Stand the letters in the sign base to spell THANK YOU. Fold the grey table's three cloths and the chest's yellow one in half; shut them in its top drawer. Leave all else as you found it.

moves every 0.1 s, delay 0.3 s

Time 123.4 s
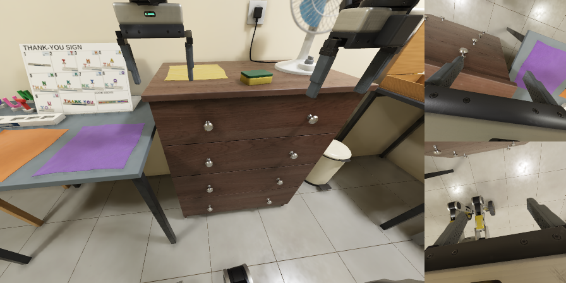C540 R564529325500600500598500520110e610494273 L471526338500600500402500480110e433485278 E489540

hold
E509499
E532497
E564494
E597491
E622489
E634488
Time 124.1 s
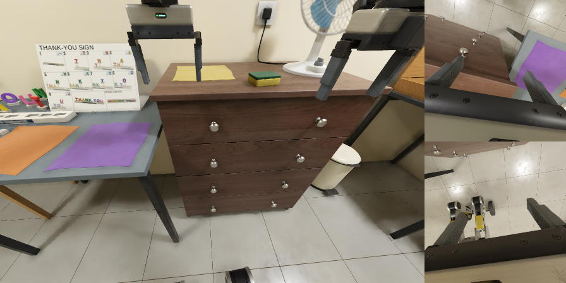C539 R575529317500600500600500509110e614494260 L484527341500600500400500492110e439485286 E495539

E632488
E617490
E589492
E554495
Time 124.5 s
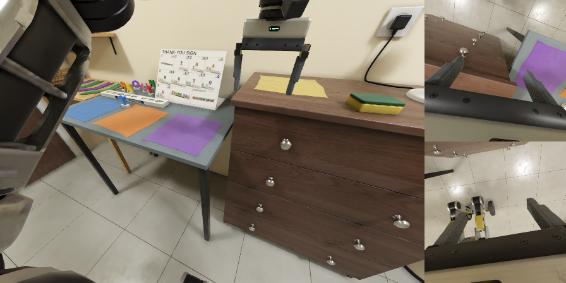C536 R609530264500600500589500455110e613495195 L544528332500600500411500545110e477486308 E527537

hold
hold
hold
hold
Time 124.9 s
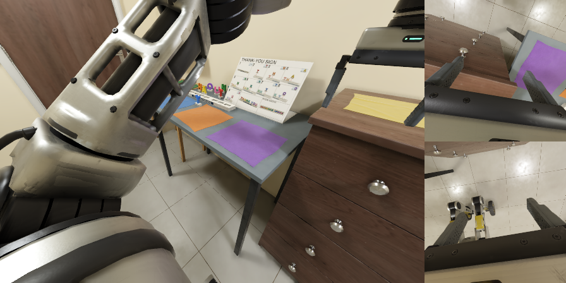C535 R614530230500600500572500431110e598496162 L572528314500600500428500569110e502487311 E544535

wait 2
E498503
E483519
E457549
E428581
E409602
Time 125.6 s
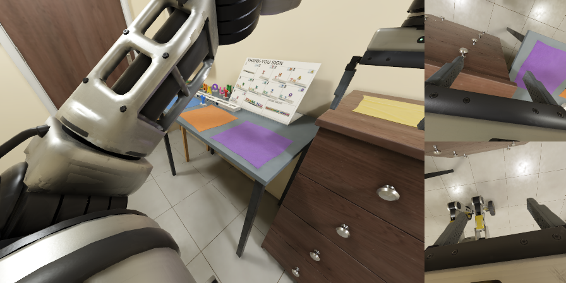C535 R614530228500600500571500429110e597496161 L574528313500600500429500571110e503487311 E545535

E407604
E424585
E453552
hold
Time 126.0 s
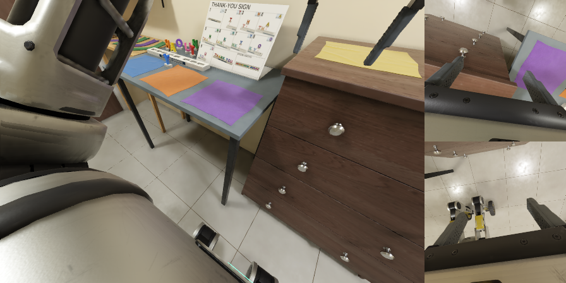C555 R609524267500600500589500454110e613489198 L545522336500600500411500546110e478480312 E527555

hold
hold
hold
hold
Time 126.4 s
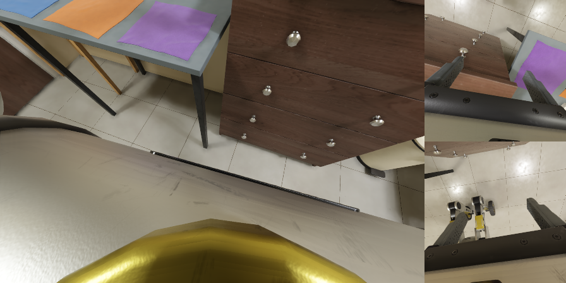C568 R600520293500600500596500474110e618486226 L523518347500600500404500526110e462477310 E515568

hold
E499497
E490479
E475449
E460419
E452402
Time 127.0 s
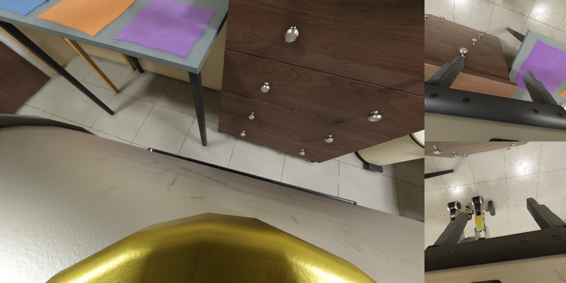C568 R599520294500600500597500475110e618486227 L521518347500600500403500525110e461477309 E515568

E454405
E466429
hold
hold
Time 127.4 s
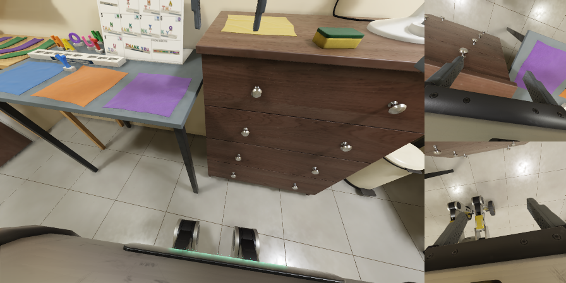C549 R589526304500600500600500491110e618491241 L503523344500600500400500509110e450482297 E505549

hold
hold
hold
hold
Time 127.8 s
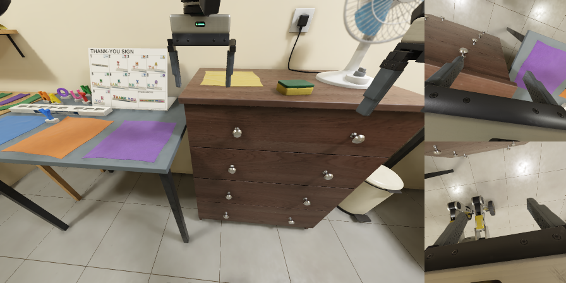C538 R582529310500600500600500500110e616495250 L493527342500600500400500500110e444486290 E500538

hold
B500500502
B500500507
B500500515
B500500523
L499500500 B500500531
B500500538
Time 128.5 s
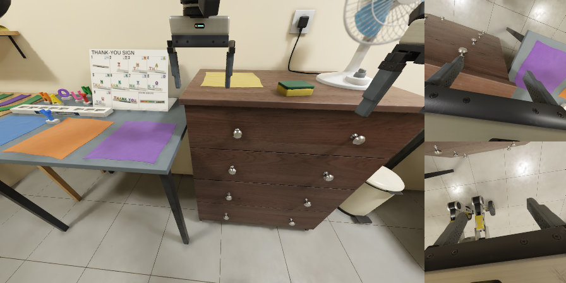C538 R582529310500600500600500500110e616495251 L493527341500600500400500500110e444486290 E500538

R499500501 B500500544
B500500551
B500500557
L499500500 B500500563
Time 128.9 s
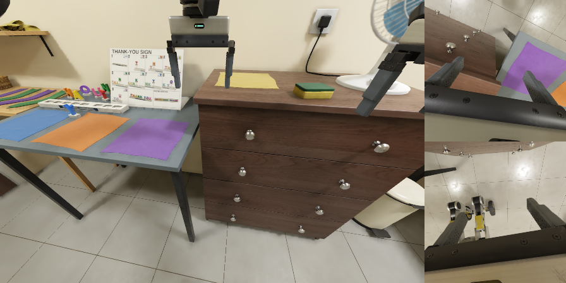C538 R582529310500600500600500500110e616495250 L493527341500600500400500500110e444486290 E500538

B500500567
B500500571
B500500575
R499500500 B500500578
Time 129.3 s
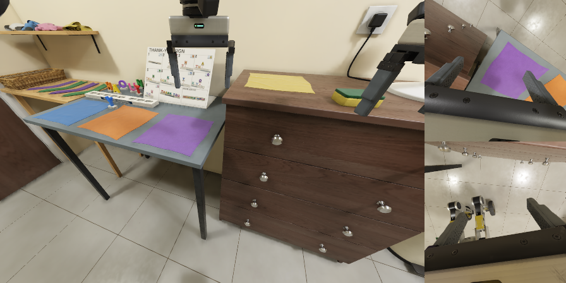C538 R581529310500600500600500500110e616495250 L493527341500600500400500500110e444486290 E500538

B500500580
B500500581
B500500582
B500500581
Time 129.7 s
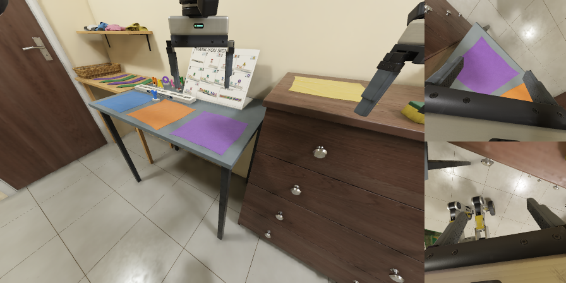C538 R581529310500600500600500500110e616495250 L493527341500600500400500500110e444486290 E500538

B500500580
B500500579
B500500576
B500500573
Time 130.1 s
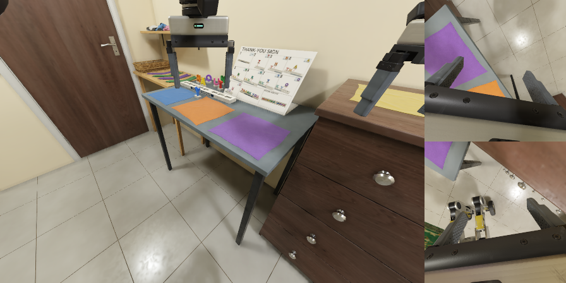C538 R581529310500600500600500500110e616495250 L493527341500600500400500500110e444486290 E500538

B500500569
B500500564
B500500559
R501500500 B500500553
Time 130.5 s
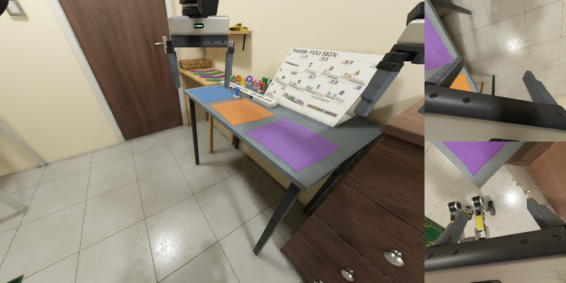C538 R581529310500600500600500500110e616495250 L493527341500600500400500500110e444486290 E500538

B500500547
B500500540
B500500533
R500500499 L501500500 B500500525
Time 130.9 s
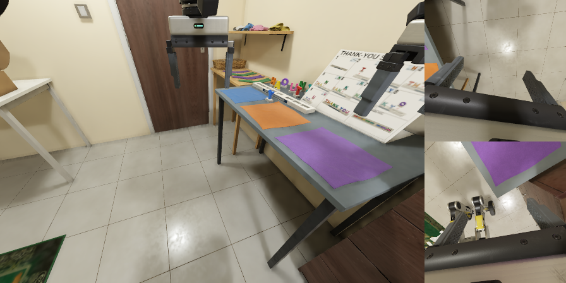C538 R581529310500600500600500500110e616495250 L493527341500600500400500500110e444486290 E500538

B500500518
R501500499 L501500500 B500500510
hold
hold
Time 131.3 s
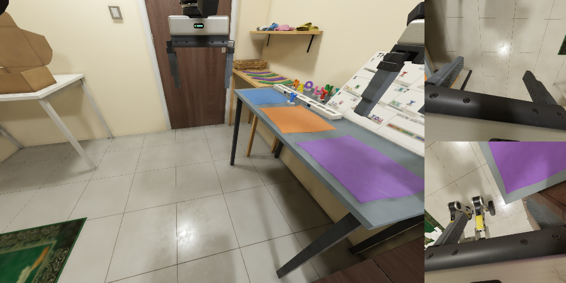C538 R581529310500600500600500500110e616495250 L493527342500600500400500500110e444486290 E500538

hold
hold
hold
B503500500
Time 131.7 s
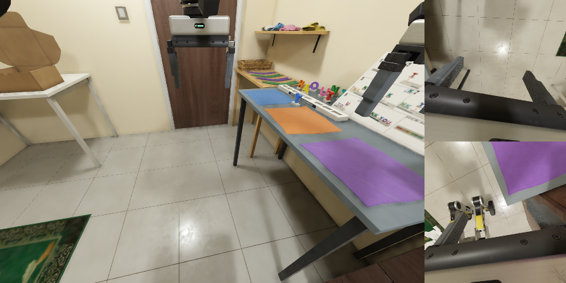C538 R582530310500600500600500500110e616495250 L493527342500600500400500500110e444486290 E500538

B508500500
B515500500
B522500500
B528500500
B534500501
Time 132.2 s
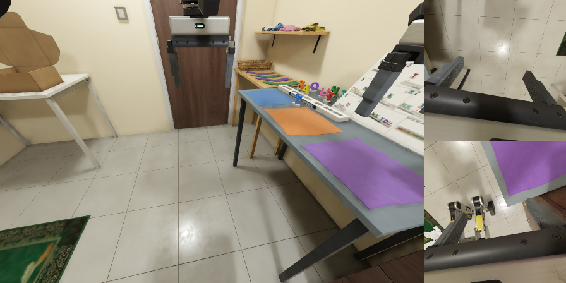C538 R582529310500600500600500500110e616495249 L493527342500600500400500500110e444486289 E500538

B540500501
B546500500
B550500500
B555500500
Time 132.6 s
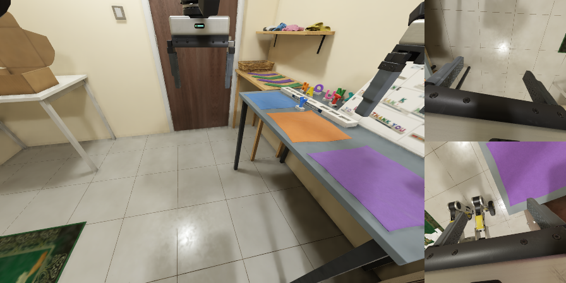C538 R582529310500600500600500500110e616495248 L493527342500600500400500500110e444486288 E500538

B559500501
B562500501
B565500501
B568500500
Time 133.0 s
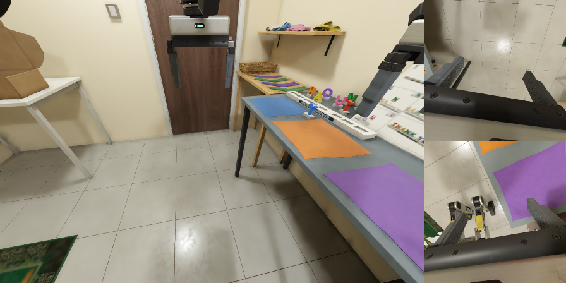C538 R582529310500600500600500500110e616495247 L493527342500600500400500500110e444486287 E500538

B570500500
B571500500
B571500501
B571500501
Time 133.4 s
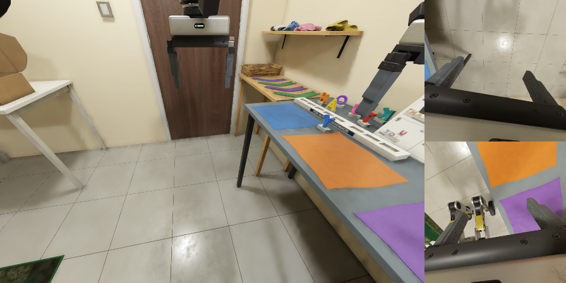C538 R582529310500600500600500500110e616495250 L493527342500600500400500500110e444486290 E500538

B570500501
B568500500
B566500500
B564500501
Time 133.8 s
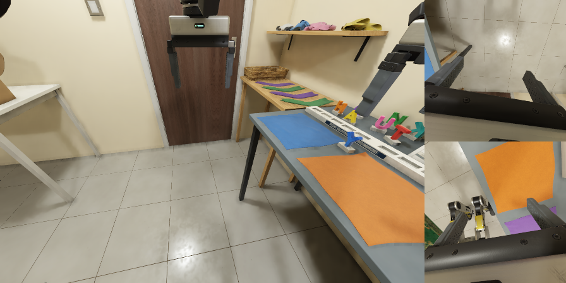C538 R582529310500600500600500500110e616495246 L493527342500600500400500500110e444486286 E500538

B561500501
B557500500
B553500500
B548500501
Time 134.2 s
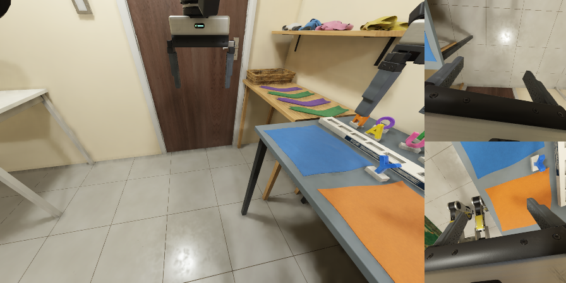C538 R582529310500600500600500500110e616495246 L493527342500600500400500500110e444486287 E500538

B543500501
B537500500
B531500500
B525500500
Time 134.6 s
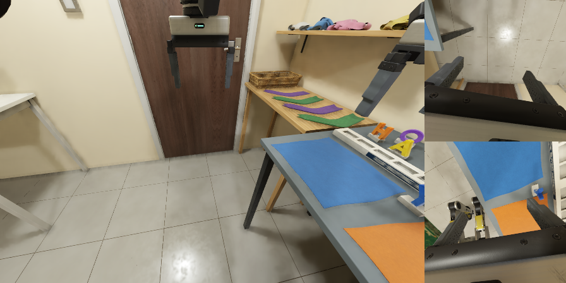C538 R582530310500600500600500500110e616495247 L493527342500600500400500500110e444486288 E500538

B518500500
B512500500
hold
B501500497
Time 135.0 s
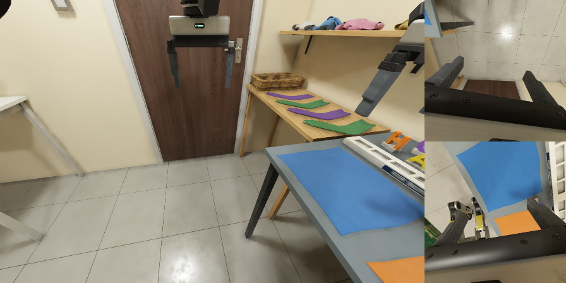C538 R582530310500600500600500500110e616495250 L493527342500600500400500500110e444486290 E500538

B500500491
B500500483
B500500476
R501500499 L501500500 B500500468
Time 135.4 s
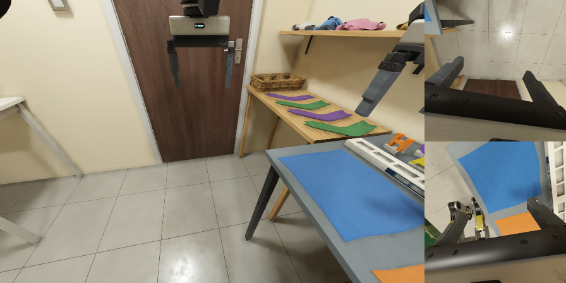C538 R582529310500600500600500500110e616495251 L493527342500600500400500500110e444486290 E500538

L501500500 B500500461
B500500455
B500500449
B501500443
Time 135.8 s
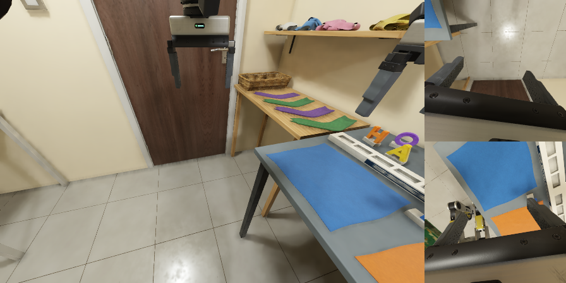C538 R582529310500600500600500500110e616495252 L493527342500600500400500500110e443486289 E500538

L501500500 B500500438
B500500433
R501500499 B500500429
B500500425
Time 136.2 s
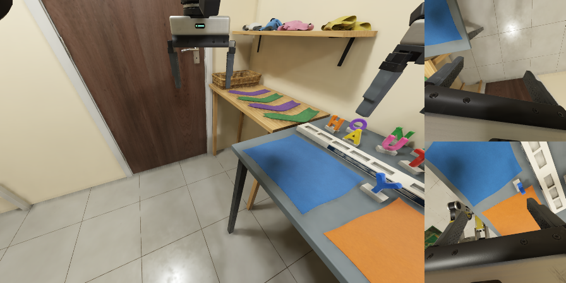C538 R582530310500600500600500500110e616495253 L493527342500600500400500500110e443486289 E500538

B500500422
B500500420
B500500419
B500500419
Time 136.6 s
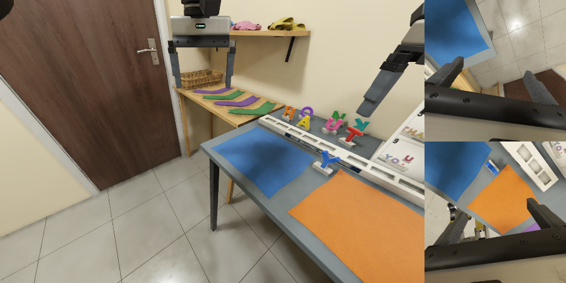C538 R582530309500600500600500500110e616495253 L493527342500600500400500500110e443486288 E500538

B500500419
B500500419
B500500420
B500500422
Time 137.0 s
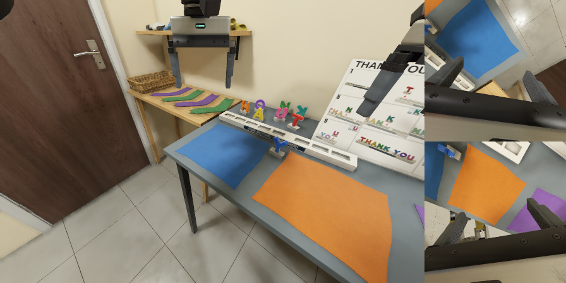C538 R582530309500600500600500500110e617496250 L493527342500600500400500500110e445486290 E500538

B500500425
B500500429
B500500433
B500500438
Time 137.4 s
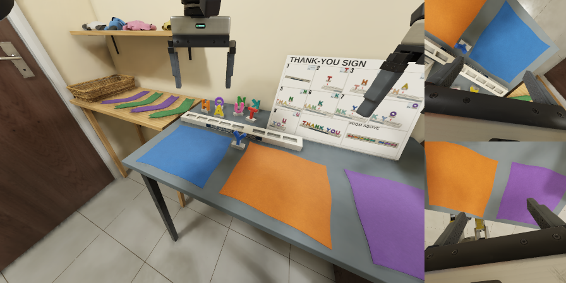C538 R582530310500600500600500500110e616496253 L493527342500600500400500500110e443486289 E500538

B500500443
R499500500 B500500448
B500500454
B500500461
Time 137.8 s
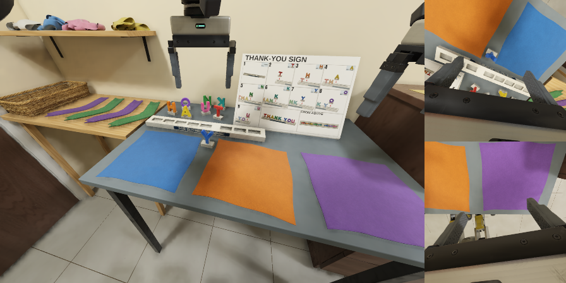C538 R582530310500600500600500500110e616496252 L493527342500600500400500500110e443486289 E500538

L499500500 B500500468
B500500476
B500500483
R499500501 L499500500 B500500490
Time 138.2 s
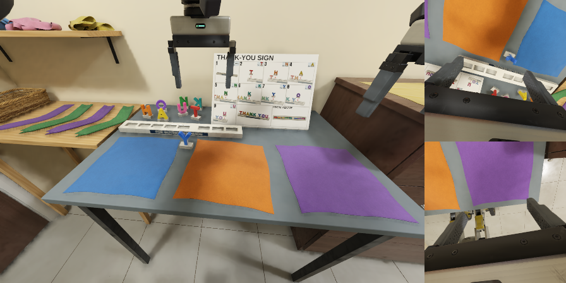C538 R582530310500600500600500500110e616495251 L493527342500600500400500500110e444486289 E500538

hold
hold
hold
hold
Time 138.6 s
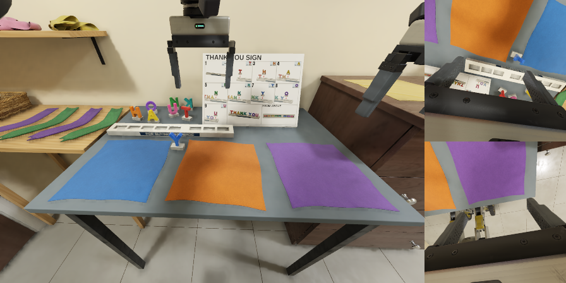C538 R582530310500600500600500500110e616495250 L493527341500600500400500500110e444486290 E500538

hold
B507500500
B522500500
B537500500
B543500500
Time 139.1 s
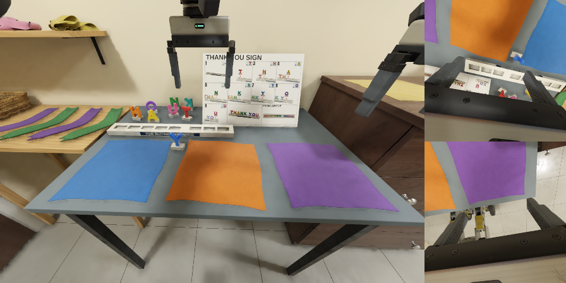C538 R582530310500600500600500500110e616495250 L493527342500600500400500500110e444486290 E500538

B540500500
B528500500
B511500498
B500500490
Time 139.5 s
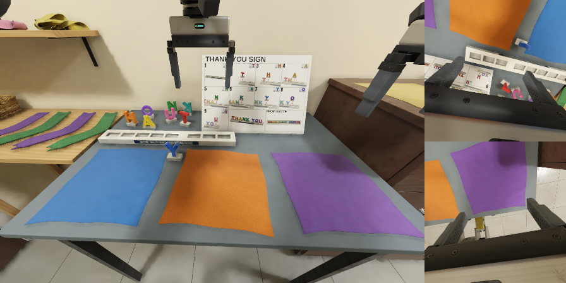C538 R582530310500600500600500500110e617495247 L493527342500600500400500500110e444486288 E500538

B497500477
L501500500 B499500462
R501501500 B500500449
R501500499 L501500500 B500500439
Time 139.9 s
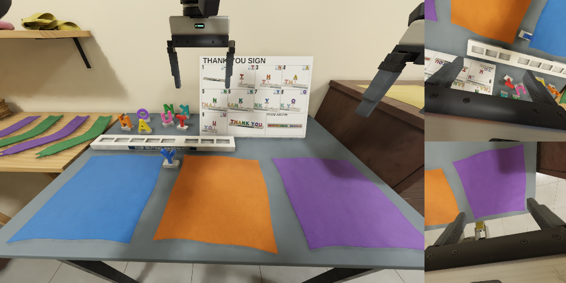C538 R582529310500600500600500500110e616495252 L493527342500600500400500500110e444486290 E500538

B500500433
L501500500 B501500430
R500500500 B501500431
B500500436
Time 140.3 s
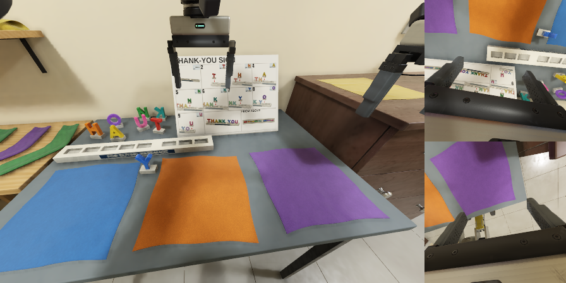C538 R582530309500600500600500500110e616495253 L493527342500600500400500500110e443486289 E500538

B500500444
B500500455
B500500469
L499500500 B500500485
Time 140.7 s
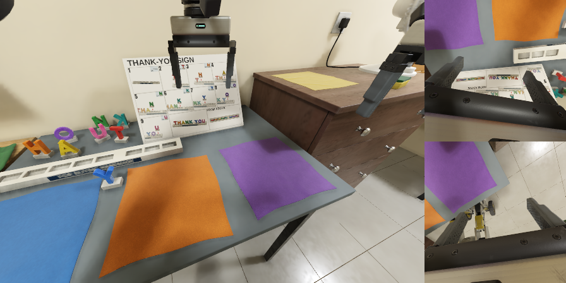C538 R582530309500600500600500500110e616496252 L493527342500600500400500500110e443486289 E500538

R499500501 L498500500
hold
hold
R500500500
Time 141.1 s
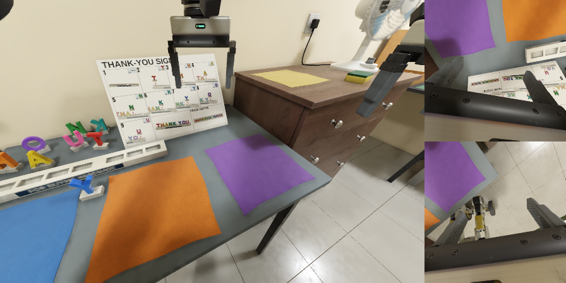C538 R582530310500600500600500500110e617496250 L493527342500600500400500500110e445486290 E500538

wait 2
E503500
E520497
E550493
E583488
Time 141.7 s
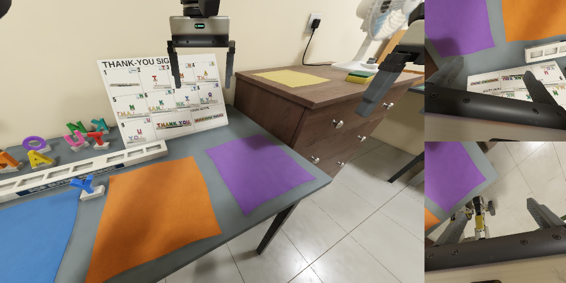C538 R582530310500600500600500500110e617495250 L493527342500600500400500500110e444486290 E500538

E607484
E615483
E604484
E577488
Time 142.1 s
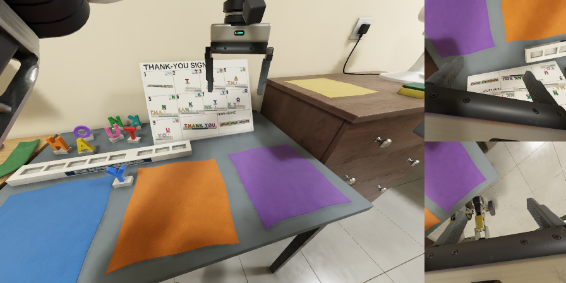C536 R598530288500600500597500477110e618496222 L519528340500600500403500523110e460487301 E513536

hold
hold
hold
hold
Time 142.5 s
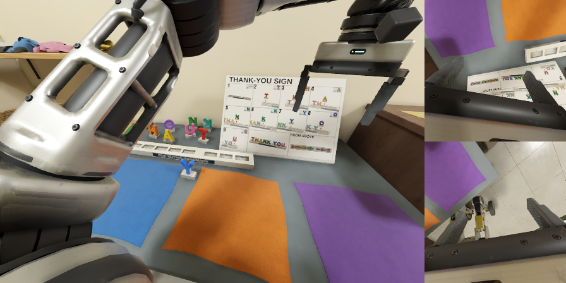C532 R613532242500600500579500439110e604497173 L563529321500600500421500561110e493488310 E538532

hold
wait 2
L487504511500493500494
L475508522500486500488
L469510527500483500500
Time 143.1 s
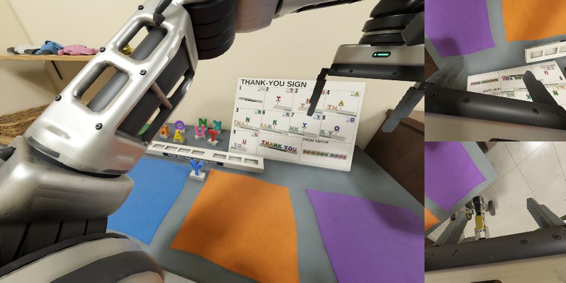C532 R614532237500600500577500436110e602497169 L566529318500600500423500564110e496488310 E540532

L470510526500483500495
L471510526500483500500e471498512
L471510526500483500494e473498510
L470509526500483500500e473500510
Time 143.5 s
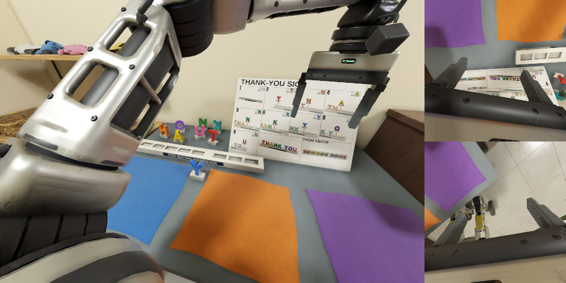C532 R614532237500600500577500436110e602497169 L558532326500600500413500550098e487487316 E540532

L470509526500483500494e474502509
L470509526500483501500
L471510526500484501494
L471510526500484500500e475511512
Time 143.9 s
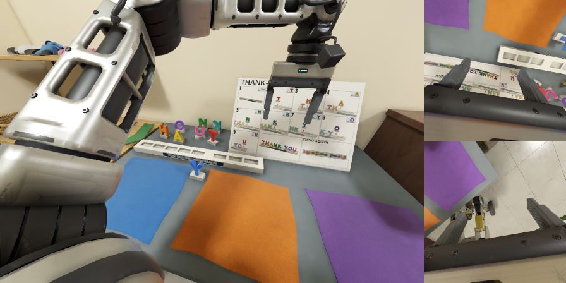C532 R614532237500600500577500436110e602498169 L544537338500600500403500526087e474487321 E540532

L471510525500483500495e475515514
L474510524500483500500e480513510
L479511523500483500495e485512508
L481511522500483500500
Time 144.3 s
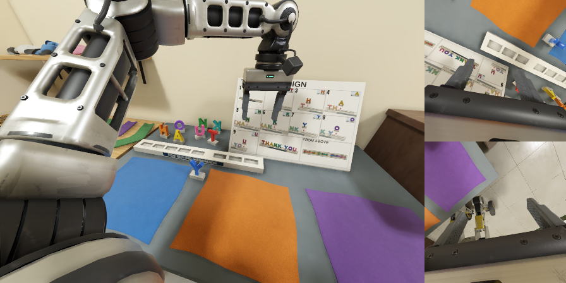C532 R614532237500600500577500436110e602497169 L531541349500600500400500500075e463490326 E540532

L480511521500484500495
L480511521501484501500e488510505
L480511522500483501495e489513506
L480511522500483500500e490511505
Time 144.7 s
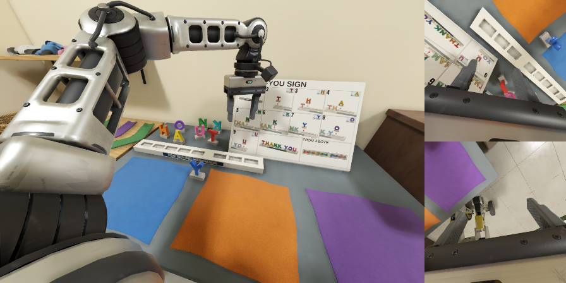C532 R614532237500600500577500436110e602497169 L520546361500600500404500471060e454496330 E540532

L480511522500483500495e490512505
L481511521500483500500
L481512522500483500495
L480512522501483500500
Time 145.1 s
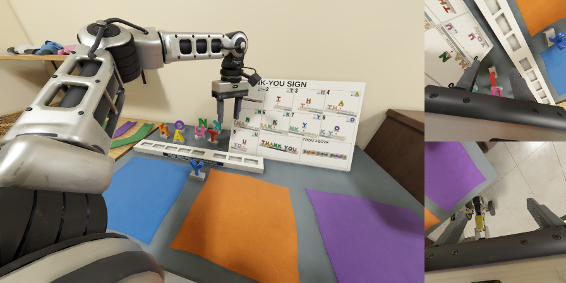C532 R614532237500600500577500436110e602497169 L512551369500600500413500450055e450500332 E540532

L481511520501485500500
L489506512500491500500
hold
hold
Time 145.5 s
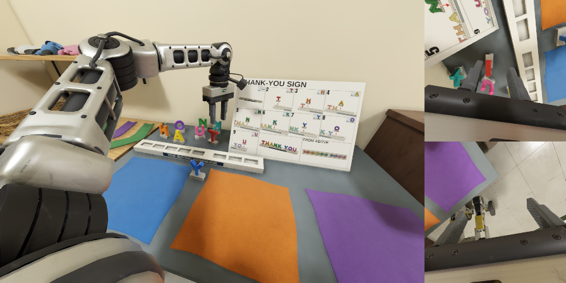C532 R614532237500600500577500436110e602497169 L503556379500600500429500429045e447505334 E540532

hold
L499509505500498500496e500510504
L498519509500496500500e499517506
L496525511500495500497
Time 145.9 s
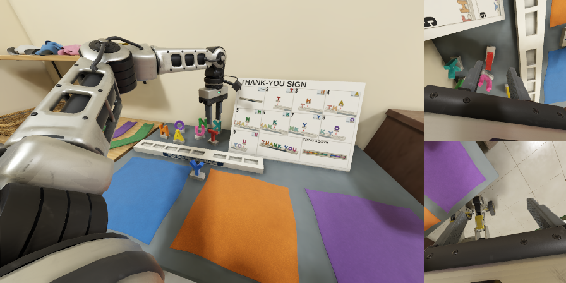C532 R614532237500600500577500436110e602497169 L500558382500600500435500424045e446506334 E540532

L497524510501496500495
L499529506
L500533502
L500527500
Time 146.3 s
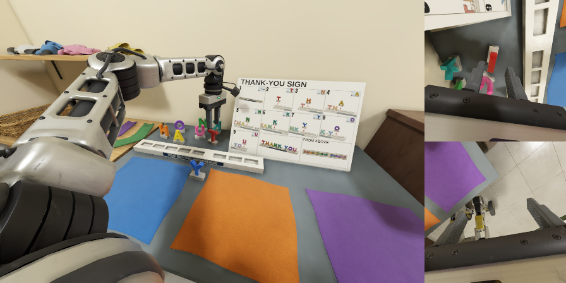C532 R614532237500600500577500436110e602497169 L499566385500600500440500420036e447512336 E540532

L500517500
L500507499
L500502500
L500500500
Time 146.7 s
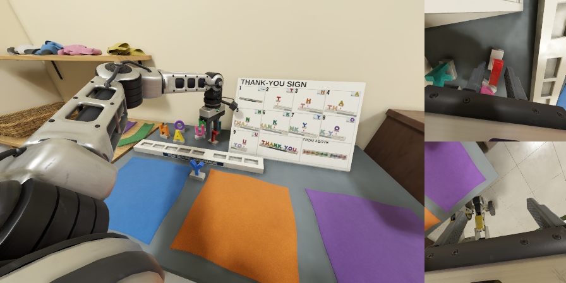C532 R614532237500600500577500436110e602497169 L499577386500600500441500420036e446516337 E540532

L500500500500500500494
hold
L500499500500500500494
hold
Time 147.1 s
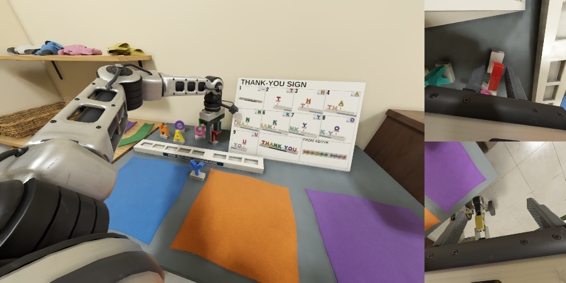C532 R614532237500600500577500436110e602497169 L499579386500600501441500420036e446517338 E540532

L500500500500500500494
hold
L500500500500500500494
hold
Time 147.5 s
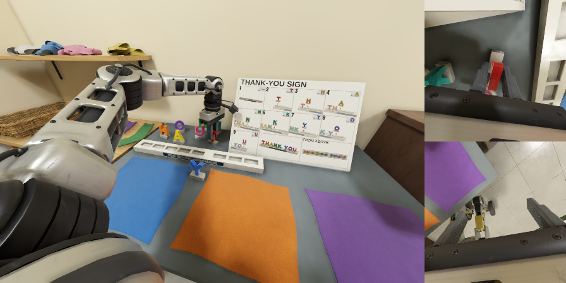C532 R614532237500600500577500436110e602497169 L499579386500600501441500420018e446517338 E540532

L500500500500500500495
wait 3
L500486498
L498472494500499500500
L491470483499494500500
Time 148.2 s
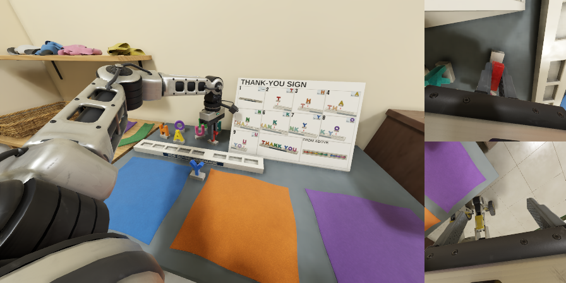C532 R614532237500600500577500436110e602497169 L499579386500600501441500420014e446517338 E540532

L483477472499489500500
L474486472499487500500e463497488
L468493477499488500500e462503487
L465496480499488500500e463513488
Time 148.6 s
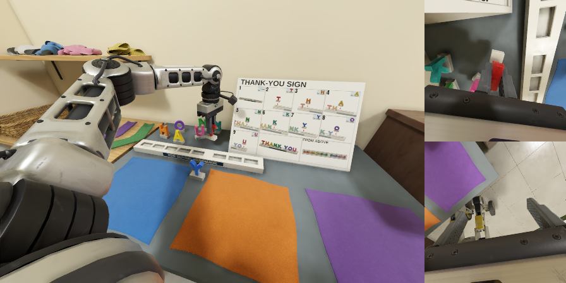C532 R614532237500600500577500436110e602497169 L496569381500600500446500416014e442514336 E540532

L464497483500489500500e464519487
L460498491500492500500
L457500500500495501500
L455501505499497501500
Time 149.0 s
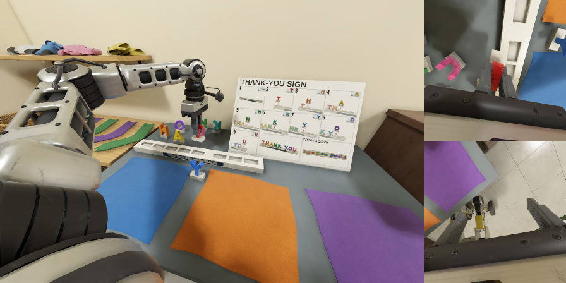C532 R614532237500600500577500436110e602497169 L482565371500600500462500407014e425516331 E540532

L455501505500497500500
L455501504500497500500
L455501504500497501500
L455501505500497501500
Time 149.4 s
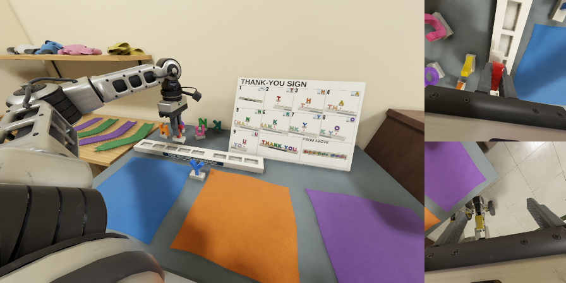C532 R614532237500600500577500436110e602497169 L463565371500600500469500405014e412524324 E540532

L457502505500497501500
L465505505
L474510505
L479512505
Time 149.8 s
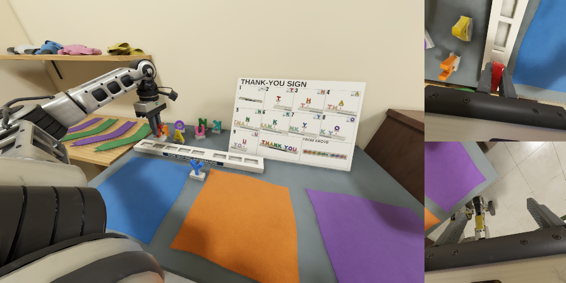C532 R614532237500600500577500436110e602497169 L443566373500600500474500403014e404533318 E540532

L481511505
L488507503
hold
hold
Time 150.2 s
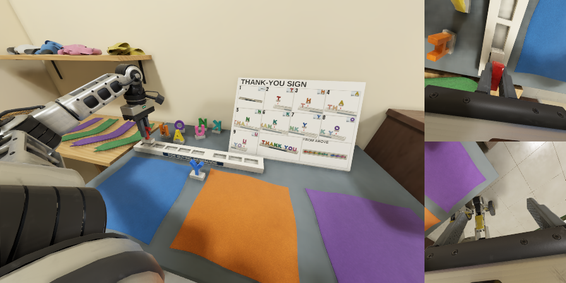C532 R614532237500600500577500436110e602497169 L432570375500600500475500403014e401538314 E540532

hold
L500500500
L500502500
L500504501
L500506501500500499500
L500506501
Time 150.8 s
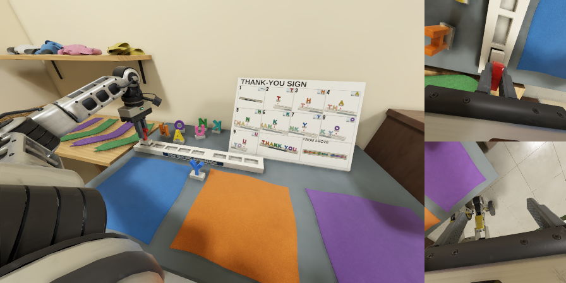C532 R614532237500600500577500436110e602497169 L430571375500600500475500403014e400539313 E540532

L500506500
L500505500
L500505500
L500505500
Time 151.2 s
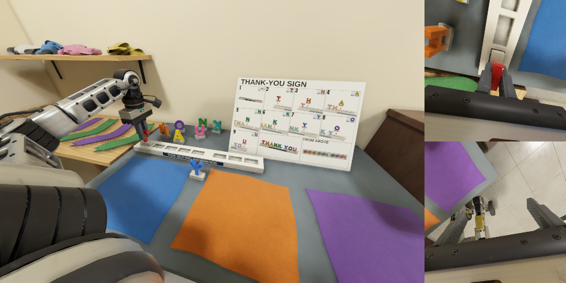C532 R614532237500600500577500436110e602497169 L430573376500600500475500403014e400539313 E540532

L500506500
L500507500
L500500500
hold
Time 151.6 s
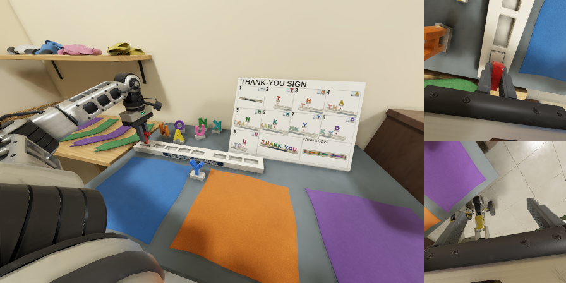C532 R614532237500600500577500436110e602497169 L430575376500600500475500403014e400540313 E540532

hold
hold
hold
hold
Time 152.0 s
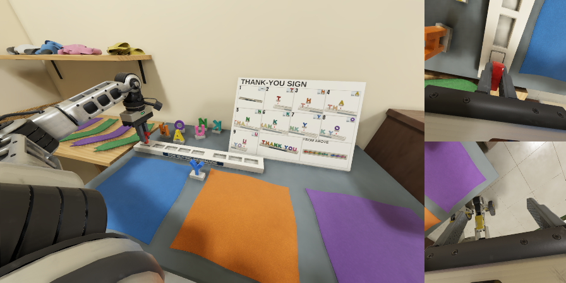C532 R614532237500600500577500436110e602497169 L430575376500600500475500403014e400539313 E540532

L500501500
L500503500
L500505500
L500507500
hold
L500508500
hold
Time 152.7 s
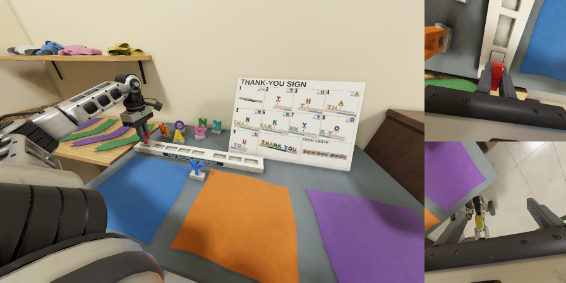C532 R614532237500600500577500436110e602497169 L430575376500600500475500403014e400539313 E540532

hold
L500501501
hold
L500501500500500500500
L500501500
L500500500
hold
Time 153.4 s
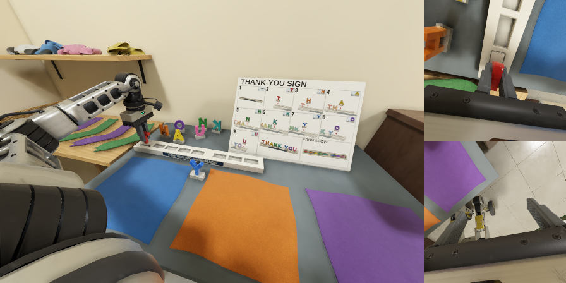C532 R614532237500600500577500436110e602497169 L430575376500600500475500403014e400539313 E540532

hold
hold
hold
L500500500500500500518
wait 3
L500497500
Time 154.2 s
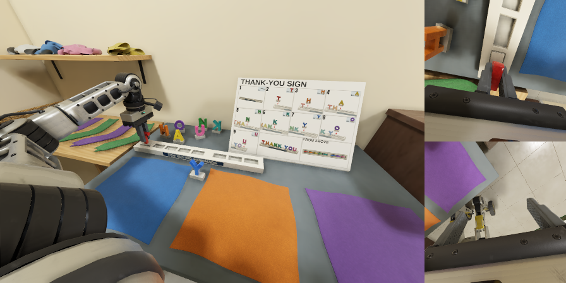C532 R614532237500600500577500436110e602497169 L430575376500600500475500403019e400539313 E540532

L500492499
L500482499500500500504
L500472500
L500474500
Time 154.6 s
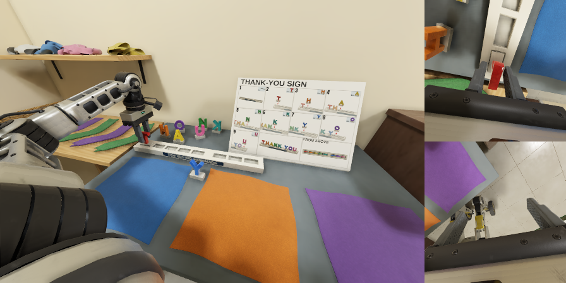C532 R614532237500600500577500436110e602497169 L430574376500600500475500403032e400539313 E540532

L500487500
hold
L500500500
hold
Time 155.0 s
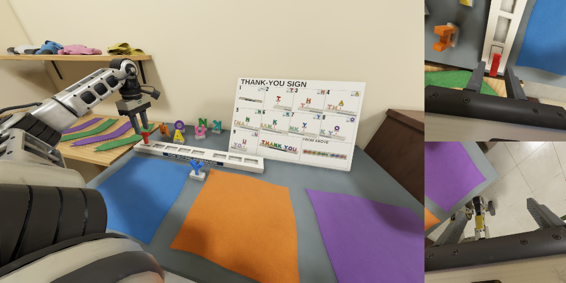C532 R614532237500600500577500436110e602497169 L430564376500600500475500403036e401537315 E540532

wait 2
L508498516500504500500
L516497532500509500500
L520496537500510500500
L519497537500510500500
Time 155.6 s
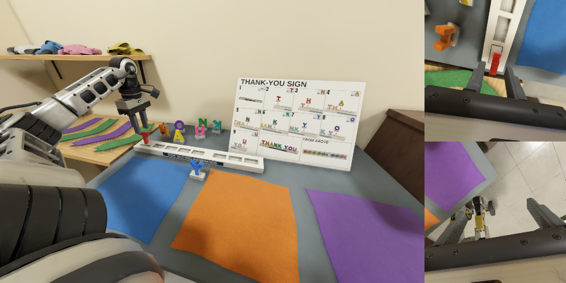C532 R614532237500600500577500436110e602497169 L431564378500600500473500404036e403534317 E540532

L517507538501509500500
L515518536501508500500
L509527522
L503529508e504504502
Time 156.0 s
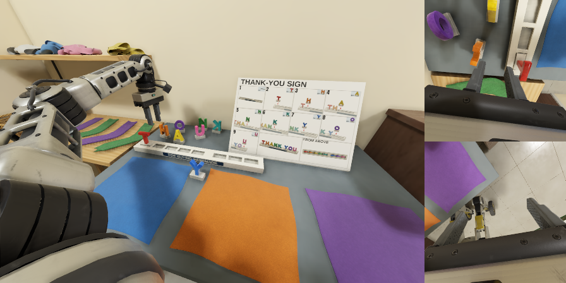C532 R614532237500600500577500436110e602497169 L438563393500600499460500408036e413525325 E540532

L499519501
L500506500
hold
hold
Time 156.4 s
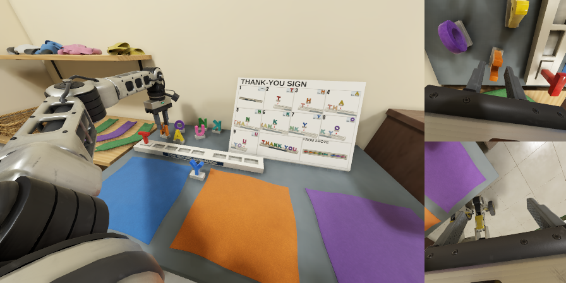C532 R614532237500600500577500436110e602497169 L441574400500600500455500411036e423524331 E540532

L499510500
L498518499500501500494
L498514499
L500504500500500500494
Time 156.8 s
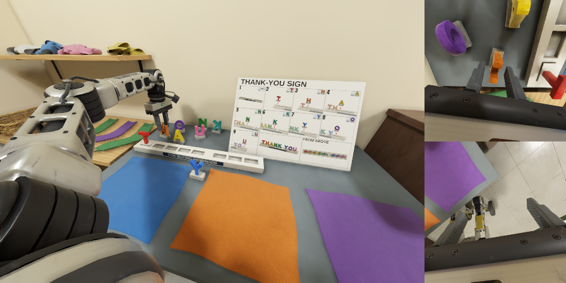C532 R614532237500600500577500436110e602497169 L442575400500600500455500411036e422524331 E540532

hold
L500500500500500500494
hold
L500500500500500500494
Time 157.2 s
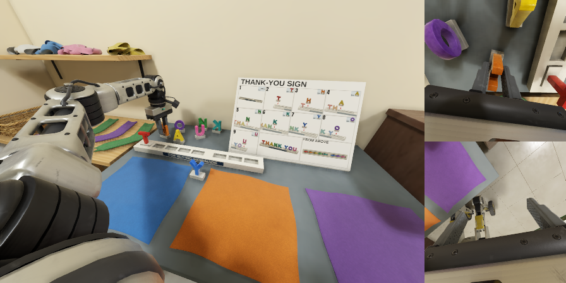C532 R614532237500600500577500436110e602497169 L441580400500600500455500411024e421526331 E540532

hold
L500500500500500500496
hold
L500500500500500500496
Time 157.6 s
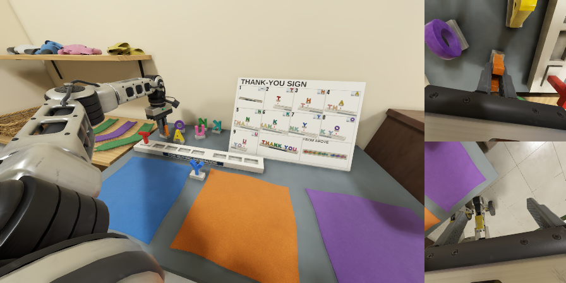C532 R614532237500600500577500436110e602497169 L441580400500600500455500411014e421526331 E540532

L500500500500500500504
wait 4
L500486498
L500473494500499500500
L504472479500494501500
L508479464500490501500
L507488462500490500500
L503496465499491500500
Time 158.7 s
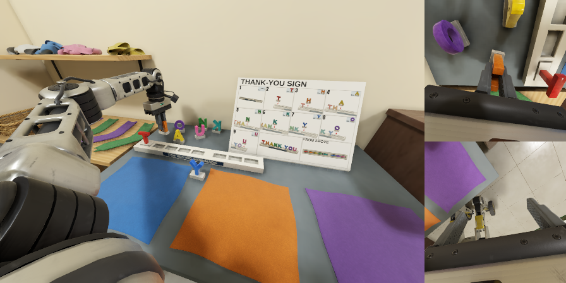C532 R614532237500600500577500436110e602497169 L441572398500600500456500410014e420525330 E540532

L501500468499492500500
L501501469499493499500
L500507474499496499500
L499513482
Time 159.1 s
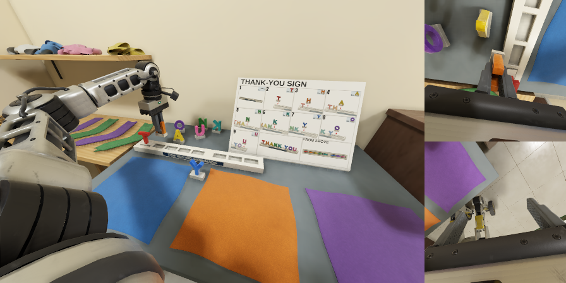C532 R614532237500600500577500436110e602497169 L444568382499600501470500405014e409529322 E540532

L499510490
hold
L500500500
hold
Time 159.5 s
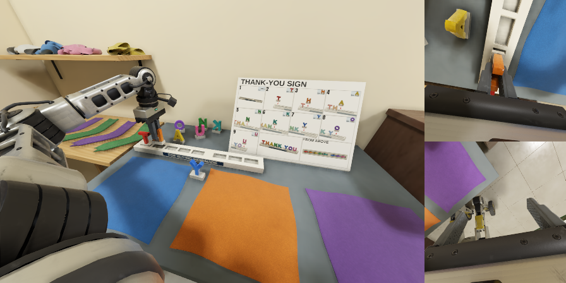C532 R614532237500600500577500436110e602497169 L444571372500600500475500403014e402535316 E540532

hold
L499502500
L499505501
L499506501
L499505500
L499505499
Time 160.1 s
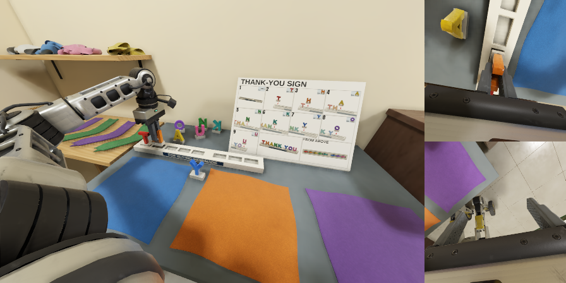C532 R614532237500600500577500436110e602497169 L443572372500600500475500403014e402536316 E540532

L500505500
L500505500
L500505500
L500505500
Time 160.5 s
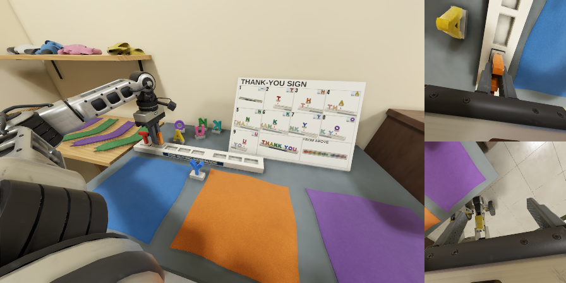C532 R614532237500600500577500436110e602497169 L443575372500600500474500403014e402536315 E540532

L500505500
L500506500
L500500500
hold
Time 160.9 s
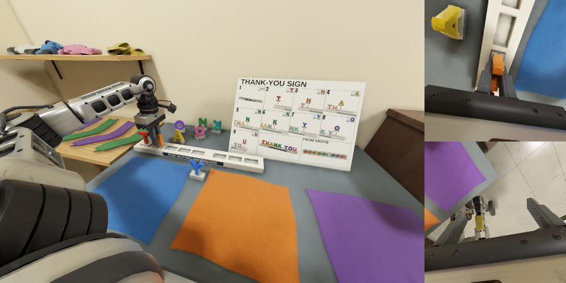C532 R614532237500600500577500436110e602497169 L443576372500600500474500403014e402536315 E540532

hold
hold
hold
hold
L500500500500500500519
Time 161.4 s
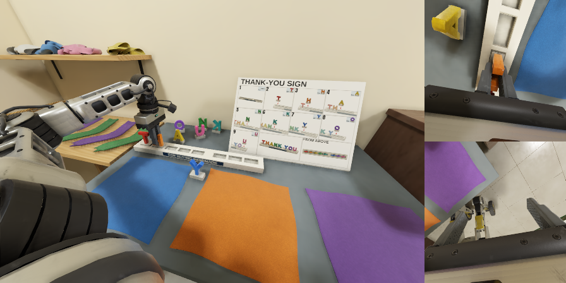C532 R614532237500600500577500436110e602497169 L443576372500600500475500403014e402536315 E540532

hold
hold
hold
L500496500
L500488500
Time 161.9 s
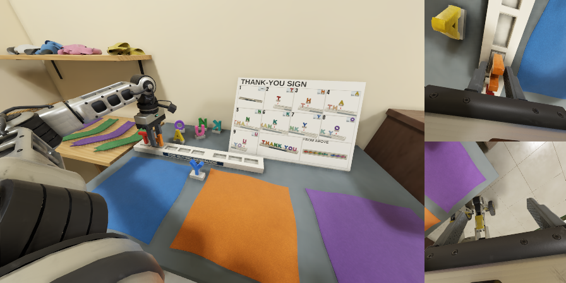C532 R614532237500600500577500436110e602497169 L443576372500600500475500403033e402536315 E540532

L501478500500500500504
L501469500
L500470500
L500484500
hold
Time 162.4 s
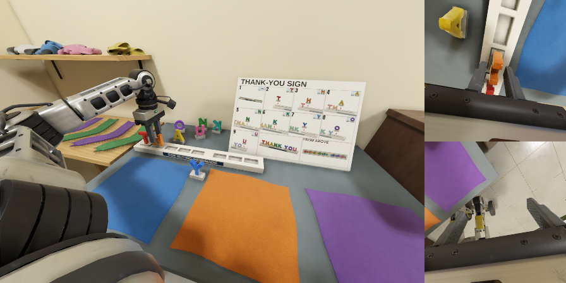C532 R614532237500600500577500436110e602497169 L443571372500600500475500403037e402535316 E540532

hold
hold
hold
L512500510500501500500
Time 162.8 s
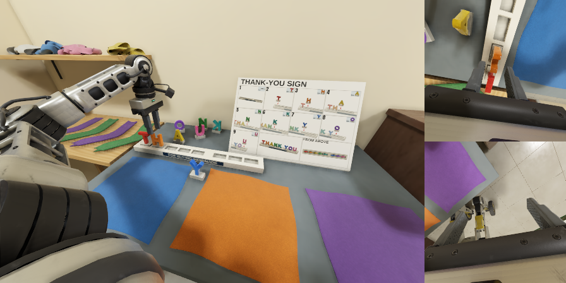C532 R614532237500600500577500436110e602497169 L443563372500600500475500403037e404533317 E540532

L524500520500502500500
L528500524500502501500
L527500524501502500500
L526507523
L522517522e523490515
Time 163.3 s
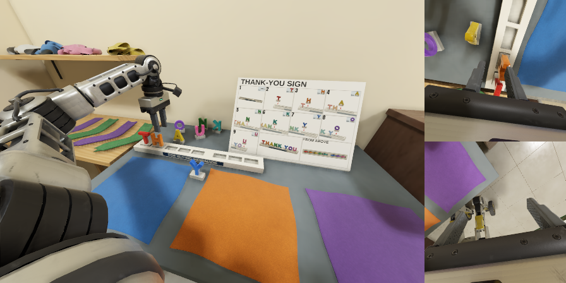C532 R614532237500600500577500436110e602497169 L450563378500600500473500404037e408530321 E540532

L513529514500500500500e512496507
L504536505e501505501
L500530500e497510500
L499518499e497505499
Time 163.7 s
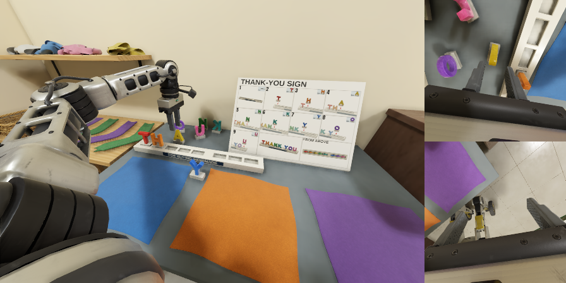C532 R614532237500600500577500436110e602497169 L460570388499600500471500404037e419524329 E540532

L500508500e498502499
L500502500e499500499
hold
L500499500500500500494
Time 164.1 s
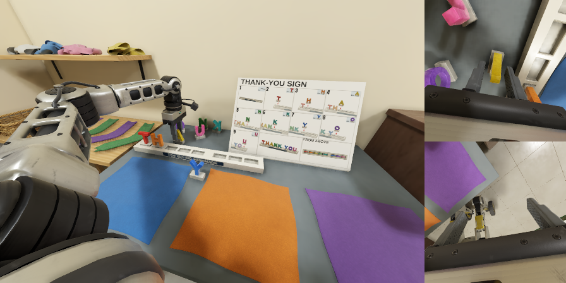C532 R614532237500600500577500436110e602497169 L461579388500600500471500404037e419526329 E540532

hold
L500500500500500500494
L500500500
L500500500500500500494
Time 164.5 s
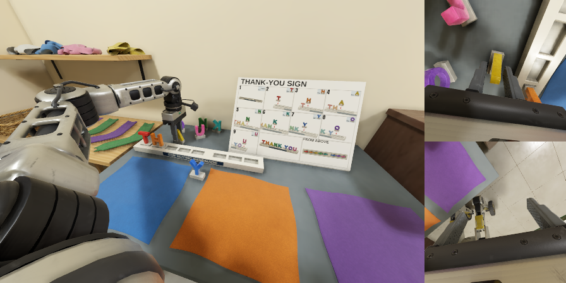C532 R614531237500600500577500436110e602497169 L460579388500600500471500404031e419526329 E540532

hold
L500500500500500500494
hold
L500500500500500500495
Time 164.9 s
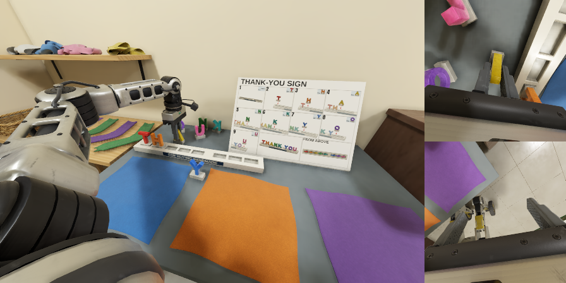C532 R614531237500600500577500436110e602497169 L461579388500600500471500404019e419526329 E540532

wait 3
L500486498
L499474495
L498473486500499500500
L497481476500497500500
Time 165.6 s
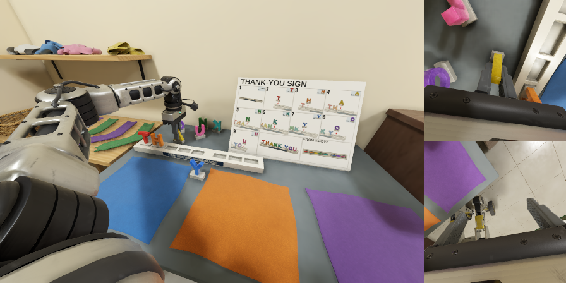C532 R614531237500600500577500436110e602497169 L460579388500600500471500404014e419526329 E540532

L495490467
L493498463
L494505470
L496510481
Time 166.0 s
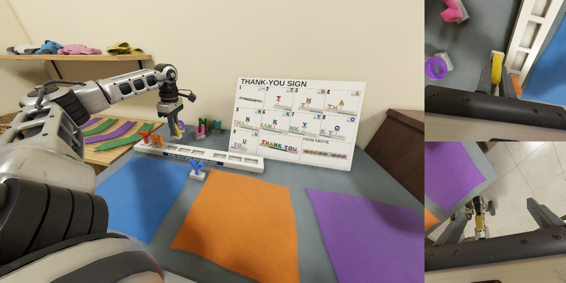C532 R614531237500600500577500436110e602497169 L460569380500600501474501403014e415526326 E540532

L498508491
hold
hold
hold
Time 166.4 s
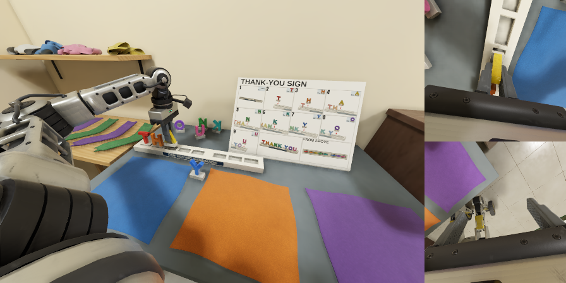C532 R614531237500600500577500436110e602497169 L457571369500600501474500403014e406532320 E540532

L500502500
L500504500
L500505500499499499500
L500505500
L500506500
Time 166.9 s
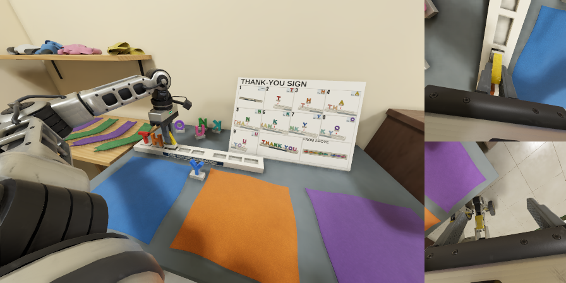C532 R614531237500600500577500436110e602497169 L457572368500600500474500403014e406532320 E540532

L500506500
L500505500
L500504500
L500505500
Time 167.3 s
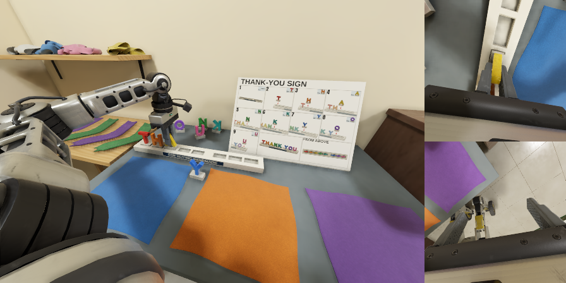C532 R614531237500600500577500436110e602497169 L457574368501600499475500403014e406532319 E540532

L500505500
L500506500
L500500500
hold
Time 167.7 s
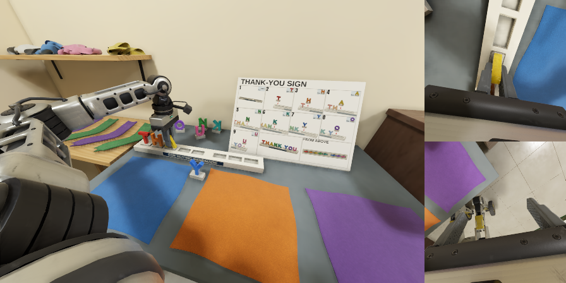C532 R614532237500600500577500436110e602497169 L457576369500600500475500403014e406533320 E540532

hold
hold
hold
hold
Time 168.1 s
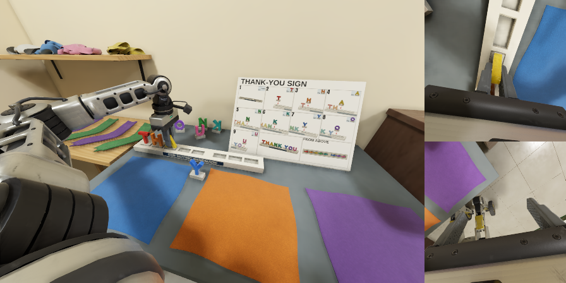C532 R614532237500600500577500436110e602497169 L457576368501600500475500403014e406533319 E540532

L500500500500500500518
hold
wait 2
L500496500
L500488500
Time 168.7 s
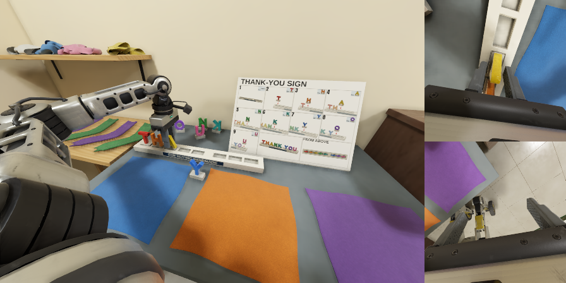C532 R614531237500600500577500436110e602497169 L457576368501600499475500403032e406533319 E540532

L500478500500500500504
L500469500
L500471499
L500485499
L500496500
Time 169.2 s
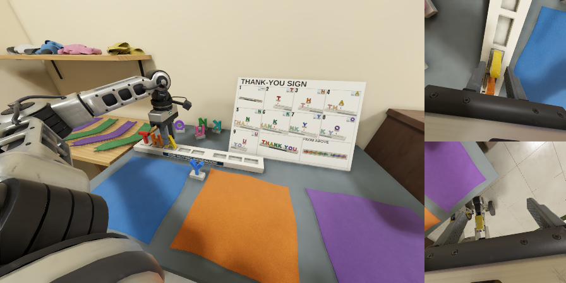C532 R614531237500600500577500436110e602497169 L457569368501600499475500403036e407531320 E540532

hold
hold
L509498514503500500500
L517496528506500499500
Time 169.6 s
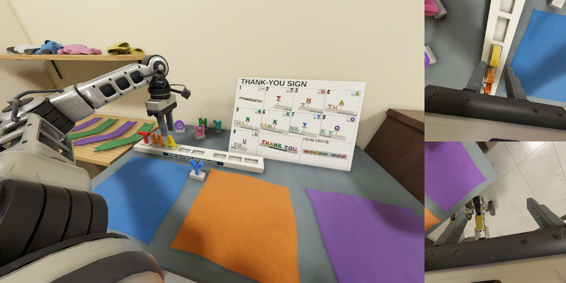C532 R614531237500600500577500436110e602497169 L457563368501600499475500403036e407530321 E540532

L520496533506500499500
L519496532506500499497
L520495532507500499500
L520495533507501498500e521487511
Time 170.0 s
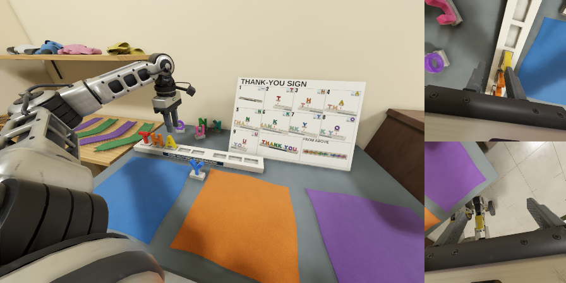C532 R614532237500600500577500436110e602497169 L462562376501600505475505403036e411528324 E540532

L521497535508501498500e522488510
L521499537510501498500e522493510
L522501538511501497500e522496510
L522501538511501497500e523496509
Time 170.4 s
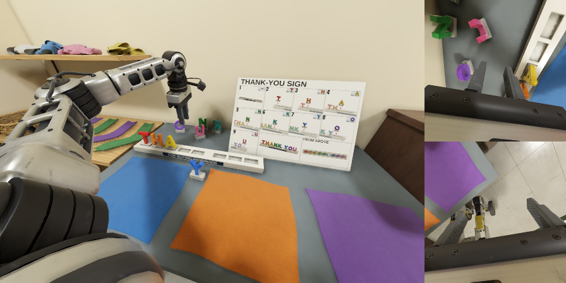C532 R614532237500600500577500436110e602497169 L471560391504599514474515404033e421522330 E540532

L521501537511501497500e524497509
L520503536510500497500
L514514527506500498500
L507524516
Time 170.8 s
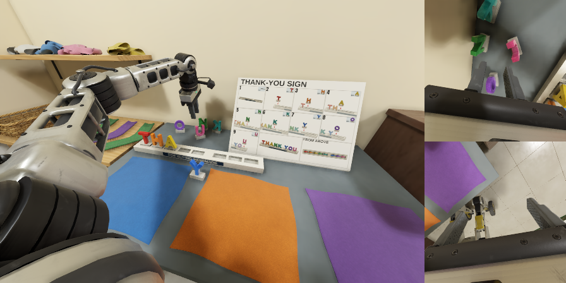C532 R614532237500600500577500436110e602497169 L480560407508595529474530408033e431520334 E540532

L501518508501500500500
hold
L500500500
hold
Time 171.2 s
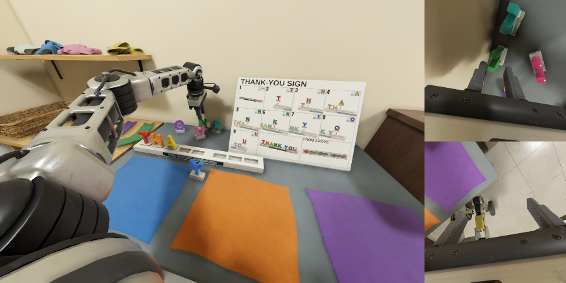C532 R614531237500600500577500436110e602497169 L485567417510593536475537411033e440521337 E540532

L500502500
L501512504500499500500
L502522509500498499500
L503522509
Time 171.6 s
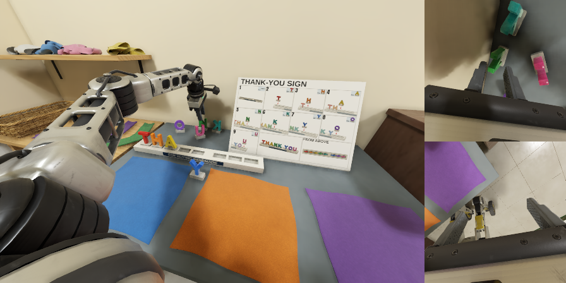C532 R614531237500600500577500436110e602497169 L486567418510593536474538411033e441522338 E540532

L502515505500499500494
L500507500500500500500
L499502497
L498499495
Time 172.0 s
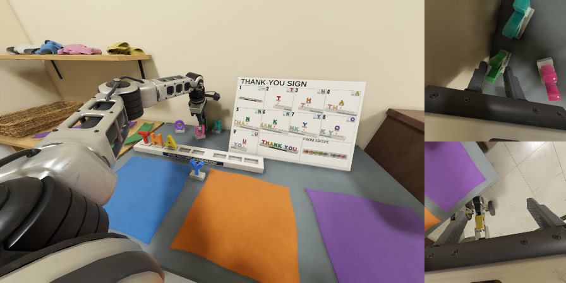C532 R614531237500600500577500436110e602497169 L486575421510593536476538410033e443525339 E540532

L499498495
L499499496
L499499498500500500494
hold
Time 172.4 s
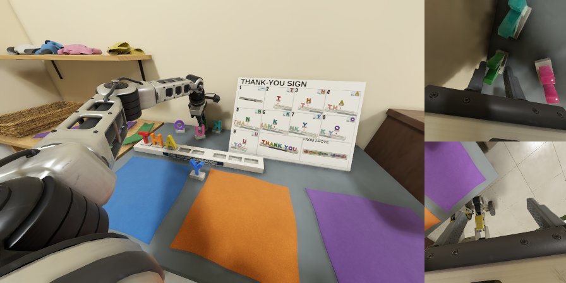C532 R614531237500600500577500436110e602497169 L486576419510593536476538410027e441525338 E540532

L500500500500500500494
L500500500
L500500500500500500495
L500499500
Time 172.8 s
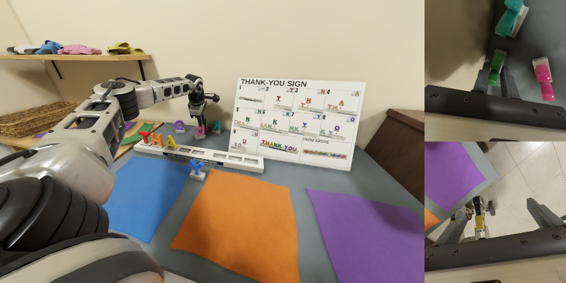C532 R614531237500600500577500436110e602497169 L486576418510593536476538410015e441525338 E540532

L500495498
L499489496
L498482494500499500496
L498477493500499500504
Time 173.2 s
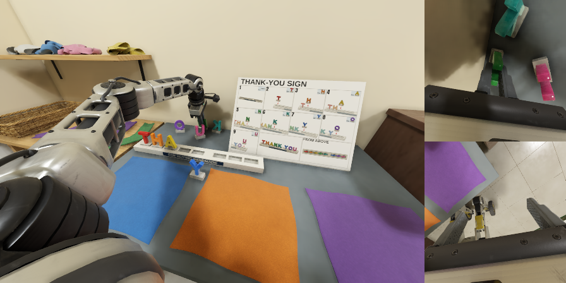C532 R614531237500600500577500436110e602497169 L486575418510593536476538410014e441525338 E540532

L498475492
L497474491499501501500
L494472482494500502500
L492473471489500503500
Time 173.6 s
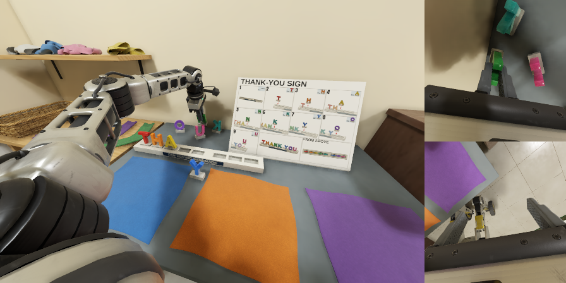C532 R614531237500600500577500436110e602497169 L485567416510593537477538410014e438523337 E540532

L489483463487500503500
L487495459487500503500
L486501458487500503500e480499492
L486502458488500503500
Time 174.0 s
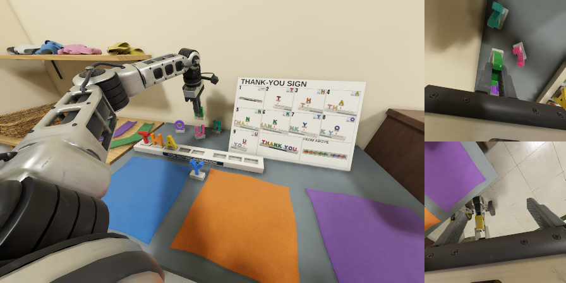C532 R614532237500600500577500436110e602497169 L482555406507596527476527407014e436518336 E540532

L488506459490500503500
L491511461492500502500
L492513462493500501500
L492514463494500501500
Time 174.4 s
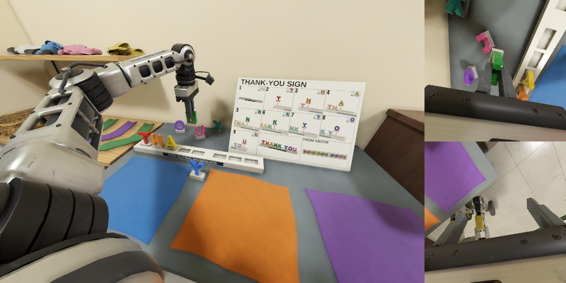C532 R614532237500600500577500436110e602497169 L476556388502600510475510404014e428518332 E540532

L493516466496500501500
L494518471
L497517482
L499514492
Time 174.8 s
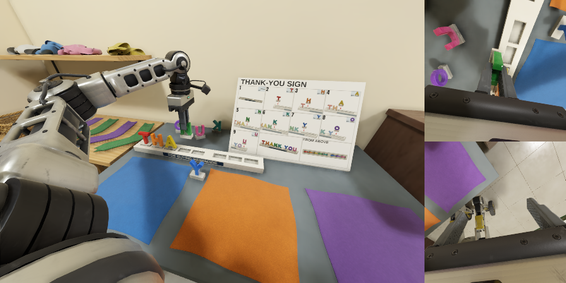C532 R614532237500600500577500436110e602497169 L473561371500600501475501403014e418523328 E540532

hold
L500502500
hold
hold
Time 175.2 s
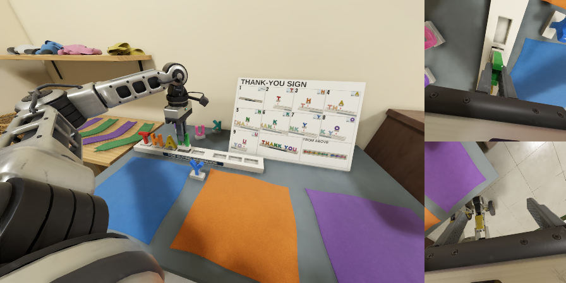C532 R614532237500600500577500436110e602497169 L471568365500600500475500403014e413527325 E540532

hold
L499502500
L499504499
L499506499
L499505500
L500505501
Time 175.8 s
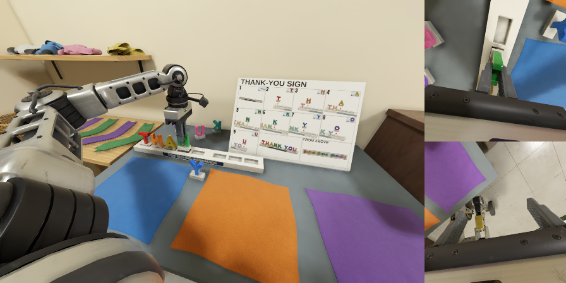C532 R614532237500600500577500436110e602497169 L471569365500600500475500403014e413528325 E540532

L501505500
L500505500
L500505500
L500505500
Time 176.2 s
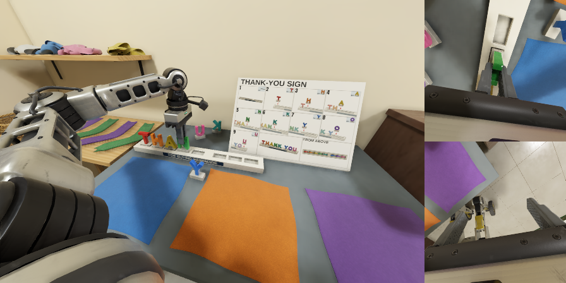C532 R614532237500600500577500436110e602497169 L471572365500600500475500403014e412528325 E540532

L500505500
L500506500
L500500500
hold
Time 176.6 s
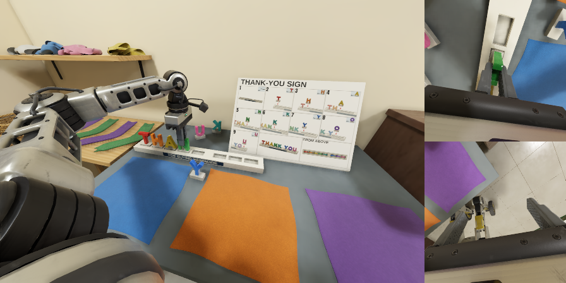C532 R614532237500600500577500436110e602497169 L471573365500600500475500403014e412529325 E540532

hold
hold
hold
hold
L500500500500500500519
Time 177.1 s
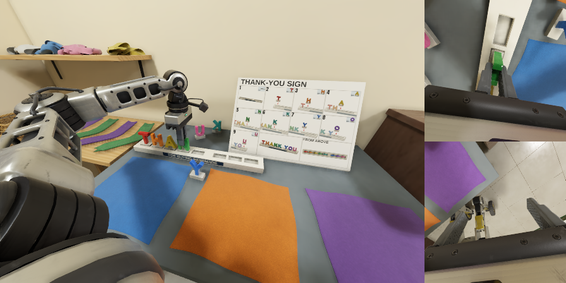C532 R614532237500600500577500436110e602497169 L471573365500600500475500403014e412529325 E540532

hold
hold
hold
L500496500
L500488500
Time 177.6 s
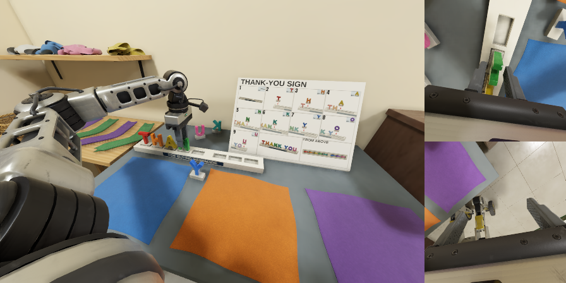C532 R614532237500600500577500436110e602497169 L471573365500600500475500403033e412529325 E540532

L500478500500500500504
L500470500
L500472500
L500485499
hold
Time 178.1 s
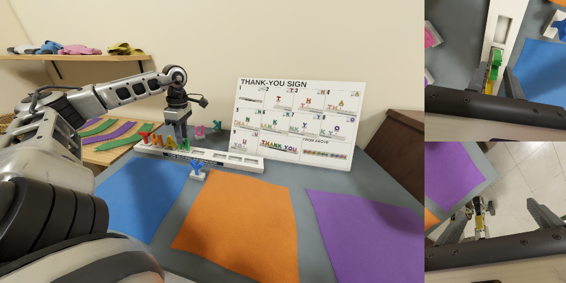C532 R614532237500600500577500436110e602497169 L471567365500600500475500403033e413528325 E540532

hold
hold
hold
L502500503500492500500
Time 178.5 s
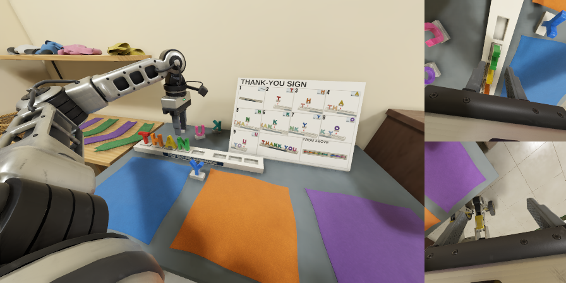C532 R614532237500600500577500436110e602497169 L471560364500600500475500403037e414526326 E540532

L504499506500484500500
L505498507500481500500
L504498507501481500500
L504498507501481500500
L504499507500481500497
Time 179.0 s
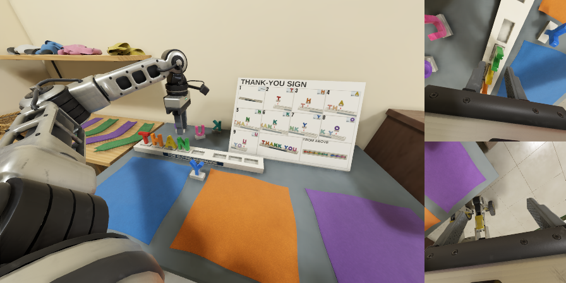C532 R614532237500600500577500436110e602497169 L472560366500600500490500400037e415525326 E540532

L505499506500482500500
L504498506500482500500
L504498507500481500500e505494502
L504498507500481500500e506492502
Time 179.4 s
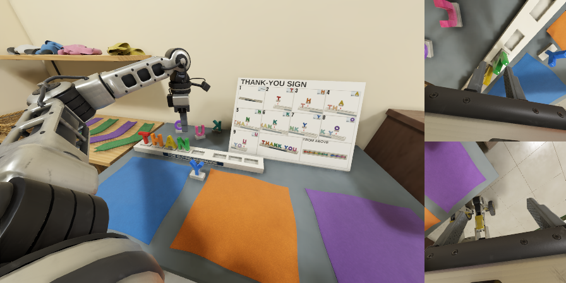C532 R614532237500600500577500436110e602497169 L474559369500600500519500402034e418524328 E540532

L504498506500482500500
L504499506500482500500
L505499506500482500500
L505499507501481500500
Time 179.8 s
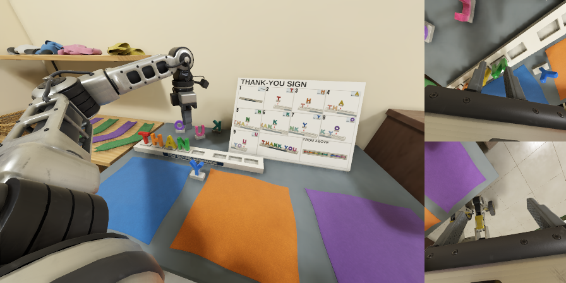C532 R614532237500600500577500436110e602497169 L476558372500600500546500411034e420522329 E540532

L505499507501481499500
L505500507501482498500
L506500508501482498500
L506500508502482498500
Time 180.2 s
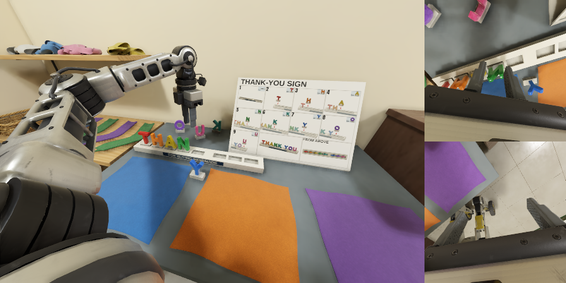C532 R614532237500600500577500436110e602497169 L478557375500600501570500428034e423520331 E540532

L506500507502482499500
L505500507501481499500
L506500508501481498500
L506500508501482498500
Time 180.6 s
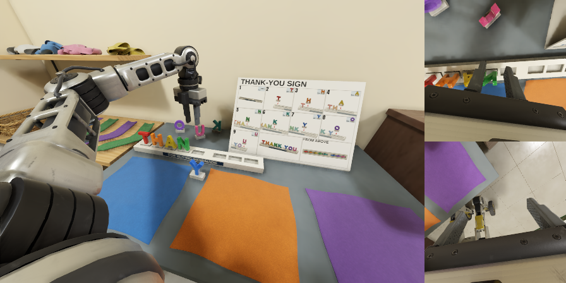C532 R614532237500600500577500436110e602497169 L481557379502600503589499454034e426520332 E540532

L505499508502482498500
L505500508502482498500
L505500508501482499500
L506500507501482499500
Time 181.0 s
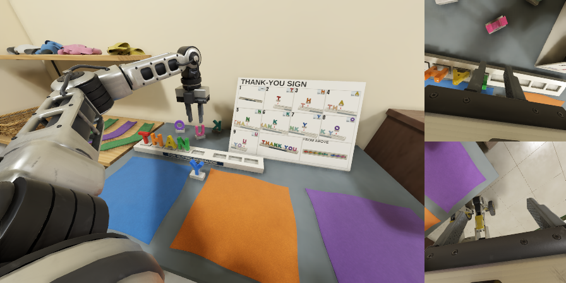C532 R614532237500600500577500436110e602497169 L483557382504600505597498477034e428519333 E540532

L506500507501481498500e505495501
L505500508502481498500
L507499509502482497500
L509500511502482496500
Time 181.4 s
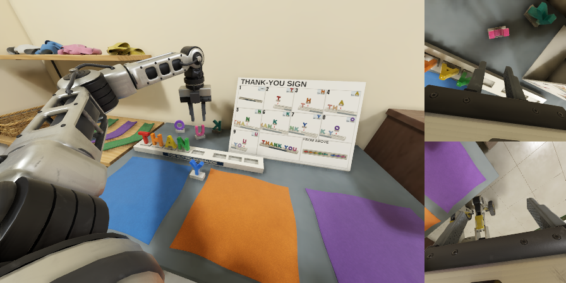C532 R614532237500600500577500436110e602497169 L485557385504600508600495505034e430519334 E540532

L509500512502482495500
L510500512502483495500
L509500512502483495500
L509500512503482495500
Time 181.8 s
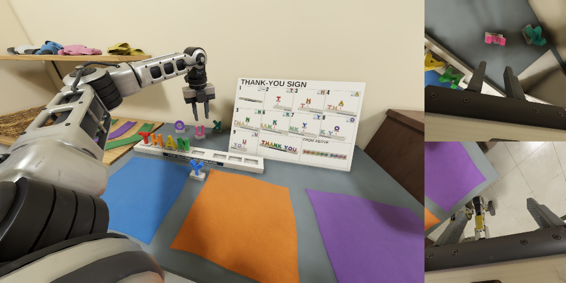C532 R614532237500600500577500436110e602497169 L488557389506599512594490533034e433518334 E540532

L509499511503482495500
L509499511502482495500
L509500512502482495500
L509500512502483495500
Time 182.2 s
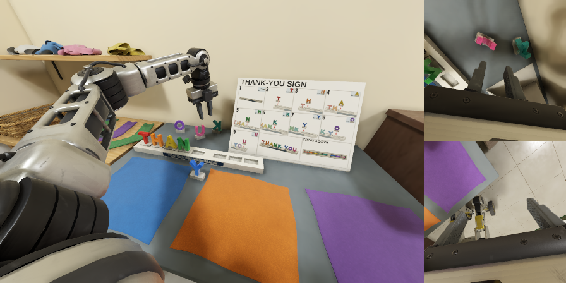C532 R614532237500600500577500436110e602497169 L493557395510598518580481557034e436518335 E540532

L509499512502483495500
L509500513503482495500
L512506519504483494500
L514512524503486493500
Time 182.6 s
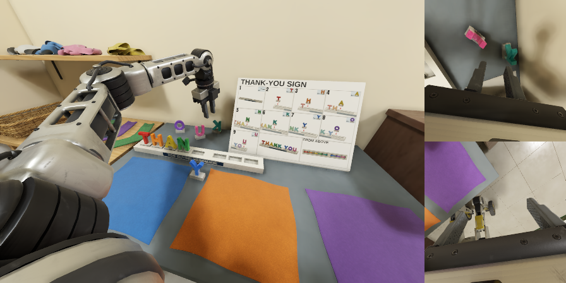C532 R614532237500600500577500436110e602497169 L496557400511596524560474575034e440517336 E540532

L512521520502492495500
L507526513e510507503
L502518507
hold
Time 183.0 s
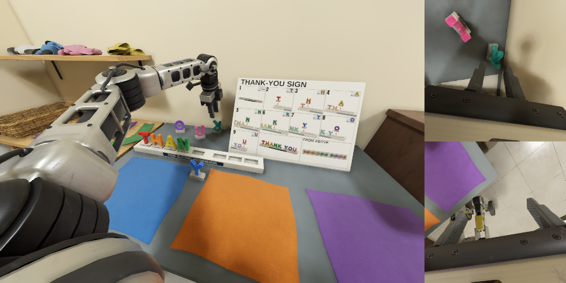C532 R614532237500600500577500436110e602497169 L502561408514594531539466586034e446518338 E540532

hold
hold
L502513504500499501500
L504525508
L504524508
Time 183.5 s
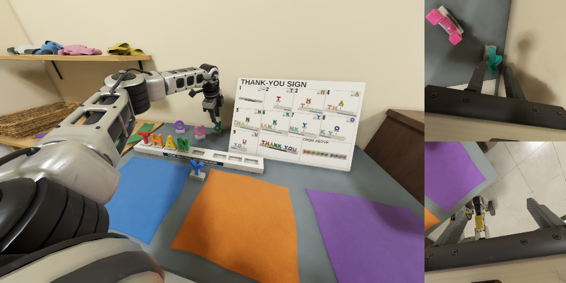C532 R614532237500600500577500436110e602497169 L503567411514594531538466586034e449520339 E540532

L502515505500500500494
L500507500
L499502496500500500494
L498499495
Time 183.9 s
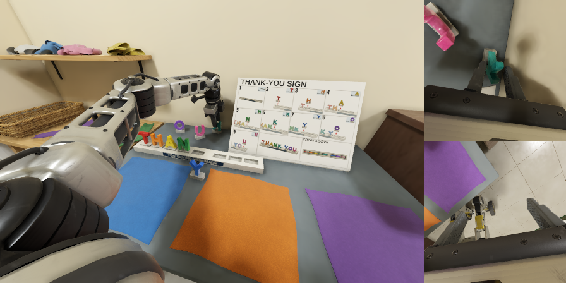C532 R614532237500600500577500436110e602497169 L504575414513594531537466586034e453524340 E540532

L497498495500500500494
hold
hold
hold
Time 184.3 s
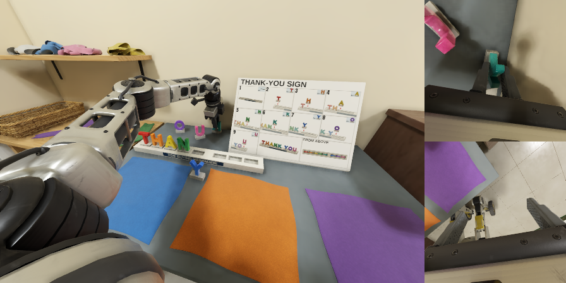C532 R614532237500600500577500436110e602497169 L504576413513594531537466586023e451524340 E540532

L500500500500500500494
hold
L500500500500500500495
hold
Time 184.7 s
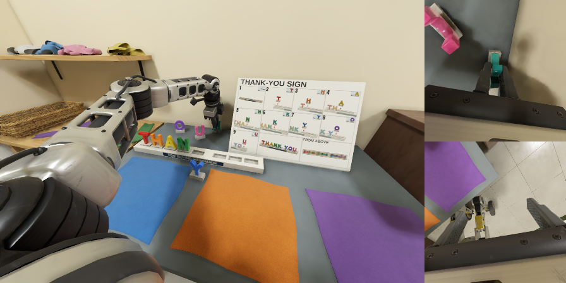C532 R614532237500600500577500436110e602497169 L503576412513594531537466586017e450524340 E540532

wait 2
L499490497
L497481493500501499500
L495477490499504501500
L494478488498506503500
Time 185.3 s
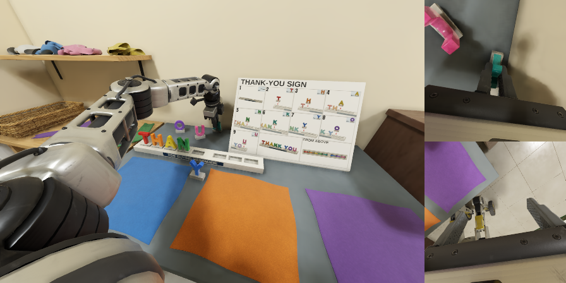C532 R614532237500600500577500436110e602497169 L503575411513594531538466586014e449523339 E540532

L494477487498507504500
L494478487498508504500
L495485487498512504500
L494493488498516504500
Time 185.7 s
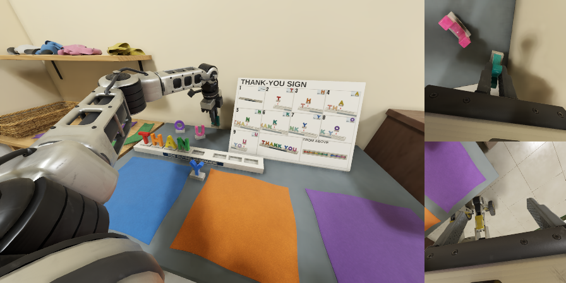C532 R614532237500600500577500436110e602497169 L501566407513595529544468584014e446521338 E540532

L494496489498517505500
L494496489498518505500
L494496488498518505500
L493496488497518505500
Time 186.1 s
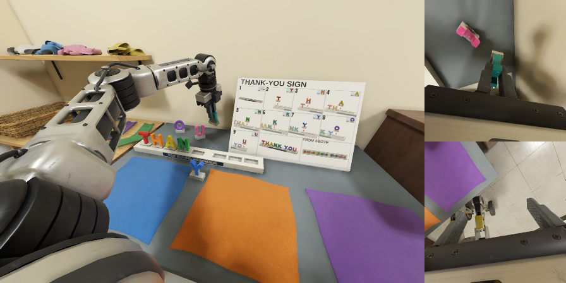C532 R614532237500600500577500436110e602497169 L498560402512596524562474574014e443518337 E540532

L494496489497518505500
L494496489498518505500
L494497489498518505500
L494497489498518505500
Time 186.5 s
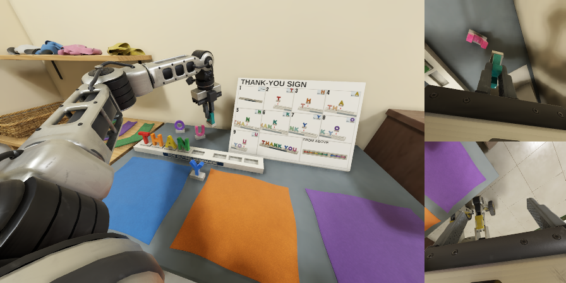C532 R614532237500600500577500436110e602497169 L496558396510598517582482555014e440518337 E540532

L493496488498518505500e496495498
L493496488498518505500
L495497489498518504500
L497499490498518502500
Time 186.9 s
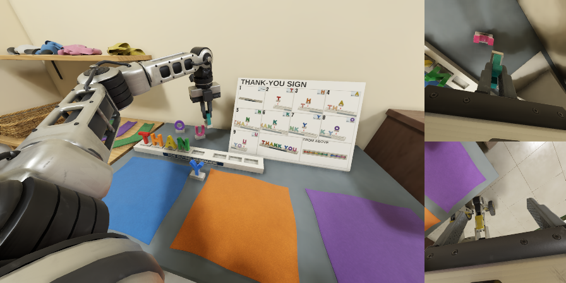C532 R614532237500600500577500436110e602497169 L493557391507599512595490530014e439517336 E540532

L497500490499518502500
L497500489499518502500
L498500489498518501500
L498500489498519501500
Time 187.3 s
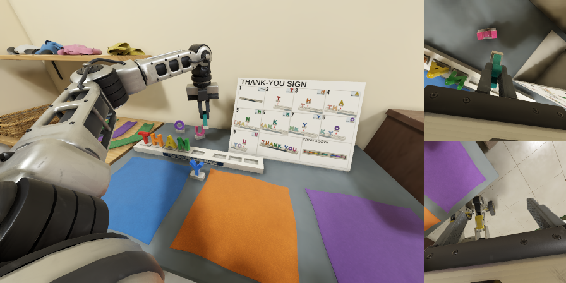C532 R614532237500600500577500436110e602497169 L491556387504600508600495503014e436516335 E540532

L497501489499519502500
L497500490499518502500
L497500490499518502500
L497500489499518501500
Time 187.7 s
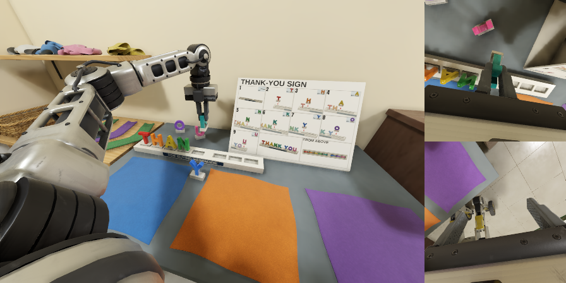C532 R614532237500600500577500436110e602497169 L490556382504600505597498474014e434517335 E540532

L497500489498518501500
L497500490498519502500
L497500490499519502500
L497500490499518502500
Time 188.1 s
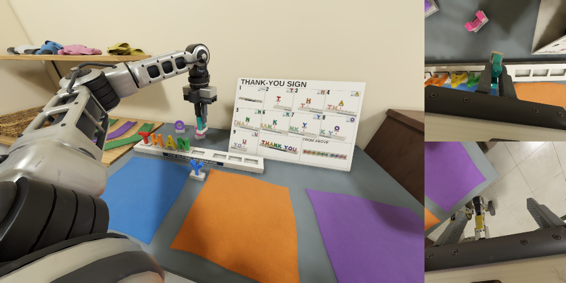C532 R614532237500600500577500436110e602497169 L488556377503600503586499449014e431518334 E540532

L498501491499518501500e496499498
L499503492499518500500e494499497
L499504493500518500500
L499504493500519500500
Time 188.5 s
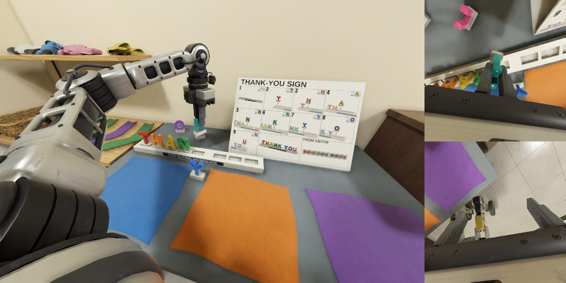C532 R614532237500600500577500436110e602497169 L487556373500600500567500426014e429519333 E540532

L500504493500519500500
L500504493500518500500
L499504493500518500500
L499504493500519500500
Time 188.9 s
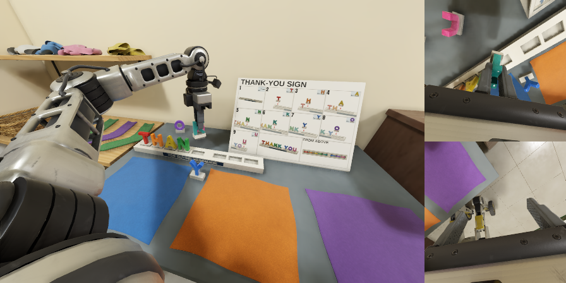C532 R614532237500600500577500436110e602497169 L487558369500600500540500408014e427520332 E540532

L499504493500519500500
L499504493500518500500
L499504493500518500500
L500504493500519500500
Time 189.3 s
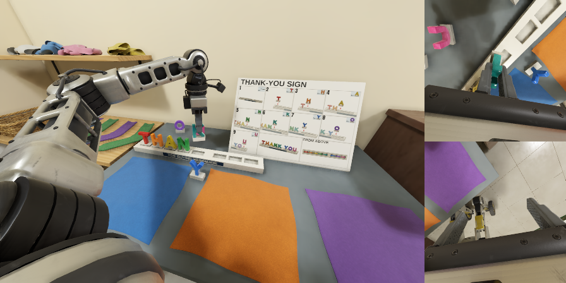C532 R614532237500600500577500436110e602497169 L487560366500600500512500401014e425521332 E540532

L499504493500519500500
L499505493500517500500
L499514494500510500500
L500522496
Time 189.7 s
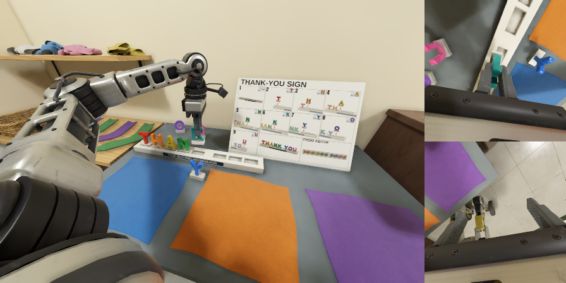C532 R614532237500600500577500436110e602497169 L486562363500600501487501401014e423522331 E540532

L499516498
L500505499
hold
hold
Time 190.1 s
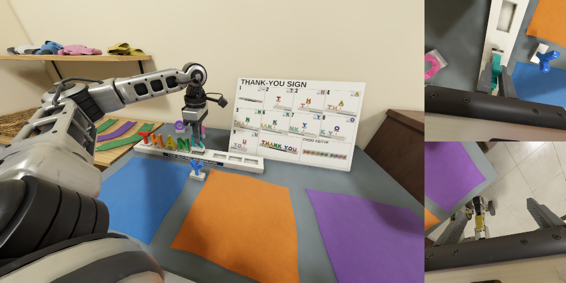C532 R614532237500600500577500436110e602497169 L486568361500600500475500403014e421525330 E540532

L500500500
L500502500499501500500
L500505500
L500506500
L500505500
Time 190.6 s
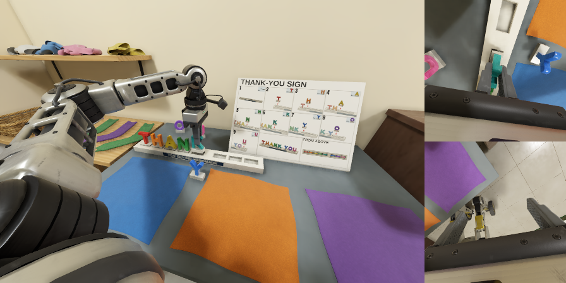C532 R614532237500600500577500436110e602497169 L486569361500600500475500403014e421525330 E540532

L500504500
L499505500
L500506500
L500505500
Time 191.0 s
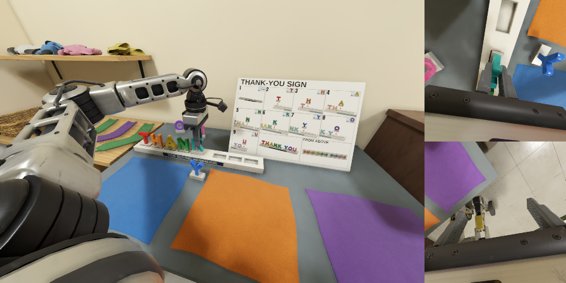C532 R614532237500600500577500436110e602497169 L486571361500600500474500403014e421526331 E540532

L500504500e501497500
L500505500
L500500500
hold
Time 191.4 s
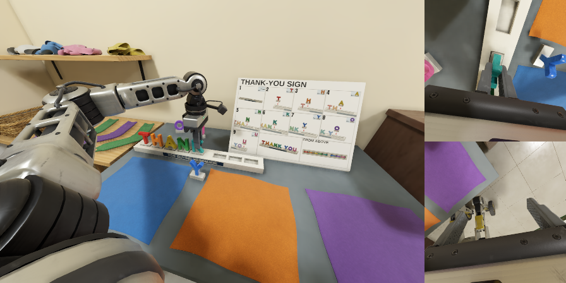C532 R614532237500600500577500436110e602497169 L486573361500600500474500403014e421527331 E540532

hold
hold
hold
hold
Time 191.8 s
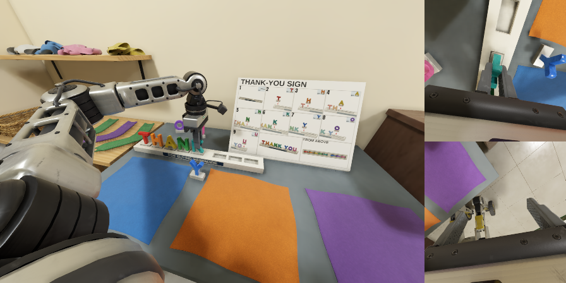C532 R614532237500600500577500436110e602497169 L486573361500600500474500403014e421526330 E540532

L500500500500500500519
hold
hold
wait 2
L500493500
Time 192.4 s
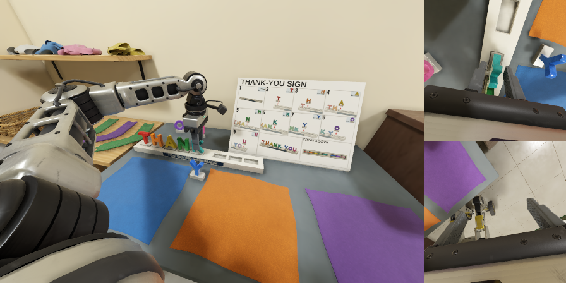C532 R614532237500600500577500436110e602497169 L486573361500600500474500403033e421526330 E540532

L500484500500500500504
L500477500
L500475500
L500482500
hold
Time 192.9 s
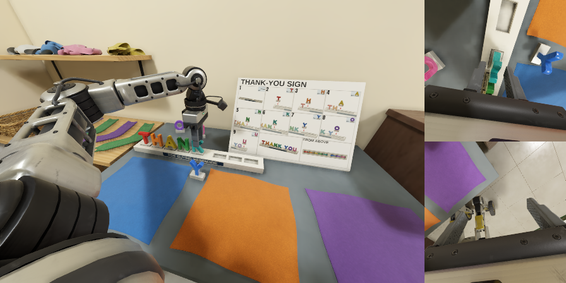C532 R614532237500600500577500436110e602497169 L486569361500600500474500403037e421525330 E540532

L500499500
hold
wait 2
L501501485500502500500
L502501470500504501500
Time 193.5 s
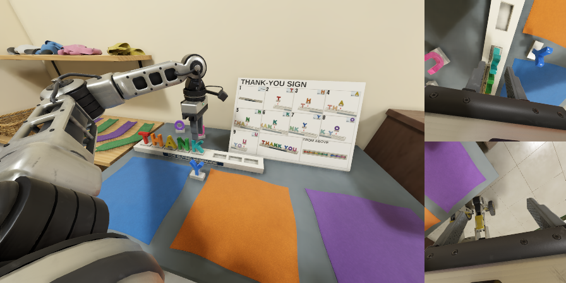C532 R614532237500600500577500436110e602497169 L486562361500600500474500403037e422523331 E540532

L502500464501504501500
L502501463500503500500
L500509460500502500500
L499519460
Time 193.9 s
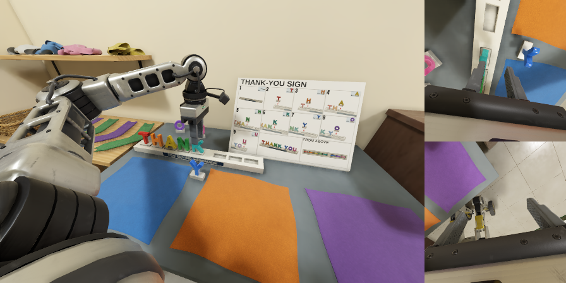C532 R614532237500600500577500436110e602497169 L487563350499600501470500405037e420524329 E540532

L499531475
L499537492
L499530499
L500518500
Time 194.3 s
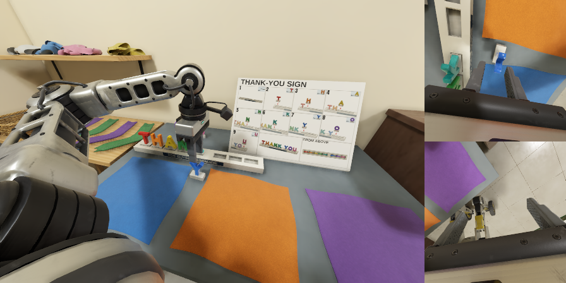C532 R614532237500600500577500436110e602497169 L487568336499600501468501405037e417526328 E540532

L500508500
hold
hold
L500500501500500500494
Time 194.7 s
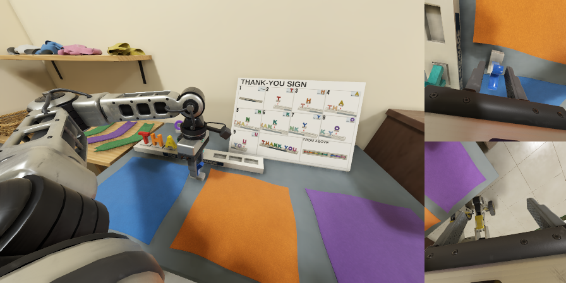C532 R614532237500600500577500436110e602497169 L486580335499600501468500405037e415529327 E540532

hold
L500500500500500500494
hold
L500500500500500500494
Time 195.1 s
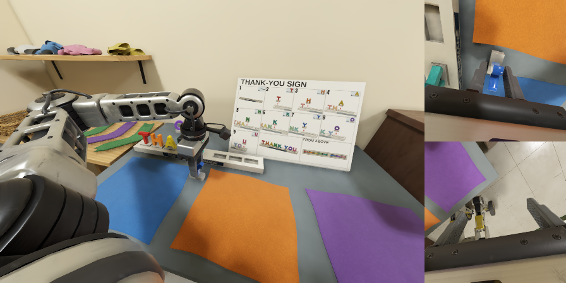C532 R614532237500600500577500436110e602497169 L486580335499600501468500405031e415529327 E540532

hold
L500500500500500500494
hold
L500500500500500500495
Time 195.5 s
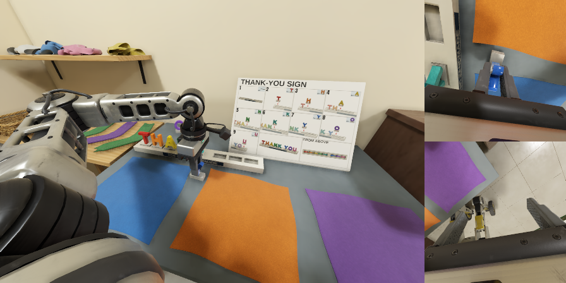C532 R614532237500600500577500436110e602497169 L486580335499600501468500405019e415529327 E540532

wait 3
L502487501
L505475503
L518473511499497499500
L531478520499493499500e530480515
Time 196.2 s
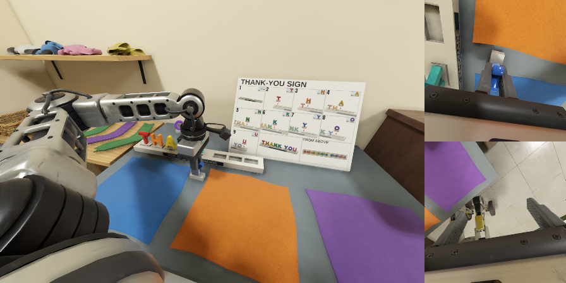C532 R614532237500600500577500436110e602497169 L487578335499600501468500405014e415529327 E540532

L530488523e531483514
L523496523
L519501523
L518502523
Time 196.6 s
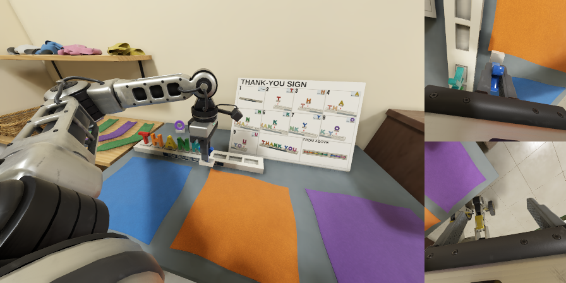C532 R614532237500600500577500436110e602498169 L496569341500600499474499403014e423524331 E540532

L513506522
L508511521
L503509513
hold
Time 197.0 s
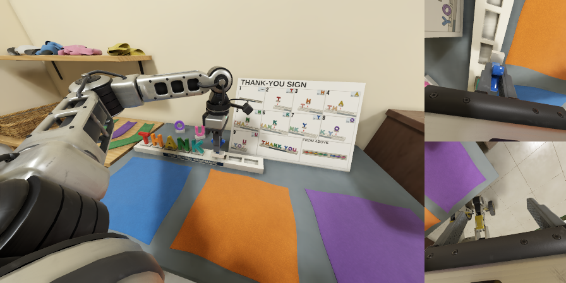C532 R614532237500600500577500436110e602498169 L504570352500600499474499403014e434522336 E540532

hold
hold
hold
L500502500
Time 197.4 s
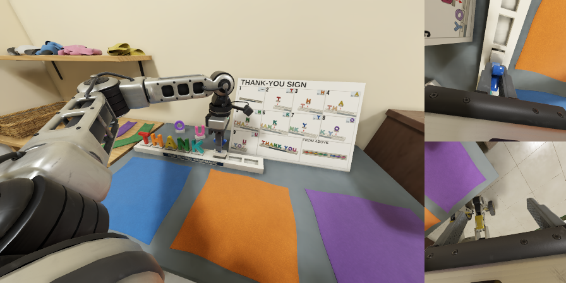C532 R614532237500600500577500436110e602498169 L505572356500600500474500403014e436522336 E540532

L500504500500499501500
L500506500
L501505500
L500505500
L500505500
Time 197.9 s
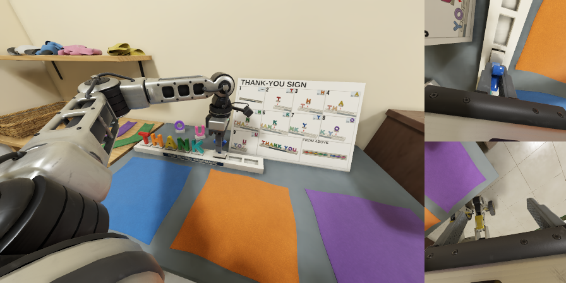C532 R614532237500600500577500436110e602498169 L505573356500600500475500403014e436523336 E540532

L500505500
L500505500
L500505500
L500505500
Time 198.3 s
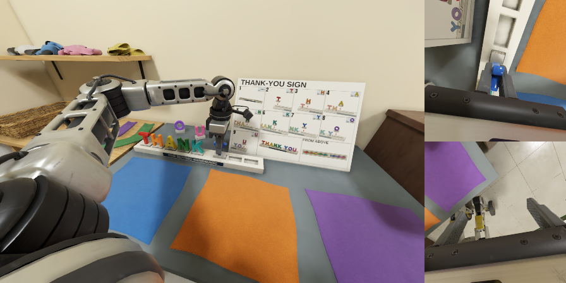C532 R614532237500600500577500436110e602498169 L505576356500600500475500403014e436524337 E540532

L500505500
L500500500
hold
hold
hold
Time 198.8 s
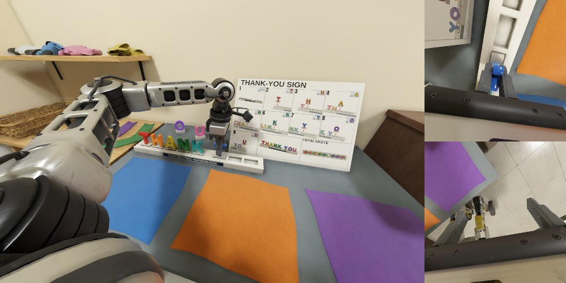C532 R614532237500600500577500436110e602498169 L505577356499600500475500403014e436524337 E540532

hold
hold
L500500500500500500518
hold
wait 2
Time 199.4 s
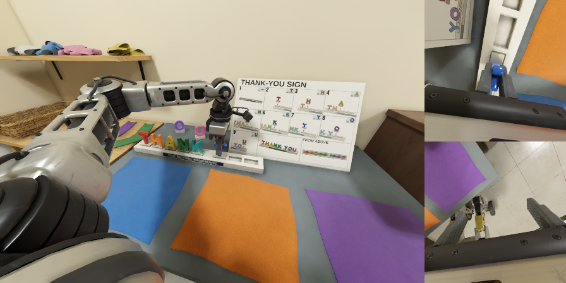C532 R614532237500600500577500436110e602498169 L505577356500600500475500403031e436524337 E540532

hold
L500493500
L500484500500500500504
L500472500
L500464500
L500473500
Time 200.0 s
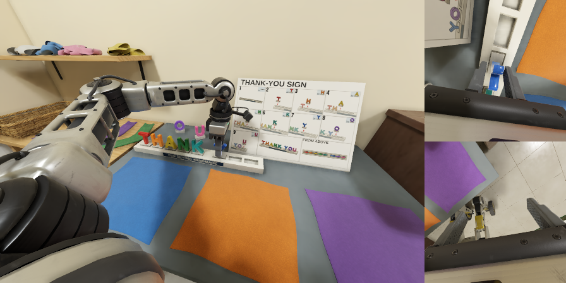C532 R614532237500600500577500436110e602498169 L505576356499600500475500403032e436524337 E540532

L500490499
L500499500
hold
L499500501
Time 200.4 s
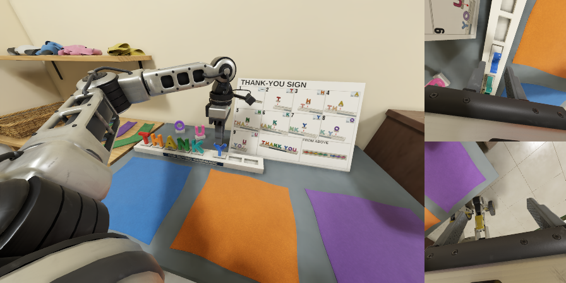C532 R614532237500600500577500436110e602498169 L505563356500600500475500403036e437520336 E540532

L490499510501498500500
L479498521502496500500
L473497526502495500500
L472497527502495500500
L473497527503495500500
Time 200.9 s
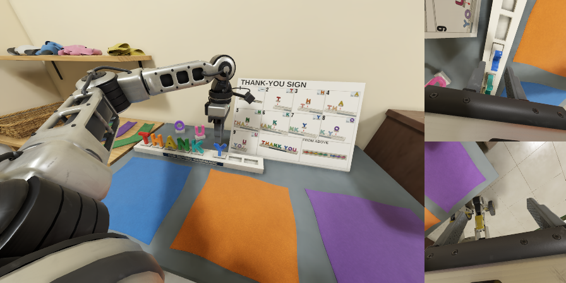C532 R614532237500600500577500436110e602498169 L503563357499600500476500403036e436520336 E540532

L473497527503495500500
L472497527503495500500e489499495
L472498527503494500500
L473499530503494500500
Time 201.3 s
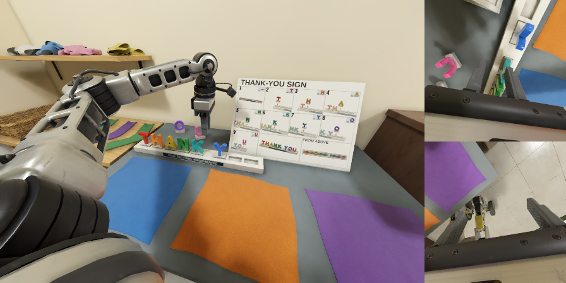C532 R614532237500600500577500436110e602498169 L492561369500600504484504401036e430522334 E540532

L474502534503494500500
L474504536503493500500
L474504537503493500500
L474503537503493500500
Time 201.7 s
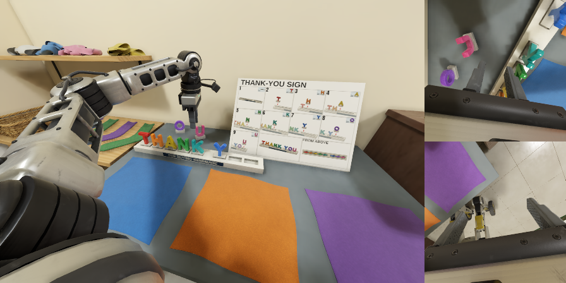C532 R614532237500600500577500436110e602498169 L479560382499600508492508401036e426522332 E540532

L474503536503493499500
L474504536504494499500
L475505536504494500500
L484517526502496500500
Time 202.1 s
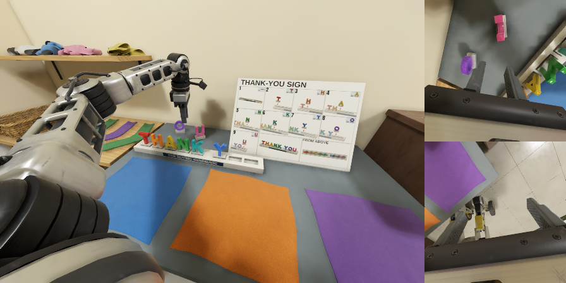C532 R614532237500600500577500436110e602498169 L466562400499599512504512401036e429523334 E540532

L494533515501498500500
L499537508
L501532505
L500522503
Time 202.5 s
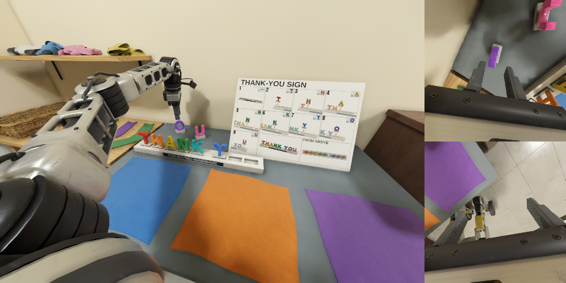C532 R614532237500600500577500436110e602498169 L457566412499599515511515402036e435524336 E540532

L500515502501500500494
L500507500
L501502498500500500494
L501499498
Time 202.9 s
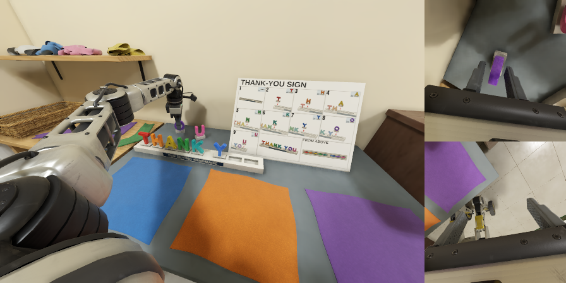C532 R614532237500600500577500436110e602498169 L457580415498599516512516402036e436529337 E540532

L500499499500500500496
hold
L500500500500500500494
hold
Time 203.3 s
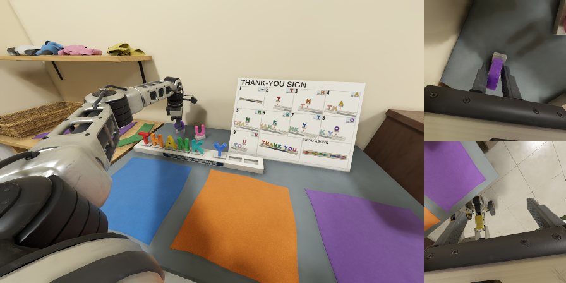C532 R614532237500600500577500436110e602498169 L457582414498599516512516402024e435530337 E540532

L500500500500500500495
hold
hold
hold
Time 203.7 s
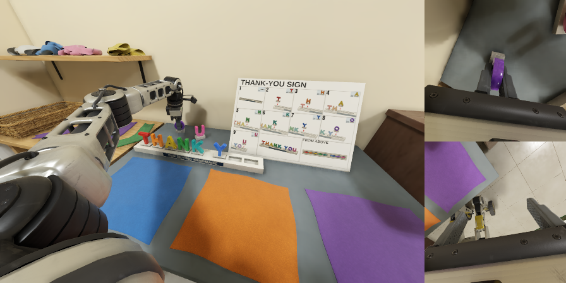C532 R614532237500600500577500436110e602498169 L457582414498599516512516402014e435530337 E540532

L501488498
L502476495499501500500
L506470487498503501500e495484496
L511469479497505501500e491485495
L513468475496505500500
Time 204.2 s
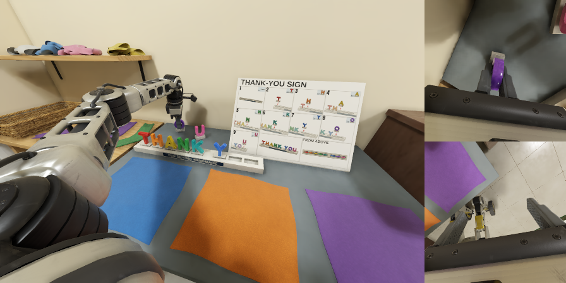C532 R614532237500600500577500436110e602498169 L457578413499599516512516402014e434529337 E540532

L515471475496505500500
L521481473496506500500
L527492470496506500500
L530497469496506500500
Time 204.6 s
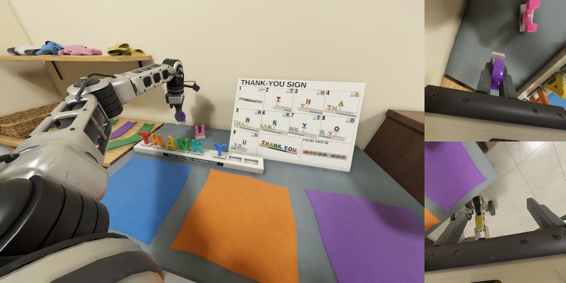C532 R614532237500600500577500436110e602498169 L462564404499599512505512401014e431523335 E540532

L531497469496505500500
L531496469496505500500
L531497469496506500500
L531497470496506499500
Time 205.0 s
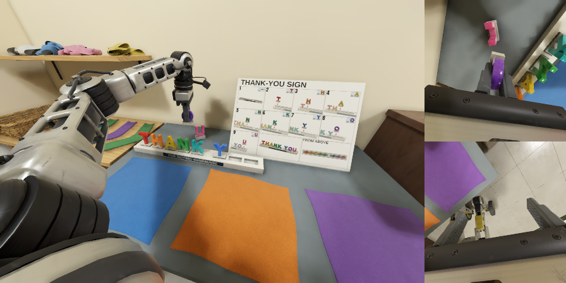C532 R614532237500600500577500436110e602498169 L474560391499600507496506400014e429522334 E540532

L530497470497506499500e508494502
L534499470498505500500
L537500470499505500500
L538501470499505500500
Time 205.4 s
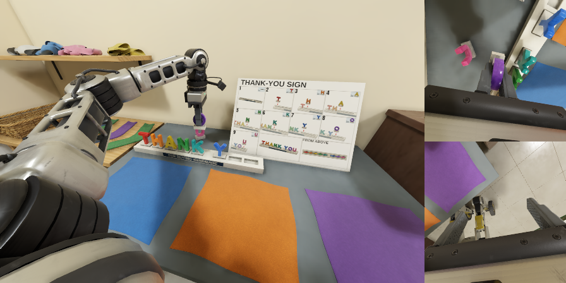C532 R614532237500600500577500436110e602498169 L488559378500600501487501401014e431521335 E540532

L538501470500505500500
L539502470500505499500
L537504471500504499500
L528512477e519497503
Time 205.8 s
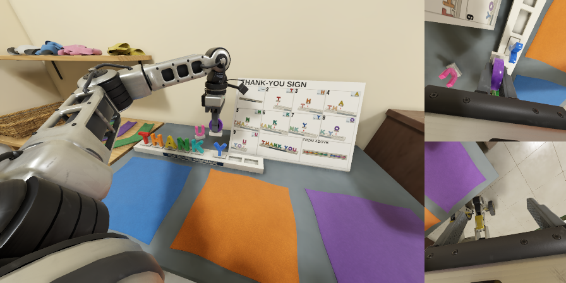C532 R614532237500600500577500436110e602497169 L504559364499600500480500402014e438519336 E540532

L519521484499501500500
L508531492
L501534498
L498522501
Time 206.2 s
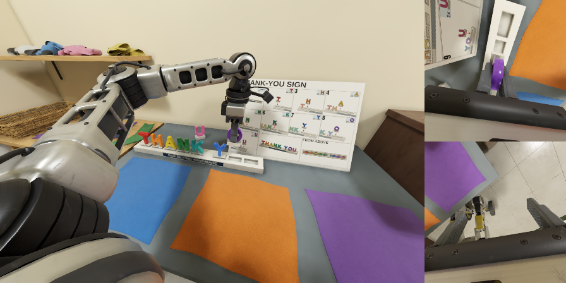C532 R614532237500600500577500436110e602498169 L519565352500600500475500403014e449518338 E540532

hold
L500500500
hold
hold
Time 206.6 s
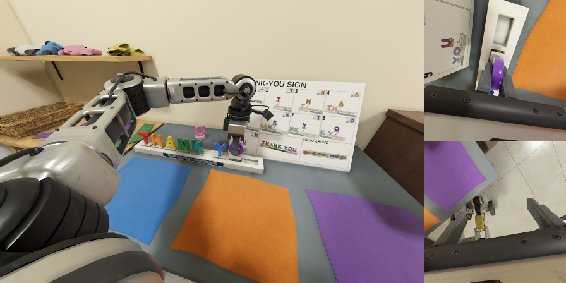C532 R614532237500600500577500436110e602498169 L519574352500600499475499403014e448522339 E540532

L500502500501500500500
L501504501
L501505501
L500505500
L500505500
L500505500
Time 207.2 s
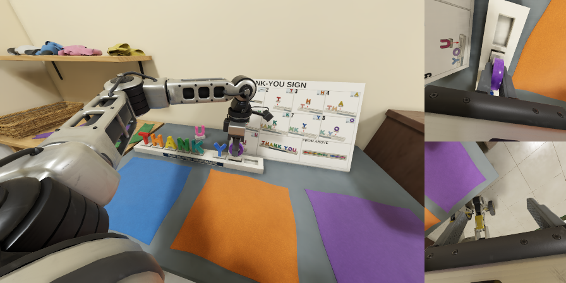C532 R614532237500600500577500436110e602498169 L519575352500600500475500403014e448522339 E540532

L500505500
L500505500
L500505500
L500505500
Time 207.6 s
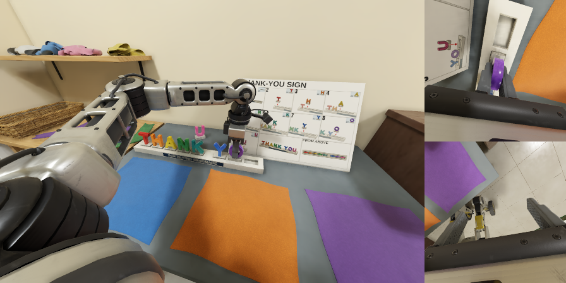C532 R614532237500600500577500436110e602498169 L519577352500600500475500403014e448523339 E540532

L500505500
L500500500500500500500
hold
hold
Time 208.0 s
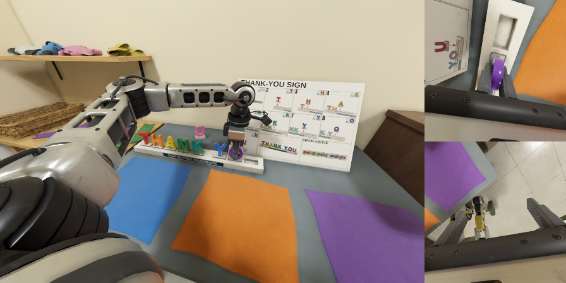C532 R614532237500600500577500436110e602498169 L519579352500600500475500403014e448524340 E540532

hold
hold
hold
L500500500500500500518
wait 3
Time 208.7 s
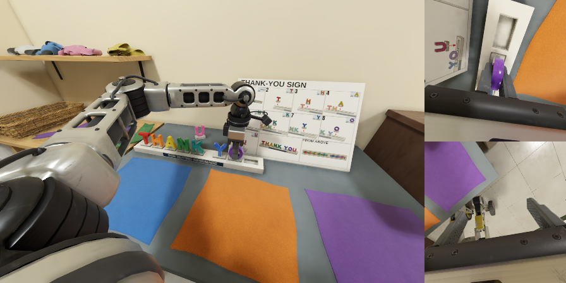C532 R614532237500600500577500436110e602498169 L519579352500600500475500403014e448524339 E540532

L500499500
L500492500
L500483500500500500504
L500469500
L500459500
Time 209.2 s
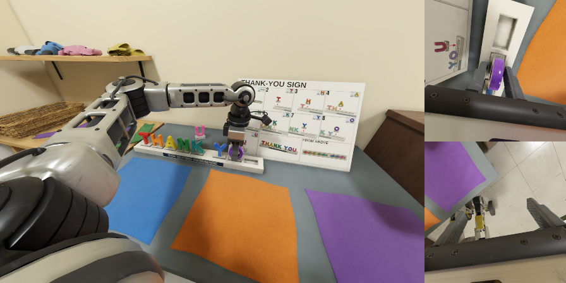C532 R614532237500600500577500436110e602498169 L519578352500600500475500403032e448524339 E540532

L500469500
L500489499
hold
hold
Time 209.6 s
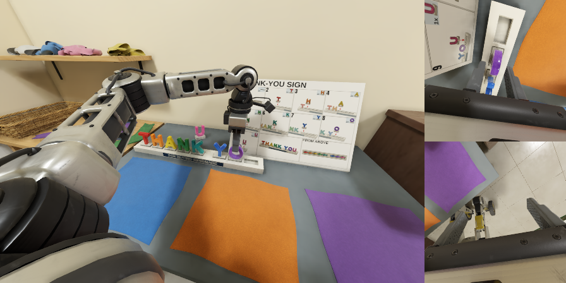C532 R614532237500600500577500436110e602498169 L519566352500600500475500403036e449520339 E540532

L488499512500496500500
L476499524500491500500
L472498529500489500500
L473498529500489500500
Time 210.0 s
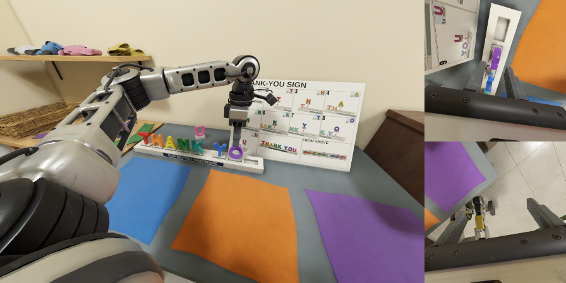C532 R614532237500600500577500436110e602498169 L519563352500600500475500403036e449518338 E540532

L472498528500489501500
L472499528500488501500e488499497
L475500531500486500500
L477502535501484500500
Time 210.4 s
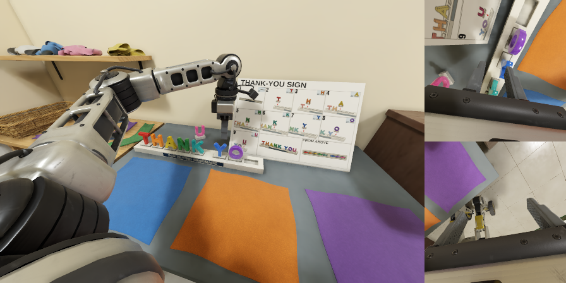C532 R614532237500600500577500436110e602498169 L508562363500600500489500401036e442520338 E540532

L478504536501483500500
L479503536500483500500
L479502536500483500500
L480504535501484500500
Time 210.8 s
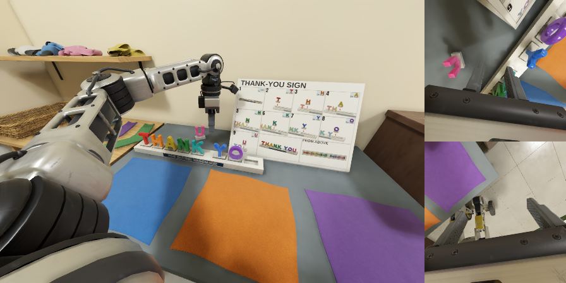C532 R614533237500600500577500436110e602498169 L497562377500600500511500401036e438521337 E540532

L483512529501490501500
L488521521
L495533511
L499541504
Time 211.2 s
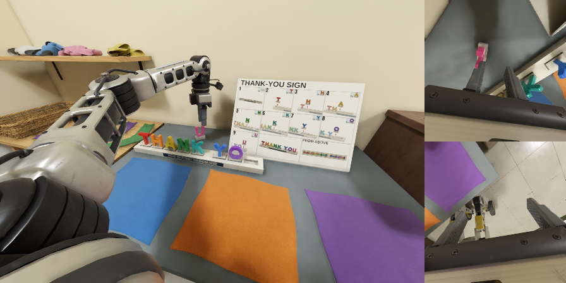C532 R614533237500600500577500436110e602498169 L487564393500600500536500407036e442522338 E540532

L500533500
L500519499
L500508500
hold
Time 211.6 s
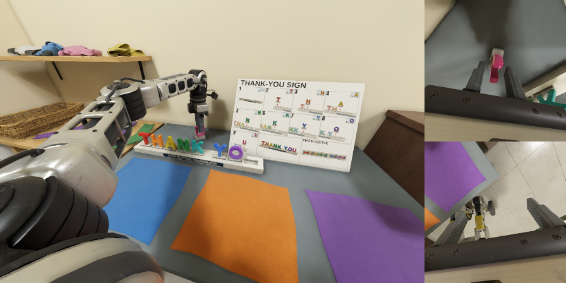C532 R614533237500600500577500436110e602498169 L484577399499600500538500408036e444527339 E540532

hold
L500499500500500499494
hold
L500500500500500500494
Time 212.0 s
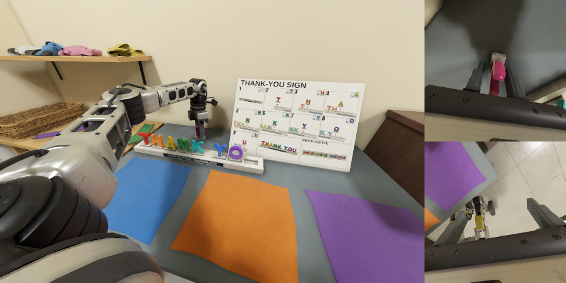C532 R614533237500600500577500436110e602498169 L484583399499600500538501408036e443529339 E540532

hold
L500500500500500500494
hold
L500500500500500500494
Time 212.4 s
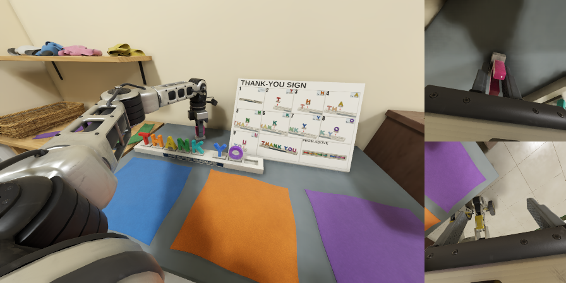C532 R614533237500600500577500436110e602498169 L484583399500600500538500408024e443529339 E540532

hold
L500500500500500500496
hold
L500500500500500500495
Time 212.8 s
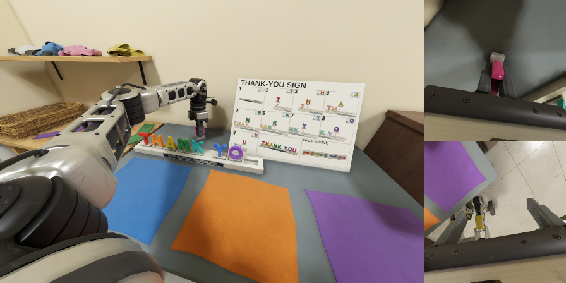C532 R614533237500600500577500436110e602498169 L484583399500600500538500408014e443529339 E540532

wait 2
L501488498
L503475495500501500500
L508470485500507500500
L512470475499514500500e491485496
L514470471499517500500
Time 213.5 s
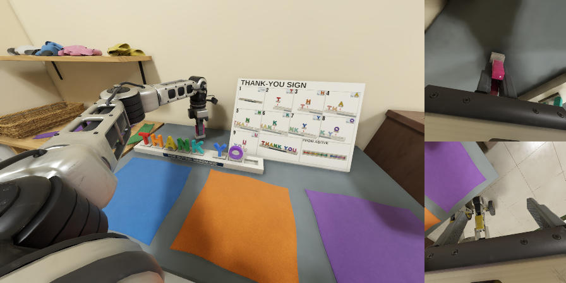C532 R614533237500600500577500436110e602498169 L485577398500600500538500407014e443527339 E540532

L515472470499516500500
L520481469500515500500
L525489468500513500500
L527493468499512500500
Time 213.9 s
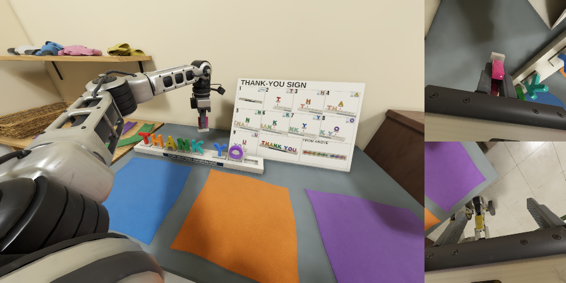C532 R614532237500600500577500436110e602498169 L490566388500600500519500402014e439522337 E540532

L527494469499512500500
L526494469500512500500
L527494469500511500500
L528497473499509500500
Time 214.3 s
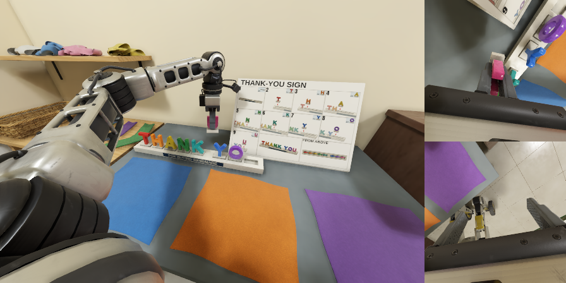C532 R614532237500600500577500436110e602498169 L502560372500600500496500400014e440520337 E540532

L530500477499506500500
L531502479500505500500e523494502
L531502480500505500500e523494501
L530501479500505499500e522494500
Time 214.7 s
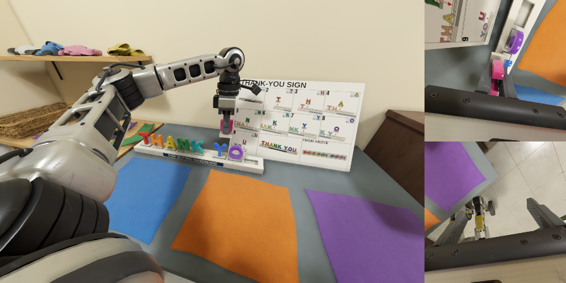C532 R614532237500600500577500436110e602498169 L513559361500600500483500401014e445518338 E540532

L529503480500504499500e523497500
L526512485500503500500
L521523490
L511532496
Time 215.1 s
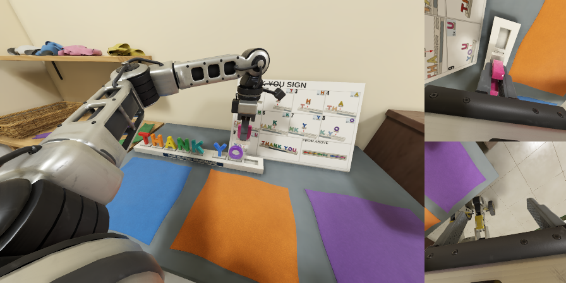C532 R614532237500600500577500436110e602498169 L526559352500600500476500403014e455516338 E540532

L502535499
L498523500
L499507500
hold
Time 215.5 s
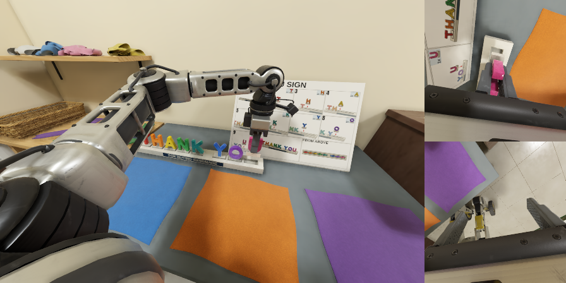C532 R614532237500600500577500436110e602498169 L533571348499600500474500403014e462519339 E540532

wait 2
L500502500
L500504501
L500505501500499499500
L500505500
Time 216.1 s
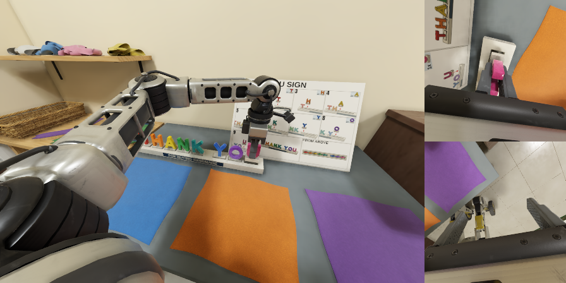C532 R614532237500600500577500436110e602498169 L533574348500600500474500403014e462522340 E540532

L499505500500500500500
L499505500
L500505500
L500505500
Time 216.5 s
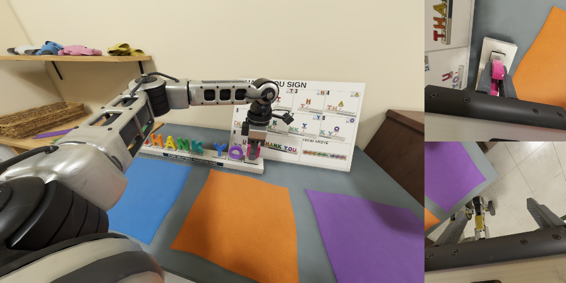C532 R614532237500600500577500436110e602498169 L533577348501600500475500403014e461523340 E540532

L500505500
L500505500
L500505500
hold
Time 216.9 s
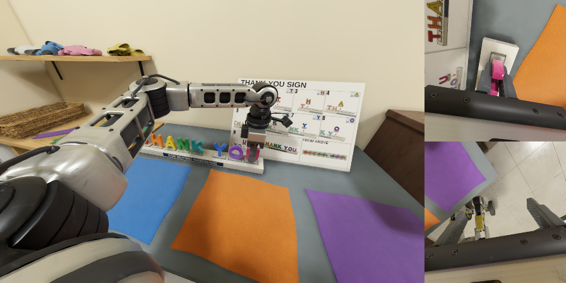C532 R614532237500600500577500436110e602498169 L533579348500600500475500403014e461524340 E540532

L500500500
hold
hold
hold
hold
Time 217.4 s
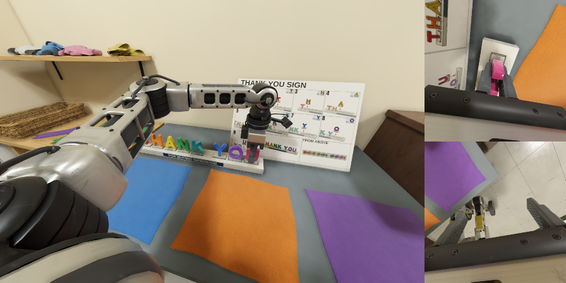C532 R614532237500600500577500436110e602498169 L533579348500600500475500403014e461524340 E540532

hold
L500501500500500500518
hold
L500500500
hold
L500494500
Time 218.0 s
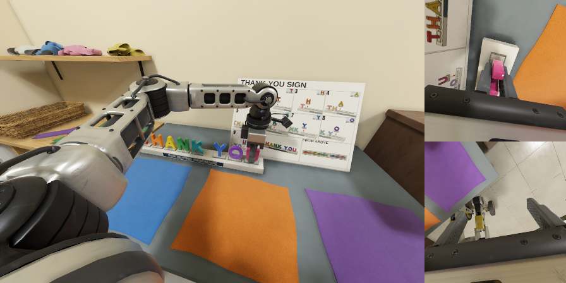C532 R614532237500600500577500436110e602498169 L533579348500600500475500403029e461524340 E540532

L500485500
L500478500500500500503
L500475500
L500475500
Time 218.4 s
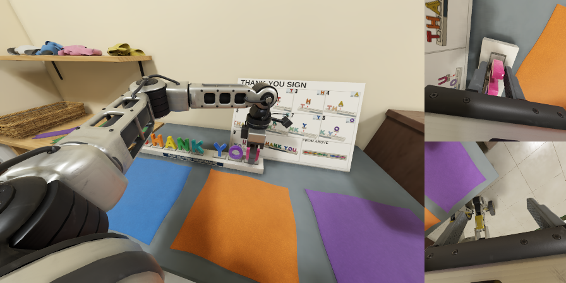C532 R614532237500600500577500436110e602498169 L533578348500600500475500403032e461523340 E540532

L500474500
L497476495500502500503
L491481487500504500500
L486484481500505500500
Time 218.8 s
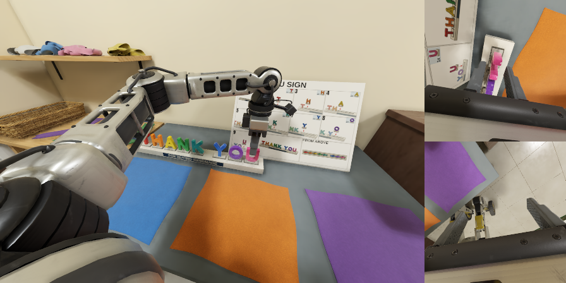C532 R614532237500600500577500436110e602498169 L533568348500600500475500403035e461519339 E540532

L484484480500506501500
L483486479500509501500
L481491476500512500500
L479494474500514500503e481497498
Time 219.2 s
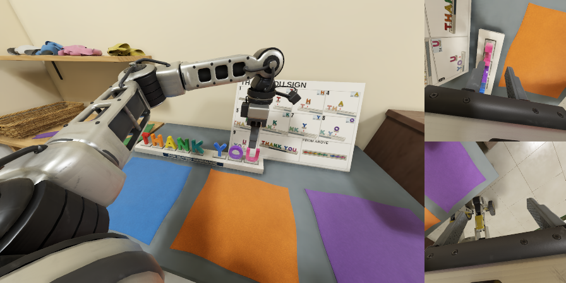C532 R614532237500600500577500436110e602498169 L529559343501600500470500405038e458516338 E540532

L479495474500515500500e482497497
L479495474499515500500e483499497
L479495475499514501500e484501498
L484496481500511501500e489499498
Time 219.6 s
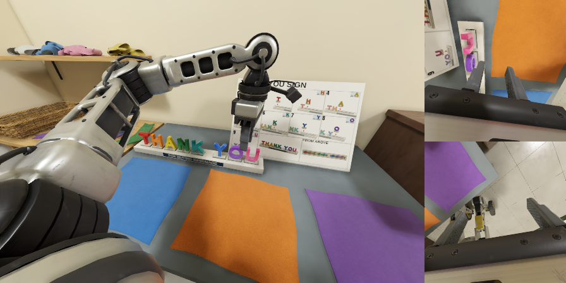C532 R614532237500600500577500436110e602498169 L520554332500600501451501413041e449514337 E540532

L492498491
hold
L500500500499500500500
hold
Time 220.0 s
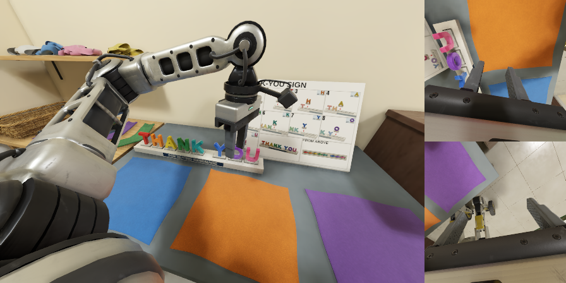C532 R614532237500600500577500436110e602498169 L513552323500600501437501423041e444514336 E540532

hold
B497500500
B487500500
B472500500
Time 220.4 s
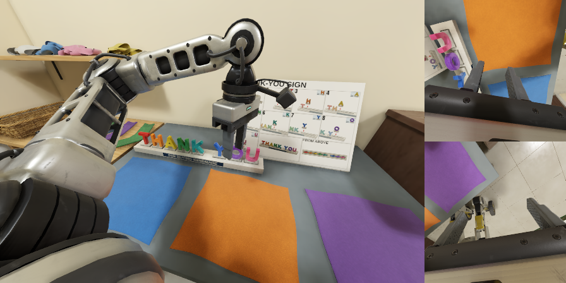C532 R614532237500600500577500436110e602498169 L512552322500600500436500423041e443514336 E540532

B459500500
B449500500
B443500500
B441500500
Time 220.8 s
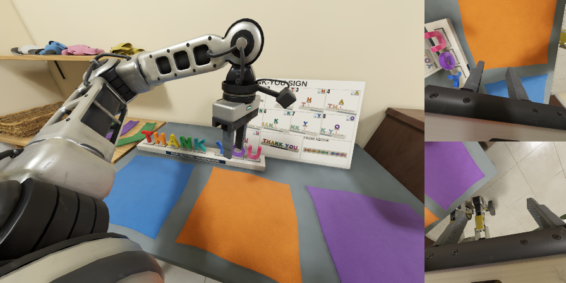C532 R614532237500600500577500436110e602498169 L512552322500600500436500423041e443514336 E540532

L500500500 B443500500
B449500500
B459500500
B471500500
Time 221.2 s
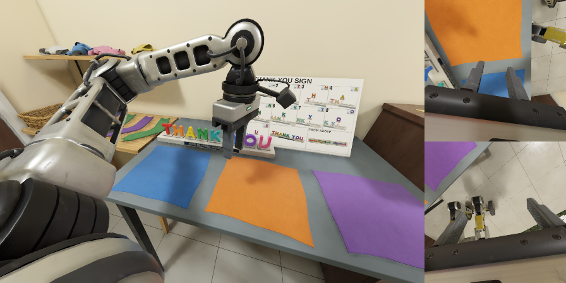C532 R614532237500600500577500436110e602498169 L512552322500600500436500423041e444514336 E540532

B485500500
B496500498
B501500493
B501500486
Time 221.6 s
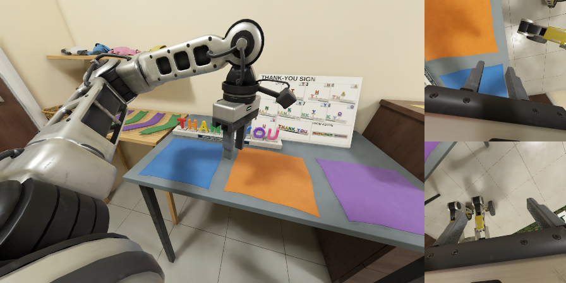C532 R614532237500600500577500436110e602498169 L512552322500600500436500423041e444514337 E540532

B500500479
R500500499 B500500472
L501500500 B500500466
B499500459
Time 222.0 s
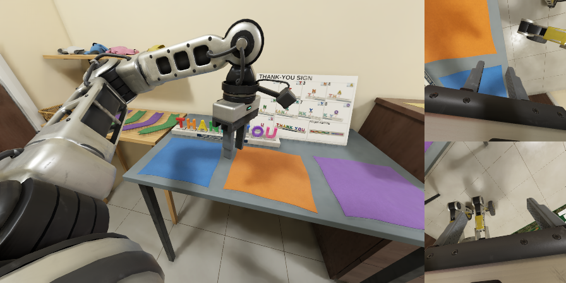C532 R614532237500600500577500436110e602498169 L512552322500600500436500423041e443514336 E540532

B499500453
L500500499 B500500447
B500500442
R500500499 B500500437
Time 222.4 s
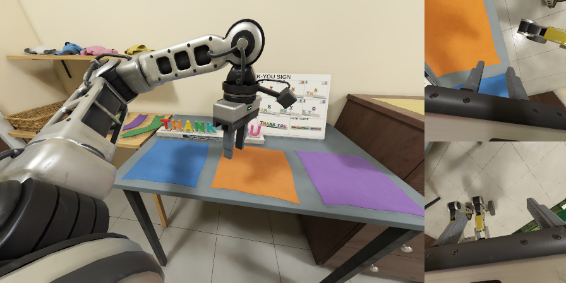C532 R614532237500600500577500436110e602498169 L512552322500600500436500423041e444514336 E540532

B500500432
L501500500 B500500428
B500500425
B500500423
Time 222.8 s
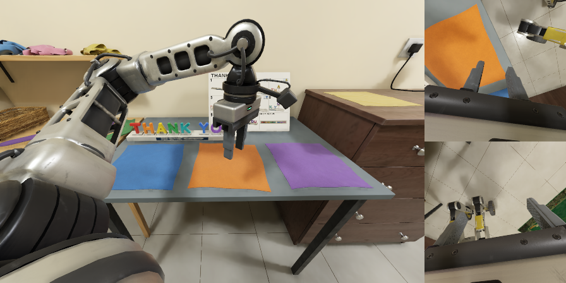C532 R614532237500600500577500436110e602498168 L512552322500600500436500423041e444514336 E540532

B500500421
B500500419
B500500418
B500500418
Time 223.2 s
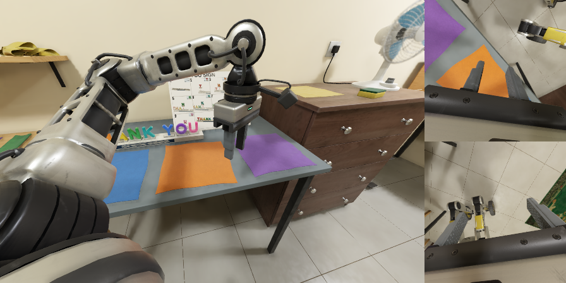C532 R614532237500600500577500436110e602498168 L513552322500600500436500423041e444514336 E540532

B500500418
B500500419
B500500421
B500500423
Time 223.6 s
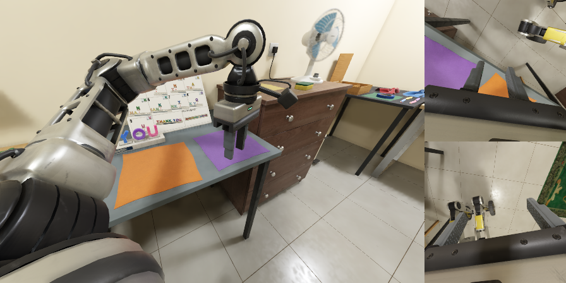C532 R614532237500600500577500436110e601498165 L513552322500600500436500423041e448514338 E540532

B500500426
B500500429
B500500434
B500500438
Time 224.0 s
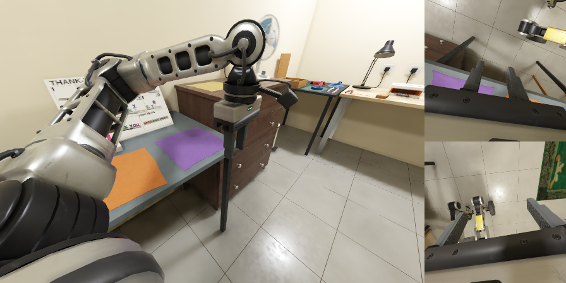C532 R614532237500600500577500436110e602498168 L513552322500600500436500423041e444514336 E540532

B500500443
L499500500 B500500448
B500500455
R500500501 B500500461
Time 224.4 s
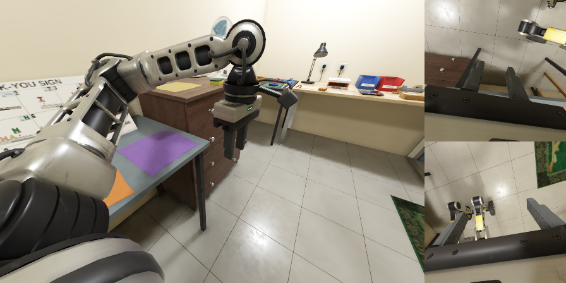C532 R614532237500600500577500436110e602498168 L513552322500600500436500423041e444514336 E540532

B500500467
B500500474
B500500481
B500500488
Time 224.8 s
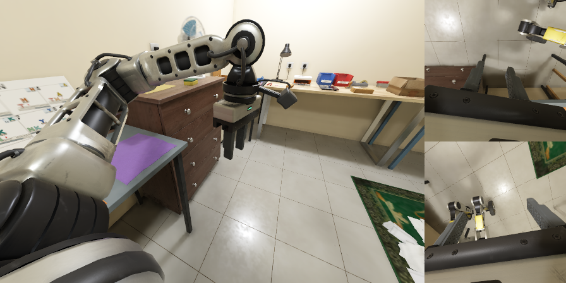C532 R614532237500600500577500436110e602498168 L512552322500600500436500423041e444514336 E540532

R500500501 L499500500 B500500495
hold
hold
hold
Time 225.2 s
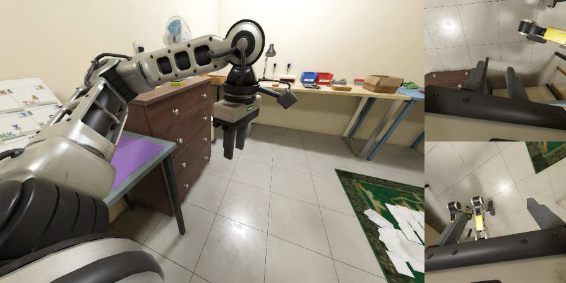C532 R614532237500600500577500436110e602498169 L512552322500600500436500423041e444514336 E540532

E498501
E484505
E456514
E423525
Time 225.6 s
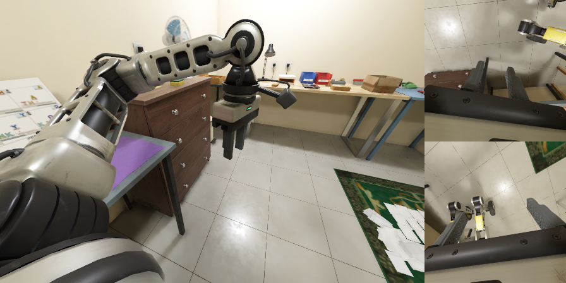C532 R614532237500600500577500436110e602498169 L512552322500600500436500423041e443514336 E540532

E396534
E385538
E392535
E417527
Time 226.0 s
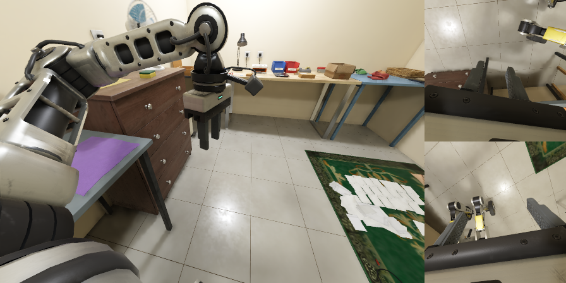C536 R610531262500600500589500453110e613496192 L492550323500600500454500411041e422512323 E528536

hold
hold
hold
hold
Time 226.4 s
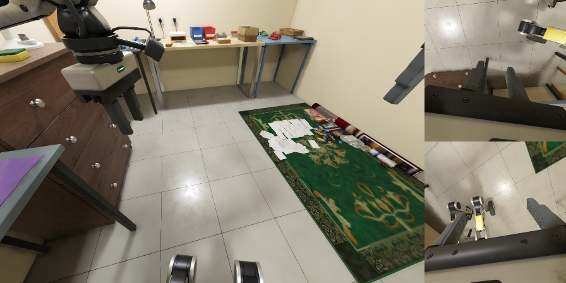C544 R585528307500600500600500496110e617493246 L453547313500600500496500400041e390510283 E503544

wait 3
B501500500
B505500500
B513500500
B521500500
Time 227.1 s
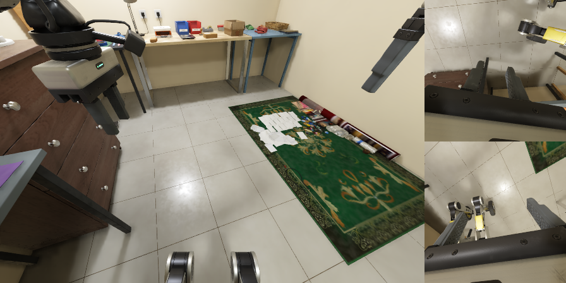C545 R582528311500600500600500500110e617493251 L449547311500600500500500400041e387509278 E500545

B529500500
B536500500
B543500500
B549500500
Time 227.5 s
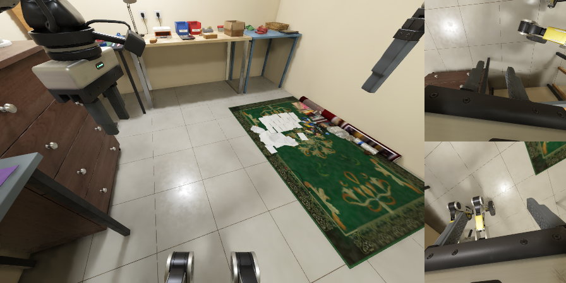C545 R582528311500600500600500500110e617493251 L449547311500600500500500400041e387509278 E500545

B555500500
B559500500
B563500500
B566500500
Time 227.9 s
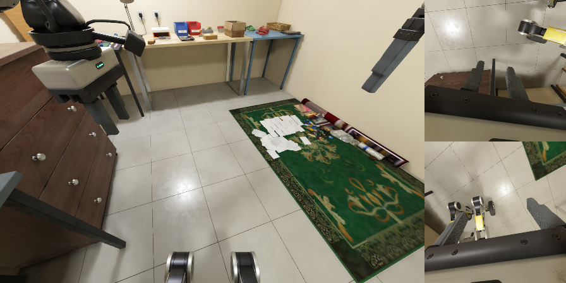C545 R582528311500600500600500500110e617493255 L449547311500600500500500400041e387509281 E500545

B568500501
B569500501
B569500500
B569500500
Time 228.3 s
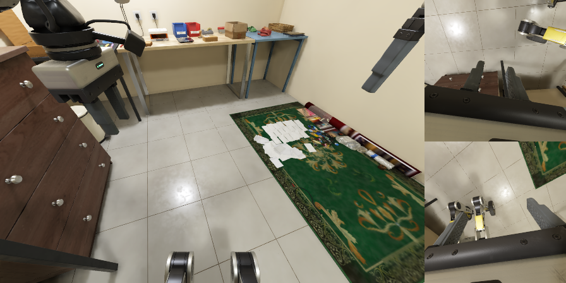C545 R582528311500600500600500500110e617493255 L449547311500600500500500400041e387509282 E500545

B567500500
B564500500
B561500500
B557500500
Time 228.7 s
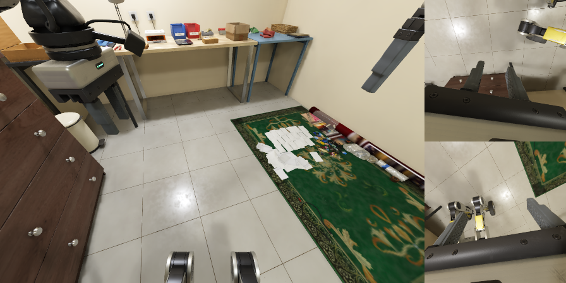C545 R582528311500600500600500500110e617493251 L449547311500600500500500400041e387509278 E500545

B552500500
B546500500
B539500500
B532500500
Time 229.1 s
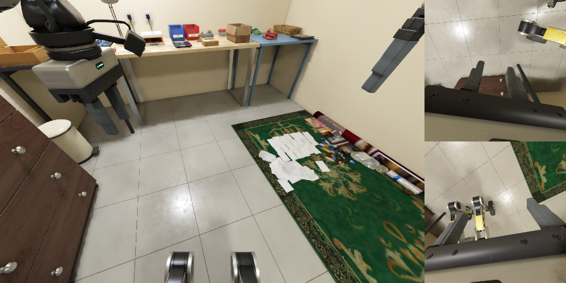C545 R582528311500600500600500500110e617493251 L449547311500600500500500400041e387509278 E500545

B525500500
B518500500
B510500500
B503500501
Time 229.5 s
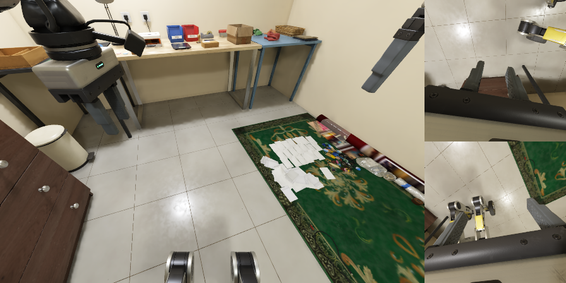C545 R582528311500600500600500500110e617493251 L449547311500600500500500400041e387509278 E500545

B499500505
B499500511
B500500518
B501500524
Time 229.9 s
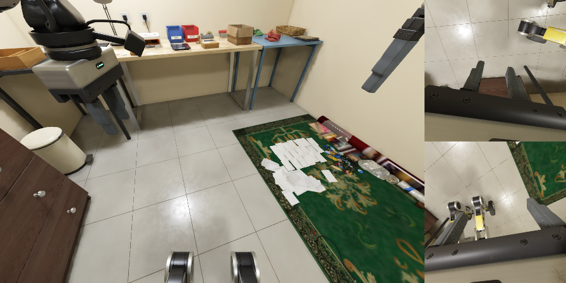C545 R582528311500600500600500500110e617493251 L449547311500600500500500400041e387509277 E500545

B501500529
R499500501 L499500500 B500500535
B500500540
B500500546
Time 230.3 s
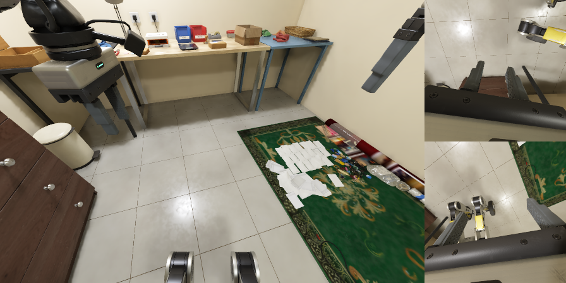C545 R582528311500600500600500500110e617493251 L449547311500600500500500400041e387509278 E500545

B500500551
B500500555
B500500560
B500500564
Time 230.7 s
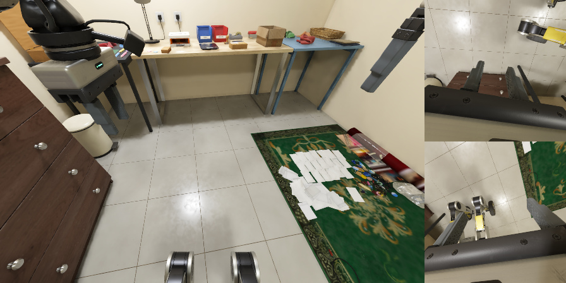C545 R581528311500600500600500500110e616493251 L449547311500600500500500400041e387509278 E500545

B500500568
L500500499 B500500571
B500500574
B500500577
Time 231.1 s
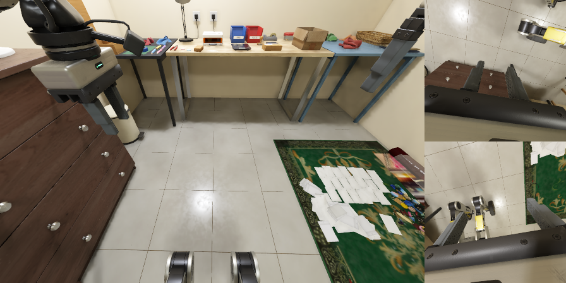C545 R582528311500600500600500500110e616493251 L449547311500600500500500400041e387509278 E500545

B500500579
R499500500 L499500500 B500500581
B500500582
B500500583
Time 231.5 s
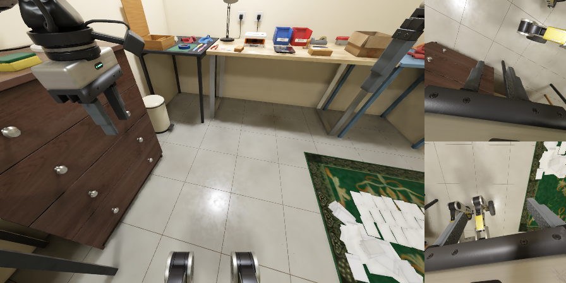C545 R582528311500600500600500500110e616493251 L449547311500600500500500400041e387509278 E500545

B500500584
B500500584
B500500583
B500500582
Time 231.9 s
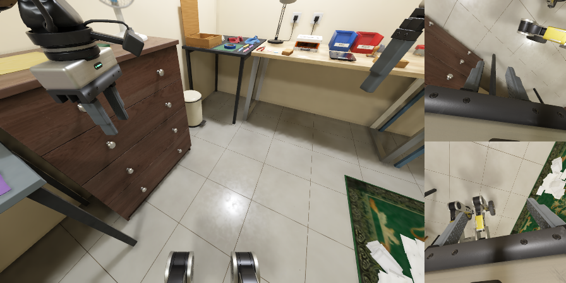C545 R581528311500600500600500500110e616493252 L449547311500600500500500400041e387510277 E500545

B500500580
B500500578
B500500577
B500500574
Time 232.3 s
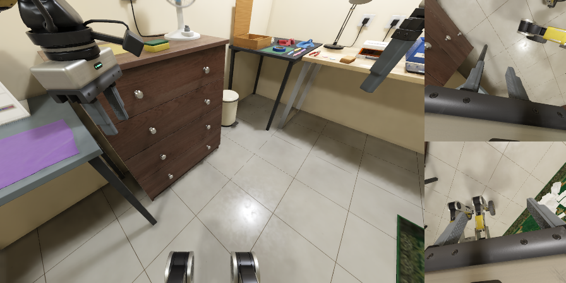C545 R581528311500600500600500500110e616493252 L449547311500600500500500400041e387510277 E500545

B500500571
B500500567
B500500563
R501500500 L501500500 B500500559
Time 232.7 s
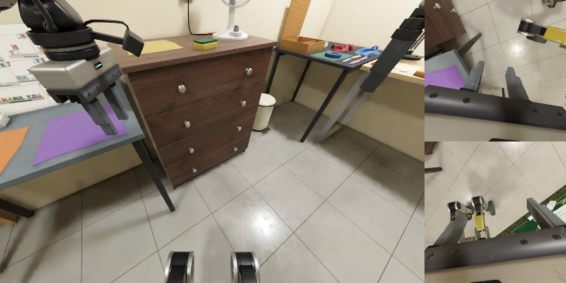C545 R581528311500600500600500500110e616493255 L449547311500600500500500400041e385510274 E500545

B500500555
B500500550
B500500545
B500500540
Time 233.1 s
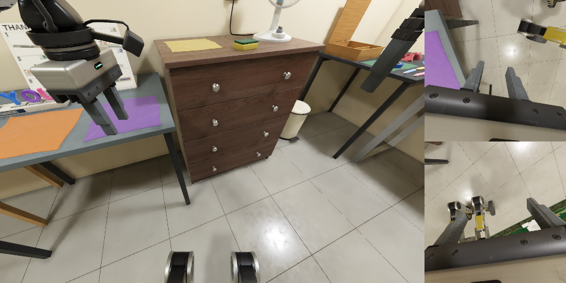C545 R581528311500600500600500500110e616493252 L449547311500600500500500400041e387509278 E500545

B500500534
B500500528
B500500522
R501500499 B500500516
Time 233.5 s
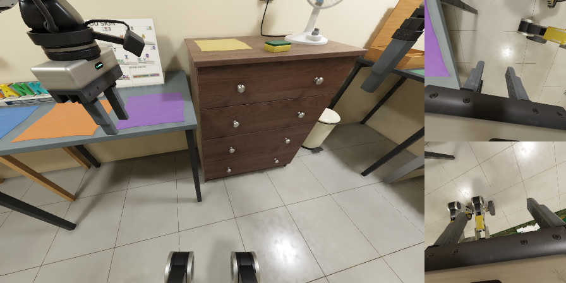C545 R582528311500600500600500500110e616493252 L449547311500600500500500400041e387509278 E500545

L501500501 B500500510
B500500505
hold
hold
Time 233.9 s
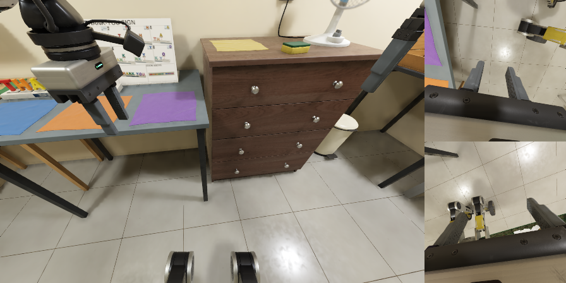C545 R582528311500600500600500500110e617493251 L449547311500600500500500400041e387509278 E500545

hold
R500497500e500496500 L500496500e500496500
R500490500e500490500 L500490500e500490500
R500482500e500483500 L500483500e500483500
R500477500e499479500 L500477500e500479500
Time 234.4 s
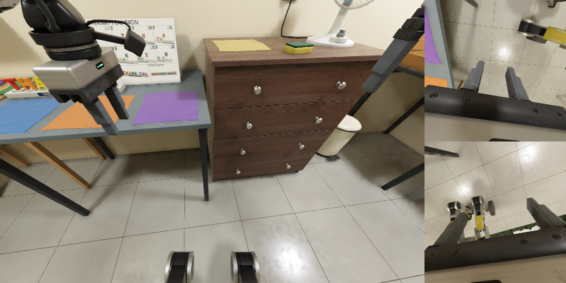C545 R582528311500600500600500500110e617493251 L449547311500600500500500400041e387509278 E500545

R500475500e499478501 L500474500e501478500
R500477500e499479500 L500477500e500479500
R500480500e500480500 L500481500e500480500
R500481500e500480500 L500481500e500480500
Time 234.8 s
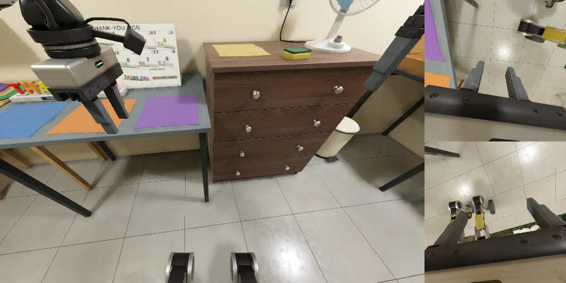C545 R582527311500600500600500500110e616493251 L449546311500600500500500400041e387509278 E500545

R500480500e500480500 L500480500e500480500
R500480500e500480500 L500480500e500480500
R500481500e500481500 L500481500e500481500
R500483500e500482500 L500482500e500482500
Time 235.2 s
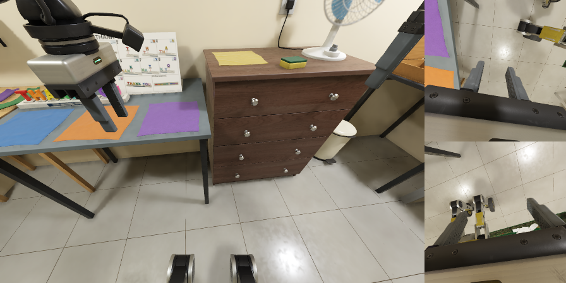C545 R582526311500600500600500500110e616492251 L449545311500600500500500400041e388509278 E500545

R500486500e501483500 L500486500e499483500
R500492500e502488500 L500493500e499488500
hold
hold
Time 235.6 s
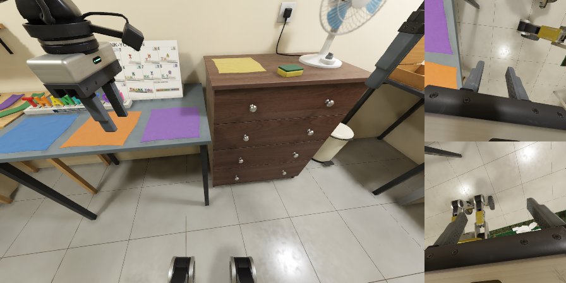C545 R582526311500600500600500500110e616492251 L449545311500600500500500400041e388509278 E500545

R500500500
hold
E499500
E490494
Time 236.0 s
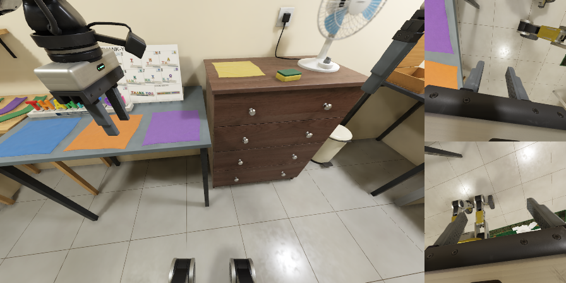C545 R582528311500600500600500500110e617493251 L449548311500600500500500400041e387510278 E500545

E473481
E459471
E461473
hold
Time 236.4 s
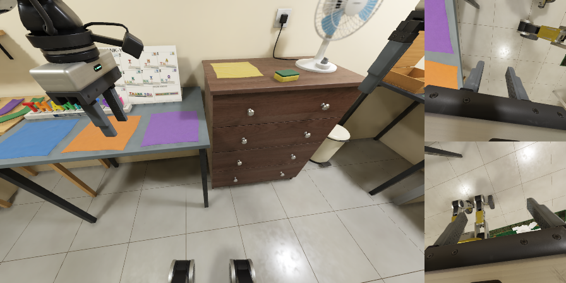C544 R580528313500600500600500502110e616494254 L447548310500600500502500400041e386510275 E499544

hold
hold
hold
hold
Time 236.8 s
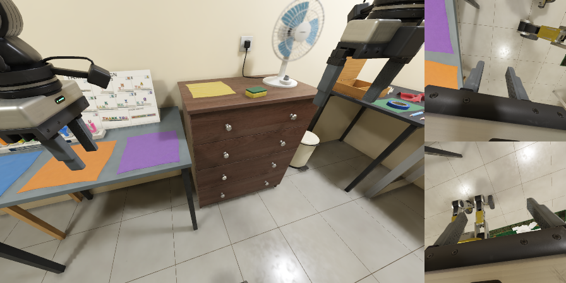C538 R567530323500600500599500517110e612496270 L436550300500600500517500401041e381512257 E490538

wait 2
R496503506501507501500e499503505
R493507512502514502495e498505509
R492509514502516503500e499506510
R491508514503516503500e499506510
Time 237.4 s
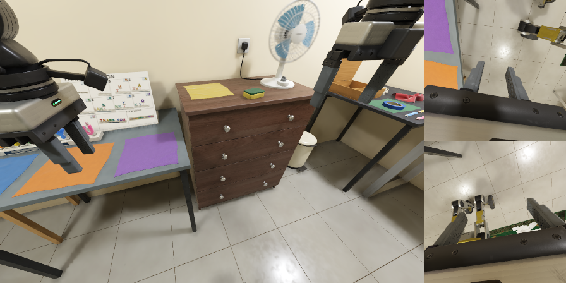C538 R566530323500600500599500516110e611496270 L436550300500600500518500402041e381512256 E490538

R492508514503517502500e498507510
R492508514503517503495e498507509
R492507514503516503500
R492507514502516503500
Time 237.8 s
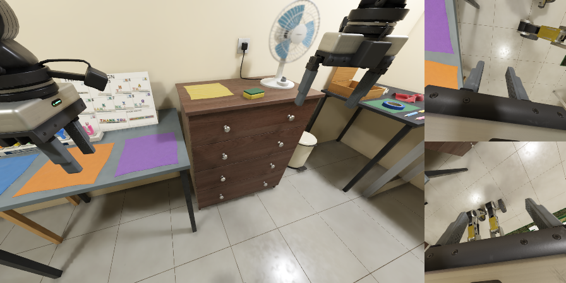C538 R562534329497600504600504492105e611498275 L436550300500600500518500402041e381512256 E490538

R492508514502516503500
R492508514503516502495
R492508514503516502500
R492508514503516503500e497504508
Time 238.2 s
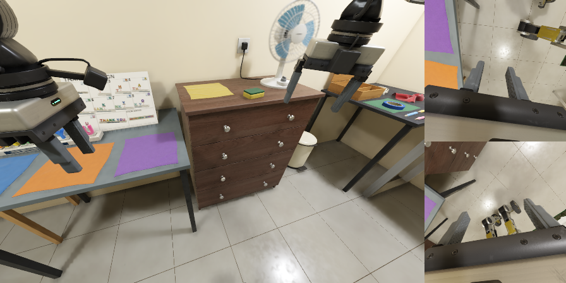C538 R559537336494599509594508467100e609499278 L436549300500600500518500402041e381512256 E490538

R492508514503517503500e497505509
R493508514503517503495e495501507
R492507513502516503500
R492507514502516503500
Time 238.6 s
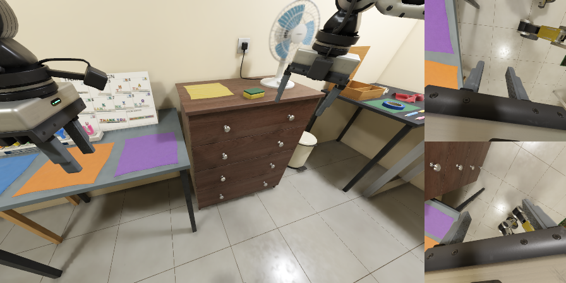C538 R555541342493599515582514445095e607499281 L436550300500600500518500402041e381512256 E490538

R492509514503516504500
R491511513503515506495
R491511512502515507500
R491511512502515506500
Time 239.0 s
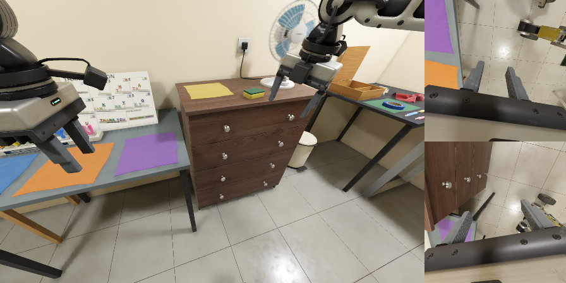C538 R552544348493598520565519426090e605499284 L436549300500600500518500402041e381512256 E490538

R491511513503515506500
R491510513503515507495
R491511512502515507500
R491511512502515507500e497506507
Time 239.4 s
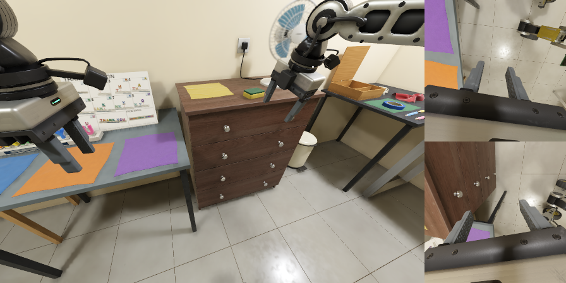C538 R548549354490596525544527414085e603500287 L436549300500600500518500402041e381512256 E490538

R491511513503516507500e497507508
R491510513503516507495
R491510513502515506500 L500500500
R492511513502515506500
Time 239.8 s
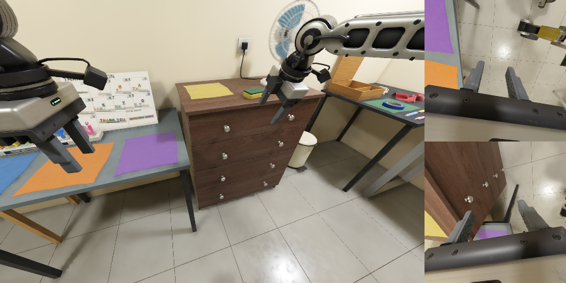C538 R544554359486594531519534408080e602502290 L436549300500600500518500402041e381512256 E490538

R492511513503515507500
R492511512503515507495
R492510512502515506500
R491511513502515507500
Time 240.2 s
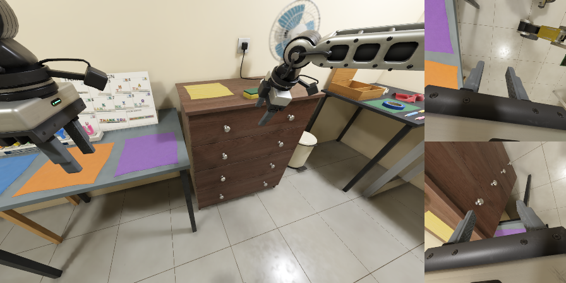C538 R540559365485591538494538408075e599504293 L436550300500600500518500402041e381512256 E490538

R491512513502515508500
R491513513502514510496e497511508
R491513513502513510500e498514508
R492514512502513510500e496510507
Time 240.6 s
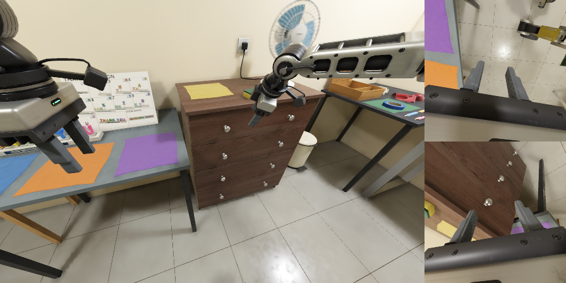C538 R536564371485588545469539413070e596505296 L436550300500600500518500402041e381512256 E490538

R490514512502513511500
R490514513501513511496
R491514513501512510500
R491513512502512510500
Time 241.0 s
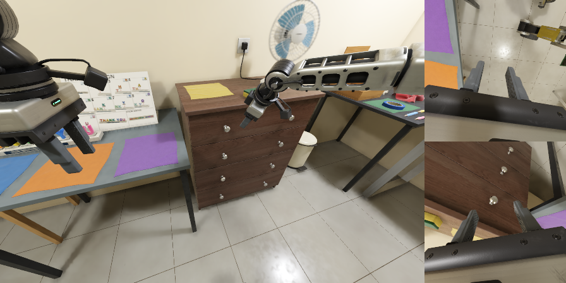C538 R532570376482585550446534423066e594509300 L436550300500600500518500402041e381512256 E490538

R492513512502513511500
R492514513501513511497
R491514513501513510500
R491514513502513510500
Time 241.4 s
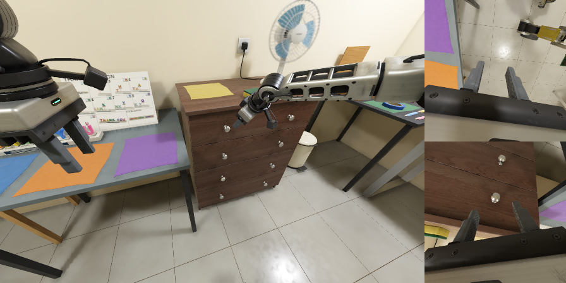C538 R528576382479580556427525436062e591513303 L436550300500600500518500402041e381512256 E490538

R491513512502513511500
R492513512502513511496
R491514513502513510500
R492513512501512509500e488511507
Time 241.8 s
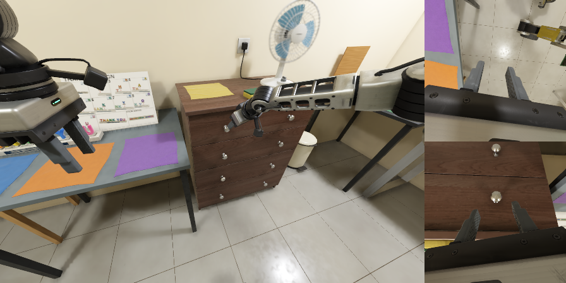C538 R524583388478576562413513453059e587517307 L436550300500600500518500402041e381512256 E490538

R495508507501507506500e492504504
Re498501501
hold
hold
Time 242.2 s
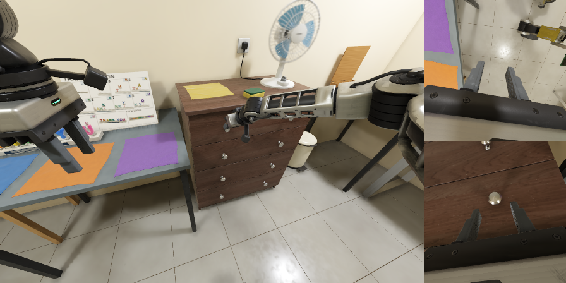C538 R520588393479571567405501469055e582523310 L436550300500600500518500402041e381512256 E490538

R497514516499501500497
R493527531499501500495
R491528529
R494519520
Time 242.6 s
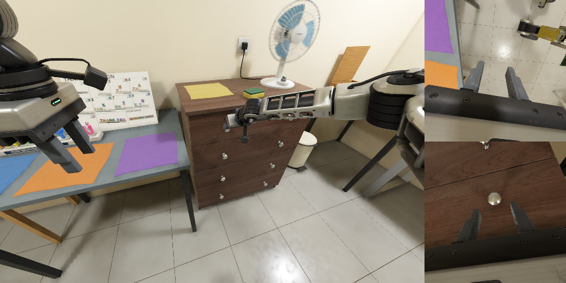C538 R520589394479571568405500470054e581523310 L436549300500600500518500402041e381512256 E490538

R496511512
R497508508
hold
R500501501
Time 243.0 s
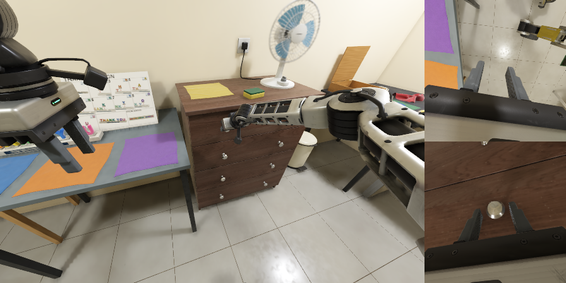C538 R517599405479571567404500471050e570532315 L436549300500600500518500402041e381512256 E490538

hold
R501500500500500500460
R500500500500500500460
R500500500500500500460
R500500500500500500490
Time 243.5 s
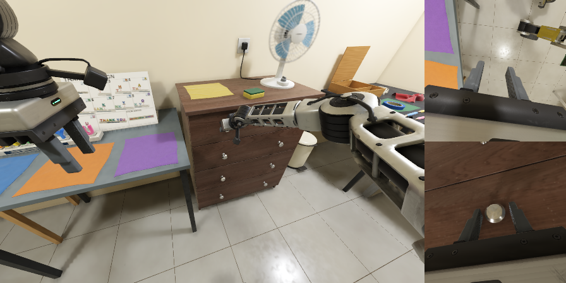C538 R517601406479571567404500471050e567534315 L436549300500600500518500402041e381512256 E490538

R500500500500500500490
R500500500500500500490
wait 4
R501500499
R501500497
R502500495
R503500491
R504500486
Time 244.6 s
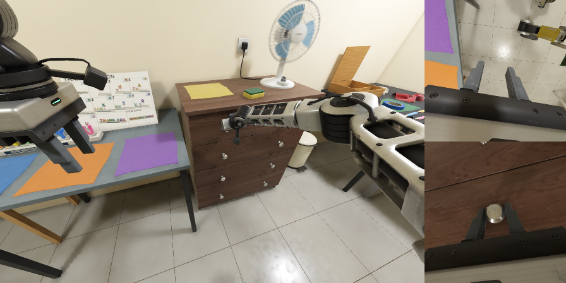C538 R517601406479571567404500470034e568534315 L436550300500600500518500402041e381512256 E490538

R506500482
R507500478
R508500476
R508500474
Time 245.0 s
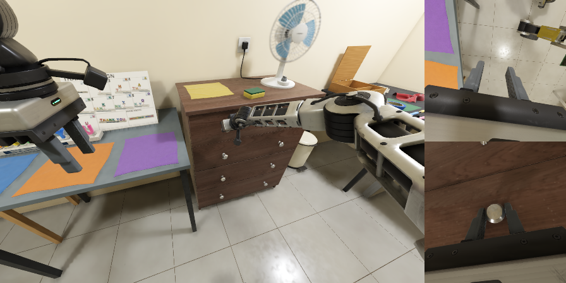C538 R517601404479570568404500471034e570533314 L436550299500600500518500402041e381512256 E490538

R508500474
R508500474
R508500474499500500500
R508500474
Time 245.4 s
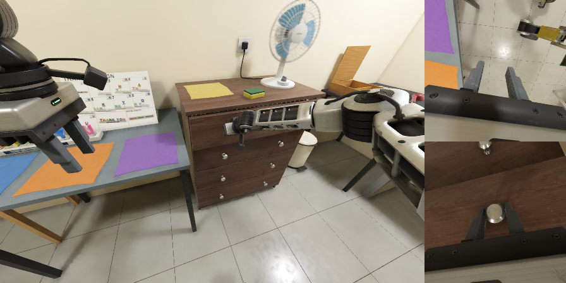C538 R520601397479570568404500471034e577532312 L436550299500600500518500402041e381512256 E490538

R508500474499501500500
R508500474
R509501474
R509501474
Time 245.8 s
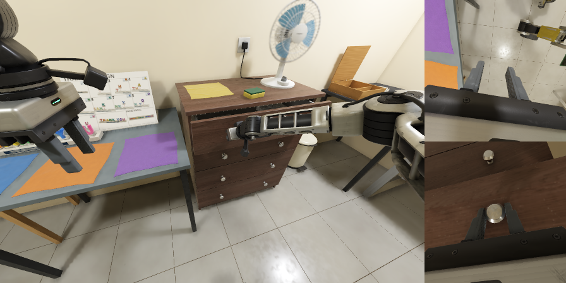C538 R522601388479570569404500471034e585532309 L436550299500600500518500402041e381512256 E490538

R509501473
R508501473
R508501474
R508501474
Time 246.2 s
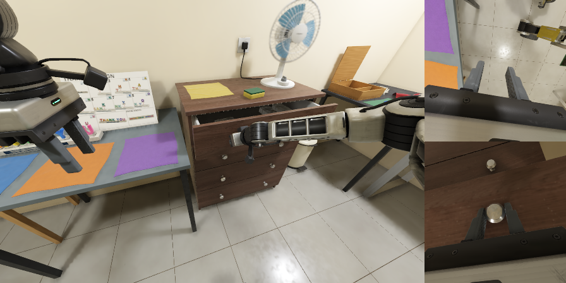C538 R525601379479569569404500471034e592532305 L436550299500600500518500402041e381512256 E490538

R509501473499501499500
R509501473
R509501473
R509501474
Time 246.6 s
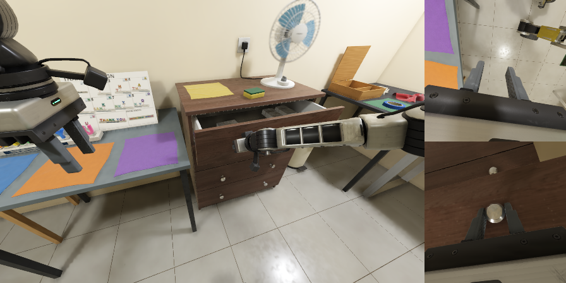C538 R528601371479569569404501471034e598533301 L436550299500600500518500402041e381512256 E490538

R509501473
R507501478
R505501486
hold
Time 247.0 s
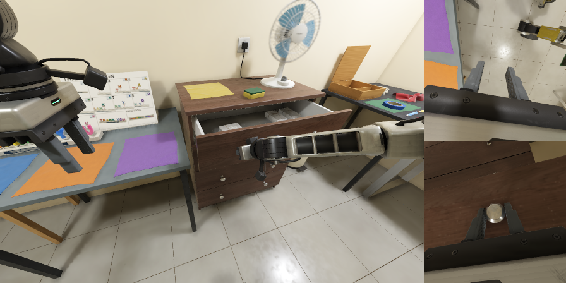C538 R531601362480569570404501471034e603534297 L436550299500600500518500402041e381512256 E490538

hold
R503501493
R503501490
R504501488
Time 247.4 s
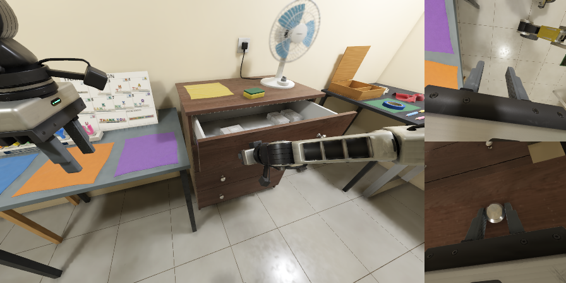C538 R532601357480569570404501471034e605535295 L436550300500600500518500402041e381512256 E490538

R504500487
R504500487
R504500487
R504500487
R504500487
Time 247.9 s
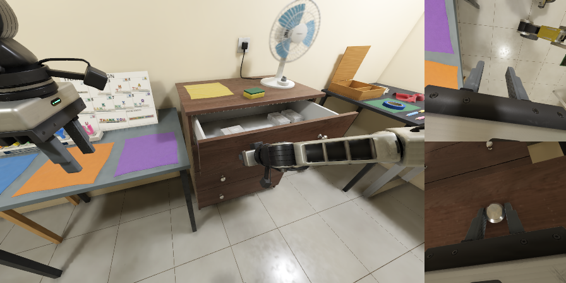C538 R532601356480569570404501471034e606535294 L436550299500600500518500402041e381512256 E490538

R504500488
R504500488
R504500487
R504500487
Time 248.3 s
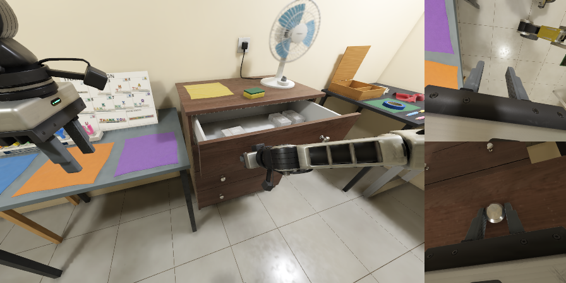C538 R533601353480569570404501471034e608536292 L436550299500600500518500402041e381512256 E490538

R504500487
R504500487
R504500487e503496497
R504500487
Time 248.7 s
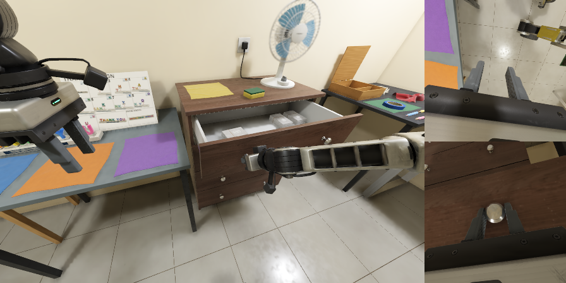C538 R534601351480569570404501471034e609536291 L436550299500600500518500402041e381512256 E490538

R504500487
R504500487
R504500487
R504500488
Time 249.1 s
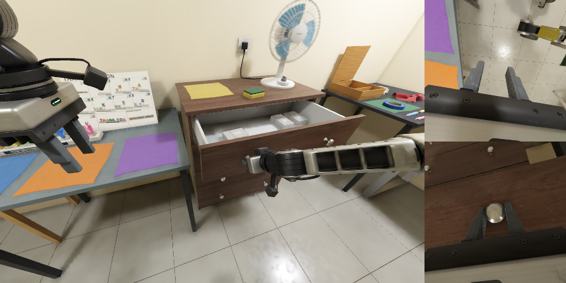C538 R535601349480569570404501471034e610535290 L436550299500600500518500402041e381512256 E490538

R504500487
R504500487
R504500487
R504500487
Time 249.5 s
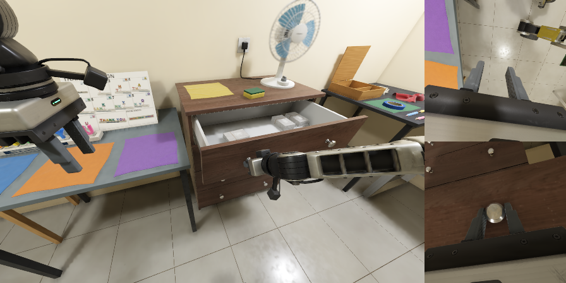C538 R535601346480569570404501471034e611535289 L436550299500600500518500402041e381512256 E490538

R504500487
R504500487
R504500487
R504499487
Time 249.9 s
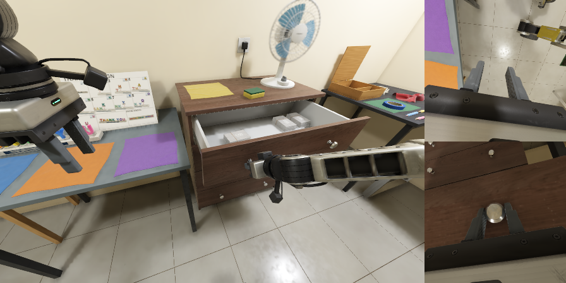C538 R536601344480569570404501471034e612536287 L436550299500600500518500402041e381512256 E490538

R504499487
R504499487
R504499487
R504499487
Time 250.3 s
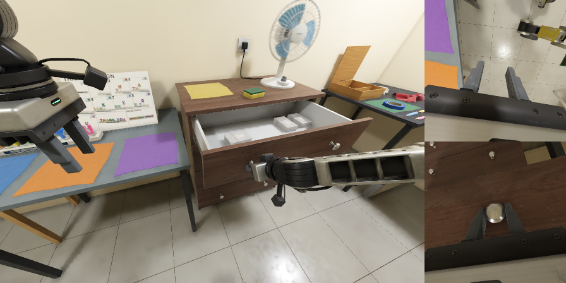C538 R537601341480569569404501471034e613536285 L436550299500600500518500402041e381512256 E490538

R503499487
R503499487
R504499487
R504499487
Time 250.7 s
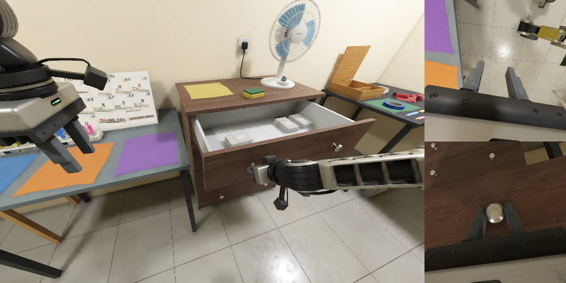C538 R538601339480569569404501471034e614536284 L436550299500600500518500402041e381512256 E490538

R503499487
R503499487
R503499487e506504492
R504499487e505506491
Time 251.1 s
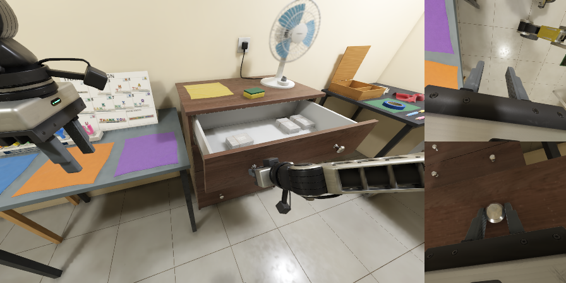C538 R538601337480569569404501471034e615537283 L436550299500600500518500402041e381512256 E490538

R502499486498501500500e505508491
R501499486e506514488
R501499486e505516487
R502499486e506514486
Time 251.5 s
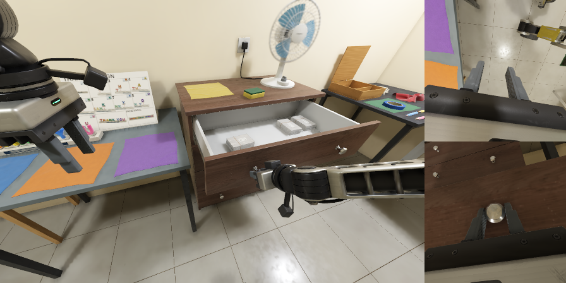C538 R539601334480569569404501471034e616538281 L436550299500600500518500402041e381512256 E490538

R502499486e505515485
R499499486499500500500e504519485
R499499486e503519485
R502499486e502518482
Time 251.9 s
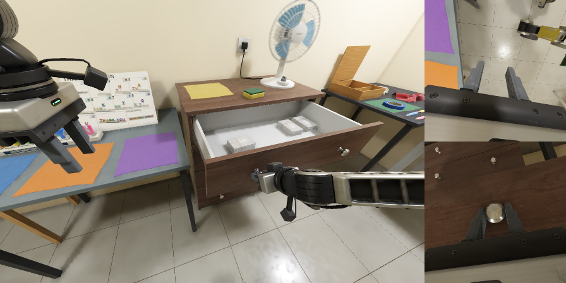C538 R540601332480569569404501471034e618545276 L436550299500600500518500402041e381512256 E490538

R503499488498501500500e503514484
Re502506492
R502499493
hold
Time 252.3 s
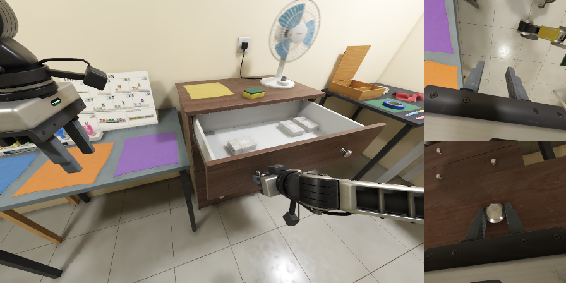C538 R541601329480569569404501471034e620553269 L436550299500600500518500402041e381512256 E490538

hold
R501499495498500500518
R500498496496500500500
R501495496491500498500
R501492498486500496500
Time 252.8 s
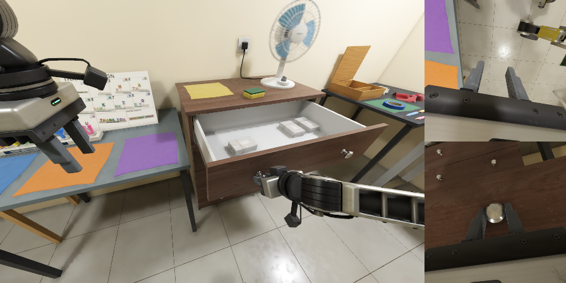C538 R541601329480569569404501471034e620554267 L436550299500600500518500402041e381512256 E490538

R501491497484500496500
R500489496485499496500
R501482494487496494500
R502476494488492492500
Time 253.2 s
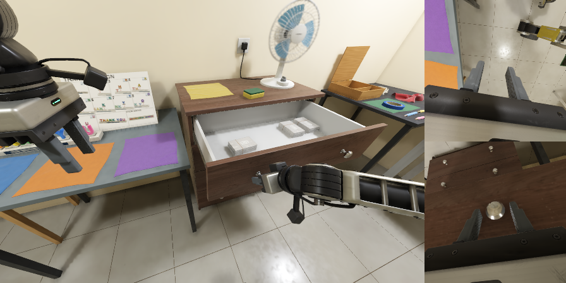C538 R541598328483580558404500471052e618554272 L436550300500600500518500402041e381512256 E490538

R502473494488490492500
R501472493488489493497
R502472493489490493497
R502473494490490493500
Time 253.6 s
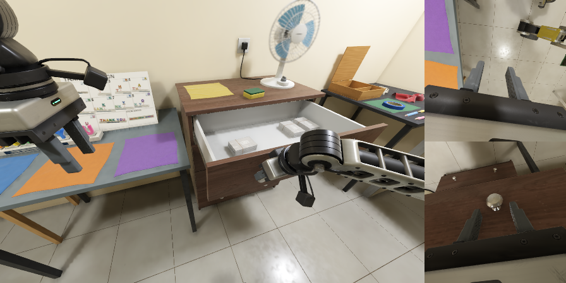C538 R542591326487590542406503465052e616553277 L436549300500600500518500402041e381512256 E490538

R498478495492487494500e488490519
R494483497495485495500e490488516
R493486498497485496500e492486513
R492486497497485497500e494485511
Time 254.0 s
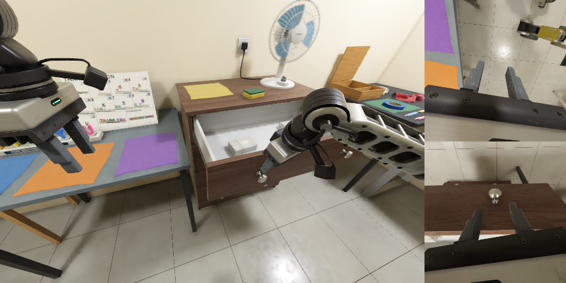C538 R542577322492597523415506447049e610549288 L436549300500600500518500402041e381512256 E490538

R492486497497484497500e493485511
R493486498497484496500e493486511
R493486498497485496500e491484511
R493485497497485497500e493483509
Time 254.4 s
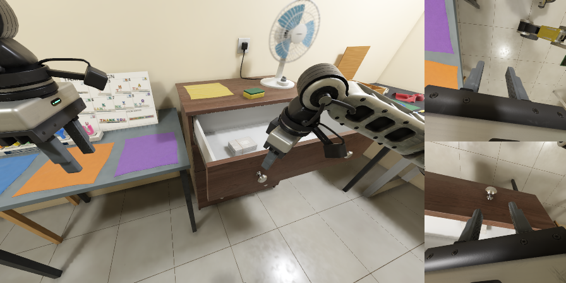C538 R540572321494598517428507431049e607544292 L436550300500600500518500402041e381512256 E490538

R493486497497485497500e491483509
R493486498497485497500e491483509
R492488499497485498500e492483507 Le500499500
R492490500498485498500e494484505
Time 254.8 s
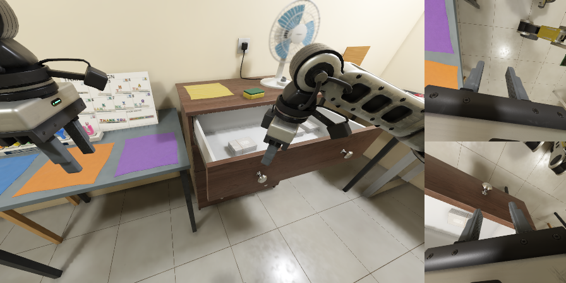C538 R537565320496599511448507415049e604537297 L436549300500600500518500402041e381512256 E490538

R492491501498485499500e493486505
R492491500498485499500e494486504
R492492500498485499500e495485503
R492491501498485499500e492486504
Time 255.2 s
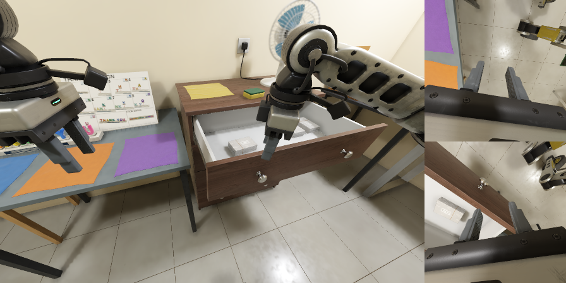C538 R533559320498600505472505404049e599528300 L436549300500600500518500402041e381511256 E490538

R492491501498485499500e494487503
R493491500498485499500e493485502
R493491500498485499500e493485502
R493491500499486499500e493487502
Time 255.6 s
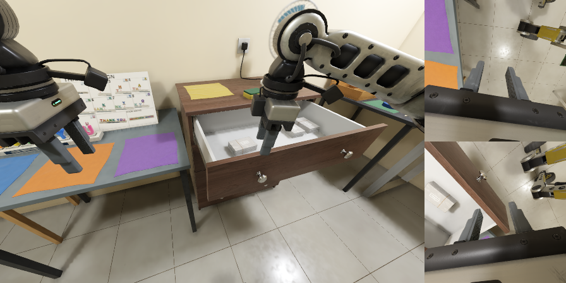C538 R530556320499600502492502400049e597524302 L436550300500600500518500402041e381512256 E490538

R495495500499492500500e495491501
R498499500
R500500501500500500500
hold
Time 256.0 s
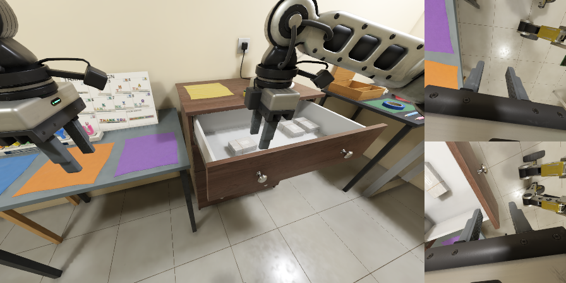C538 R527552320500600499515499401049e593517303 L436549300500600500518500402041e381512256 E490538

B501500501
B509500508
B522500521
B537501535
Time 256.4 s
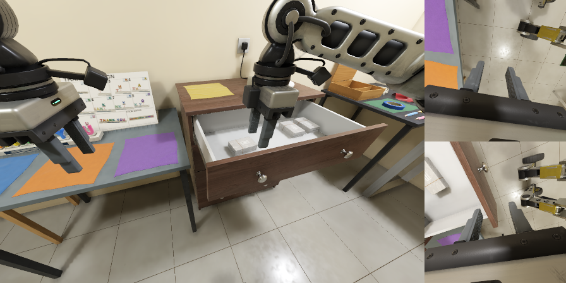C538 R526551320500600499517499401049e593516303 L436550300500600500518500402041e381512256 E490538

B549502545
L499501501 B554503550
R499500501 B553503550
L499500499 B547502544
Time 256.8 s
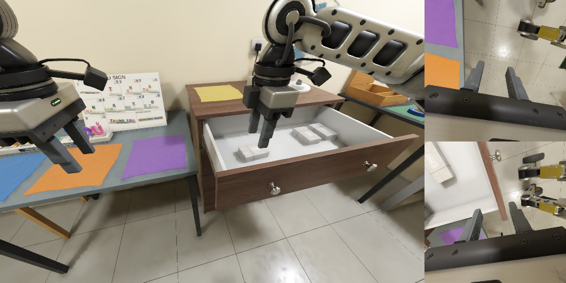C538 R526551320500600499517499401049e595517299 L436549300500600500518500402041e382512256 E490538

B536501534
L501499499 B521500520
hold
R502499497
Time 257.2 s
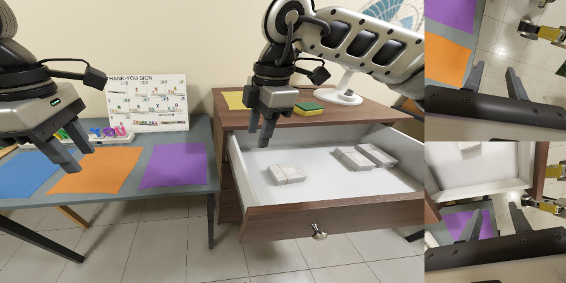C538 R526552320500600498517498401049e593516302 L436550299500600500518500402041e381512255 E490538

L501499499
hold
hold
hold
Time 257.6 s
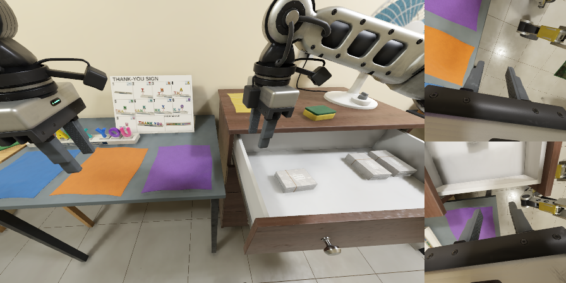C538 R526551320500600499517499401049e593516303 L436549300500600500518500402041e381512257 E490538

E499500
E489513
E470535
E454554
E453554
E468536
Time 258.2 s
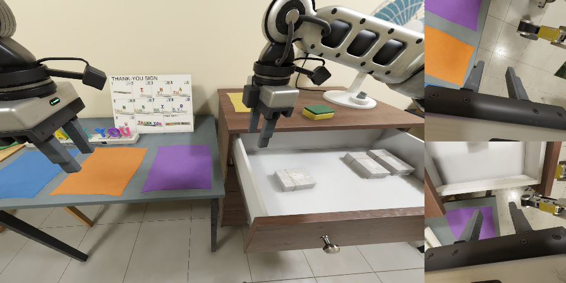C539 R525551320500600499518499402049e592516304 L435549299500600500519500402041e381511255 E489539

hold
hold
hold
hold
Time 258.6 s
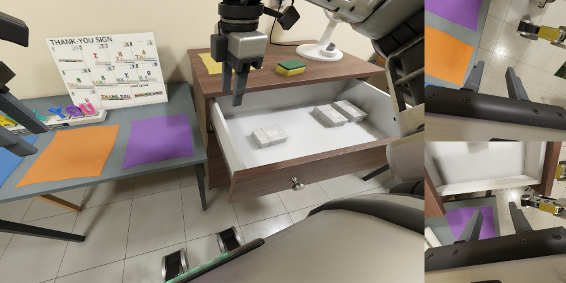C551 R508547326500600499535499406049e577512322 L424545289500600500536500407041e378507236 E479551

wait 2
R486506508500499500500 L497511518500499500503
R471511515500497500500 L494523536500498500504
R466514519500496500500 L492528543500497500500
R467513518501497500500 L492527542500497500503
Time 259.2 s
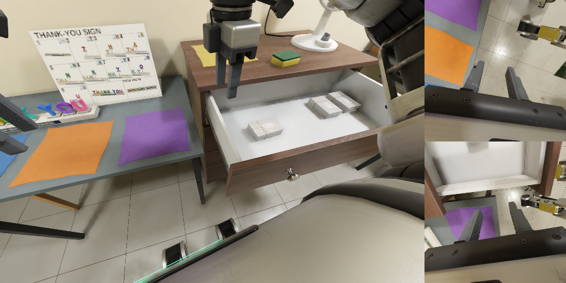C552 R507547326500600499537499407049e576512324 L423545288500600500538500408041e378507234 E478552

R467513517501497501500 L493527542501497500500
R466514518501497501500 L493528542501497500500
R467513518501497500500 L493527542501497500500e515507528
R469514517501497500500 L493526541501497500500
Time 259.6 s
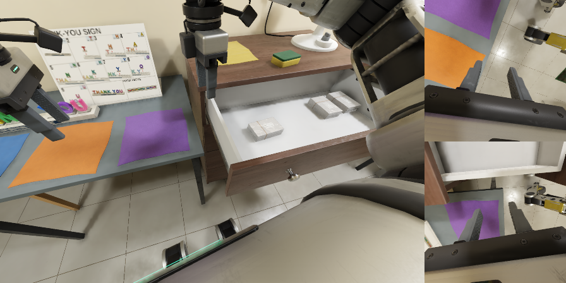C552 R493552334501600499541499409049e563513328 L420556304500600499542499409048e381511245 E478552

R477524516 L495527532
R484535515 L498529523500500501503
R489539514 L500528519
R490539514 L500528518501500500500
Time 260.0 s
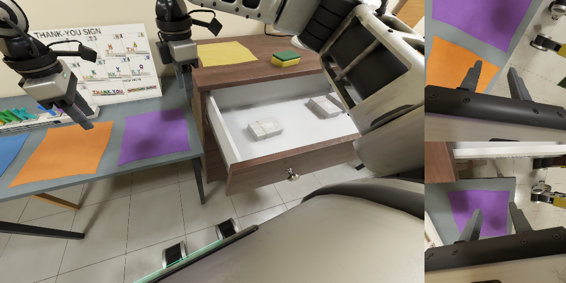C552 R479558341501600500545500411049e548516329 L417567323501600500546499411048e387515257 E478552

R489539514 L499528518
R489539514 L499528518
R489539514 L500528518
R490539513 L500529516
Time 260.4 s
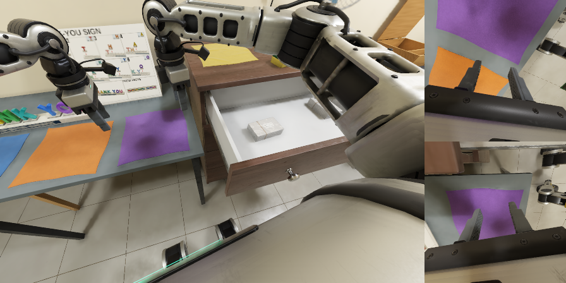C552 R472577349500600500546500411049e541526330 L416582333500600500546500411051e393523266 E478552

R493540508 L499534510
R498540503 L499538503
R500530500 L500530500
R500517499 L500517500
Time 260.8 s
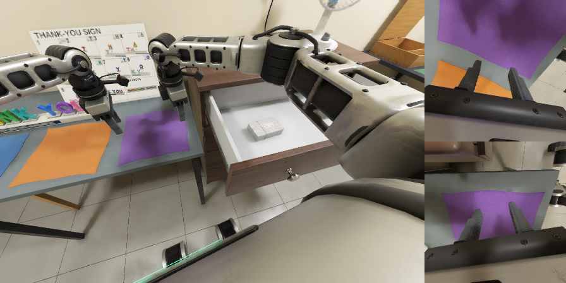C552 R468592354500600500546500411049e535532329 L416593339500600500546500411051e398528270 E478552

R500507500 L500507500
hold
R500500500
hold
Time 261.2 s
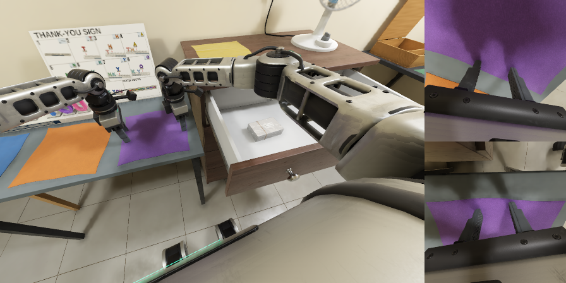C552 R467605354500600500546500411049e533539328 L416605340500600500546500411051e400535271 E478552

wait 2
R499501500 L501500501
R498502499 L503502502
R497502498
L502502500
R500501499
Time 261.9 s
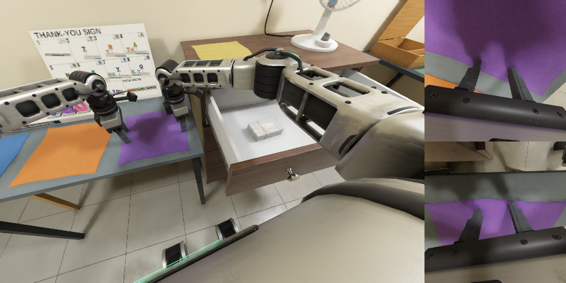C552 R467606354500600500546500411049e533539328 L416606340500600500546500411051e401535272 E478552

R500502500 L500502500
R500503500 L500502500500500500497
R500504500 L500502500500500500496
L500502500500500500509
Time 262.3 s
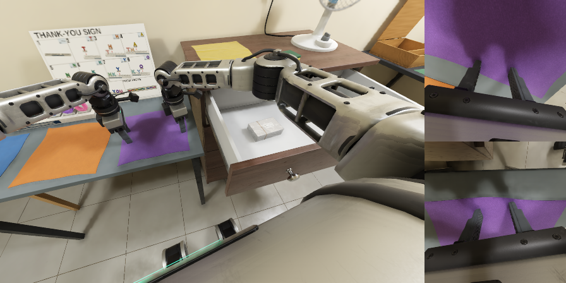C552 R466607354500600500546500411049e532540328 L417607341500600500546500411051e401536272 E478552

hold
hold
hold
hold
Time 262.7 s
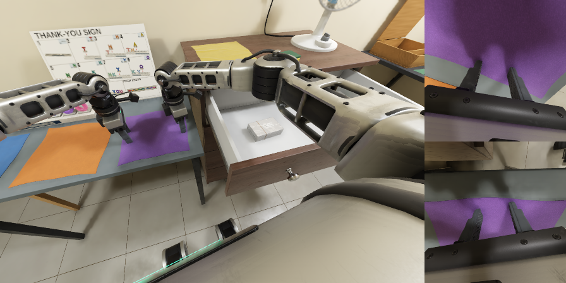C552 R466607354500600500546500411049e532540328 L416607341500600500546500411050e401536272 E478552

L500503500
hold
R500504500500500500492 L500503500499500500492
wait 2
R500503501
R500503501500500501494 L500503500500500499494
hold
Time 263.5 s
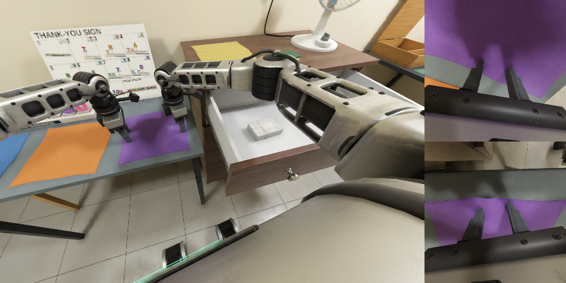C552 R466607354500600500546500411042e532540328 L416607341500600500546500411042e401536273 E478552

L500504499
R500504501
R500504501500500500494 L500504499499500500494
hold
hold
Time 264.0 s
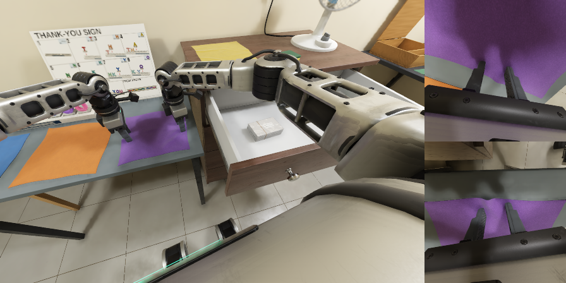C552 R466607354500600500546500411036e532540328 L416607341500600500546500411036e401536272 E478552

hold
R500504501500500500493 L500504500500500500493
hold
hold
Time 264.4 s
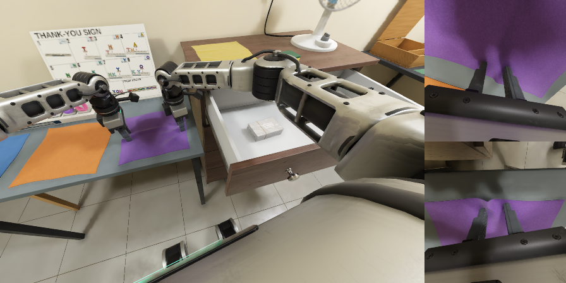C552 R466607354500600500546500411031e532540328 L416607341500600500546500411031e401536273 E478552

R500503500
R500503500501500500493 L500504499499500500494
R500504501
L500503500
hold
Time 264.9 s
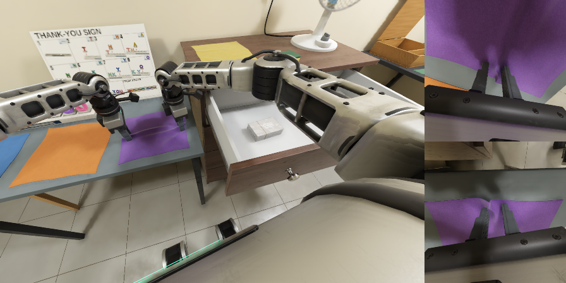C552 R466607354500600500546500411018e532540328 L417607341500600500546500411019e401536273 E478552

R500504501500500500494 L500504500500500499493
hold
hold
hold
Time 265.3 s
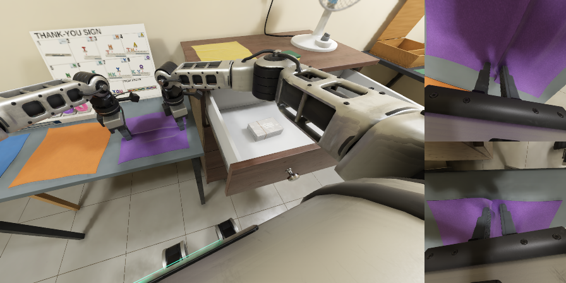C552 R466607354500600500546500411013e532540328 L417607341500600500546500411013e401536273 E478552

R500503501500500500495 L500504499499500500495
hold
R501504500
hold
R501504500500500500495
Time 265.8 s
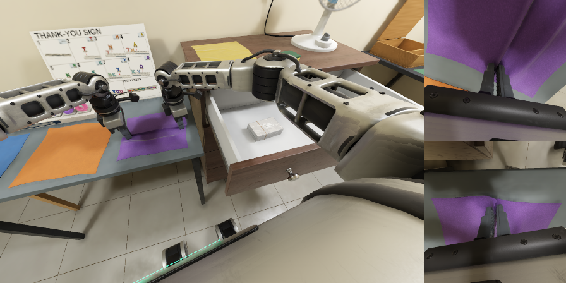C552 R466607354500600500546500411006e532540328 L417607341500600500546500411007e401536273 E478552

hold
hold
hold
R501505500
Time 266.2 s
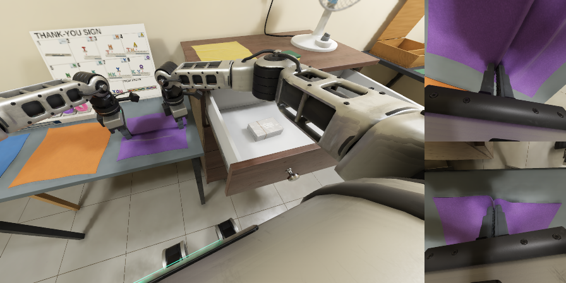C552 R466607354499600501546501411002e532540328 L417607341500600500546500411007e401536273 E478552

hold
R501504500 L499505500
hold
hold
R501505500 L499504500
hold
hold
R501504500
hold
hold
hold
R501505500
hold
R501504500
hold
hold
R501505500
hold
R501504500
hold
hold
R501505500
hold
R501504500
hold
hold
R501505500
hold
R501504500
hold
hold
R501505500
hold
hold
R501504500
L499505500
hold
L499504500
R501505500
hold
hold
R501504500
hold
hold
R501505500
hold
hold
R501504500
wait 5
L500501501
hold
L499501500500500500495
L499501500
L500500500
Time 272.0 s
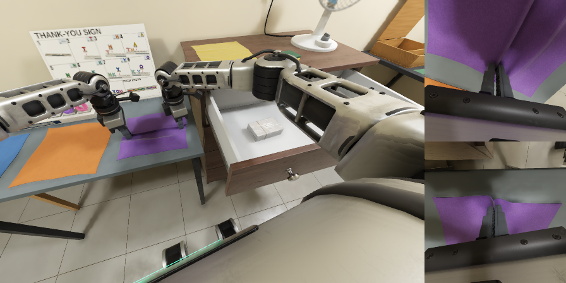C552 R466607354499600500546501411002e532540328 L417607341500600500546500411006e401536273 E478552

hold
hold
hold
hold
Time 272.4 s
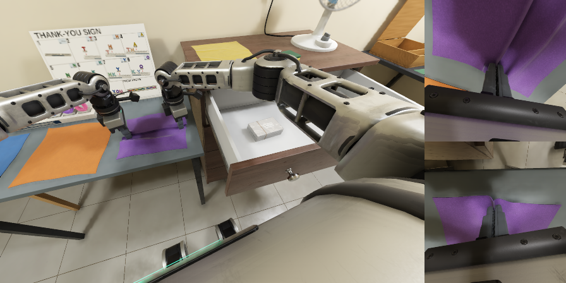C552 R466607354499600500546501411002e532540328 L417607341500600500546500411002e401536273 E478552

L499501501500500500510
L499501501500500500504
L500501500500500500495
L501501500500500500495
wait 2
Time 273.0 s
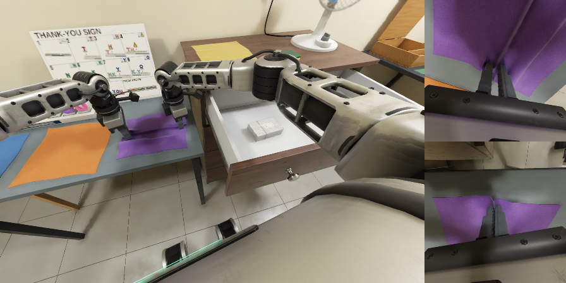C552 R466607354499600500546501411002e532540328 L417607341500600500546500411010e401536273 E478552

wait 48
R501499500 L499498500
R501494499 L499494499
R501486500 L499486499
R501479500 L499479499
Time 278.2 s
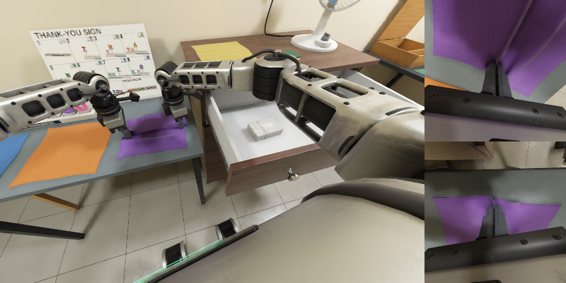C552 R466607354500600500546500411002e533540328 L417607341500600500546500411003e401536272 E478552

R500476501 L499476500
R500476501 L499476500
R500475500 L499476500
R501476500 L500476500
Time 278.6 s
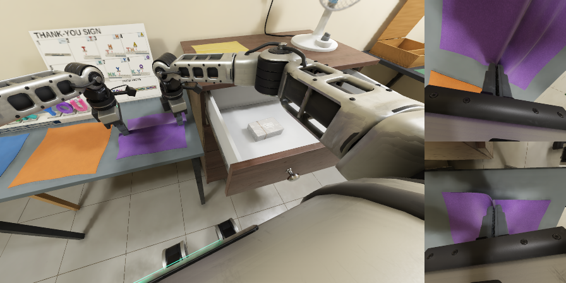C552 R466599354499600500546500411002e534536328 L417598341500600500546500411003e399532271 E478552

R500476500 L500476500
R500476500 L499476500
R500475500 L499476500
R500476500 L500476500
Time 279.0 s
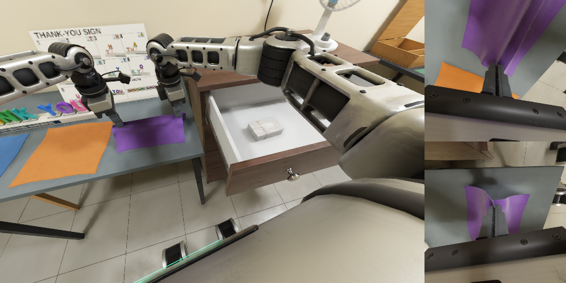C552 R466589354499600500546500411002e534532329 L417589341500600500546500411003e399528271 E478552

R500476500 L500476500
R500476501 L500476500
R500476500 L500476500
R500478500 L500478500
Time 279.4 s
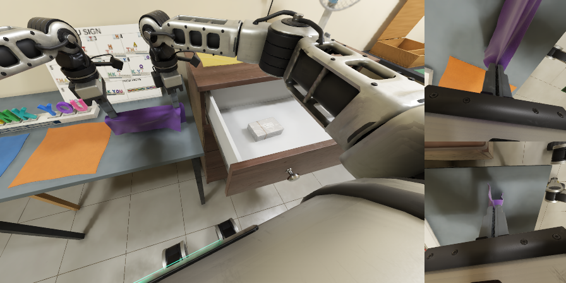C552 R466578354499600500546500411002e534526329 L417578341500600500546500411003e399523271 E478552

R500486500 L500486500
hold
hold
hold
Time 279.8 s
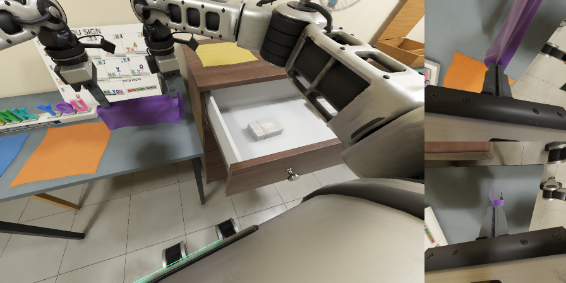C552 R466568354499600500546500411002e533521328 L417568341500600500546500411003e399518271 E478552

hold
hold
hold
hold
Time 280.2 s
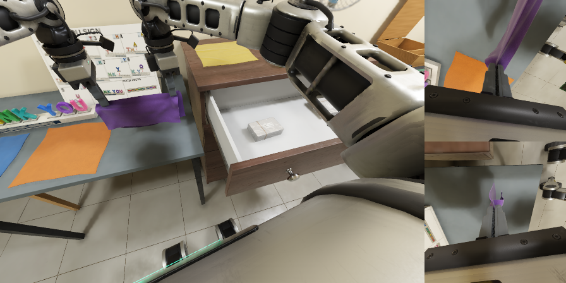C552 R466568354500600500546500411002e533521328 L417568341500600500546500411003e400517271 E478552

hold
hold
hold
hold
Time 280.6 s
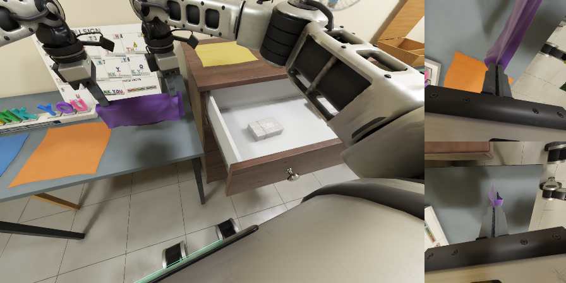C552 R466568354500600500546500411002e533521328 L417568341500600500546500411003e400517271 E478552

hold
hold
hold
hold
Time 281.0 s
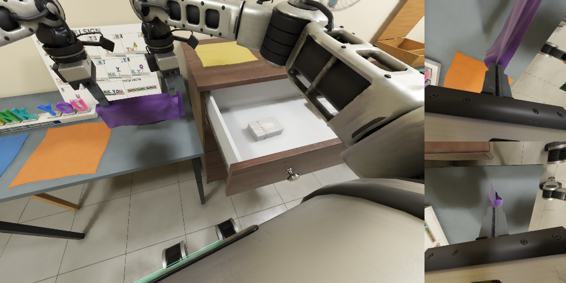C552 R466568354500600500546500411002e533521328 L417568341500600500546500411003e400517271 E478552

hold
hold
R501499500 L499499500
R501493500e499493500 L499493500e500491500
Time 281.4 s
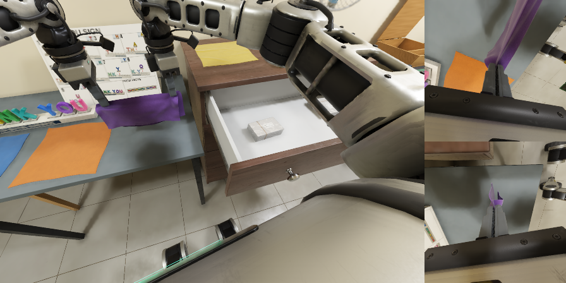C552 R466568354500600500546500411002e533521328 L417568341500600500546500411003e400517271 E478552

R500484500e499484500 L500484500e500483500
R500477500e499478500 L500477500e500478500
R500475500e499476500 L500475499e500476500
R500475501e499476499 L500475500e500476500
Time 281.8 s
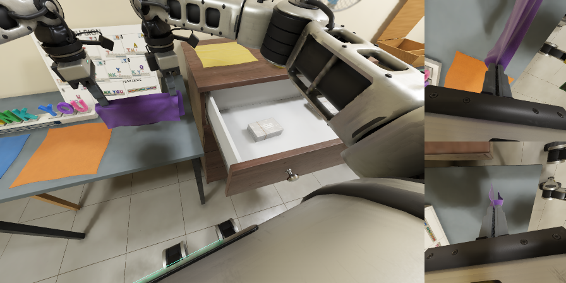C552 R466567354500600500546500411002e533520328 L417567341500600500546500411003e400517271 E478552

R501476500e499477500 L500477500e500477500
R501481500e500479500 L500481500e500479500
R500490500e500486500 L500489500e499486500
hold
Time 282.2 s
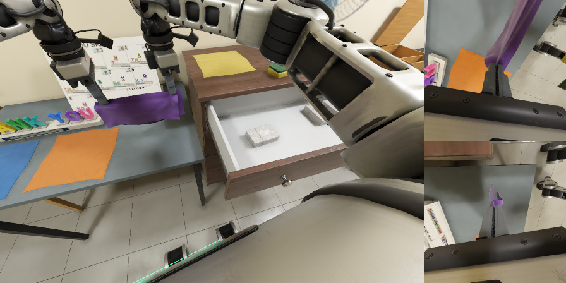C552 R466566354500600500546500411002e533521328 L417566341500600500546500411003e400518271 E478552

L499501500
hold
hold
hold
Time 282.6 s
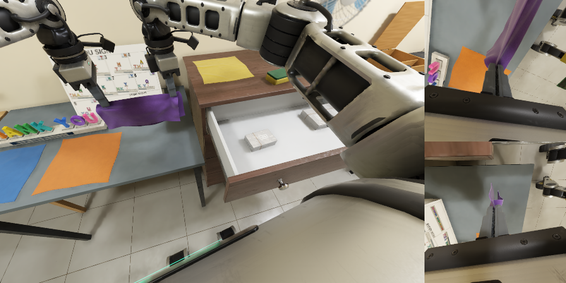C552 R466568354500600500546500411002e533521328 L417568341500600500546500411003e400517271 E478552

hold
R507491490500499499500 L506491487500499500500
R513482479500497499500 L513482474500498500500
R515478474500497500500 L516478469500498501500
R515480475499497500500 L516479469500497501500
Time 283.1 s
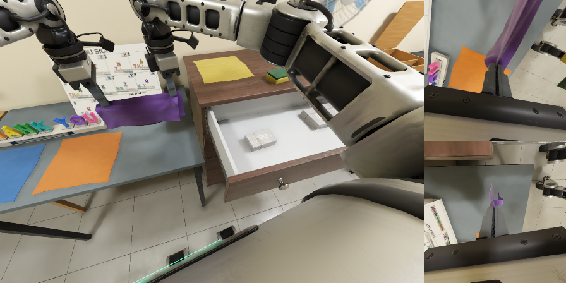C552 R466568354500600500546500411002e533521328 L417568341500600500546500411003e400517271 E478552

R515481476499497499500 L515480470500497500500
R515480476500497499500 L515481470499497500500
R517485478500497499500 L518485472499497500500
R519491481 L520490475
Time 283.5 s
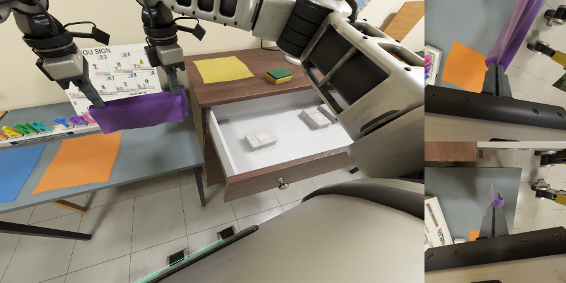C552 R472560344500600500550500413002e542517329 L423560329499600501549501413003e393513263 E478552

R520493482499498500500e521491498 L521493477499498500500
R520493482500497500500e522486496 L521493477499497500500
R520493482500497500500e521489496 L521493477500497500500e500490495
R519494483 L519494479500498500500
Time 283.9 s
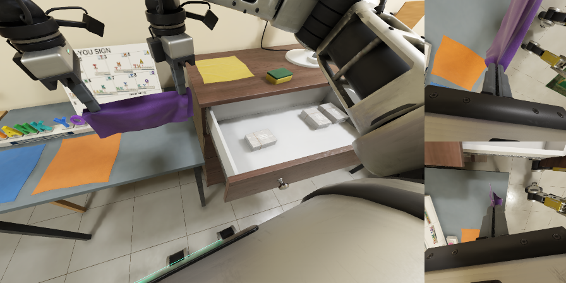C552 R479553334500600500553500415002e549514329 L431553317500600501552501415003e390509258 E478552

R512496490499499499500 L512496486
R504499497
R500500500
hold
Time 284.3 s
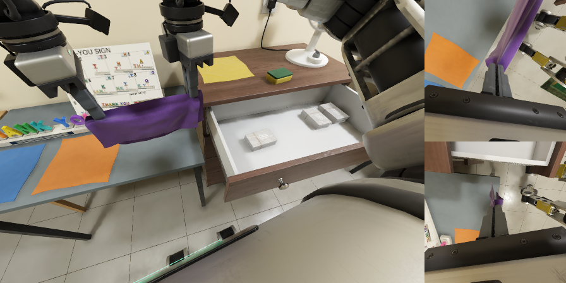C552 R488550326500600500556501417002e559510328 L440550307500600501556501417003e390506256 E478552

hold
hold
hold
hold
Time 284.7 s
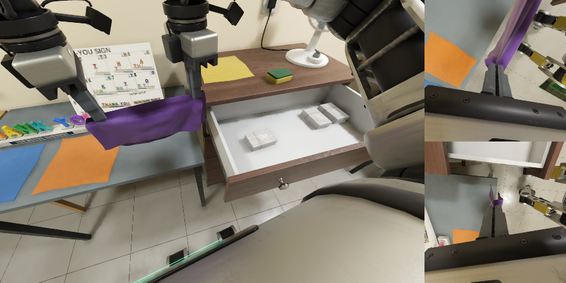C552 R489550325500600499556499417002e559510327 L441550306500600501556501417003e390505256 E478552

hold
hold
hold
hold
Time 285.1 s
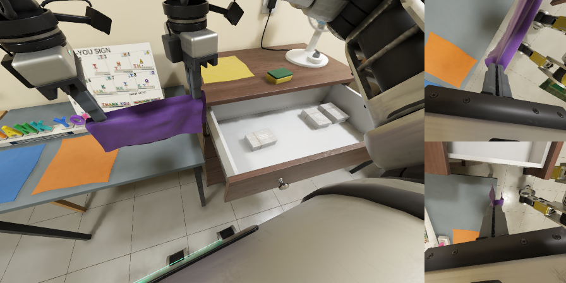C552 R489550325500600499556499417002e559510328 L441550306500600501556500417003e390505256 E478552

hold
hold
hold
hold
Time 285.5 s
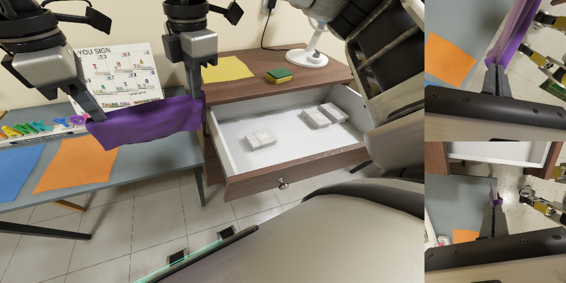C552 R489550325500600499556499417002e559510327 L441550306500600501556500417003e390505256 E478552

hold
hold
hold
hold
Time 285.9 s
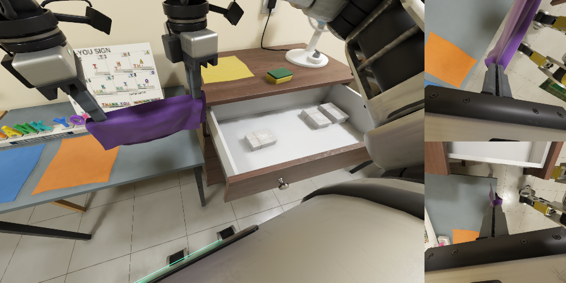C552 R489550325500600499556499417002e559510327 L441550306500600501556500417003e390505256 E478552

hold
hold
hold
hold
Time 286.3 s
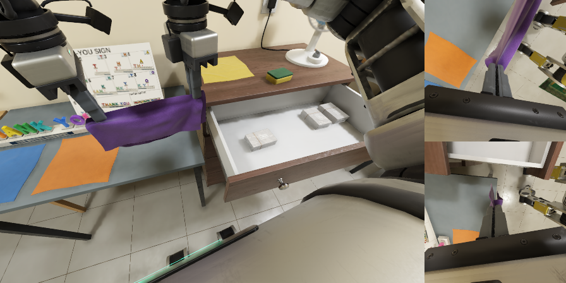C552 R489550325500600499556499417002e559510327 L441550306500600501556500417003e390505256 E478552

hold
hold
hold
hold
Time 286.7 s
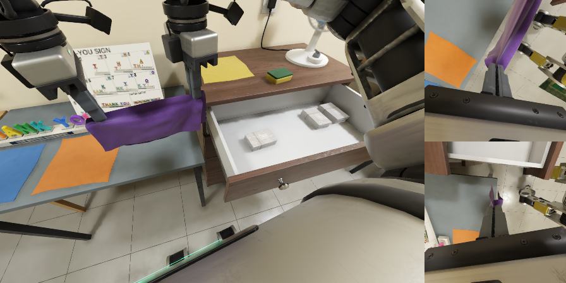C552 R489550325500600499556499417002e559510327 L441550306500600501556500417003e390505256 E478552

hold
hold
hold
hold
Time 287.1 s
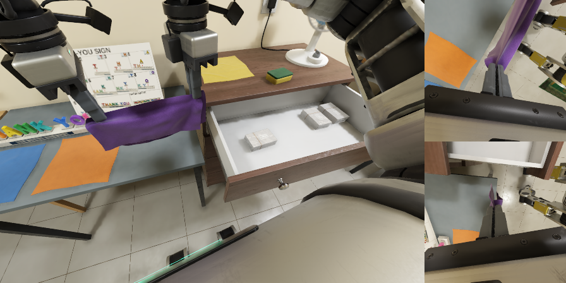C552 R489550325500600499556499417002e559510327 L441550306500600501556500417003e390505256 E478552

hold
hold
hold
hold
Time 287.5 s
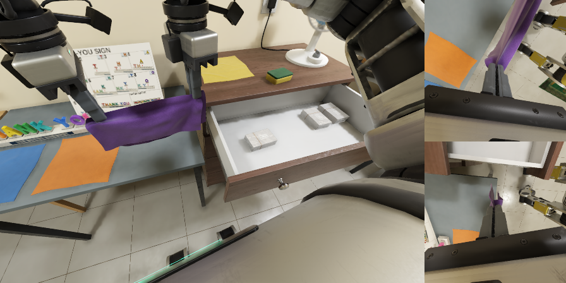C552 R489550325500600499556499417002e559510327 L441550306500600501556500417003e390505256 E478552

hold
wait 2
B500500502
B499500508
B497500517
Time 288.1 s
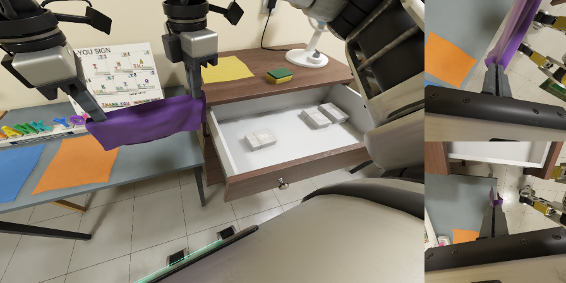C552 R489550325500600499556499417002e559510327 L441550306500600501556500417003e390505256 E478552

B496500526
B495500535
L498501500 B494500544
R499500501 B492499552
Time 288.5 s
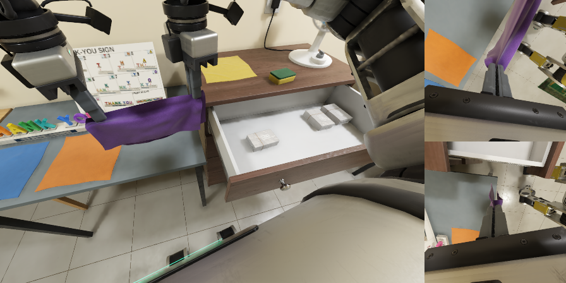C552 R489550325500600499556499417002e558510328 L441550306500600500556500417003e389505254 E478552

R499500500 L499500499 B491499559
B490500565
L499500499 B490500570
R499500500 B489499573
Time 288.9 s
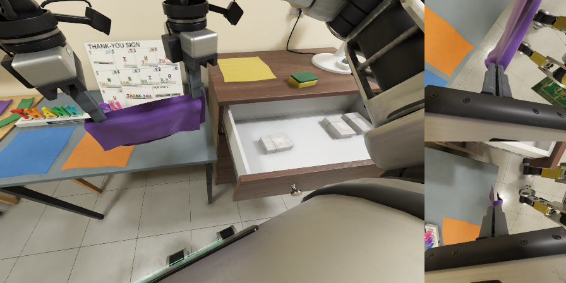C552 R489550326500600499556499417002e557510328 L441550306500600501556500417003e389505253 E478552

B489499576
R500500500501499500500 B488499579
B488499580
B488499579
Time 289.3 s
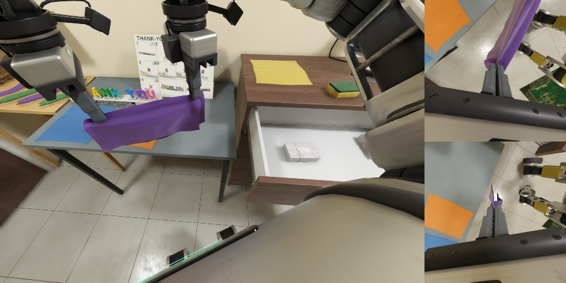C552 R489550325500600499556499417002e559510327 L441550306500600500556500417003e390505256 E478552

B489499577
B489499575
R500500501 B490499572
B490500567
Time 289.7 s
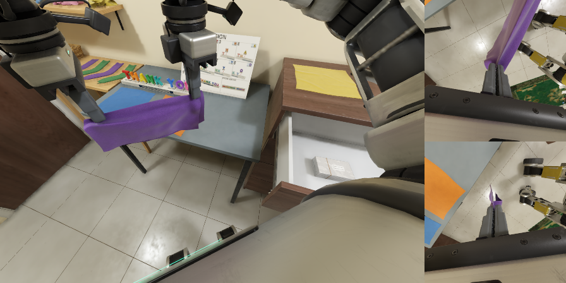C552 R488550325501600500557500418002e559510328 L441550306500600500556500417003e389505256 E478552

B491500560
R501500500 B492500553
B493499547
B494499539
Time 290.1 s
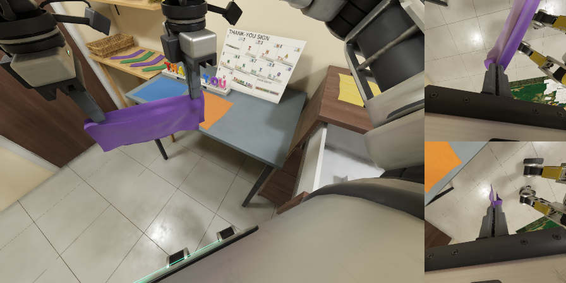C552 R488550326500600500557500418002e559510328 L441550306500600500556500417003e389505256 E478552

B496500530
L500500501 B497500520
R501500501 L500500501 B499500511
B498500502
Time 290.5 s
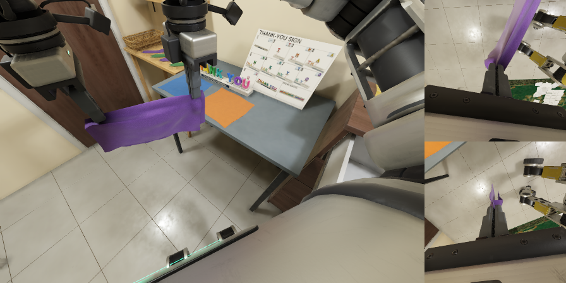C552 R488550326500600500557500418002e558510328 L441550306500600501556500417003e389505255 E478552

B491500495
R501500500 L500500500 B480500488
R502499498500501500500 L501499498 B470501482
B460501477
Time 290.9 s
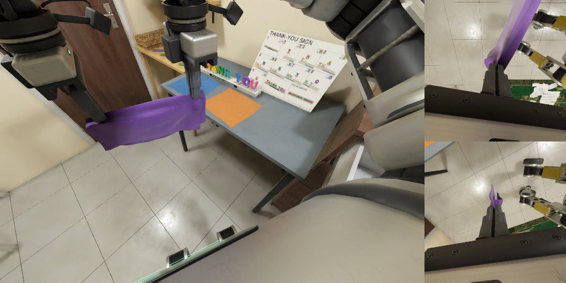C552 R489550326500600500557500418002e559510327 L441550306500600500556500417003e390505256 E478552

B452501472
B445501468
L501499499 B440502465
R501500500 B436503463
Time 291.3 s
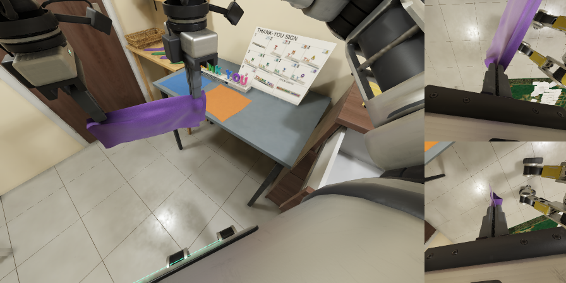C552 R489550326500600500556500417002e559510327 L441550306500600500556500417003e390505256 E478552

B434503462
B435502461
B437502462
B440502465
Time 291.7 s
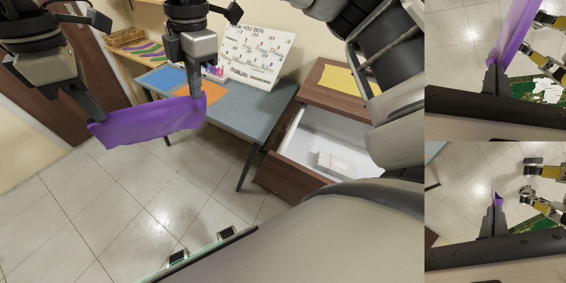C552 R489550326500600500556500417002e562510323 L441550306500600500556500417003e392505254 E478552

B445502468
B453501472
R500500501 B461501477
B470501482
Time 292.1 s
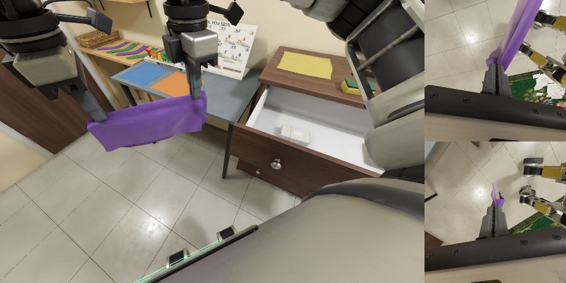C552 R489550326500600500556500417002e559510328 L441550306500600500556500417003e390505256 E478552

R499500501 L498501500 B480500488
B491500494
B500500495
B507500488
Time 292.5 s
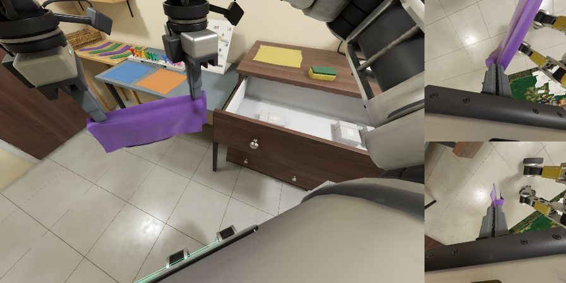C552 R489550326500600500556500417002e559510328 L441550306500600501556501417003e390505257 E478552

B512500477
L500500501 B517499466
L500500501 B521499455
R501501501 B525499446
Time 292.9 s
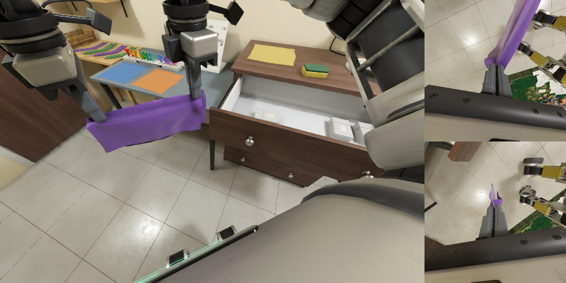C552 R489550326500600500556500417002e559510328 L441550306500600501556500417003e390505256 E478552

L501500501 B529498439
R501500500 B533498433
R502500501 B535498428
B536497424
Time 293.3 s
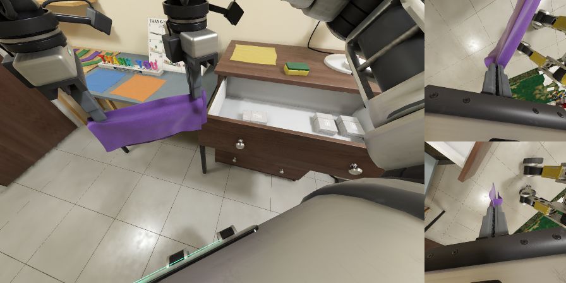C552 R489550326500600500556500417002e559510328 L441550306500600500556500417003e390505256 E478552

B537497423
B537497424
B536498426
B534498429
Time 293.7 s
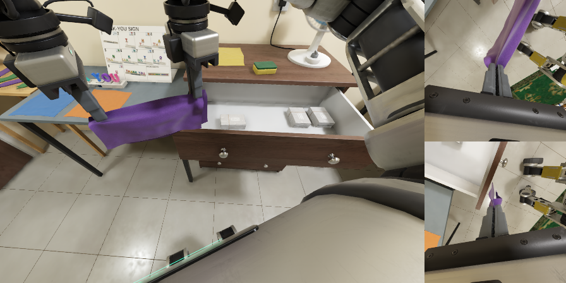C552 R489550326500600500556500417002e560510328 L441550306500600500556500417003e390505257 E478552

B532498434
B529498441
B524499449
L499500499 B520499458
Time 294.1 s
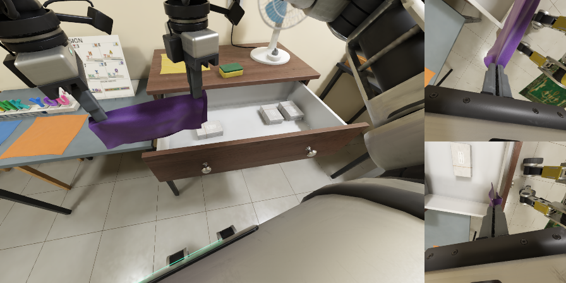C552 R489550326500600500556500417002e560510327 L441550306500600500556500417003e390505256 E478552

R500499499 B515499468
L499500499 B510500479
R500500499 B505500490
R499500498
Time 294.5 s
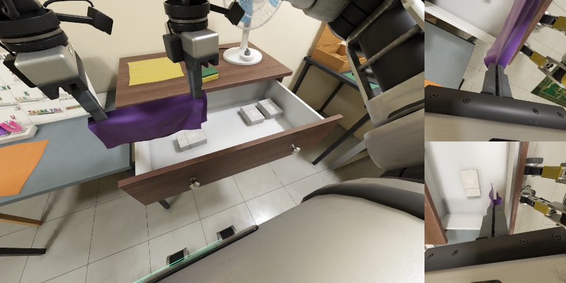C552 R489550326500600500556500417002e560510327 L441550306500600500556500417003e390505256 E478552

hold
L499500499
hold
hold
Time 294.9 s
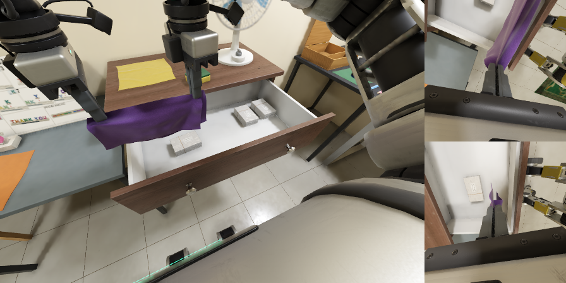C552 R489550326500600500556500417002e559510327 L441550306500600500556500417003e390505256 E478552

R500500500 L500500500
E502500
E517500
E540500
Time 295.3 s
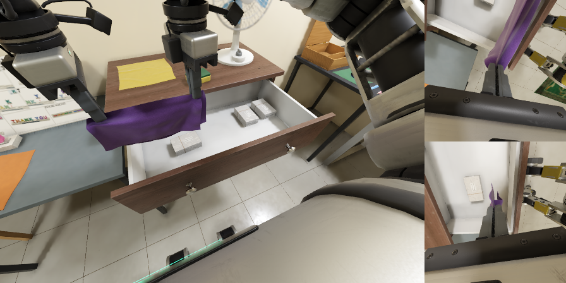C552 R489550326500600500556500417002e559510328 L441550306500600500556500417003e390505256 E478552

E556500
E552500
hold
hold
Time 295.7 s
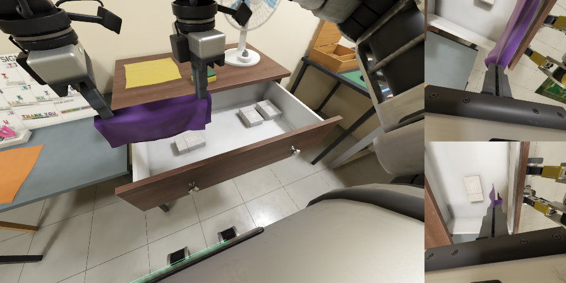C552 R495550326500600500551500414002e565510323 L446550310500600500550500414003e391505263 E482552

hold
hold
hold
hold
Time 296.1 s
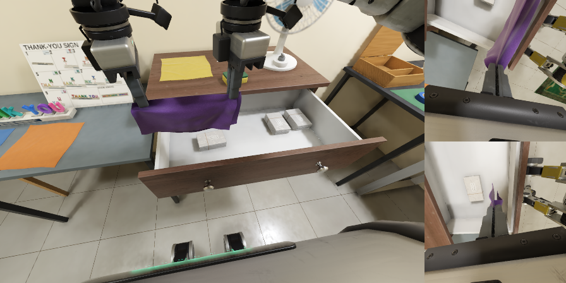C552 R511550325500600500535500406002e580510310 L460550318500600500534500406003e399505282 E492552

hold
hold
hold
B504500491
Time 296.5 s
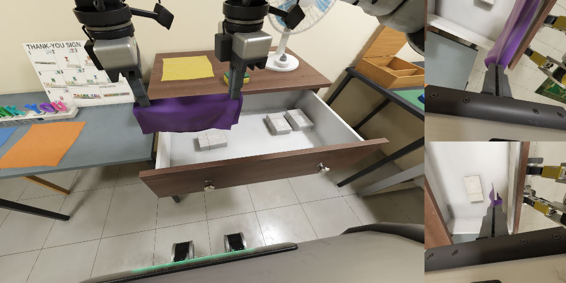C552 R512550325500600500534500406002e580510310 L461550318500600500534500406003e399505282 E492552

B512500475
B520499457
R502501502 L501501502 B526499445
B528499441
B526499445
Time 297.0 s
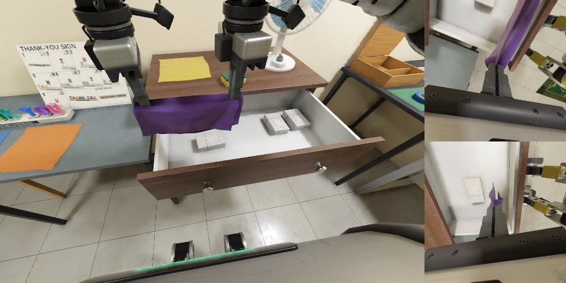C552 R512550325500600500534500406002e582510310 L461550318500600501534501406003e400505286 E492552

L500500500 B521499455
B514499470
L499499499
R499499499 L498499498
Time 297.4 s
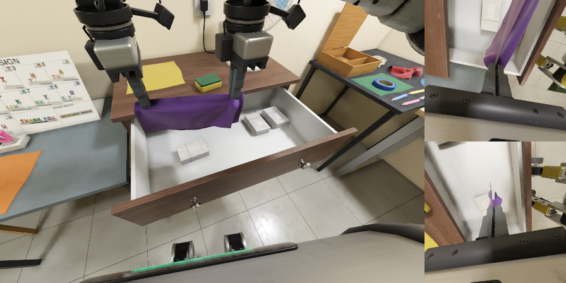C552 R512550325500600500534500406002e581510310 L461550318500600500534500406003e399505282 E492552

hold
hold
hold
hold
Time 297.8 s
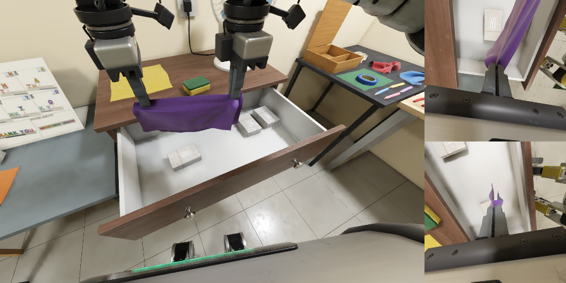C552 R512550325500600500534500406002e580510310 L461550318500600500534500406003e399505282 E492552

hold
R500500500 L500500500
E492505
E475515
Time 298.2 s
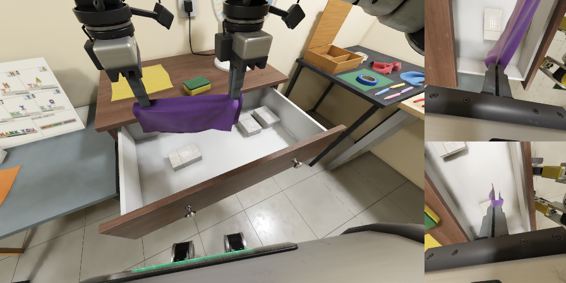C552 R512550325500600500534500406002e580510310 L461550318500600500534500406003e399505282 E492552

E460524
E460524
hold
hold
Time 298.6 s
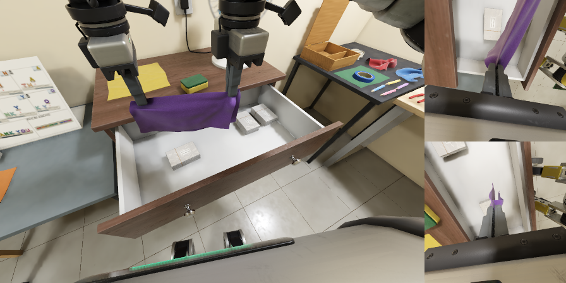C553 R508550326500600500538500407002e578510313 L458550317500600500537500407003e397505279 E490553

hold
hold
hold
hold
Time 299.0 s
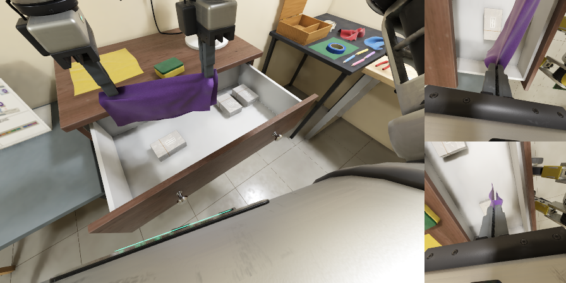C558 R496548328500600500550500413002e566508324 L447548312500600500549500413003e392504266 E482558

hold
hold
R512501503500498500500 L513501499500498500500
R523502506500496500500 L526502499500496500500
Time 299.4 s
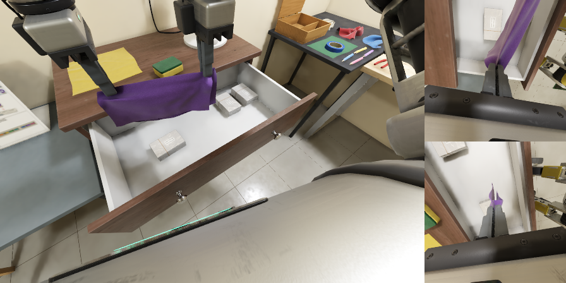C558 R495548328500600500550500413002e566508325 L447548311500600500550500413003e392504266 E482558

R529502507500495500500 L532502499500495500500
R528502506500495500500 L531502498500495500500
R526503506500495500500 L530502498500495500500
R527503507500495500500 L531502499500495500500
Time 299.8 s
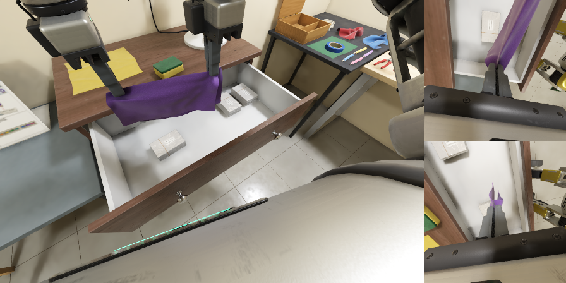C558 R500549329500600500553500415002e571509324 L452549311500600500552500415003e395503269 E482558

R527502507500495500500 L531502499500495500500
R527502507500495499500 L531502498500495500500
R527502506500495499500 L531502498500495499500
R527502506500495500500 L531502499500495499500
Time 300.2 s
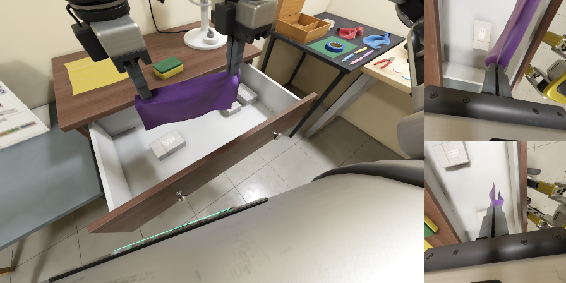C558 R514550332500600500560500420002e584513319 L468550311500600500560500420003e406501277 E482558

R527502507500495500500 L530502499500495500500
R526502507500495500500 L530502499500495500500
R526502507500495500500 L530502498500495500500e526494508
R525504506500495499500 L529504498500495500500e525494506
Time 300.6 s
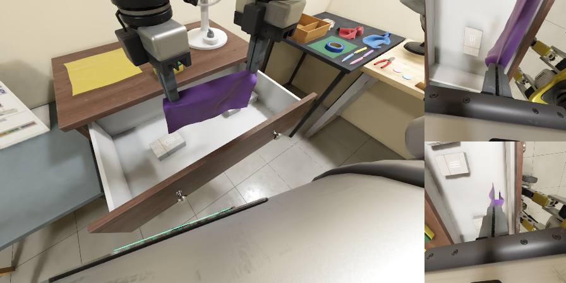C558 R524551335500600500565500424002e591515316 L480551310500600500565500424003e414500281 E482558

R517513502 L519513497e515501505
R507524498 L507523497500499500500e504510505
R502528496 L501528496
R502528496e509505493 L502529495
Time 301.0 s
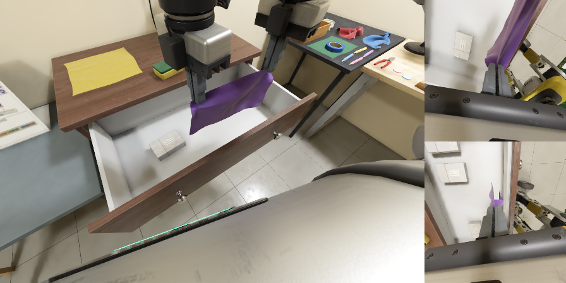C558 R537553338500600500571500430002e600519309 L494553309500600500571500430003e426498285 E482558

R503528496e507505494 L503528496
R503528496 L502528496
R502529497 L501529497499500499500
R501529499 L501530498
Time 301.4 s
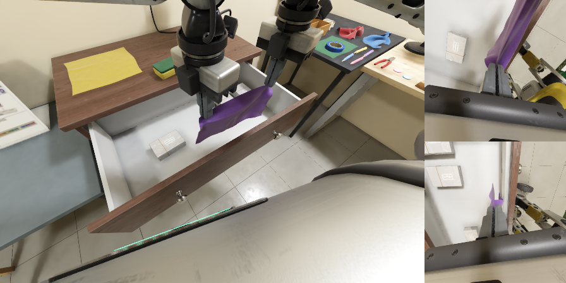C558 R538563336501600500571499430002e603521307 L496563308500600500572500430003e427502287 E482558

R501529499499500499500 L501530499499500499500
R501530499 L501529499499500499500
R501530499499500499500 L500529499499500499500
R501527499 L500528499
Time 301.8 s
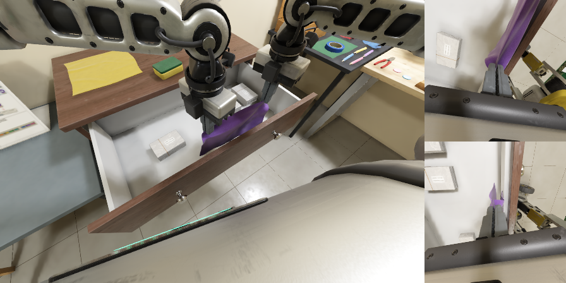C558 R539576335501600500571499430002e604525306 L496576306501600499571499430003e427509289 E482558

R501516499499499500500 L500517499499500500500
R500505500
R500500500500500500500
L500500500
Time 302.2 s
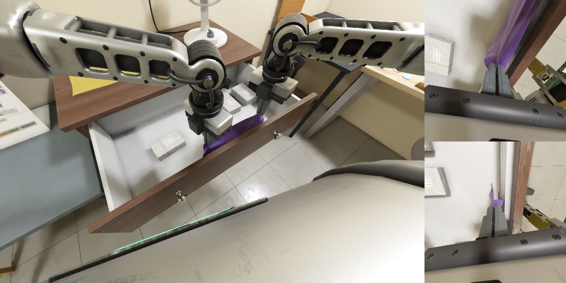C558 R539589334502600498571497430002e604529306 L497589306502600498571497430003e428516291 E482558

L500500500
hold
hold
hold
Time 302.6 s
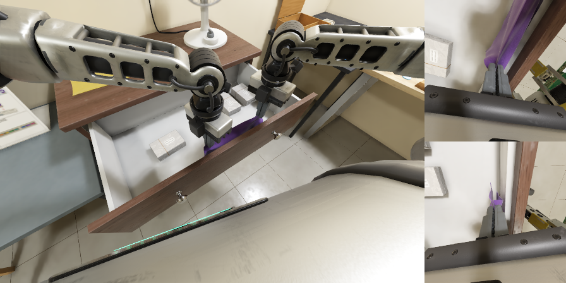C558 R539591334502600497572497430002e604529306 L497590306502600497571497430003e428517291 E482558

hold
hold
hold
hold
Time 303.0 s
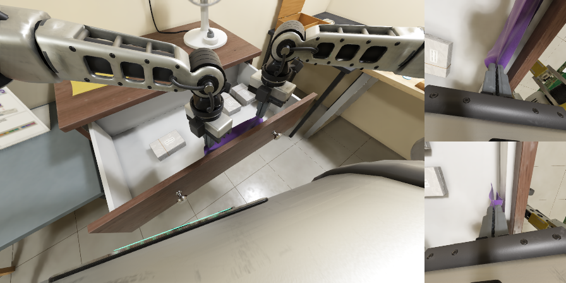C558 R539590334502600497572497430002e604529306 L497591306502600497571497430003e428517291 E482558

hold
hold
R499507502499500499500 L498507502499500499500
R497514504498500499500 L497514504
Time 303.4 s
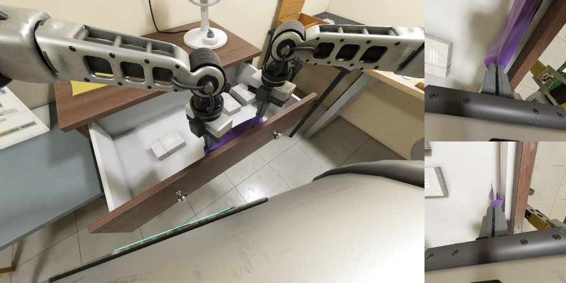C558 R539590334502600497572497430002e604529306 L497590306502600497571497430003e428517291 E482558

R497516505498500499500 L496517505498499499500
R498515506498500498500 L497515505498499499500
R496514506498500498500 L496513506498500499500
R495511508498500498500 L495512507497500498500
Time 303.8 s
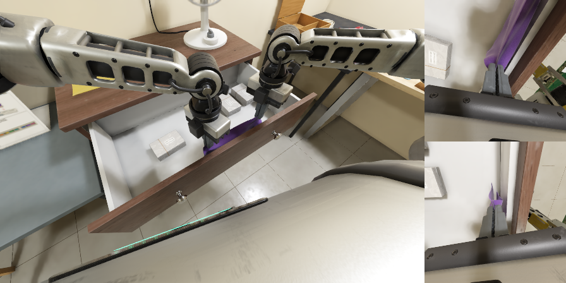C558 R539593335503600496572495430002e602530308 L496594307503600496571495430003e427519291 E482558

R495510508498500498500 L494511508497500498500
R495510508498500498500 L494510508498500498500
R495510508498500498500 L495510507498500498500
R495510508497500498500e489501508 L495510507497500499500
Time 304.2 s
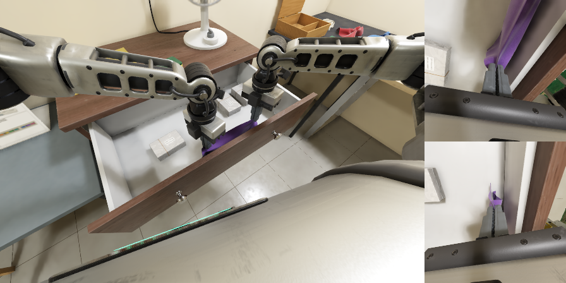C558 R537599338505600492571491430002e598533311 L494600309505600492572491431003e426524291 E482558

R495511508497500498500 L495510508497500499500
R495510508498500499500 L495510508497500498500
R495510507498500498500 L494510508498500498500
R495510508497500498500 L494510508498500498500
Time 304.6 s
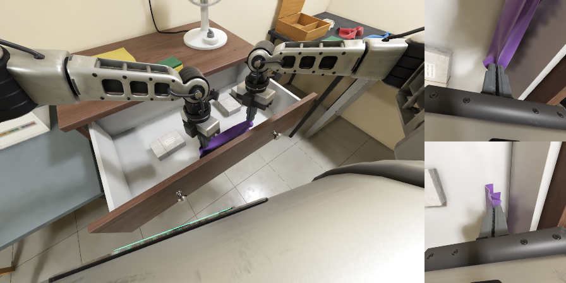C558 R535604341508599488571486431002e593534315 L492604313508599489571487431003e425528291 E482558

R495511509497500498500 L494511508497500498500
R494511509497500498500 L494511509496500498500
R494511509497499498500 L494511509497500498500
R494511510497500498500 L494511509497500498500
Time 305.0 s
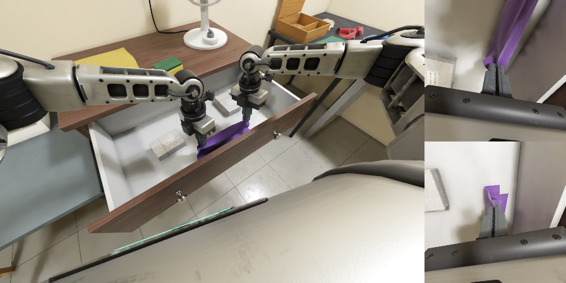C558 R532609345511598484570481431002e587536318 L490609317511598485571482432003e424532290 E482558

R494511510497500497500 L494511509497500498500
R494511509497500497500 L494511509497500498500
R494511509497500498500 L493511509497500498500
R495511509497500498500 L493511509497500498500
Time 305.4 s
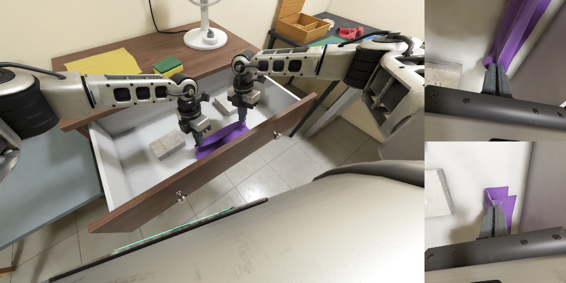C558 R529614350514597479569475433002e577540322 L487614321514597479570475433003e425538290 E482558

R495509508498500498500 L495509508497500498500
R496507507498500498500 L496507506
R497506507 L496506506498500499500
R496506506499500499500 L495506506498500499500
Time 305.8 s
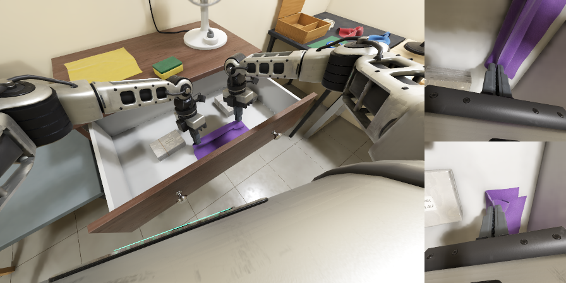C558 R527619353517595474569470434002e570543324 L484618325517595475569470434003e427542290 E482558

L497504503
R500501501
hold
hold
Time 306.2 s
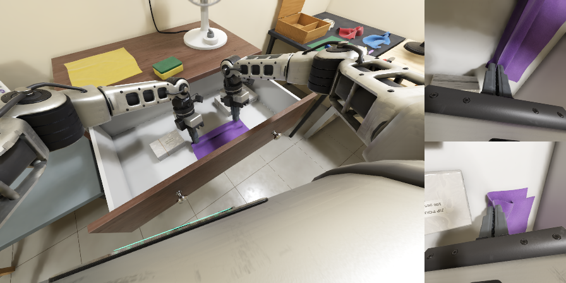C558 R525621356518594472568467435002e564545325 L482621327519594472569467435003e430545290 E482558

R503491497500499500500 L502490497501500501500
R505481493501499501500 L504480494
R506476492502500501500 L505477492501500501500
R506477491501500501500 L506478491501500502500
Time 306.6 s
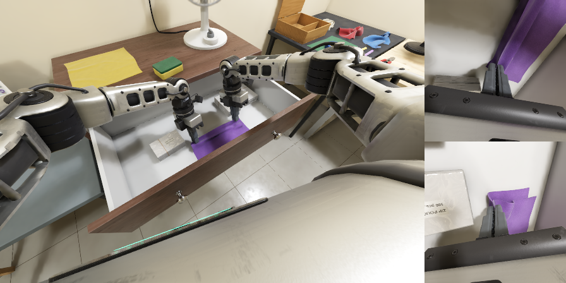C558 R525622356519594472568467435002e563545325 L482622328519594472569467435003e430545290 E482558

R507479490501500501500 L507479490501501502500
R508480489 L507481489501501501500
R508481489 L507482488501500500500
R508481489501500500500 L507482488
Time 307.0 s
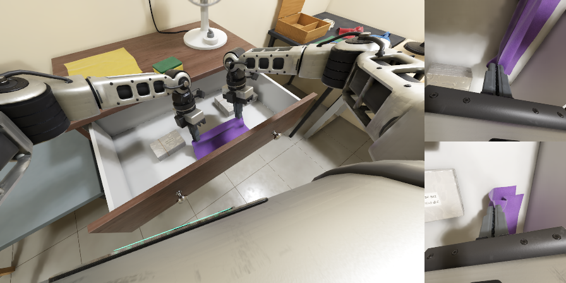C558 R527613353517595474569469435002e572540324 L484613324517595474569470435003e426539290 E482558

R508482488 L508482489500500501500
R508482488 L508482488501500501500
R508482489500499501500 L508481488
R508482488501500501500 L508482488
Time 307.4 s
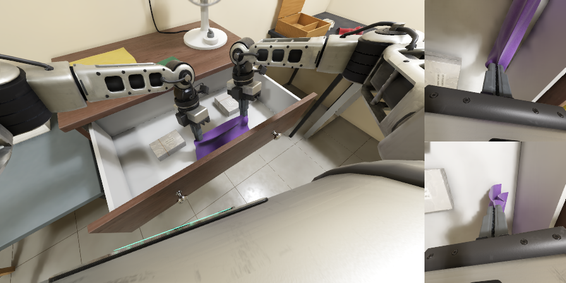C558 R531604348516596476569471434002e580536322 L488604319517596476569471434003e423533290 E482558

R510487486501500500500 L509487486500500501500e501488501
R511492484 L511493483501500501500e502490501
R511494483500500500500 L512495482501500501500e503492500
R511495484501500501500e517495489 L510495484
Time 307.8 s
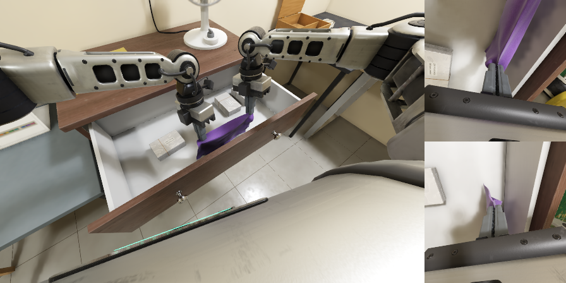C558 R534596343515596477570473434002e587532319 L491596314516596477569473433003e423528290 E482558

R507497490 L506497490
hold
hold
hold
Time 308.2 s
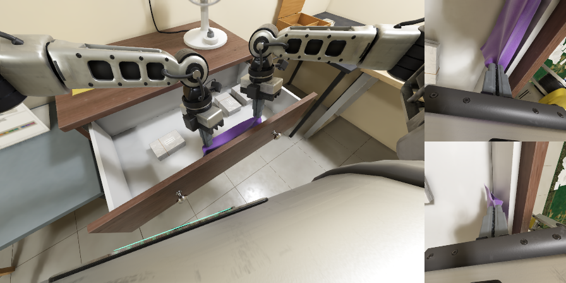C558 R539593335515597478570474433002e594530314 L496593307514597478570475433003e424524290 E482558

hold
hold
hold
hold
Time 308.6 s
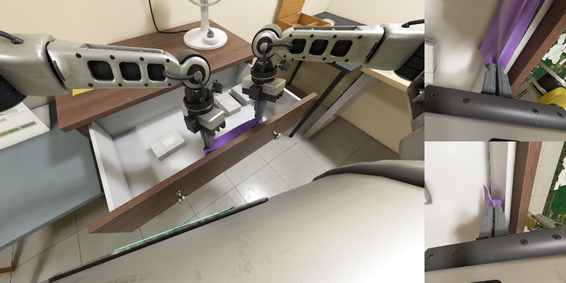C558 R539593335515597478570475433002e595530314 L497593306514597478570474433003e424524290 E482558

hold
hold
hold
hold
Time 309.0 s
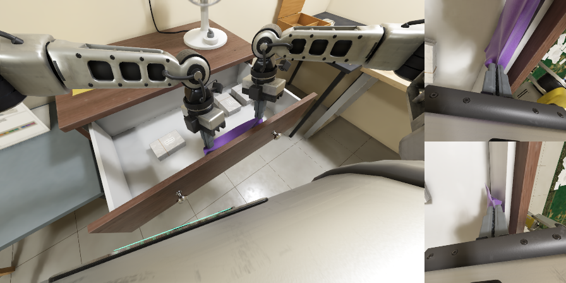C558 R539593335515597478570475433002e595530314 L497593306515597478570474433003e424524290 E482558

hold
R501506500 L500506500
R501512500 L500512500
R500515500 L500515500500501500500
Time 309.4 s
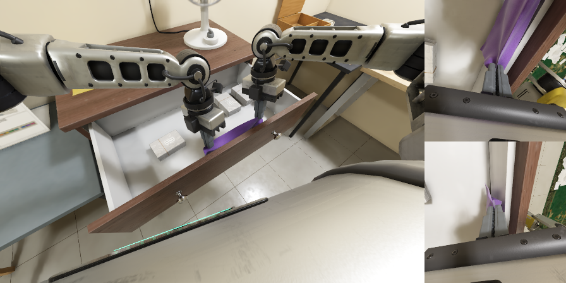C558 R539593335515597478570475433002e595530314 L497593306515597478570474433003e424524290 E482558

R500515500 L500514500
R499512502 L498511502
R497509505 L497508504
R496507506 L496507505
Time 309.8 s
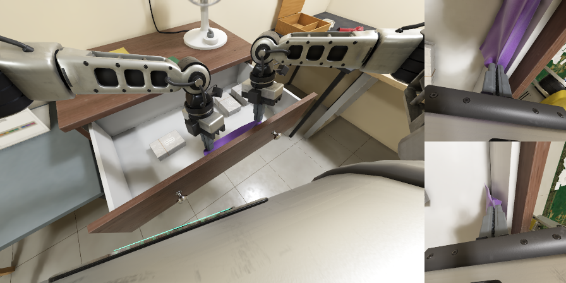C558 R539598335515597478570474433002e594532314 L497598306514596478569474433003e425527291 E482558

R497507506 L496508506
R495508508 L495509508
R494510510500501499500 L493509509
R493510510 L492509511
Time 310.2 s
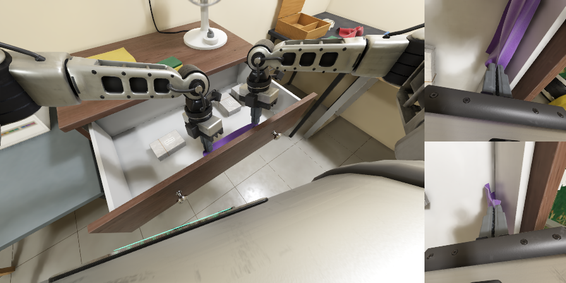C558 R538602336515597478570474433002e592534316 L495602308514597478569474433003e425530291 E482558

R493509510499500500500 L493510511
R493509511 L493510510499500500500
R493510511 L493510510
R493510511 L493510510
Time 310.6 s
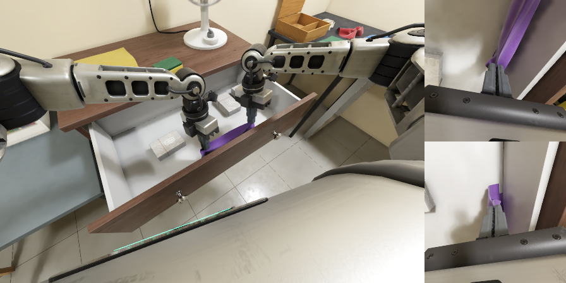C558 R535606341515596478569474433002e587536318 L492606312514596478569474433003e425532290 E482558

R493510510500500499500 L493510510
R494509510 L493509511
R494509510 L493509511
R494509510 L493509510
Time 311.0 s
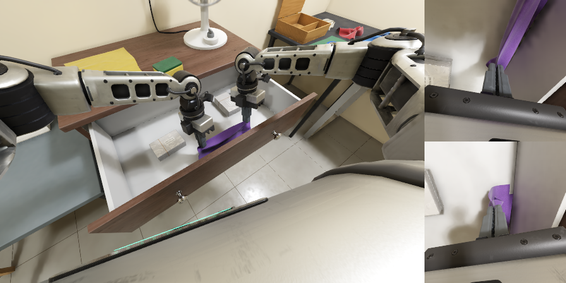C558 R532611345515596477569473433002e581538321 L490611317515596477569474433003e425536290 E482558

R493509511 L493509509
R493509511 L493508510
R494509510 L493509510
R494509510 L494509510
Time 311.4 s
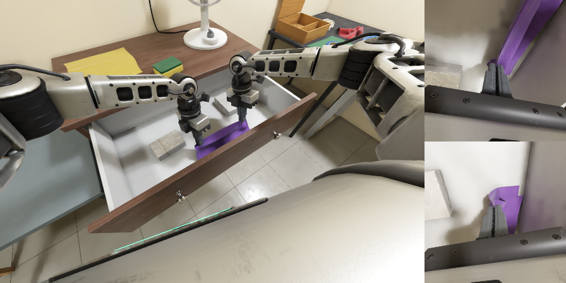C558 R530614349516596477569472433002e577540322 L487614321515596477569474433003e426538290 E482558

R494509510 L494509510
R494508509 L494507509
R495506508 L494507508
R495506508 L494506507
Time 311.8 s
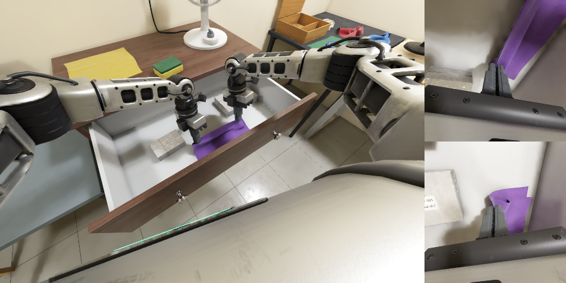C558 R526619354516596477569472433002e570543324 L484619326515596477569474433003e428541290 E482558

R495506507 L495505506
L497503504
R500501501
hold
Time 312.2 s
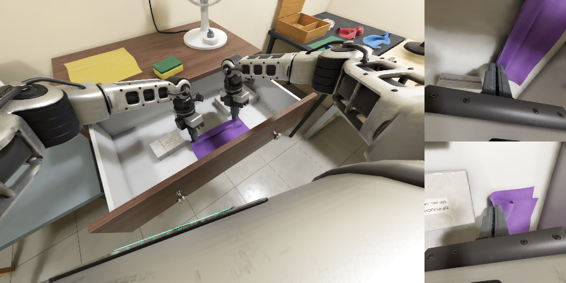C558 R524622358516596477569473433002e565545325 L481622329515596477569474433003e430543290 E482558

hold
R500500500500500500514 L500501499500500499514
R500499499500500501516 L501500499499499499516
R500494500 L500496500
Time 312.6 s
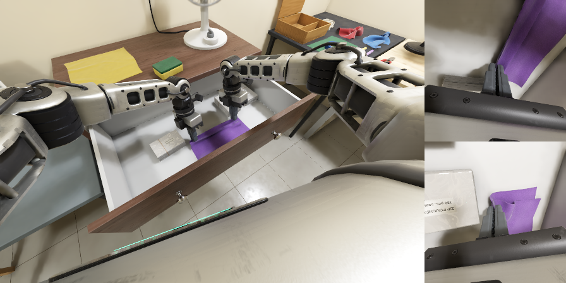C558 R523622358516596477569473433002e564545325 L481622330515596477569474433003e430543290 E482558

R499490501 L500490502500500500500
R496483504502500501500 L497483504502500501500
R495478506503500502504 L496478506503500502504
R498477504504500502500 L497477504504500503500
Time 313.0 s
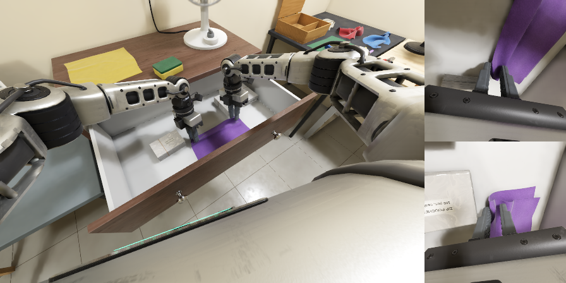C558 R524621359515596477570473433018e565545325 L481621330516596477570472434019e430543290 E482558

R500479501504500502500 L499479501504500503500
R501480499503500503500 L501480499504500502500
R501480498503500503504 L502480498504500502504
R503477495505500503500 L503477496504500503500
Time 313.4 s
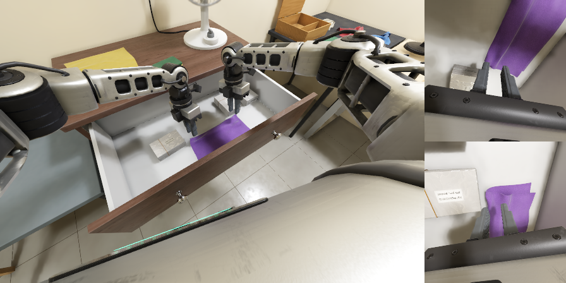C558 R522612360512598482570479432022e568540325 L479612332512597481570478432023e427537291 E482558

R505474492505500503500e524484493 L505474493505500504500
R507472491505500504500 L506472490505500504500
R506474492505500503500 L505474491505500503500
R503484495503500502500 L503484495503500502500
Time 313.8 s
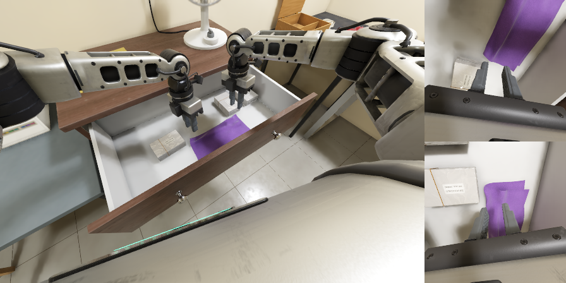C558 R523602359508599488571487431026e575536324 L481602330508599488571486431027e424530290 E482558

R501495498501500501503
R500500500500500500500
hold
hold
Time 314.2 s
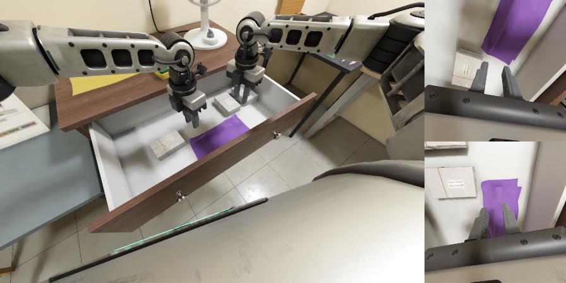C558 R525593356503600494572494430026e584530321 L482593327504600494572493431027e423522290 E482558

hold
R499489499500505501496 L497488499502505500500
R497478496501510503494 L494477498504510500496
R497473495501511503500 L493472497505512500500
R497474495501511503497 L493473497504512500500
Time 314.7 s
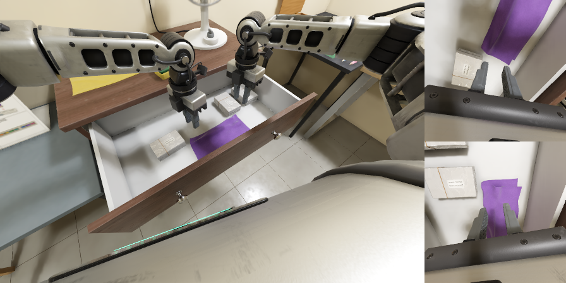C558 R525593356504600494572493430029e584530320 L482593327504600494572493431027e423522290 E482558

R496474496501512503500 L493474497504511500500
R495474495501511503497 L491474498504511500494
R488475496503510503500 L482475504505511501500
R480477496506510503496 L473477510506510502497e483485488
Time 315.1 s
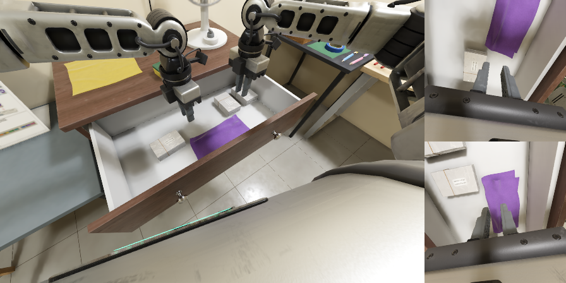C558 R524582354498600496560498420020e587527319 L480582326504600500559498419023e418515287 E482558

R476478496507510503500 L469478512506509503500
R476478496507509503497 L469478512507509503497
R476478497507509503500 L470478512507509503500
R478479497506509503500 L472479511506509503500
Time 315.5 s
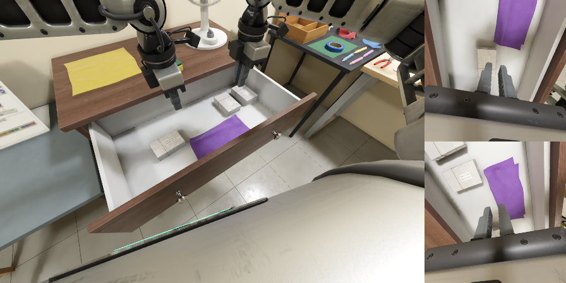C558 R517570352493600503544506410013e586522320 L470570328502600508544507410014e409507281 E482558

R487488498503505502500 L482487507504506502500
R496496499
hold
R500500500500500500500
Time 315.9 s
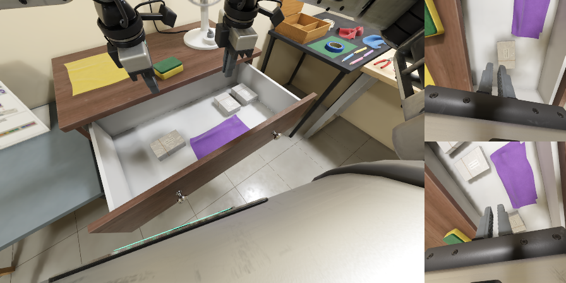C558 R508561350490598514531516407010e581519322 L458561333500598518531517406011e403504276 E482558

hold
B500500501
B505500510
B513500527
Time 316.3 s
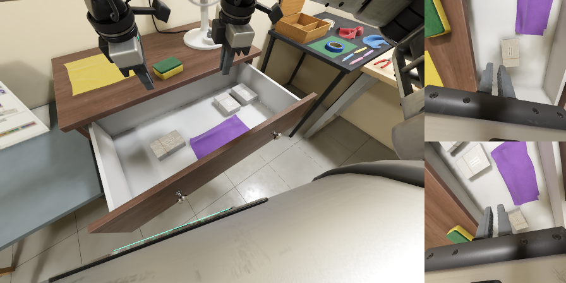C558 R507561350490598514531517406010e581519322 L457560333500598518530518406011e403504276 E482558

L498501501 B522501544
R498501502 B528502555
R498501501 B531502560
L499500500500499500500 B529501557
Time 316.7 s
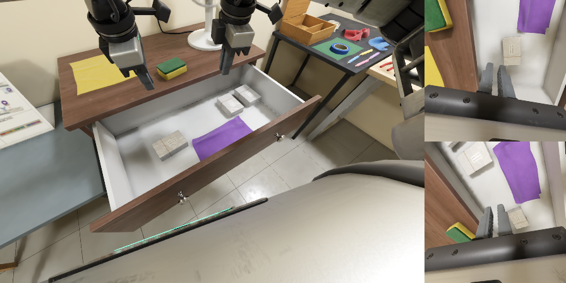C558 R507560350489598514531517406010e580519322 L457560333499598519530518406011e402504276 E482558

B524501548
B516501532
R501499499 L501499499 B507500514
R502499499 L502499499
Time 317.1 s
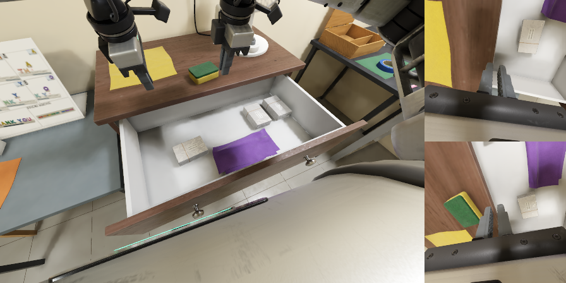C558 R507561350490598514531517406010e581519322 L457561333500598518531518406011e403504276 E482558

R503499499
L501500500
hold
L500500501500501500500
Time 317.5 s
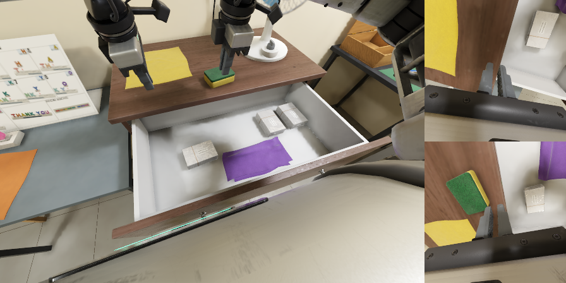C558 R507561350490598514531516406010e581519322 L457561333500598518531518407011e403504276 E482558

L500500500
hold
hold
hold
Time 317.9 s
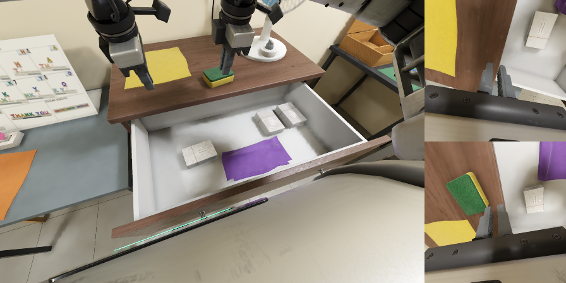C558 R507561350490598514531517406010e581519322 L457560334500598519530518406011e403504276 E482558

E505494
E521474
E541451
E551438
E544446
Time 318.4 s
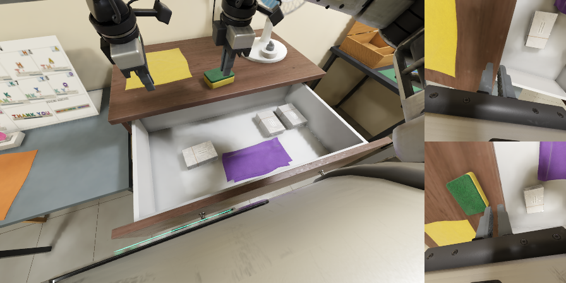C557 R509561350490598514530517406010e582519320 L458561334500598518529518406011e403505277 E483557

hold
hold
hold
hold
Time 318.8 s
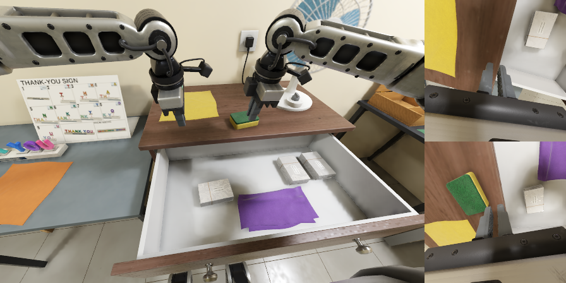C543 R532565342493598516510517402010e598524299 L479565337504598518509518402011e414509292 E494543

hold
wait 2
R487504513503500500500 L488504513502500500500
R475508526505500500500 L476509526505500500500
R469511531505500500500 L470511532506500500500
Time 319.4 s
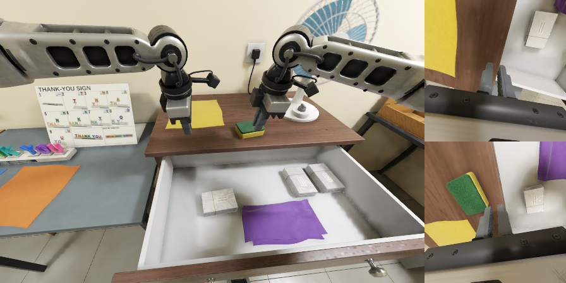C542 R533566342493598516509517402010e599524297 L481566337504598518508518402011e415509293 E495542

R470510531506500501500 L471510532506500501500
R472510530507500501500 L473509530505499501500
R471510530507500501500 L473510530505499501500
R470510531506500501500 L472510531506500500500
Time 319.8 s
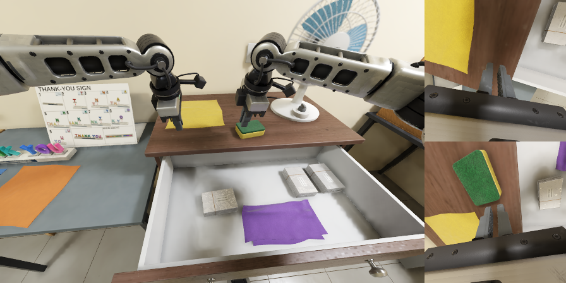C542 R522570354493597524509524403010e587525304 L469570349503597526508526404011e410513292 E495542

R473510530506500500500 L474510530506500500500
R483513525505500500500 L483513525505500501500
R493517520504500501500 L494517520503500501500
R499519519503500501500 L499518518503500500500
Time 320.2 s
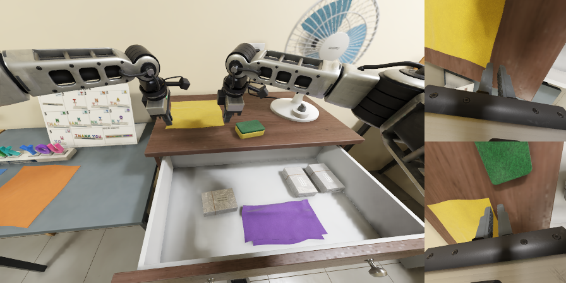C542 R509574367492594532509533406010e573527310 L457574363503594533509533406011e407518291 E495542

R499518517 L499518517
R499514511502500500500 L499515511
R499510505 L500510505501500500500
R500504501
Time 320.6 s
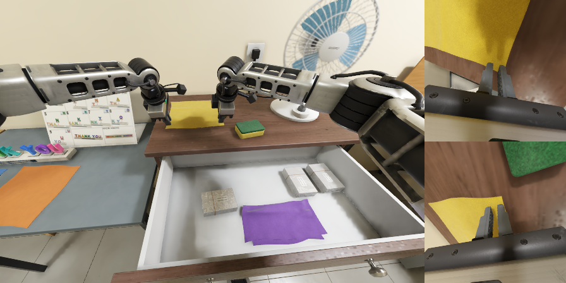C542 R507581375491593536508536407010e569531311 L455581370502593537508537407011e409521293 E495542

L500503500
hold
hold
hold
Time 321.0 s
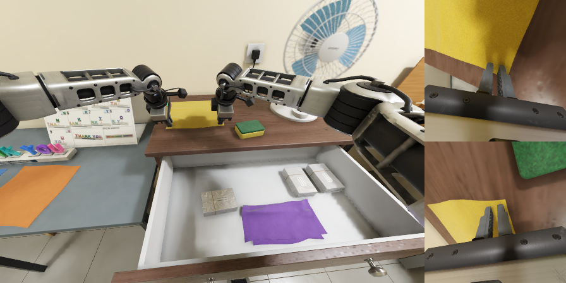C542 R507584377492592538508538408010e567533311 L455584373502592538508538408011e411524295 E495542

hold
hold
R500502500
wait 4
R501502498 L500504498
R501502494 L500504494
R501503490 L501504489
R501504486499500500500 L501505486
R502505484 L501506484
R502506484 L501508483
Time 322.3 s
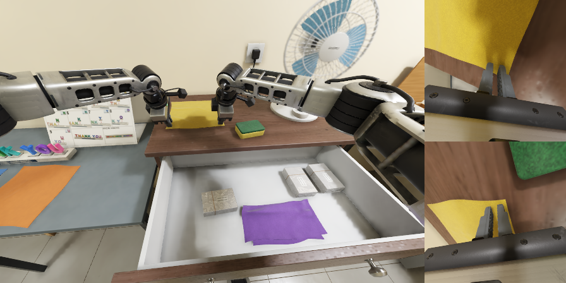C542 R507584376491592538508538408010e568533311 L455584372502592539508538408010e410524294 E495542

R502507484 L501509482
R502508483 L501510482
R502509483 L501510482
R502510483 L501511482
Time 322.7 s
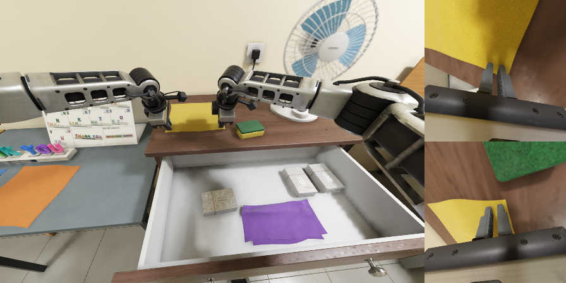C542 R507584370491592538508539408009e573533310 L456584366502592539508539408010e406523292 E495542

R502510482 L501512481
R502511481 L501512481
R502511481 L501512480
R503511482 L501513480
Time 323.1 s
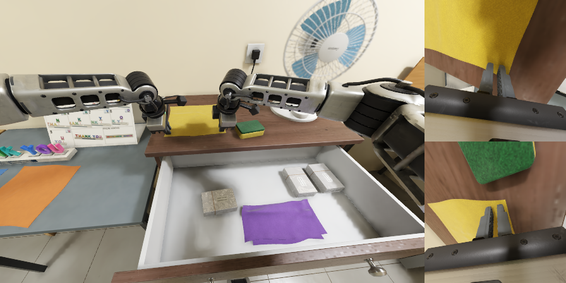C542 R508584363491592539508539408009e577533309 L457584359502592540508540409009e402522289 E495542

R503511482 L500513481
R503512481 L500514480
R503512481 L500514480
R503512481 L501514479
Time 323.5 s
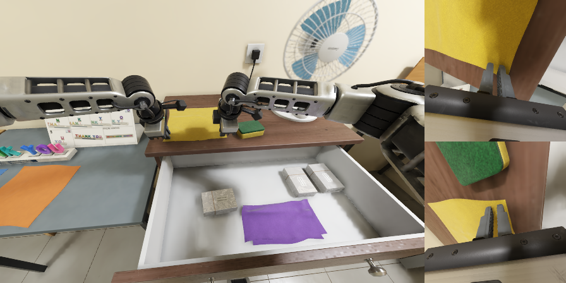C542 R508584357491592539508540409009e580533308 L457584353502591540508540409009e399522288 E495542

R502512484 L500514483
hold
L499514495
hold
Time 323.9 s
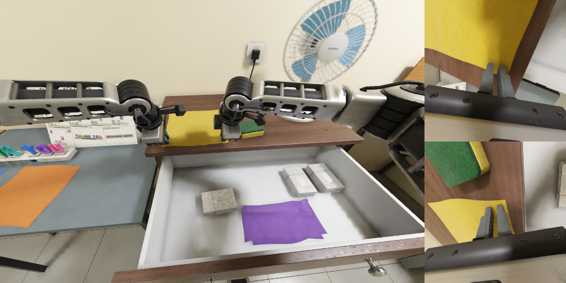C542 R509584350491592539508540409009e583533307 L458584346502591541508540409009e397521286 E495542

hold
R501502497497500499503 L499504496496500500503
R501494499496500499512 L499496498495500500512
R501489510493500499500 L498491509492499500500
R501488521489500499509 L499489519488499500509
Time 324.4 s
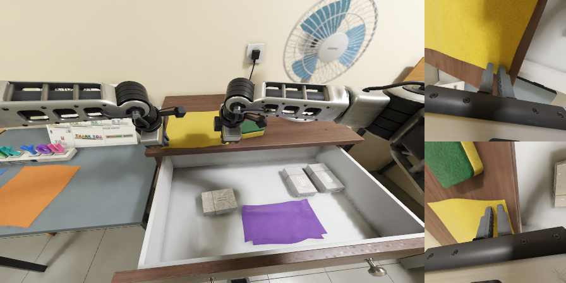C542 R509584348491592539508540409009e583533307 L458584344502591541508540409009e396521285 E495542

R501490525486500499500 L499490523486500499500
R501492523486500498500 L499492522487500499500
R500494514492500499500 L500494513492500499500
hold
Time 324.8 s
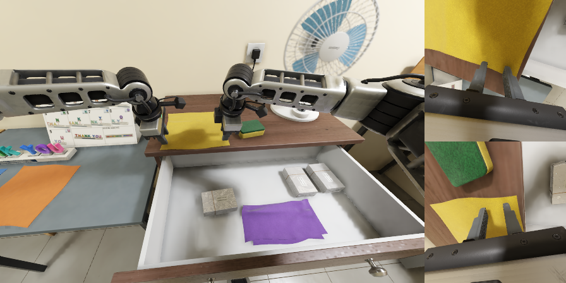C542 R509579353493596526509527404030e577530309 L457580349502596526509526404030e402520289 E495542

hold
hold
hold
hold
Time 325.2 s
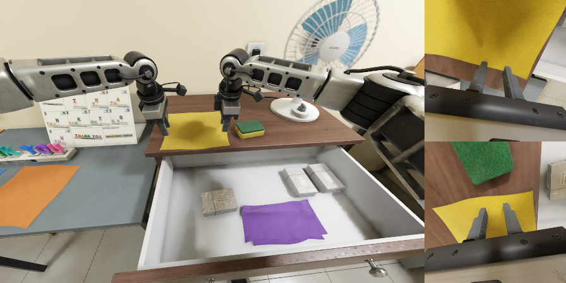C542 R510578358494599516509516402030e573529310 L457578353503599516509516402030e406520291 E495542

hold
hold
R500501500
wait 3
R499502514495500500510 L498502515495500500510
R497503528491500499520 L497503528491500499520
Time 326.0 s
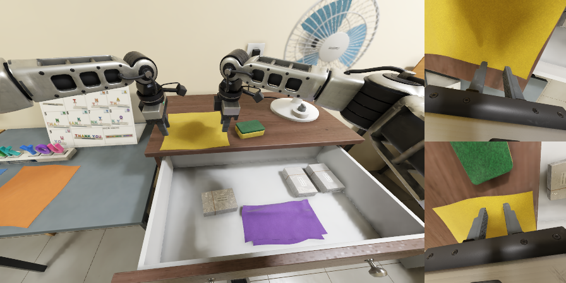C542 R510578358494598516509517402030e573529310 L457578353503599517509516402030e406520291 E495542

R497504530491500499500 L498504528491500499500
R497503524492500500500 L499503523493500499500
R498503520494500500500 L499502519494500499500
R499510513497500500500 L499510512
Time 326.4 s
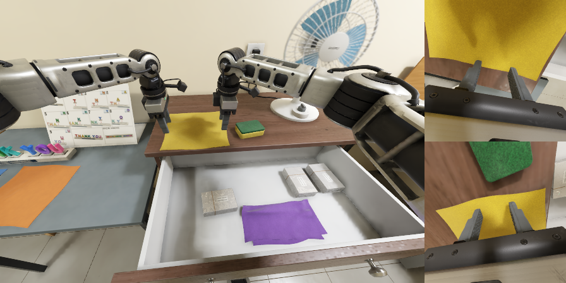C542 R509579366495600507509508401050e566529311 L457579360504600508509507401050e413521295 E495542

R500517505 L499517505499500500500
R500513501 L499513501
R500505500
L499501500
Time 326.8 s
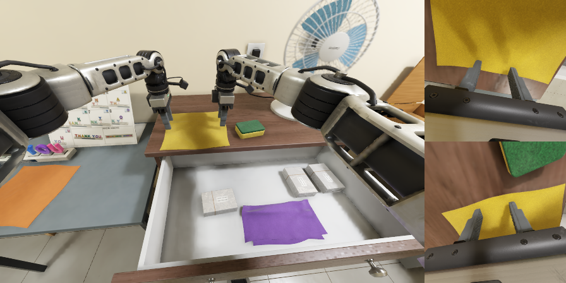C542 R508582373494600499509500400050e550530312 L456582367505600500509500400050e426525300 E495542

hold
hold
hold
R500499500
hold
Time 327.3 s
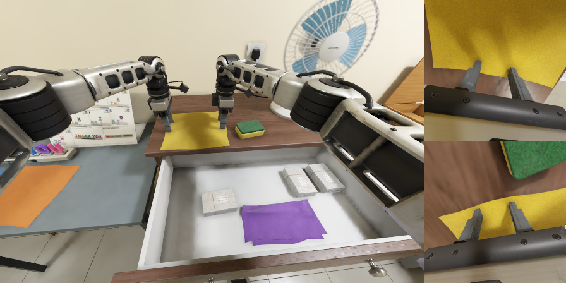C542 R508584373495600500509500400050e550531312 L456584367505600500509500400050e426527300 E495542

hold
hold
R498501496 L501500496
R496502492 L502501492
R498501494 L501501494
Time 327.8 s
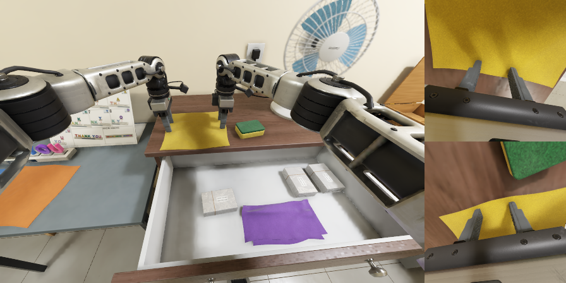C542 R508584373495600500509500400050e550531312 L456584367505600500509500400050e426527300 E495542

R499500498
L500500500
hold
hold
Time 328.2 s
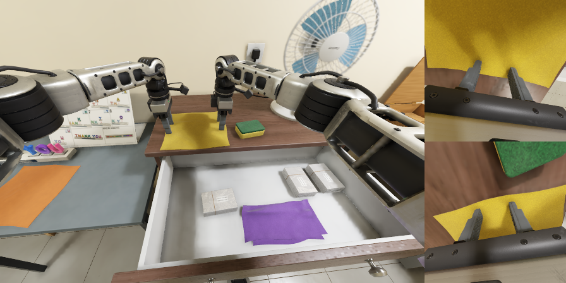C542 R507585371495600500509501400050e552532312 L457585365505600500509500400050e423527300 E495542

R500501500 L500501500
R500503500 L500503500
R500504500 L501504500
R500503500 L501504500
R500504500 L500505500
hold
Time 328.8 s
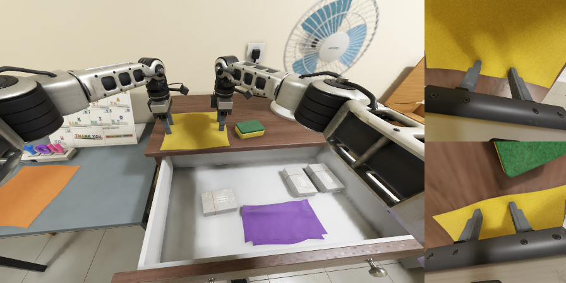C542 R507585371494600500509500400050e552532312 L457585365505600501509500400050e423527300 E495542

hold
R500504500499500500490 L500504500499500500490
R500504500499500500490 L500504500500500500490
hold
R500503500 L500505500
R500503500500500500491 L500505500499500500491
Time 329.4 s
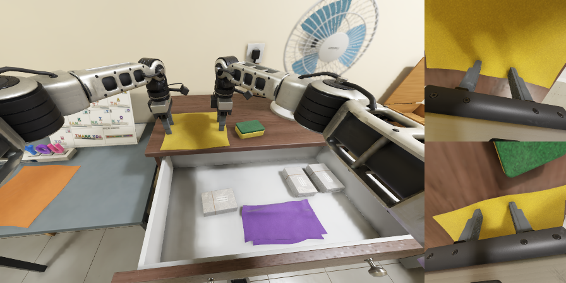C542 R507585371494600500509500400044e552532313 L457585365505600500509500400044e424527300 E495542

R500504500 L500504500499500500490
R500504501500500500503 L500504500500500500503
hold
L500505500
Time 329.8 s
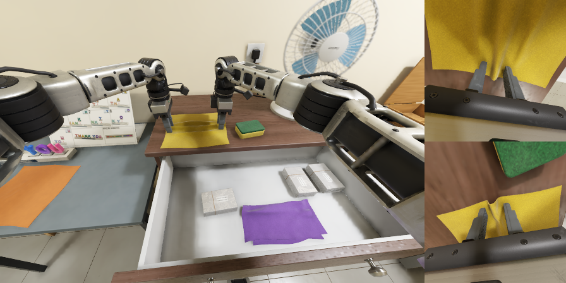C542 R507585371494600500509500400031e552532313 L457585365505600501509500400030e424527300 E495542

hold
R500504500500500500490 L500505500499500500490
R500504500500500500490 L500504500499500500490
hold
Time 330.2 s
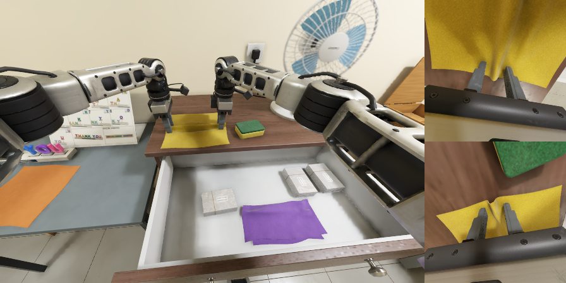C542 R507585371494600500509500400034e552532313 L457585365505600501509501400034e423527300 E495542

L500505500
R500503501499500500490 L500505500500500500490
R500504501499500500490 L500505500500500500490
R500504501500500500490 L499504500499500500504
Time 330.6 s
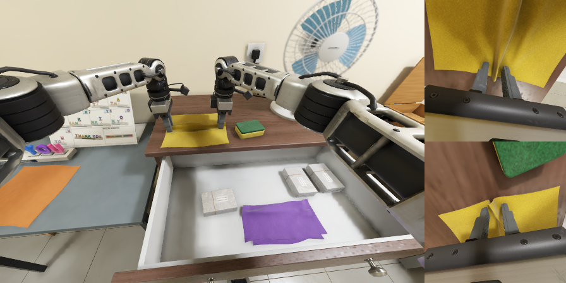C542 R507585371494600500509500400024e552532313 L457585365505600501509500400024e424527300 E495542

hold
hold
R500504500500500500504 L500505501
R500504500500500500493 L500505501500500500491
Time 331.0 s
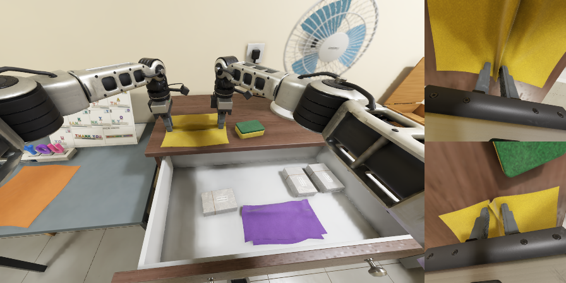C542 R507585371495600500509500400024e552532313 L457585365505600501509500400018e423527300 E495542

R500504500499500500493 L499505500500500500491
R500504501499500500494 L499504500499500500495
hold
R500504500500500500495 L499505500
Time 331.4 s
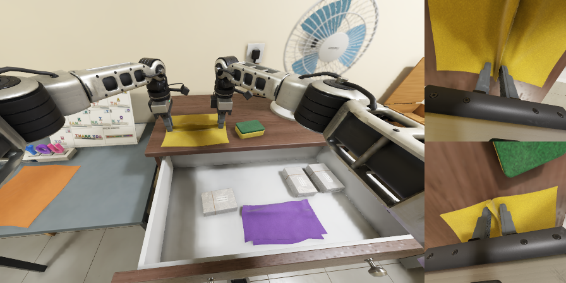C542 R507585371494600500509500400004e552532313 L457585365505600501509500400009e423527300 E495542

hold
hold
hold
hold
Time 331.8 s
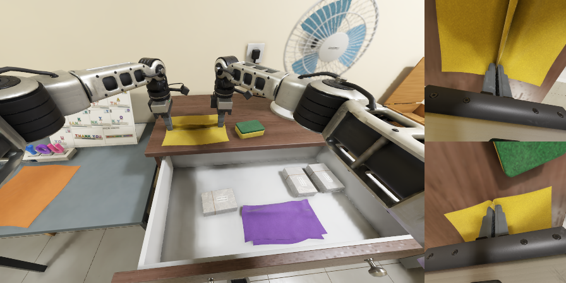C542 R507585371494600500509500400002e552532313 L457585365505600500509500400003e424527300 E495542

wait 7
L499504500
hold
hold
L499505500500500500500
hold
hold
hold
hold
L499504500
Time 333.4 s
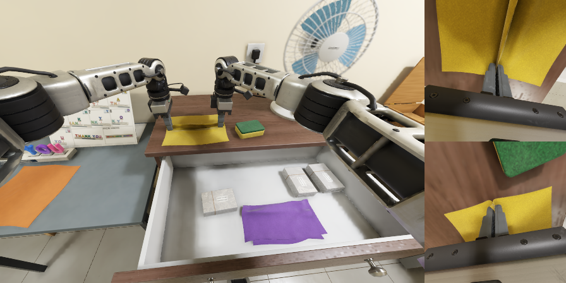C542 R507585371494600500509501400002e552532313 L457585365505600501509500400003e423527300 E495542

hold
R500505500
L500505500
R500504500
hold
hold
hold
L499504500
hold
hold
L499505500
hold
hold
hold
R500505500
hold
hold
R500504500
hold
hold
L499504500
hold
hold
L499505500
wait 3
R500505500
hold
hold
R501499500499498499500 L499499500499499501500
R501492500 L499492500499498501500
R500482499 L500482499
R500474498500499500500 L500474497500499500500
R501473497 L500472497
R500473497 L500473497
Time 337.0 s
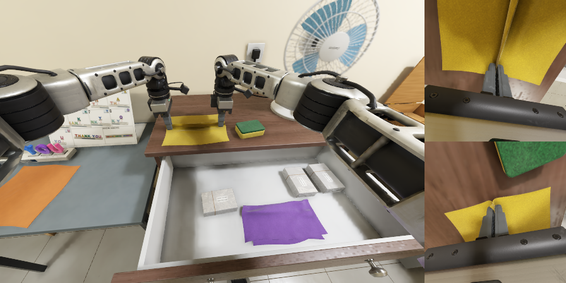C542 R507584370495600499510500401002e552531312 L457584365505600500510499401003e424526299 E495542

R500474495 L501475495
R501475492 L501476492
R501476490 L500476491
R501476490 L501475491
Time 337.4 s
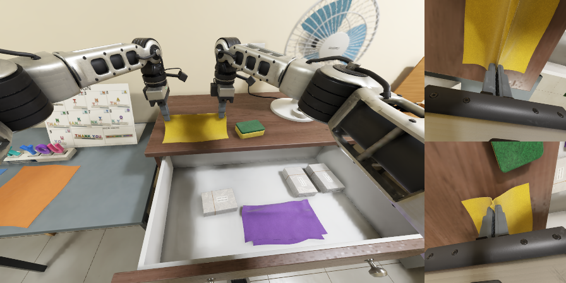C542 R507572369495600499511500401002e552525312 L457572364505600500511500401003e423520299 E495542

R501476491 L501476490
R501477490 L501477489
R501483483 L501483484
R502490477 L502490478500501500500
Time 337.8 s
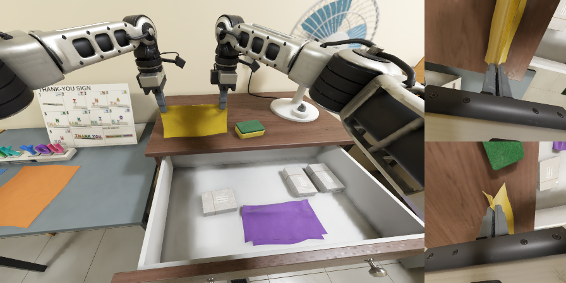C542 R507561366495600499511500401002e555520311 L457561360505600500511500401003e421515297 E495542

R503493474499501500500 L502493475
R503493473 L502493474
R503493473500501500500e521494495 L502492474499501500500
R504493473e519488494 L504493475
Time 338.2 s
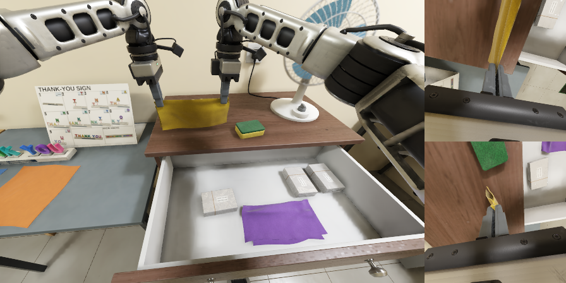C542 R508553357495600499511500401002e563517310 L458553352505600500510500401003e413510293 E495542

R512496476 L512497478
R520500480 L520500480
R525502482 L525502481
R525503481499500500500 L525502481
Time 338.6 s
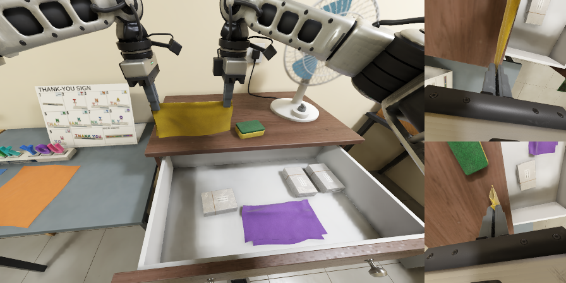C542 R509550346495600500510500400002e570514308 L459550342505600500509499400003e408509290 E495542

R524502481 L524502481e507494501
R524502481 L524502481
R524501481 L525502481
R523501482 L523502483
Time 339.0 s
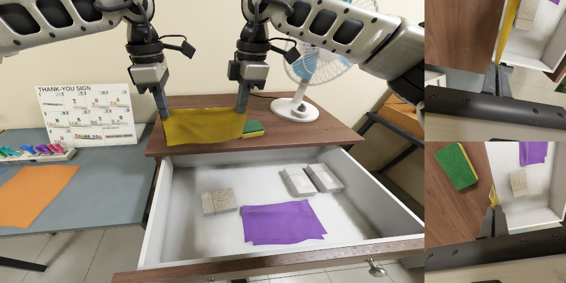C542 R519551338495600499509500400002e583515305 L469551333504600500509499400003e410508290 E495542

R514501489 L514501489
hold
hold
hold
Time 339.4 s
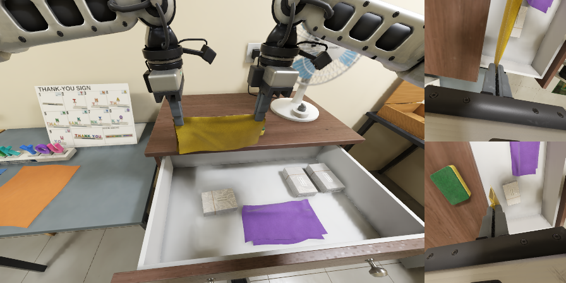C542 R530551329495600499509500400002e594517299 L479551325504600500509499400003e414505291 E495542

hold
hold
hold
hold
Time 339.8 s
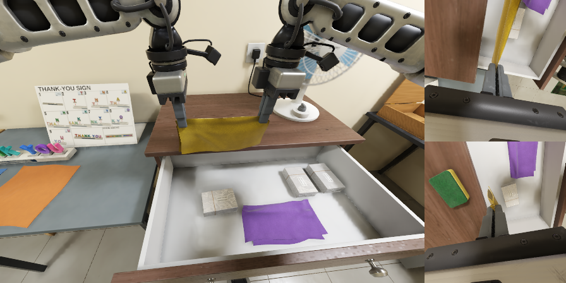C542 R531551328495600499509499400002e595517298 L481551324505600500509499400003e414505291 E495542

hold
hold
hold
hold
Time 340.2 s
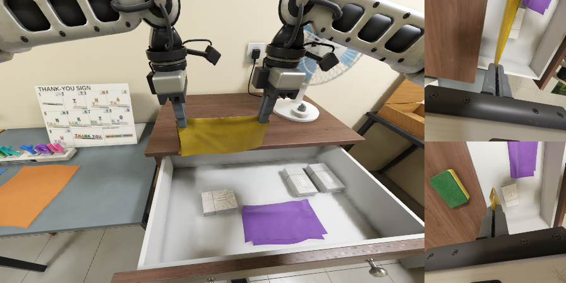C542 R531551329495600499509499400002e595517298 L481551324505600500509499400003e414505291 E495542

hold
hold
hold
hold
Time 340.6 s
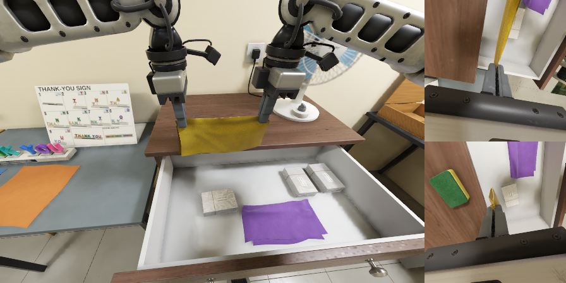C542 R531551329495600499509499400002e595517298 L481551324505600500509499400003e414505291 E495542

hold
hold
hold
hold
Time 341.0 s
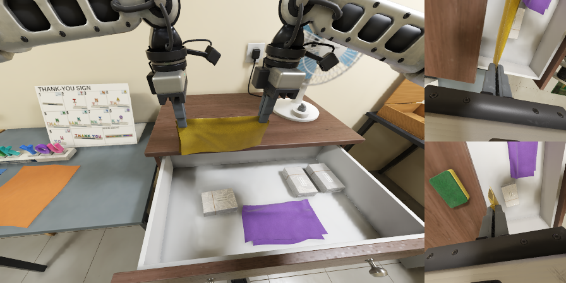C542 R531551329495600499509499400002e595517298 L481551324505600500509499400003e414505291 E495542

hold
hold
hold
hold
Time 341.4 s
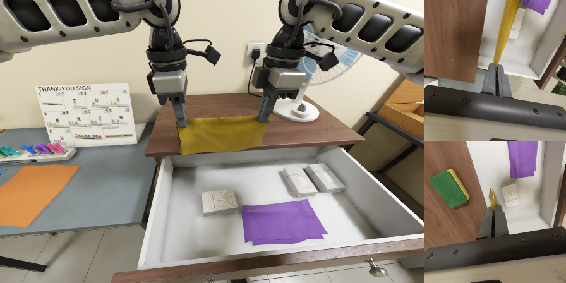C542 R531551329495600499509499400002e595517298 L481551324505600500509499400003e414505291 E495542

hold
hold
hold
hold
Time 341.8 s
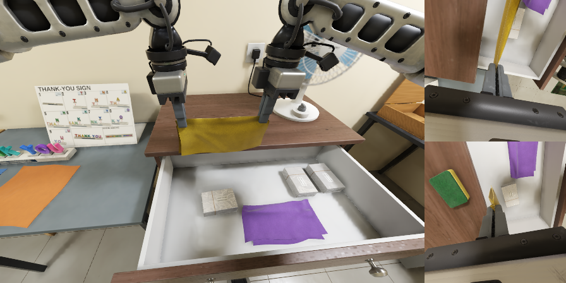C542 R531551329495600499509499400002e595517298 L481551324505600500509499400003e414505291 E495542

B496500492
B488500477
R502500499 L501500499 B479501459
L502499498 B473501446
B470502441
B471502442
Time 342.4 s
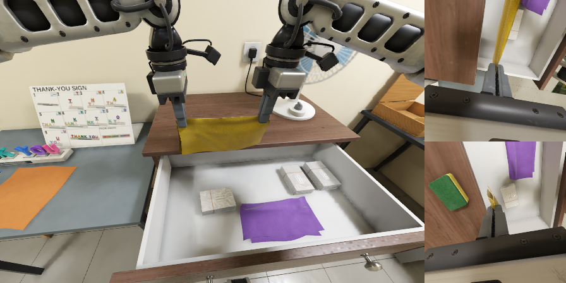C542 R531551328495600499509499400002e596517298 L481551324505600499509499400003e415505291 E495542

B475501450
B482500464
B491500482
hold
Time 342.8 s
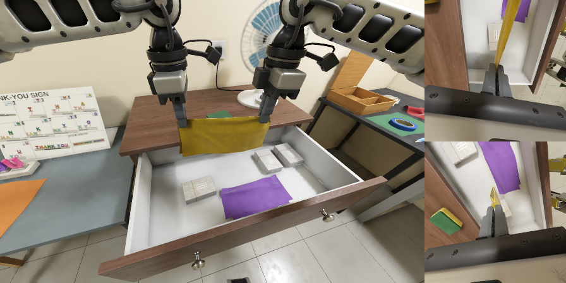C542 R531551329495600499510500400002e595517298 L481551324505600499509499400003e414505292 E495542

R498500501 L498501501
hold
hold
R500500500
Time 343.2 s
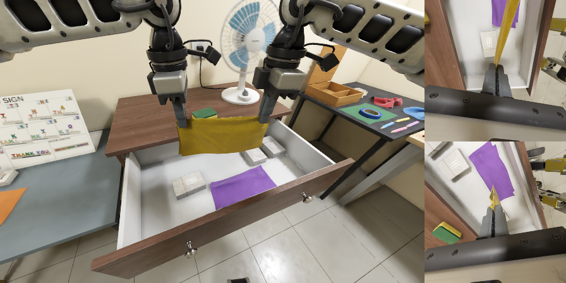C542 R531551329495600499510500400002e595517298 L481551324505600500509499400003e414505291 E495542

hold
hold
hold
hold
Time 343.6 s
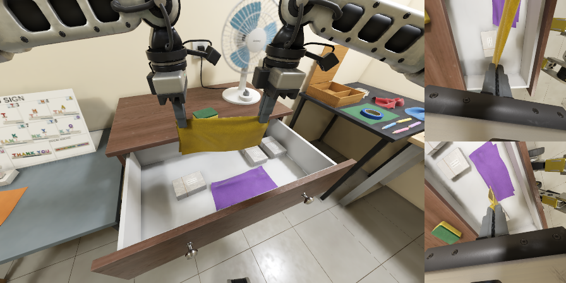C542 R531551329495600499510499400002e595517298 L481551324505600500509499400003e414505291 E495542

E491512
E472534
E454556
E449562
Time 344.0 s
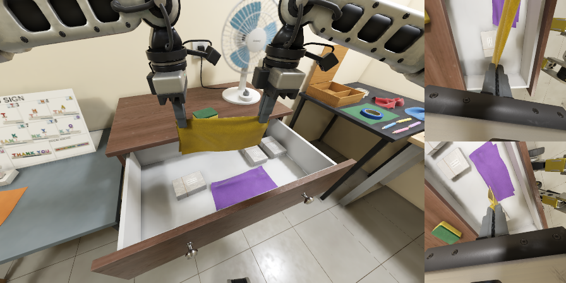C542 R531551329495600499510499400002e595517298 L480551324505600500510499400003e414505291 E495542

E462547
hold
hold
hold
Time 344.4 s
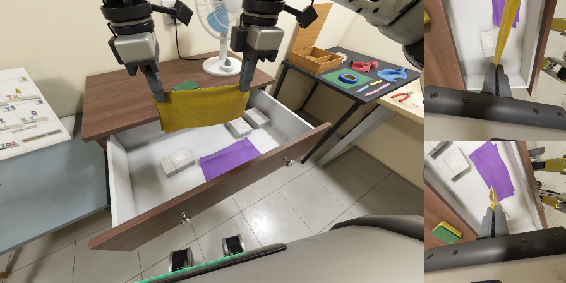C553 R515548335495600498525499403002e584514315 L466548322505600500525499403003e406502280 E486553

hold
hold
hold
hold
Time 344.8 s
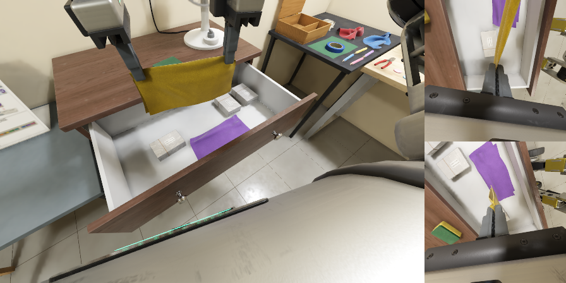C558 R508546337495600498532499405002e578512322 L460546321505600501532499405003e403500275 E482558

hold
hold
hold
R511502501500497500500 L513502496500497500500
R522504501500494500500 L526504492500494500500
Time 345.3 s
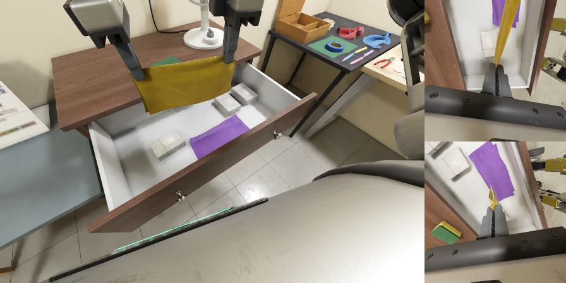C558 R508546337495600498532499405002e578512322 L460546321505600501532499405003e403500275 E482558

R527505501500493500500 L533504490500493500500
R526505501500493500500 L532505490501493500500
R524505502500493500500 L530505491501493500500
R525505502500493500500 L530505491500494500500
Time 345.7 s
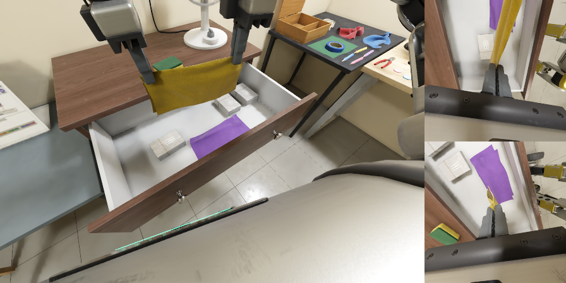C558 R514547337495600498537500407002e582513320 L467547319504600501537499407003e405500276 E482558

R526505501500493500500 L531504491500494500500
R525505501500494500500 L530504491500493499500
R525504501500493500500 L530505490500493499500
R523506501500493499500 L528507491500493499500
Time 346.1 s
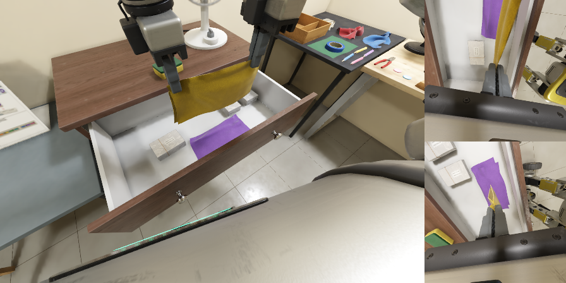C558 R527550338495600497548500412002e593517314 L483550314504600502548500412003e416497281 E482558

R516515500498496499500 L519515493499496499500
R507524497497499498500 L508523495498499498500
R502528496497500498500 L502528496497500498500
R502528496497500498500 L502528496497500498500
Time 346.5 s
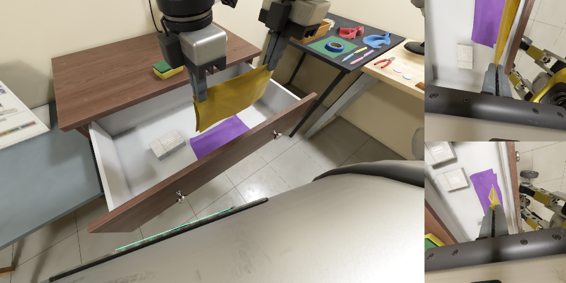C558 R536552339496600497555500417002e599519310 L494553311505600502555499417003e422497284 E482558

R503528496497500498500 L503528495497500498500e499513504
R503528495497500498500e501505499 L503528496496500498500e499513504
R502529497496500497500 L502529497495500497500
R501529498494500496500 L501530498495500496500
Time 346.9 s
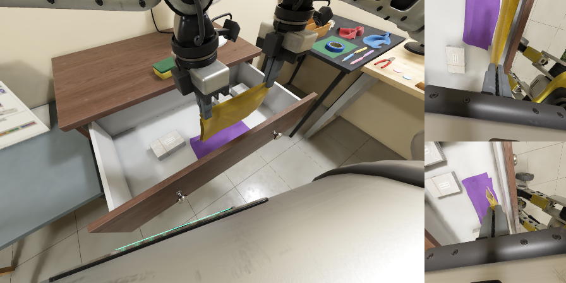C558 R537565337499600492555494417002e601523309 L495565309508600498555494417003e423503286 E482558

R501530499493500496500 L500530499494500495500
R501530499494500496500 L500529499494500496500
R501530499494500496500 L501529499494500496500
R501527499494500496500 L501528499494500496500
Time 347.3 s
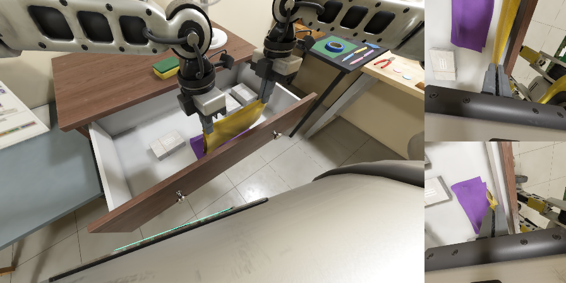C558 R538578335504599484555485418002e600526310 L496578307513599491555485418003e423510288 E482558

R500517499 L500517500
L500505500499500499500
L500500499
hold
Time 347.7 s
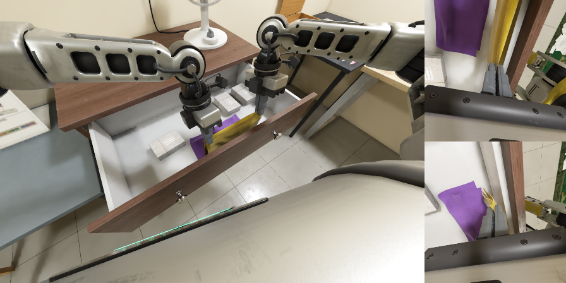C558 R538590335510596475553474420002e596531313 L496590307518597481554474420003e421521289 E482558

hold
hold
hold
hold
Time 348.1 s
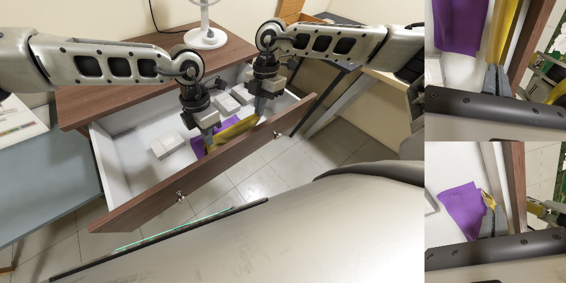C558 R538590335510597476553475419002e596532313 L496590307519596481553474419003e421522290 E482558

hold
hold
hold
hold
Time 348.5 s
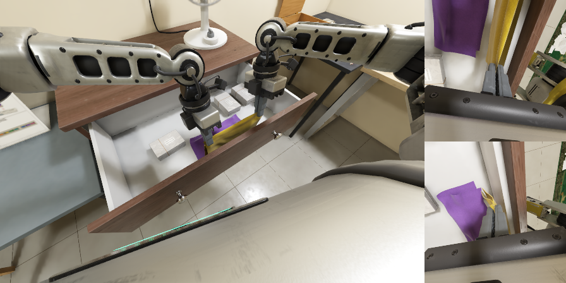C558 R538590335509597476553475419002e596532313 L496590307519596481553474419003e421522290 E482558

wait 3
R500505501 L499505501
R499510503499499499500 L499510502
R498512503 L498512503
R498512503 L498511503
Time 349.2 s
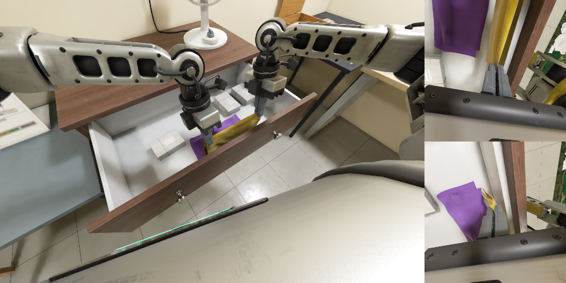C558 R538590335509597476553475419002e596532313 L496590307519596481553474419003e421522290 E482558

R499512502 L498511503500499500500
R499511502 L498511503
R498509504 L498510504
R497508505 L497508504
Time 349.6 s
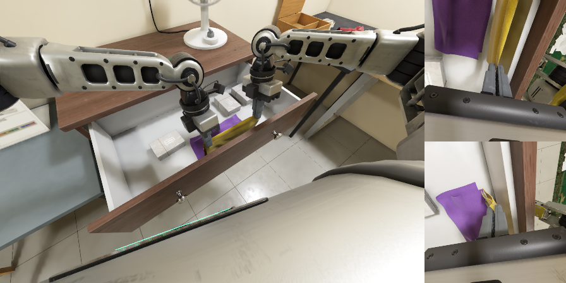C558 R538595336510596475554473420002e594533314 L496595308519596481553474420003e421525290 E482558

R497508505 L497507504
R497507505 L497508505
R496508506 L496509507
R494510508 L494509508
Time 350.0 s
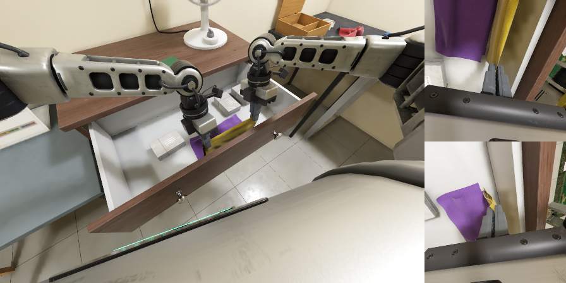C558 R537600338510596475554473420002e592535315 L494600310519596482554474420003e421528290 E482558

R493510509 L493510509499500500500
R494510509 L493511509
R494511509500500499500 L494510509
R494511509e487500507 L495510509
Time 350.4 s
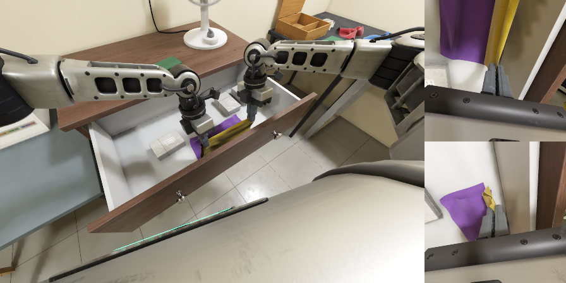C558 R535603340510596475554473420002e589537317 L493603312519596482554474420003e421530290 E482558

R494510510499500500500e488501506 L494511509
R494509510 L494510509500500499500
R495510508 L494509509
R495509508 L494508509
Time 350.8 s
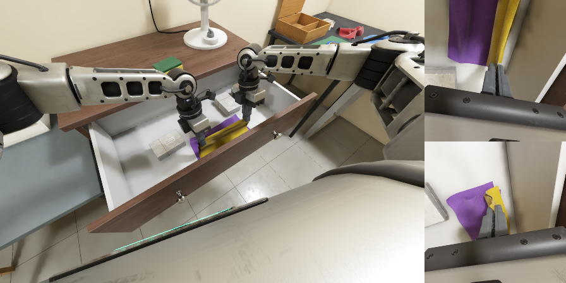C558 R532608344511596475554473420002e584538319 L490608317519596481554473420003e422533290 E482558

R494508509 L494508509
R494508509 L494509508
R494509509 L494509508
R495509509 L494508509
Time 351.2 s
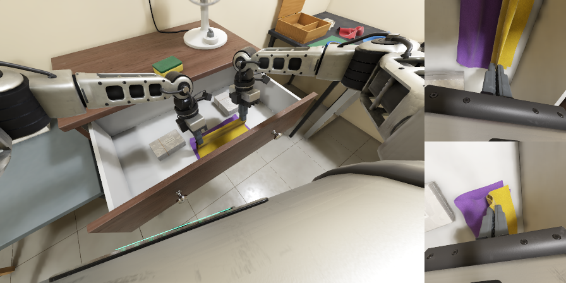C558 R529612349511596474554472420002e578541322 L487612321520596481554473420003e423537289 E482558

R494508509 L494508509
R494508508 L494508508
R495507507 L495507507
R496506507 L496506507
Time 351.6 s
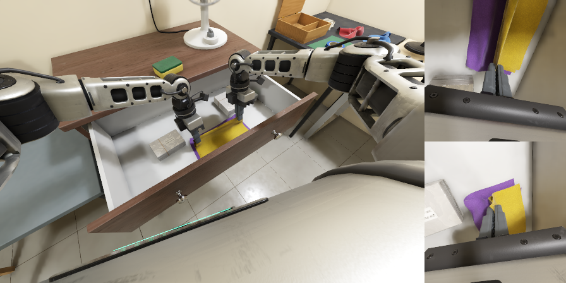C558 R527616352511596474554472420002e574542323 L485616324520596481554473420003e423539289 E482558

R496506507 L496506507
R496505506 L496505506
R498503503 L498503503
R499501501
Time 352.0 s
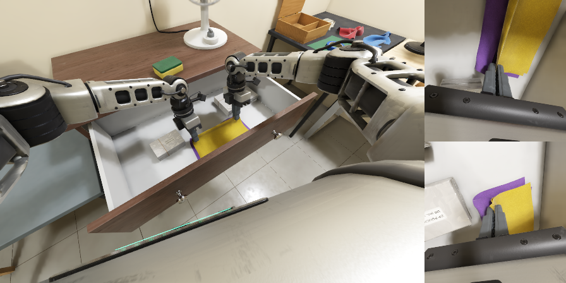C558 R525619356511596474554472420002e569544324 L482619328520596481554473420003e425541289 E482558

hold
hold
R501500499500500499514 L500500500499500500513
R501499499500501499516 L500499500499500500515
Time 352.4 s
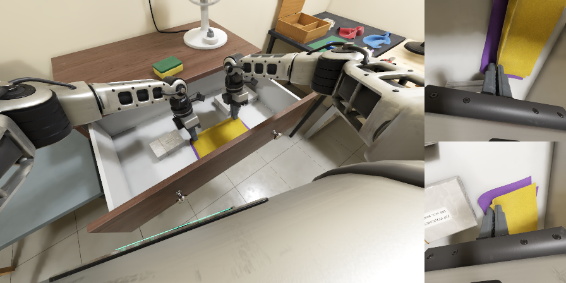C558 R523621357511596474554472420002e567545324 L481620329520596481554473420003e426542289 E482558

R500495500 L500495500
R499489502 L499490501
R497482504502499501500 L497483504502500501500
R496478506503499502504 L496478506503500503504
R497478504503500503500 L498478505503501503500
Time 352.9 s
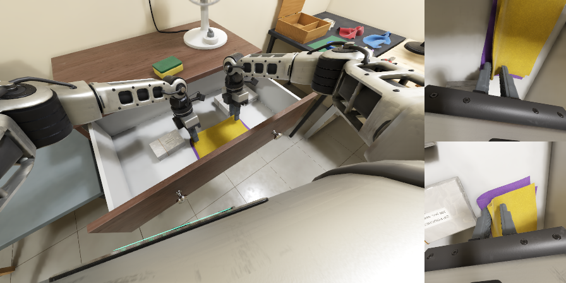C558 R524619357511596474553472420018e567544324 L481619329520596480554472420018e426541290 E482558

R499480501504500503500 L500480502503501502500
R500481500504500503500 L500481500504500502500
R500481500503500502503 L500481499504500503504
R501481498503500502500 L501482498504500503500
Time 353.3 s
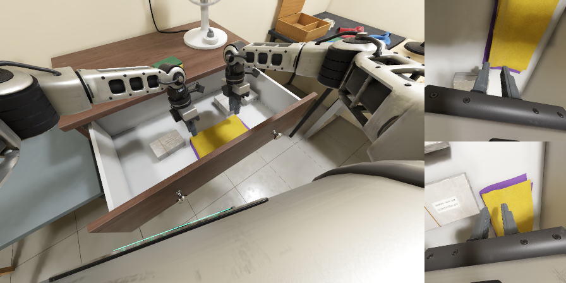C558 R522611359509597478554476419022e570540325 L480611331517597483554477419022e424536290 E482558

R503482495504500503500 L503482496504500502500e497481500
R504482494504500503500 L504482494503500502500
R504482494504500502503 L504482494503500503500
R503483494503500502500 L504483495504500503500
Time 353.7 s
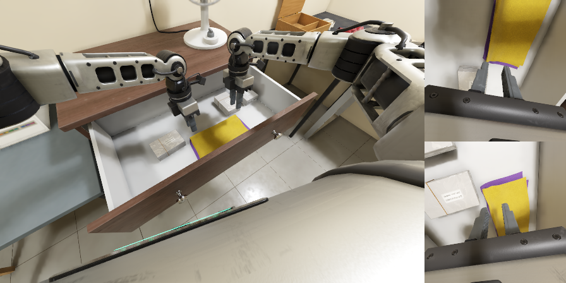C558 R523602359505598483555483418025e575536323 L480603331513599489555484418026e422529290 E482558

R503484495503500502500 L503484495504500502503
R502490497 L502490496
R501497499500500501500
hold
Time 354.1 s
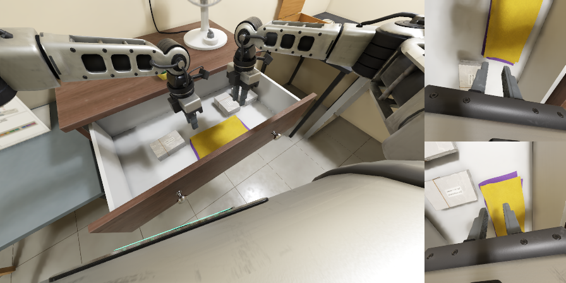C558 R524595356501599490555490417028e582533321 L482595329509599495555491417026e421522290 E482558

R500501500500500500500
L500500500
hold
hold
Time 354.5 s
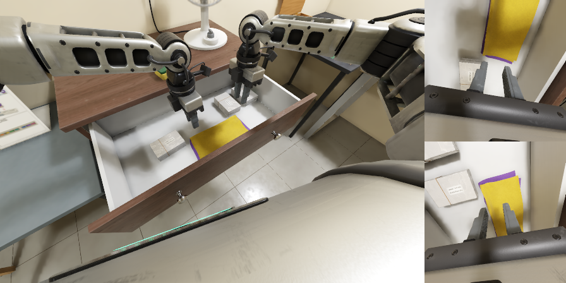C558 R525593355500600491555493417028e584532320 L483593328508600497555493417029e421520289 E482558

R502484498502502501506 L500484500502501501505
R504467497503503502512 L499467499503502503511
R505460496504503503500 L499460498504503503500
R502464494504504503500 L496464498504504502503
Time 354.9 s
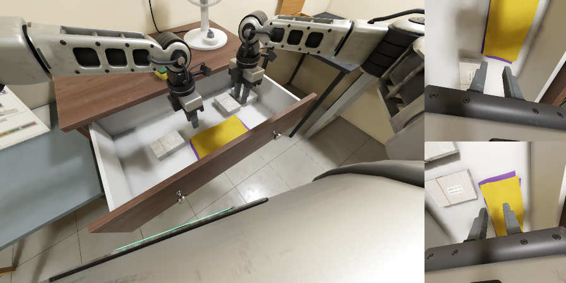C558 R525592355500600491555493417032e584532320 L483592327508600497555493417029e421520289 E482558

R487474488502505501500 L481474494502505501500
R470484480500506500505 L465484490500507501500
R462488477500507500500 L457488489500507500500
R463489476500508500500 L458489488500507500505
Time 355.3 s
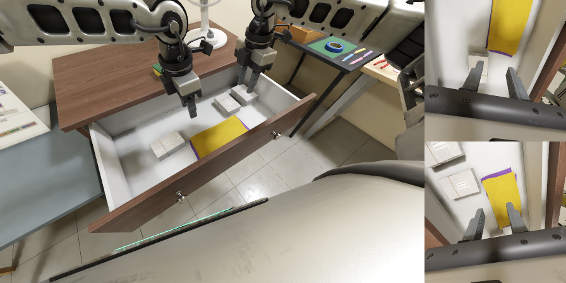C558 R525576353495600498550500413040e590527317 L481576327504600503551500414043e419511287 E482558

R464489476500507500500e474490511 L459489487500507500500
R463489476499507500505 L458489488500507500500e469495473
R462489477499507500500 L457489488499507500500
R466490478500507501500 L461489489499507500500
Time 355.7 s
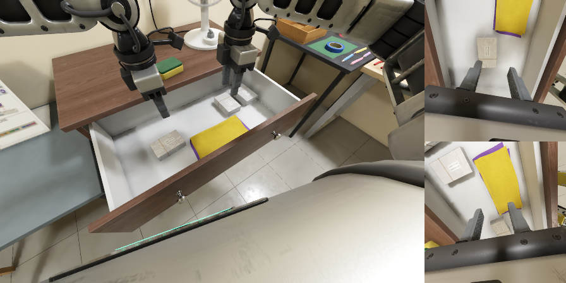C558 R510571343495600498541500409045e582525322 L463570321504600502541500409048e404508279 E482558

R479494487 L477494493
R493498496500501500500 L493498498500501501503
hold
R501500500
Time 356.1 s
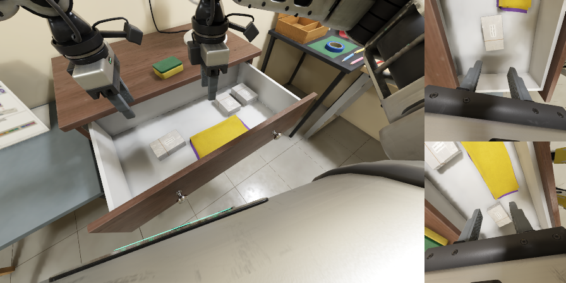C558 R495566333495600499531500405050e570520326 L446565317505600502532500405048e392506267 E482558

hold
hold
hold
hold
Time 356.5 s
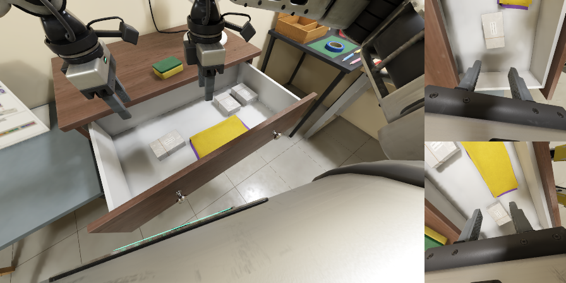C558 R494565332495600498531500405050e568520326 L445565316504600502531500405051e390506266 E482558

B500500497
B498500490
B497500483
B495500476
R501500500 B494500469
B493500462
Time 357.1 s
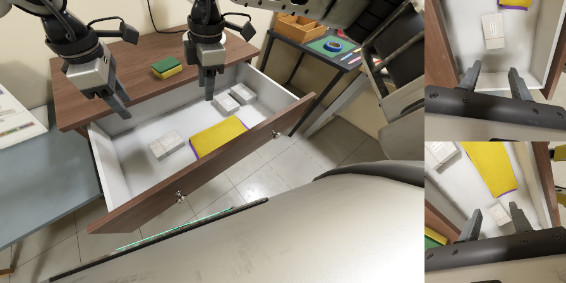C558 R494565332495600498531500405050e568520326 L445565316504600502531500405051e391506265 E482558

R501500500 L501500500 B492500456
B490501451
B489501445
B488501440
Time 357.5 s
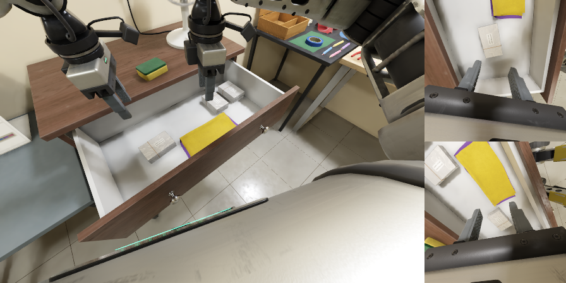C558 R494565332495600498531500405050e568520326 L445565316504600502531500405051e391506266 E482558

R501500500500501500500 B488501435
B487501431
B486501427
L501500500 B486501424
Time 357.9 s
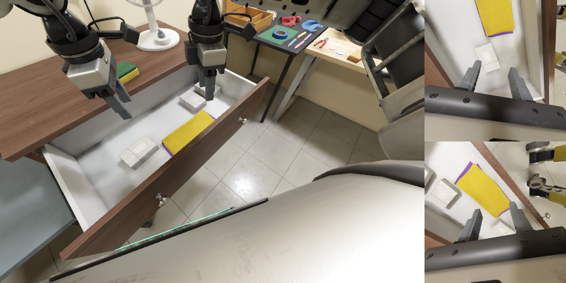C558 R494565332495600498531500405050e568520326 L445565316504600502531500405051e391506266 E482558

L501500500500501500500 B485501422
B485501420
B484501419
B484501418
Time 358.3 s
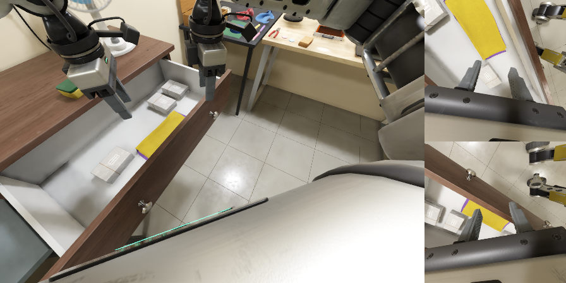C558 R495565333495600498530500405050e568520326 L445565316504600502531500405051e391506266 E482558

R500500500 B484501417
B485501418
B485501419
B485501421
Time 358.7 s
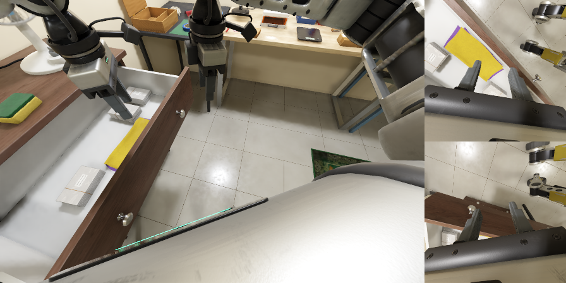C558 R495565332495600498530500405050e568520326 L445565316504600501530500405051e391506266 E482558

B485501423
B486501426
B486501430
B487501434
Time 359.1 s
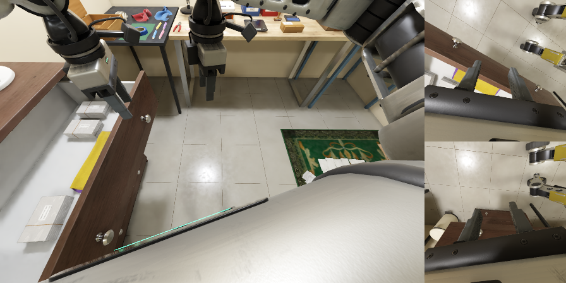C558 R495565333495600498530500405050e568520326 L445565316504600501531500405051e391506266 E482558

B488501438
B489501442
R499500500 L499500500 B490500448
B492500454
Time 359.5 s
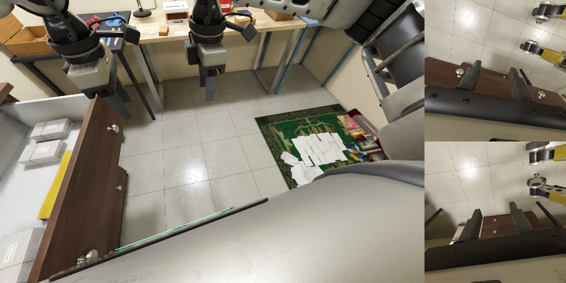C558 R495565333495600498530500405050e571520324 L445565317504600501531500405051e392506268 E482558

B493500460
B493501466
B494500473
B496500480
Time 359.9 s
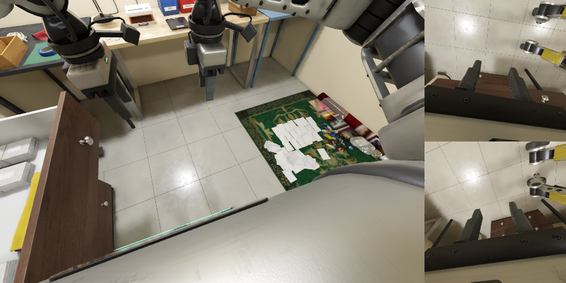C558 R494565333495600498530500405050e568520326 L445565316504600501531500405051e391506266 E482558

L499500500 B498500487
R498500500500499500500 L499500500500499500500 B499500493
R498500500 B498500499
B493500502
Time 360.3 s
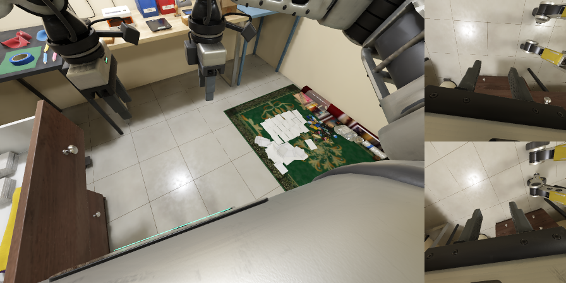C558 R494565333495600498530500405050e568520326 L445565316504600502531500405051e391506266 E482558

B486500504
L500500499 B479500506
B472500507
B466500508
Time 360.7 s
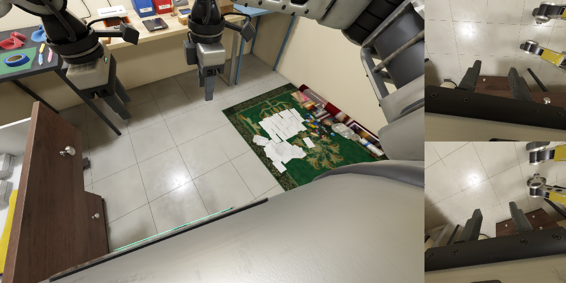C558 R494565332495600498531500405050e568520326 L445565316504600501531500405051e391506265 E482558

B460500510
B455499512
B450499513
B446499514
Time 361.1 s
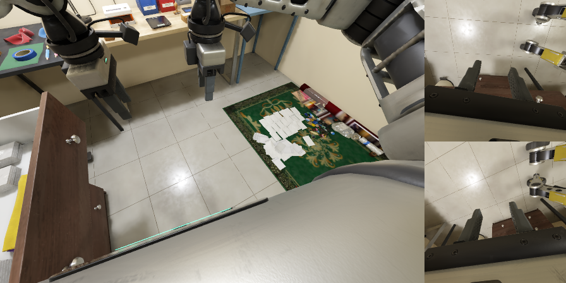C558 R494565332495600498531500405050e568520326 L445565316504600501531500405051e391506265 E482558

B442499515
B438499517
B435499517
B433499518
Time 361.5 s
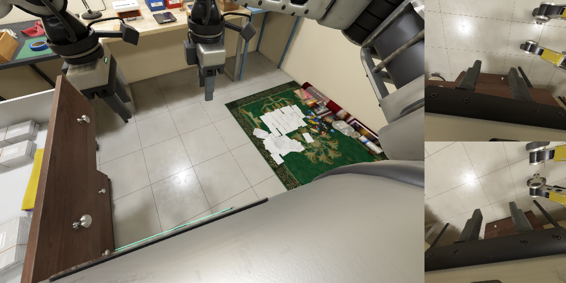C558 R494565332495600498531500405050e568520326 L445565316504600502531500405051e391506266 E482558

B431499518
B429499518
B429499518
B429499519
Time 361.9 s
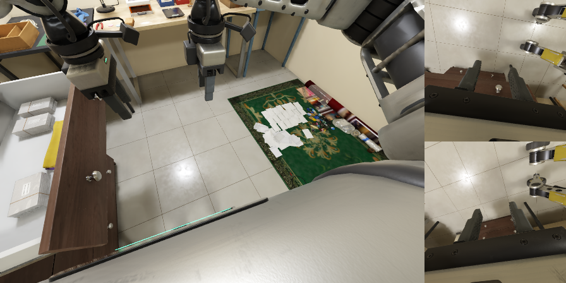C558 R494565333495600498531500405050e568520326 L445565316504600502531500405051e391506266 E482558

L500500500 B430499519
B431499518
B433499517
B435499517
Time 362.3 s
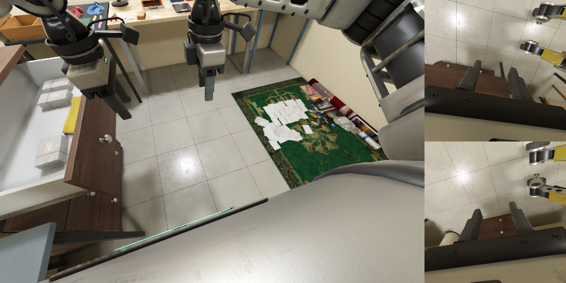C558 R494565333495600498531500405050e568520326 L445565316504600502531500405051e391506266 E482558

B438499516
B442499515
B447499514
B452499513
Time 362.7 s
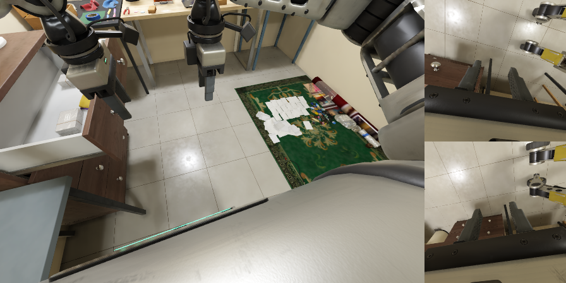C558 R494565333495600498531500405050e568520326 L445565316504600502531500405051e390506266 E482558

B456499512
B462500510
B468500508
B474500507
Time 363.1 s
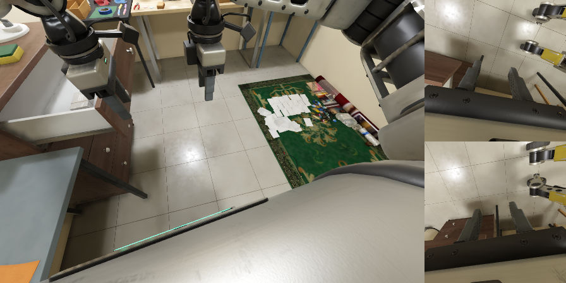C558 R494565333495600499531500405050e568520326 L445565316504600502531500405051e390506266 E482558

B480500506
B487500504
B493500501
B499500502
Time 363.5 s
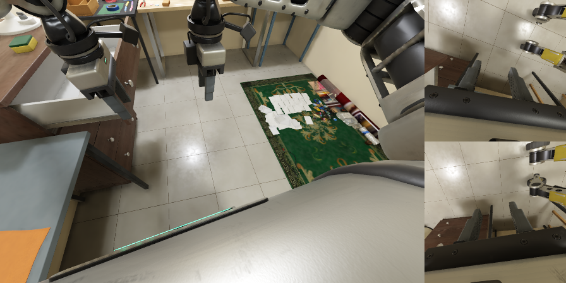C558 R494565333495600499531500405050e568520326 L445565316504600502531500405051e390506266 E482558

B502500507
B502500515
B503500523
B504500530
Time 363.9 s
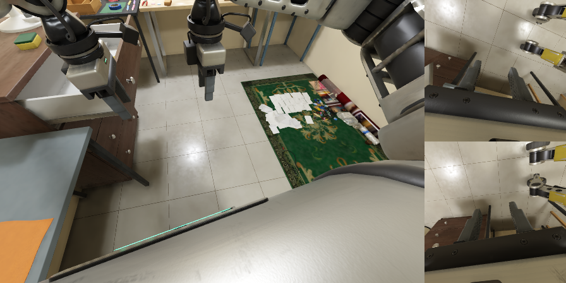C558 R494565333495600499531500405050e568520326 L445565316504600502531500405051e390506266 E482558

L499500500 B505500537
B506500543
B507500549
R499500500 B508501555
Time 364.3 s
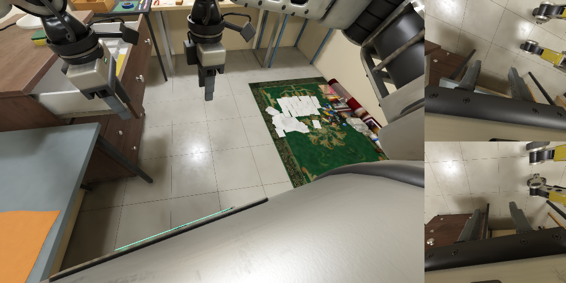C558 R494565333495600498531500405050e566520327 L445565316504600502531500405051e390506264 E482558

B509501561
B510501566
B510500570
B510500573
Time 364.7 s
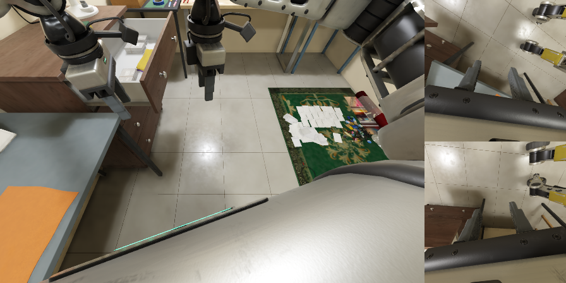C558 R494565333495600498531500405050e568520326 L445565316504600502531500405051e390506265 E482558

B511501576
L499500499 B512501579
R499500500 B512501581
B512501582
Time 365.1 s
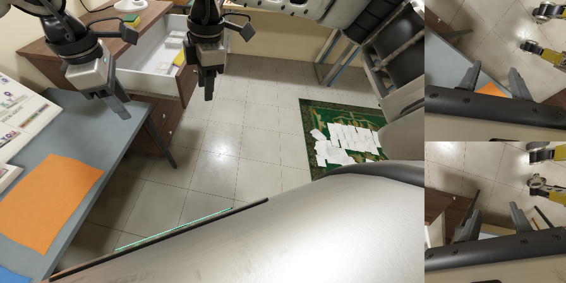C558 R494565333495600498531500405050e568520326 L445565316504600502531500405051e390506265 E482558

B512501582
B512501581
B511501580
B511501579
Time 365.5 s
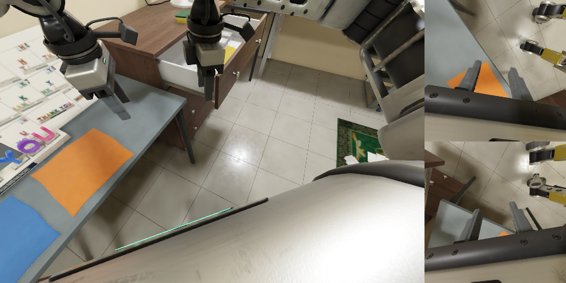C558 R494565333495600498531500405050e567520326 L445565316504600502531500405051e390506265 E482558

L500500500 B511501576
B511501573
B510500570
B509500565
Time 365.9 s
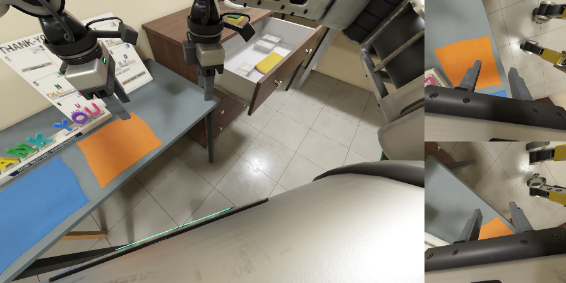C558 R494565333495600498531500405050e567520326 L445565316504600502531500405051e390506265 E482558

B509501560
B508501555
R500500500 B507500549
L501500500 B506500543
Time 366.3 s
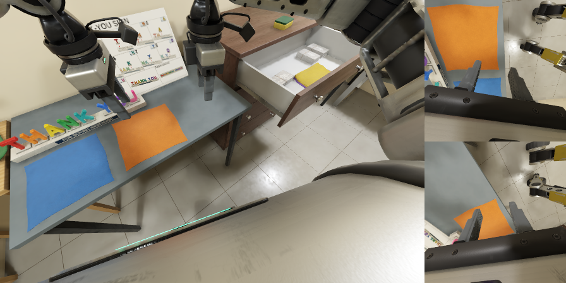C558 R494565333495600498531500405050e568520326 L445565316504600502531500405051e390506265 E482558

B505500536
B504500530
R501500500 B504500522
L501500500 B503500515
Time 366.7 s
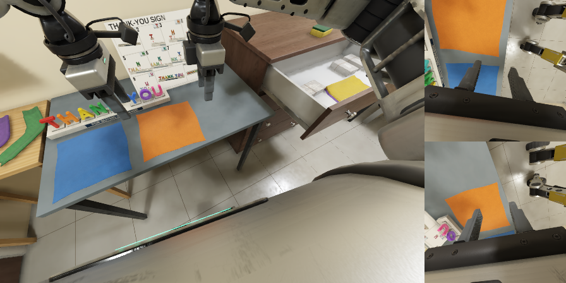C558 R494565332495600498531500405050e568520326 L445565316504600502531500405051e390506265 E482558

L501500501 B501500507
hold
hold
hold
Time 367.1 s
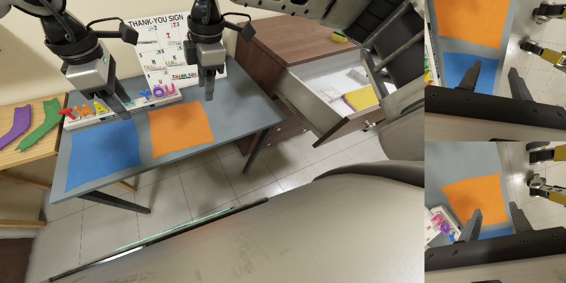C558 R494565332495600498531500405050e568520326 L445565316504600502531500405051e391506265 E482558

L500500500
hold
hold
hold
E510493
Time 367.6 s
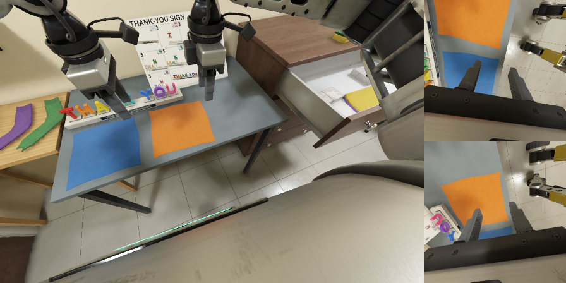C558 R494565333495600498531500405050e568520326 L445565316504600502531500405051e391506266 E482558

E532477
E557459
E569450
E558458
hold
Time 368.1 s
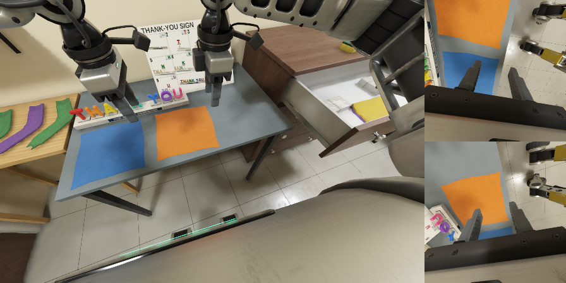C553 R505567331495600499520500402050e578521317 L454567321504600501521500402051e395508276 E488553

hold
hold
hold
hold
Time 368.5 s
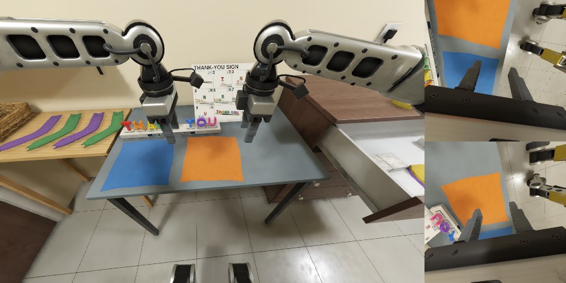C545 R524569326495600500501500400050e592524298 L472569326504600500501500400051e405510294 E499545

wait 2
R501515510 L501516510
R502531520 L502531520
R502538524 L502537524
R502536523 L501536523
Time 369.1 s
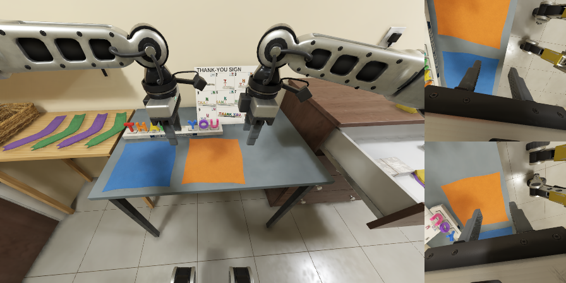C545 R525570327495600500500500400050e593524297 L473570326505600501501500400051e406510295 E500545

R502535522 L501535522
R502535523 L502535523
R502536523 L502536523
R502535523 L502536523
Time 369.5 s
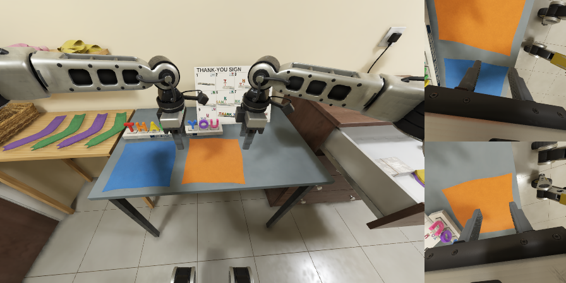C545 R526586337495600500500500400050e590531299 L474586336504600500501500400051e410518299 E500545

R502535523 L502535522500500499500
R502536521 L501536521
R502542513 L501542513
R501544504 L500544504
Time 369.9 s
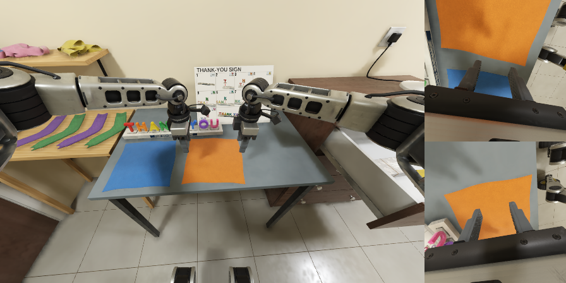C545 R526602347495600500500500400050e585539301 L475602347505600500500500400051e416528303 E500545

R500528500 L500528500
R499509500 L500509500
hold
hold
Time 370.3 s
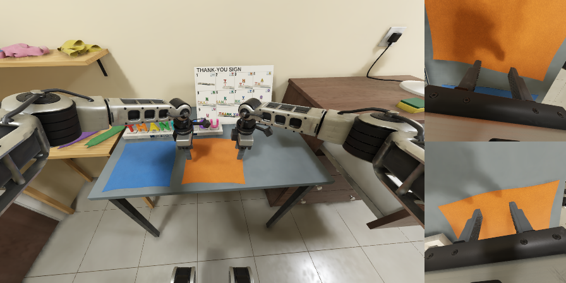C545 R527620351495600499500499400050e579547302 L475620351505600499500499400051e423539304 E500545

R500509500 L500510500e504501501
R501517500500499500500 L501518500e505506500
R501514500 L501513500
L500504500501500500500
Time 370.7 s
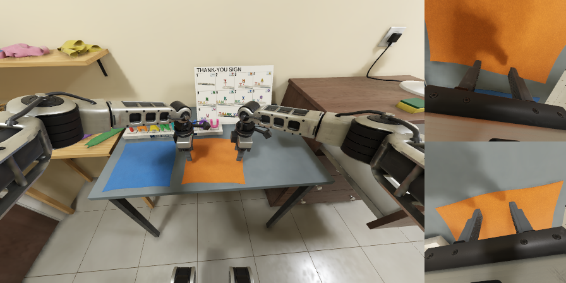C545 R527621352495600500500500400050e579548302 L475621351505600500501500400051e423540304 E500545

hold
hold
hold
R500501500 L500501500
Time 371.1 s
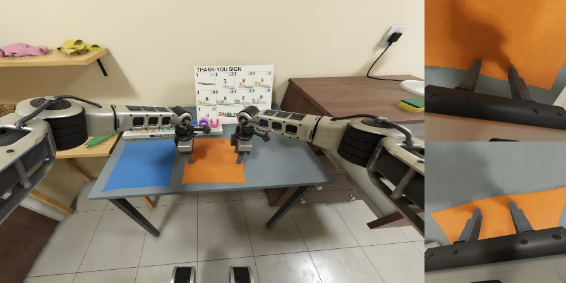C545 R527625352495600500501500400050e578551301 L475625351505600501501501400051e425541305 E500545

R500502500
R499503500 L500502500
R499502500
R500502500 L501502500
hold
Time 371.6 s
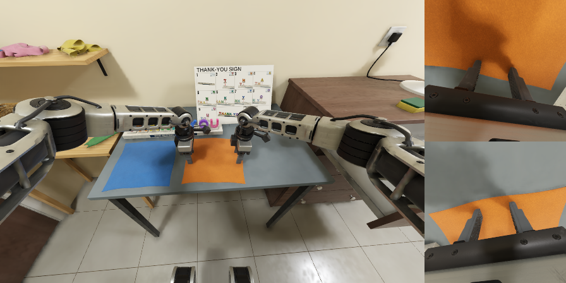C545 R527626352495600500501500400050e578551301 L475625351505600501501501400051e425542305 E500545

hold
R500502500500500500490 L500501500500500500490
R500502500500500500490
L500502500
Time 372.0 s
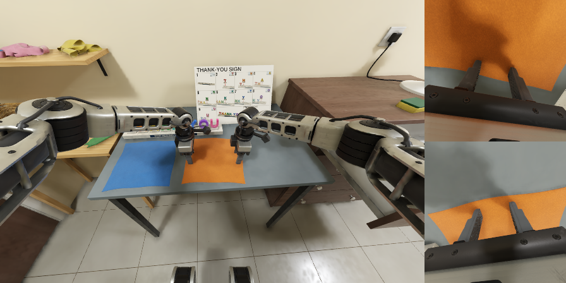C545 R527626352495600500501500400050e578551301 L475626351505600501501501400051e425542305 E500545

L500503500
R500503500500500500490 L500503500500500500490
R500503500500500500490 L500503500500500500490
L500503501500500500503
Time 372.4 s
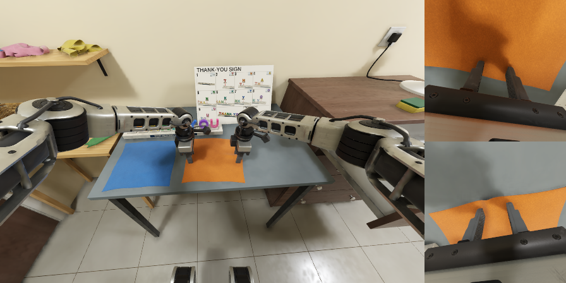C545 R527626352495600500501500400041e577551302 L475626351505600501501501400041e425542305 E500545

R500503501500500500503
R500503501500500501492 L500503501500500500490
R500503500500500501490 L500503500500500500490
L499503500500500500503
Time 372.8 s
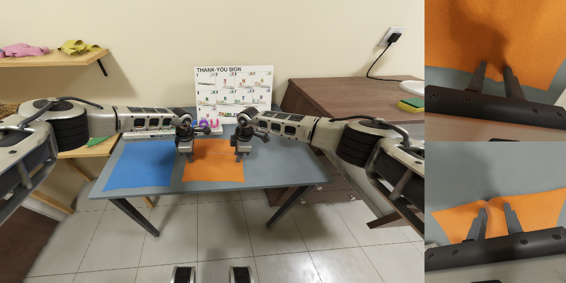C545 R527626352495600500501500400033e577551302 L475626351505600501501501400034e425542305 E500545

hold
R500502500500500500490 L499504500500500500490
R500503500500500500490 L500504500500500500490
hold
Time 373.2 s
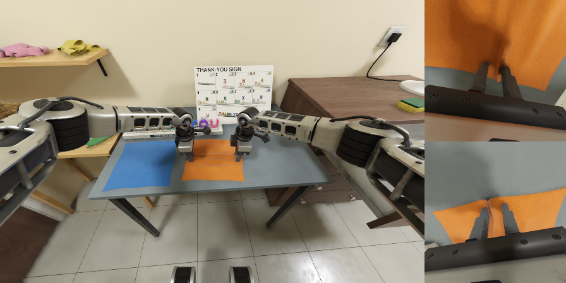C545 R527626352494600500501500400024e578551302 L475626351505600501501501400026e425542305 E500545

R500503500500500500503 L499504500
R500503500500500500493 L499504500500499500492
R500503500500500500492 L499504500500499500492
R500503500500500500494 L499504501500500500500
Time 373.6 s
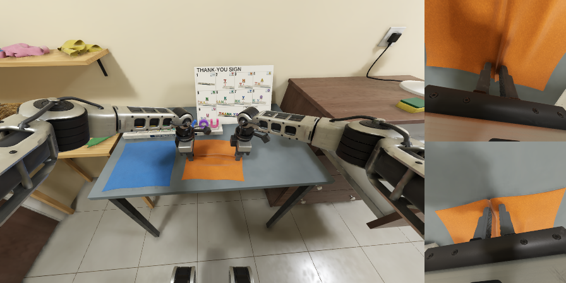C545 R527626352494600500501500400015e578551302 L475626351505600501500501400017e425542305 E500545

hold
R501504500
hold
hold
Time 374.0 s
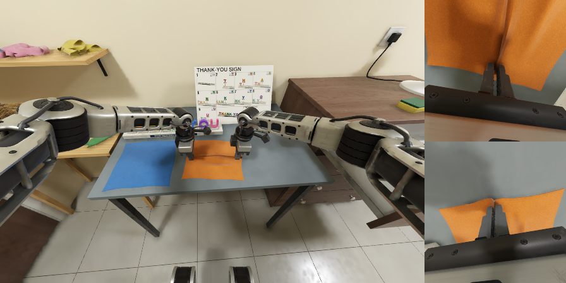C545 R527626352494600501501501400003e578551302 L475626351505600500501500400008e425542305 E500545

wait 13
L499505501
hold
L499504501
hold
L499504501500500500495
hold
hold
L499505501
hold
L499504502
hold
hold
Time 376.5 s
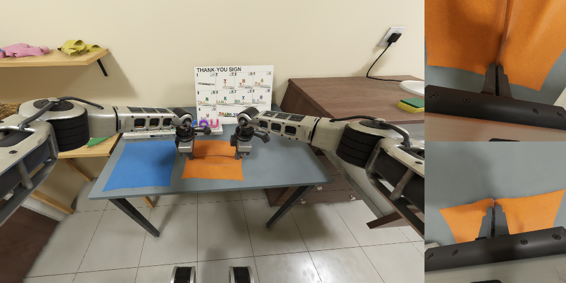C545 R527626352494600501501501400003e578551302 L475626351505600500501500400003e425542305 E500545

hold
hold
hold
L499505502
hold
L499504502
hold
hold
hold
hold
hold
hold
hold
hold
hold
L499505502
hold
L499504502
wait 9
R500501501
hold
R500501500500500500495
R500501500
R500501501500500500504
hold
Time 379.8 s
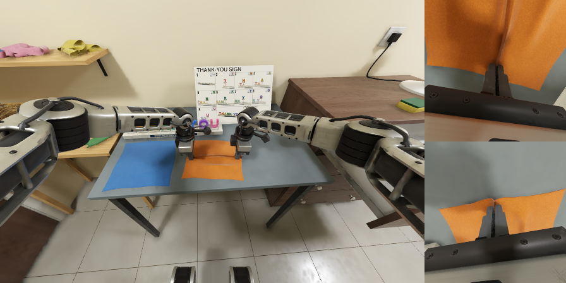C545 R527626352494600500501500400003e577551302 L475626351505600500501500400003e425542305 E500545

hold
R500501500500500500495
hold
hold
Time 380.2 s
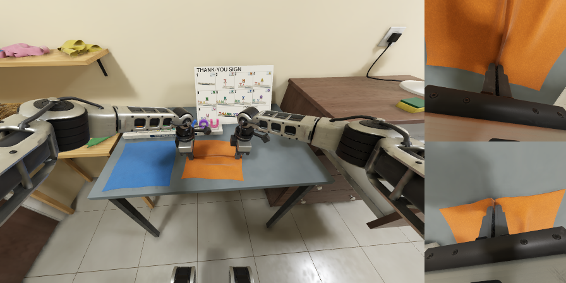C545 R527626352494600500501501400003e577551302 L475626351505600500501500400003e425542305 E500545

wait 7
R500502501
hold
hold
R500497500 L499497502
R501491499499500499500 L499490502500500499500
R501485499 L500484502
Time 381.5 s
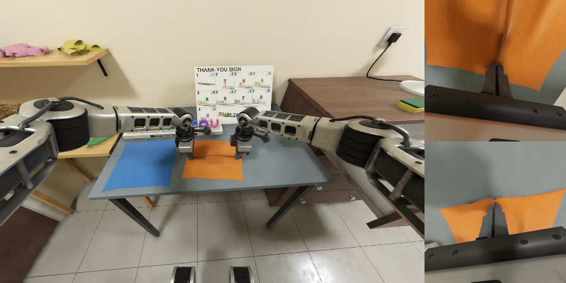C545 R527626352494600500501501400002e577551302 L475626351505600500501500400003e425542305 E500545

R500483499 L500482501
R500481499 L499480500
R500478500 L499478500
R499477500 L500478500
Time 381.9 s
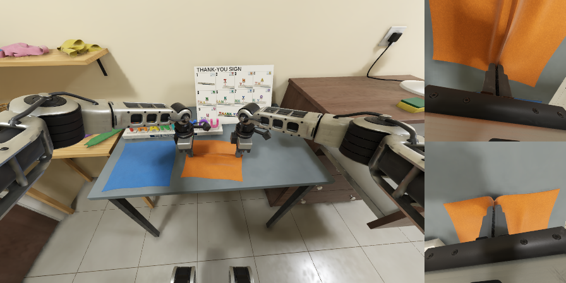C545 R527621351495600500501500400002e578549302 L475621352506600500501500400003e424540305 E500545

R500478500 L500478500
R500479500 L500478500
R500478500 L500478500
R500477500 L499478500
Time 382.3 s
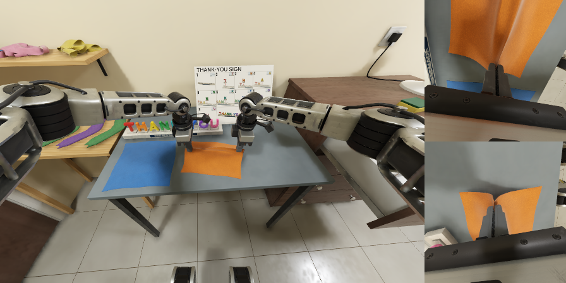C545 R527612351495600500501500400002e580545302 L475611351506600500501500400003e422535305 E500545

R500477501 L500478500
R500478500 L500478499
R500478500 L500478500
R500478500 L500477500
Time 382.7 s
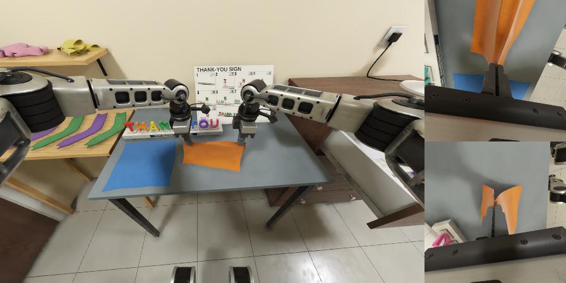C545 R527600351495600500501500400002e582539302 L475600352506600500501500400003e420529304 E500545

R500479500 L500479500
R500488500 L500487500
hold
hold
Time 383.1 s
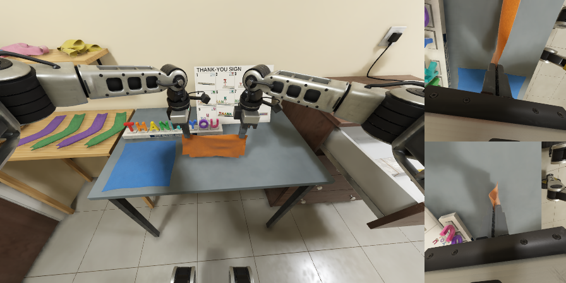C545 R527592351495600500501500400002e582536303 L475591351506600500501500400003e419525304 E500545

hold
hold
hold
R500500500
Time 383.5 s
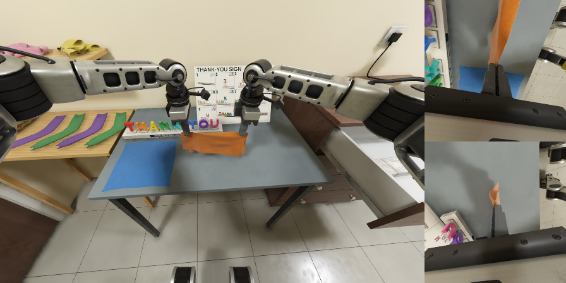C545 R527590351495600500501500400002e582534303 L475589351506600500501500400003e419523303 E500545

hold
hold
hold
hold
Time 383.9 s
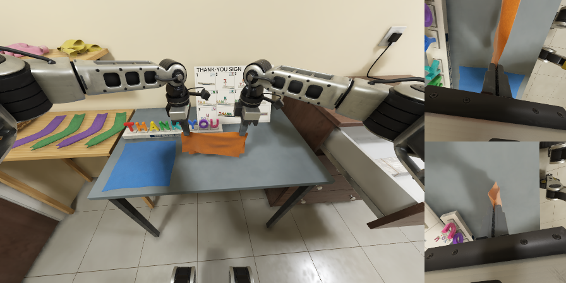C545 R527590351495600500501500400002e582534303 L475589351506600500501500400003e419524303 E500545

hold
hold
hold
hold
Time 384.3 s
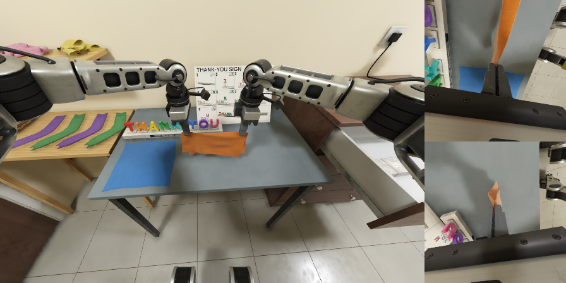C545 R527590351495600500501500400002e582534303 L475589351506600500501500400003e419524303 E500545

hold
hold
hold
hold
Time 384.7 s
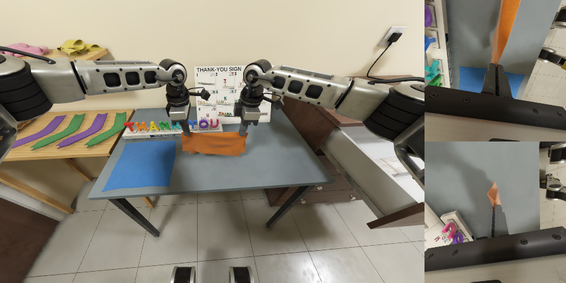C545 R527590351495600500501500400002e582534303 L475589351506600500501500400003e419524303 E500545

hold
hold
hold
hold
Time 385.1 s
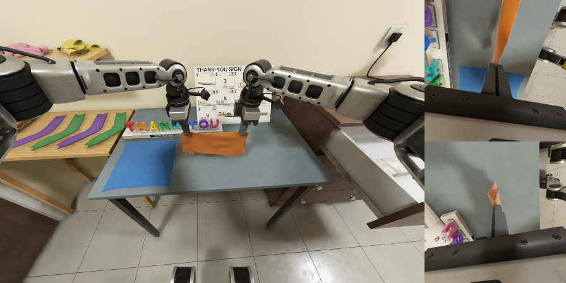C545 R527590351495600500501500400002e582534303 L475589351506600500501500400003e419524303 E500545

hold
hold
hold
hold
R500488495 L500488495
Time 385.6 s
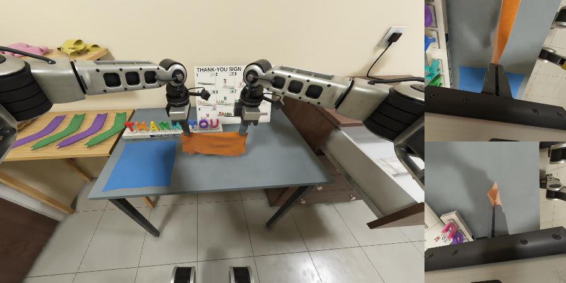C545 R527590351495600500501500400002e582534303 L475589351506600500501500400003e419524303 E500545

R500475490 L500476490
R500470488500501500500 L500471488
R499471487500501500500 L500473488
R499474484 L499475484e493482494
R499476480 L499476479e490483492
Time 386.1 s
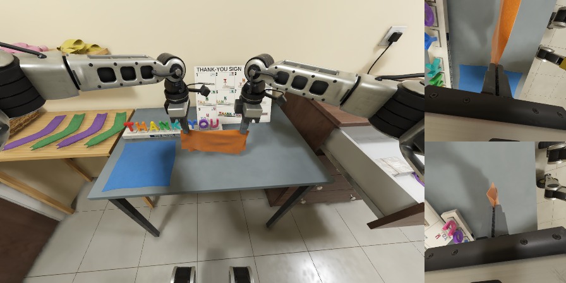C545 R527585349495600500501500400002e584532302 L475584349506600501501500400003e417521302 E500545

R498477477 L498477477
R498478477 L498478477
R498478477 L498478478
R498478477 L498478477
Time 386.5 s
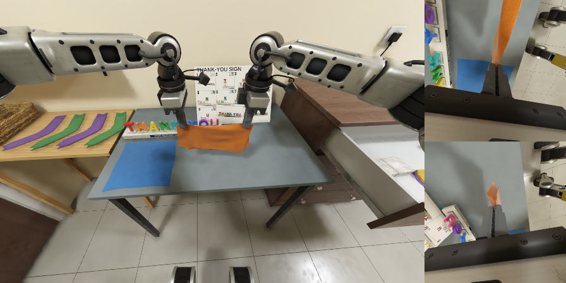C545 R526573342495600500500500400002e587527300 L475573342506600501501501400003e413514299 E500545

R498477477 L498477477
R498477477 L498477477
R498478477 L498478477
R499480479 L498479479
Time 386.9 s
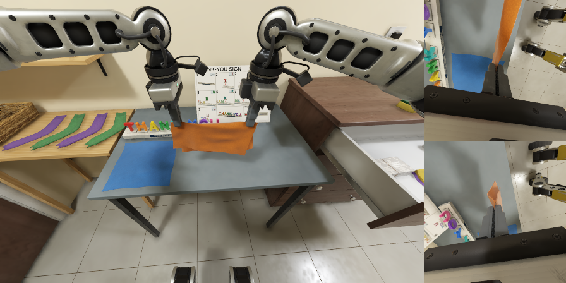C545 R525563332495600500500500400002e591522298 L474563332506600501501501400003e408509295 E500545

R499487487 L499487487
hold
hold
hold
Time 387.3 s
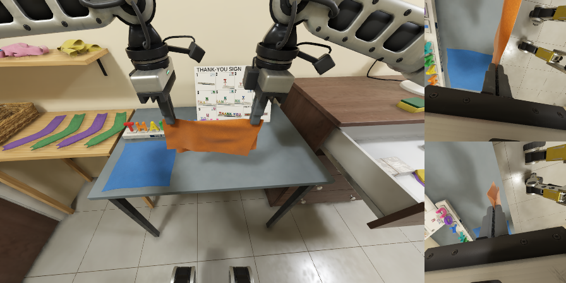C545 R525553322495600500500500400002e592518297 L473553322506600501501501400003e405504291 E500545

hold
B500500499
B499500494
B498500486
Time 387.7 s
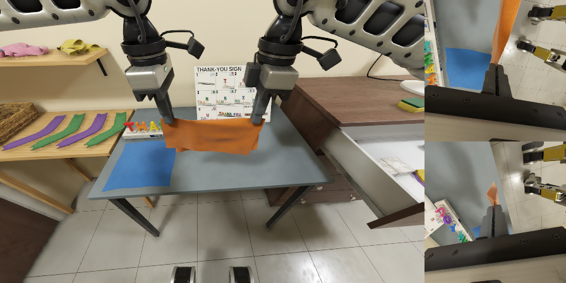C545 R525552321495600500500500400002e592517297 L473552321506600500501500400003e404504291 E500545

B497500479
L501500500 B496500472
L501500500500501500500 B495500464
R501500500 B494500457
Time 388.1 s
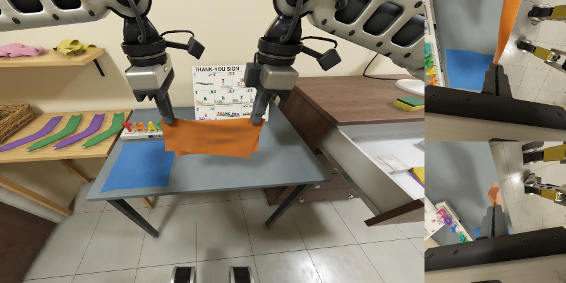C545 R525552321495600500500500400002e592517296 L473552321506600500501500400003e405504291 E500545

B493500451
B492501446
B491501441
L500500500 B490501435
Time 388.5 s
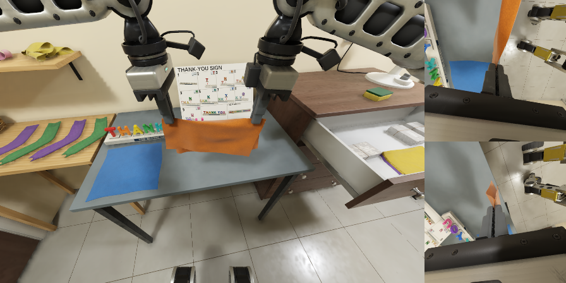C545 R525552321495600500500500400002e594517294 L473552321506600500500500400003e406504293 E500545

B490500431
R501500499 B489500427
B489501424
B489501421
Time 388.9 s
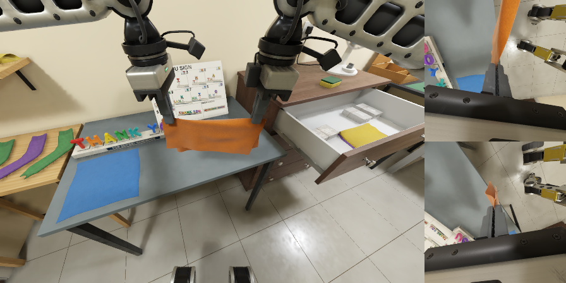C545 R525552321495600500500500400002e592517296 L473552321506600500500500400003e405504291 E500545

L500499500 B488501420
B488501419
B488501418
L500500500 B488501418
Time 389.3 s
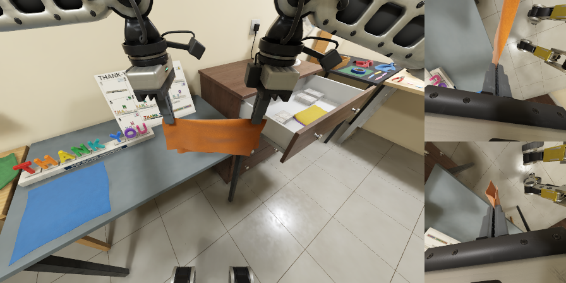C545 R525552321495600500500500400002e593517296 L473552321506600500500500400003e405504291 E500545

B488501419
B489501421
B489501423
B489501426
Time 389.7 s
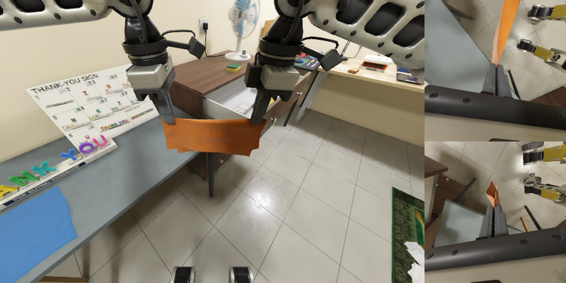C545 R525552321495600500500500400002e593517296 L473552321506600500500500400003e405504291 E500545

B490500430
B491500434
R500500501 B491501439
B492501444
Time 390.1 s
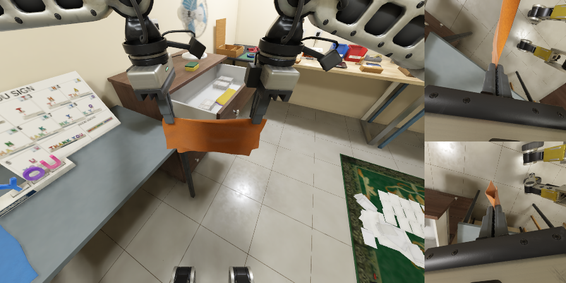C545 R525552321495600500500500400002e595517293 L473552321506600500500500400003e407504293 E500545

L499500499 B493500450
B494500457
B494500463
R499500500 L499500500 B495500470
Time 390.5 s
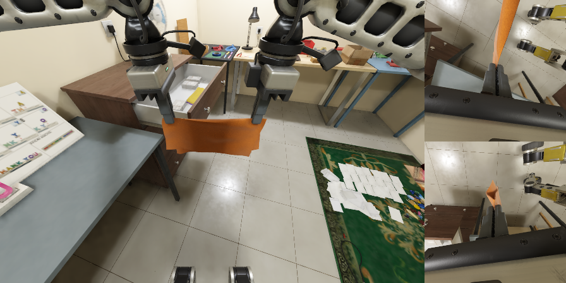C545 R525552321495600500500500400002e593517296 L473552321506600500500500400003e405504291 E500545

L499500500 B497500477
B498500484
R499500501 L499500500 B499500492
B501500498
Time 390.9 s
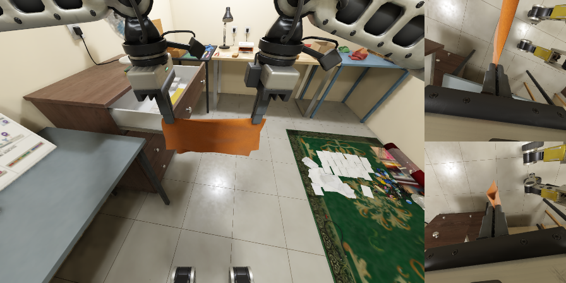C545 R525552321495600500500500400002e592517297 L473552321506600500500500400003e405504291 E500545

L499500500 B506500499
B513500497
B520500494
B526500493
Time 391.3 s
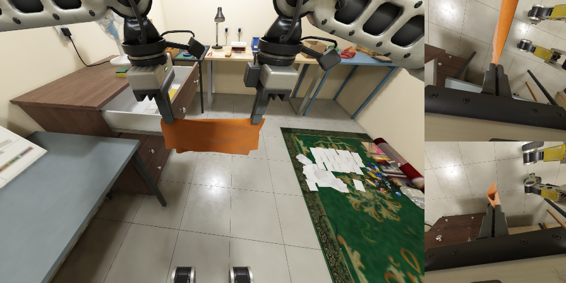C545 R525552321495600500500500400002e592517297 L473552321506600500500500400003e405504291 E500545

B532500491
B538500490
B544499488
B549499487
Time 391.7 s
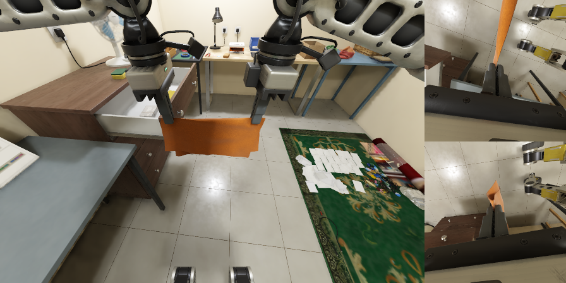C545 R525552321495600500500500400002e592517297 L473552321506600500500500400003e404504291 E500545

B553499486
B557499485
B561499483
B565499482
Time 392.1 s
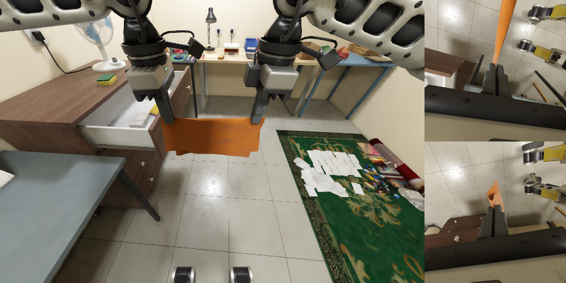C545 R525552321495600500500500400002e592517297 L473552321506600500500500400003e404504291 E500545

B568499482
B569499482
B570499481
B571499481
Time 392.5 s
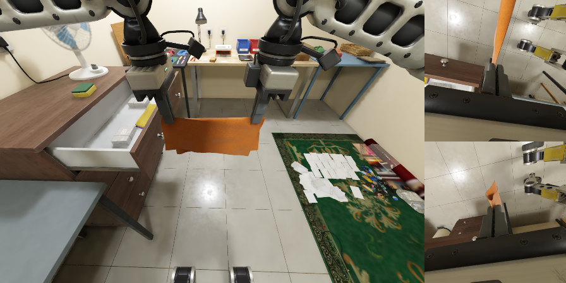C545 R525552321495600500500500400002e593517300 L473552321506600500500500400003e405504296 E500545

R500500500 B571499481
B571499481
B570499481
B568499482
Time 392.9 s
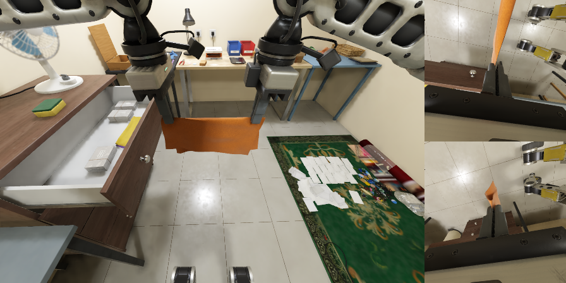C545 R525552321495600500500500400002e592517297 L473552321506600500500500400003e405504291 E500545

B565499483
B562499484
B559499484
B555499485
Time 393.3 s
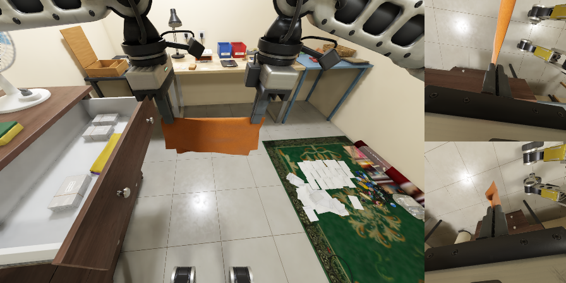C545 R525552321495600500500500400002e592517296 L473552321506600500500500400003e405504291 E500545

B550499486
B545499488
B540500490
B534500491
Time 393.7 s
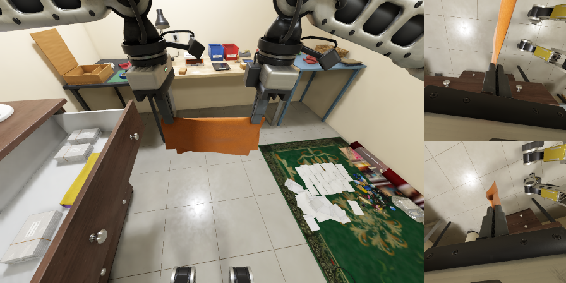C545 R525552321495600500500500400002e592517296 L473552321506600500500500400003e405504291 E500545

B528500492
B522500494
B515500496
B508500498
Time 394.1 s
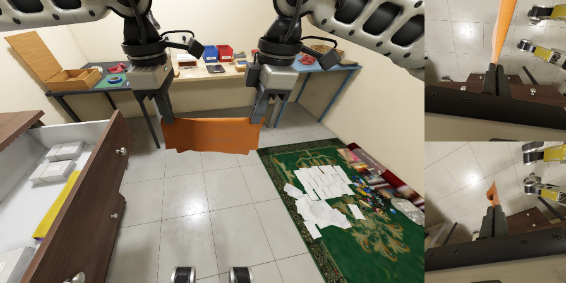C545 R525552321495600500500500400002e592517296 L473552321506600500500500400003e405504291 E500545

B503500500
B501500505
B502500512
B504500519
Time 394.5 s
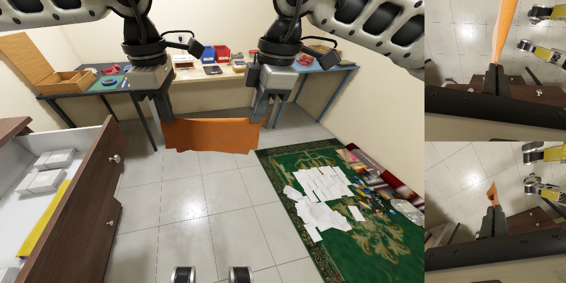C545 R525552321495600500500500400002e592517296 L473552321506600500500500400003e405504291 E500545

B505500526
R499500500 L499500500 B506500533
B508500540
B509500546
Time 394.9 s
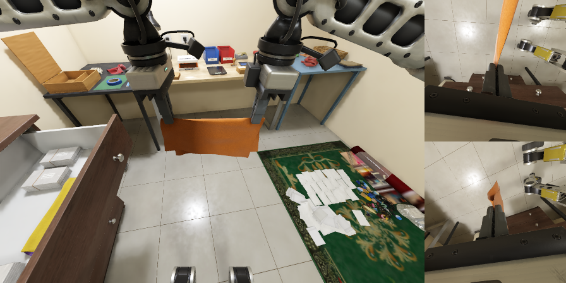C545 R525552321495600500500500400002e592517297 L473552321506600500500500400003e404504291 E500545

B510501551
B511501556
R499500500 L499500500500499500500 B512501562
B512500566
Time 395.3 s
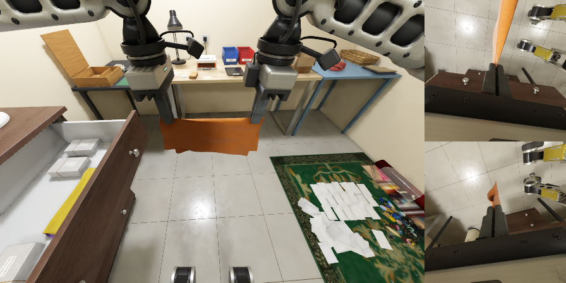C545 R524552321495600500500500400002e590517299 L473552321506600500500500400003e403504289 E500545

B513500570
B514501574
R500500500500499500500 B515502577
B515501579
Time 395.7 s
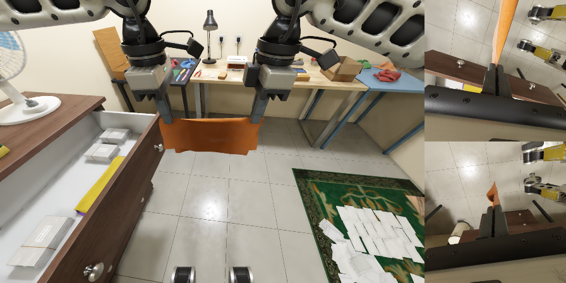C545 R524552321495600500500500400002e592517297 L473552321506600500501500400003e404504291 E500545

B515501581
B515501582
B516501582
B516501582
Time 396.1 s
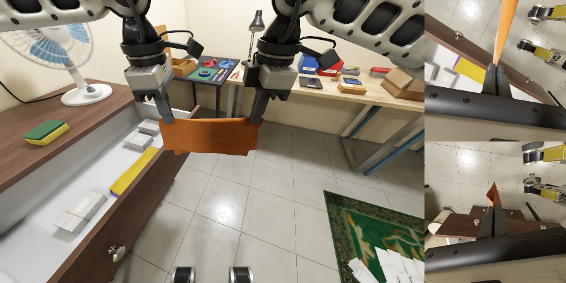C545 R524552321495600500501500400002e592517297 L473552321506600500501500400003e404504291 E500545

B516501582
B515501581
B515501579
B514501576
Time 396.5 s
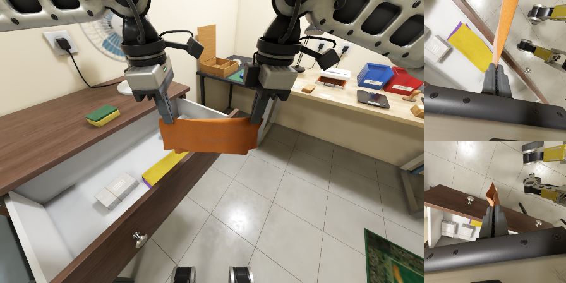C545 R524552321495600500501500400002e589517300 L473552321506600500501500400003e402504289 E500545

B514501573
B513501569
B513501565
B512501561
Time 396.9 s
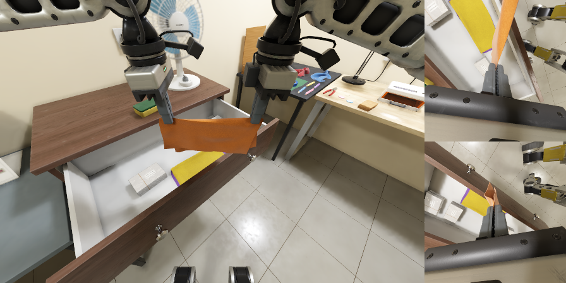C545 R524552321495600500501500400002e592517297 L473552321506600500501500400003e404504291 E500545

B511501556
B509500550
L500500499500500501500 B508500544
L501500499 B507500538
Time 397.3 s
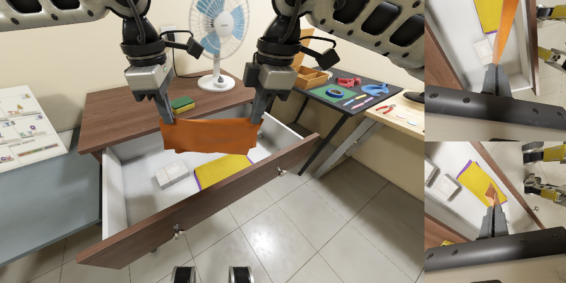C545 R524552321495600500501500400002e592517297 L473552321506600500501500400003e404504291 E500545

B506500532
R501500500 B505500526
B504500518
B502500511
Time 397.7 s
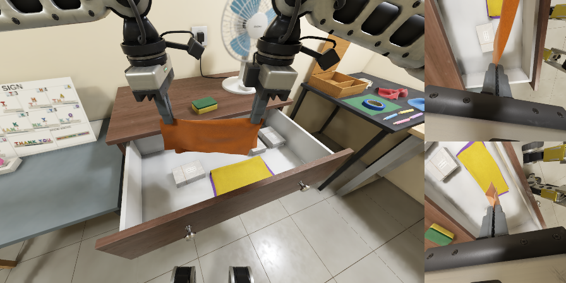C545 R524552321495600500501500400002e592517297 L473552321505600500501500400003e405504291 E500545

L501500501
hold
hold
L500500500
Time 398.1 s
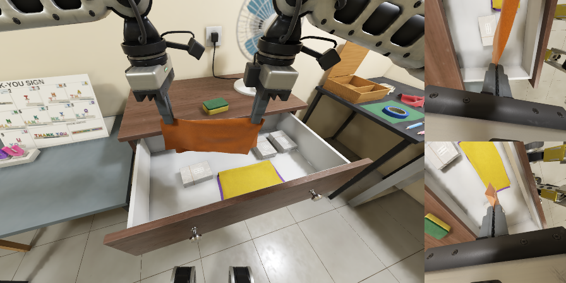C545 R524552321495600500501500400002e592517297 L473552321505600500501500400003e405504291 E500545

hold
hold
E499501
E484511
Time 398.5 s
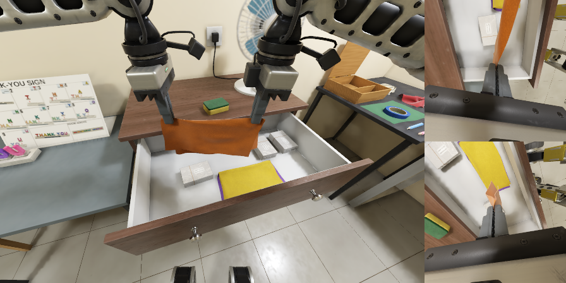C545 R524552321495600500501500400002e592517297 L473552321505600500501500400003e405504291 E500545

E459529
E437546
E432550
E449537
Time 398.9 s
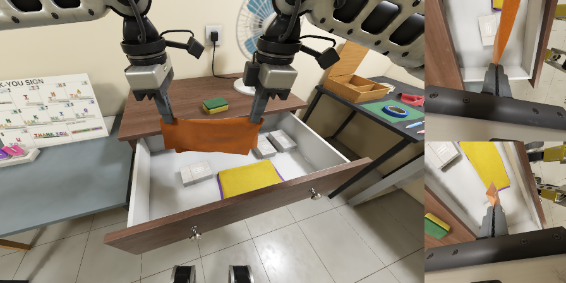C545 R523552321495600500502500400002e591517298 L472552321505600500502500400003e404503290 E499546

hold
hold
hold
hold
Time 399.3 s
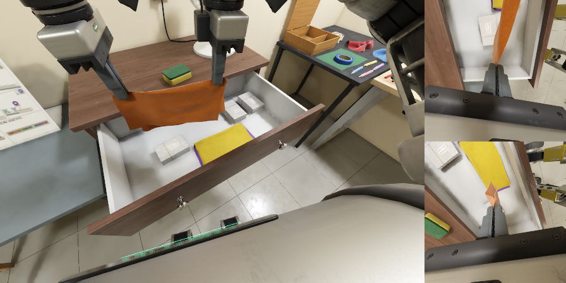C556 R499548327495600498528500404002e571514322 L449548313505600501528500404003e392500266 E484556

hold
hold
hold
hold
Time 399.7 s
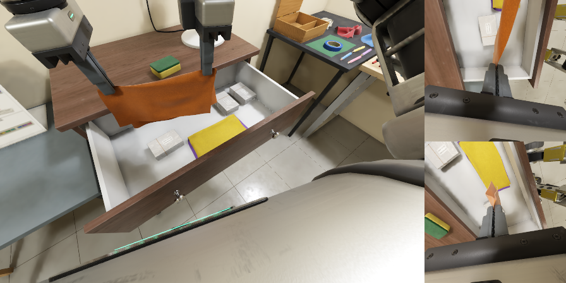C558 R495548328495600498532500405002e567513325 L446548312505600502532500405003e391500262 E482558

R511501502500498500500e513496496 L513501499500498500500
R523502505500496500500e524493492 L526502498500496500500
R528502506500495500500 L532502497500495500500
R527502505500495500500 L531502496500495500500
R526502505500495500500 L529502497500495499500
R526502505500495500500 L529501497500495499500
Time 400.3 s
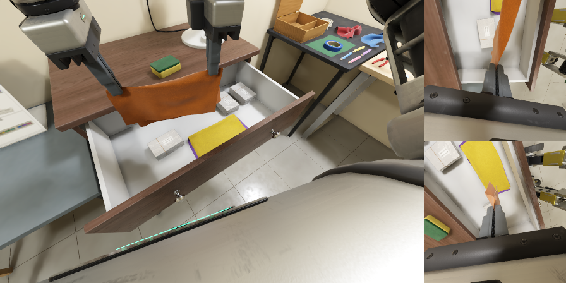C558 R500548329495600498534500406002e572512324 L452548311505600502534500406003e394498265 E482558

R526502506500495500500 L530502497500495500500
R526502506500495500500 L530502498500495500500
R526502507500495499500 L529502499500495500500
R524502509500494499500 L529502501500495499500
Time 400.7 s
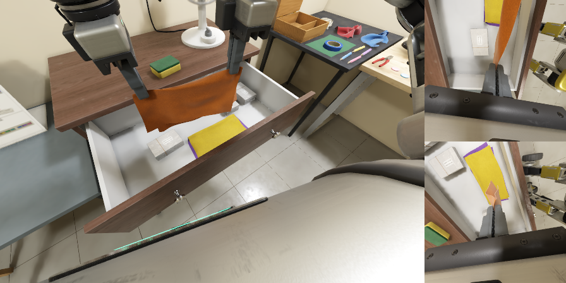C558 R512549331495600498541500409002e583514320 L465549310505600502542500409003e401496271 E482558

R523502511500494500500 L529502502500495499500
R524502511500495500500 L528502502500494500500e525493510
R524502511500495500500 L528501502500494500500
R522504509500495500500 L526503502500495500500
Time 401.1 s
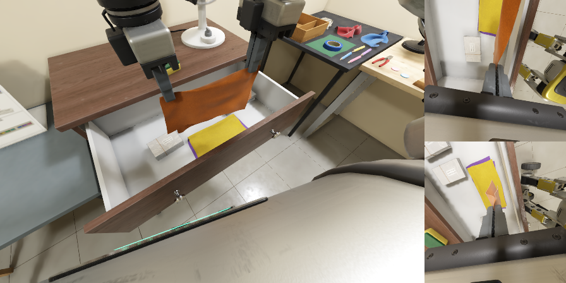C558 R523550334496600498549500413002e591517316 L478550309505600502548500413003e411494277 E482558

R514513505499497499500 L517513501499497499500
R505523500498499498500 L506524499498499498500
R501528498497500497500 L501528497497500497500
R501528497497500498500 L501528497497500497500
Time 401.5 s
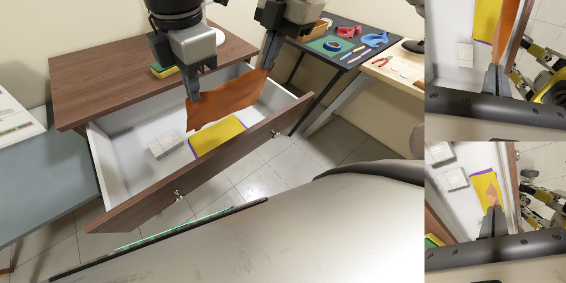C558 R534552339496600497556500417002e599520311 L491552310504600502556499417003e423494282 E482558

R502528497497500498500 L502528498497500498500
R502528498496500498500 L502528498497500498500
R501528498495500497500e496506503 L501528498496500497500
R501528498495500496500e494505505 L500528498494500496500
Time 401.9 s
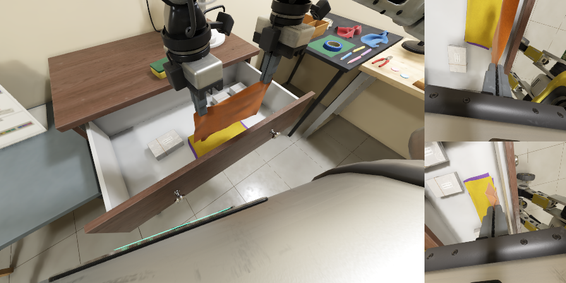C558 R535563338499600493556495417002e599523311 L493563310508600499556494417003e422499284 E482558

R500527499494500496500 L500527499494500496500
R501527499494500496500 L501527499494500496500
R501527499494500496500 L501528499494500496500
R501526499494500496500 L500526499494500496500
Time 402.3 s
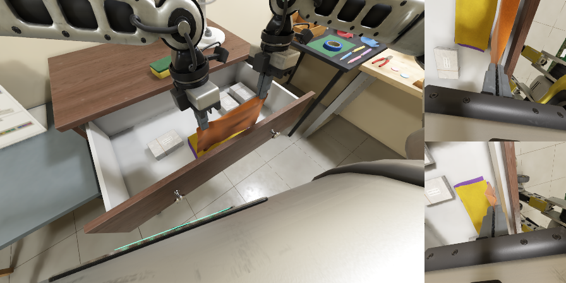C558 R536575337504599486555486418002e598526312 L493575309512599492556486418003e421507287 E482558

R501516499 L500515499496500497500
hold
L500500500
hold
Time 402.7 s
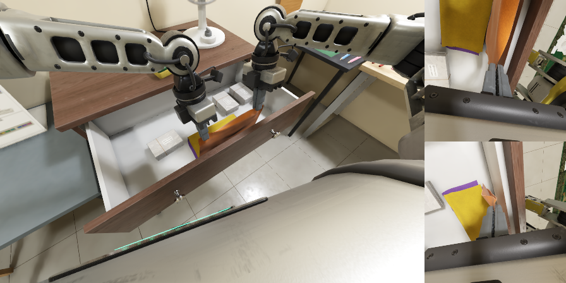C558 R536588337510596476554474420002e593531315 L493588308519597482554474420003e419518288 E482558

hold
hold
R500499500
hold
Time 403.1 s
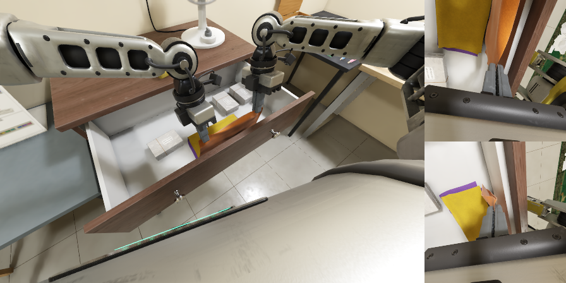C558 R536588337510597476554475420002e594531315 L493588308519596481554474420003e419519289 E482558

R499499500
hold
R500500500
hold
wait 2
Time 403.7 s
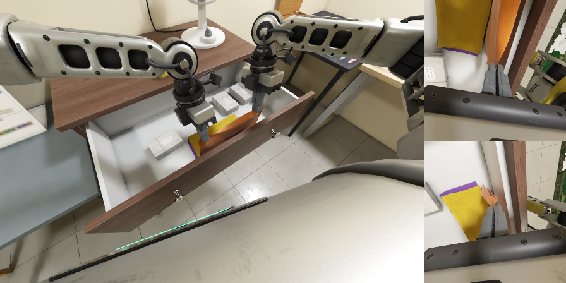C558 R536588337510597476554475420002e593530315 L493588308519596481554474420003e419519289 E482558

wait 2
R500505501499500500500 L500505500
R500510501 L500510501
R499513501 L500512501
R499512501500499500500 L500511500
R500512500 L500511500
R500512501 L499511501e502503501
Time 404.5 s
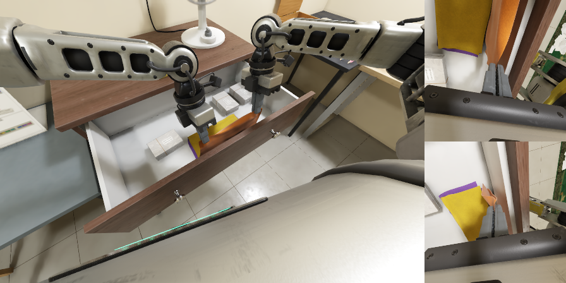C558 R536590337510596475554474420002e593531315 L493590308519596481554474420003e420520289 E482558

R498510503 L498510503
R497508504 L497508504
R497508504 L497508505
R497508505 L497508505
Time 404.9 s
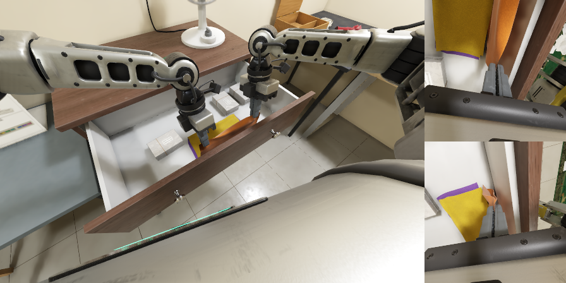C558 R536596338510596476555474420002e592533315 L493596309519596481554474420003e420522289 E482558

R495508507 L496508506
R494509508499500499500 L494509508
R494510509 L493510509
R494511509 L493511510
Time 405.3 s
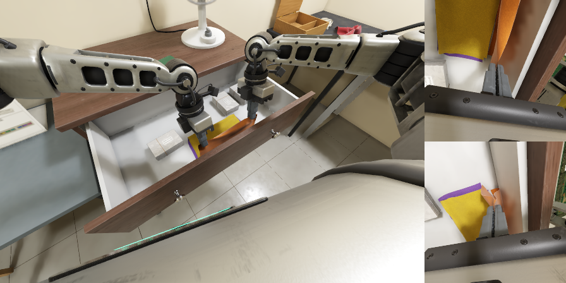C558 R535599339510596475555474420002e590535317 L492599311519596481554474420003e420524289 E482558

R494511509 L494510509
R494510509 L494510509499500499500
R494510509 L494510509
R494510509499500499500 L494510509
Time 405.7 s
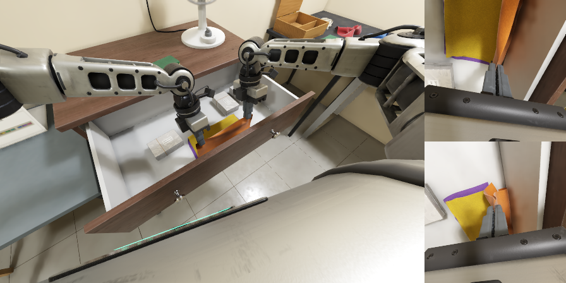C558 R532604343511596474554473421002e585537319 L489604315519596481554474420003e420527289 E482558

R494510509 L494510509
R494509508 L494509509
R494508508 L494509508
R494508509 L494508508
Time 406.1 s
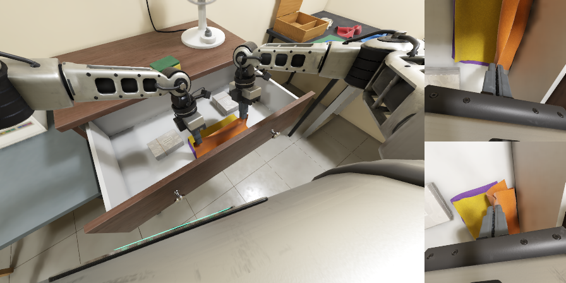C558 R529608347511596474554472421002e580539321 L487608318520596480554473420003e421531289 E482558

R494509509 L494508509
R494509508 L494508509
R494508508 L494509509
R495508509 L495508508
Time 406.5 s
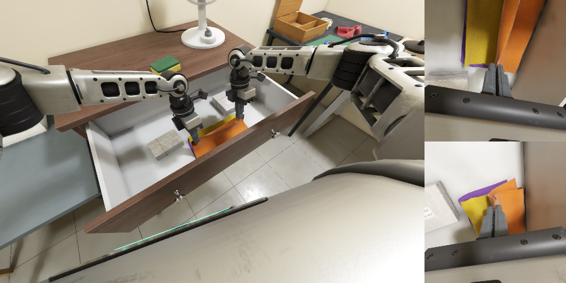C558 R526613352512596474554472421002e574542323 L483612323520596480554473420003e422535289 E482558

R495507508 L495507507
R495506507 L495506507
R495506506 L496506507
R496505505 L496505506
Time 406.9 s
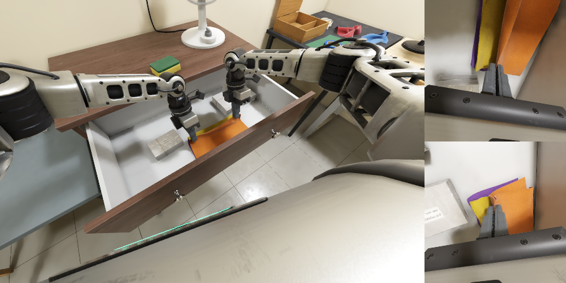C558 R524616355512596474554472421002e570543324 L481616326520596480554473420003e423537289 E482558

R498503503 L498503503
hold
L500500500
hold
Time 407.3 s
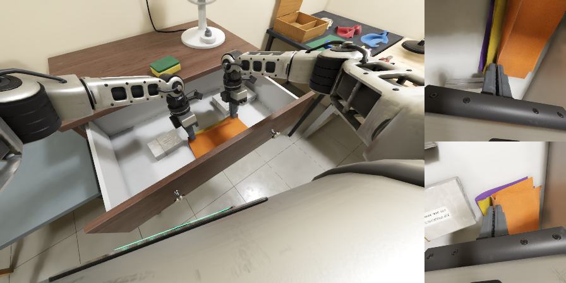C558 R522619358512596474554472421002e565545325 L479619329520596480554473420003e424539289 E482558

R500500500500500500514 L500500500500500500514
R500499500
R501498500501500501500 L500499500499500500500
R500494501 L500495500
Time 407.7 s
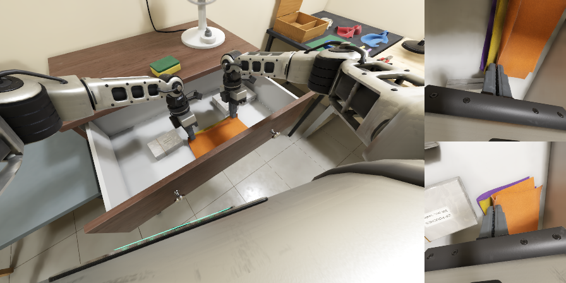C558 R522619358512596474554472421016e565545325 L479619329520596481554473420016e424539289 E482558

R499490502500500500504 L500490501500500500504
R497483504501500501500 L497483504502500501500
R496478506503500502500 L495478506503500502500
R498477504504500502500 L497477504504500503500
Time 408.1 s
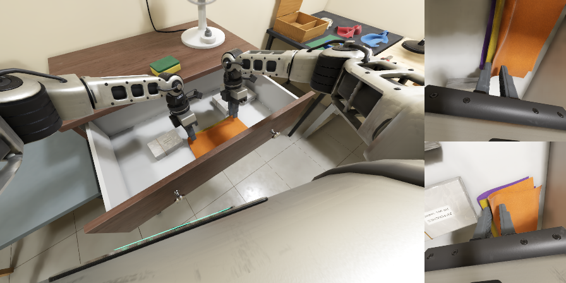C558 R522617358511596475554473420020e566544324 L479617329520596480554472421021e424539290 E482558

R499480501504500502504 L499480502504500503504
R500481500504500503500 L500481501504500502500
R500481500503500503500 L501481500503500502500
R502482498503500502500 L502482497503500503500
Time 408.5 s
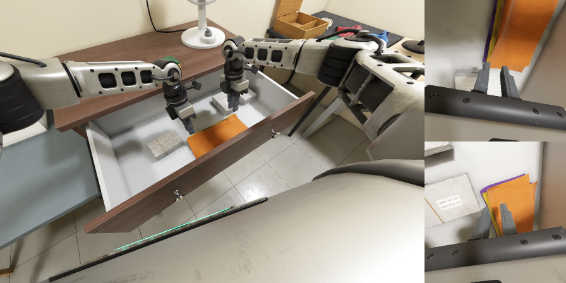C558 R521608360508597479555478419024e568540325 L478608331516597485555478419025e422533290 E482558

R503483495503500502503e517489495 L503483495504500503500
R504484494504500503500e516489496 L504484494504500502500
R504484494504500503500 L504484494503500502504
R504484494504500502500 L504483494503500503500e501483499
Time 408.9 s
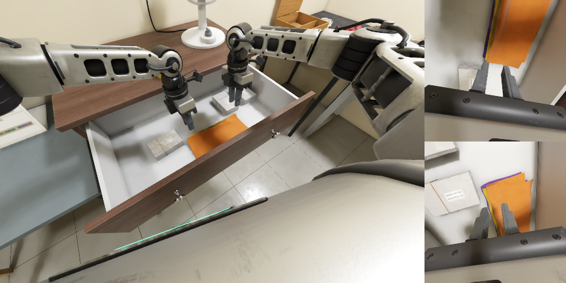C558 R521600359505599484556485418027e574537324 L479600330513599490555485418025e421526289 E482558

R504485495503500502500 L504484495504500503500e502482499
R503490497 L502491497
hold
L500500500
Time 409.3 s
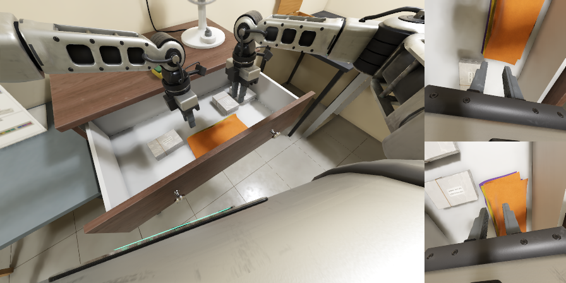C558 R523593357501600491556492418027e581532322 L480592328509600496556492418029e420519289 E482558

hold
hold
hold
hold
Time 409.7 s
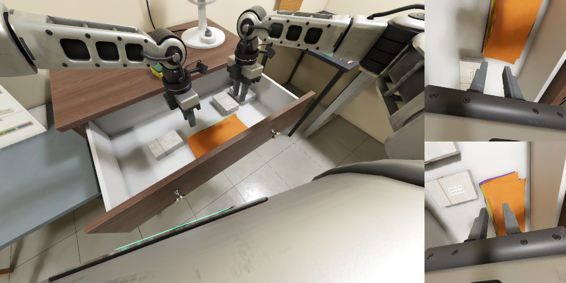C558 R523591356500600491556493418027e583531321 L481591327508600497556493417029e420516288 E482558

hold
R500510493497500498495
R500520487495500496489
R501523485494500496500
R501523484493501496494
R501523484493501495500
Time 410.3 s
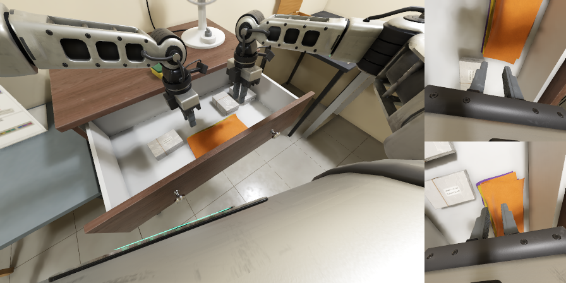C558 R523594354502599488556489418016e583532321 L481591327508600497556493417029e420516288 E482558

R501523484493500495500
R501524483494500496500
R501525481494500496490
R500525479494500496500
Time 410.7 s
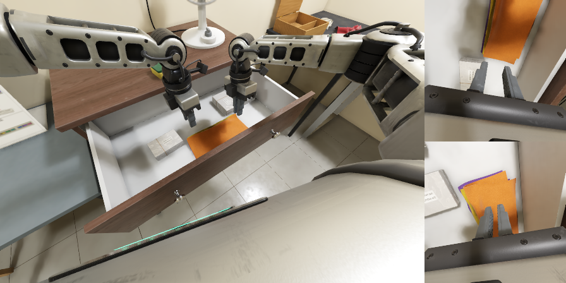C558 R524604347509597478554477419010e580537322 L481591327508600497556493417029e420516288 E482558

R500524481495500497500
R501521487497500498500
R501516494
R501509498
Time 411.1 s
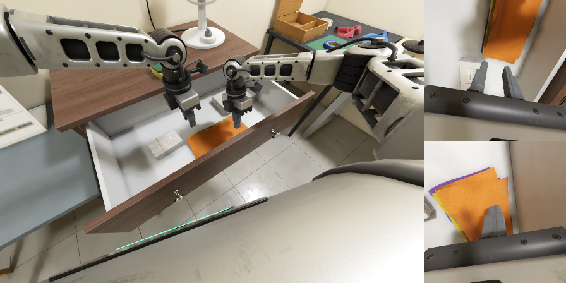C558 R524615339515594469552466422000e577542322 L481591327508600497556493417029e420516288 E482558

hold
R500500500
hold
hold
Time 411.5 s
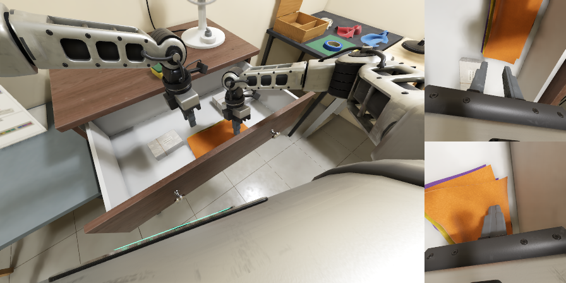C558 R524621336516593468552464422000e576546321 L481591327508600497556493417029e420516288 E482558

hold
R500501500
hold
R500501500
R500501500
R500501500
R501501502500498500500
R501501503500497500500
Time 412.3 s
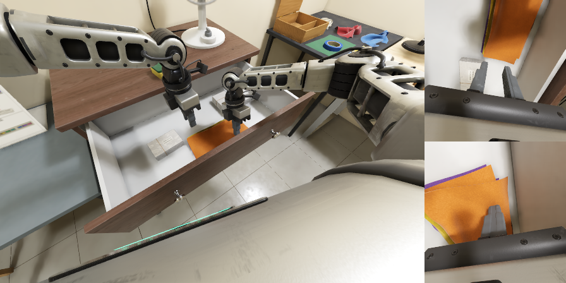C558 R524621336516593468552464422000e575546321 L481591327508600497556493417029e420516288 E482558

R501501504500496500500
R501501504500496500500
R501501504500496500500
R501501504500496500500
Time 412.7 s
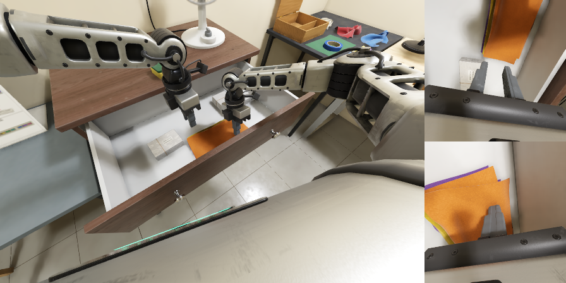C558 R525622337517593468554464424000e575546322 L481591327508600497556493417029e420516288 E482558

R501502504500497500500
R502502504500497500500
R502502504500496500500
R501502504500496500500
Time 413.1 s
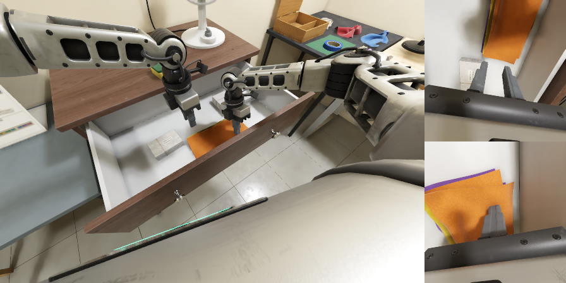C558 R525622339518593469559464427000e574546322 L481591327508600497556493417029e420516288 E482558

hold
hold
hold
R501492500
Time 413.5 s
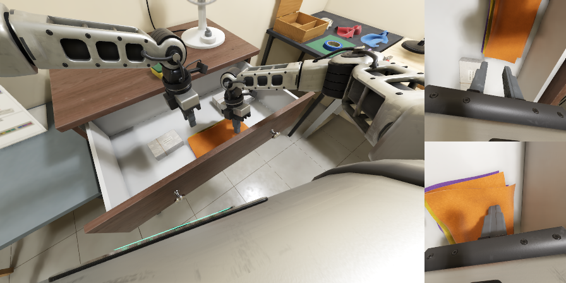C558 R526623340520593470562464430000e573546322 L481591327508600497556493417029e420516289 E482558

R501482501501501501510
R499474506503504502507
R499471511505507504500
R499470514506509505505
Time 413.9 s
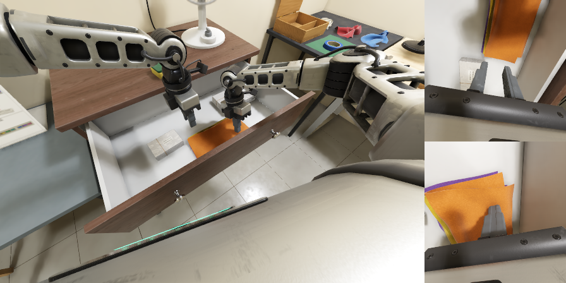C558 R526621340520593470563465431000e573545322 L481591327508600497556493417029e420516288 E482558

R498471514506509505512
R498475514506505504500
R498478514506502504506
R497479514506500504500
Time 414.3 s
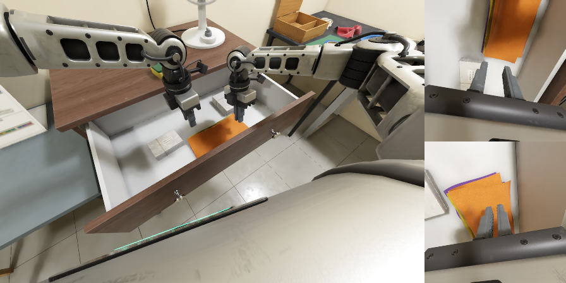C558 R525608345511596476556474422016e579540322 L481591327508600497556493417029e420516288 E482558

R497479514506500504506
R497479514506500504500
R497481513506500504500
R499489508504500503500
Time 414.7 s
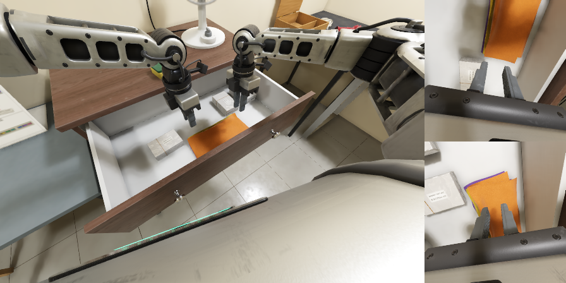C558 R524598352504599485555485418028e582535321 L481591327508600497556493417029e420516288 E482558

hold
R500500500
hold
hold
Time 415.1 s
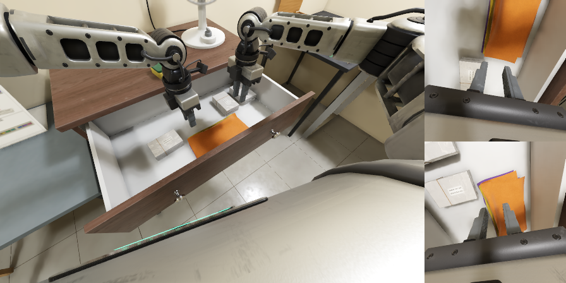C558 R524591356499600492556494417028e584533320 L481591327508600497556493417029e420516288 E482558

hold
hold
R500501499
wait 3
R501484499501501501506 L500485500502502501506
R502468497503502502512 L499469499503503502512
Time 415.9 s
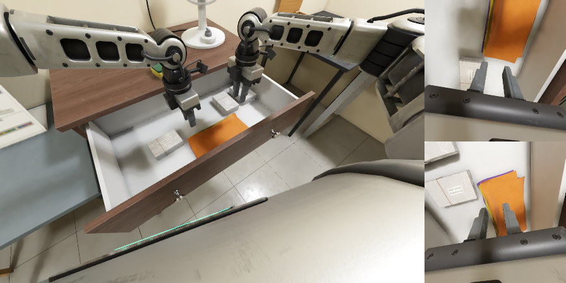C558 R523592356499600492556494417028e584533320 L481591327508600497556493417029e420516288 E482558

R503461496504503502500 L499462499504503502500
R501464494503504502500 L496465498503504502500
R487474488502505501500 L482475495502505502500
R472484480500507500503 L468485490501507501503
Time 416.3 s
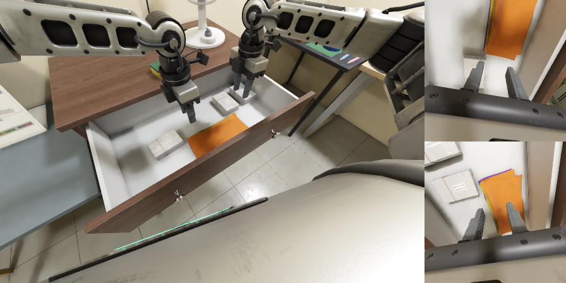C558 R524583355497600495554497416040e586530320 L480582327506600500554497416041e419512288 E482558

R464489476500507499500e481492510 L459489488500507500500e480497490
R464489476500507500500 L459489488499507499500e466495477
R466489476500507500500 L460489488500507499500
R466489476500507500503 L459489488500507500503
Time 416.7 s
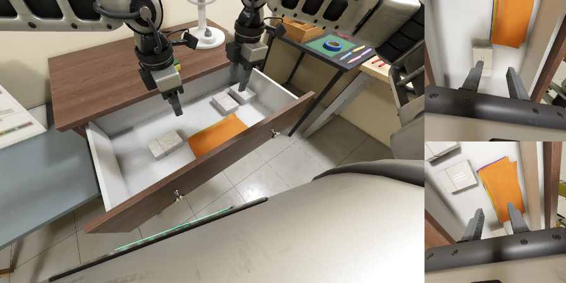C558 R516572348496600498546500411043e585526320 L471572324504600503546500411044e412506283 E482558

R465489475499507500500 L459489488500508501500
R467489477499507500500 L463490489500507500500
R480494486500505500500 L478494493500504500500
L493498498
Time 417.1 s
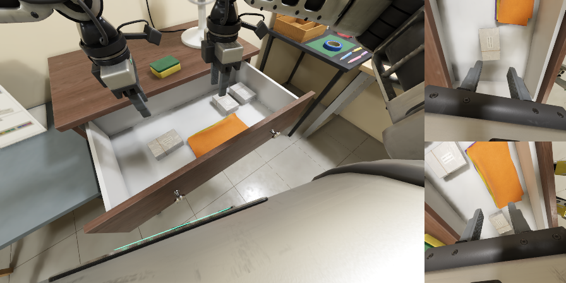C558 R501567337496600498537500407046e575523324 L453567319505600502536500407047e398504272 E482558

R501500501500500501500
hold
hold
hold
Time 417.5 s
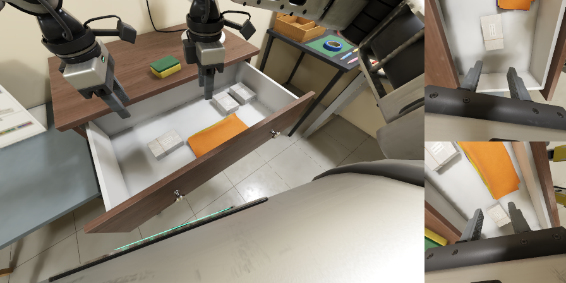C558 R494565332496600498531500405046e567521326 L445565316505600502531500405047e390504264 E482558

B500500498
L500500500 B498500494
B497500487
B495500480
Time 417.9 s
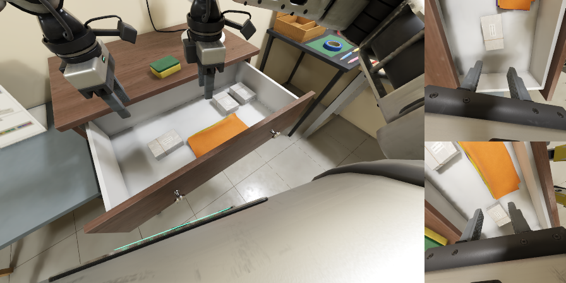C558 R494565333495600498531500405046e567521326 L445565316505600502531500405047e391504265 E482558

B494500473
R501500500 B492500467
L501500500 B491500461
B489501455
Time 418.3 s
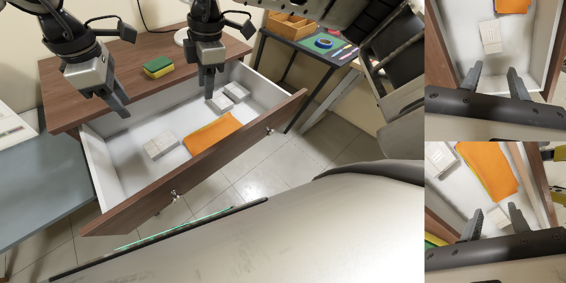C558 R494565333495600498531500405046e566521327 L445565316505600502531500405047e390504264 E482558

B488501449
B487501443
B485501439
R501500500 B484501434
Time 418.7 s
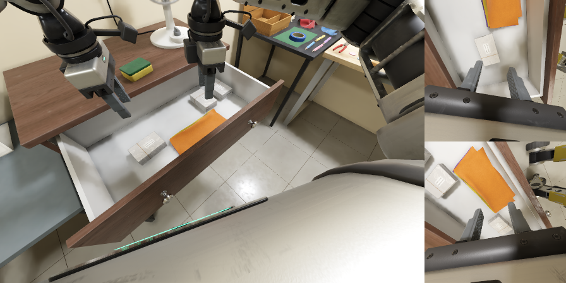C558 R494565333495600498531500405046e568521326 L445565316505600502531500405047e391504265 E482558

L500499500 B484501430
B483501427
B482501424
L501500500 B481501422
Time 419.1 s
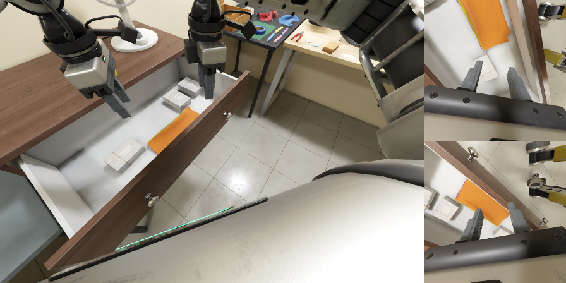C558 R494565333495600498531500405046e565521329 L445565316505600502531500405047e389504263 E482558

B481501420
B481502418
B481502417
B481501417
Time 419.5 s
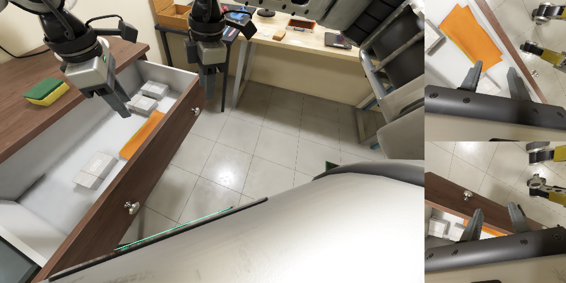C558 R494565333495600498531500405046e568521326 L445565317505600502531500405047e391504265 E482558

B480501418
B480502419
L499500499500501500500 B481502420
B482501422
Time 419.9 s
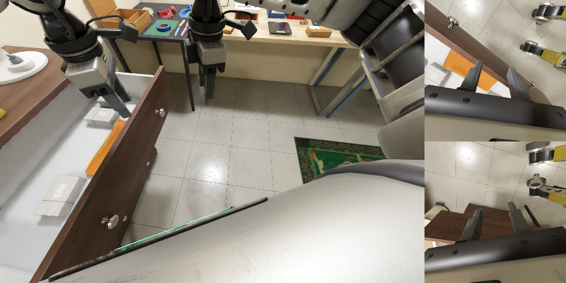C558 R494565333495600498531500405046e564521329 L445565317505600502531500405047e389504263 E482558

B483501425
B483501428
B484501431
B485501435
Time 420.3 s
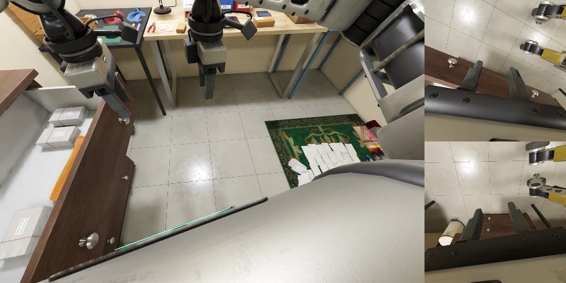C558 R494565333495600498531500405046e565521329 L445565316505600501530500405047e390504263 E482558

B486501440
B487501445
B488500451
B490500457
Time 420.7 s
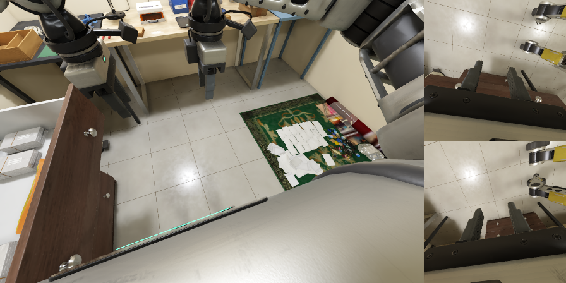C558 R494565333495600498531500405046e565521328 L445565316505600501530500405047e390504263 E482558

L500500500500499500500 B491500462
R499500500 L499500500 B492501468
B494500475
R499500500 B496500482
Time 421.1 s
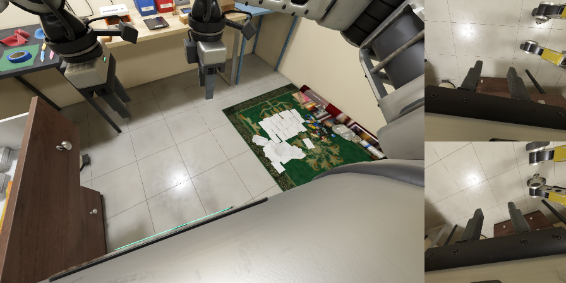C558 R494565333495600498531500405046e568521326 L445565316505600501531500405047e391504265 E482558

R499501501 L499500500 B498500489
B499500495
B497500500
B493500502
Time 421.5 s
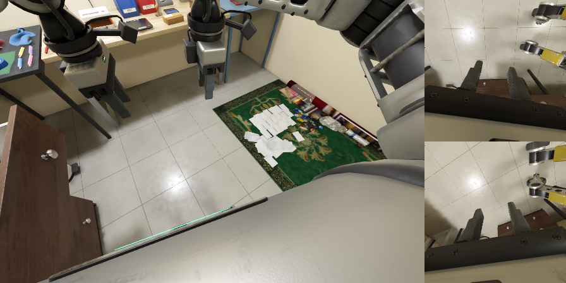C558 R494565333495600498531500405046e567521327 L445565316505600501531500405047e391504265 E482558

B487500503
B482500504
B476500506
B471500507
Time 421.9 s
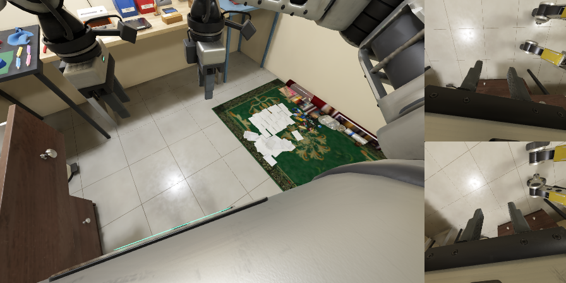C558 R494565333495600498531500405046e568521327 L445565316505600501531500405047e391504265 E482558

R500499499 B466500508
B462499509
B457499511
B453500512
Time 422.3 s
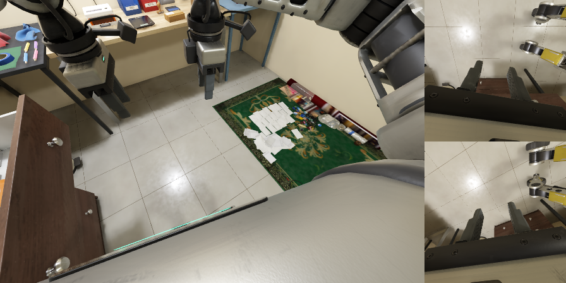C558 R494565333495600498531500405046e567521328 L445565316505600501531500405047e390504267 E482558

B449500513
B445499513
B442499514
B439499515
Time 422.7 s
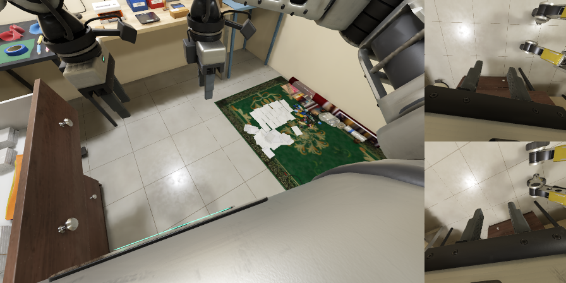C558 R494565332495600498531500405046e568521326 L445565316505600501531500405047e391504265 E482558

B436499516
B433499516
B431499517
B430499518
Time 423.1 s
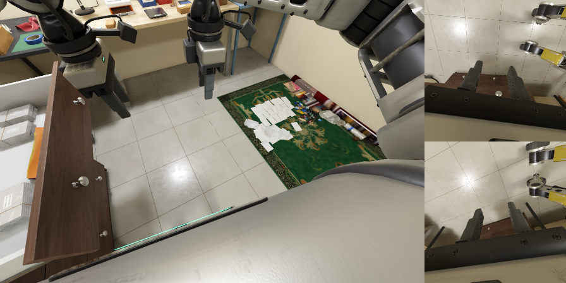C558 R494565332495600498531500405046e567521329 L445565316505600501531500405047e390504269 E482558

B429499518
B428499517
B427499518
B427499518
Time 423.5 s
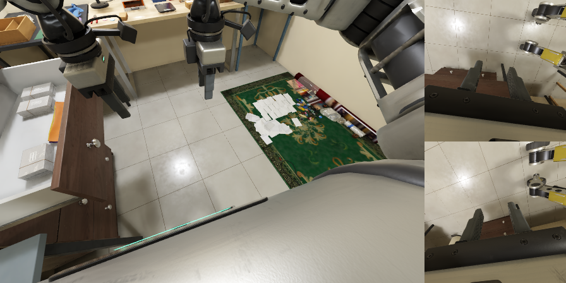C558 R494565333495600498531500405046e567521330 L445565316505600502531500405047e390504269 E482558

B428499518
B429499517
B430498517
B431498517
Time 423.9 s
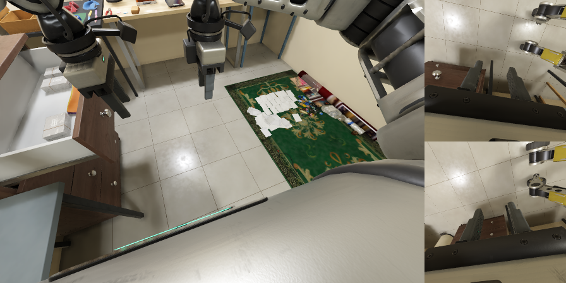C558 R494565333495600498531500405046e567521330 L445565316505600502531500405047e390504269 E482558

B433499517
B436500516
B439499515
B442499514
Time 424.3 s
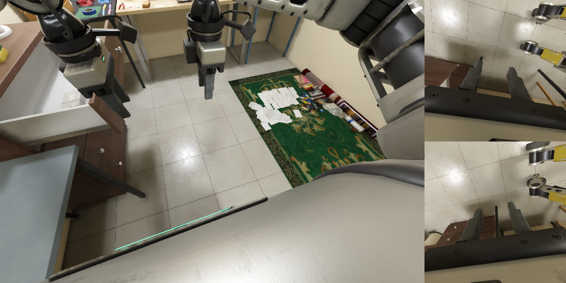C558 R494565333495600498531500405046e567521330 L445565316505600502531500405047e390504269 E482558

B445499514
B449500513
B453500512
B457500510
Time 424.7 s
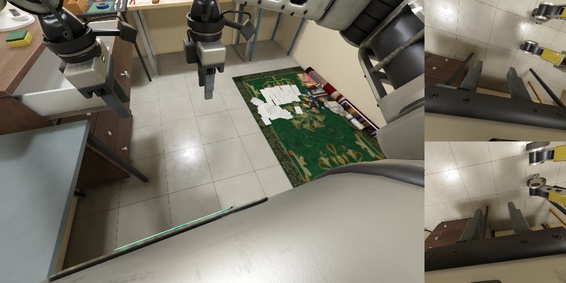C558 R494565333495600498531500405046e567521329 L444565316505600502531500405047e390504268 E482558

B461499509
B466499508
B472500507
B477500506
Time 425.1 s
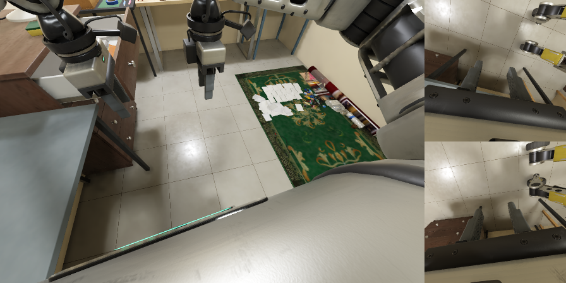C558 R494565333495600498531500405046e567521328 L445565316505600502531500405047e390504267 E482558

B482500505
B487500503
B492500502
hold
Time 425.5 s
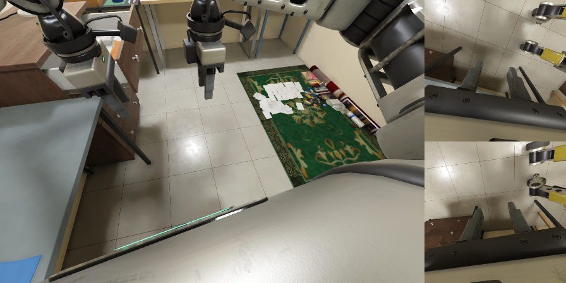C558 R494565333495600498531500405046e568521327 L445565316505600502531500405047e391504266 E482558

B500500505
B502500511
B502500519
B502500526
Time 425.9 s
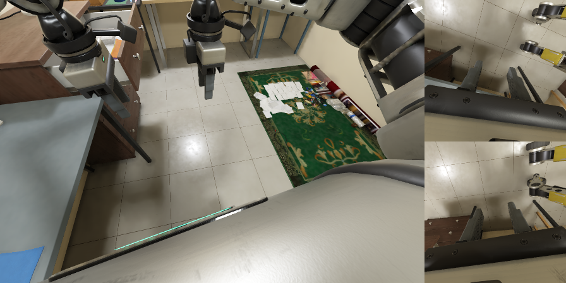C558 R494565333495600498531500405046e567521326 L445565316505600502531500405047e391504265 E482558

B503500533
R499500500 B504500539
L499500500 B504500545
B505501551
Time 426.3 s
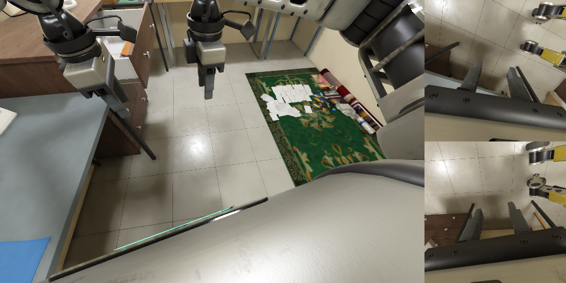C558 R494565333495600498531500405046e567521326 L445565316505600502531500405047e391504265 E482558

B505501557
R499500500 B506500562
B506500566
B507500570
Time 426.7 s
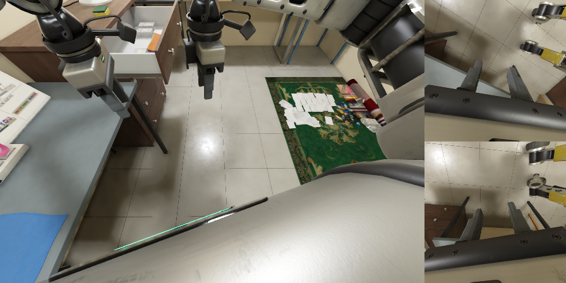C558 R494565333495600498531500405046e570521325 L444565316505600502531500405047e392504267 E482558

B507501574
L499500499 B507501577
B507501579
B508500581
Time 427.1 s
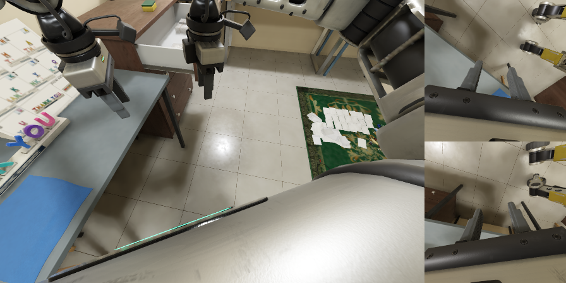C558 R494565333495600498531500405046e570521324 L444565316505600502531500405047e392504267 E482558

B508500582
B508500582
B508501582
L500500500 B508501581
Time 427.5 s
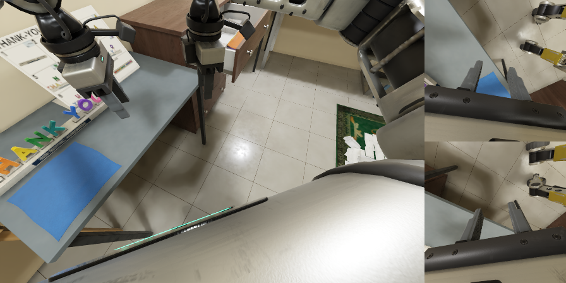C558 R494565333495600498531500405046e570521324 L444565316505600502531500405047e392504267 E482558

B508501580
B507500578
B507500576
B507501572
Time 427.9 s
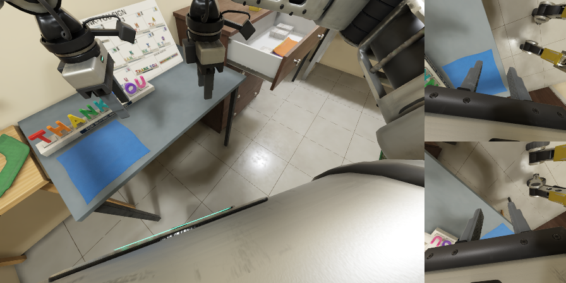C558 R494565333495600498531500405046e570521324 L444565316505600502531500405047e392504267 E482558

B507501568
B506500564
L501500500 B505500560
B505500554
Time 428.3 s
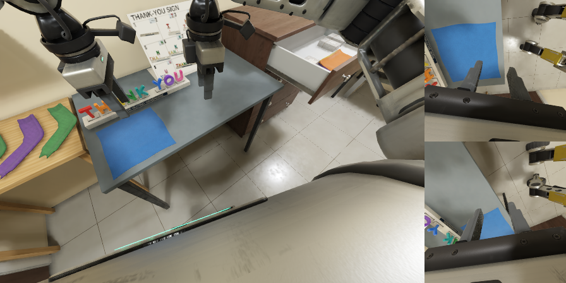C558 R494565333495600498531500405046e570521324 L444565316505600502531500405047e392504267 E482558

B505500548
B504500543
B503500536
B503500529
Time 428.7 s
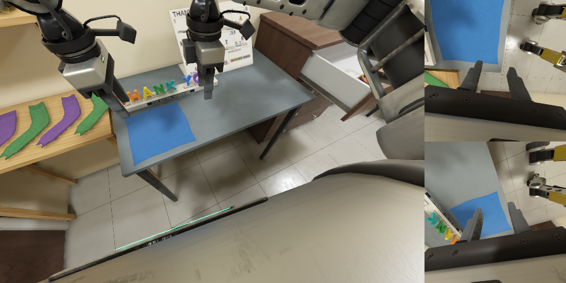C558 R494565333495600498531500405046e569521325 L444565316505600502531500405047e391504266 E482558

R501500500 B503500523
L501500501 B502500516
R501500500 B501500508
hold
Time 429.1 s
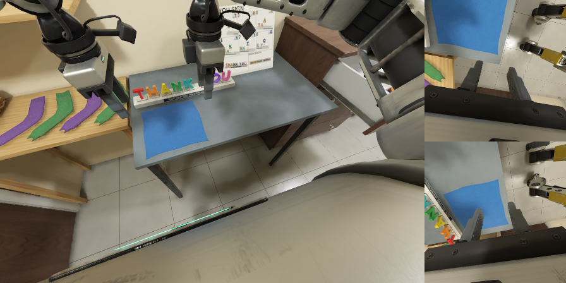C558 R494565333495600498531500405046e568521326 L444565316505600502531500405047e391504265 E482558

hold
hold
hold
E507495
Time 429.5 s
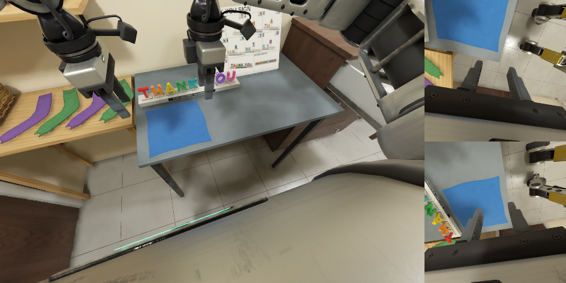C558 R494565333495600498531500405046e567521326 L445565316505600502531500405047e391504265 E482558

E528480
E553462
E568451
E562455
hold
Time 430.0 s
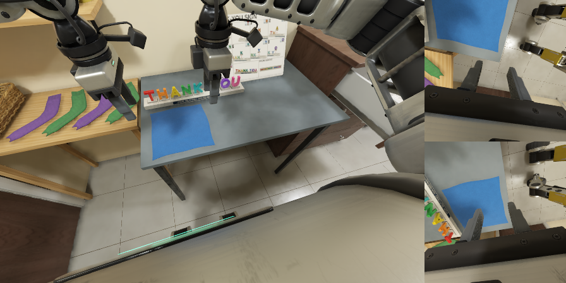C554 R504566331495600499522500402046e576522318 L453566320505600501522500402047e394505274 E488554

hold
hold
hold
hold
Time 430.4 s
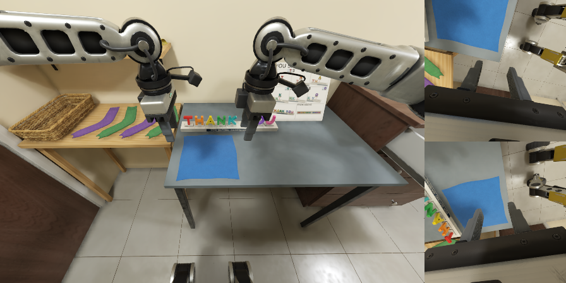C545 R524569326495600500502500400046e592525299 L472569326505600500501500400047e405508293 E499545

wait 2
R500515510 L500515510
R499531520 L499531520
R499538524 L499538525
R499536524 L499536524
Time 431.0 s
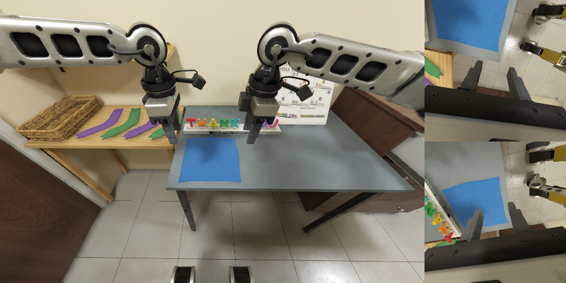C545 R525569326495600500500500400046e593525297 L473569326505600500500500400047e406508294 E500545

R499535523 L499535523
R499535523 L499535524
R499536523 L499536524500499500500
R499535523501499500500 L499536523
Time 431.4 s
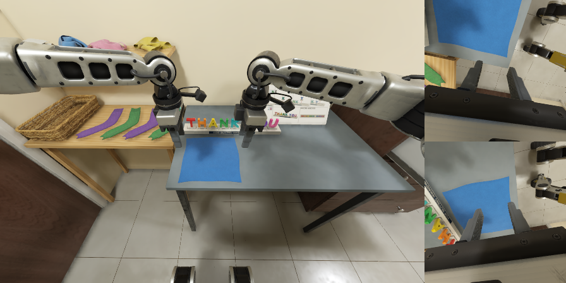C545 R524583336495600499500499400046e589532300 L472583336505600500500500400047e409516298 E500545

R499535523 L499535523
R499535522 L499534522
R499532513 L499532514
R500529504 L500529505e507512501
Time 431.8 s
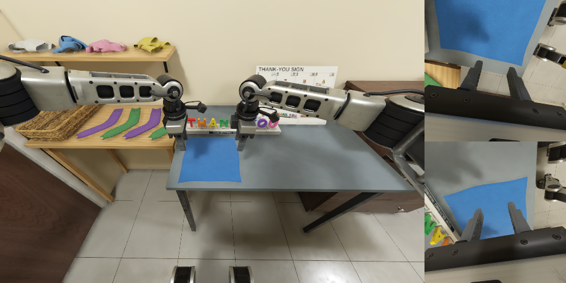C545 R524599346495600500501500400046e583539302 L472599346505600499501499400047e415526302 E500545

R500527500 L500527500
R500526500 L500526499
R500516500 L500516500
L500505500
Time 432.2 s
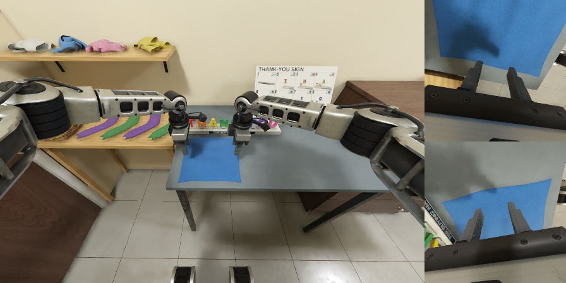C545 R524614352495600500501500400046e578546303 L472614352505600499501499400047e421534304 E500545

hold
hold
hold
hold
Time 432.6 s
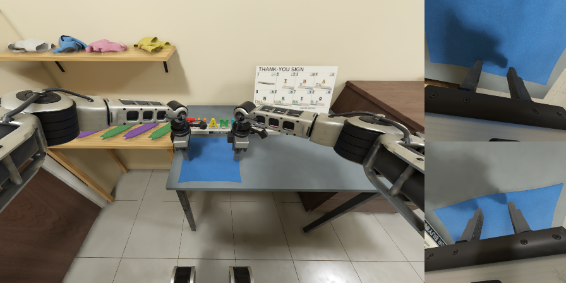C545 R523621352495600500501500400046e576549302 L472621352505600500501500400047e423538305 E500545

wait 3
R499508500 L500508500501500500500
R499515501499500501500 L499515500
R499512500 L499512500
R499503500500500500500
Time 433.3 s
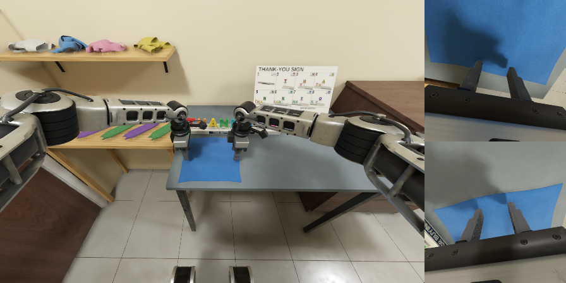C545 R524621352495600500501500400046e576549302 L471621352505600500501500400047e423538304 E500545

hold
hold
L500501500
R500502500 L500502500
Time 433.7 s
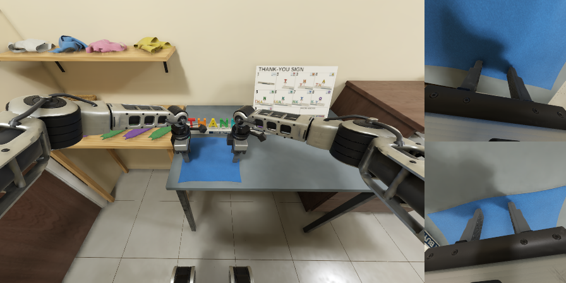C545 R523625352495600500501500400046e575552302 L471625352505600500501500400047e423540304 E500545

R500503500 L500503500
R500504500 L501504500
R500504500 L501505500
R500505500
L500505500500500499500
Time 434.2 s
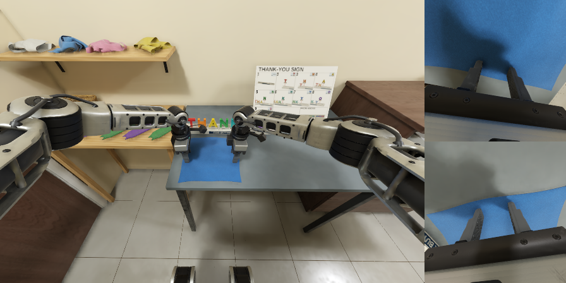C545 R523626352495600500501500400046e574552302 L471626352505600500501500400047e424541304 E500545

hold
hold
R500504500
R500504500500500500490 L501505500500500500490
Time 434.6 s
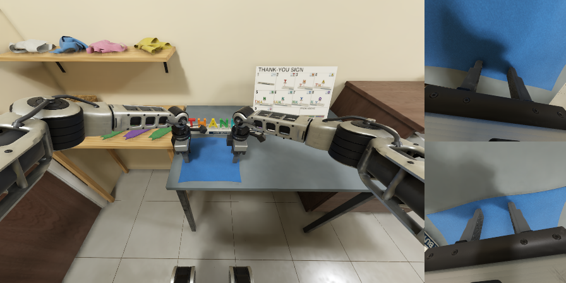C545 R523626352495600500501500400046e574552303 L471626353505600500501500400047e424541305 E500545

R500504500500500500490 L501505500500500500490
R500504500500500500494 L500504500
R500504500500500500503 L500504500500500500503
R500504500499500501495 L500505500500500500496
hold
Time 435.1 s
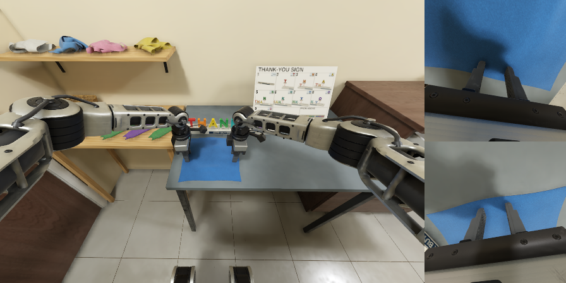C545 R523626352495600500501500400036e574552303 L471626353505600500501500400037e424541305 E500545

R500505500500500500500
hold
R500505499500500500492 L500505500500500499492
hold
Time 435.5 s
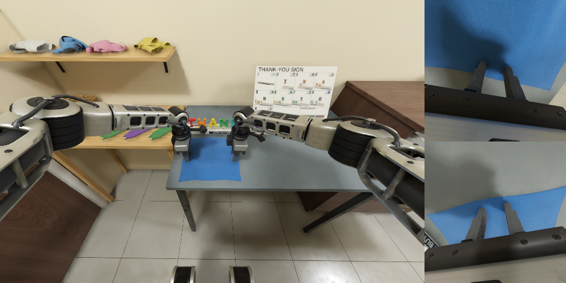C545 R523626352494600500501500400033e574552303 L471626353505600500501500400034e424541305 E500545

hold
hold
L499505501
hold
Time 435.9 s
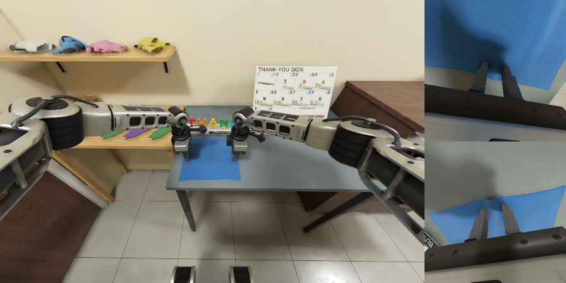C545 R523626352495600500501500400026e574552303 L472626352506600500501500400026e423541305 E500545

R500505500499500500503 L499505501500499500503
hold
L500505500500500500497
hold
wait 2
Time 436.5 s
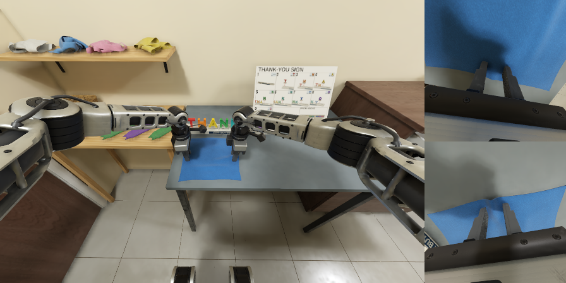C545 R523626352495600500501500400028e574552303 L471626353506600501502500400029e423541305 E500545

R500504500500500500490 L499504500500500500493
R500504500500500500490
R500501501 L500501501
hold
hold
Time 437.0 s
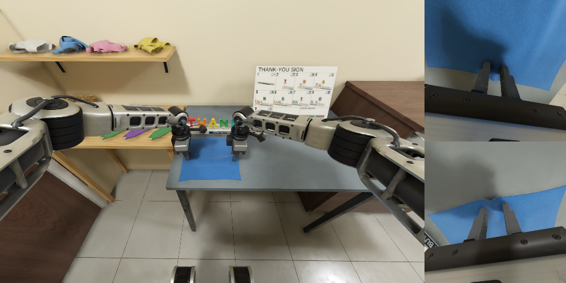C545 R523626352495600500501500400019e574552303 L471626352506600501502500400020e423541305 E500545

hold
L500501500500500500503
L500501500500500500490
R500502500 L500502500500500500497
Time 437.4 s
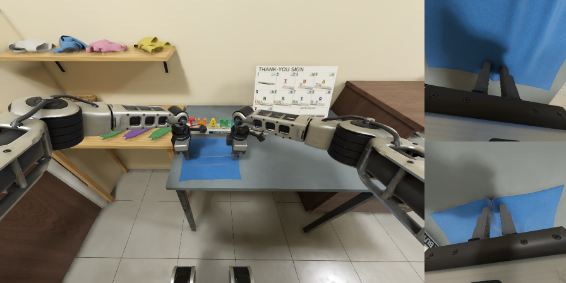C545 R523626352495600500501500400018e574552302 L472626352506600500502500400020e423541304 E500545

R500503500 L500503500
L500503500500500500508
R500504500 L500504500
hold
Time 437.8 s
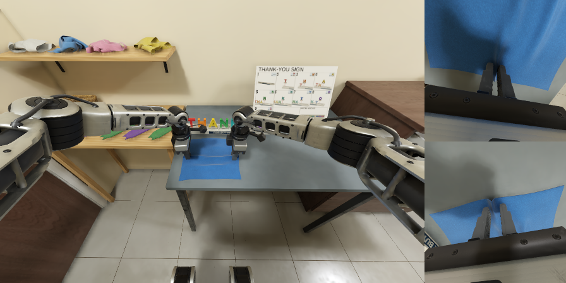C545 R523626352495600500501500400018e574552302 L472626353506600501502501400012e423541304 E500545

hold
hold
R500504500500500500494 L500505499499500500492
hold
L500504500
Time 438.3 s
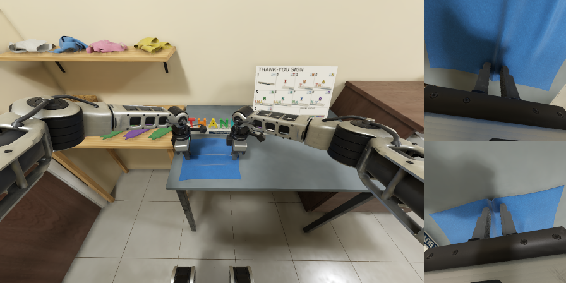C545 R523626353495600500501500400018e574552303 L472626353505600501502501400019e424541305 E500545

R500505500
R500505500500500500494 L500504500500500500494
R500504500500500500493 L500504500500500500494
L500505500
hold
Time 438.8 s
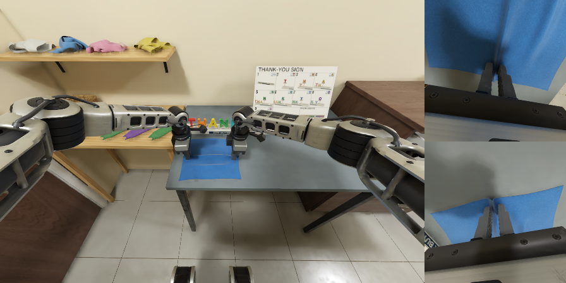C545 R523626353495600500501500400013e574552303 L472626353505600500502500400012e424541305 E500545

R500505500
L500504500
hold
hold
L500505500
hold
hold
L500504500
hold
R501504500 L500505500
hold
hold
R500505500 L500504500
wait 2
L500505500
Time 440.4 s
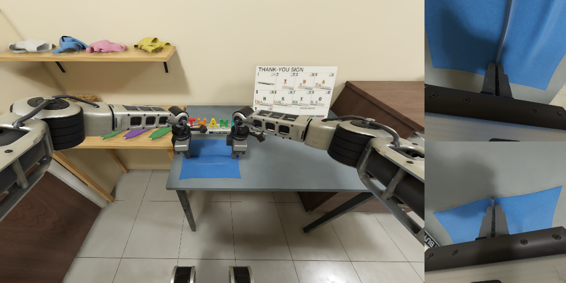C545 R523626353495600500501500400003e574552303 L472626353505600501502500400003e424541305 E500545

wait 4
L500504500
hold
hold
R500504499 L500505500
hold
R500504500499500500495
R500505500 L500504500
hold
hold
L500505500
hold
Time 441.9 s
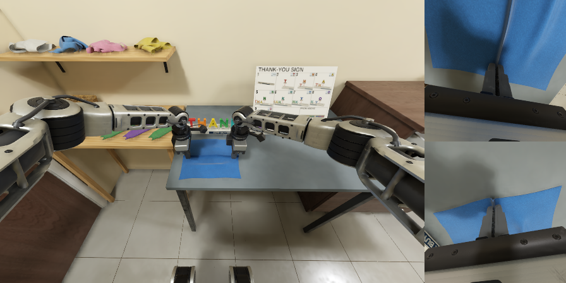C545 R523626353495600500501500400002e574552303 L472626353505600501502501400003e424541305 E500545

hold
hold
hold
L500504500
hold
L500505500
hold
hold
hold
L500504500
hold
L500505500
hold
hold
hold
L500504500
hold
L500505500
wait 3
L500504500500500500497
hold
hold
L500504500499500499504
hold
L500504500500500500500
hold
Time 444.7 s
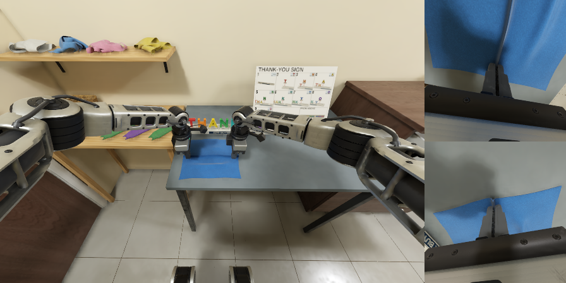C545 R523626353495600500501500400002e574552303 L472626353505600501502501400002e424541305 E500545

hold
hold
hold
R501497500 L500497500500501500500
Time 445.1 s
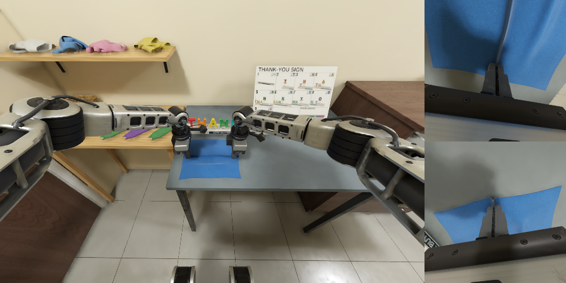C545 R523626353495600500501500400002e574552303 L472626353505600501502501400003e424541305 E500545

R501490500 L500490500499502500500
R500484500 L500484500
R499482499501501500500 L500482500500501500500
R500480499 L500480500
R500478500500500500500 L500479500
R500478501 L500477500
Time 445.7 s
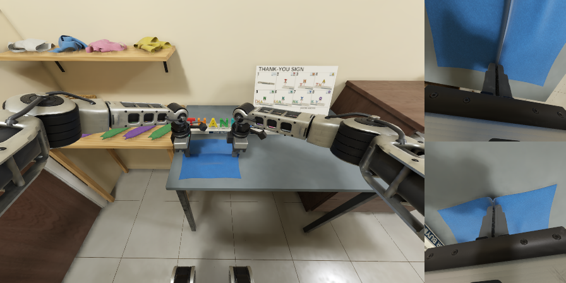C545 R523622352495600500501500400002e575550302 L472622352506600500500500400003e423539304 E500545

R500478500 L499478500
R500478500 L500478501
R500478500 L500478500
R500478500 L500478500
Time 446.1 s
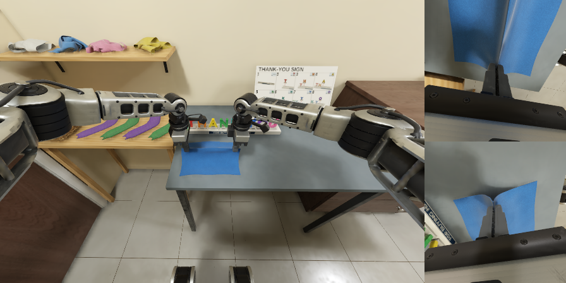C545 R523612352495600500500500400002e577546303 L472612352506600500500500400003e420534304 E500545

R500478500 L500478500
R500478500 L500478500
R500479500 L500479500
R500487500 L500487500
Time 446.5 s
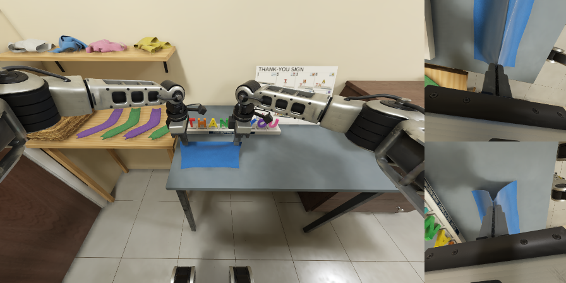C545 R523601352495600500500500400002e579540303 L472601352506600500500500400003e418528303 E500545

hold
hold
hold
hold
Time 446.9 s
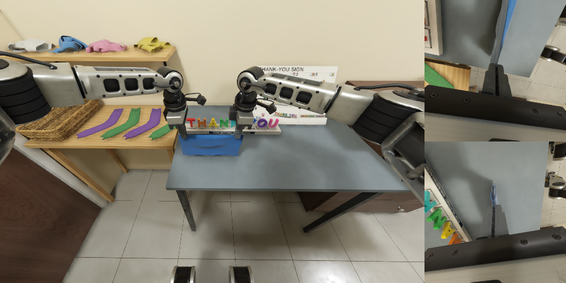C545 R523594352495600500500500400002e579537304 L472594352506600500500500400003e418525303 E500545

hold
R500501500
hold
hold
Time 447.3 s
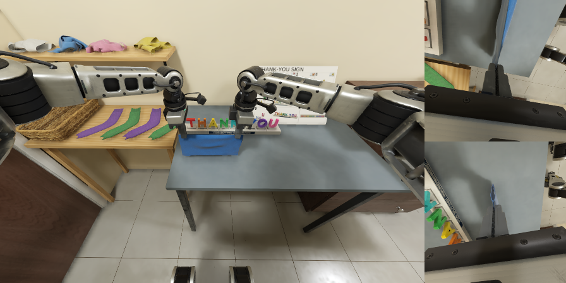C545 R523594352495600500500500400002e579537304 L472594352506600500500500400003e418525303 E500545

hold
R500485495 L500485495
R500469490 L500469490
R500462489 L500462488
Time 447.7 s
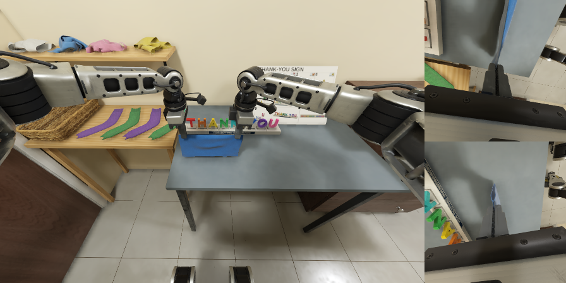C545 R523594352495600500500500400002e579537304 L472594352505600500500500400003e418525303 E500545

R500464488 L500464487e494478494
R500469484 L501470483
R501474478 L501474479
R502476476 L501476477
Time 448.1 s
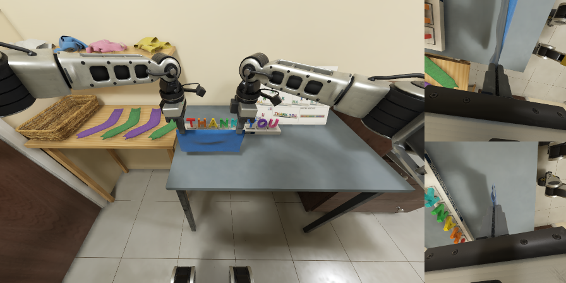C545 R523584349495600501500501400002e581532303 L472583349506600500500500400003e415519302 E500545

R502477477 L501476476
R501477476 L501476476
R501476476 L501476476
R501476476 L502477476
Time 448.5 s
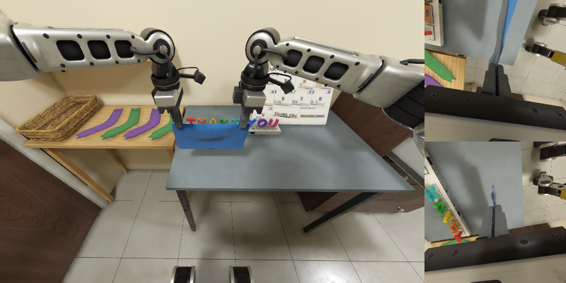C545 R523571340495600501500501400002e586527301 L472571340505600500500500400003e411511298 E500545

R502476477 L502477477
R501477477 L501476476
R501478478e505483494 L501477478
R501487486e504486495 L500487486
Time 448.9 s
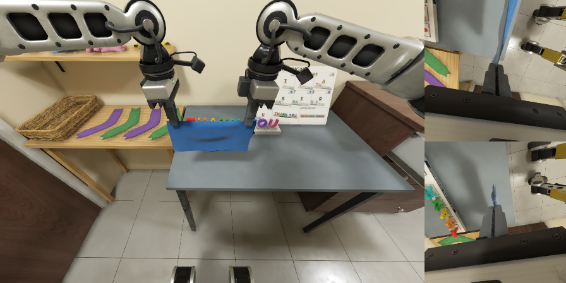C545 R524559328495600501500501400002e591521298 L473559328506600500500500400003e406505293 E500545

Re501494498
hold
R500500501
hold
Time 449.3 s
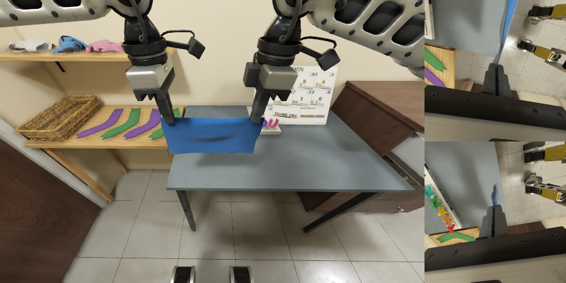C545 R524552321495600500500500400002e592516297 L473552321506600500500500400003e405502291 E500545

hold
hold
R500499500
R500499500
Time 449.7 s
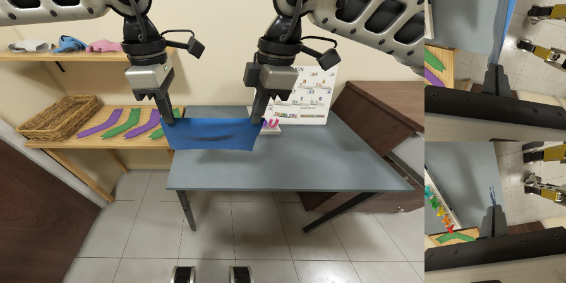C545 R524552321495600500500500400002e592516296 L473552321506600500500500400003e405502290 E500545

hold
hold
hold
hold
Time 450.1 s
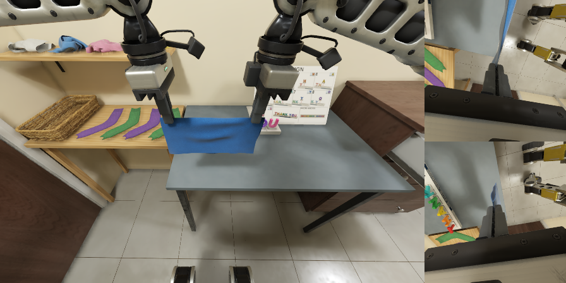C545 R524551321495600500500500400002e592516296 L473552321506600500500500400003e405502290 E500545

hold
hold
hold
hold
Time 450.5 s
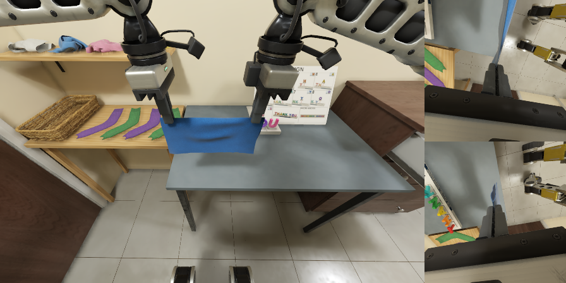C545 R524551321495600500500500400002e592516296 L473552321505600500500500400003e405502290 E500545

hold
hold
hold
hold
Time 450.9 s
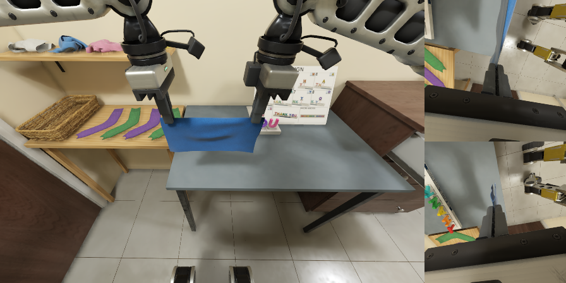C545 R524551321495600500500500400002e592516296 L473552321505600500500500400003e405502290 E500545

hold
hold
hold
hold
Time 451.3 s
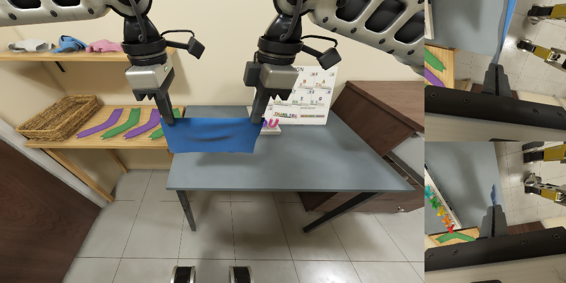C545 R524551321495600500500500400002e592516296 L473552321505600500500500400003e405502290 E500545

hold
hold
hold
hold
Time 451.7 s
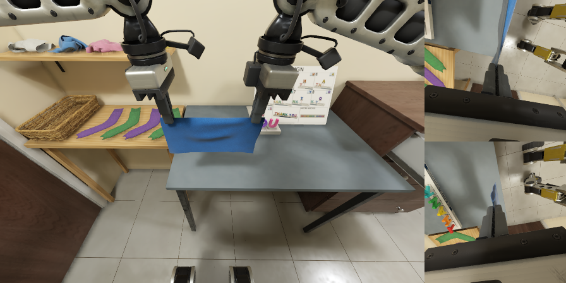C545 R524551321495600500500500400002e592516296 L473552321505600500500500400003e405502290 E500545

hold
hold
hold
hold
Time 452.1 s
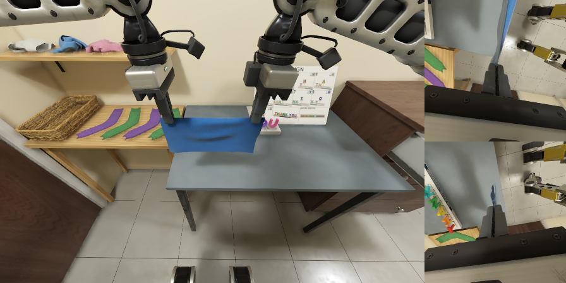C545 R524551321495600500500500400002e592516296 L473552321505600500500500400003e405502290 E500545

hold
B500500499
B499500494
B498500487
L501499500 B497500480
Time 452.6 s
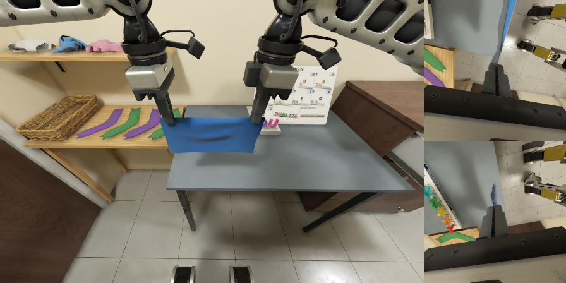C545 R524551321495600500500500400002e592516296 L473552321506600500500500400003e405502290 E500545

B496500473
B495500466
R501500500 B494500460
L501500500 B493500454
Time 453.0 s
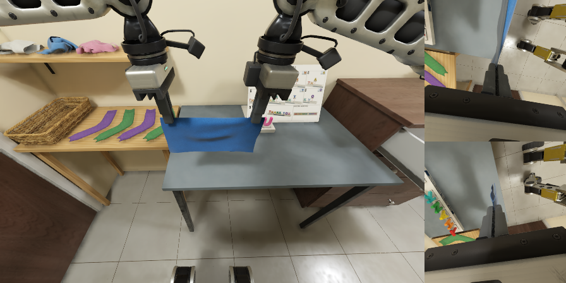C545 R524551321495600500500500400002e592516297 L473552321506600500500500400003e404502290 E500545

B492501448
B491501443
B490501438
R501500499500501500500 B490500433
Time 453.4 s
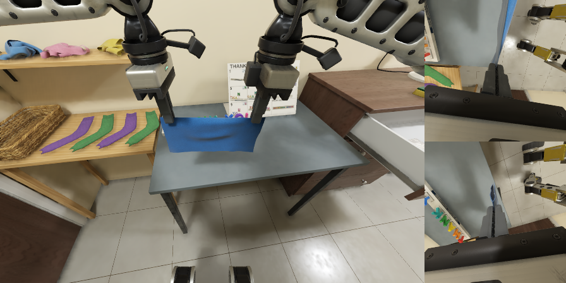C545 R525552321495600500501500400002e591516298 L473552321505600500500500400003e404502289 E500545

B489500429
L501500500 B489501426
B488501424
B488501421
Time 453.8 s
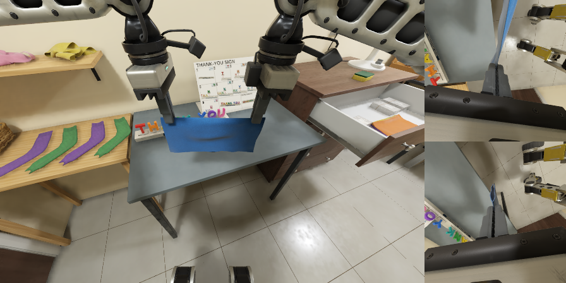C545 R525552321495600500500500400002e590516299 L473552321505600500500500400003e403502288 E500545

B488501419
B488501418
B487501418
B487501418
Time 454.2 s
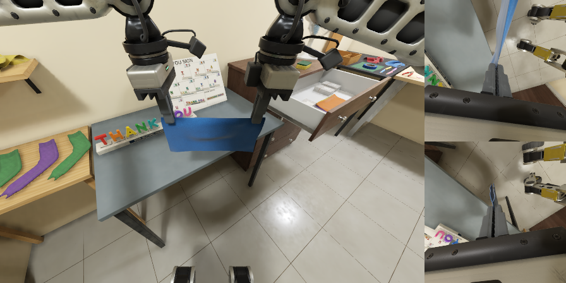C545 R525552321495600500500500400002e593516296 L474552321505600500500500400003e405502291 E500545

B488501418
B488501419
B488501422
B488501425
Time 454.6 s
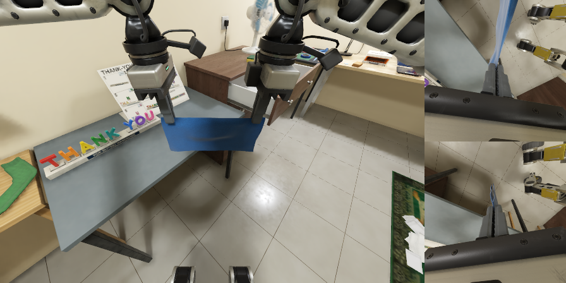C545 R525552321495600500500500400002e593516296 L474552321505600500500500400003e405502291 E500545

B489501428
B490500431
B491500435
B491501440
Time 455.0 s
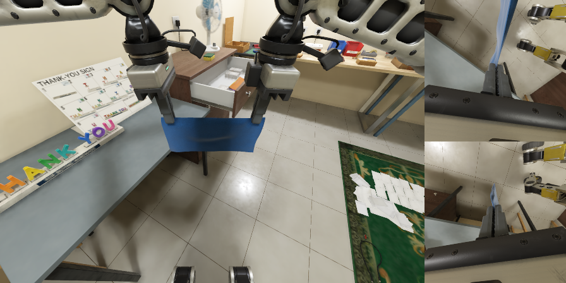C545 R525552321495600500500500400002e593516296 L474552321505600500500500400003e405502291 E500545

B491501445
B492500451
L499500500 B494500457
R499500501 B495500463
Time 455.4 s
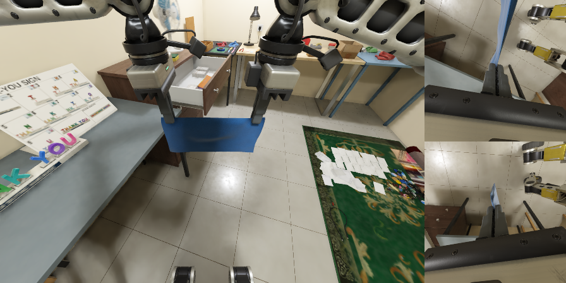C545 R525552321494600500500500400002e591516298 L474552321505600500500500400003e404502289 E500545

B495500469
B496500476
B497500483
L499500500 B499500490
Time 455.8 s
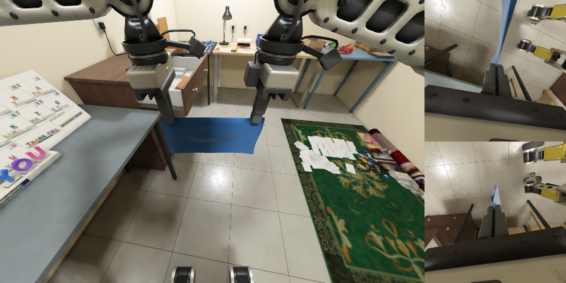C545 R524552321495600500500500400002e592516297 L473552321505600500500500400003e404502290 E500545

hold
B503500500
B508500500
B514500498
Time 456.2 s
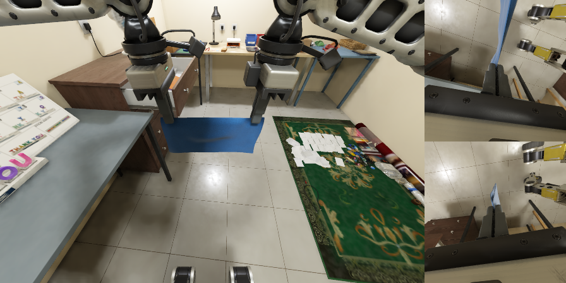C545 R524551321495600500500500400002e592516296 L473552321505600500500500400003e405502290 E500545

B519500497
B524500497
B529500497
B534500496
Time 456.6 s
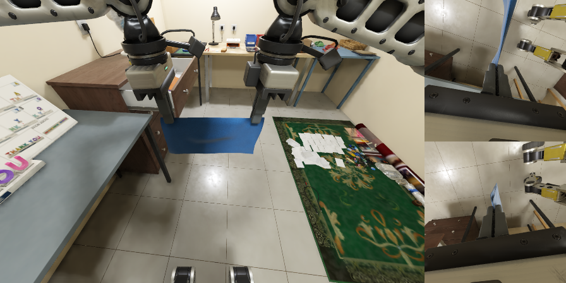C545 R524551321495600500500500400002e592516295 L473552321506600500500500400003e405502289 E500545

B538500495
B542500495
B546500494
B550500494
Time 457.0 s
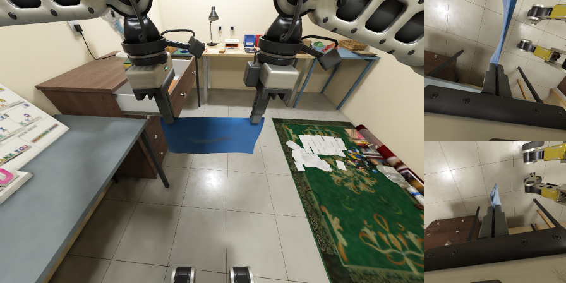C545 R524551321495600500500500400002e592516296 L473552321506600500500500400003e405502290 E500545

B554499493
B557499493
B560500492
B563500492
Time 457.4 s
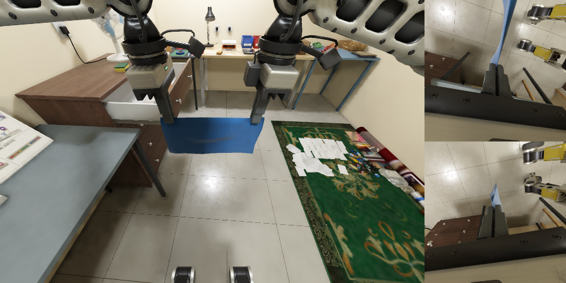C545 R524551321495600500500500400002e592516294 L473552321506600500500500400003e405502287 E500545

B566499492
B568499492
B569500491
B571500491
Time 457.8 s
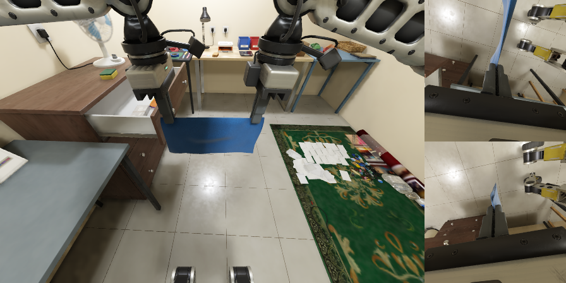C545 R524551321495600500500500400002e592516293 L473552321506600500500500400003e405502287 E500545

B572499491
B573499491
L500500500500500501500 B573499491
B573500491
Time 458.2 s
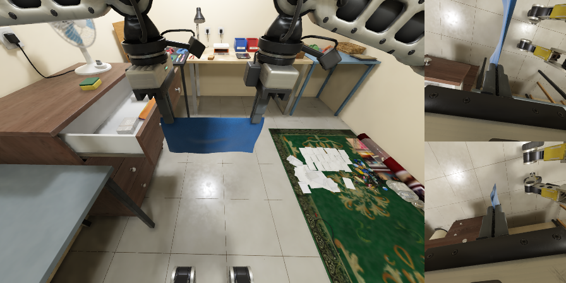C545 R524551321495600500500500400002e592516293 L473552321506600500500500400003e405502286 E500545

B572500491
B572499491
R500500500 B571499491
B569499491
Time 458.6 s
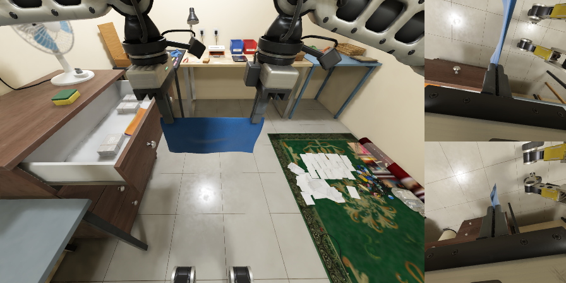C545 R524551321495600500500500400002e592516292 L473552321505600500500500400003e405502286 E500545

B567500492
B565500492
B563500492
B560499492
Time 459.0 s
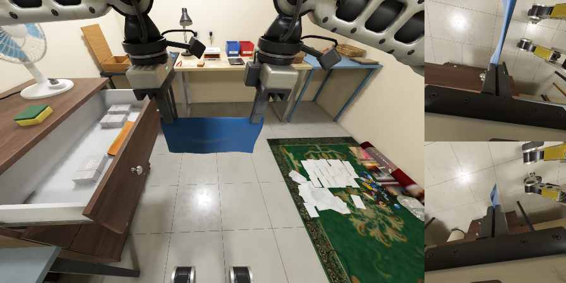C545 R524552321495600500500500400002e592516293 L473552321505600500500500400003e405502286 E500545

B557499493
B553500494
B549500494
B545500494
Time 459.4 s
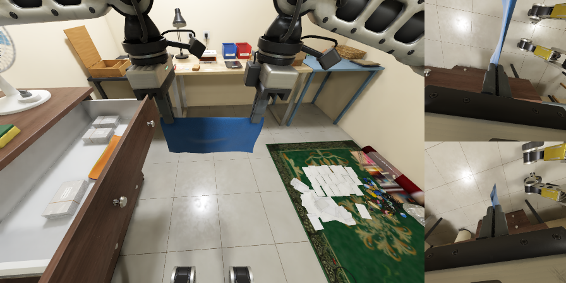C545 R524552321495600500500500400002e592516293 L473552321505600500500500400003e405502287 E500545

B542500495
B537500496
B533500496
B528500496
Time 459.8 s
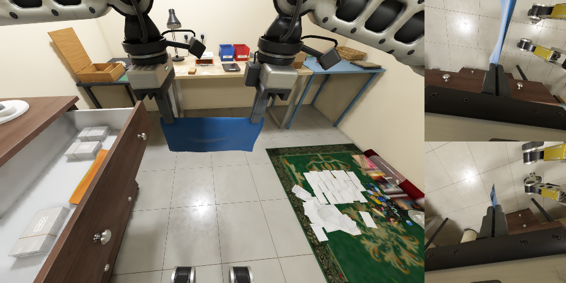C545 R524552321495600500500500400002e592516296 L473552321505600500500500400003e405502290 E500545

B523500497
B517500498
B512500498
B508500499
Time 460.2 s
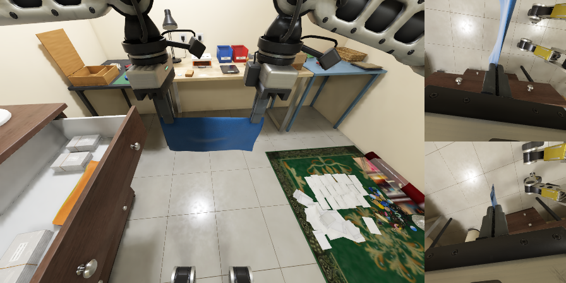C545 R524552321495600500500500400002e592516295 L473552321505600500500500400003e405502289 E500545

hold
B501500504
B502500511
B504500519
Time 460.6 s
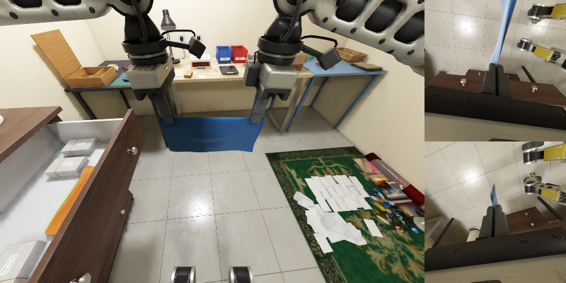C545 R524552321495600500500500400002e592516296 L473552321505600500500500400003e405502290 E500545

B505500526
B507500533
R499500500500499500500 L499500499 B508500540
B510500546
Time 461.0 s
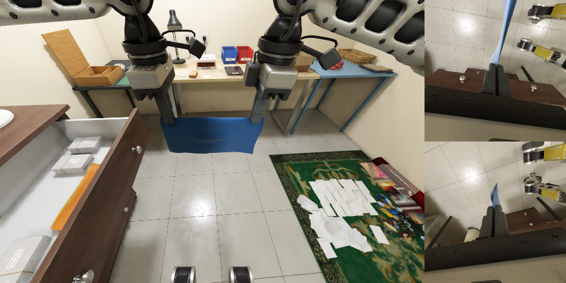C545 R524552321495600500500500400002e593516295 L473552321505600500500500400003e406502291 E500545

R499500500 L499500500500499500500 B511500552
B512501557
B512501562
L499500500 B513501567
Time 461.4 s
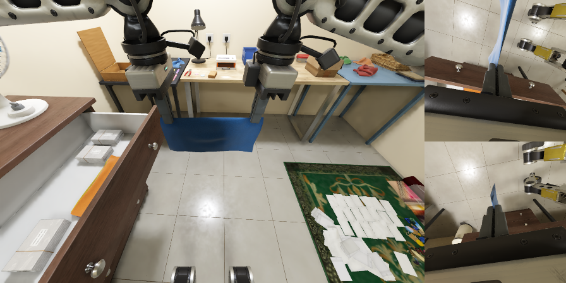C545 R524552321495600500501500400002e594516294 L473552321505600500500500400003e406502292 E500545

B514501571
B515501575
B516501577
B516501579
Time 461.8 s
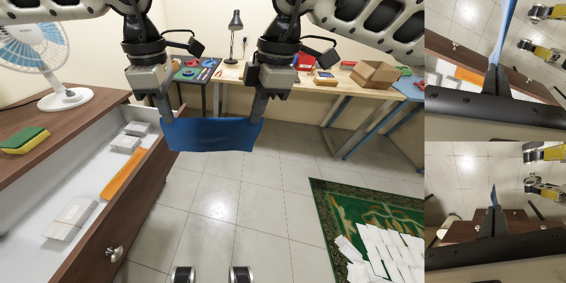C545 R524552321495600500501500400002e594516293 L473552321505600500501500400003e407502292 E500545

B516501581
B517501582
L499500500 B517501582
B516502582
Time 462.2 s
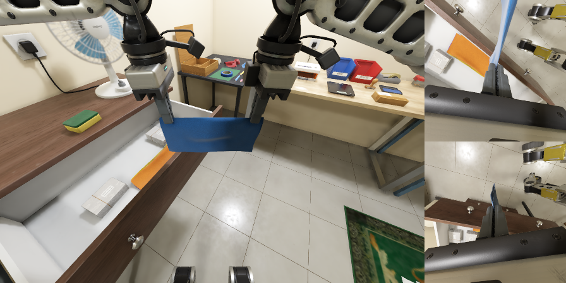C545 R524552321495600500501500400002e594516292 L473552321505600500501500400003e407502292 E500545

B516502581
B516501578
B515501576
L501500500 B515501573
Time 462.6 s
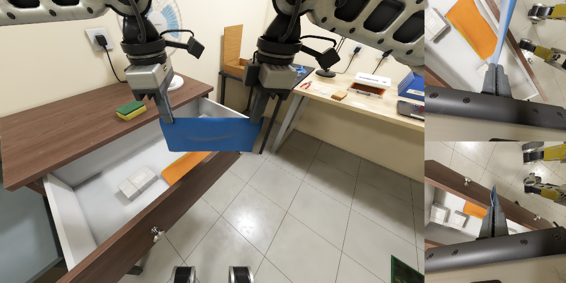C545 R524552321495600500501500400002e594516292 L473552321505600500501500400003e407502292 E500545

B514501569
B513501565
B512500560
B511500555
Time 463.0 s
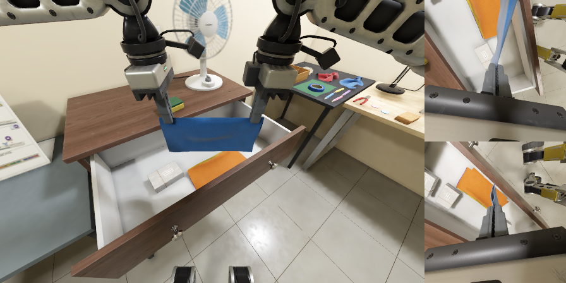C545 R524552321495600500501500400002e594516293 L473552321505600500501500400003e407502292 E500545

B510500549
B509501543
B507501537
L501500500 B506500530
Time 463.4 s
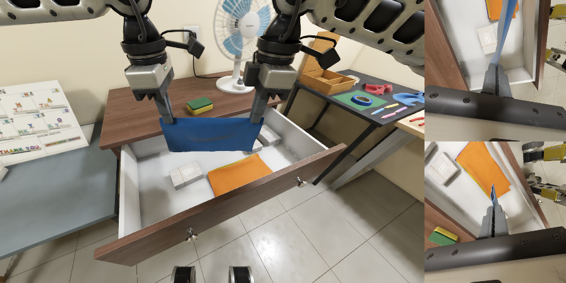C545 R524552321495600500501500400002e593516294 L473552321505600500501500400003e406502291 E500545

B504500522
R502500500 B503500515
B502500508
hold
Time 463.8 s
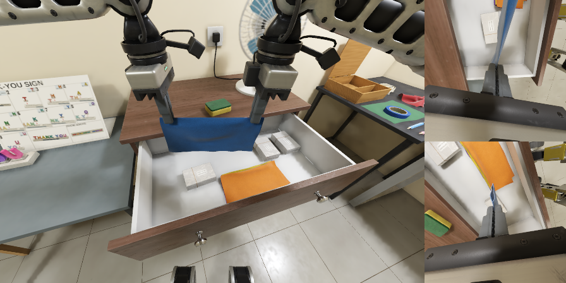C545 R524552321495600500501500400002e592516296 L473552321505600500501500400003e405502290 E500545

L501500500
hold
hold
hold
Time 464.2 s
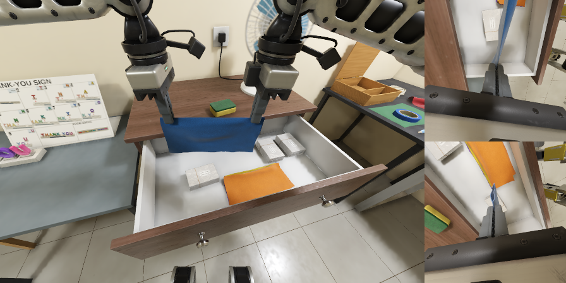C545 R524552321495600500501500400002e592516296 L473552321505600500501500400003e405502290 E500545

hold
E490507
E467524
E443542
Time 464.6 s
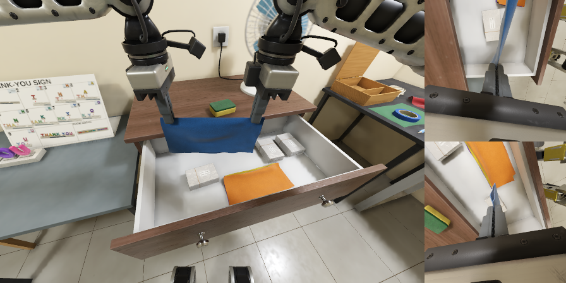C545 R524552321495600500501500400002e592516296 L473552321505600500501500400003e405502291 E500545

E431550
E442542
hold
hold
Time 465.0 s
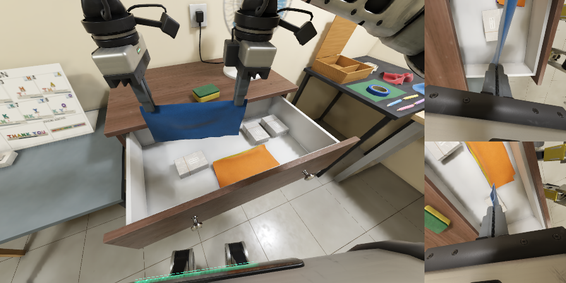C551 R510549325495600499516500401002e581514311 L460550317505600501516500401003e397500277 E491551

hold
hold
hold
hold
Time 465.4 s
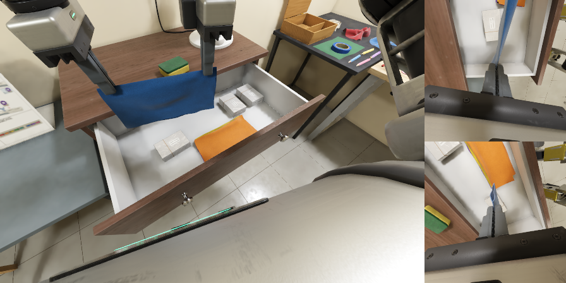C558 R495548328495600498531500405002e568512325 L447548312505600501531500405003e391498262 E482558

hold
R513501501500498500500 L514501498500498500500
R526502503500496500500 L528502497500496500500
R532502504500495500500 L535502496500496500500
R531502504500495500500 L534502496500496500500
R529503503500496499500 L532502496500495499500
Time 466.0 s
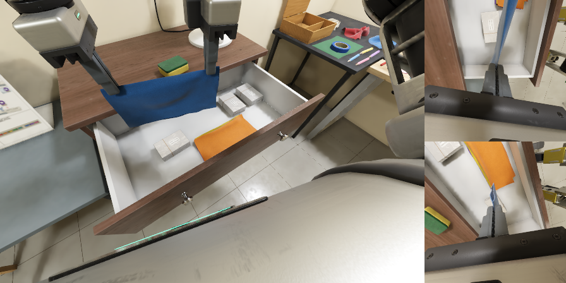C558 R499548328495600499533500406002e570512325 L451548311505600501533500406003e393497263 E482558

R529503503499496499500 L533502496500495499500
R530502504499495500500 L533502496500496500500
R530502504500495500500 L533502497500496500500e524491512
R530502505500495500500 L533502499500495500500
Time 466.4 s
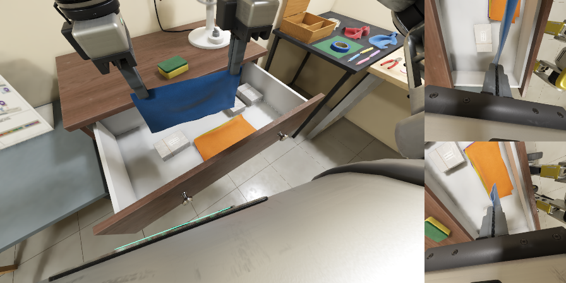C558 R512549330495600498540500408002e582515321 L465549309505600502540500408003e400495270 E482558

R530502508500495499500 L534502500500494500500
R530502510500495499500 L535502501500495499500
R529502510500495500500 L534502501501495499500
R529502509500495500500 L534502501501494500500
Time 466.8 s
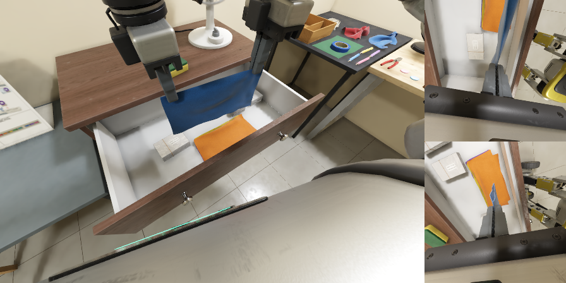C558 R526550332495600497547500411002e593518315 L480550309504600502546500411003e411491276 E482558

R528504508500495500500 L532503501500495500500
R518513504499497499500 L520513500498497499500
R506523500498499498500e504504496 L507523499497499498500
R500528499497500497500e503504498 L500528499497500497500
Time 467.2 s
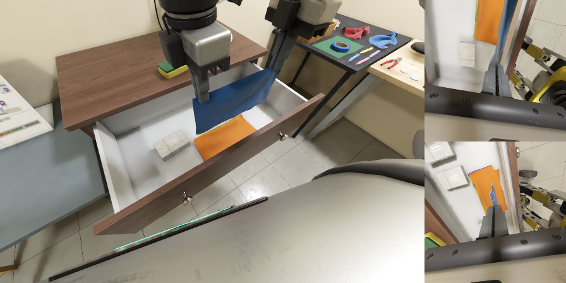C558 R539551336496600497553500415002e601520309 L496551309504600503554500416003e424490281 E482558

R500528498497500498500 L500528498497500497500
R501528498497500498500 L501528498497500498500
R502528498496500498500 L501529498497500498500
R501532498494500496500 L501533498495500496500
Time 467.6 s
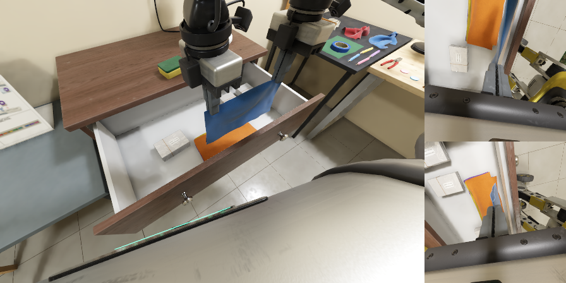C558 R542561336498600493554495416002e604523306 L499561308507600499555495416003e429495284 E482558

R501536498492500495500 L501536498492500495500
R501538499491500494500 L501538498490500494500
R501536498491500494500 L501535498491500494500
R500522498 L500521499495500496500
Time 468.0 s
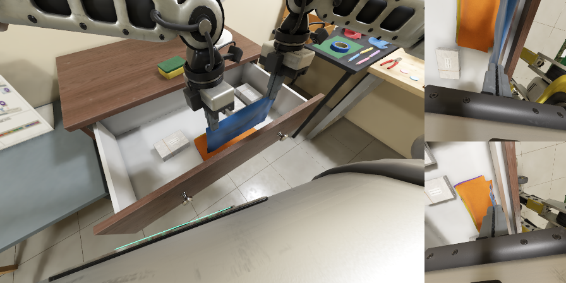C558 R542575335503599485554486417002e603527307 L500575308512599492554487417003e427503288 E482558

R500506500499500499500 L500507500
R501499500
hold
hold
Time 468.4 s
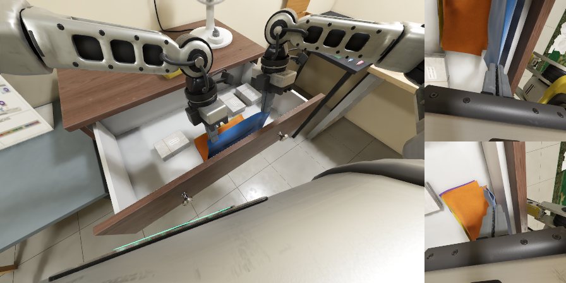C558 R543587335510597476553474419002e599531310 L500587307519596481553474419003e425515290 E482558

hold
hold
hold
hold
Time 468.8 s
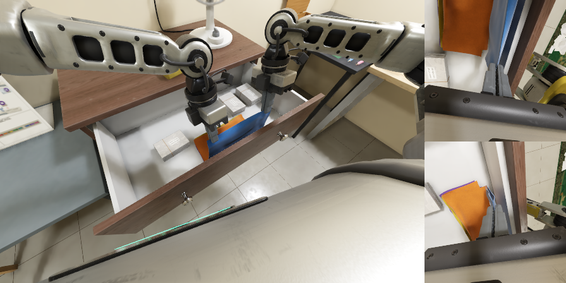C558 R543587335510597476553474419002e599531311 L500587307519596481553474419003e425516290 E482558

hold
hold
hold
hold
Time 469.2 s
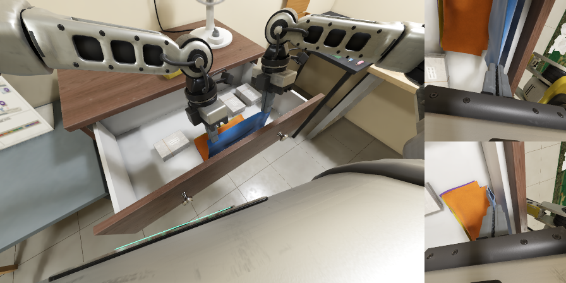C558 R543587335510597476553474419002e599531311 L500587307519597482553474419003e425516290 E482558

hold
hold
hold
hold
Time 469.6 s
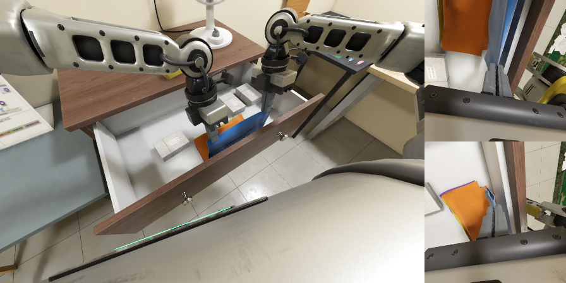C558 R543587335510597476553475419002e599531311 L500587307519597482553474419003e425516290 E482558

hold
hold
hold
hold
R499505500499500500500 L500505500
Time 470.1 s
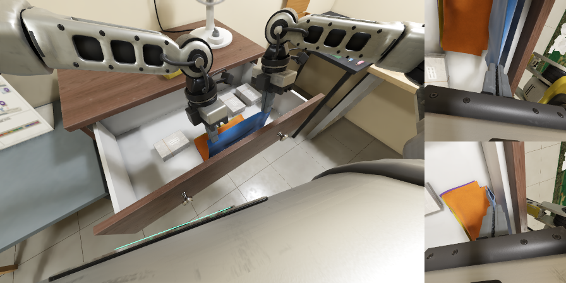C558 R543587335510597476553475419002e599531311 L500587307519597482553474419003e425516290 E482558

R499510501 L499510500
R500512501 L499511501e502503501
R500512500 L499511501
R500512500 L500511501
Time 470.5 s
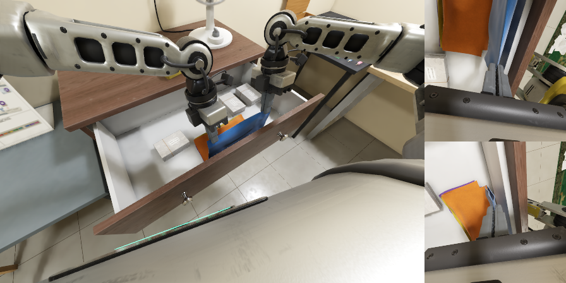C558 R543588335510596475553474419002e599532311 L500588307518596481553474419003e425516290 E482558

R499511501500499500500 L500511501
R498510503 L498510502
R497508504 L497508504
R497507505 L497507505
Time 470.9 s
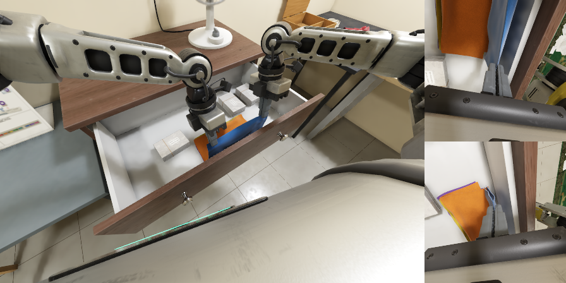C558 R543593335510596475553474419002e598533311 L500593307518597482553474419003e426518291 E482558

R497507505 L497508505
R495509507 L496509507499500500500
R494510509 L494509509
R494510509 L493510509
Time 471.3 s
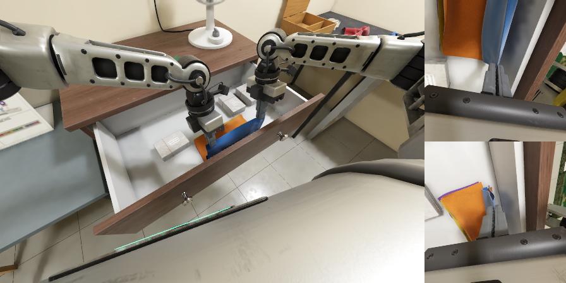C558 R541597337510596475553474420002e597535312 L499597309519596481553474419003e426520291 E482558

R494510509499500500500 L494511509
R494510510 L494511510
R494511510500500499500 L494510510
R494511509500500499500 L494510509499500499500
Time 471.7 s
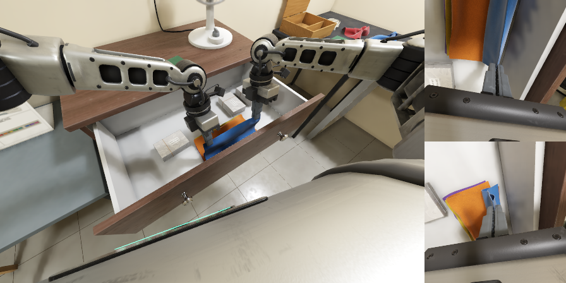C558 R539601341510596475553474420002e593537314 L496601313519596480553473419003e426524291 E482558

R494510509e488501507 L494510509
R494509509 L494510509
R494508509 L494509509
R494509509 L494508509
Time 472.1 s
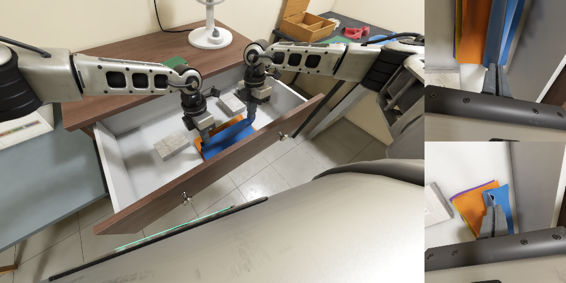C558 R536606345511596474553472420002e588539317 L493606317519596480553472420003e426528291 E482558

R494509509 L494508509
R494508509 L494508509
R494508509 L494508509
R494508509 L494509509
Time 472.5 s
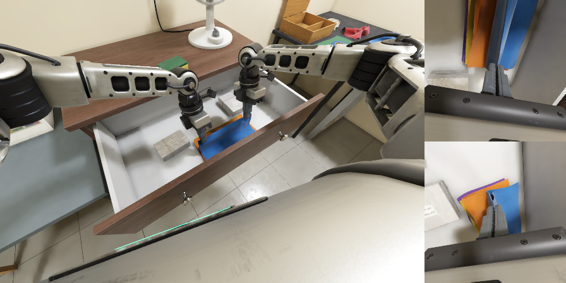C558 R533610349511596474553472420002e583540320 L491610321519596480553472420003e427531291 E482558

R494508509 L494509509
R495507508 L495507508
R496506507 L495506507
R496506506 L496505507
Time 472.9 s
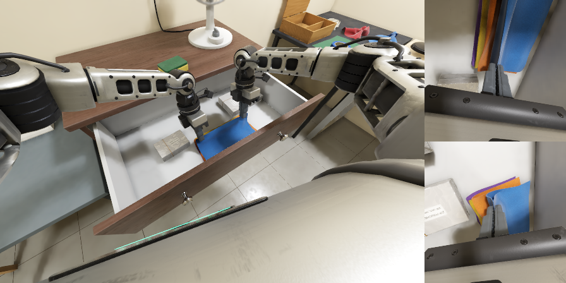C558 R531614353510596474553472420002e578542321 L488614325519596480553472420003e428534291 E482558

R496505506 L496505506
R497503504 L498503503
R499501501 L499501501
hold
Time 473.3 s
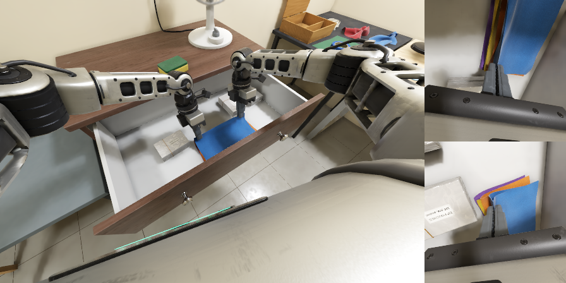C558 R529616356511596474553472420002e574544323 L486616328519596480553472420003e429536291 E482558

hold
R501500500500500500514 L501501499500500500514
R501499500500500500516 L502500499500500500516
R501495500 L501495500
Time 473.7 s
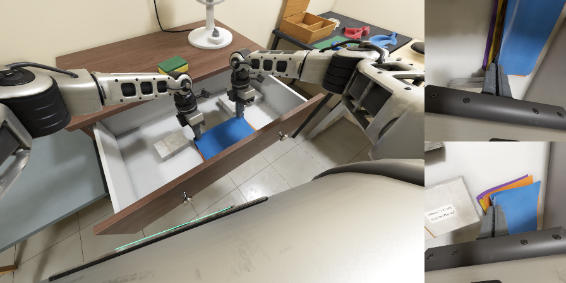C558 R528617357511596474553473420002e573544323 L485617329519596480553472420003e429537291 E482558

R499489502 L499489501
R497482505501500501500 L497483504502500501500
R496478506503500502504 L496478506503500502504
R498478504504500502500 L497478505504500503500
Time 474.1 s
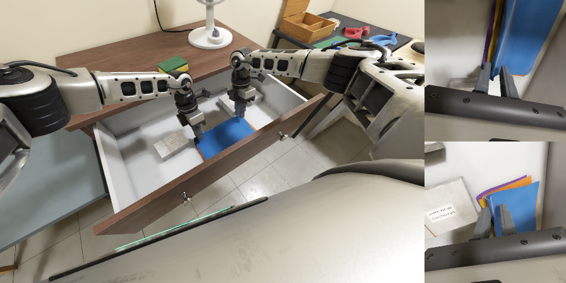C558 R528615357510596474553473420018e573543323 L486615329519596480553472420019e429536291 E482558

R499480501504500502500 L499480502504500503500
R500481500503500503500 L500481500504500502500
R501481499503500503504 L501480499504500502504
R503479495504501503500 L503479495504500503500
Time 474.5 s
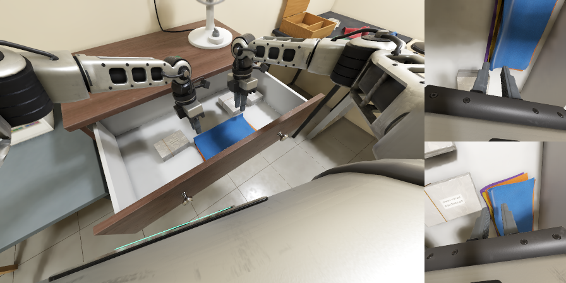C558 R527606359508597479554478419022e575540323 L485607331516598485553478418023e427530291 E482558

R505477491505500503500 L506478491505500504500e499476498
R507477489506500503500 L507477489505500504500e501475498
R507479490505500503500 L507478490505500503500e501476497
R504487494503500502500 L504487494503500502500e501486498
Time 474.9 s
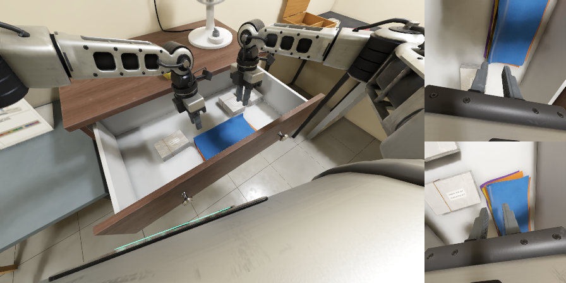C558 R529596357503599486554486417026e584535320 L486596329511599492554487417027e425520291 E482558

R501496498501500501503
L500500500
hold
hold
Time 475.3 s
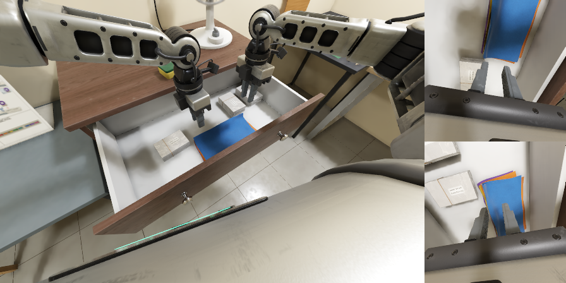C558 R530590354500600491555493417026e589533318 L488590326508600497555493416027e426513290 E482558

hold
R504489496502500502490 L498487498502500501503
R508477491505500503481 L496473495503500502504
R510472488506500504500 L496467493504500502500
R511476489506500504500 L494470493504500502500
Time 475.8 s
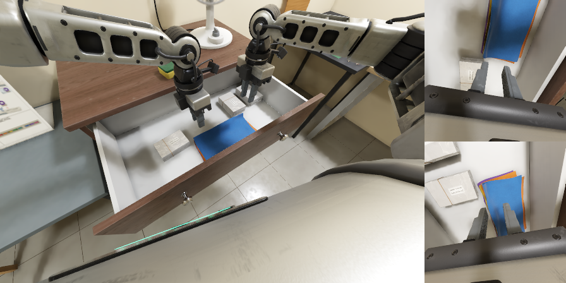C558 R531590353499600491555493417029e590532317 L488589325508600497555493416027e426513290 E482558

R521486490505500504500 L484479491502502501500
R531495488505500503497 L475488487500503500500
R535499488505500503500 L471492486500503500500
R536499488505500504500 L470493486500503500503
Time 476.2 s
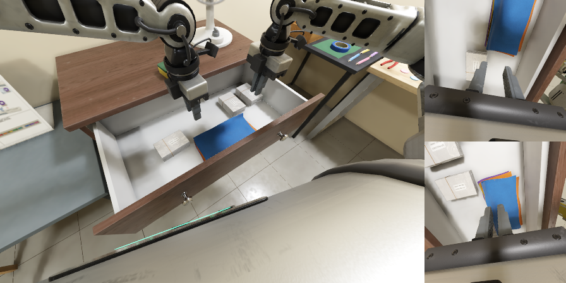C558 R536579349493600501555505416010e599529311 L485576323505600503554500416031e423504287 E482558

R537499488506500504500 L470494486499504500500
R536500488506500503495 L470493485499504501500
R536500488505500503500 L470493485500503501500e475494479
R535500488505500504500 L469493486500503500504e475495477
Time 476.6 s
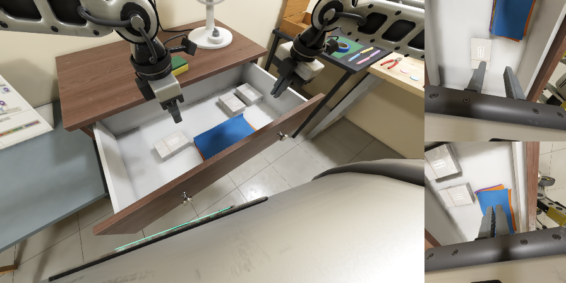C558 R552578344487599509554515417004e613528296 L472572316505600503550500413034e410501280 E482558

R527505483505500503500 L465495484500504500500
R519510479504500502500 L461497481499505500503
R515512477503500502500e507496461 L460497481499506500500
R514515478503500503500e504498463 L461497481500506500500
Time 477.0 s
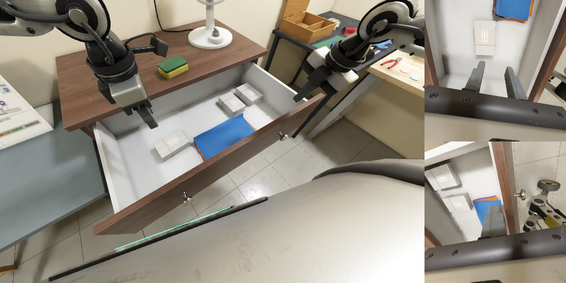C558 R567578338482597518553525419000e622525275 L458569310505600503545500411038e398499270 E482558

R508524488e502499481 L463497482500505501500
R502533497501500501500 L465498484500505501500
R499538502501500500500 L466499485499505500500
R498535503 L469499485499504500500
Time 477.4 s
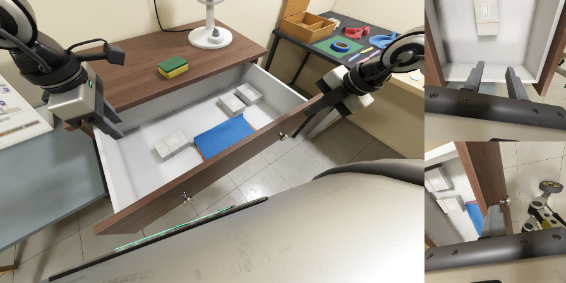C558 R573584329478595523552531420000e625523258 L441568301506600502537500407041e385502255 E482558

R499521501 L481499491
R500507500
L500500500
hold
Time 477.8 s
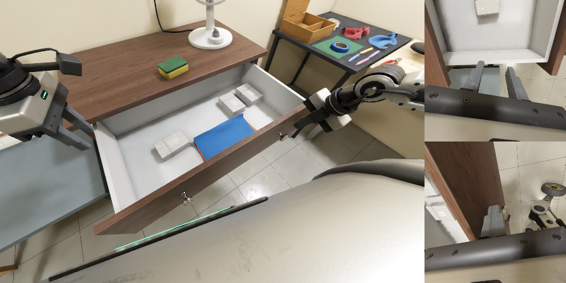C558 R573600329478595524552532421000e625523261 L427568295506600502531500405041e377506241 E482558

hold
R498500504501500501500
R496501507502500501500
R495501508502500501500
R495500508
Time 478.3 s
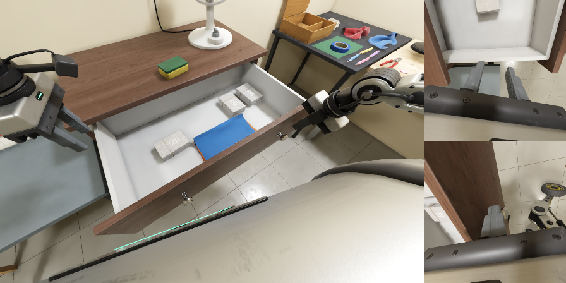C558 R573600329478595524552532421000e625523262 L426568294505600501531500405041e376507239 E482558

R495500508501500501500
R493500511502500502500
R490500516503500502500
R487500521504500502500
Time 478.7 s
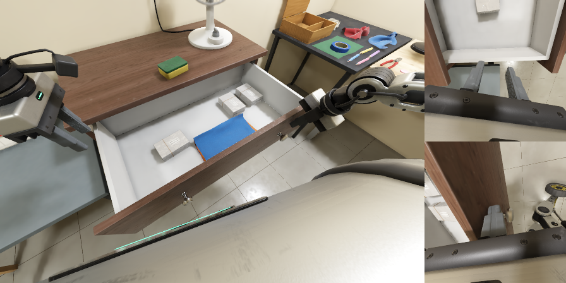C558 R571601332477594526551534421000e625524264 L426568295505600501531500405041e376507240 E482558

R485500523504499503500
R484500524505499503500
R484500525505499503500
R483499526505499503500
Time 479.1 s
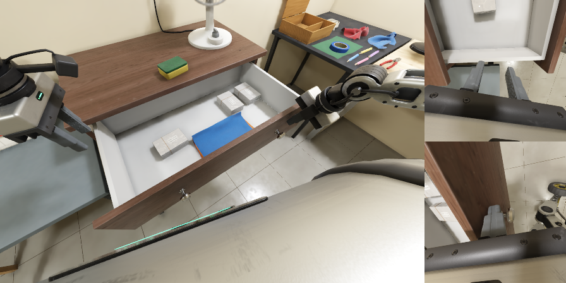C558 R569601336476593527550536421000e624525269 L426568295505600502531500405041e376507240 E482558

R483499526505499503500
R483499526505499503500
R484499526505500503500
R484499525505500503500
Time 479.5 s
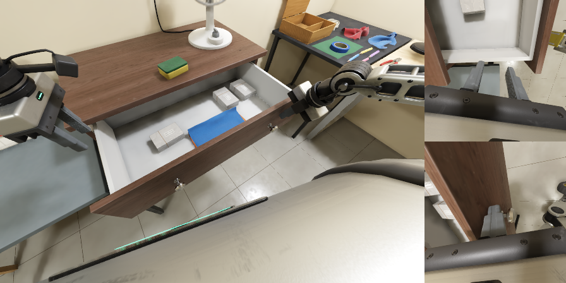C558 R564601344474592531549540423000e622526276 L426568295505600502531500405041e376507240 E482558

R484499526505499503500
R483498526505499503500
R483498526505499503500
R484498526506499503500
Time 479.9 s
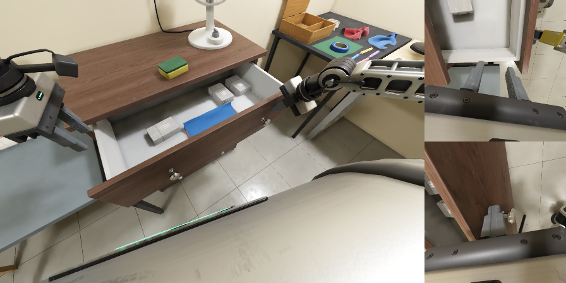C558 R558601352471589534548544424000e620528283 L426568295505600502531500405041e376507240 E482558

R484498526506499503500
R484498526505500503500
R483498526505500503500
R483497526505499503500
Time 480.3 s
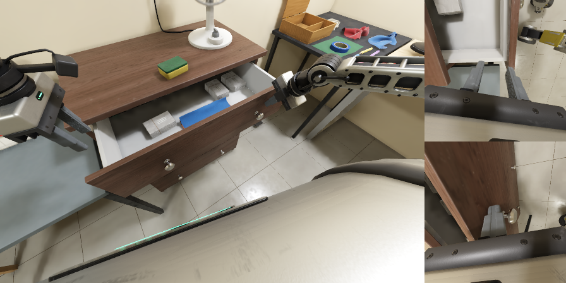C558 R553601360469587538547549427000e616530289 L426568295505600502531500405041e376507240 E482558

R484497526505499503500
R484497526506500503500
R484497526506500503500e488501516
R484497526505499503500
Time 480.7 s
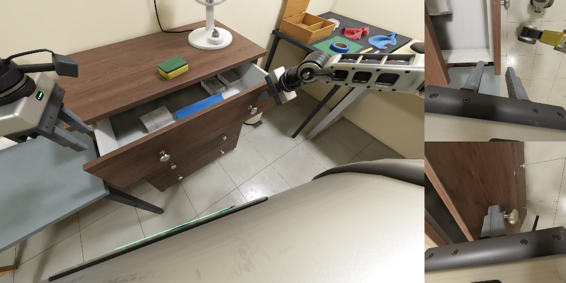C558 R548601368467585541546553429000e613532296 L426568295505600502531500405041e376507240 E482558

R484497526505499503500
R484497526505500503500
R484496526505500503500
R484496526506500503500
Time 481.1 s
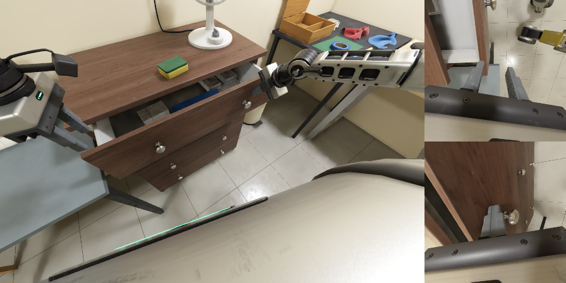C558 R542601377464581545544558432000e607533303 L426567295505600501531500405041e376507240 E482558

R484496526506500503500
R484496525505499503500
R485496524505499503500
R487496521505500503500
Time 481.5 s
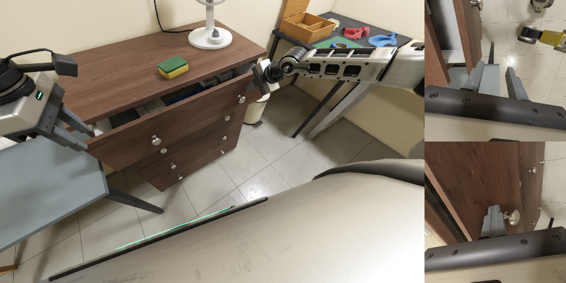C558 R537601385462579549543561434000e603535307 L426567295505600502531500405041e376507240 E482558

R488496519
R490495516
R492495512
R495495509
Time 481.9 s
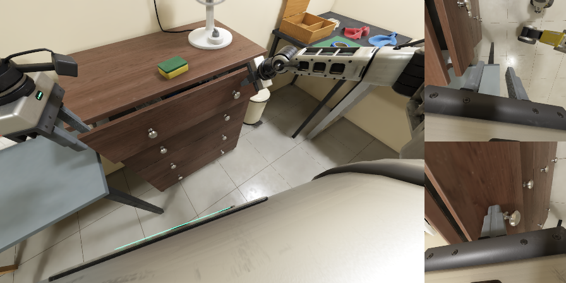C558 R532601392460576552541565436000e598537311 L426567295505600501531500405041e376507240 E482558

hold
hold
R495495508
R494495509
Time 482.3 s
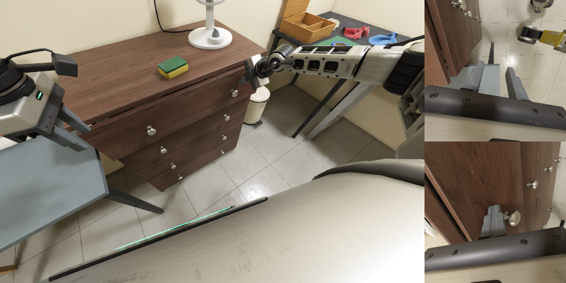C558 R531601394460576552541565436000e596537313 L426567295505600501531500405041e376507240 E482558

R494495511
R493495512
R493495512
R493495511
R494495511
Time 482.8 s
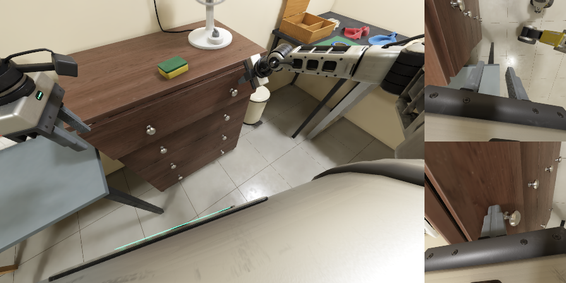C558 R530601396460576552541565436000e594538314 L426567295505600501531500405041e376507240 E482558

R494495511
R493495511
R493495511
R493495511
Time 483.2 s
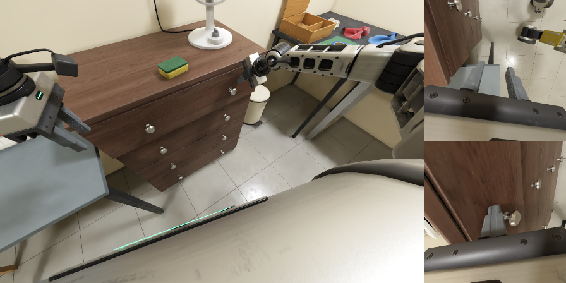C558 R529601397460576552541565436000e593538314 L426567295505600501531500405041e376507240 E482558

R494495511
R494495511
R494495510
R494495510
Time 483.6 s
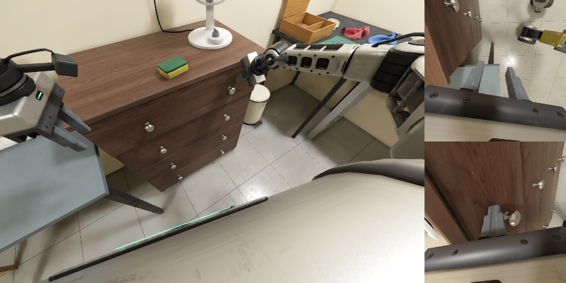C558 R528601399460576552541565436000e591538316 L426568295505600501531500405041e376507240 E482558

R493495511
hold
hold
hold
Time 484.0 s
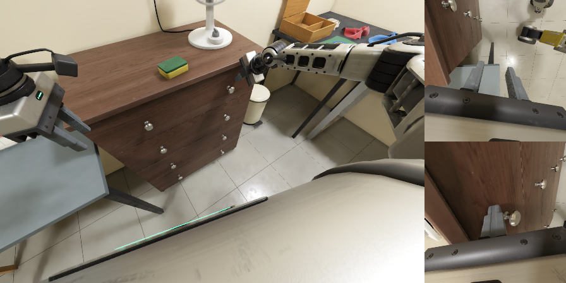C558 R527601400460576552541565436000e590539317 L426567295505600501531500405041e376507240 E482558

R502492499502499501510 L499500501500500500505
R509490488502499500500 L499500501500500500510
R515493477500500499500 L500500500
R517494474498500498523e522489485 L501500499500500500505
R514491473494499496500
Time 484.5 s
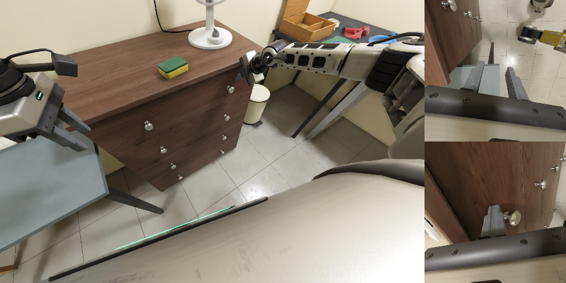C558 R528599399460575552541566437000e593537314 L426568294505600501531500405051e376507239 E482558

R511486471490500494537 L500500500500500500505
R510484470488500493500
R510484470488500493513 L500500500500500500505
R511484470488500492500
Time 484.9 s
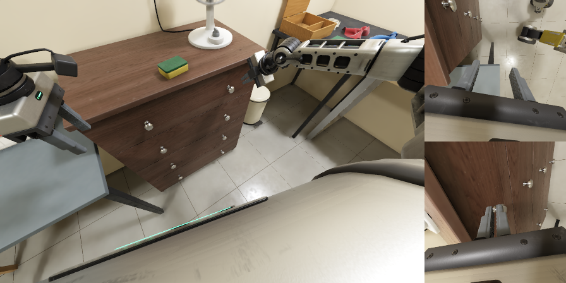C558 R533596389462579549544561434021e600534310 L426568294505600501531500405056e376507239 E482558

R511483470488500492515 L500500500500500500507
R510482468487500492500
R509480466486500491515 L500500500500500500508
R509478465485500490500
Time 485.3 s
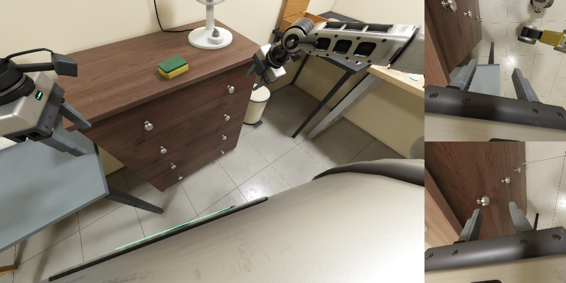C558 R538589376472590534549544425050e604529306 L426567294505600501531500405066e376507239 E482558

R509480467486500491500
R505487479491499495500
R501495493496499498500
R500500499
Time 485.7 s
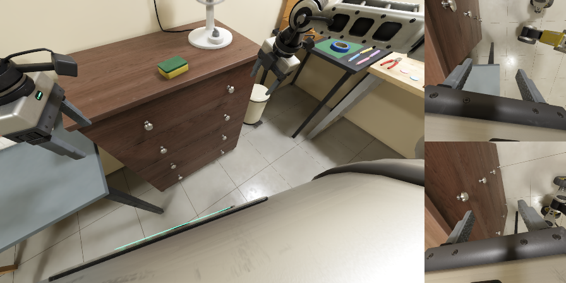C558 R543581361485598516554521418080e605525305 L426567294505600501531500405081e376507239 E482558

hold
hold
hold
E507497
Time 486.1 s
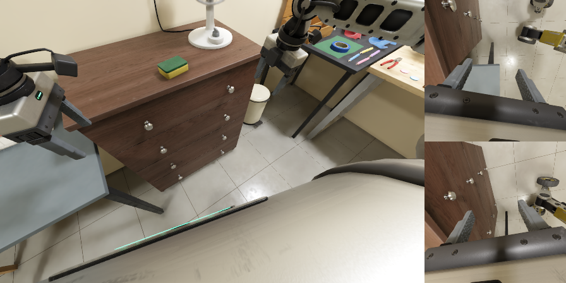C558 R544577356489599507555512417080e605524305 L426568294505600501531500405081e376507239 E482558

E526491
E555482
E586472
E615463
E637456
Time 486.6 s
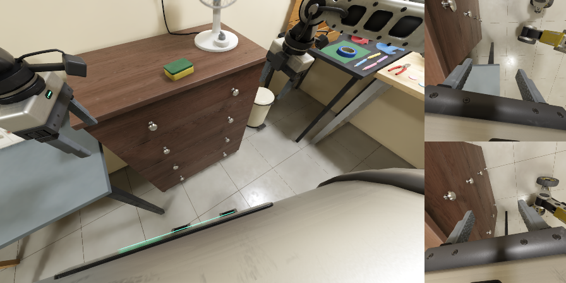C557 R551578353490599508550512414080e609524299 L430568298505600501526500403081e377507246 E485557

E650451
E654450
E647452
E631457
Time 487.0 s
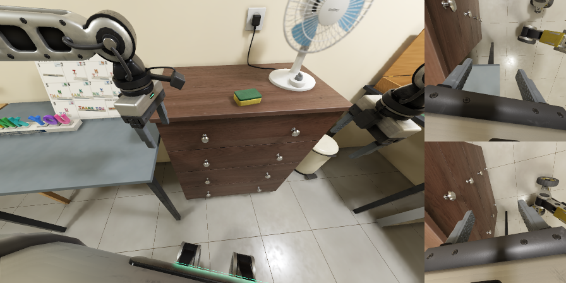C547 R602581310495599512502512401080e627527235 L470571321505600498476500403081e398510301 E514548

E607465
E576475
hold
hold
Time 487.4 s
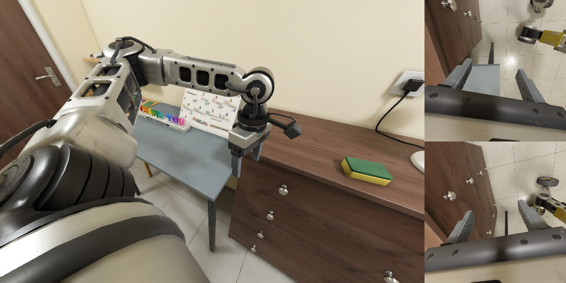C535 R629585225504599512439512422080e600532151 L533575317503600495420500440081e465514347 E553535

hold
hold
hold
hold
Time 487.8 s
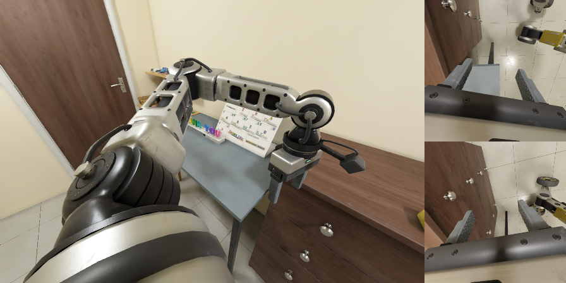C532 R627586206505599512428512431080e588533137 L546576311502600495412500452081e483515350 E562532

hold
hold
hold
hold
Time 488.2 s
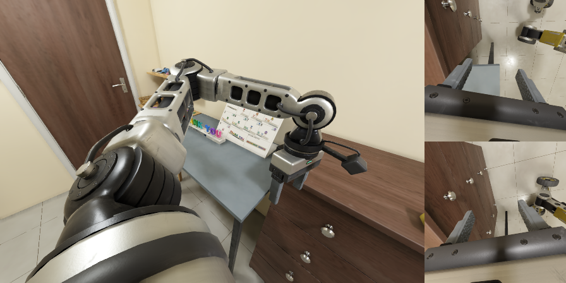C532 R627586206505599512428512431080e587533137 L546576311502600495412500453081e483515350 E562532

hold
hold
hold
hold
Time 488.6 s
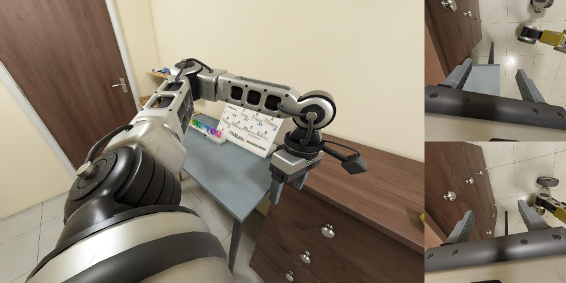C532 R627586205505599512428512431080e587533137 L546576311502600495412500453081e483515350 E562532

done
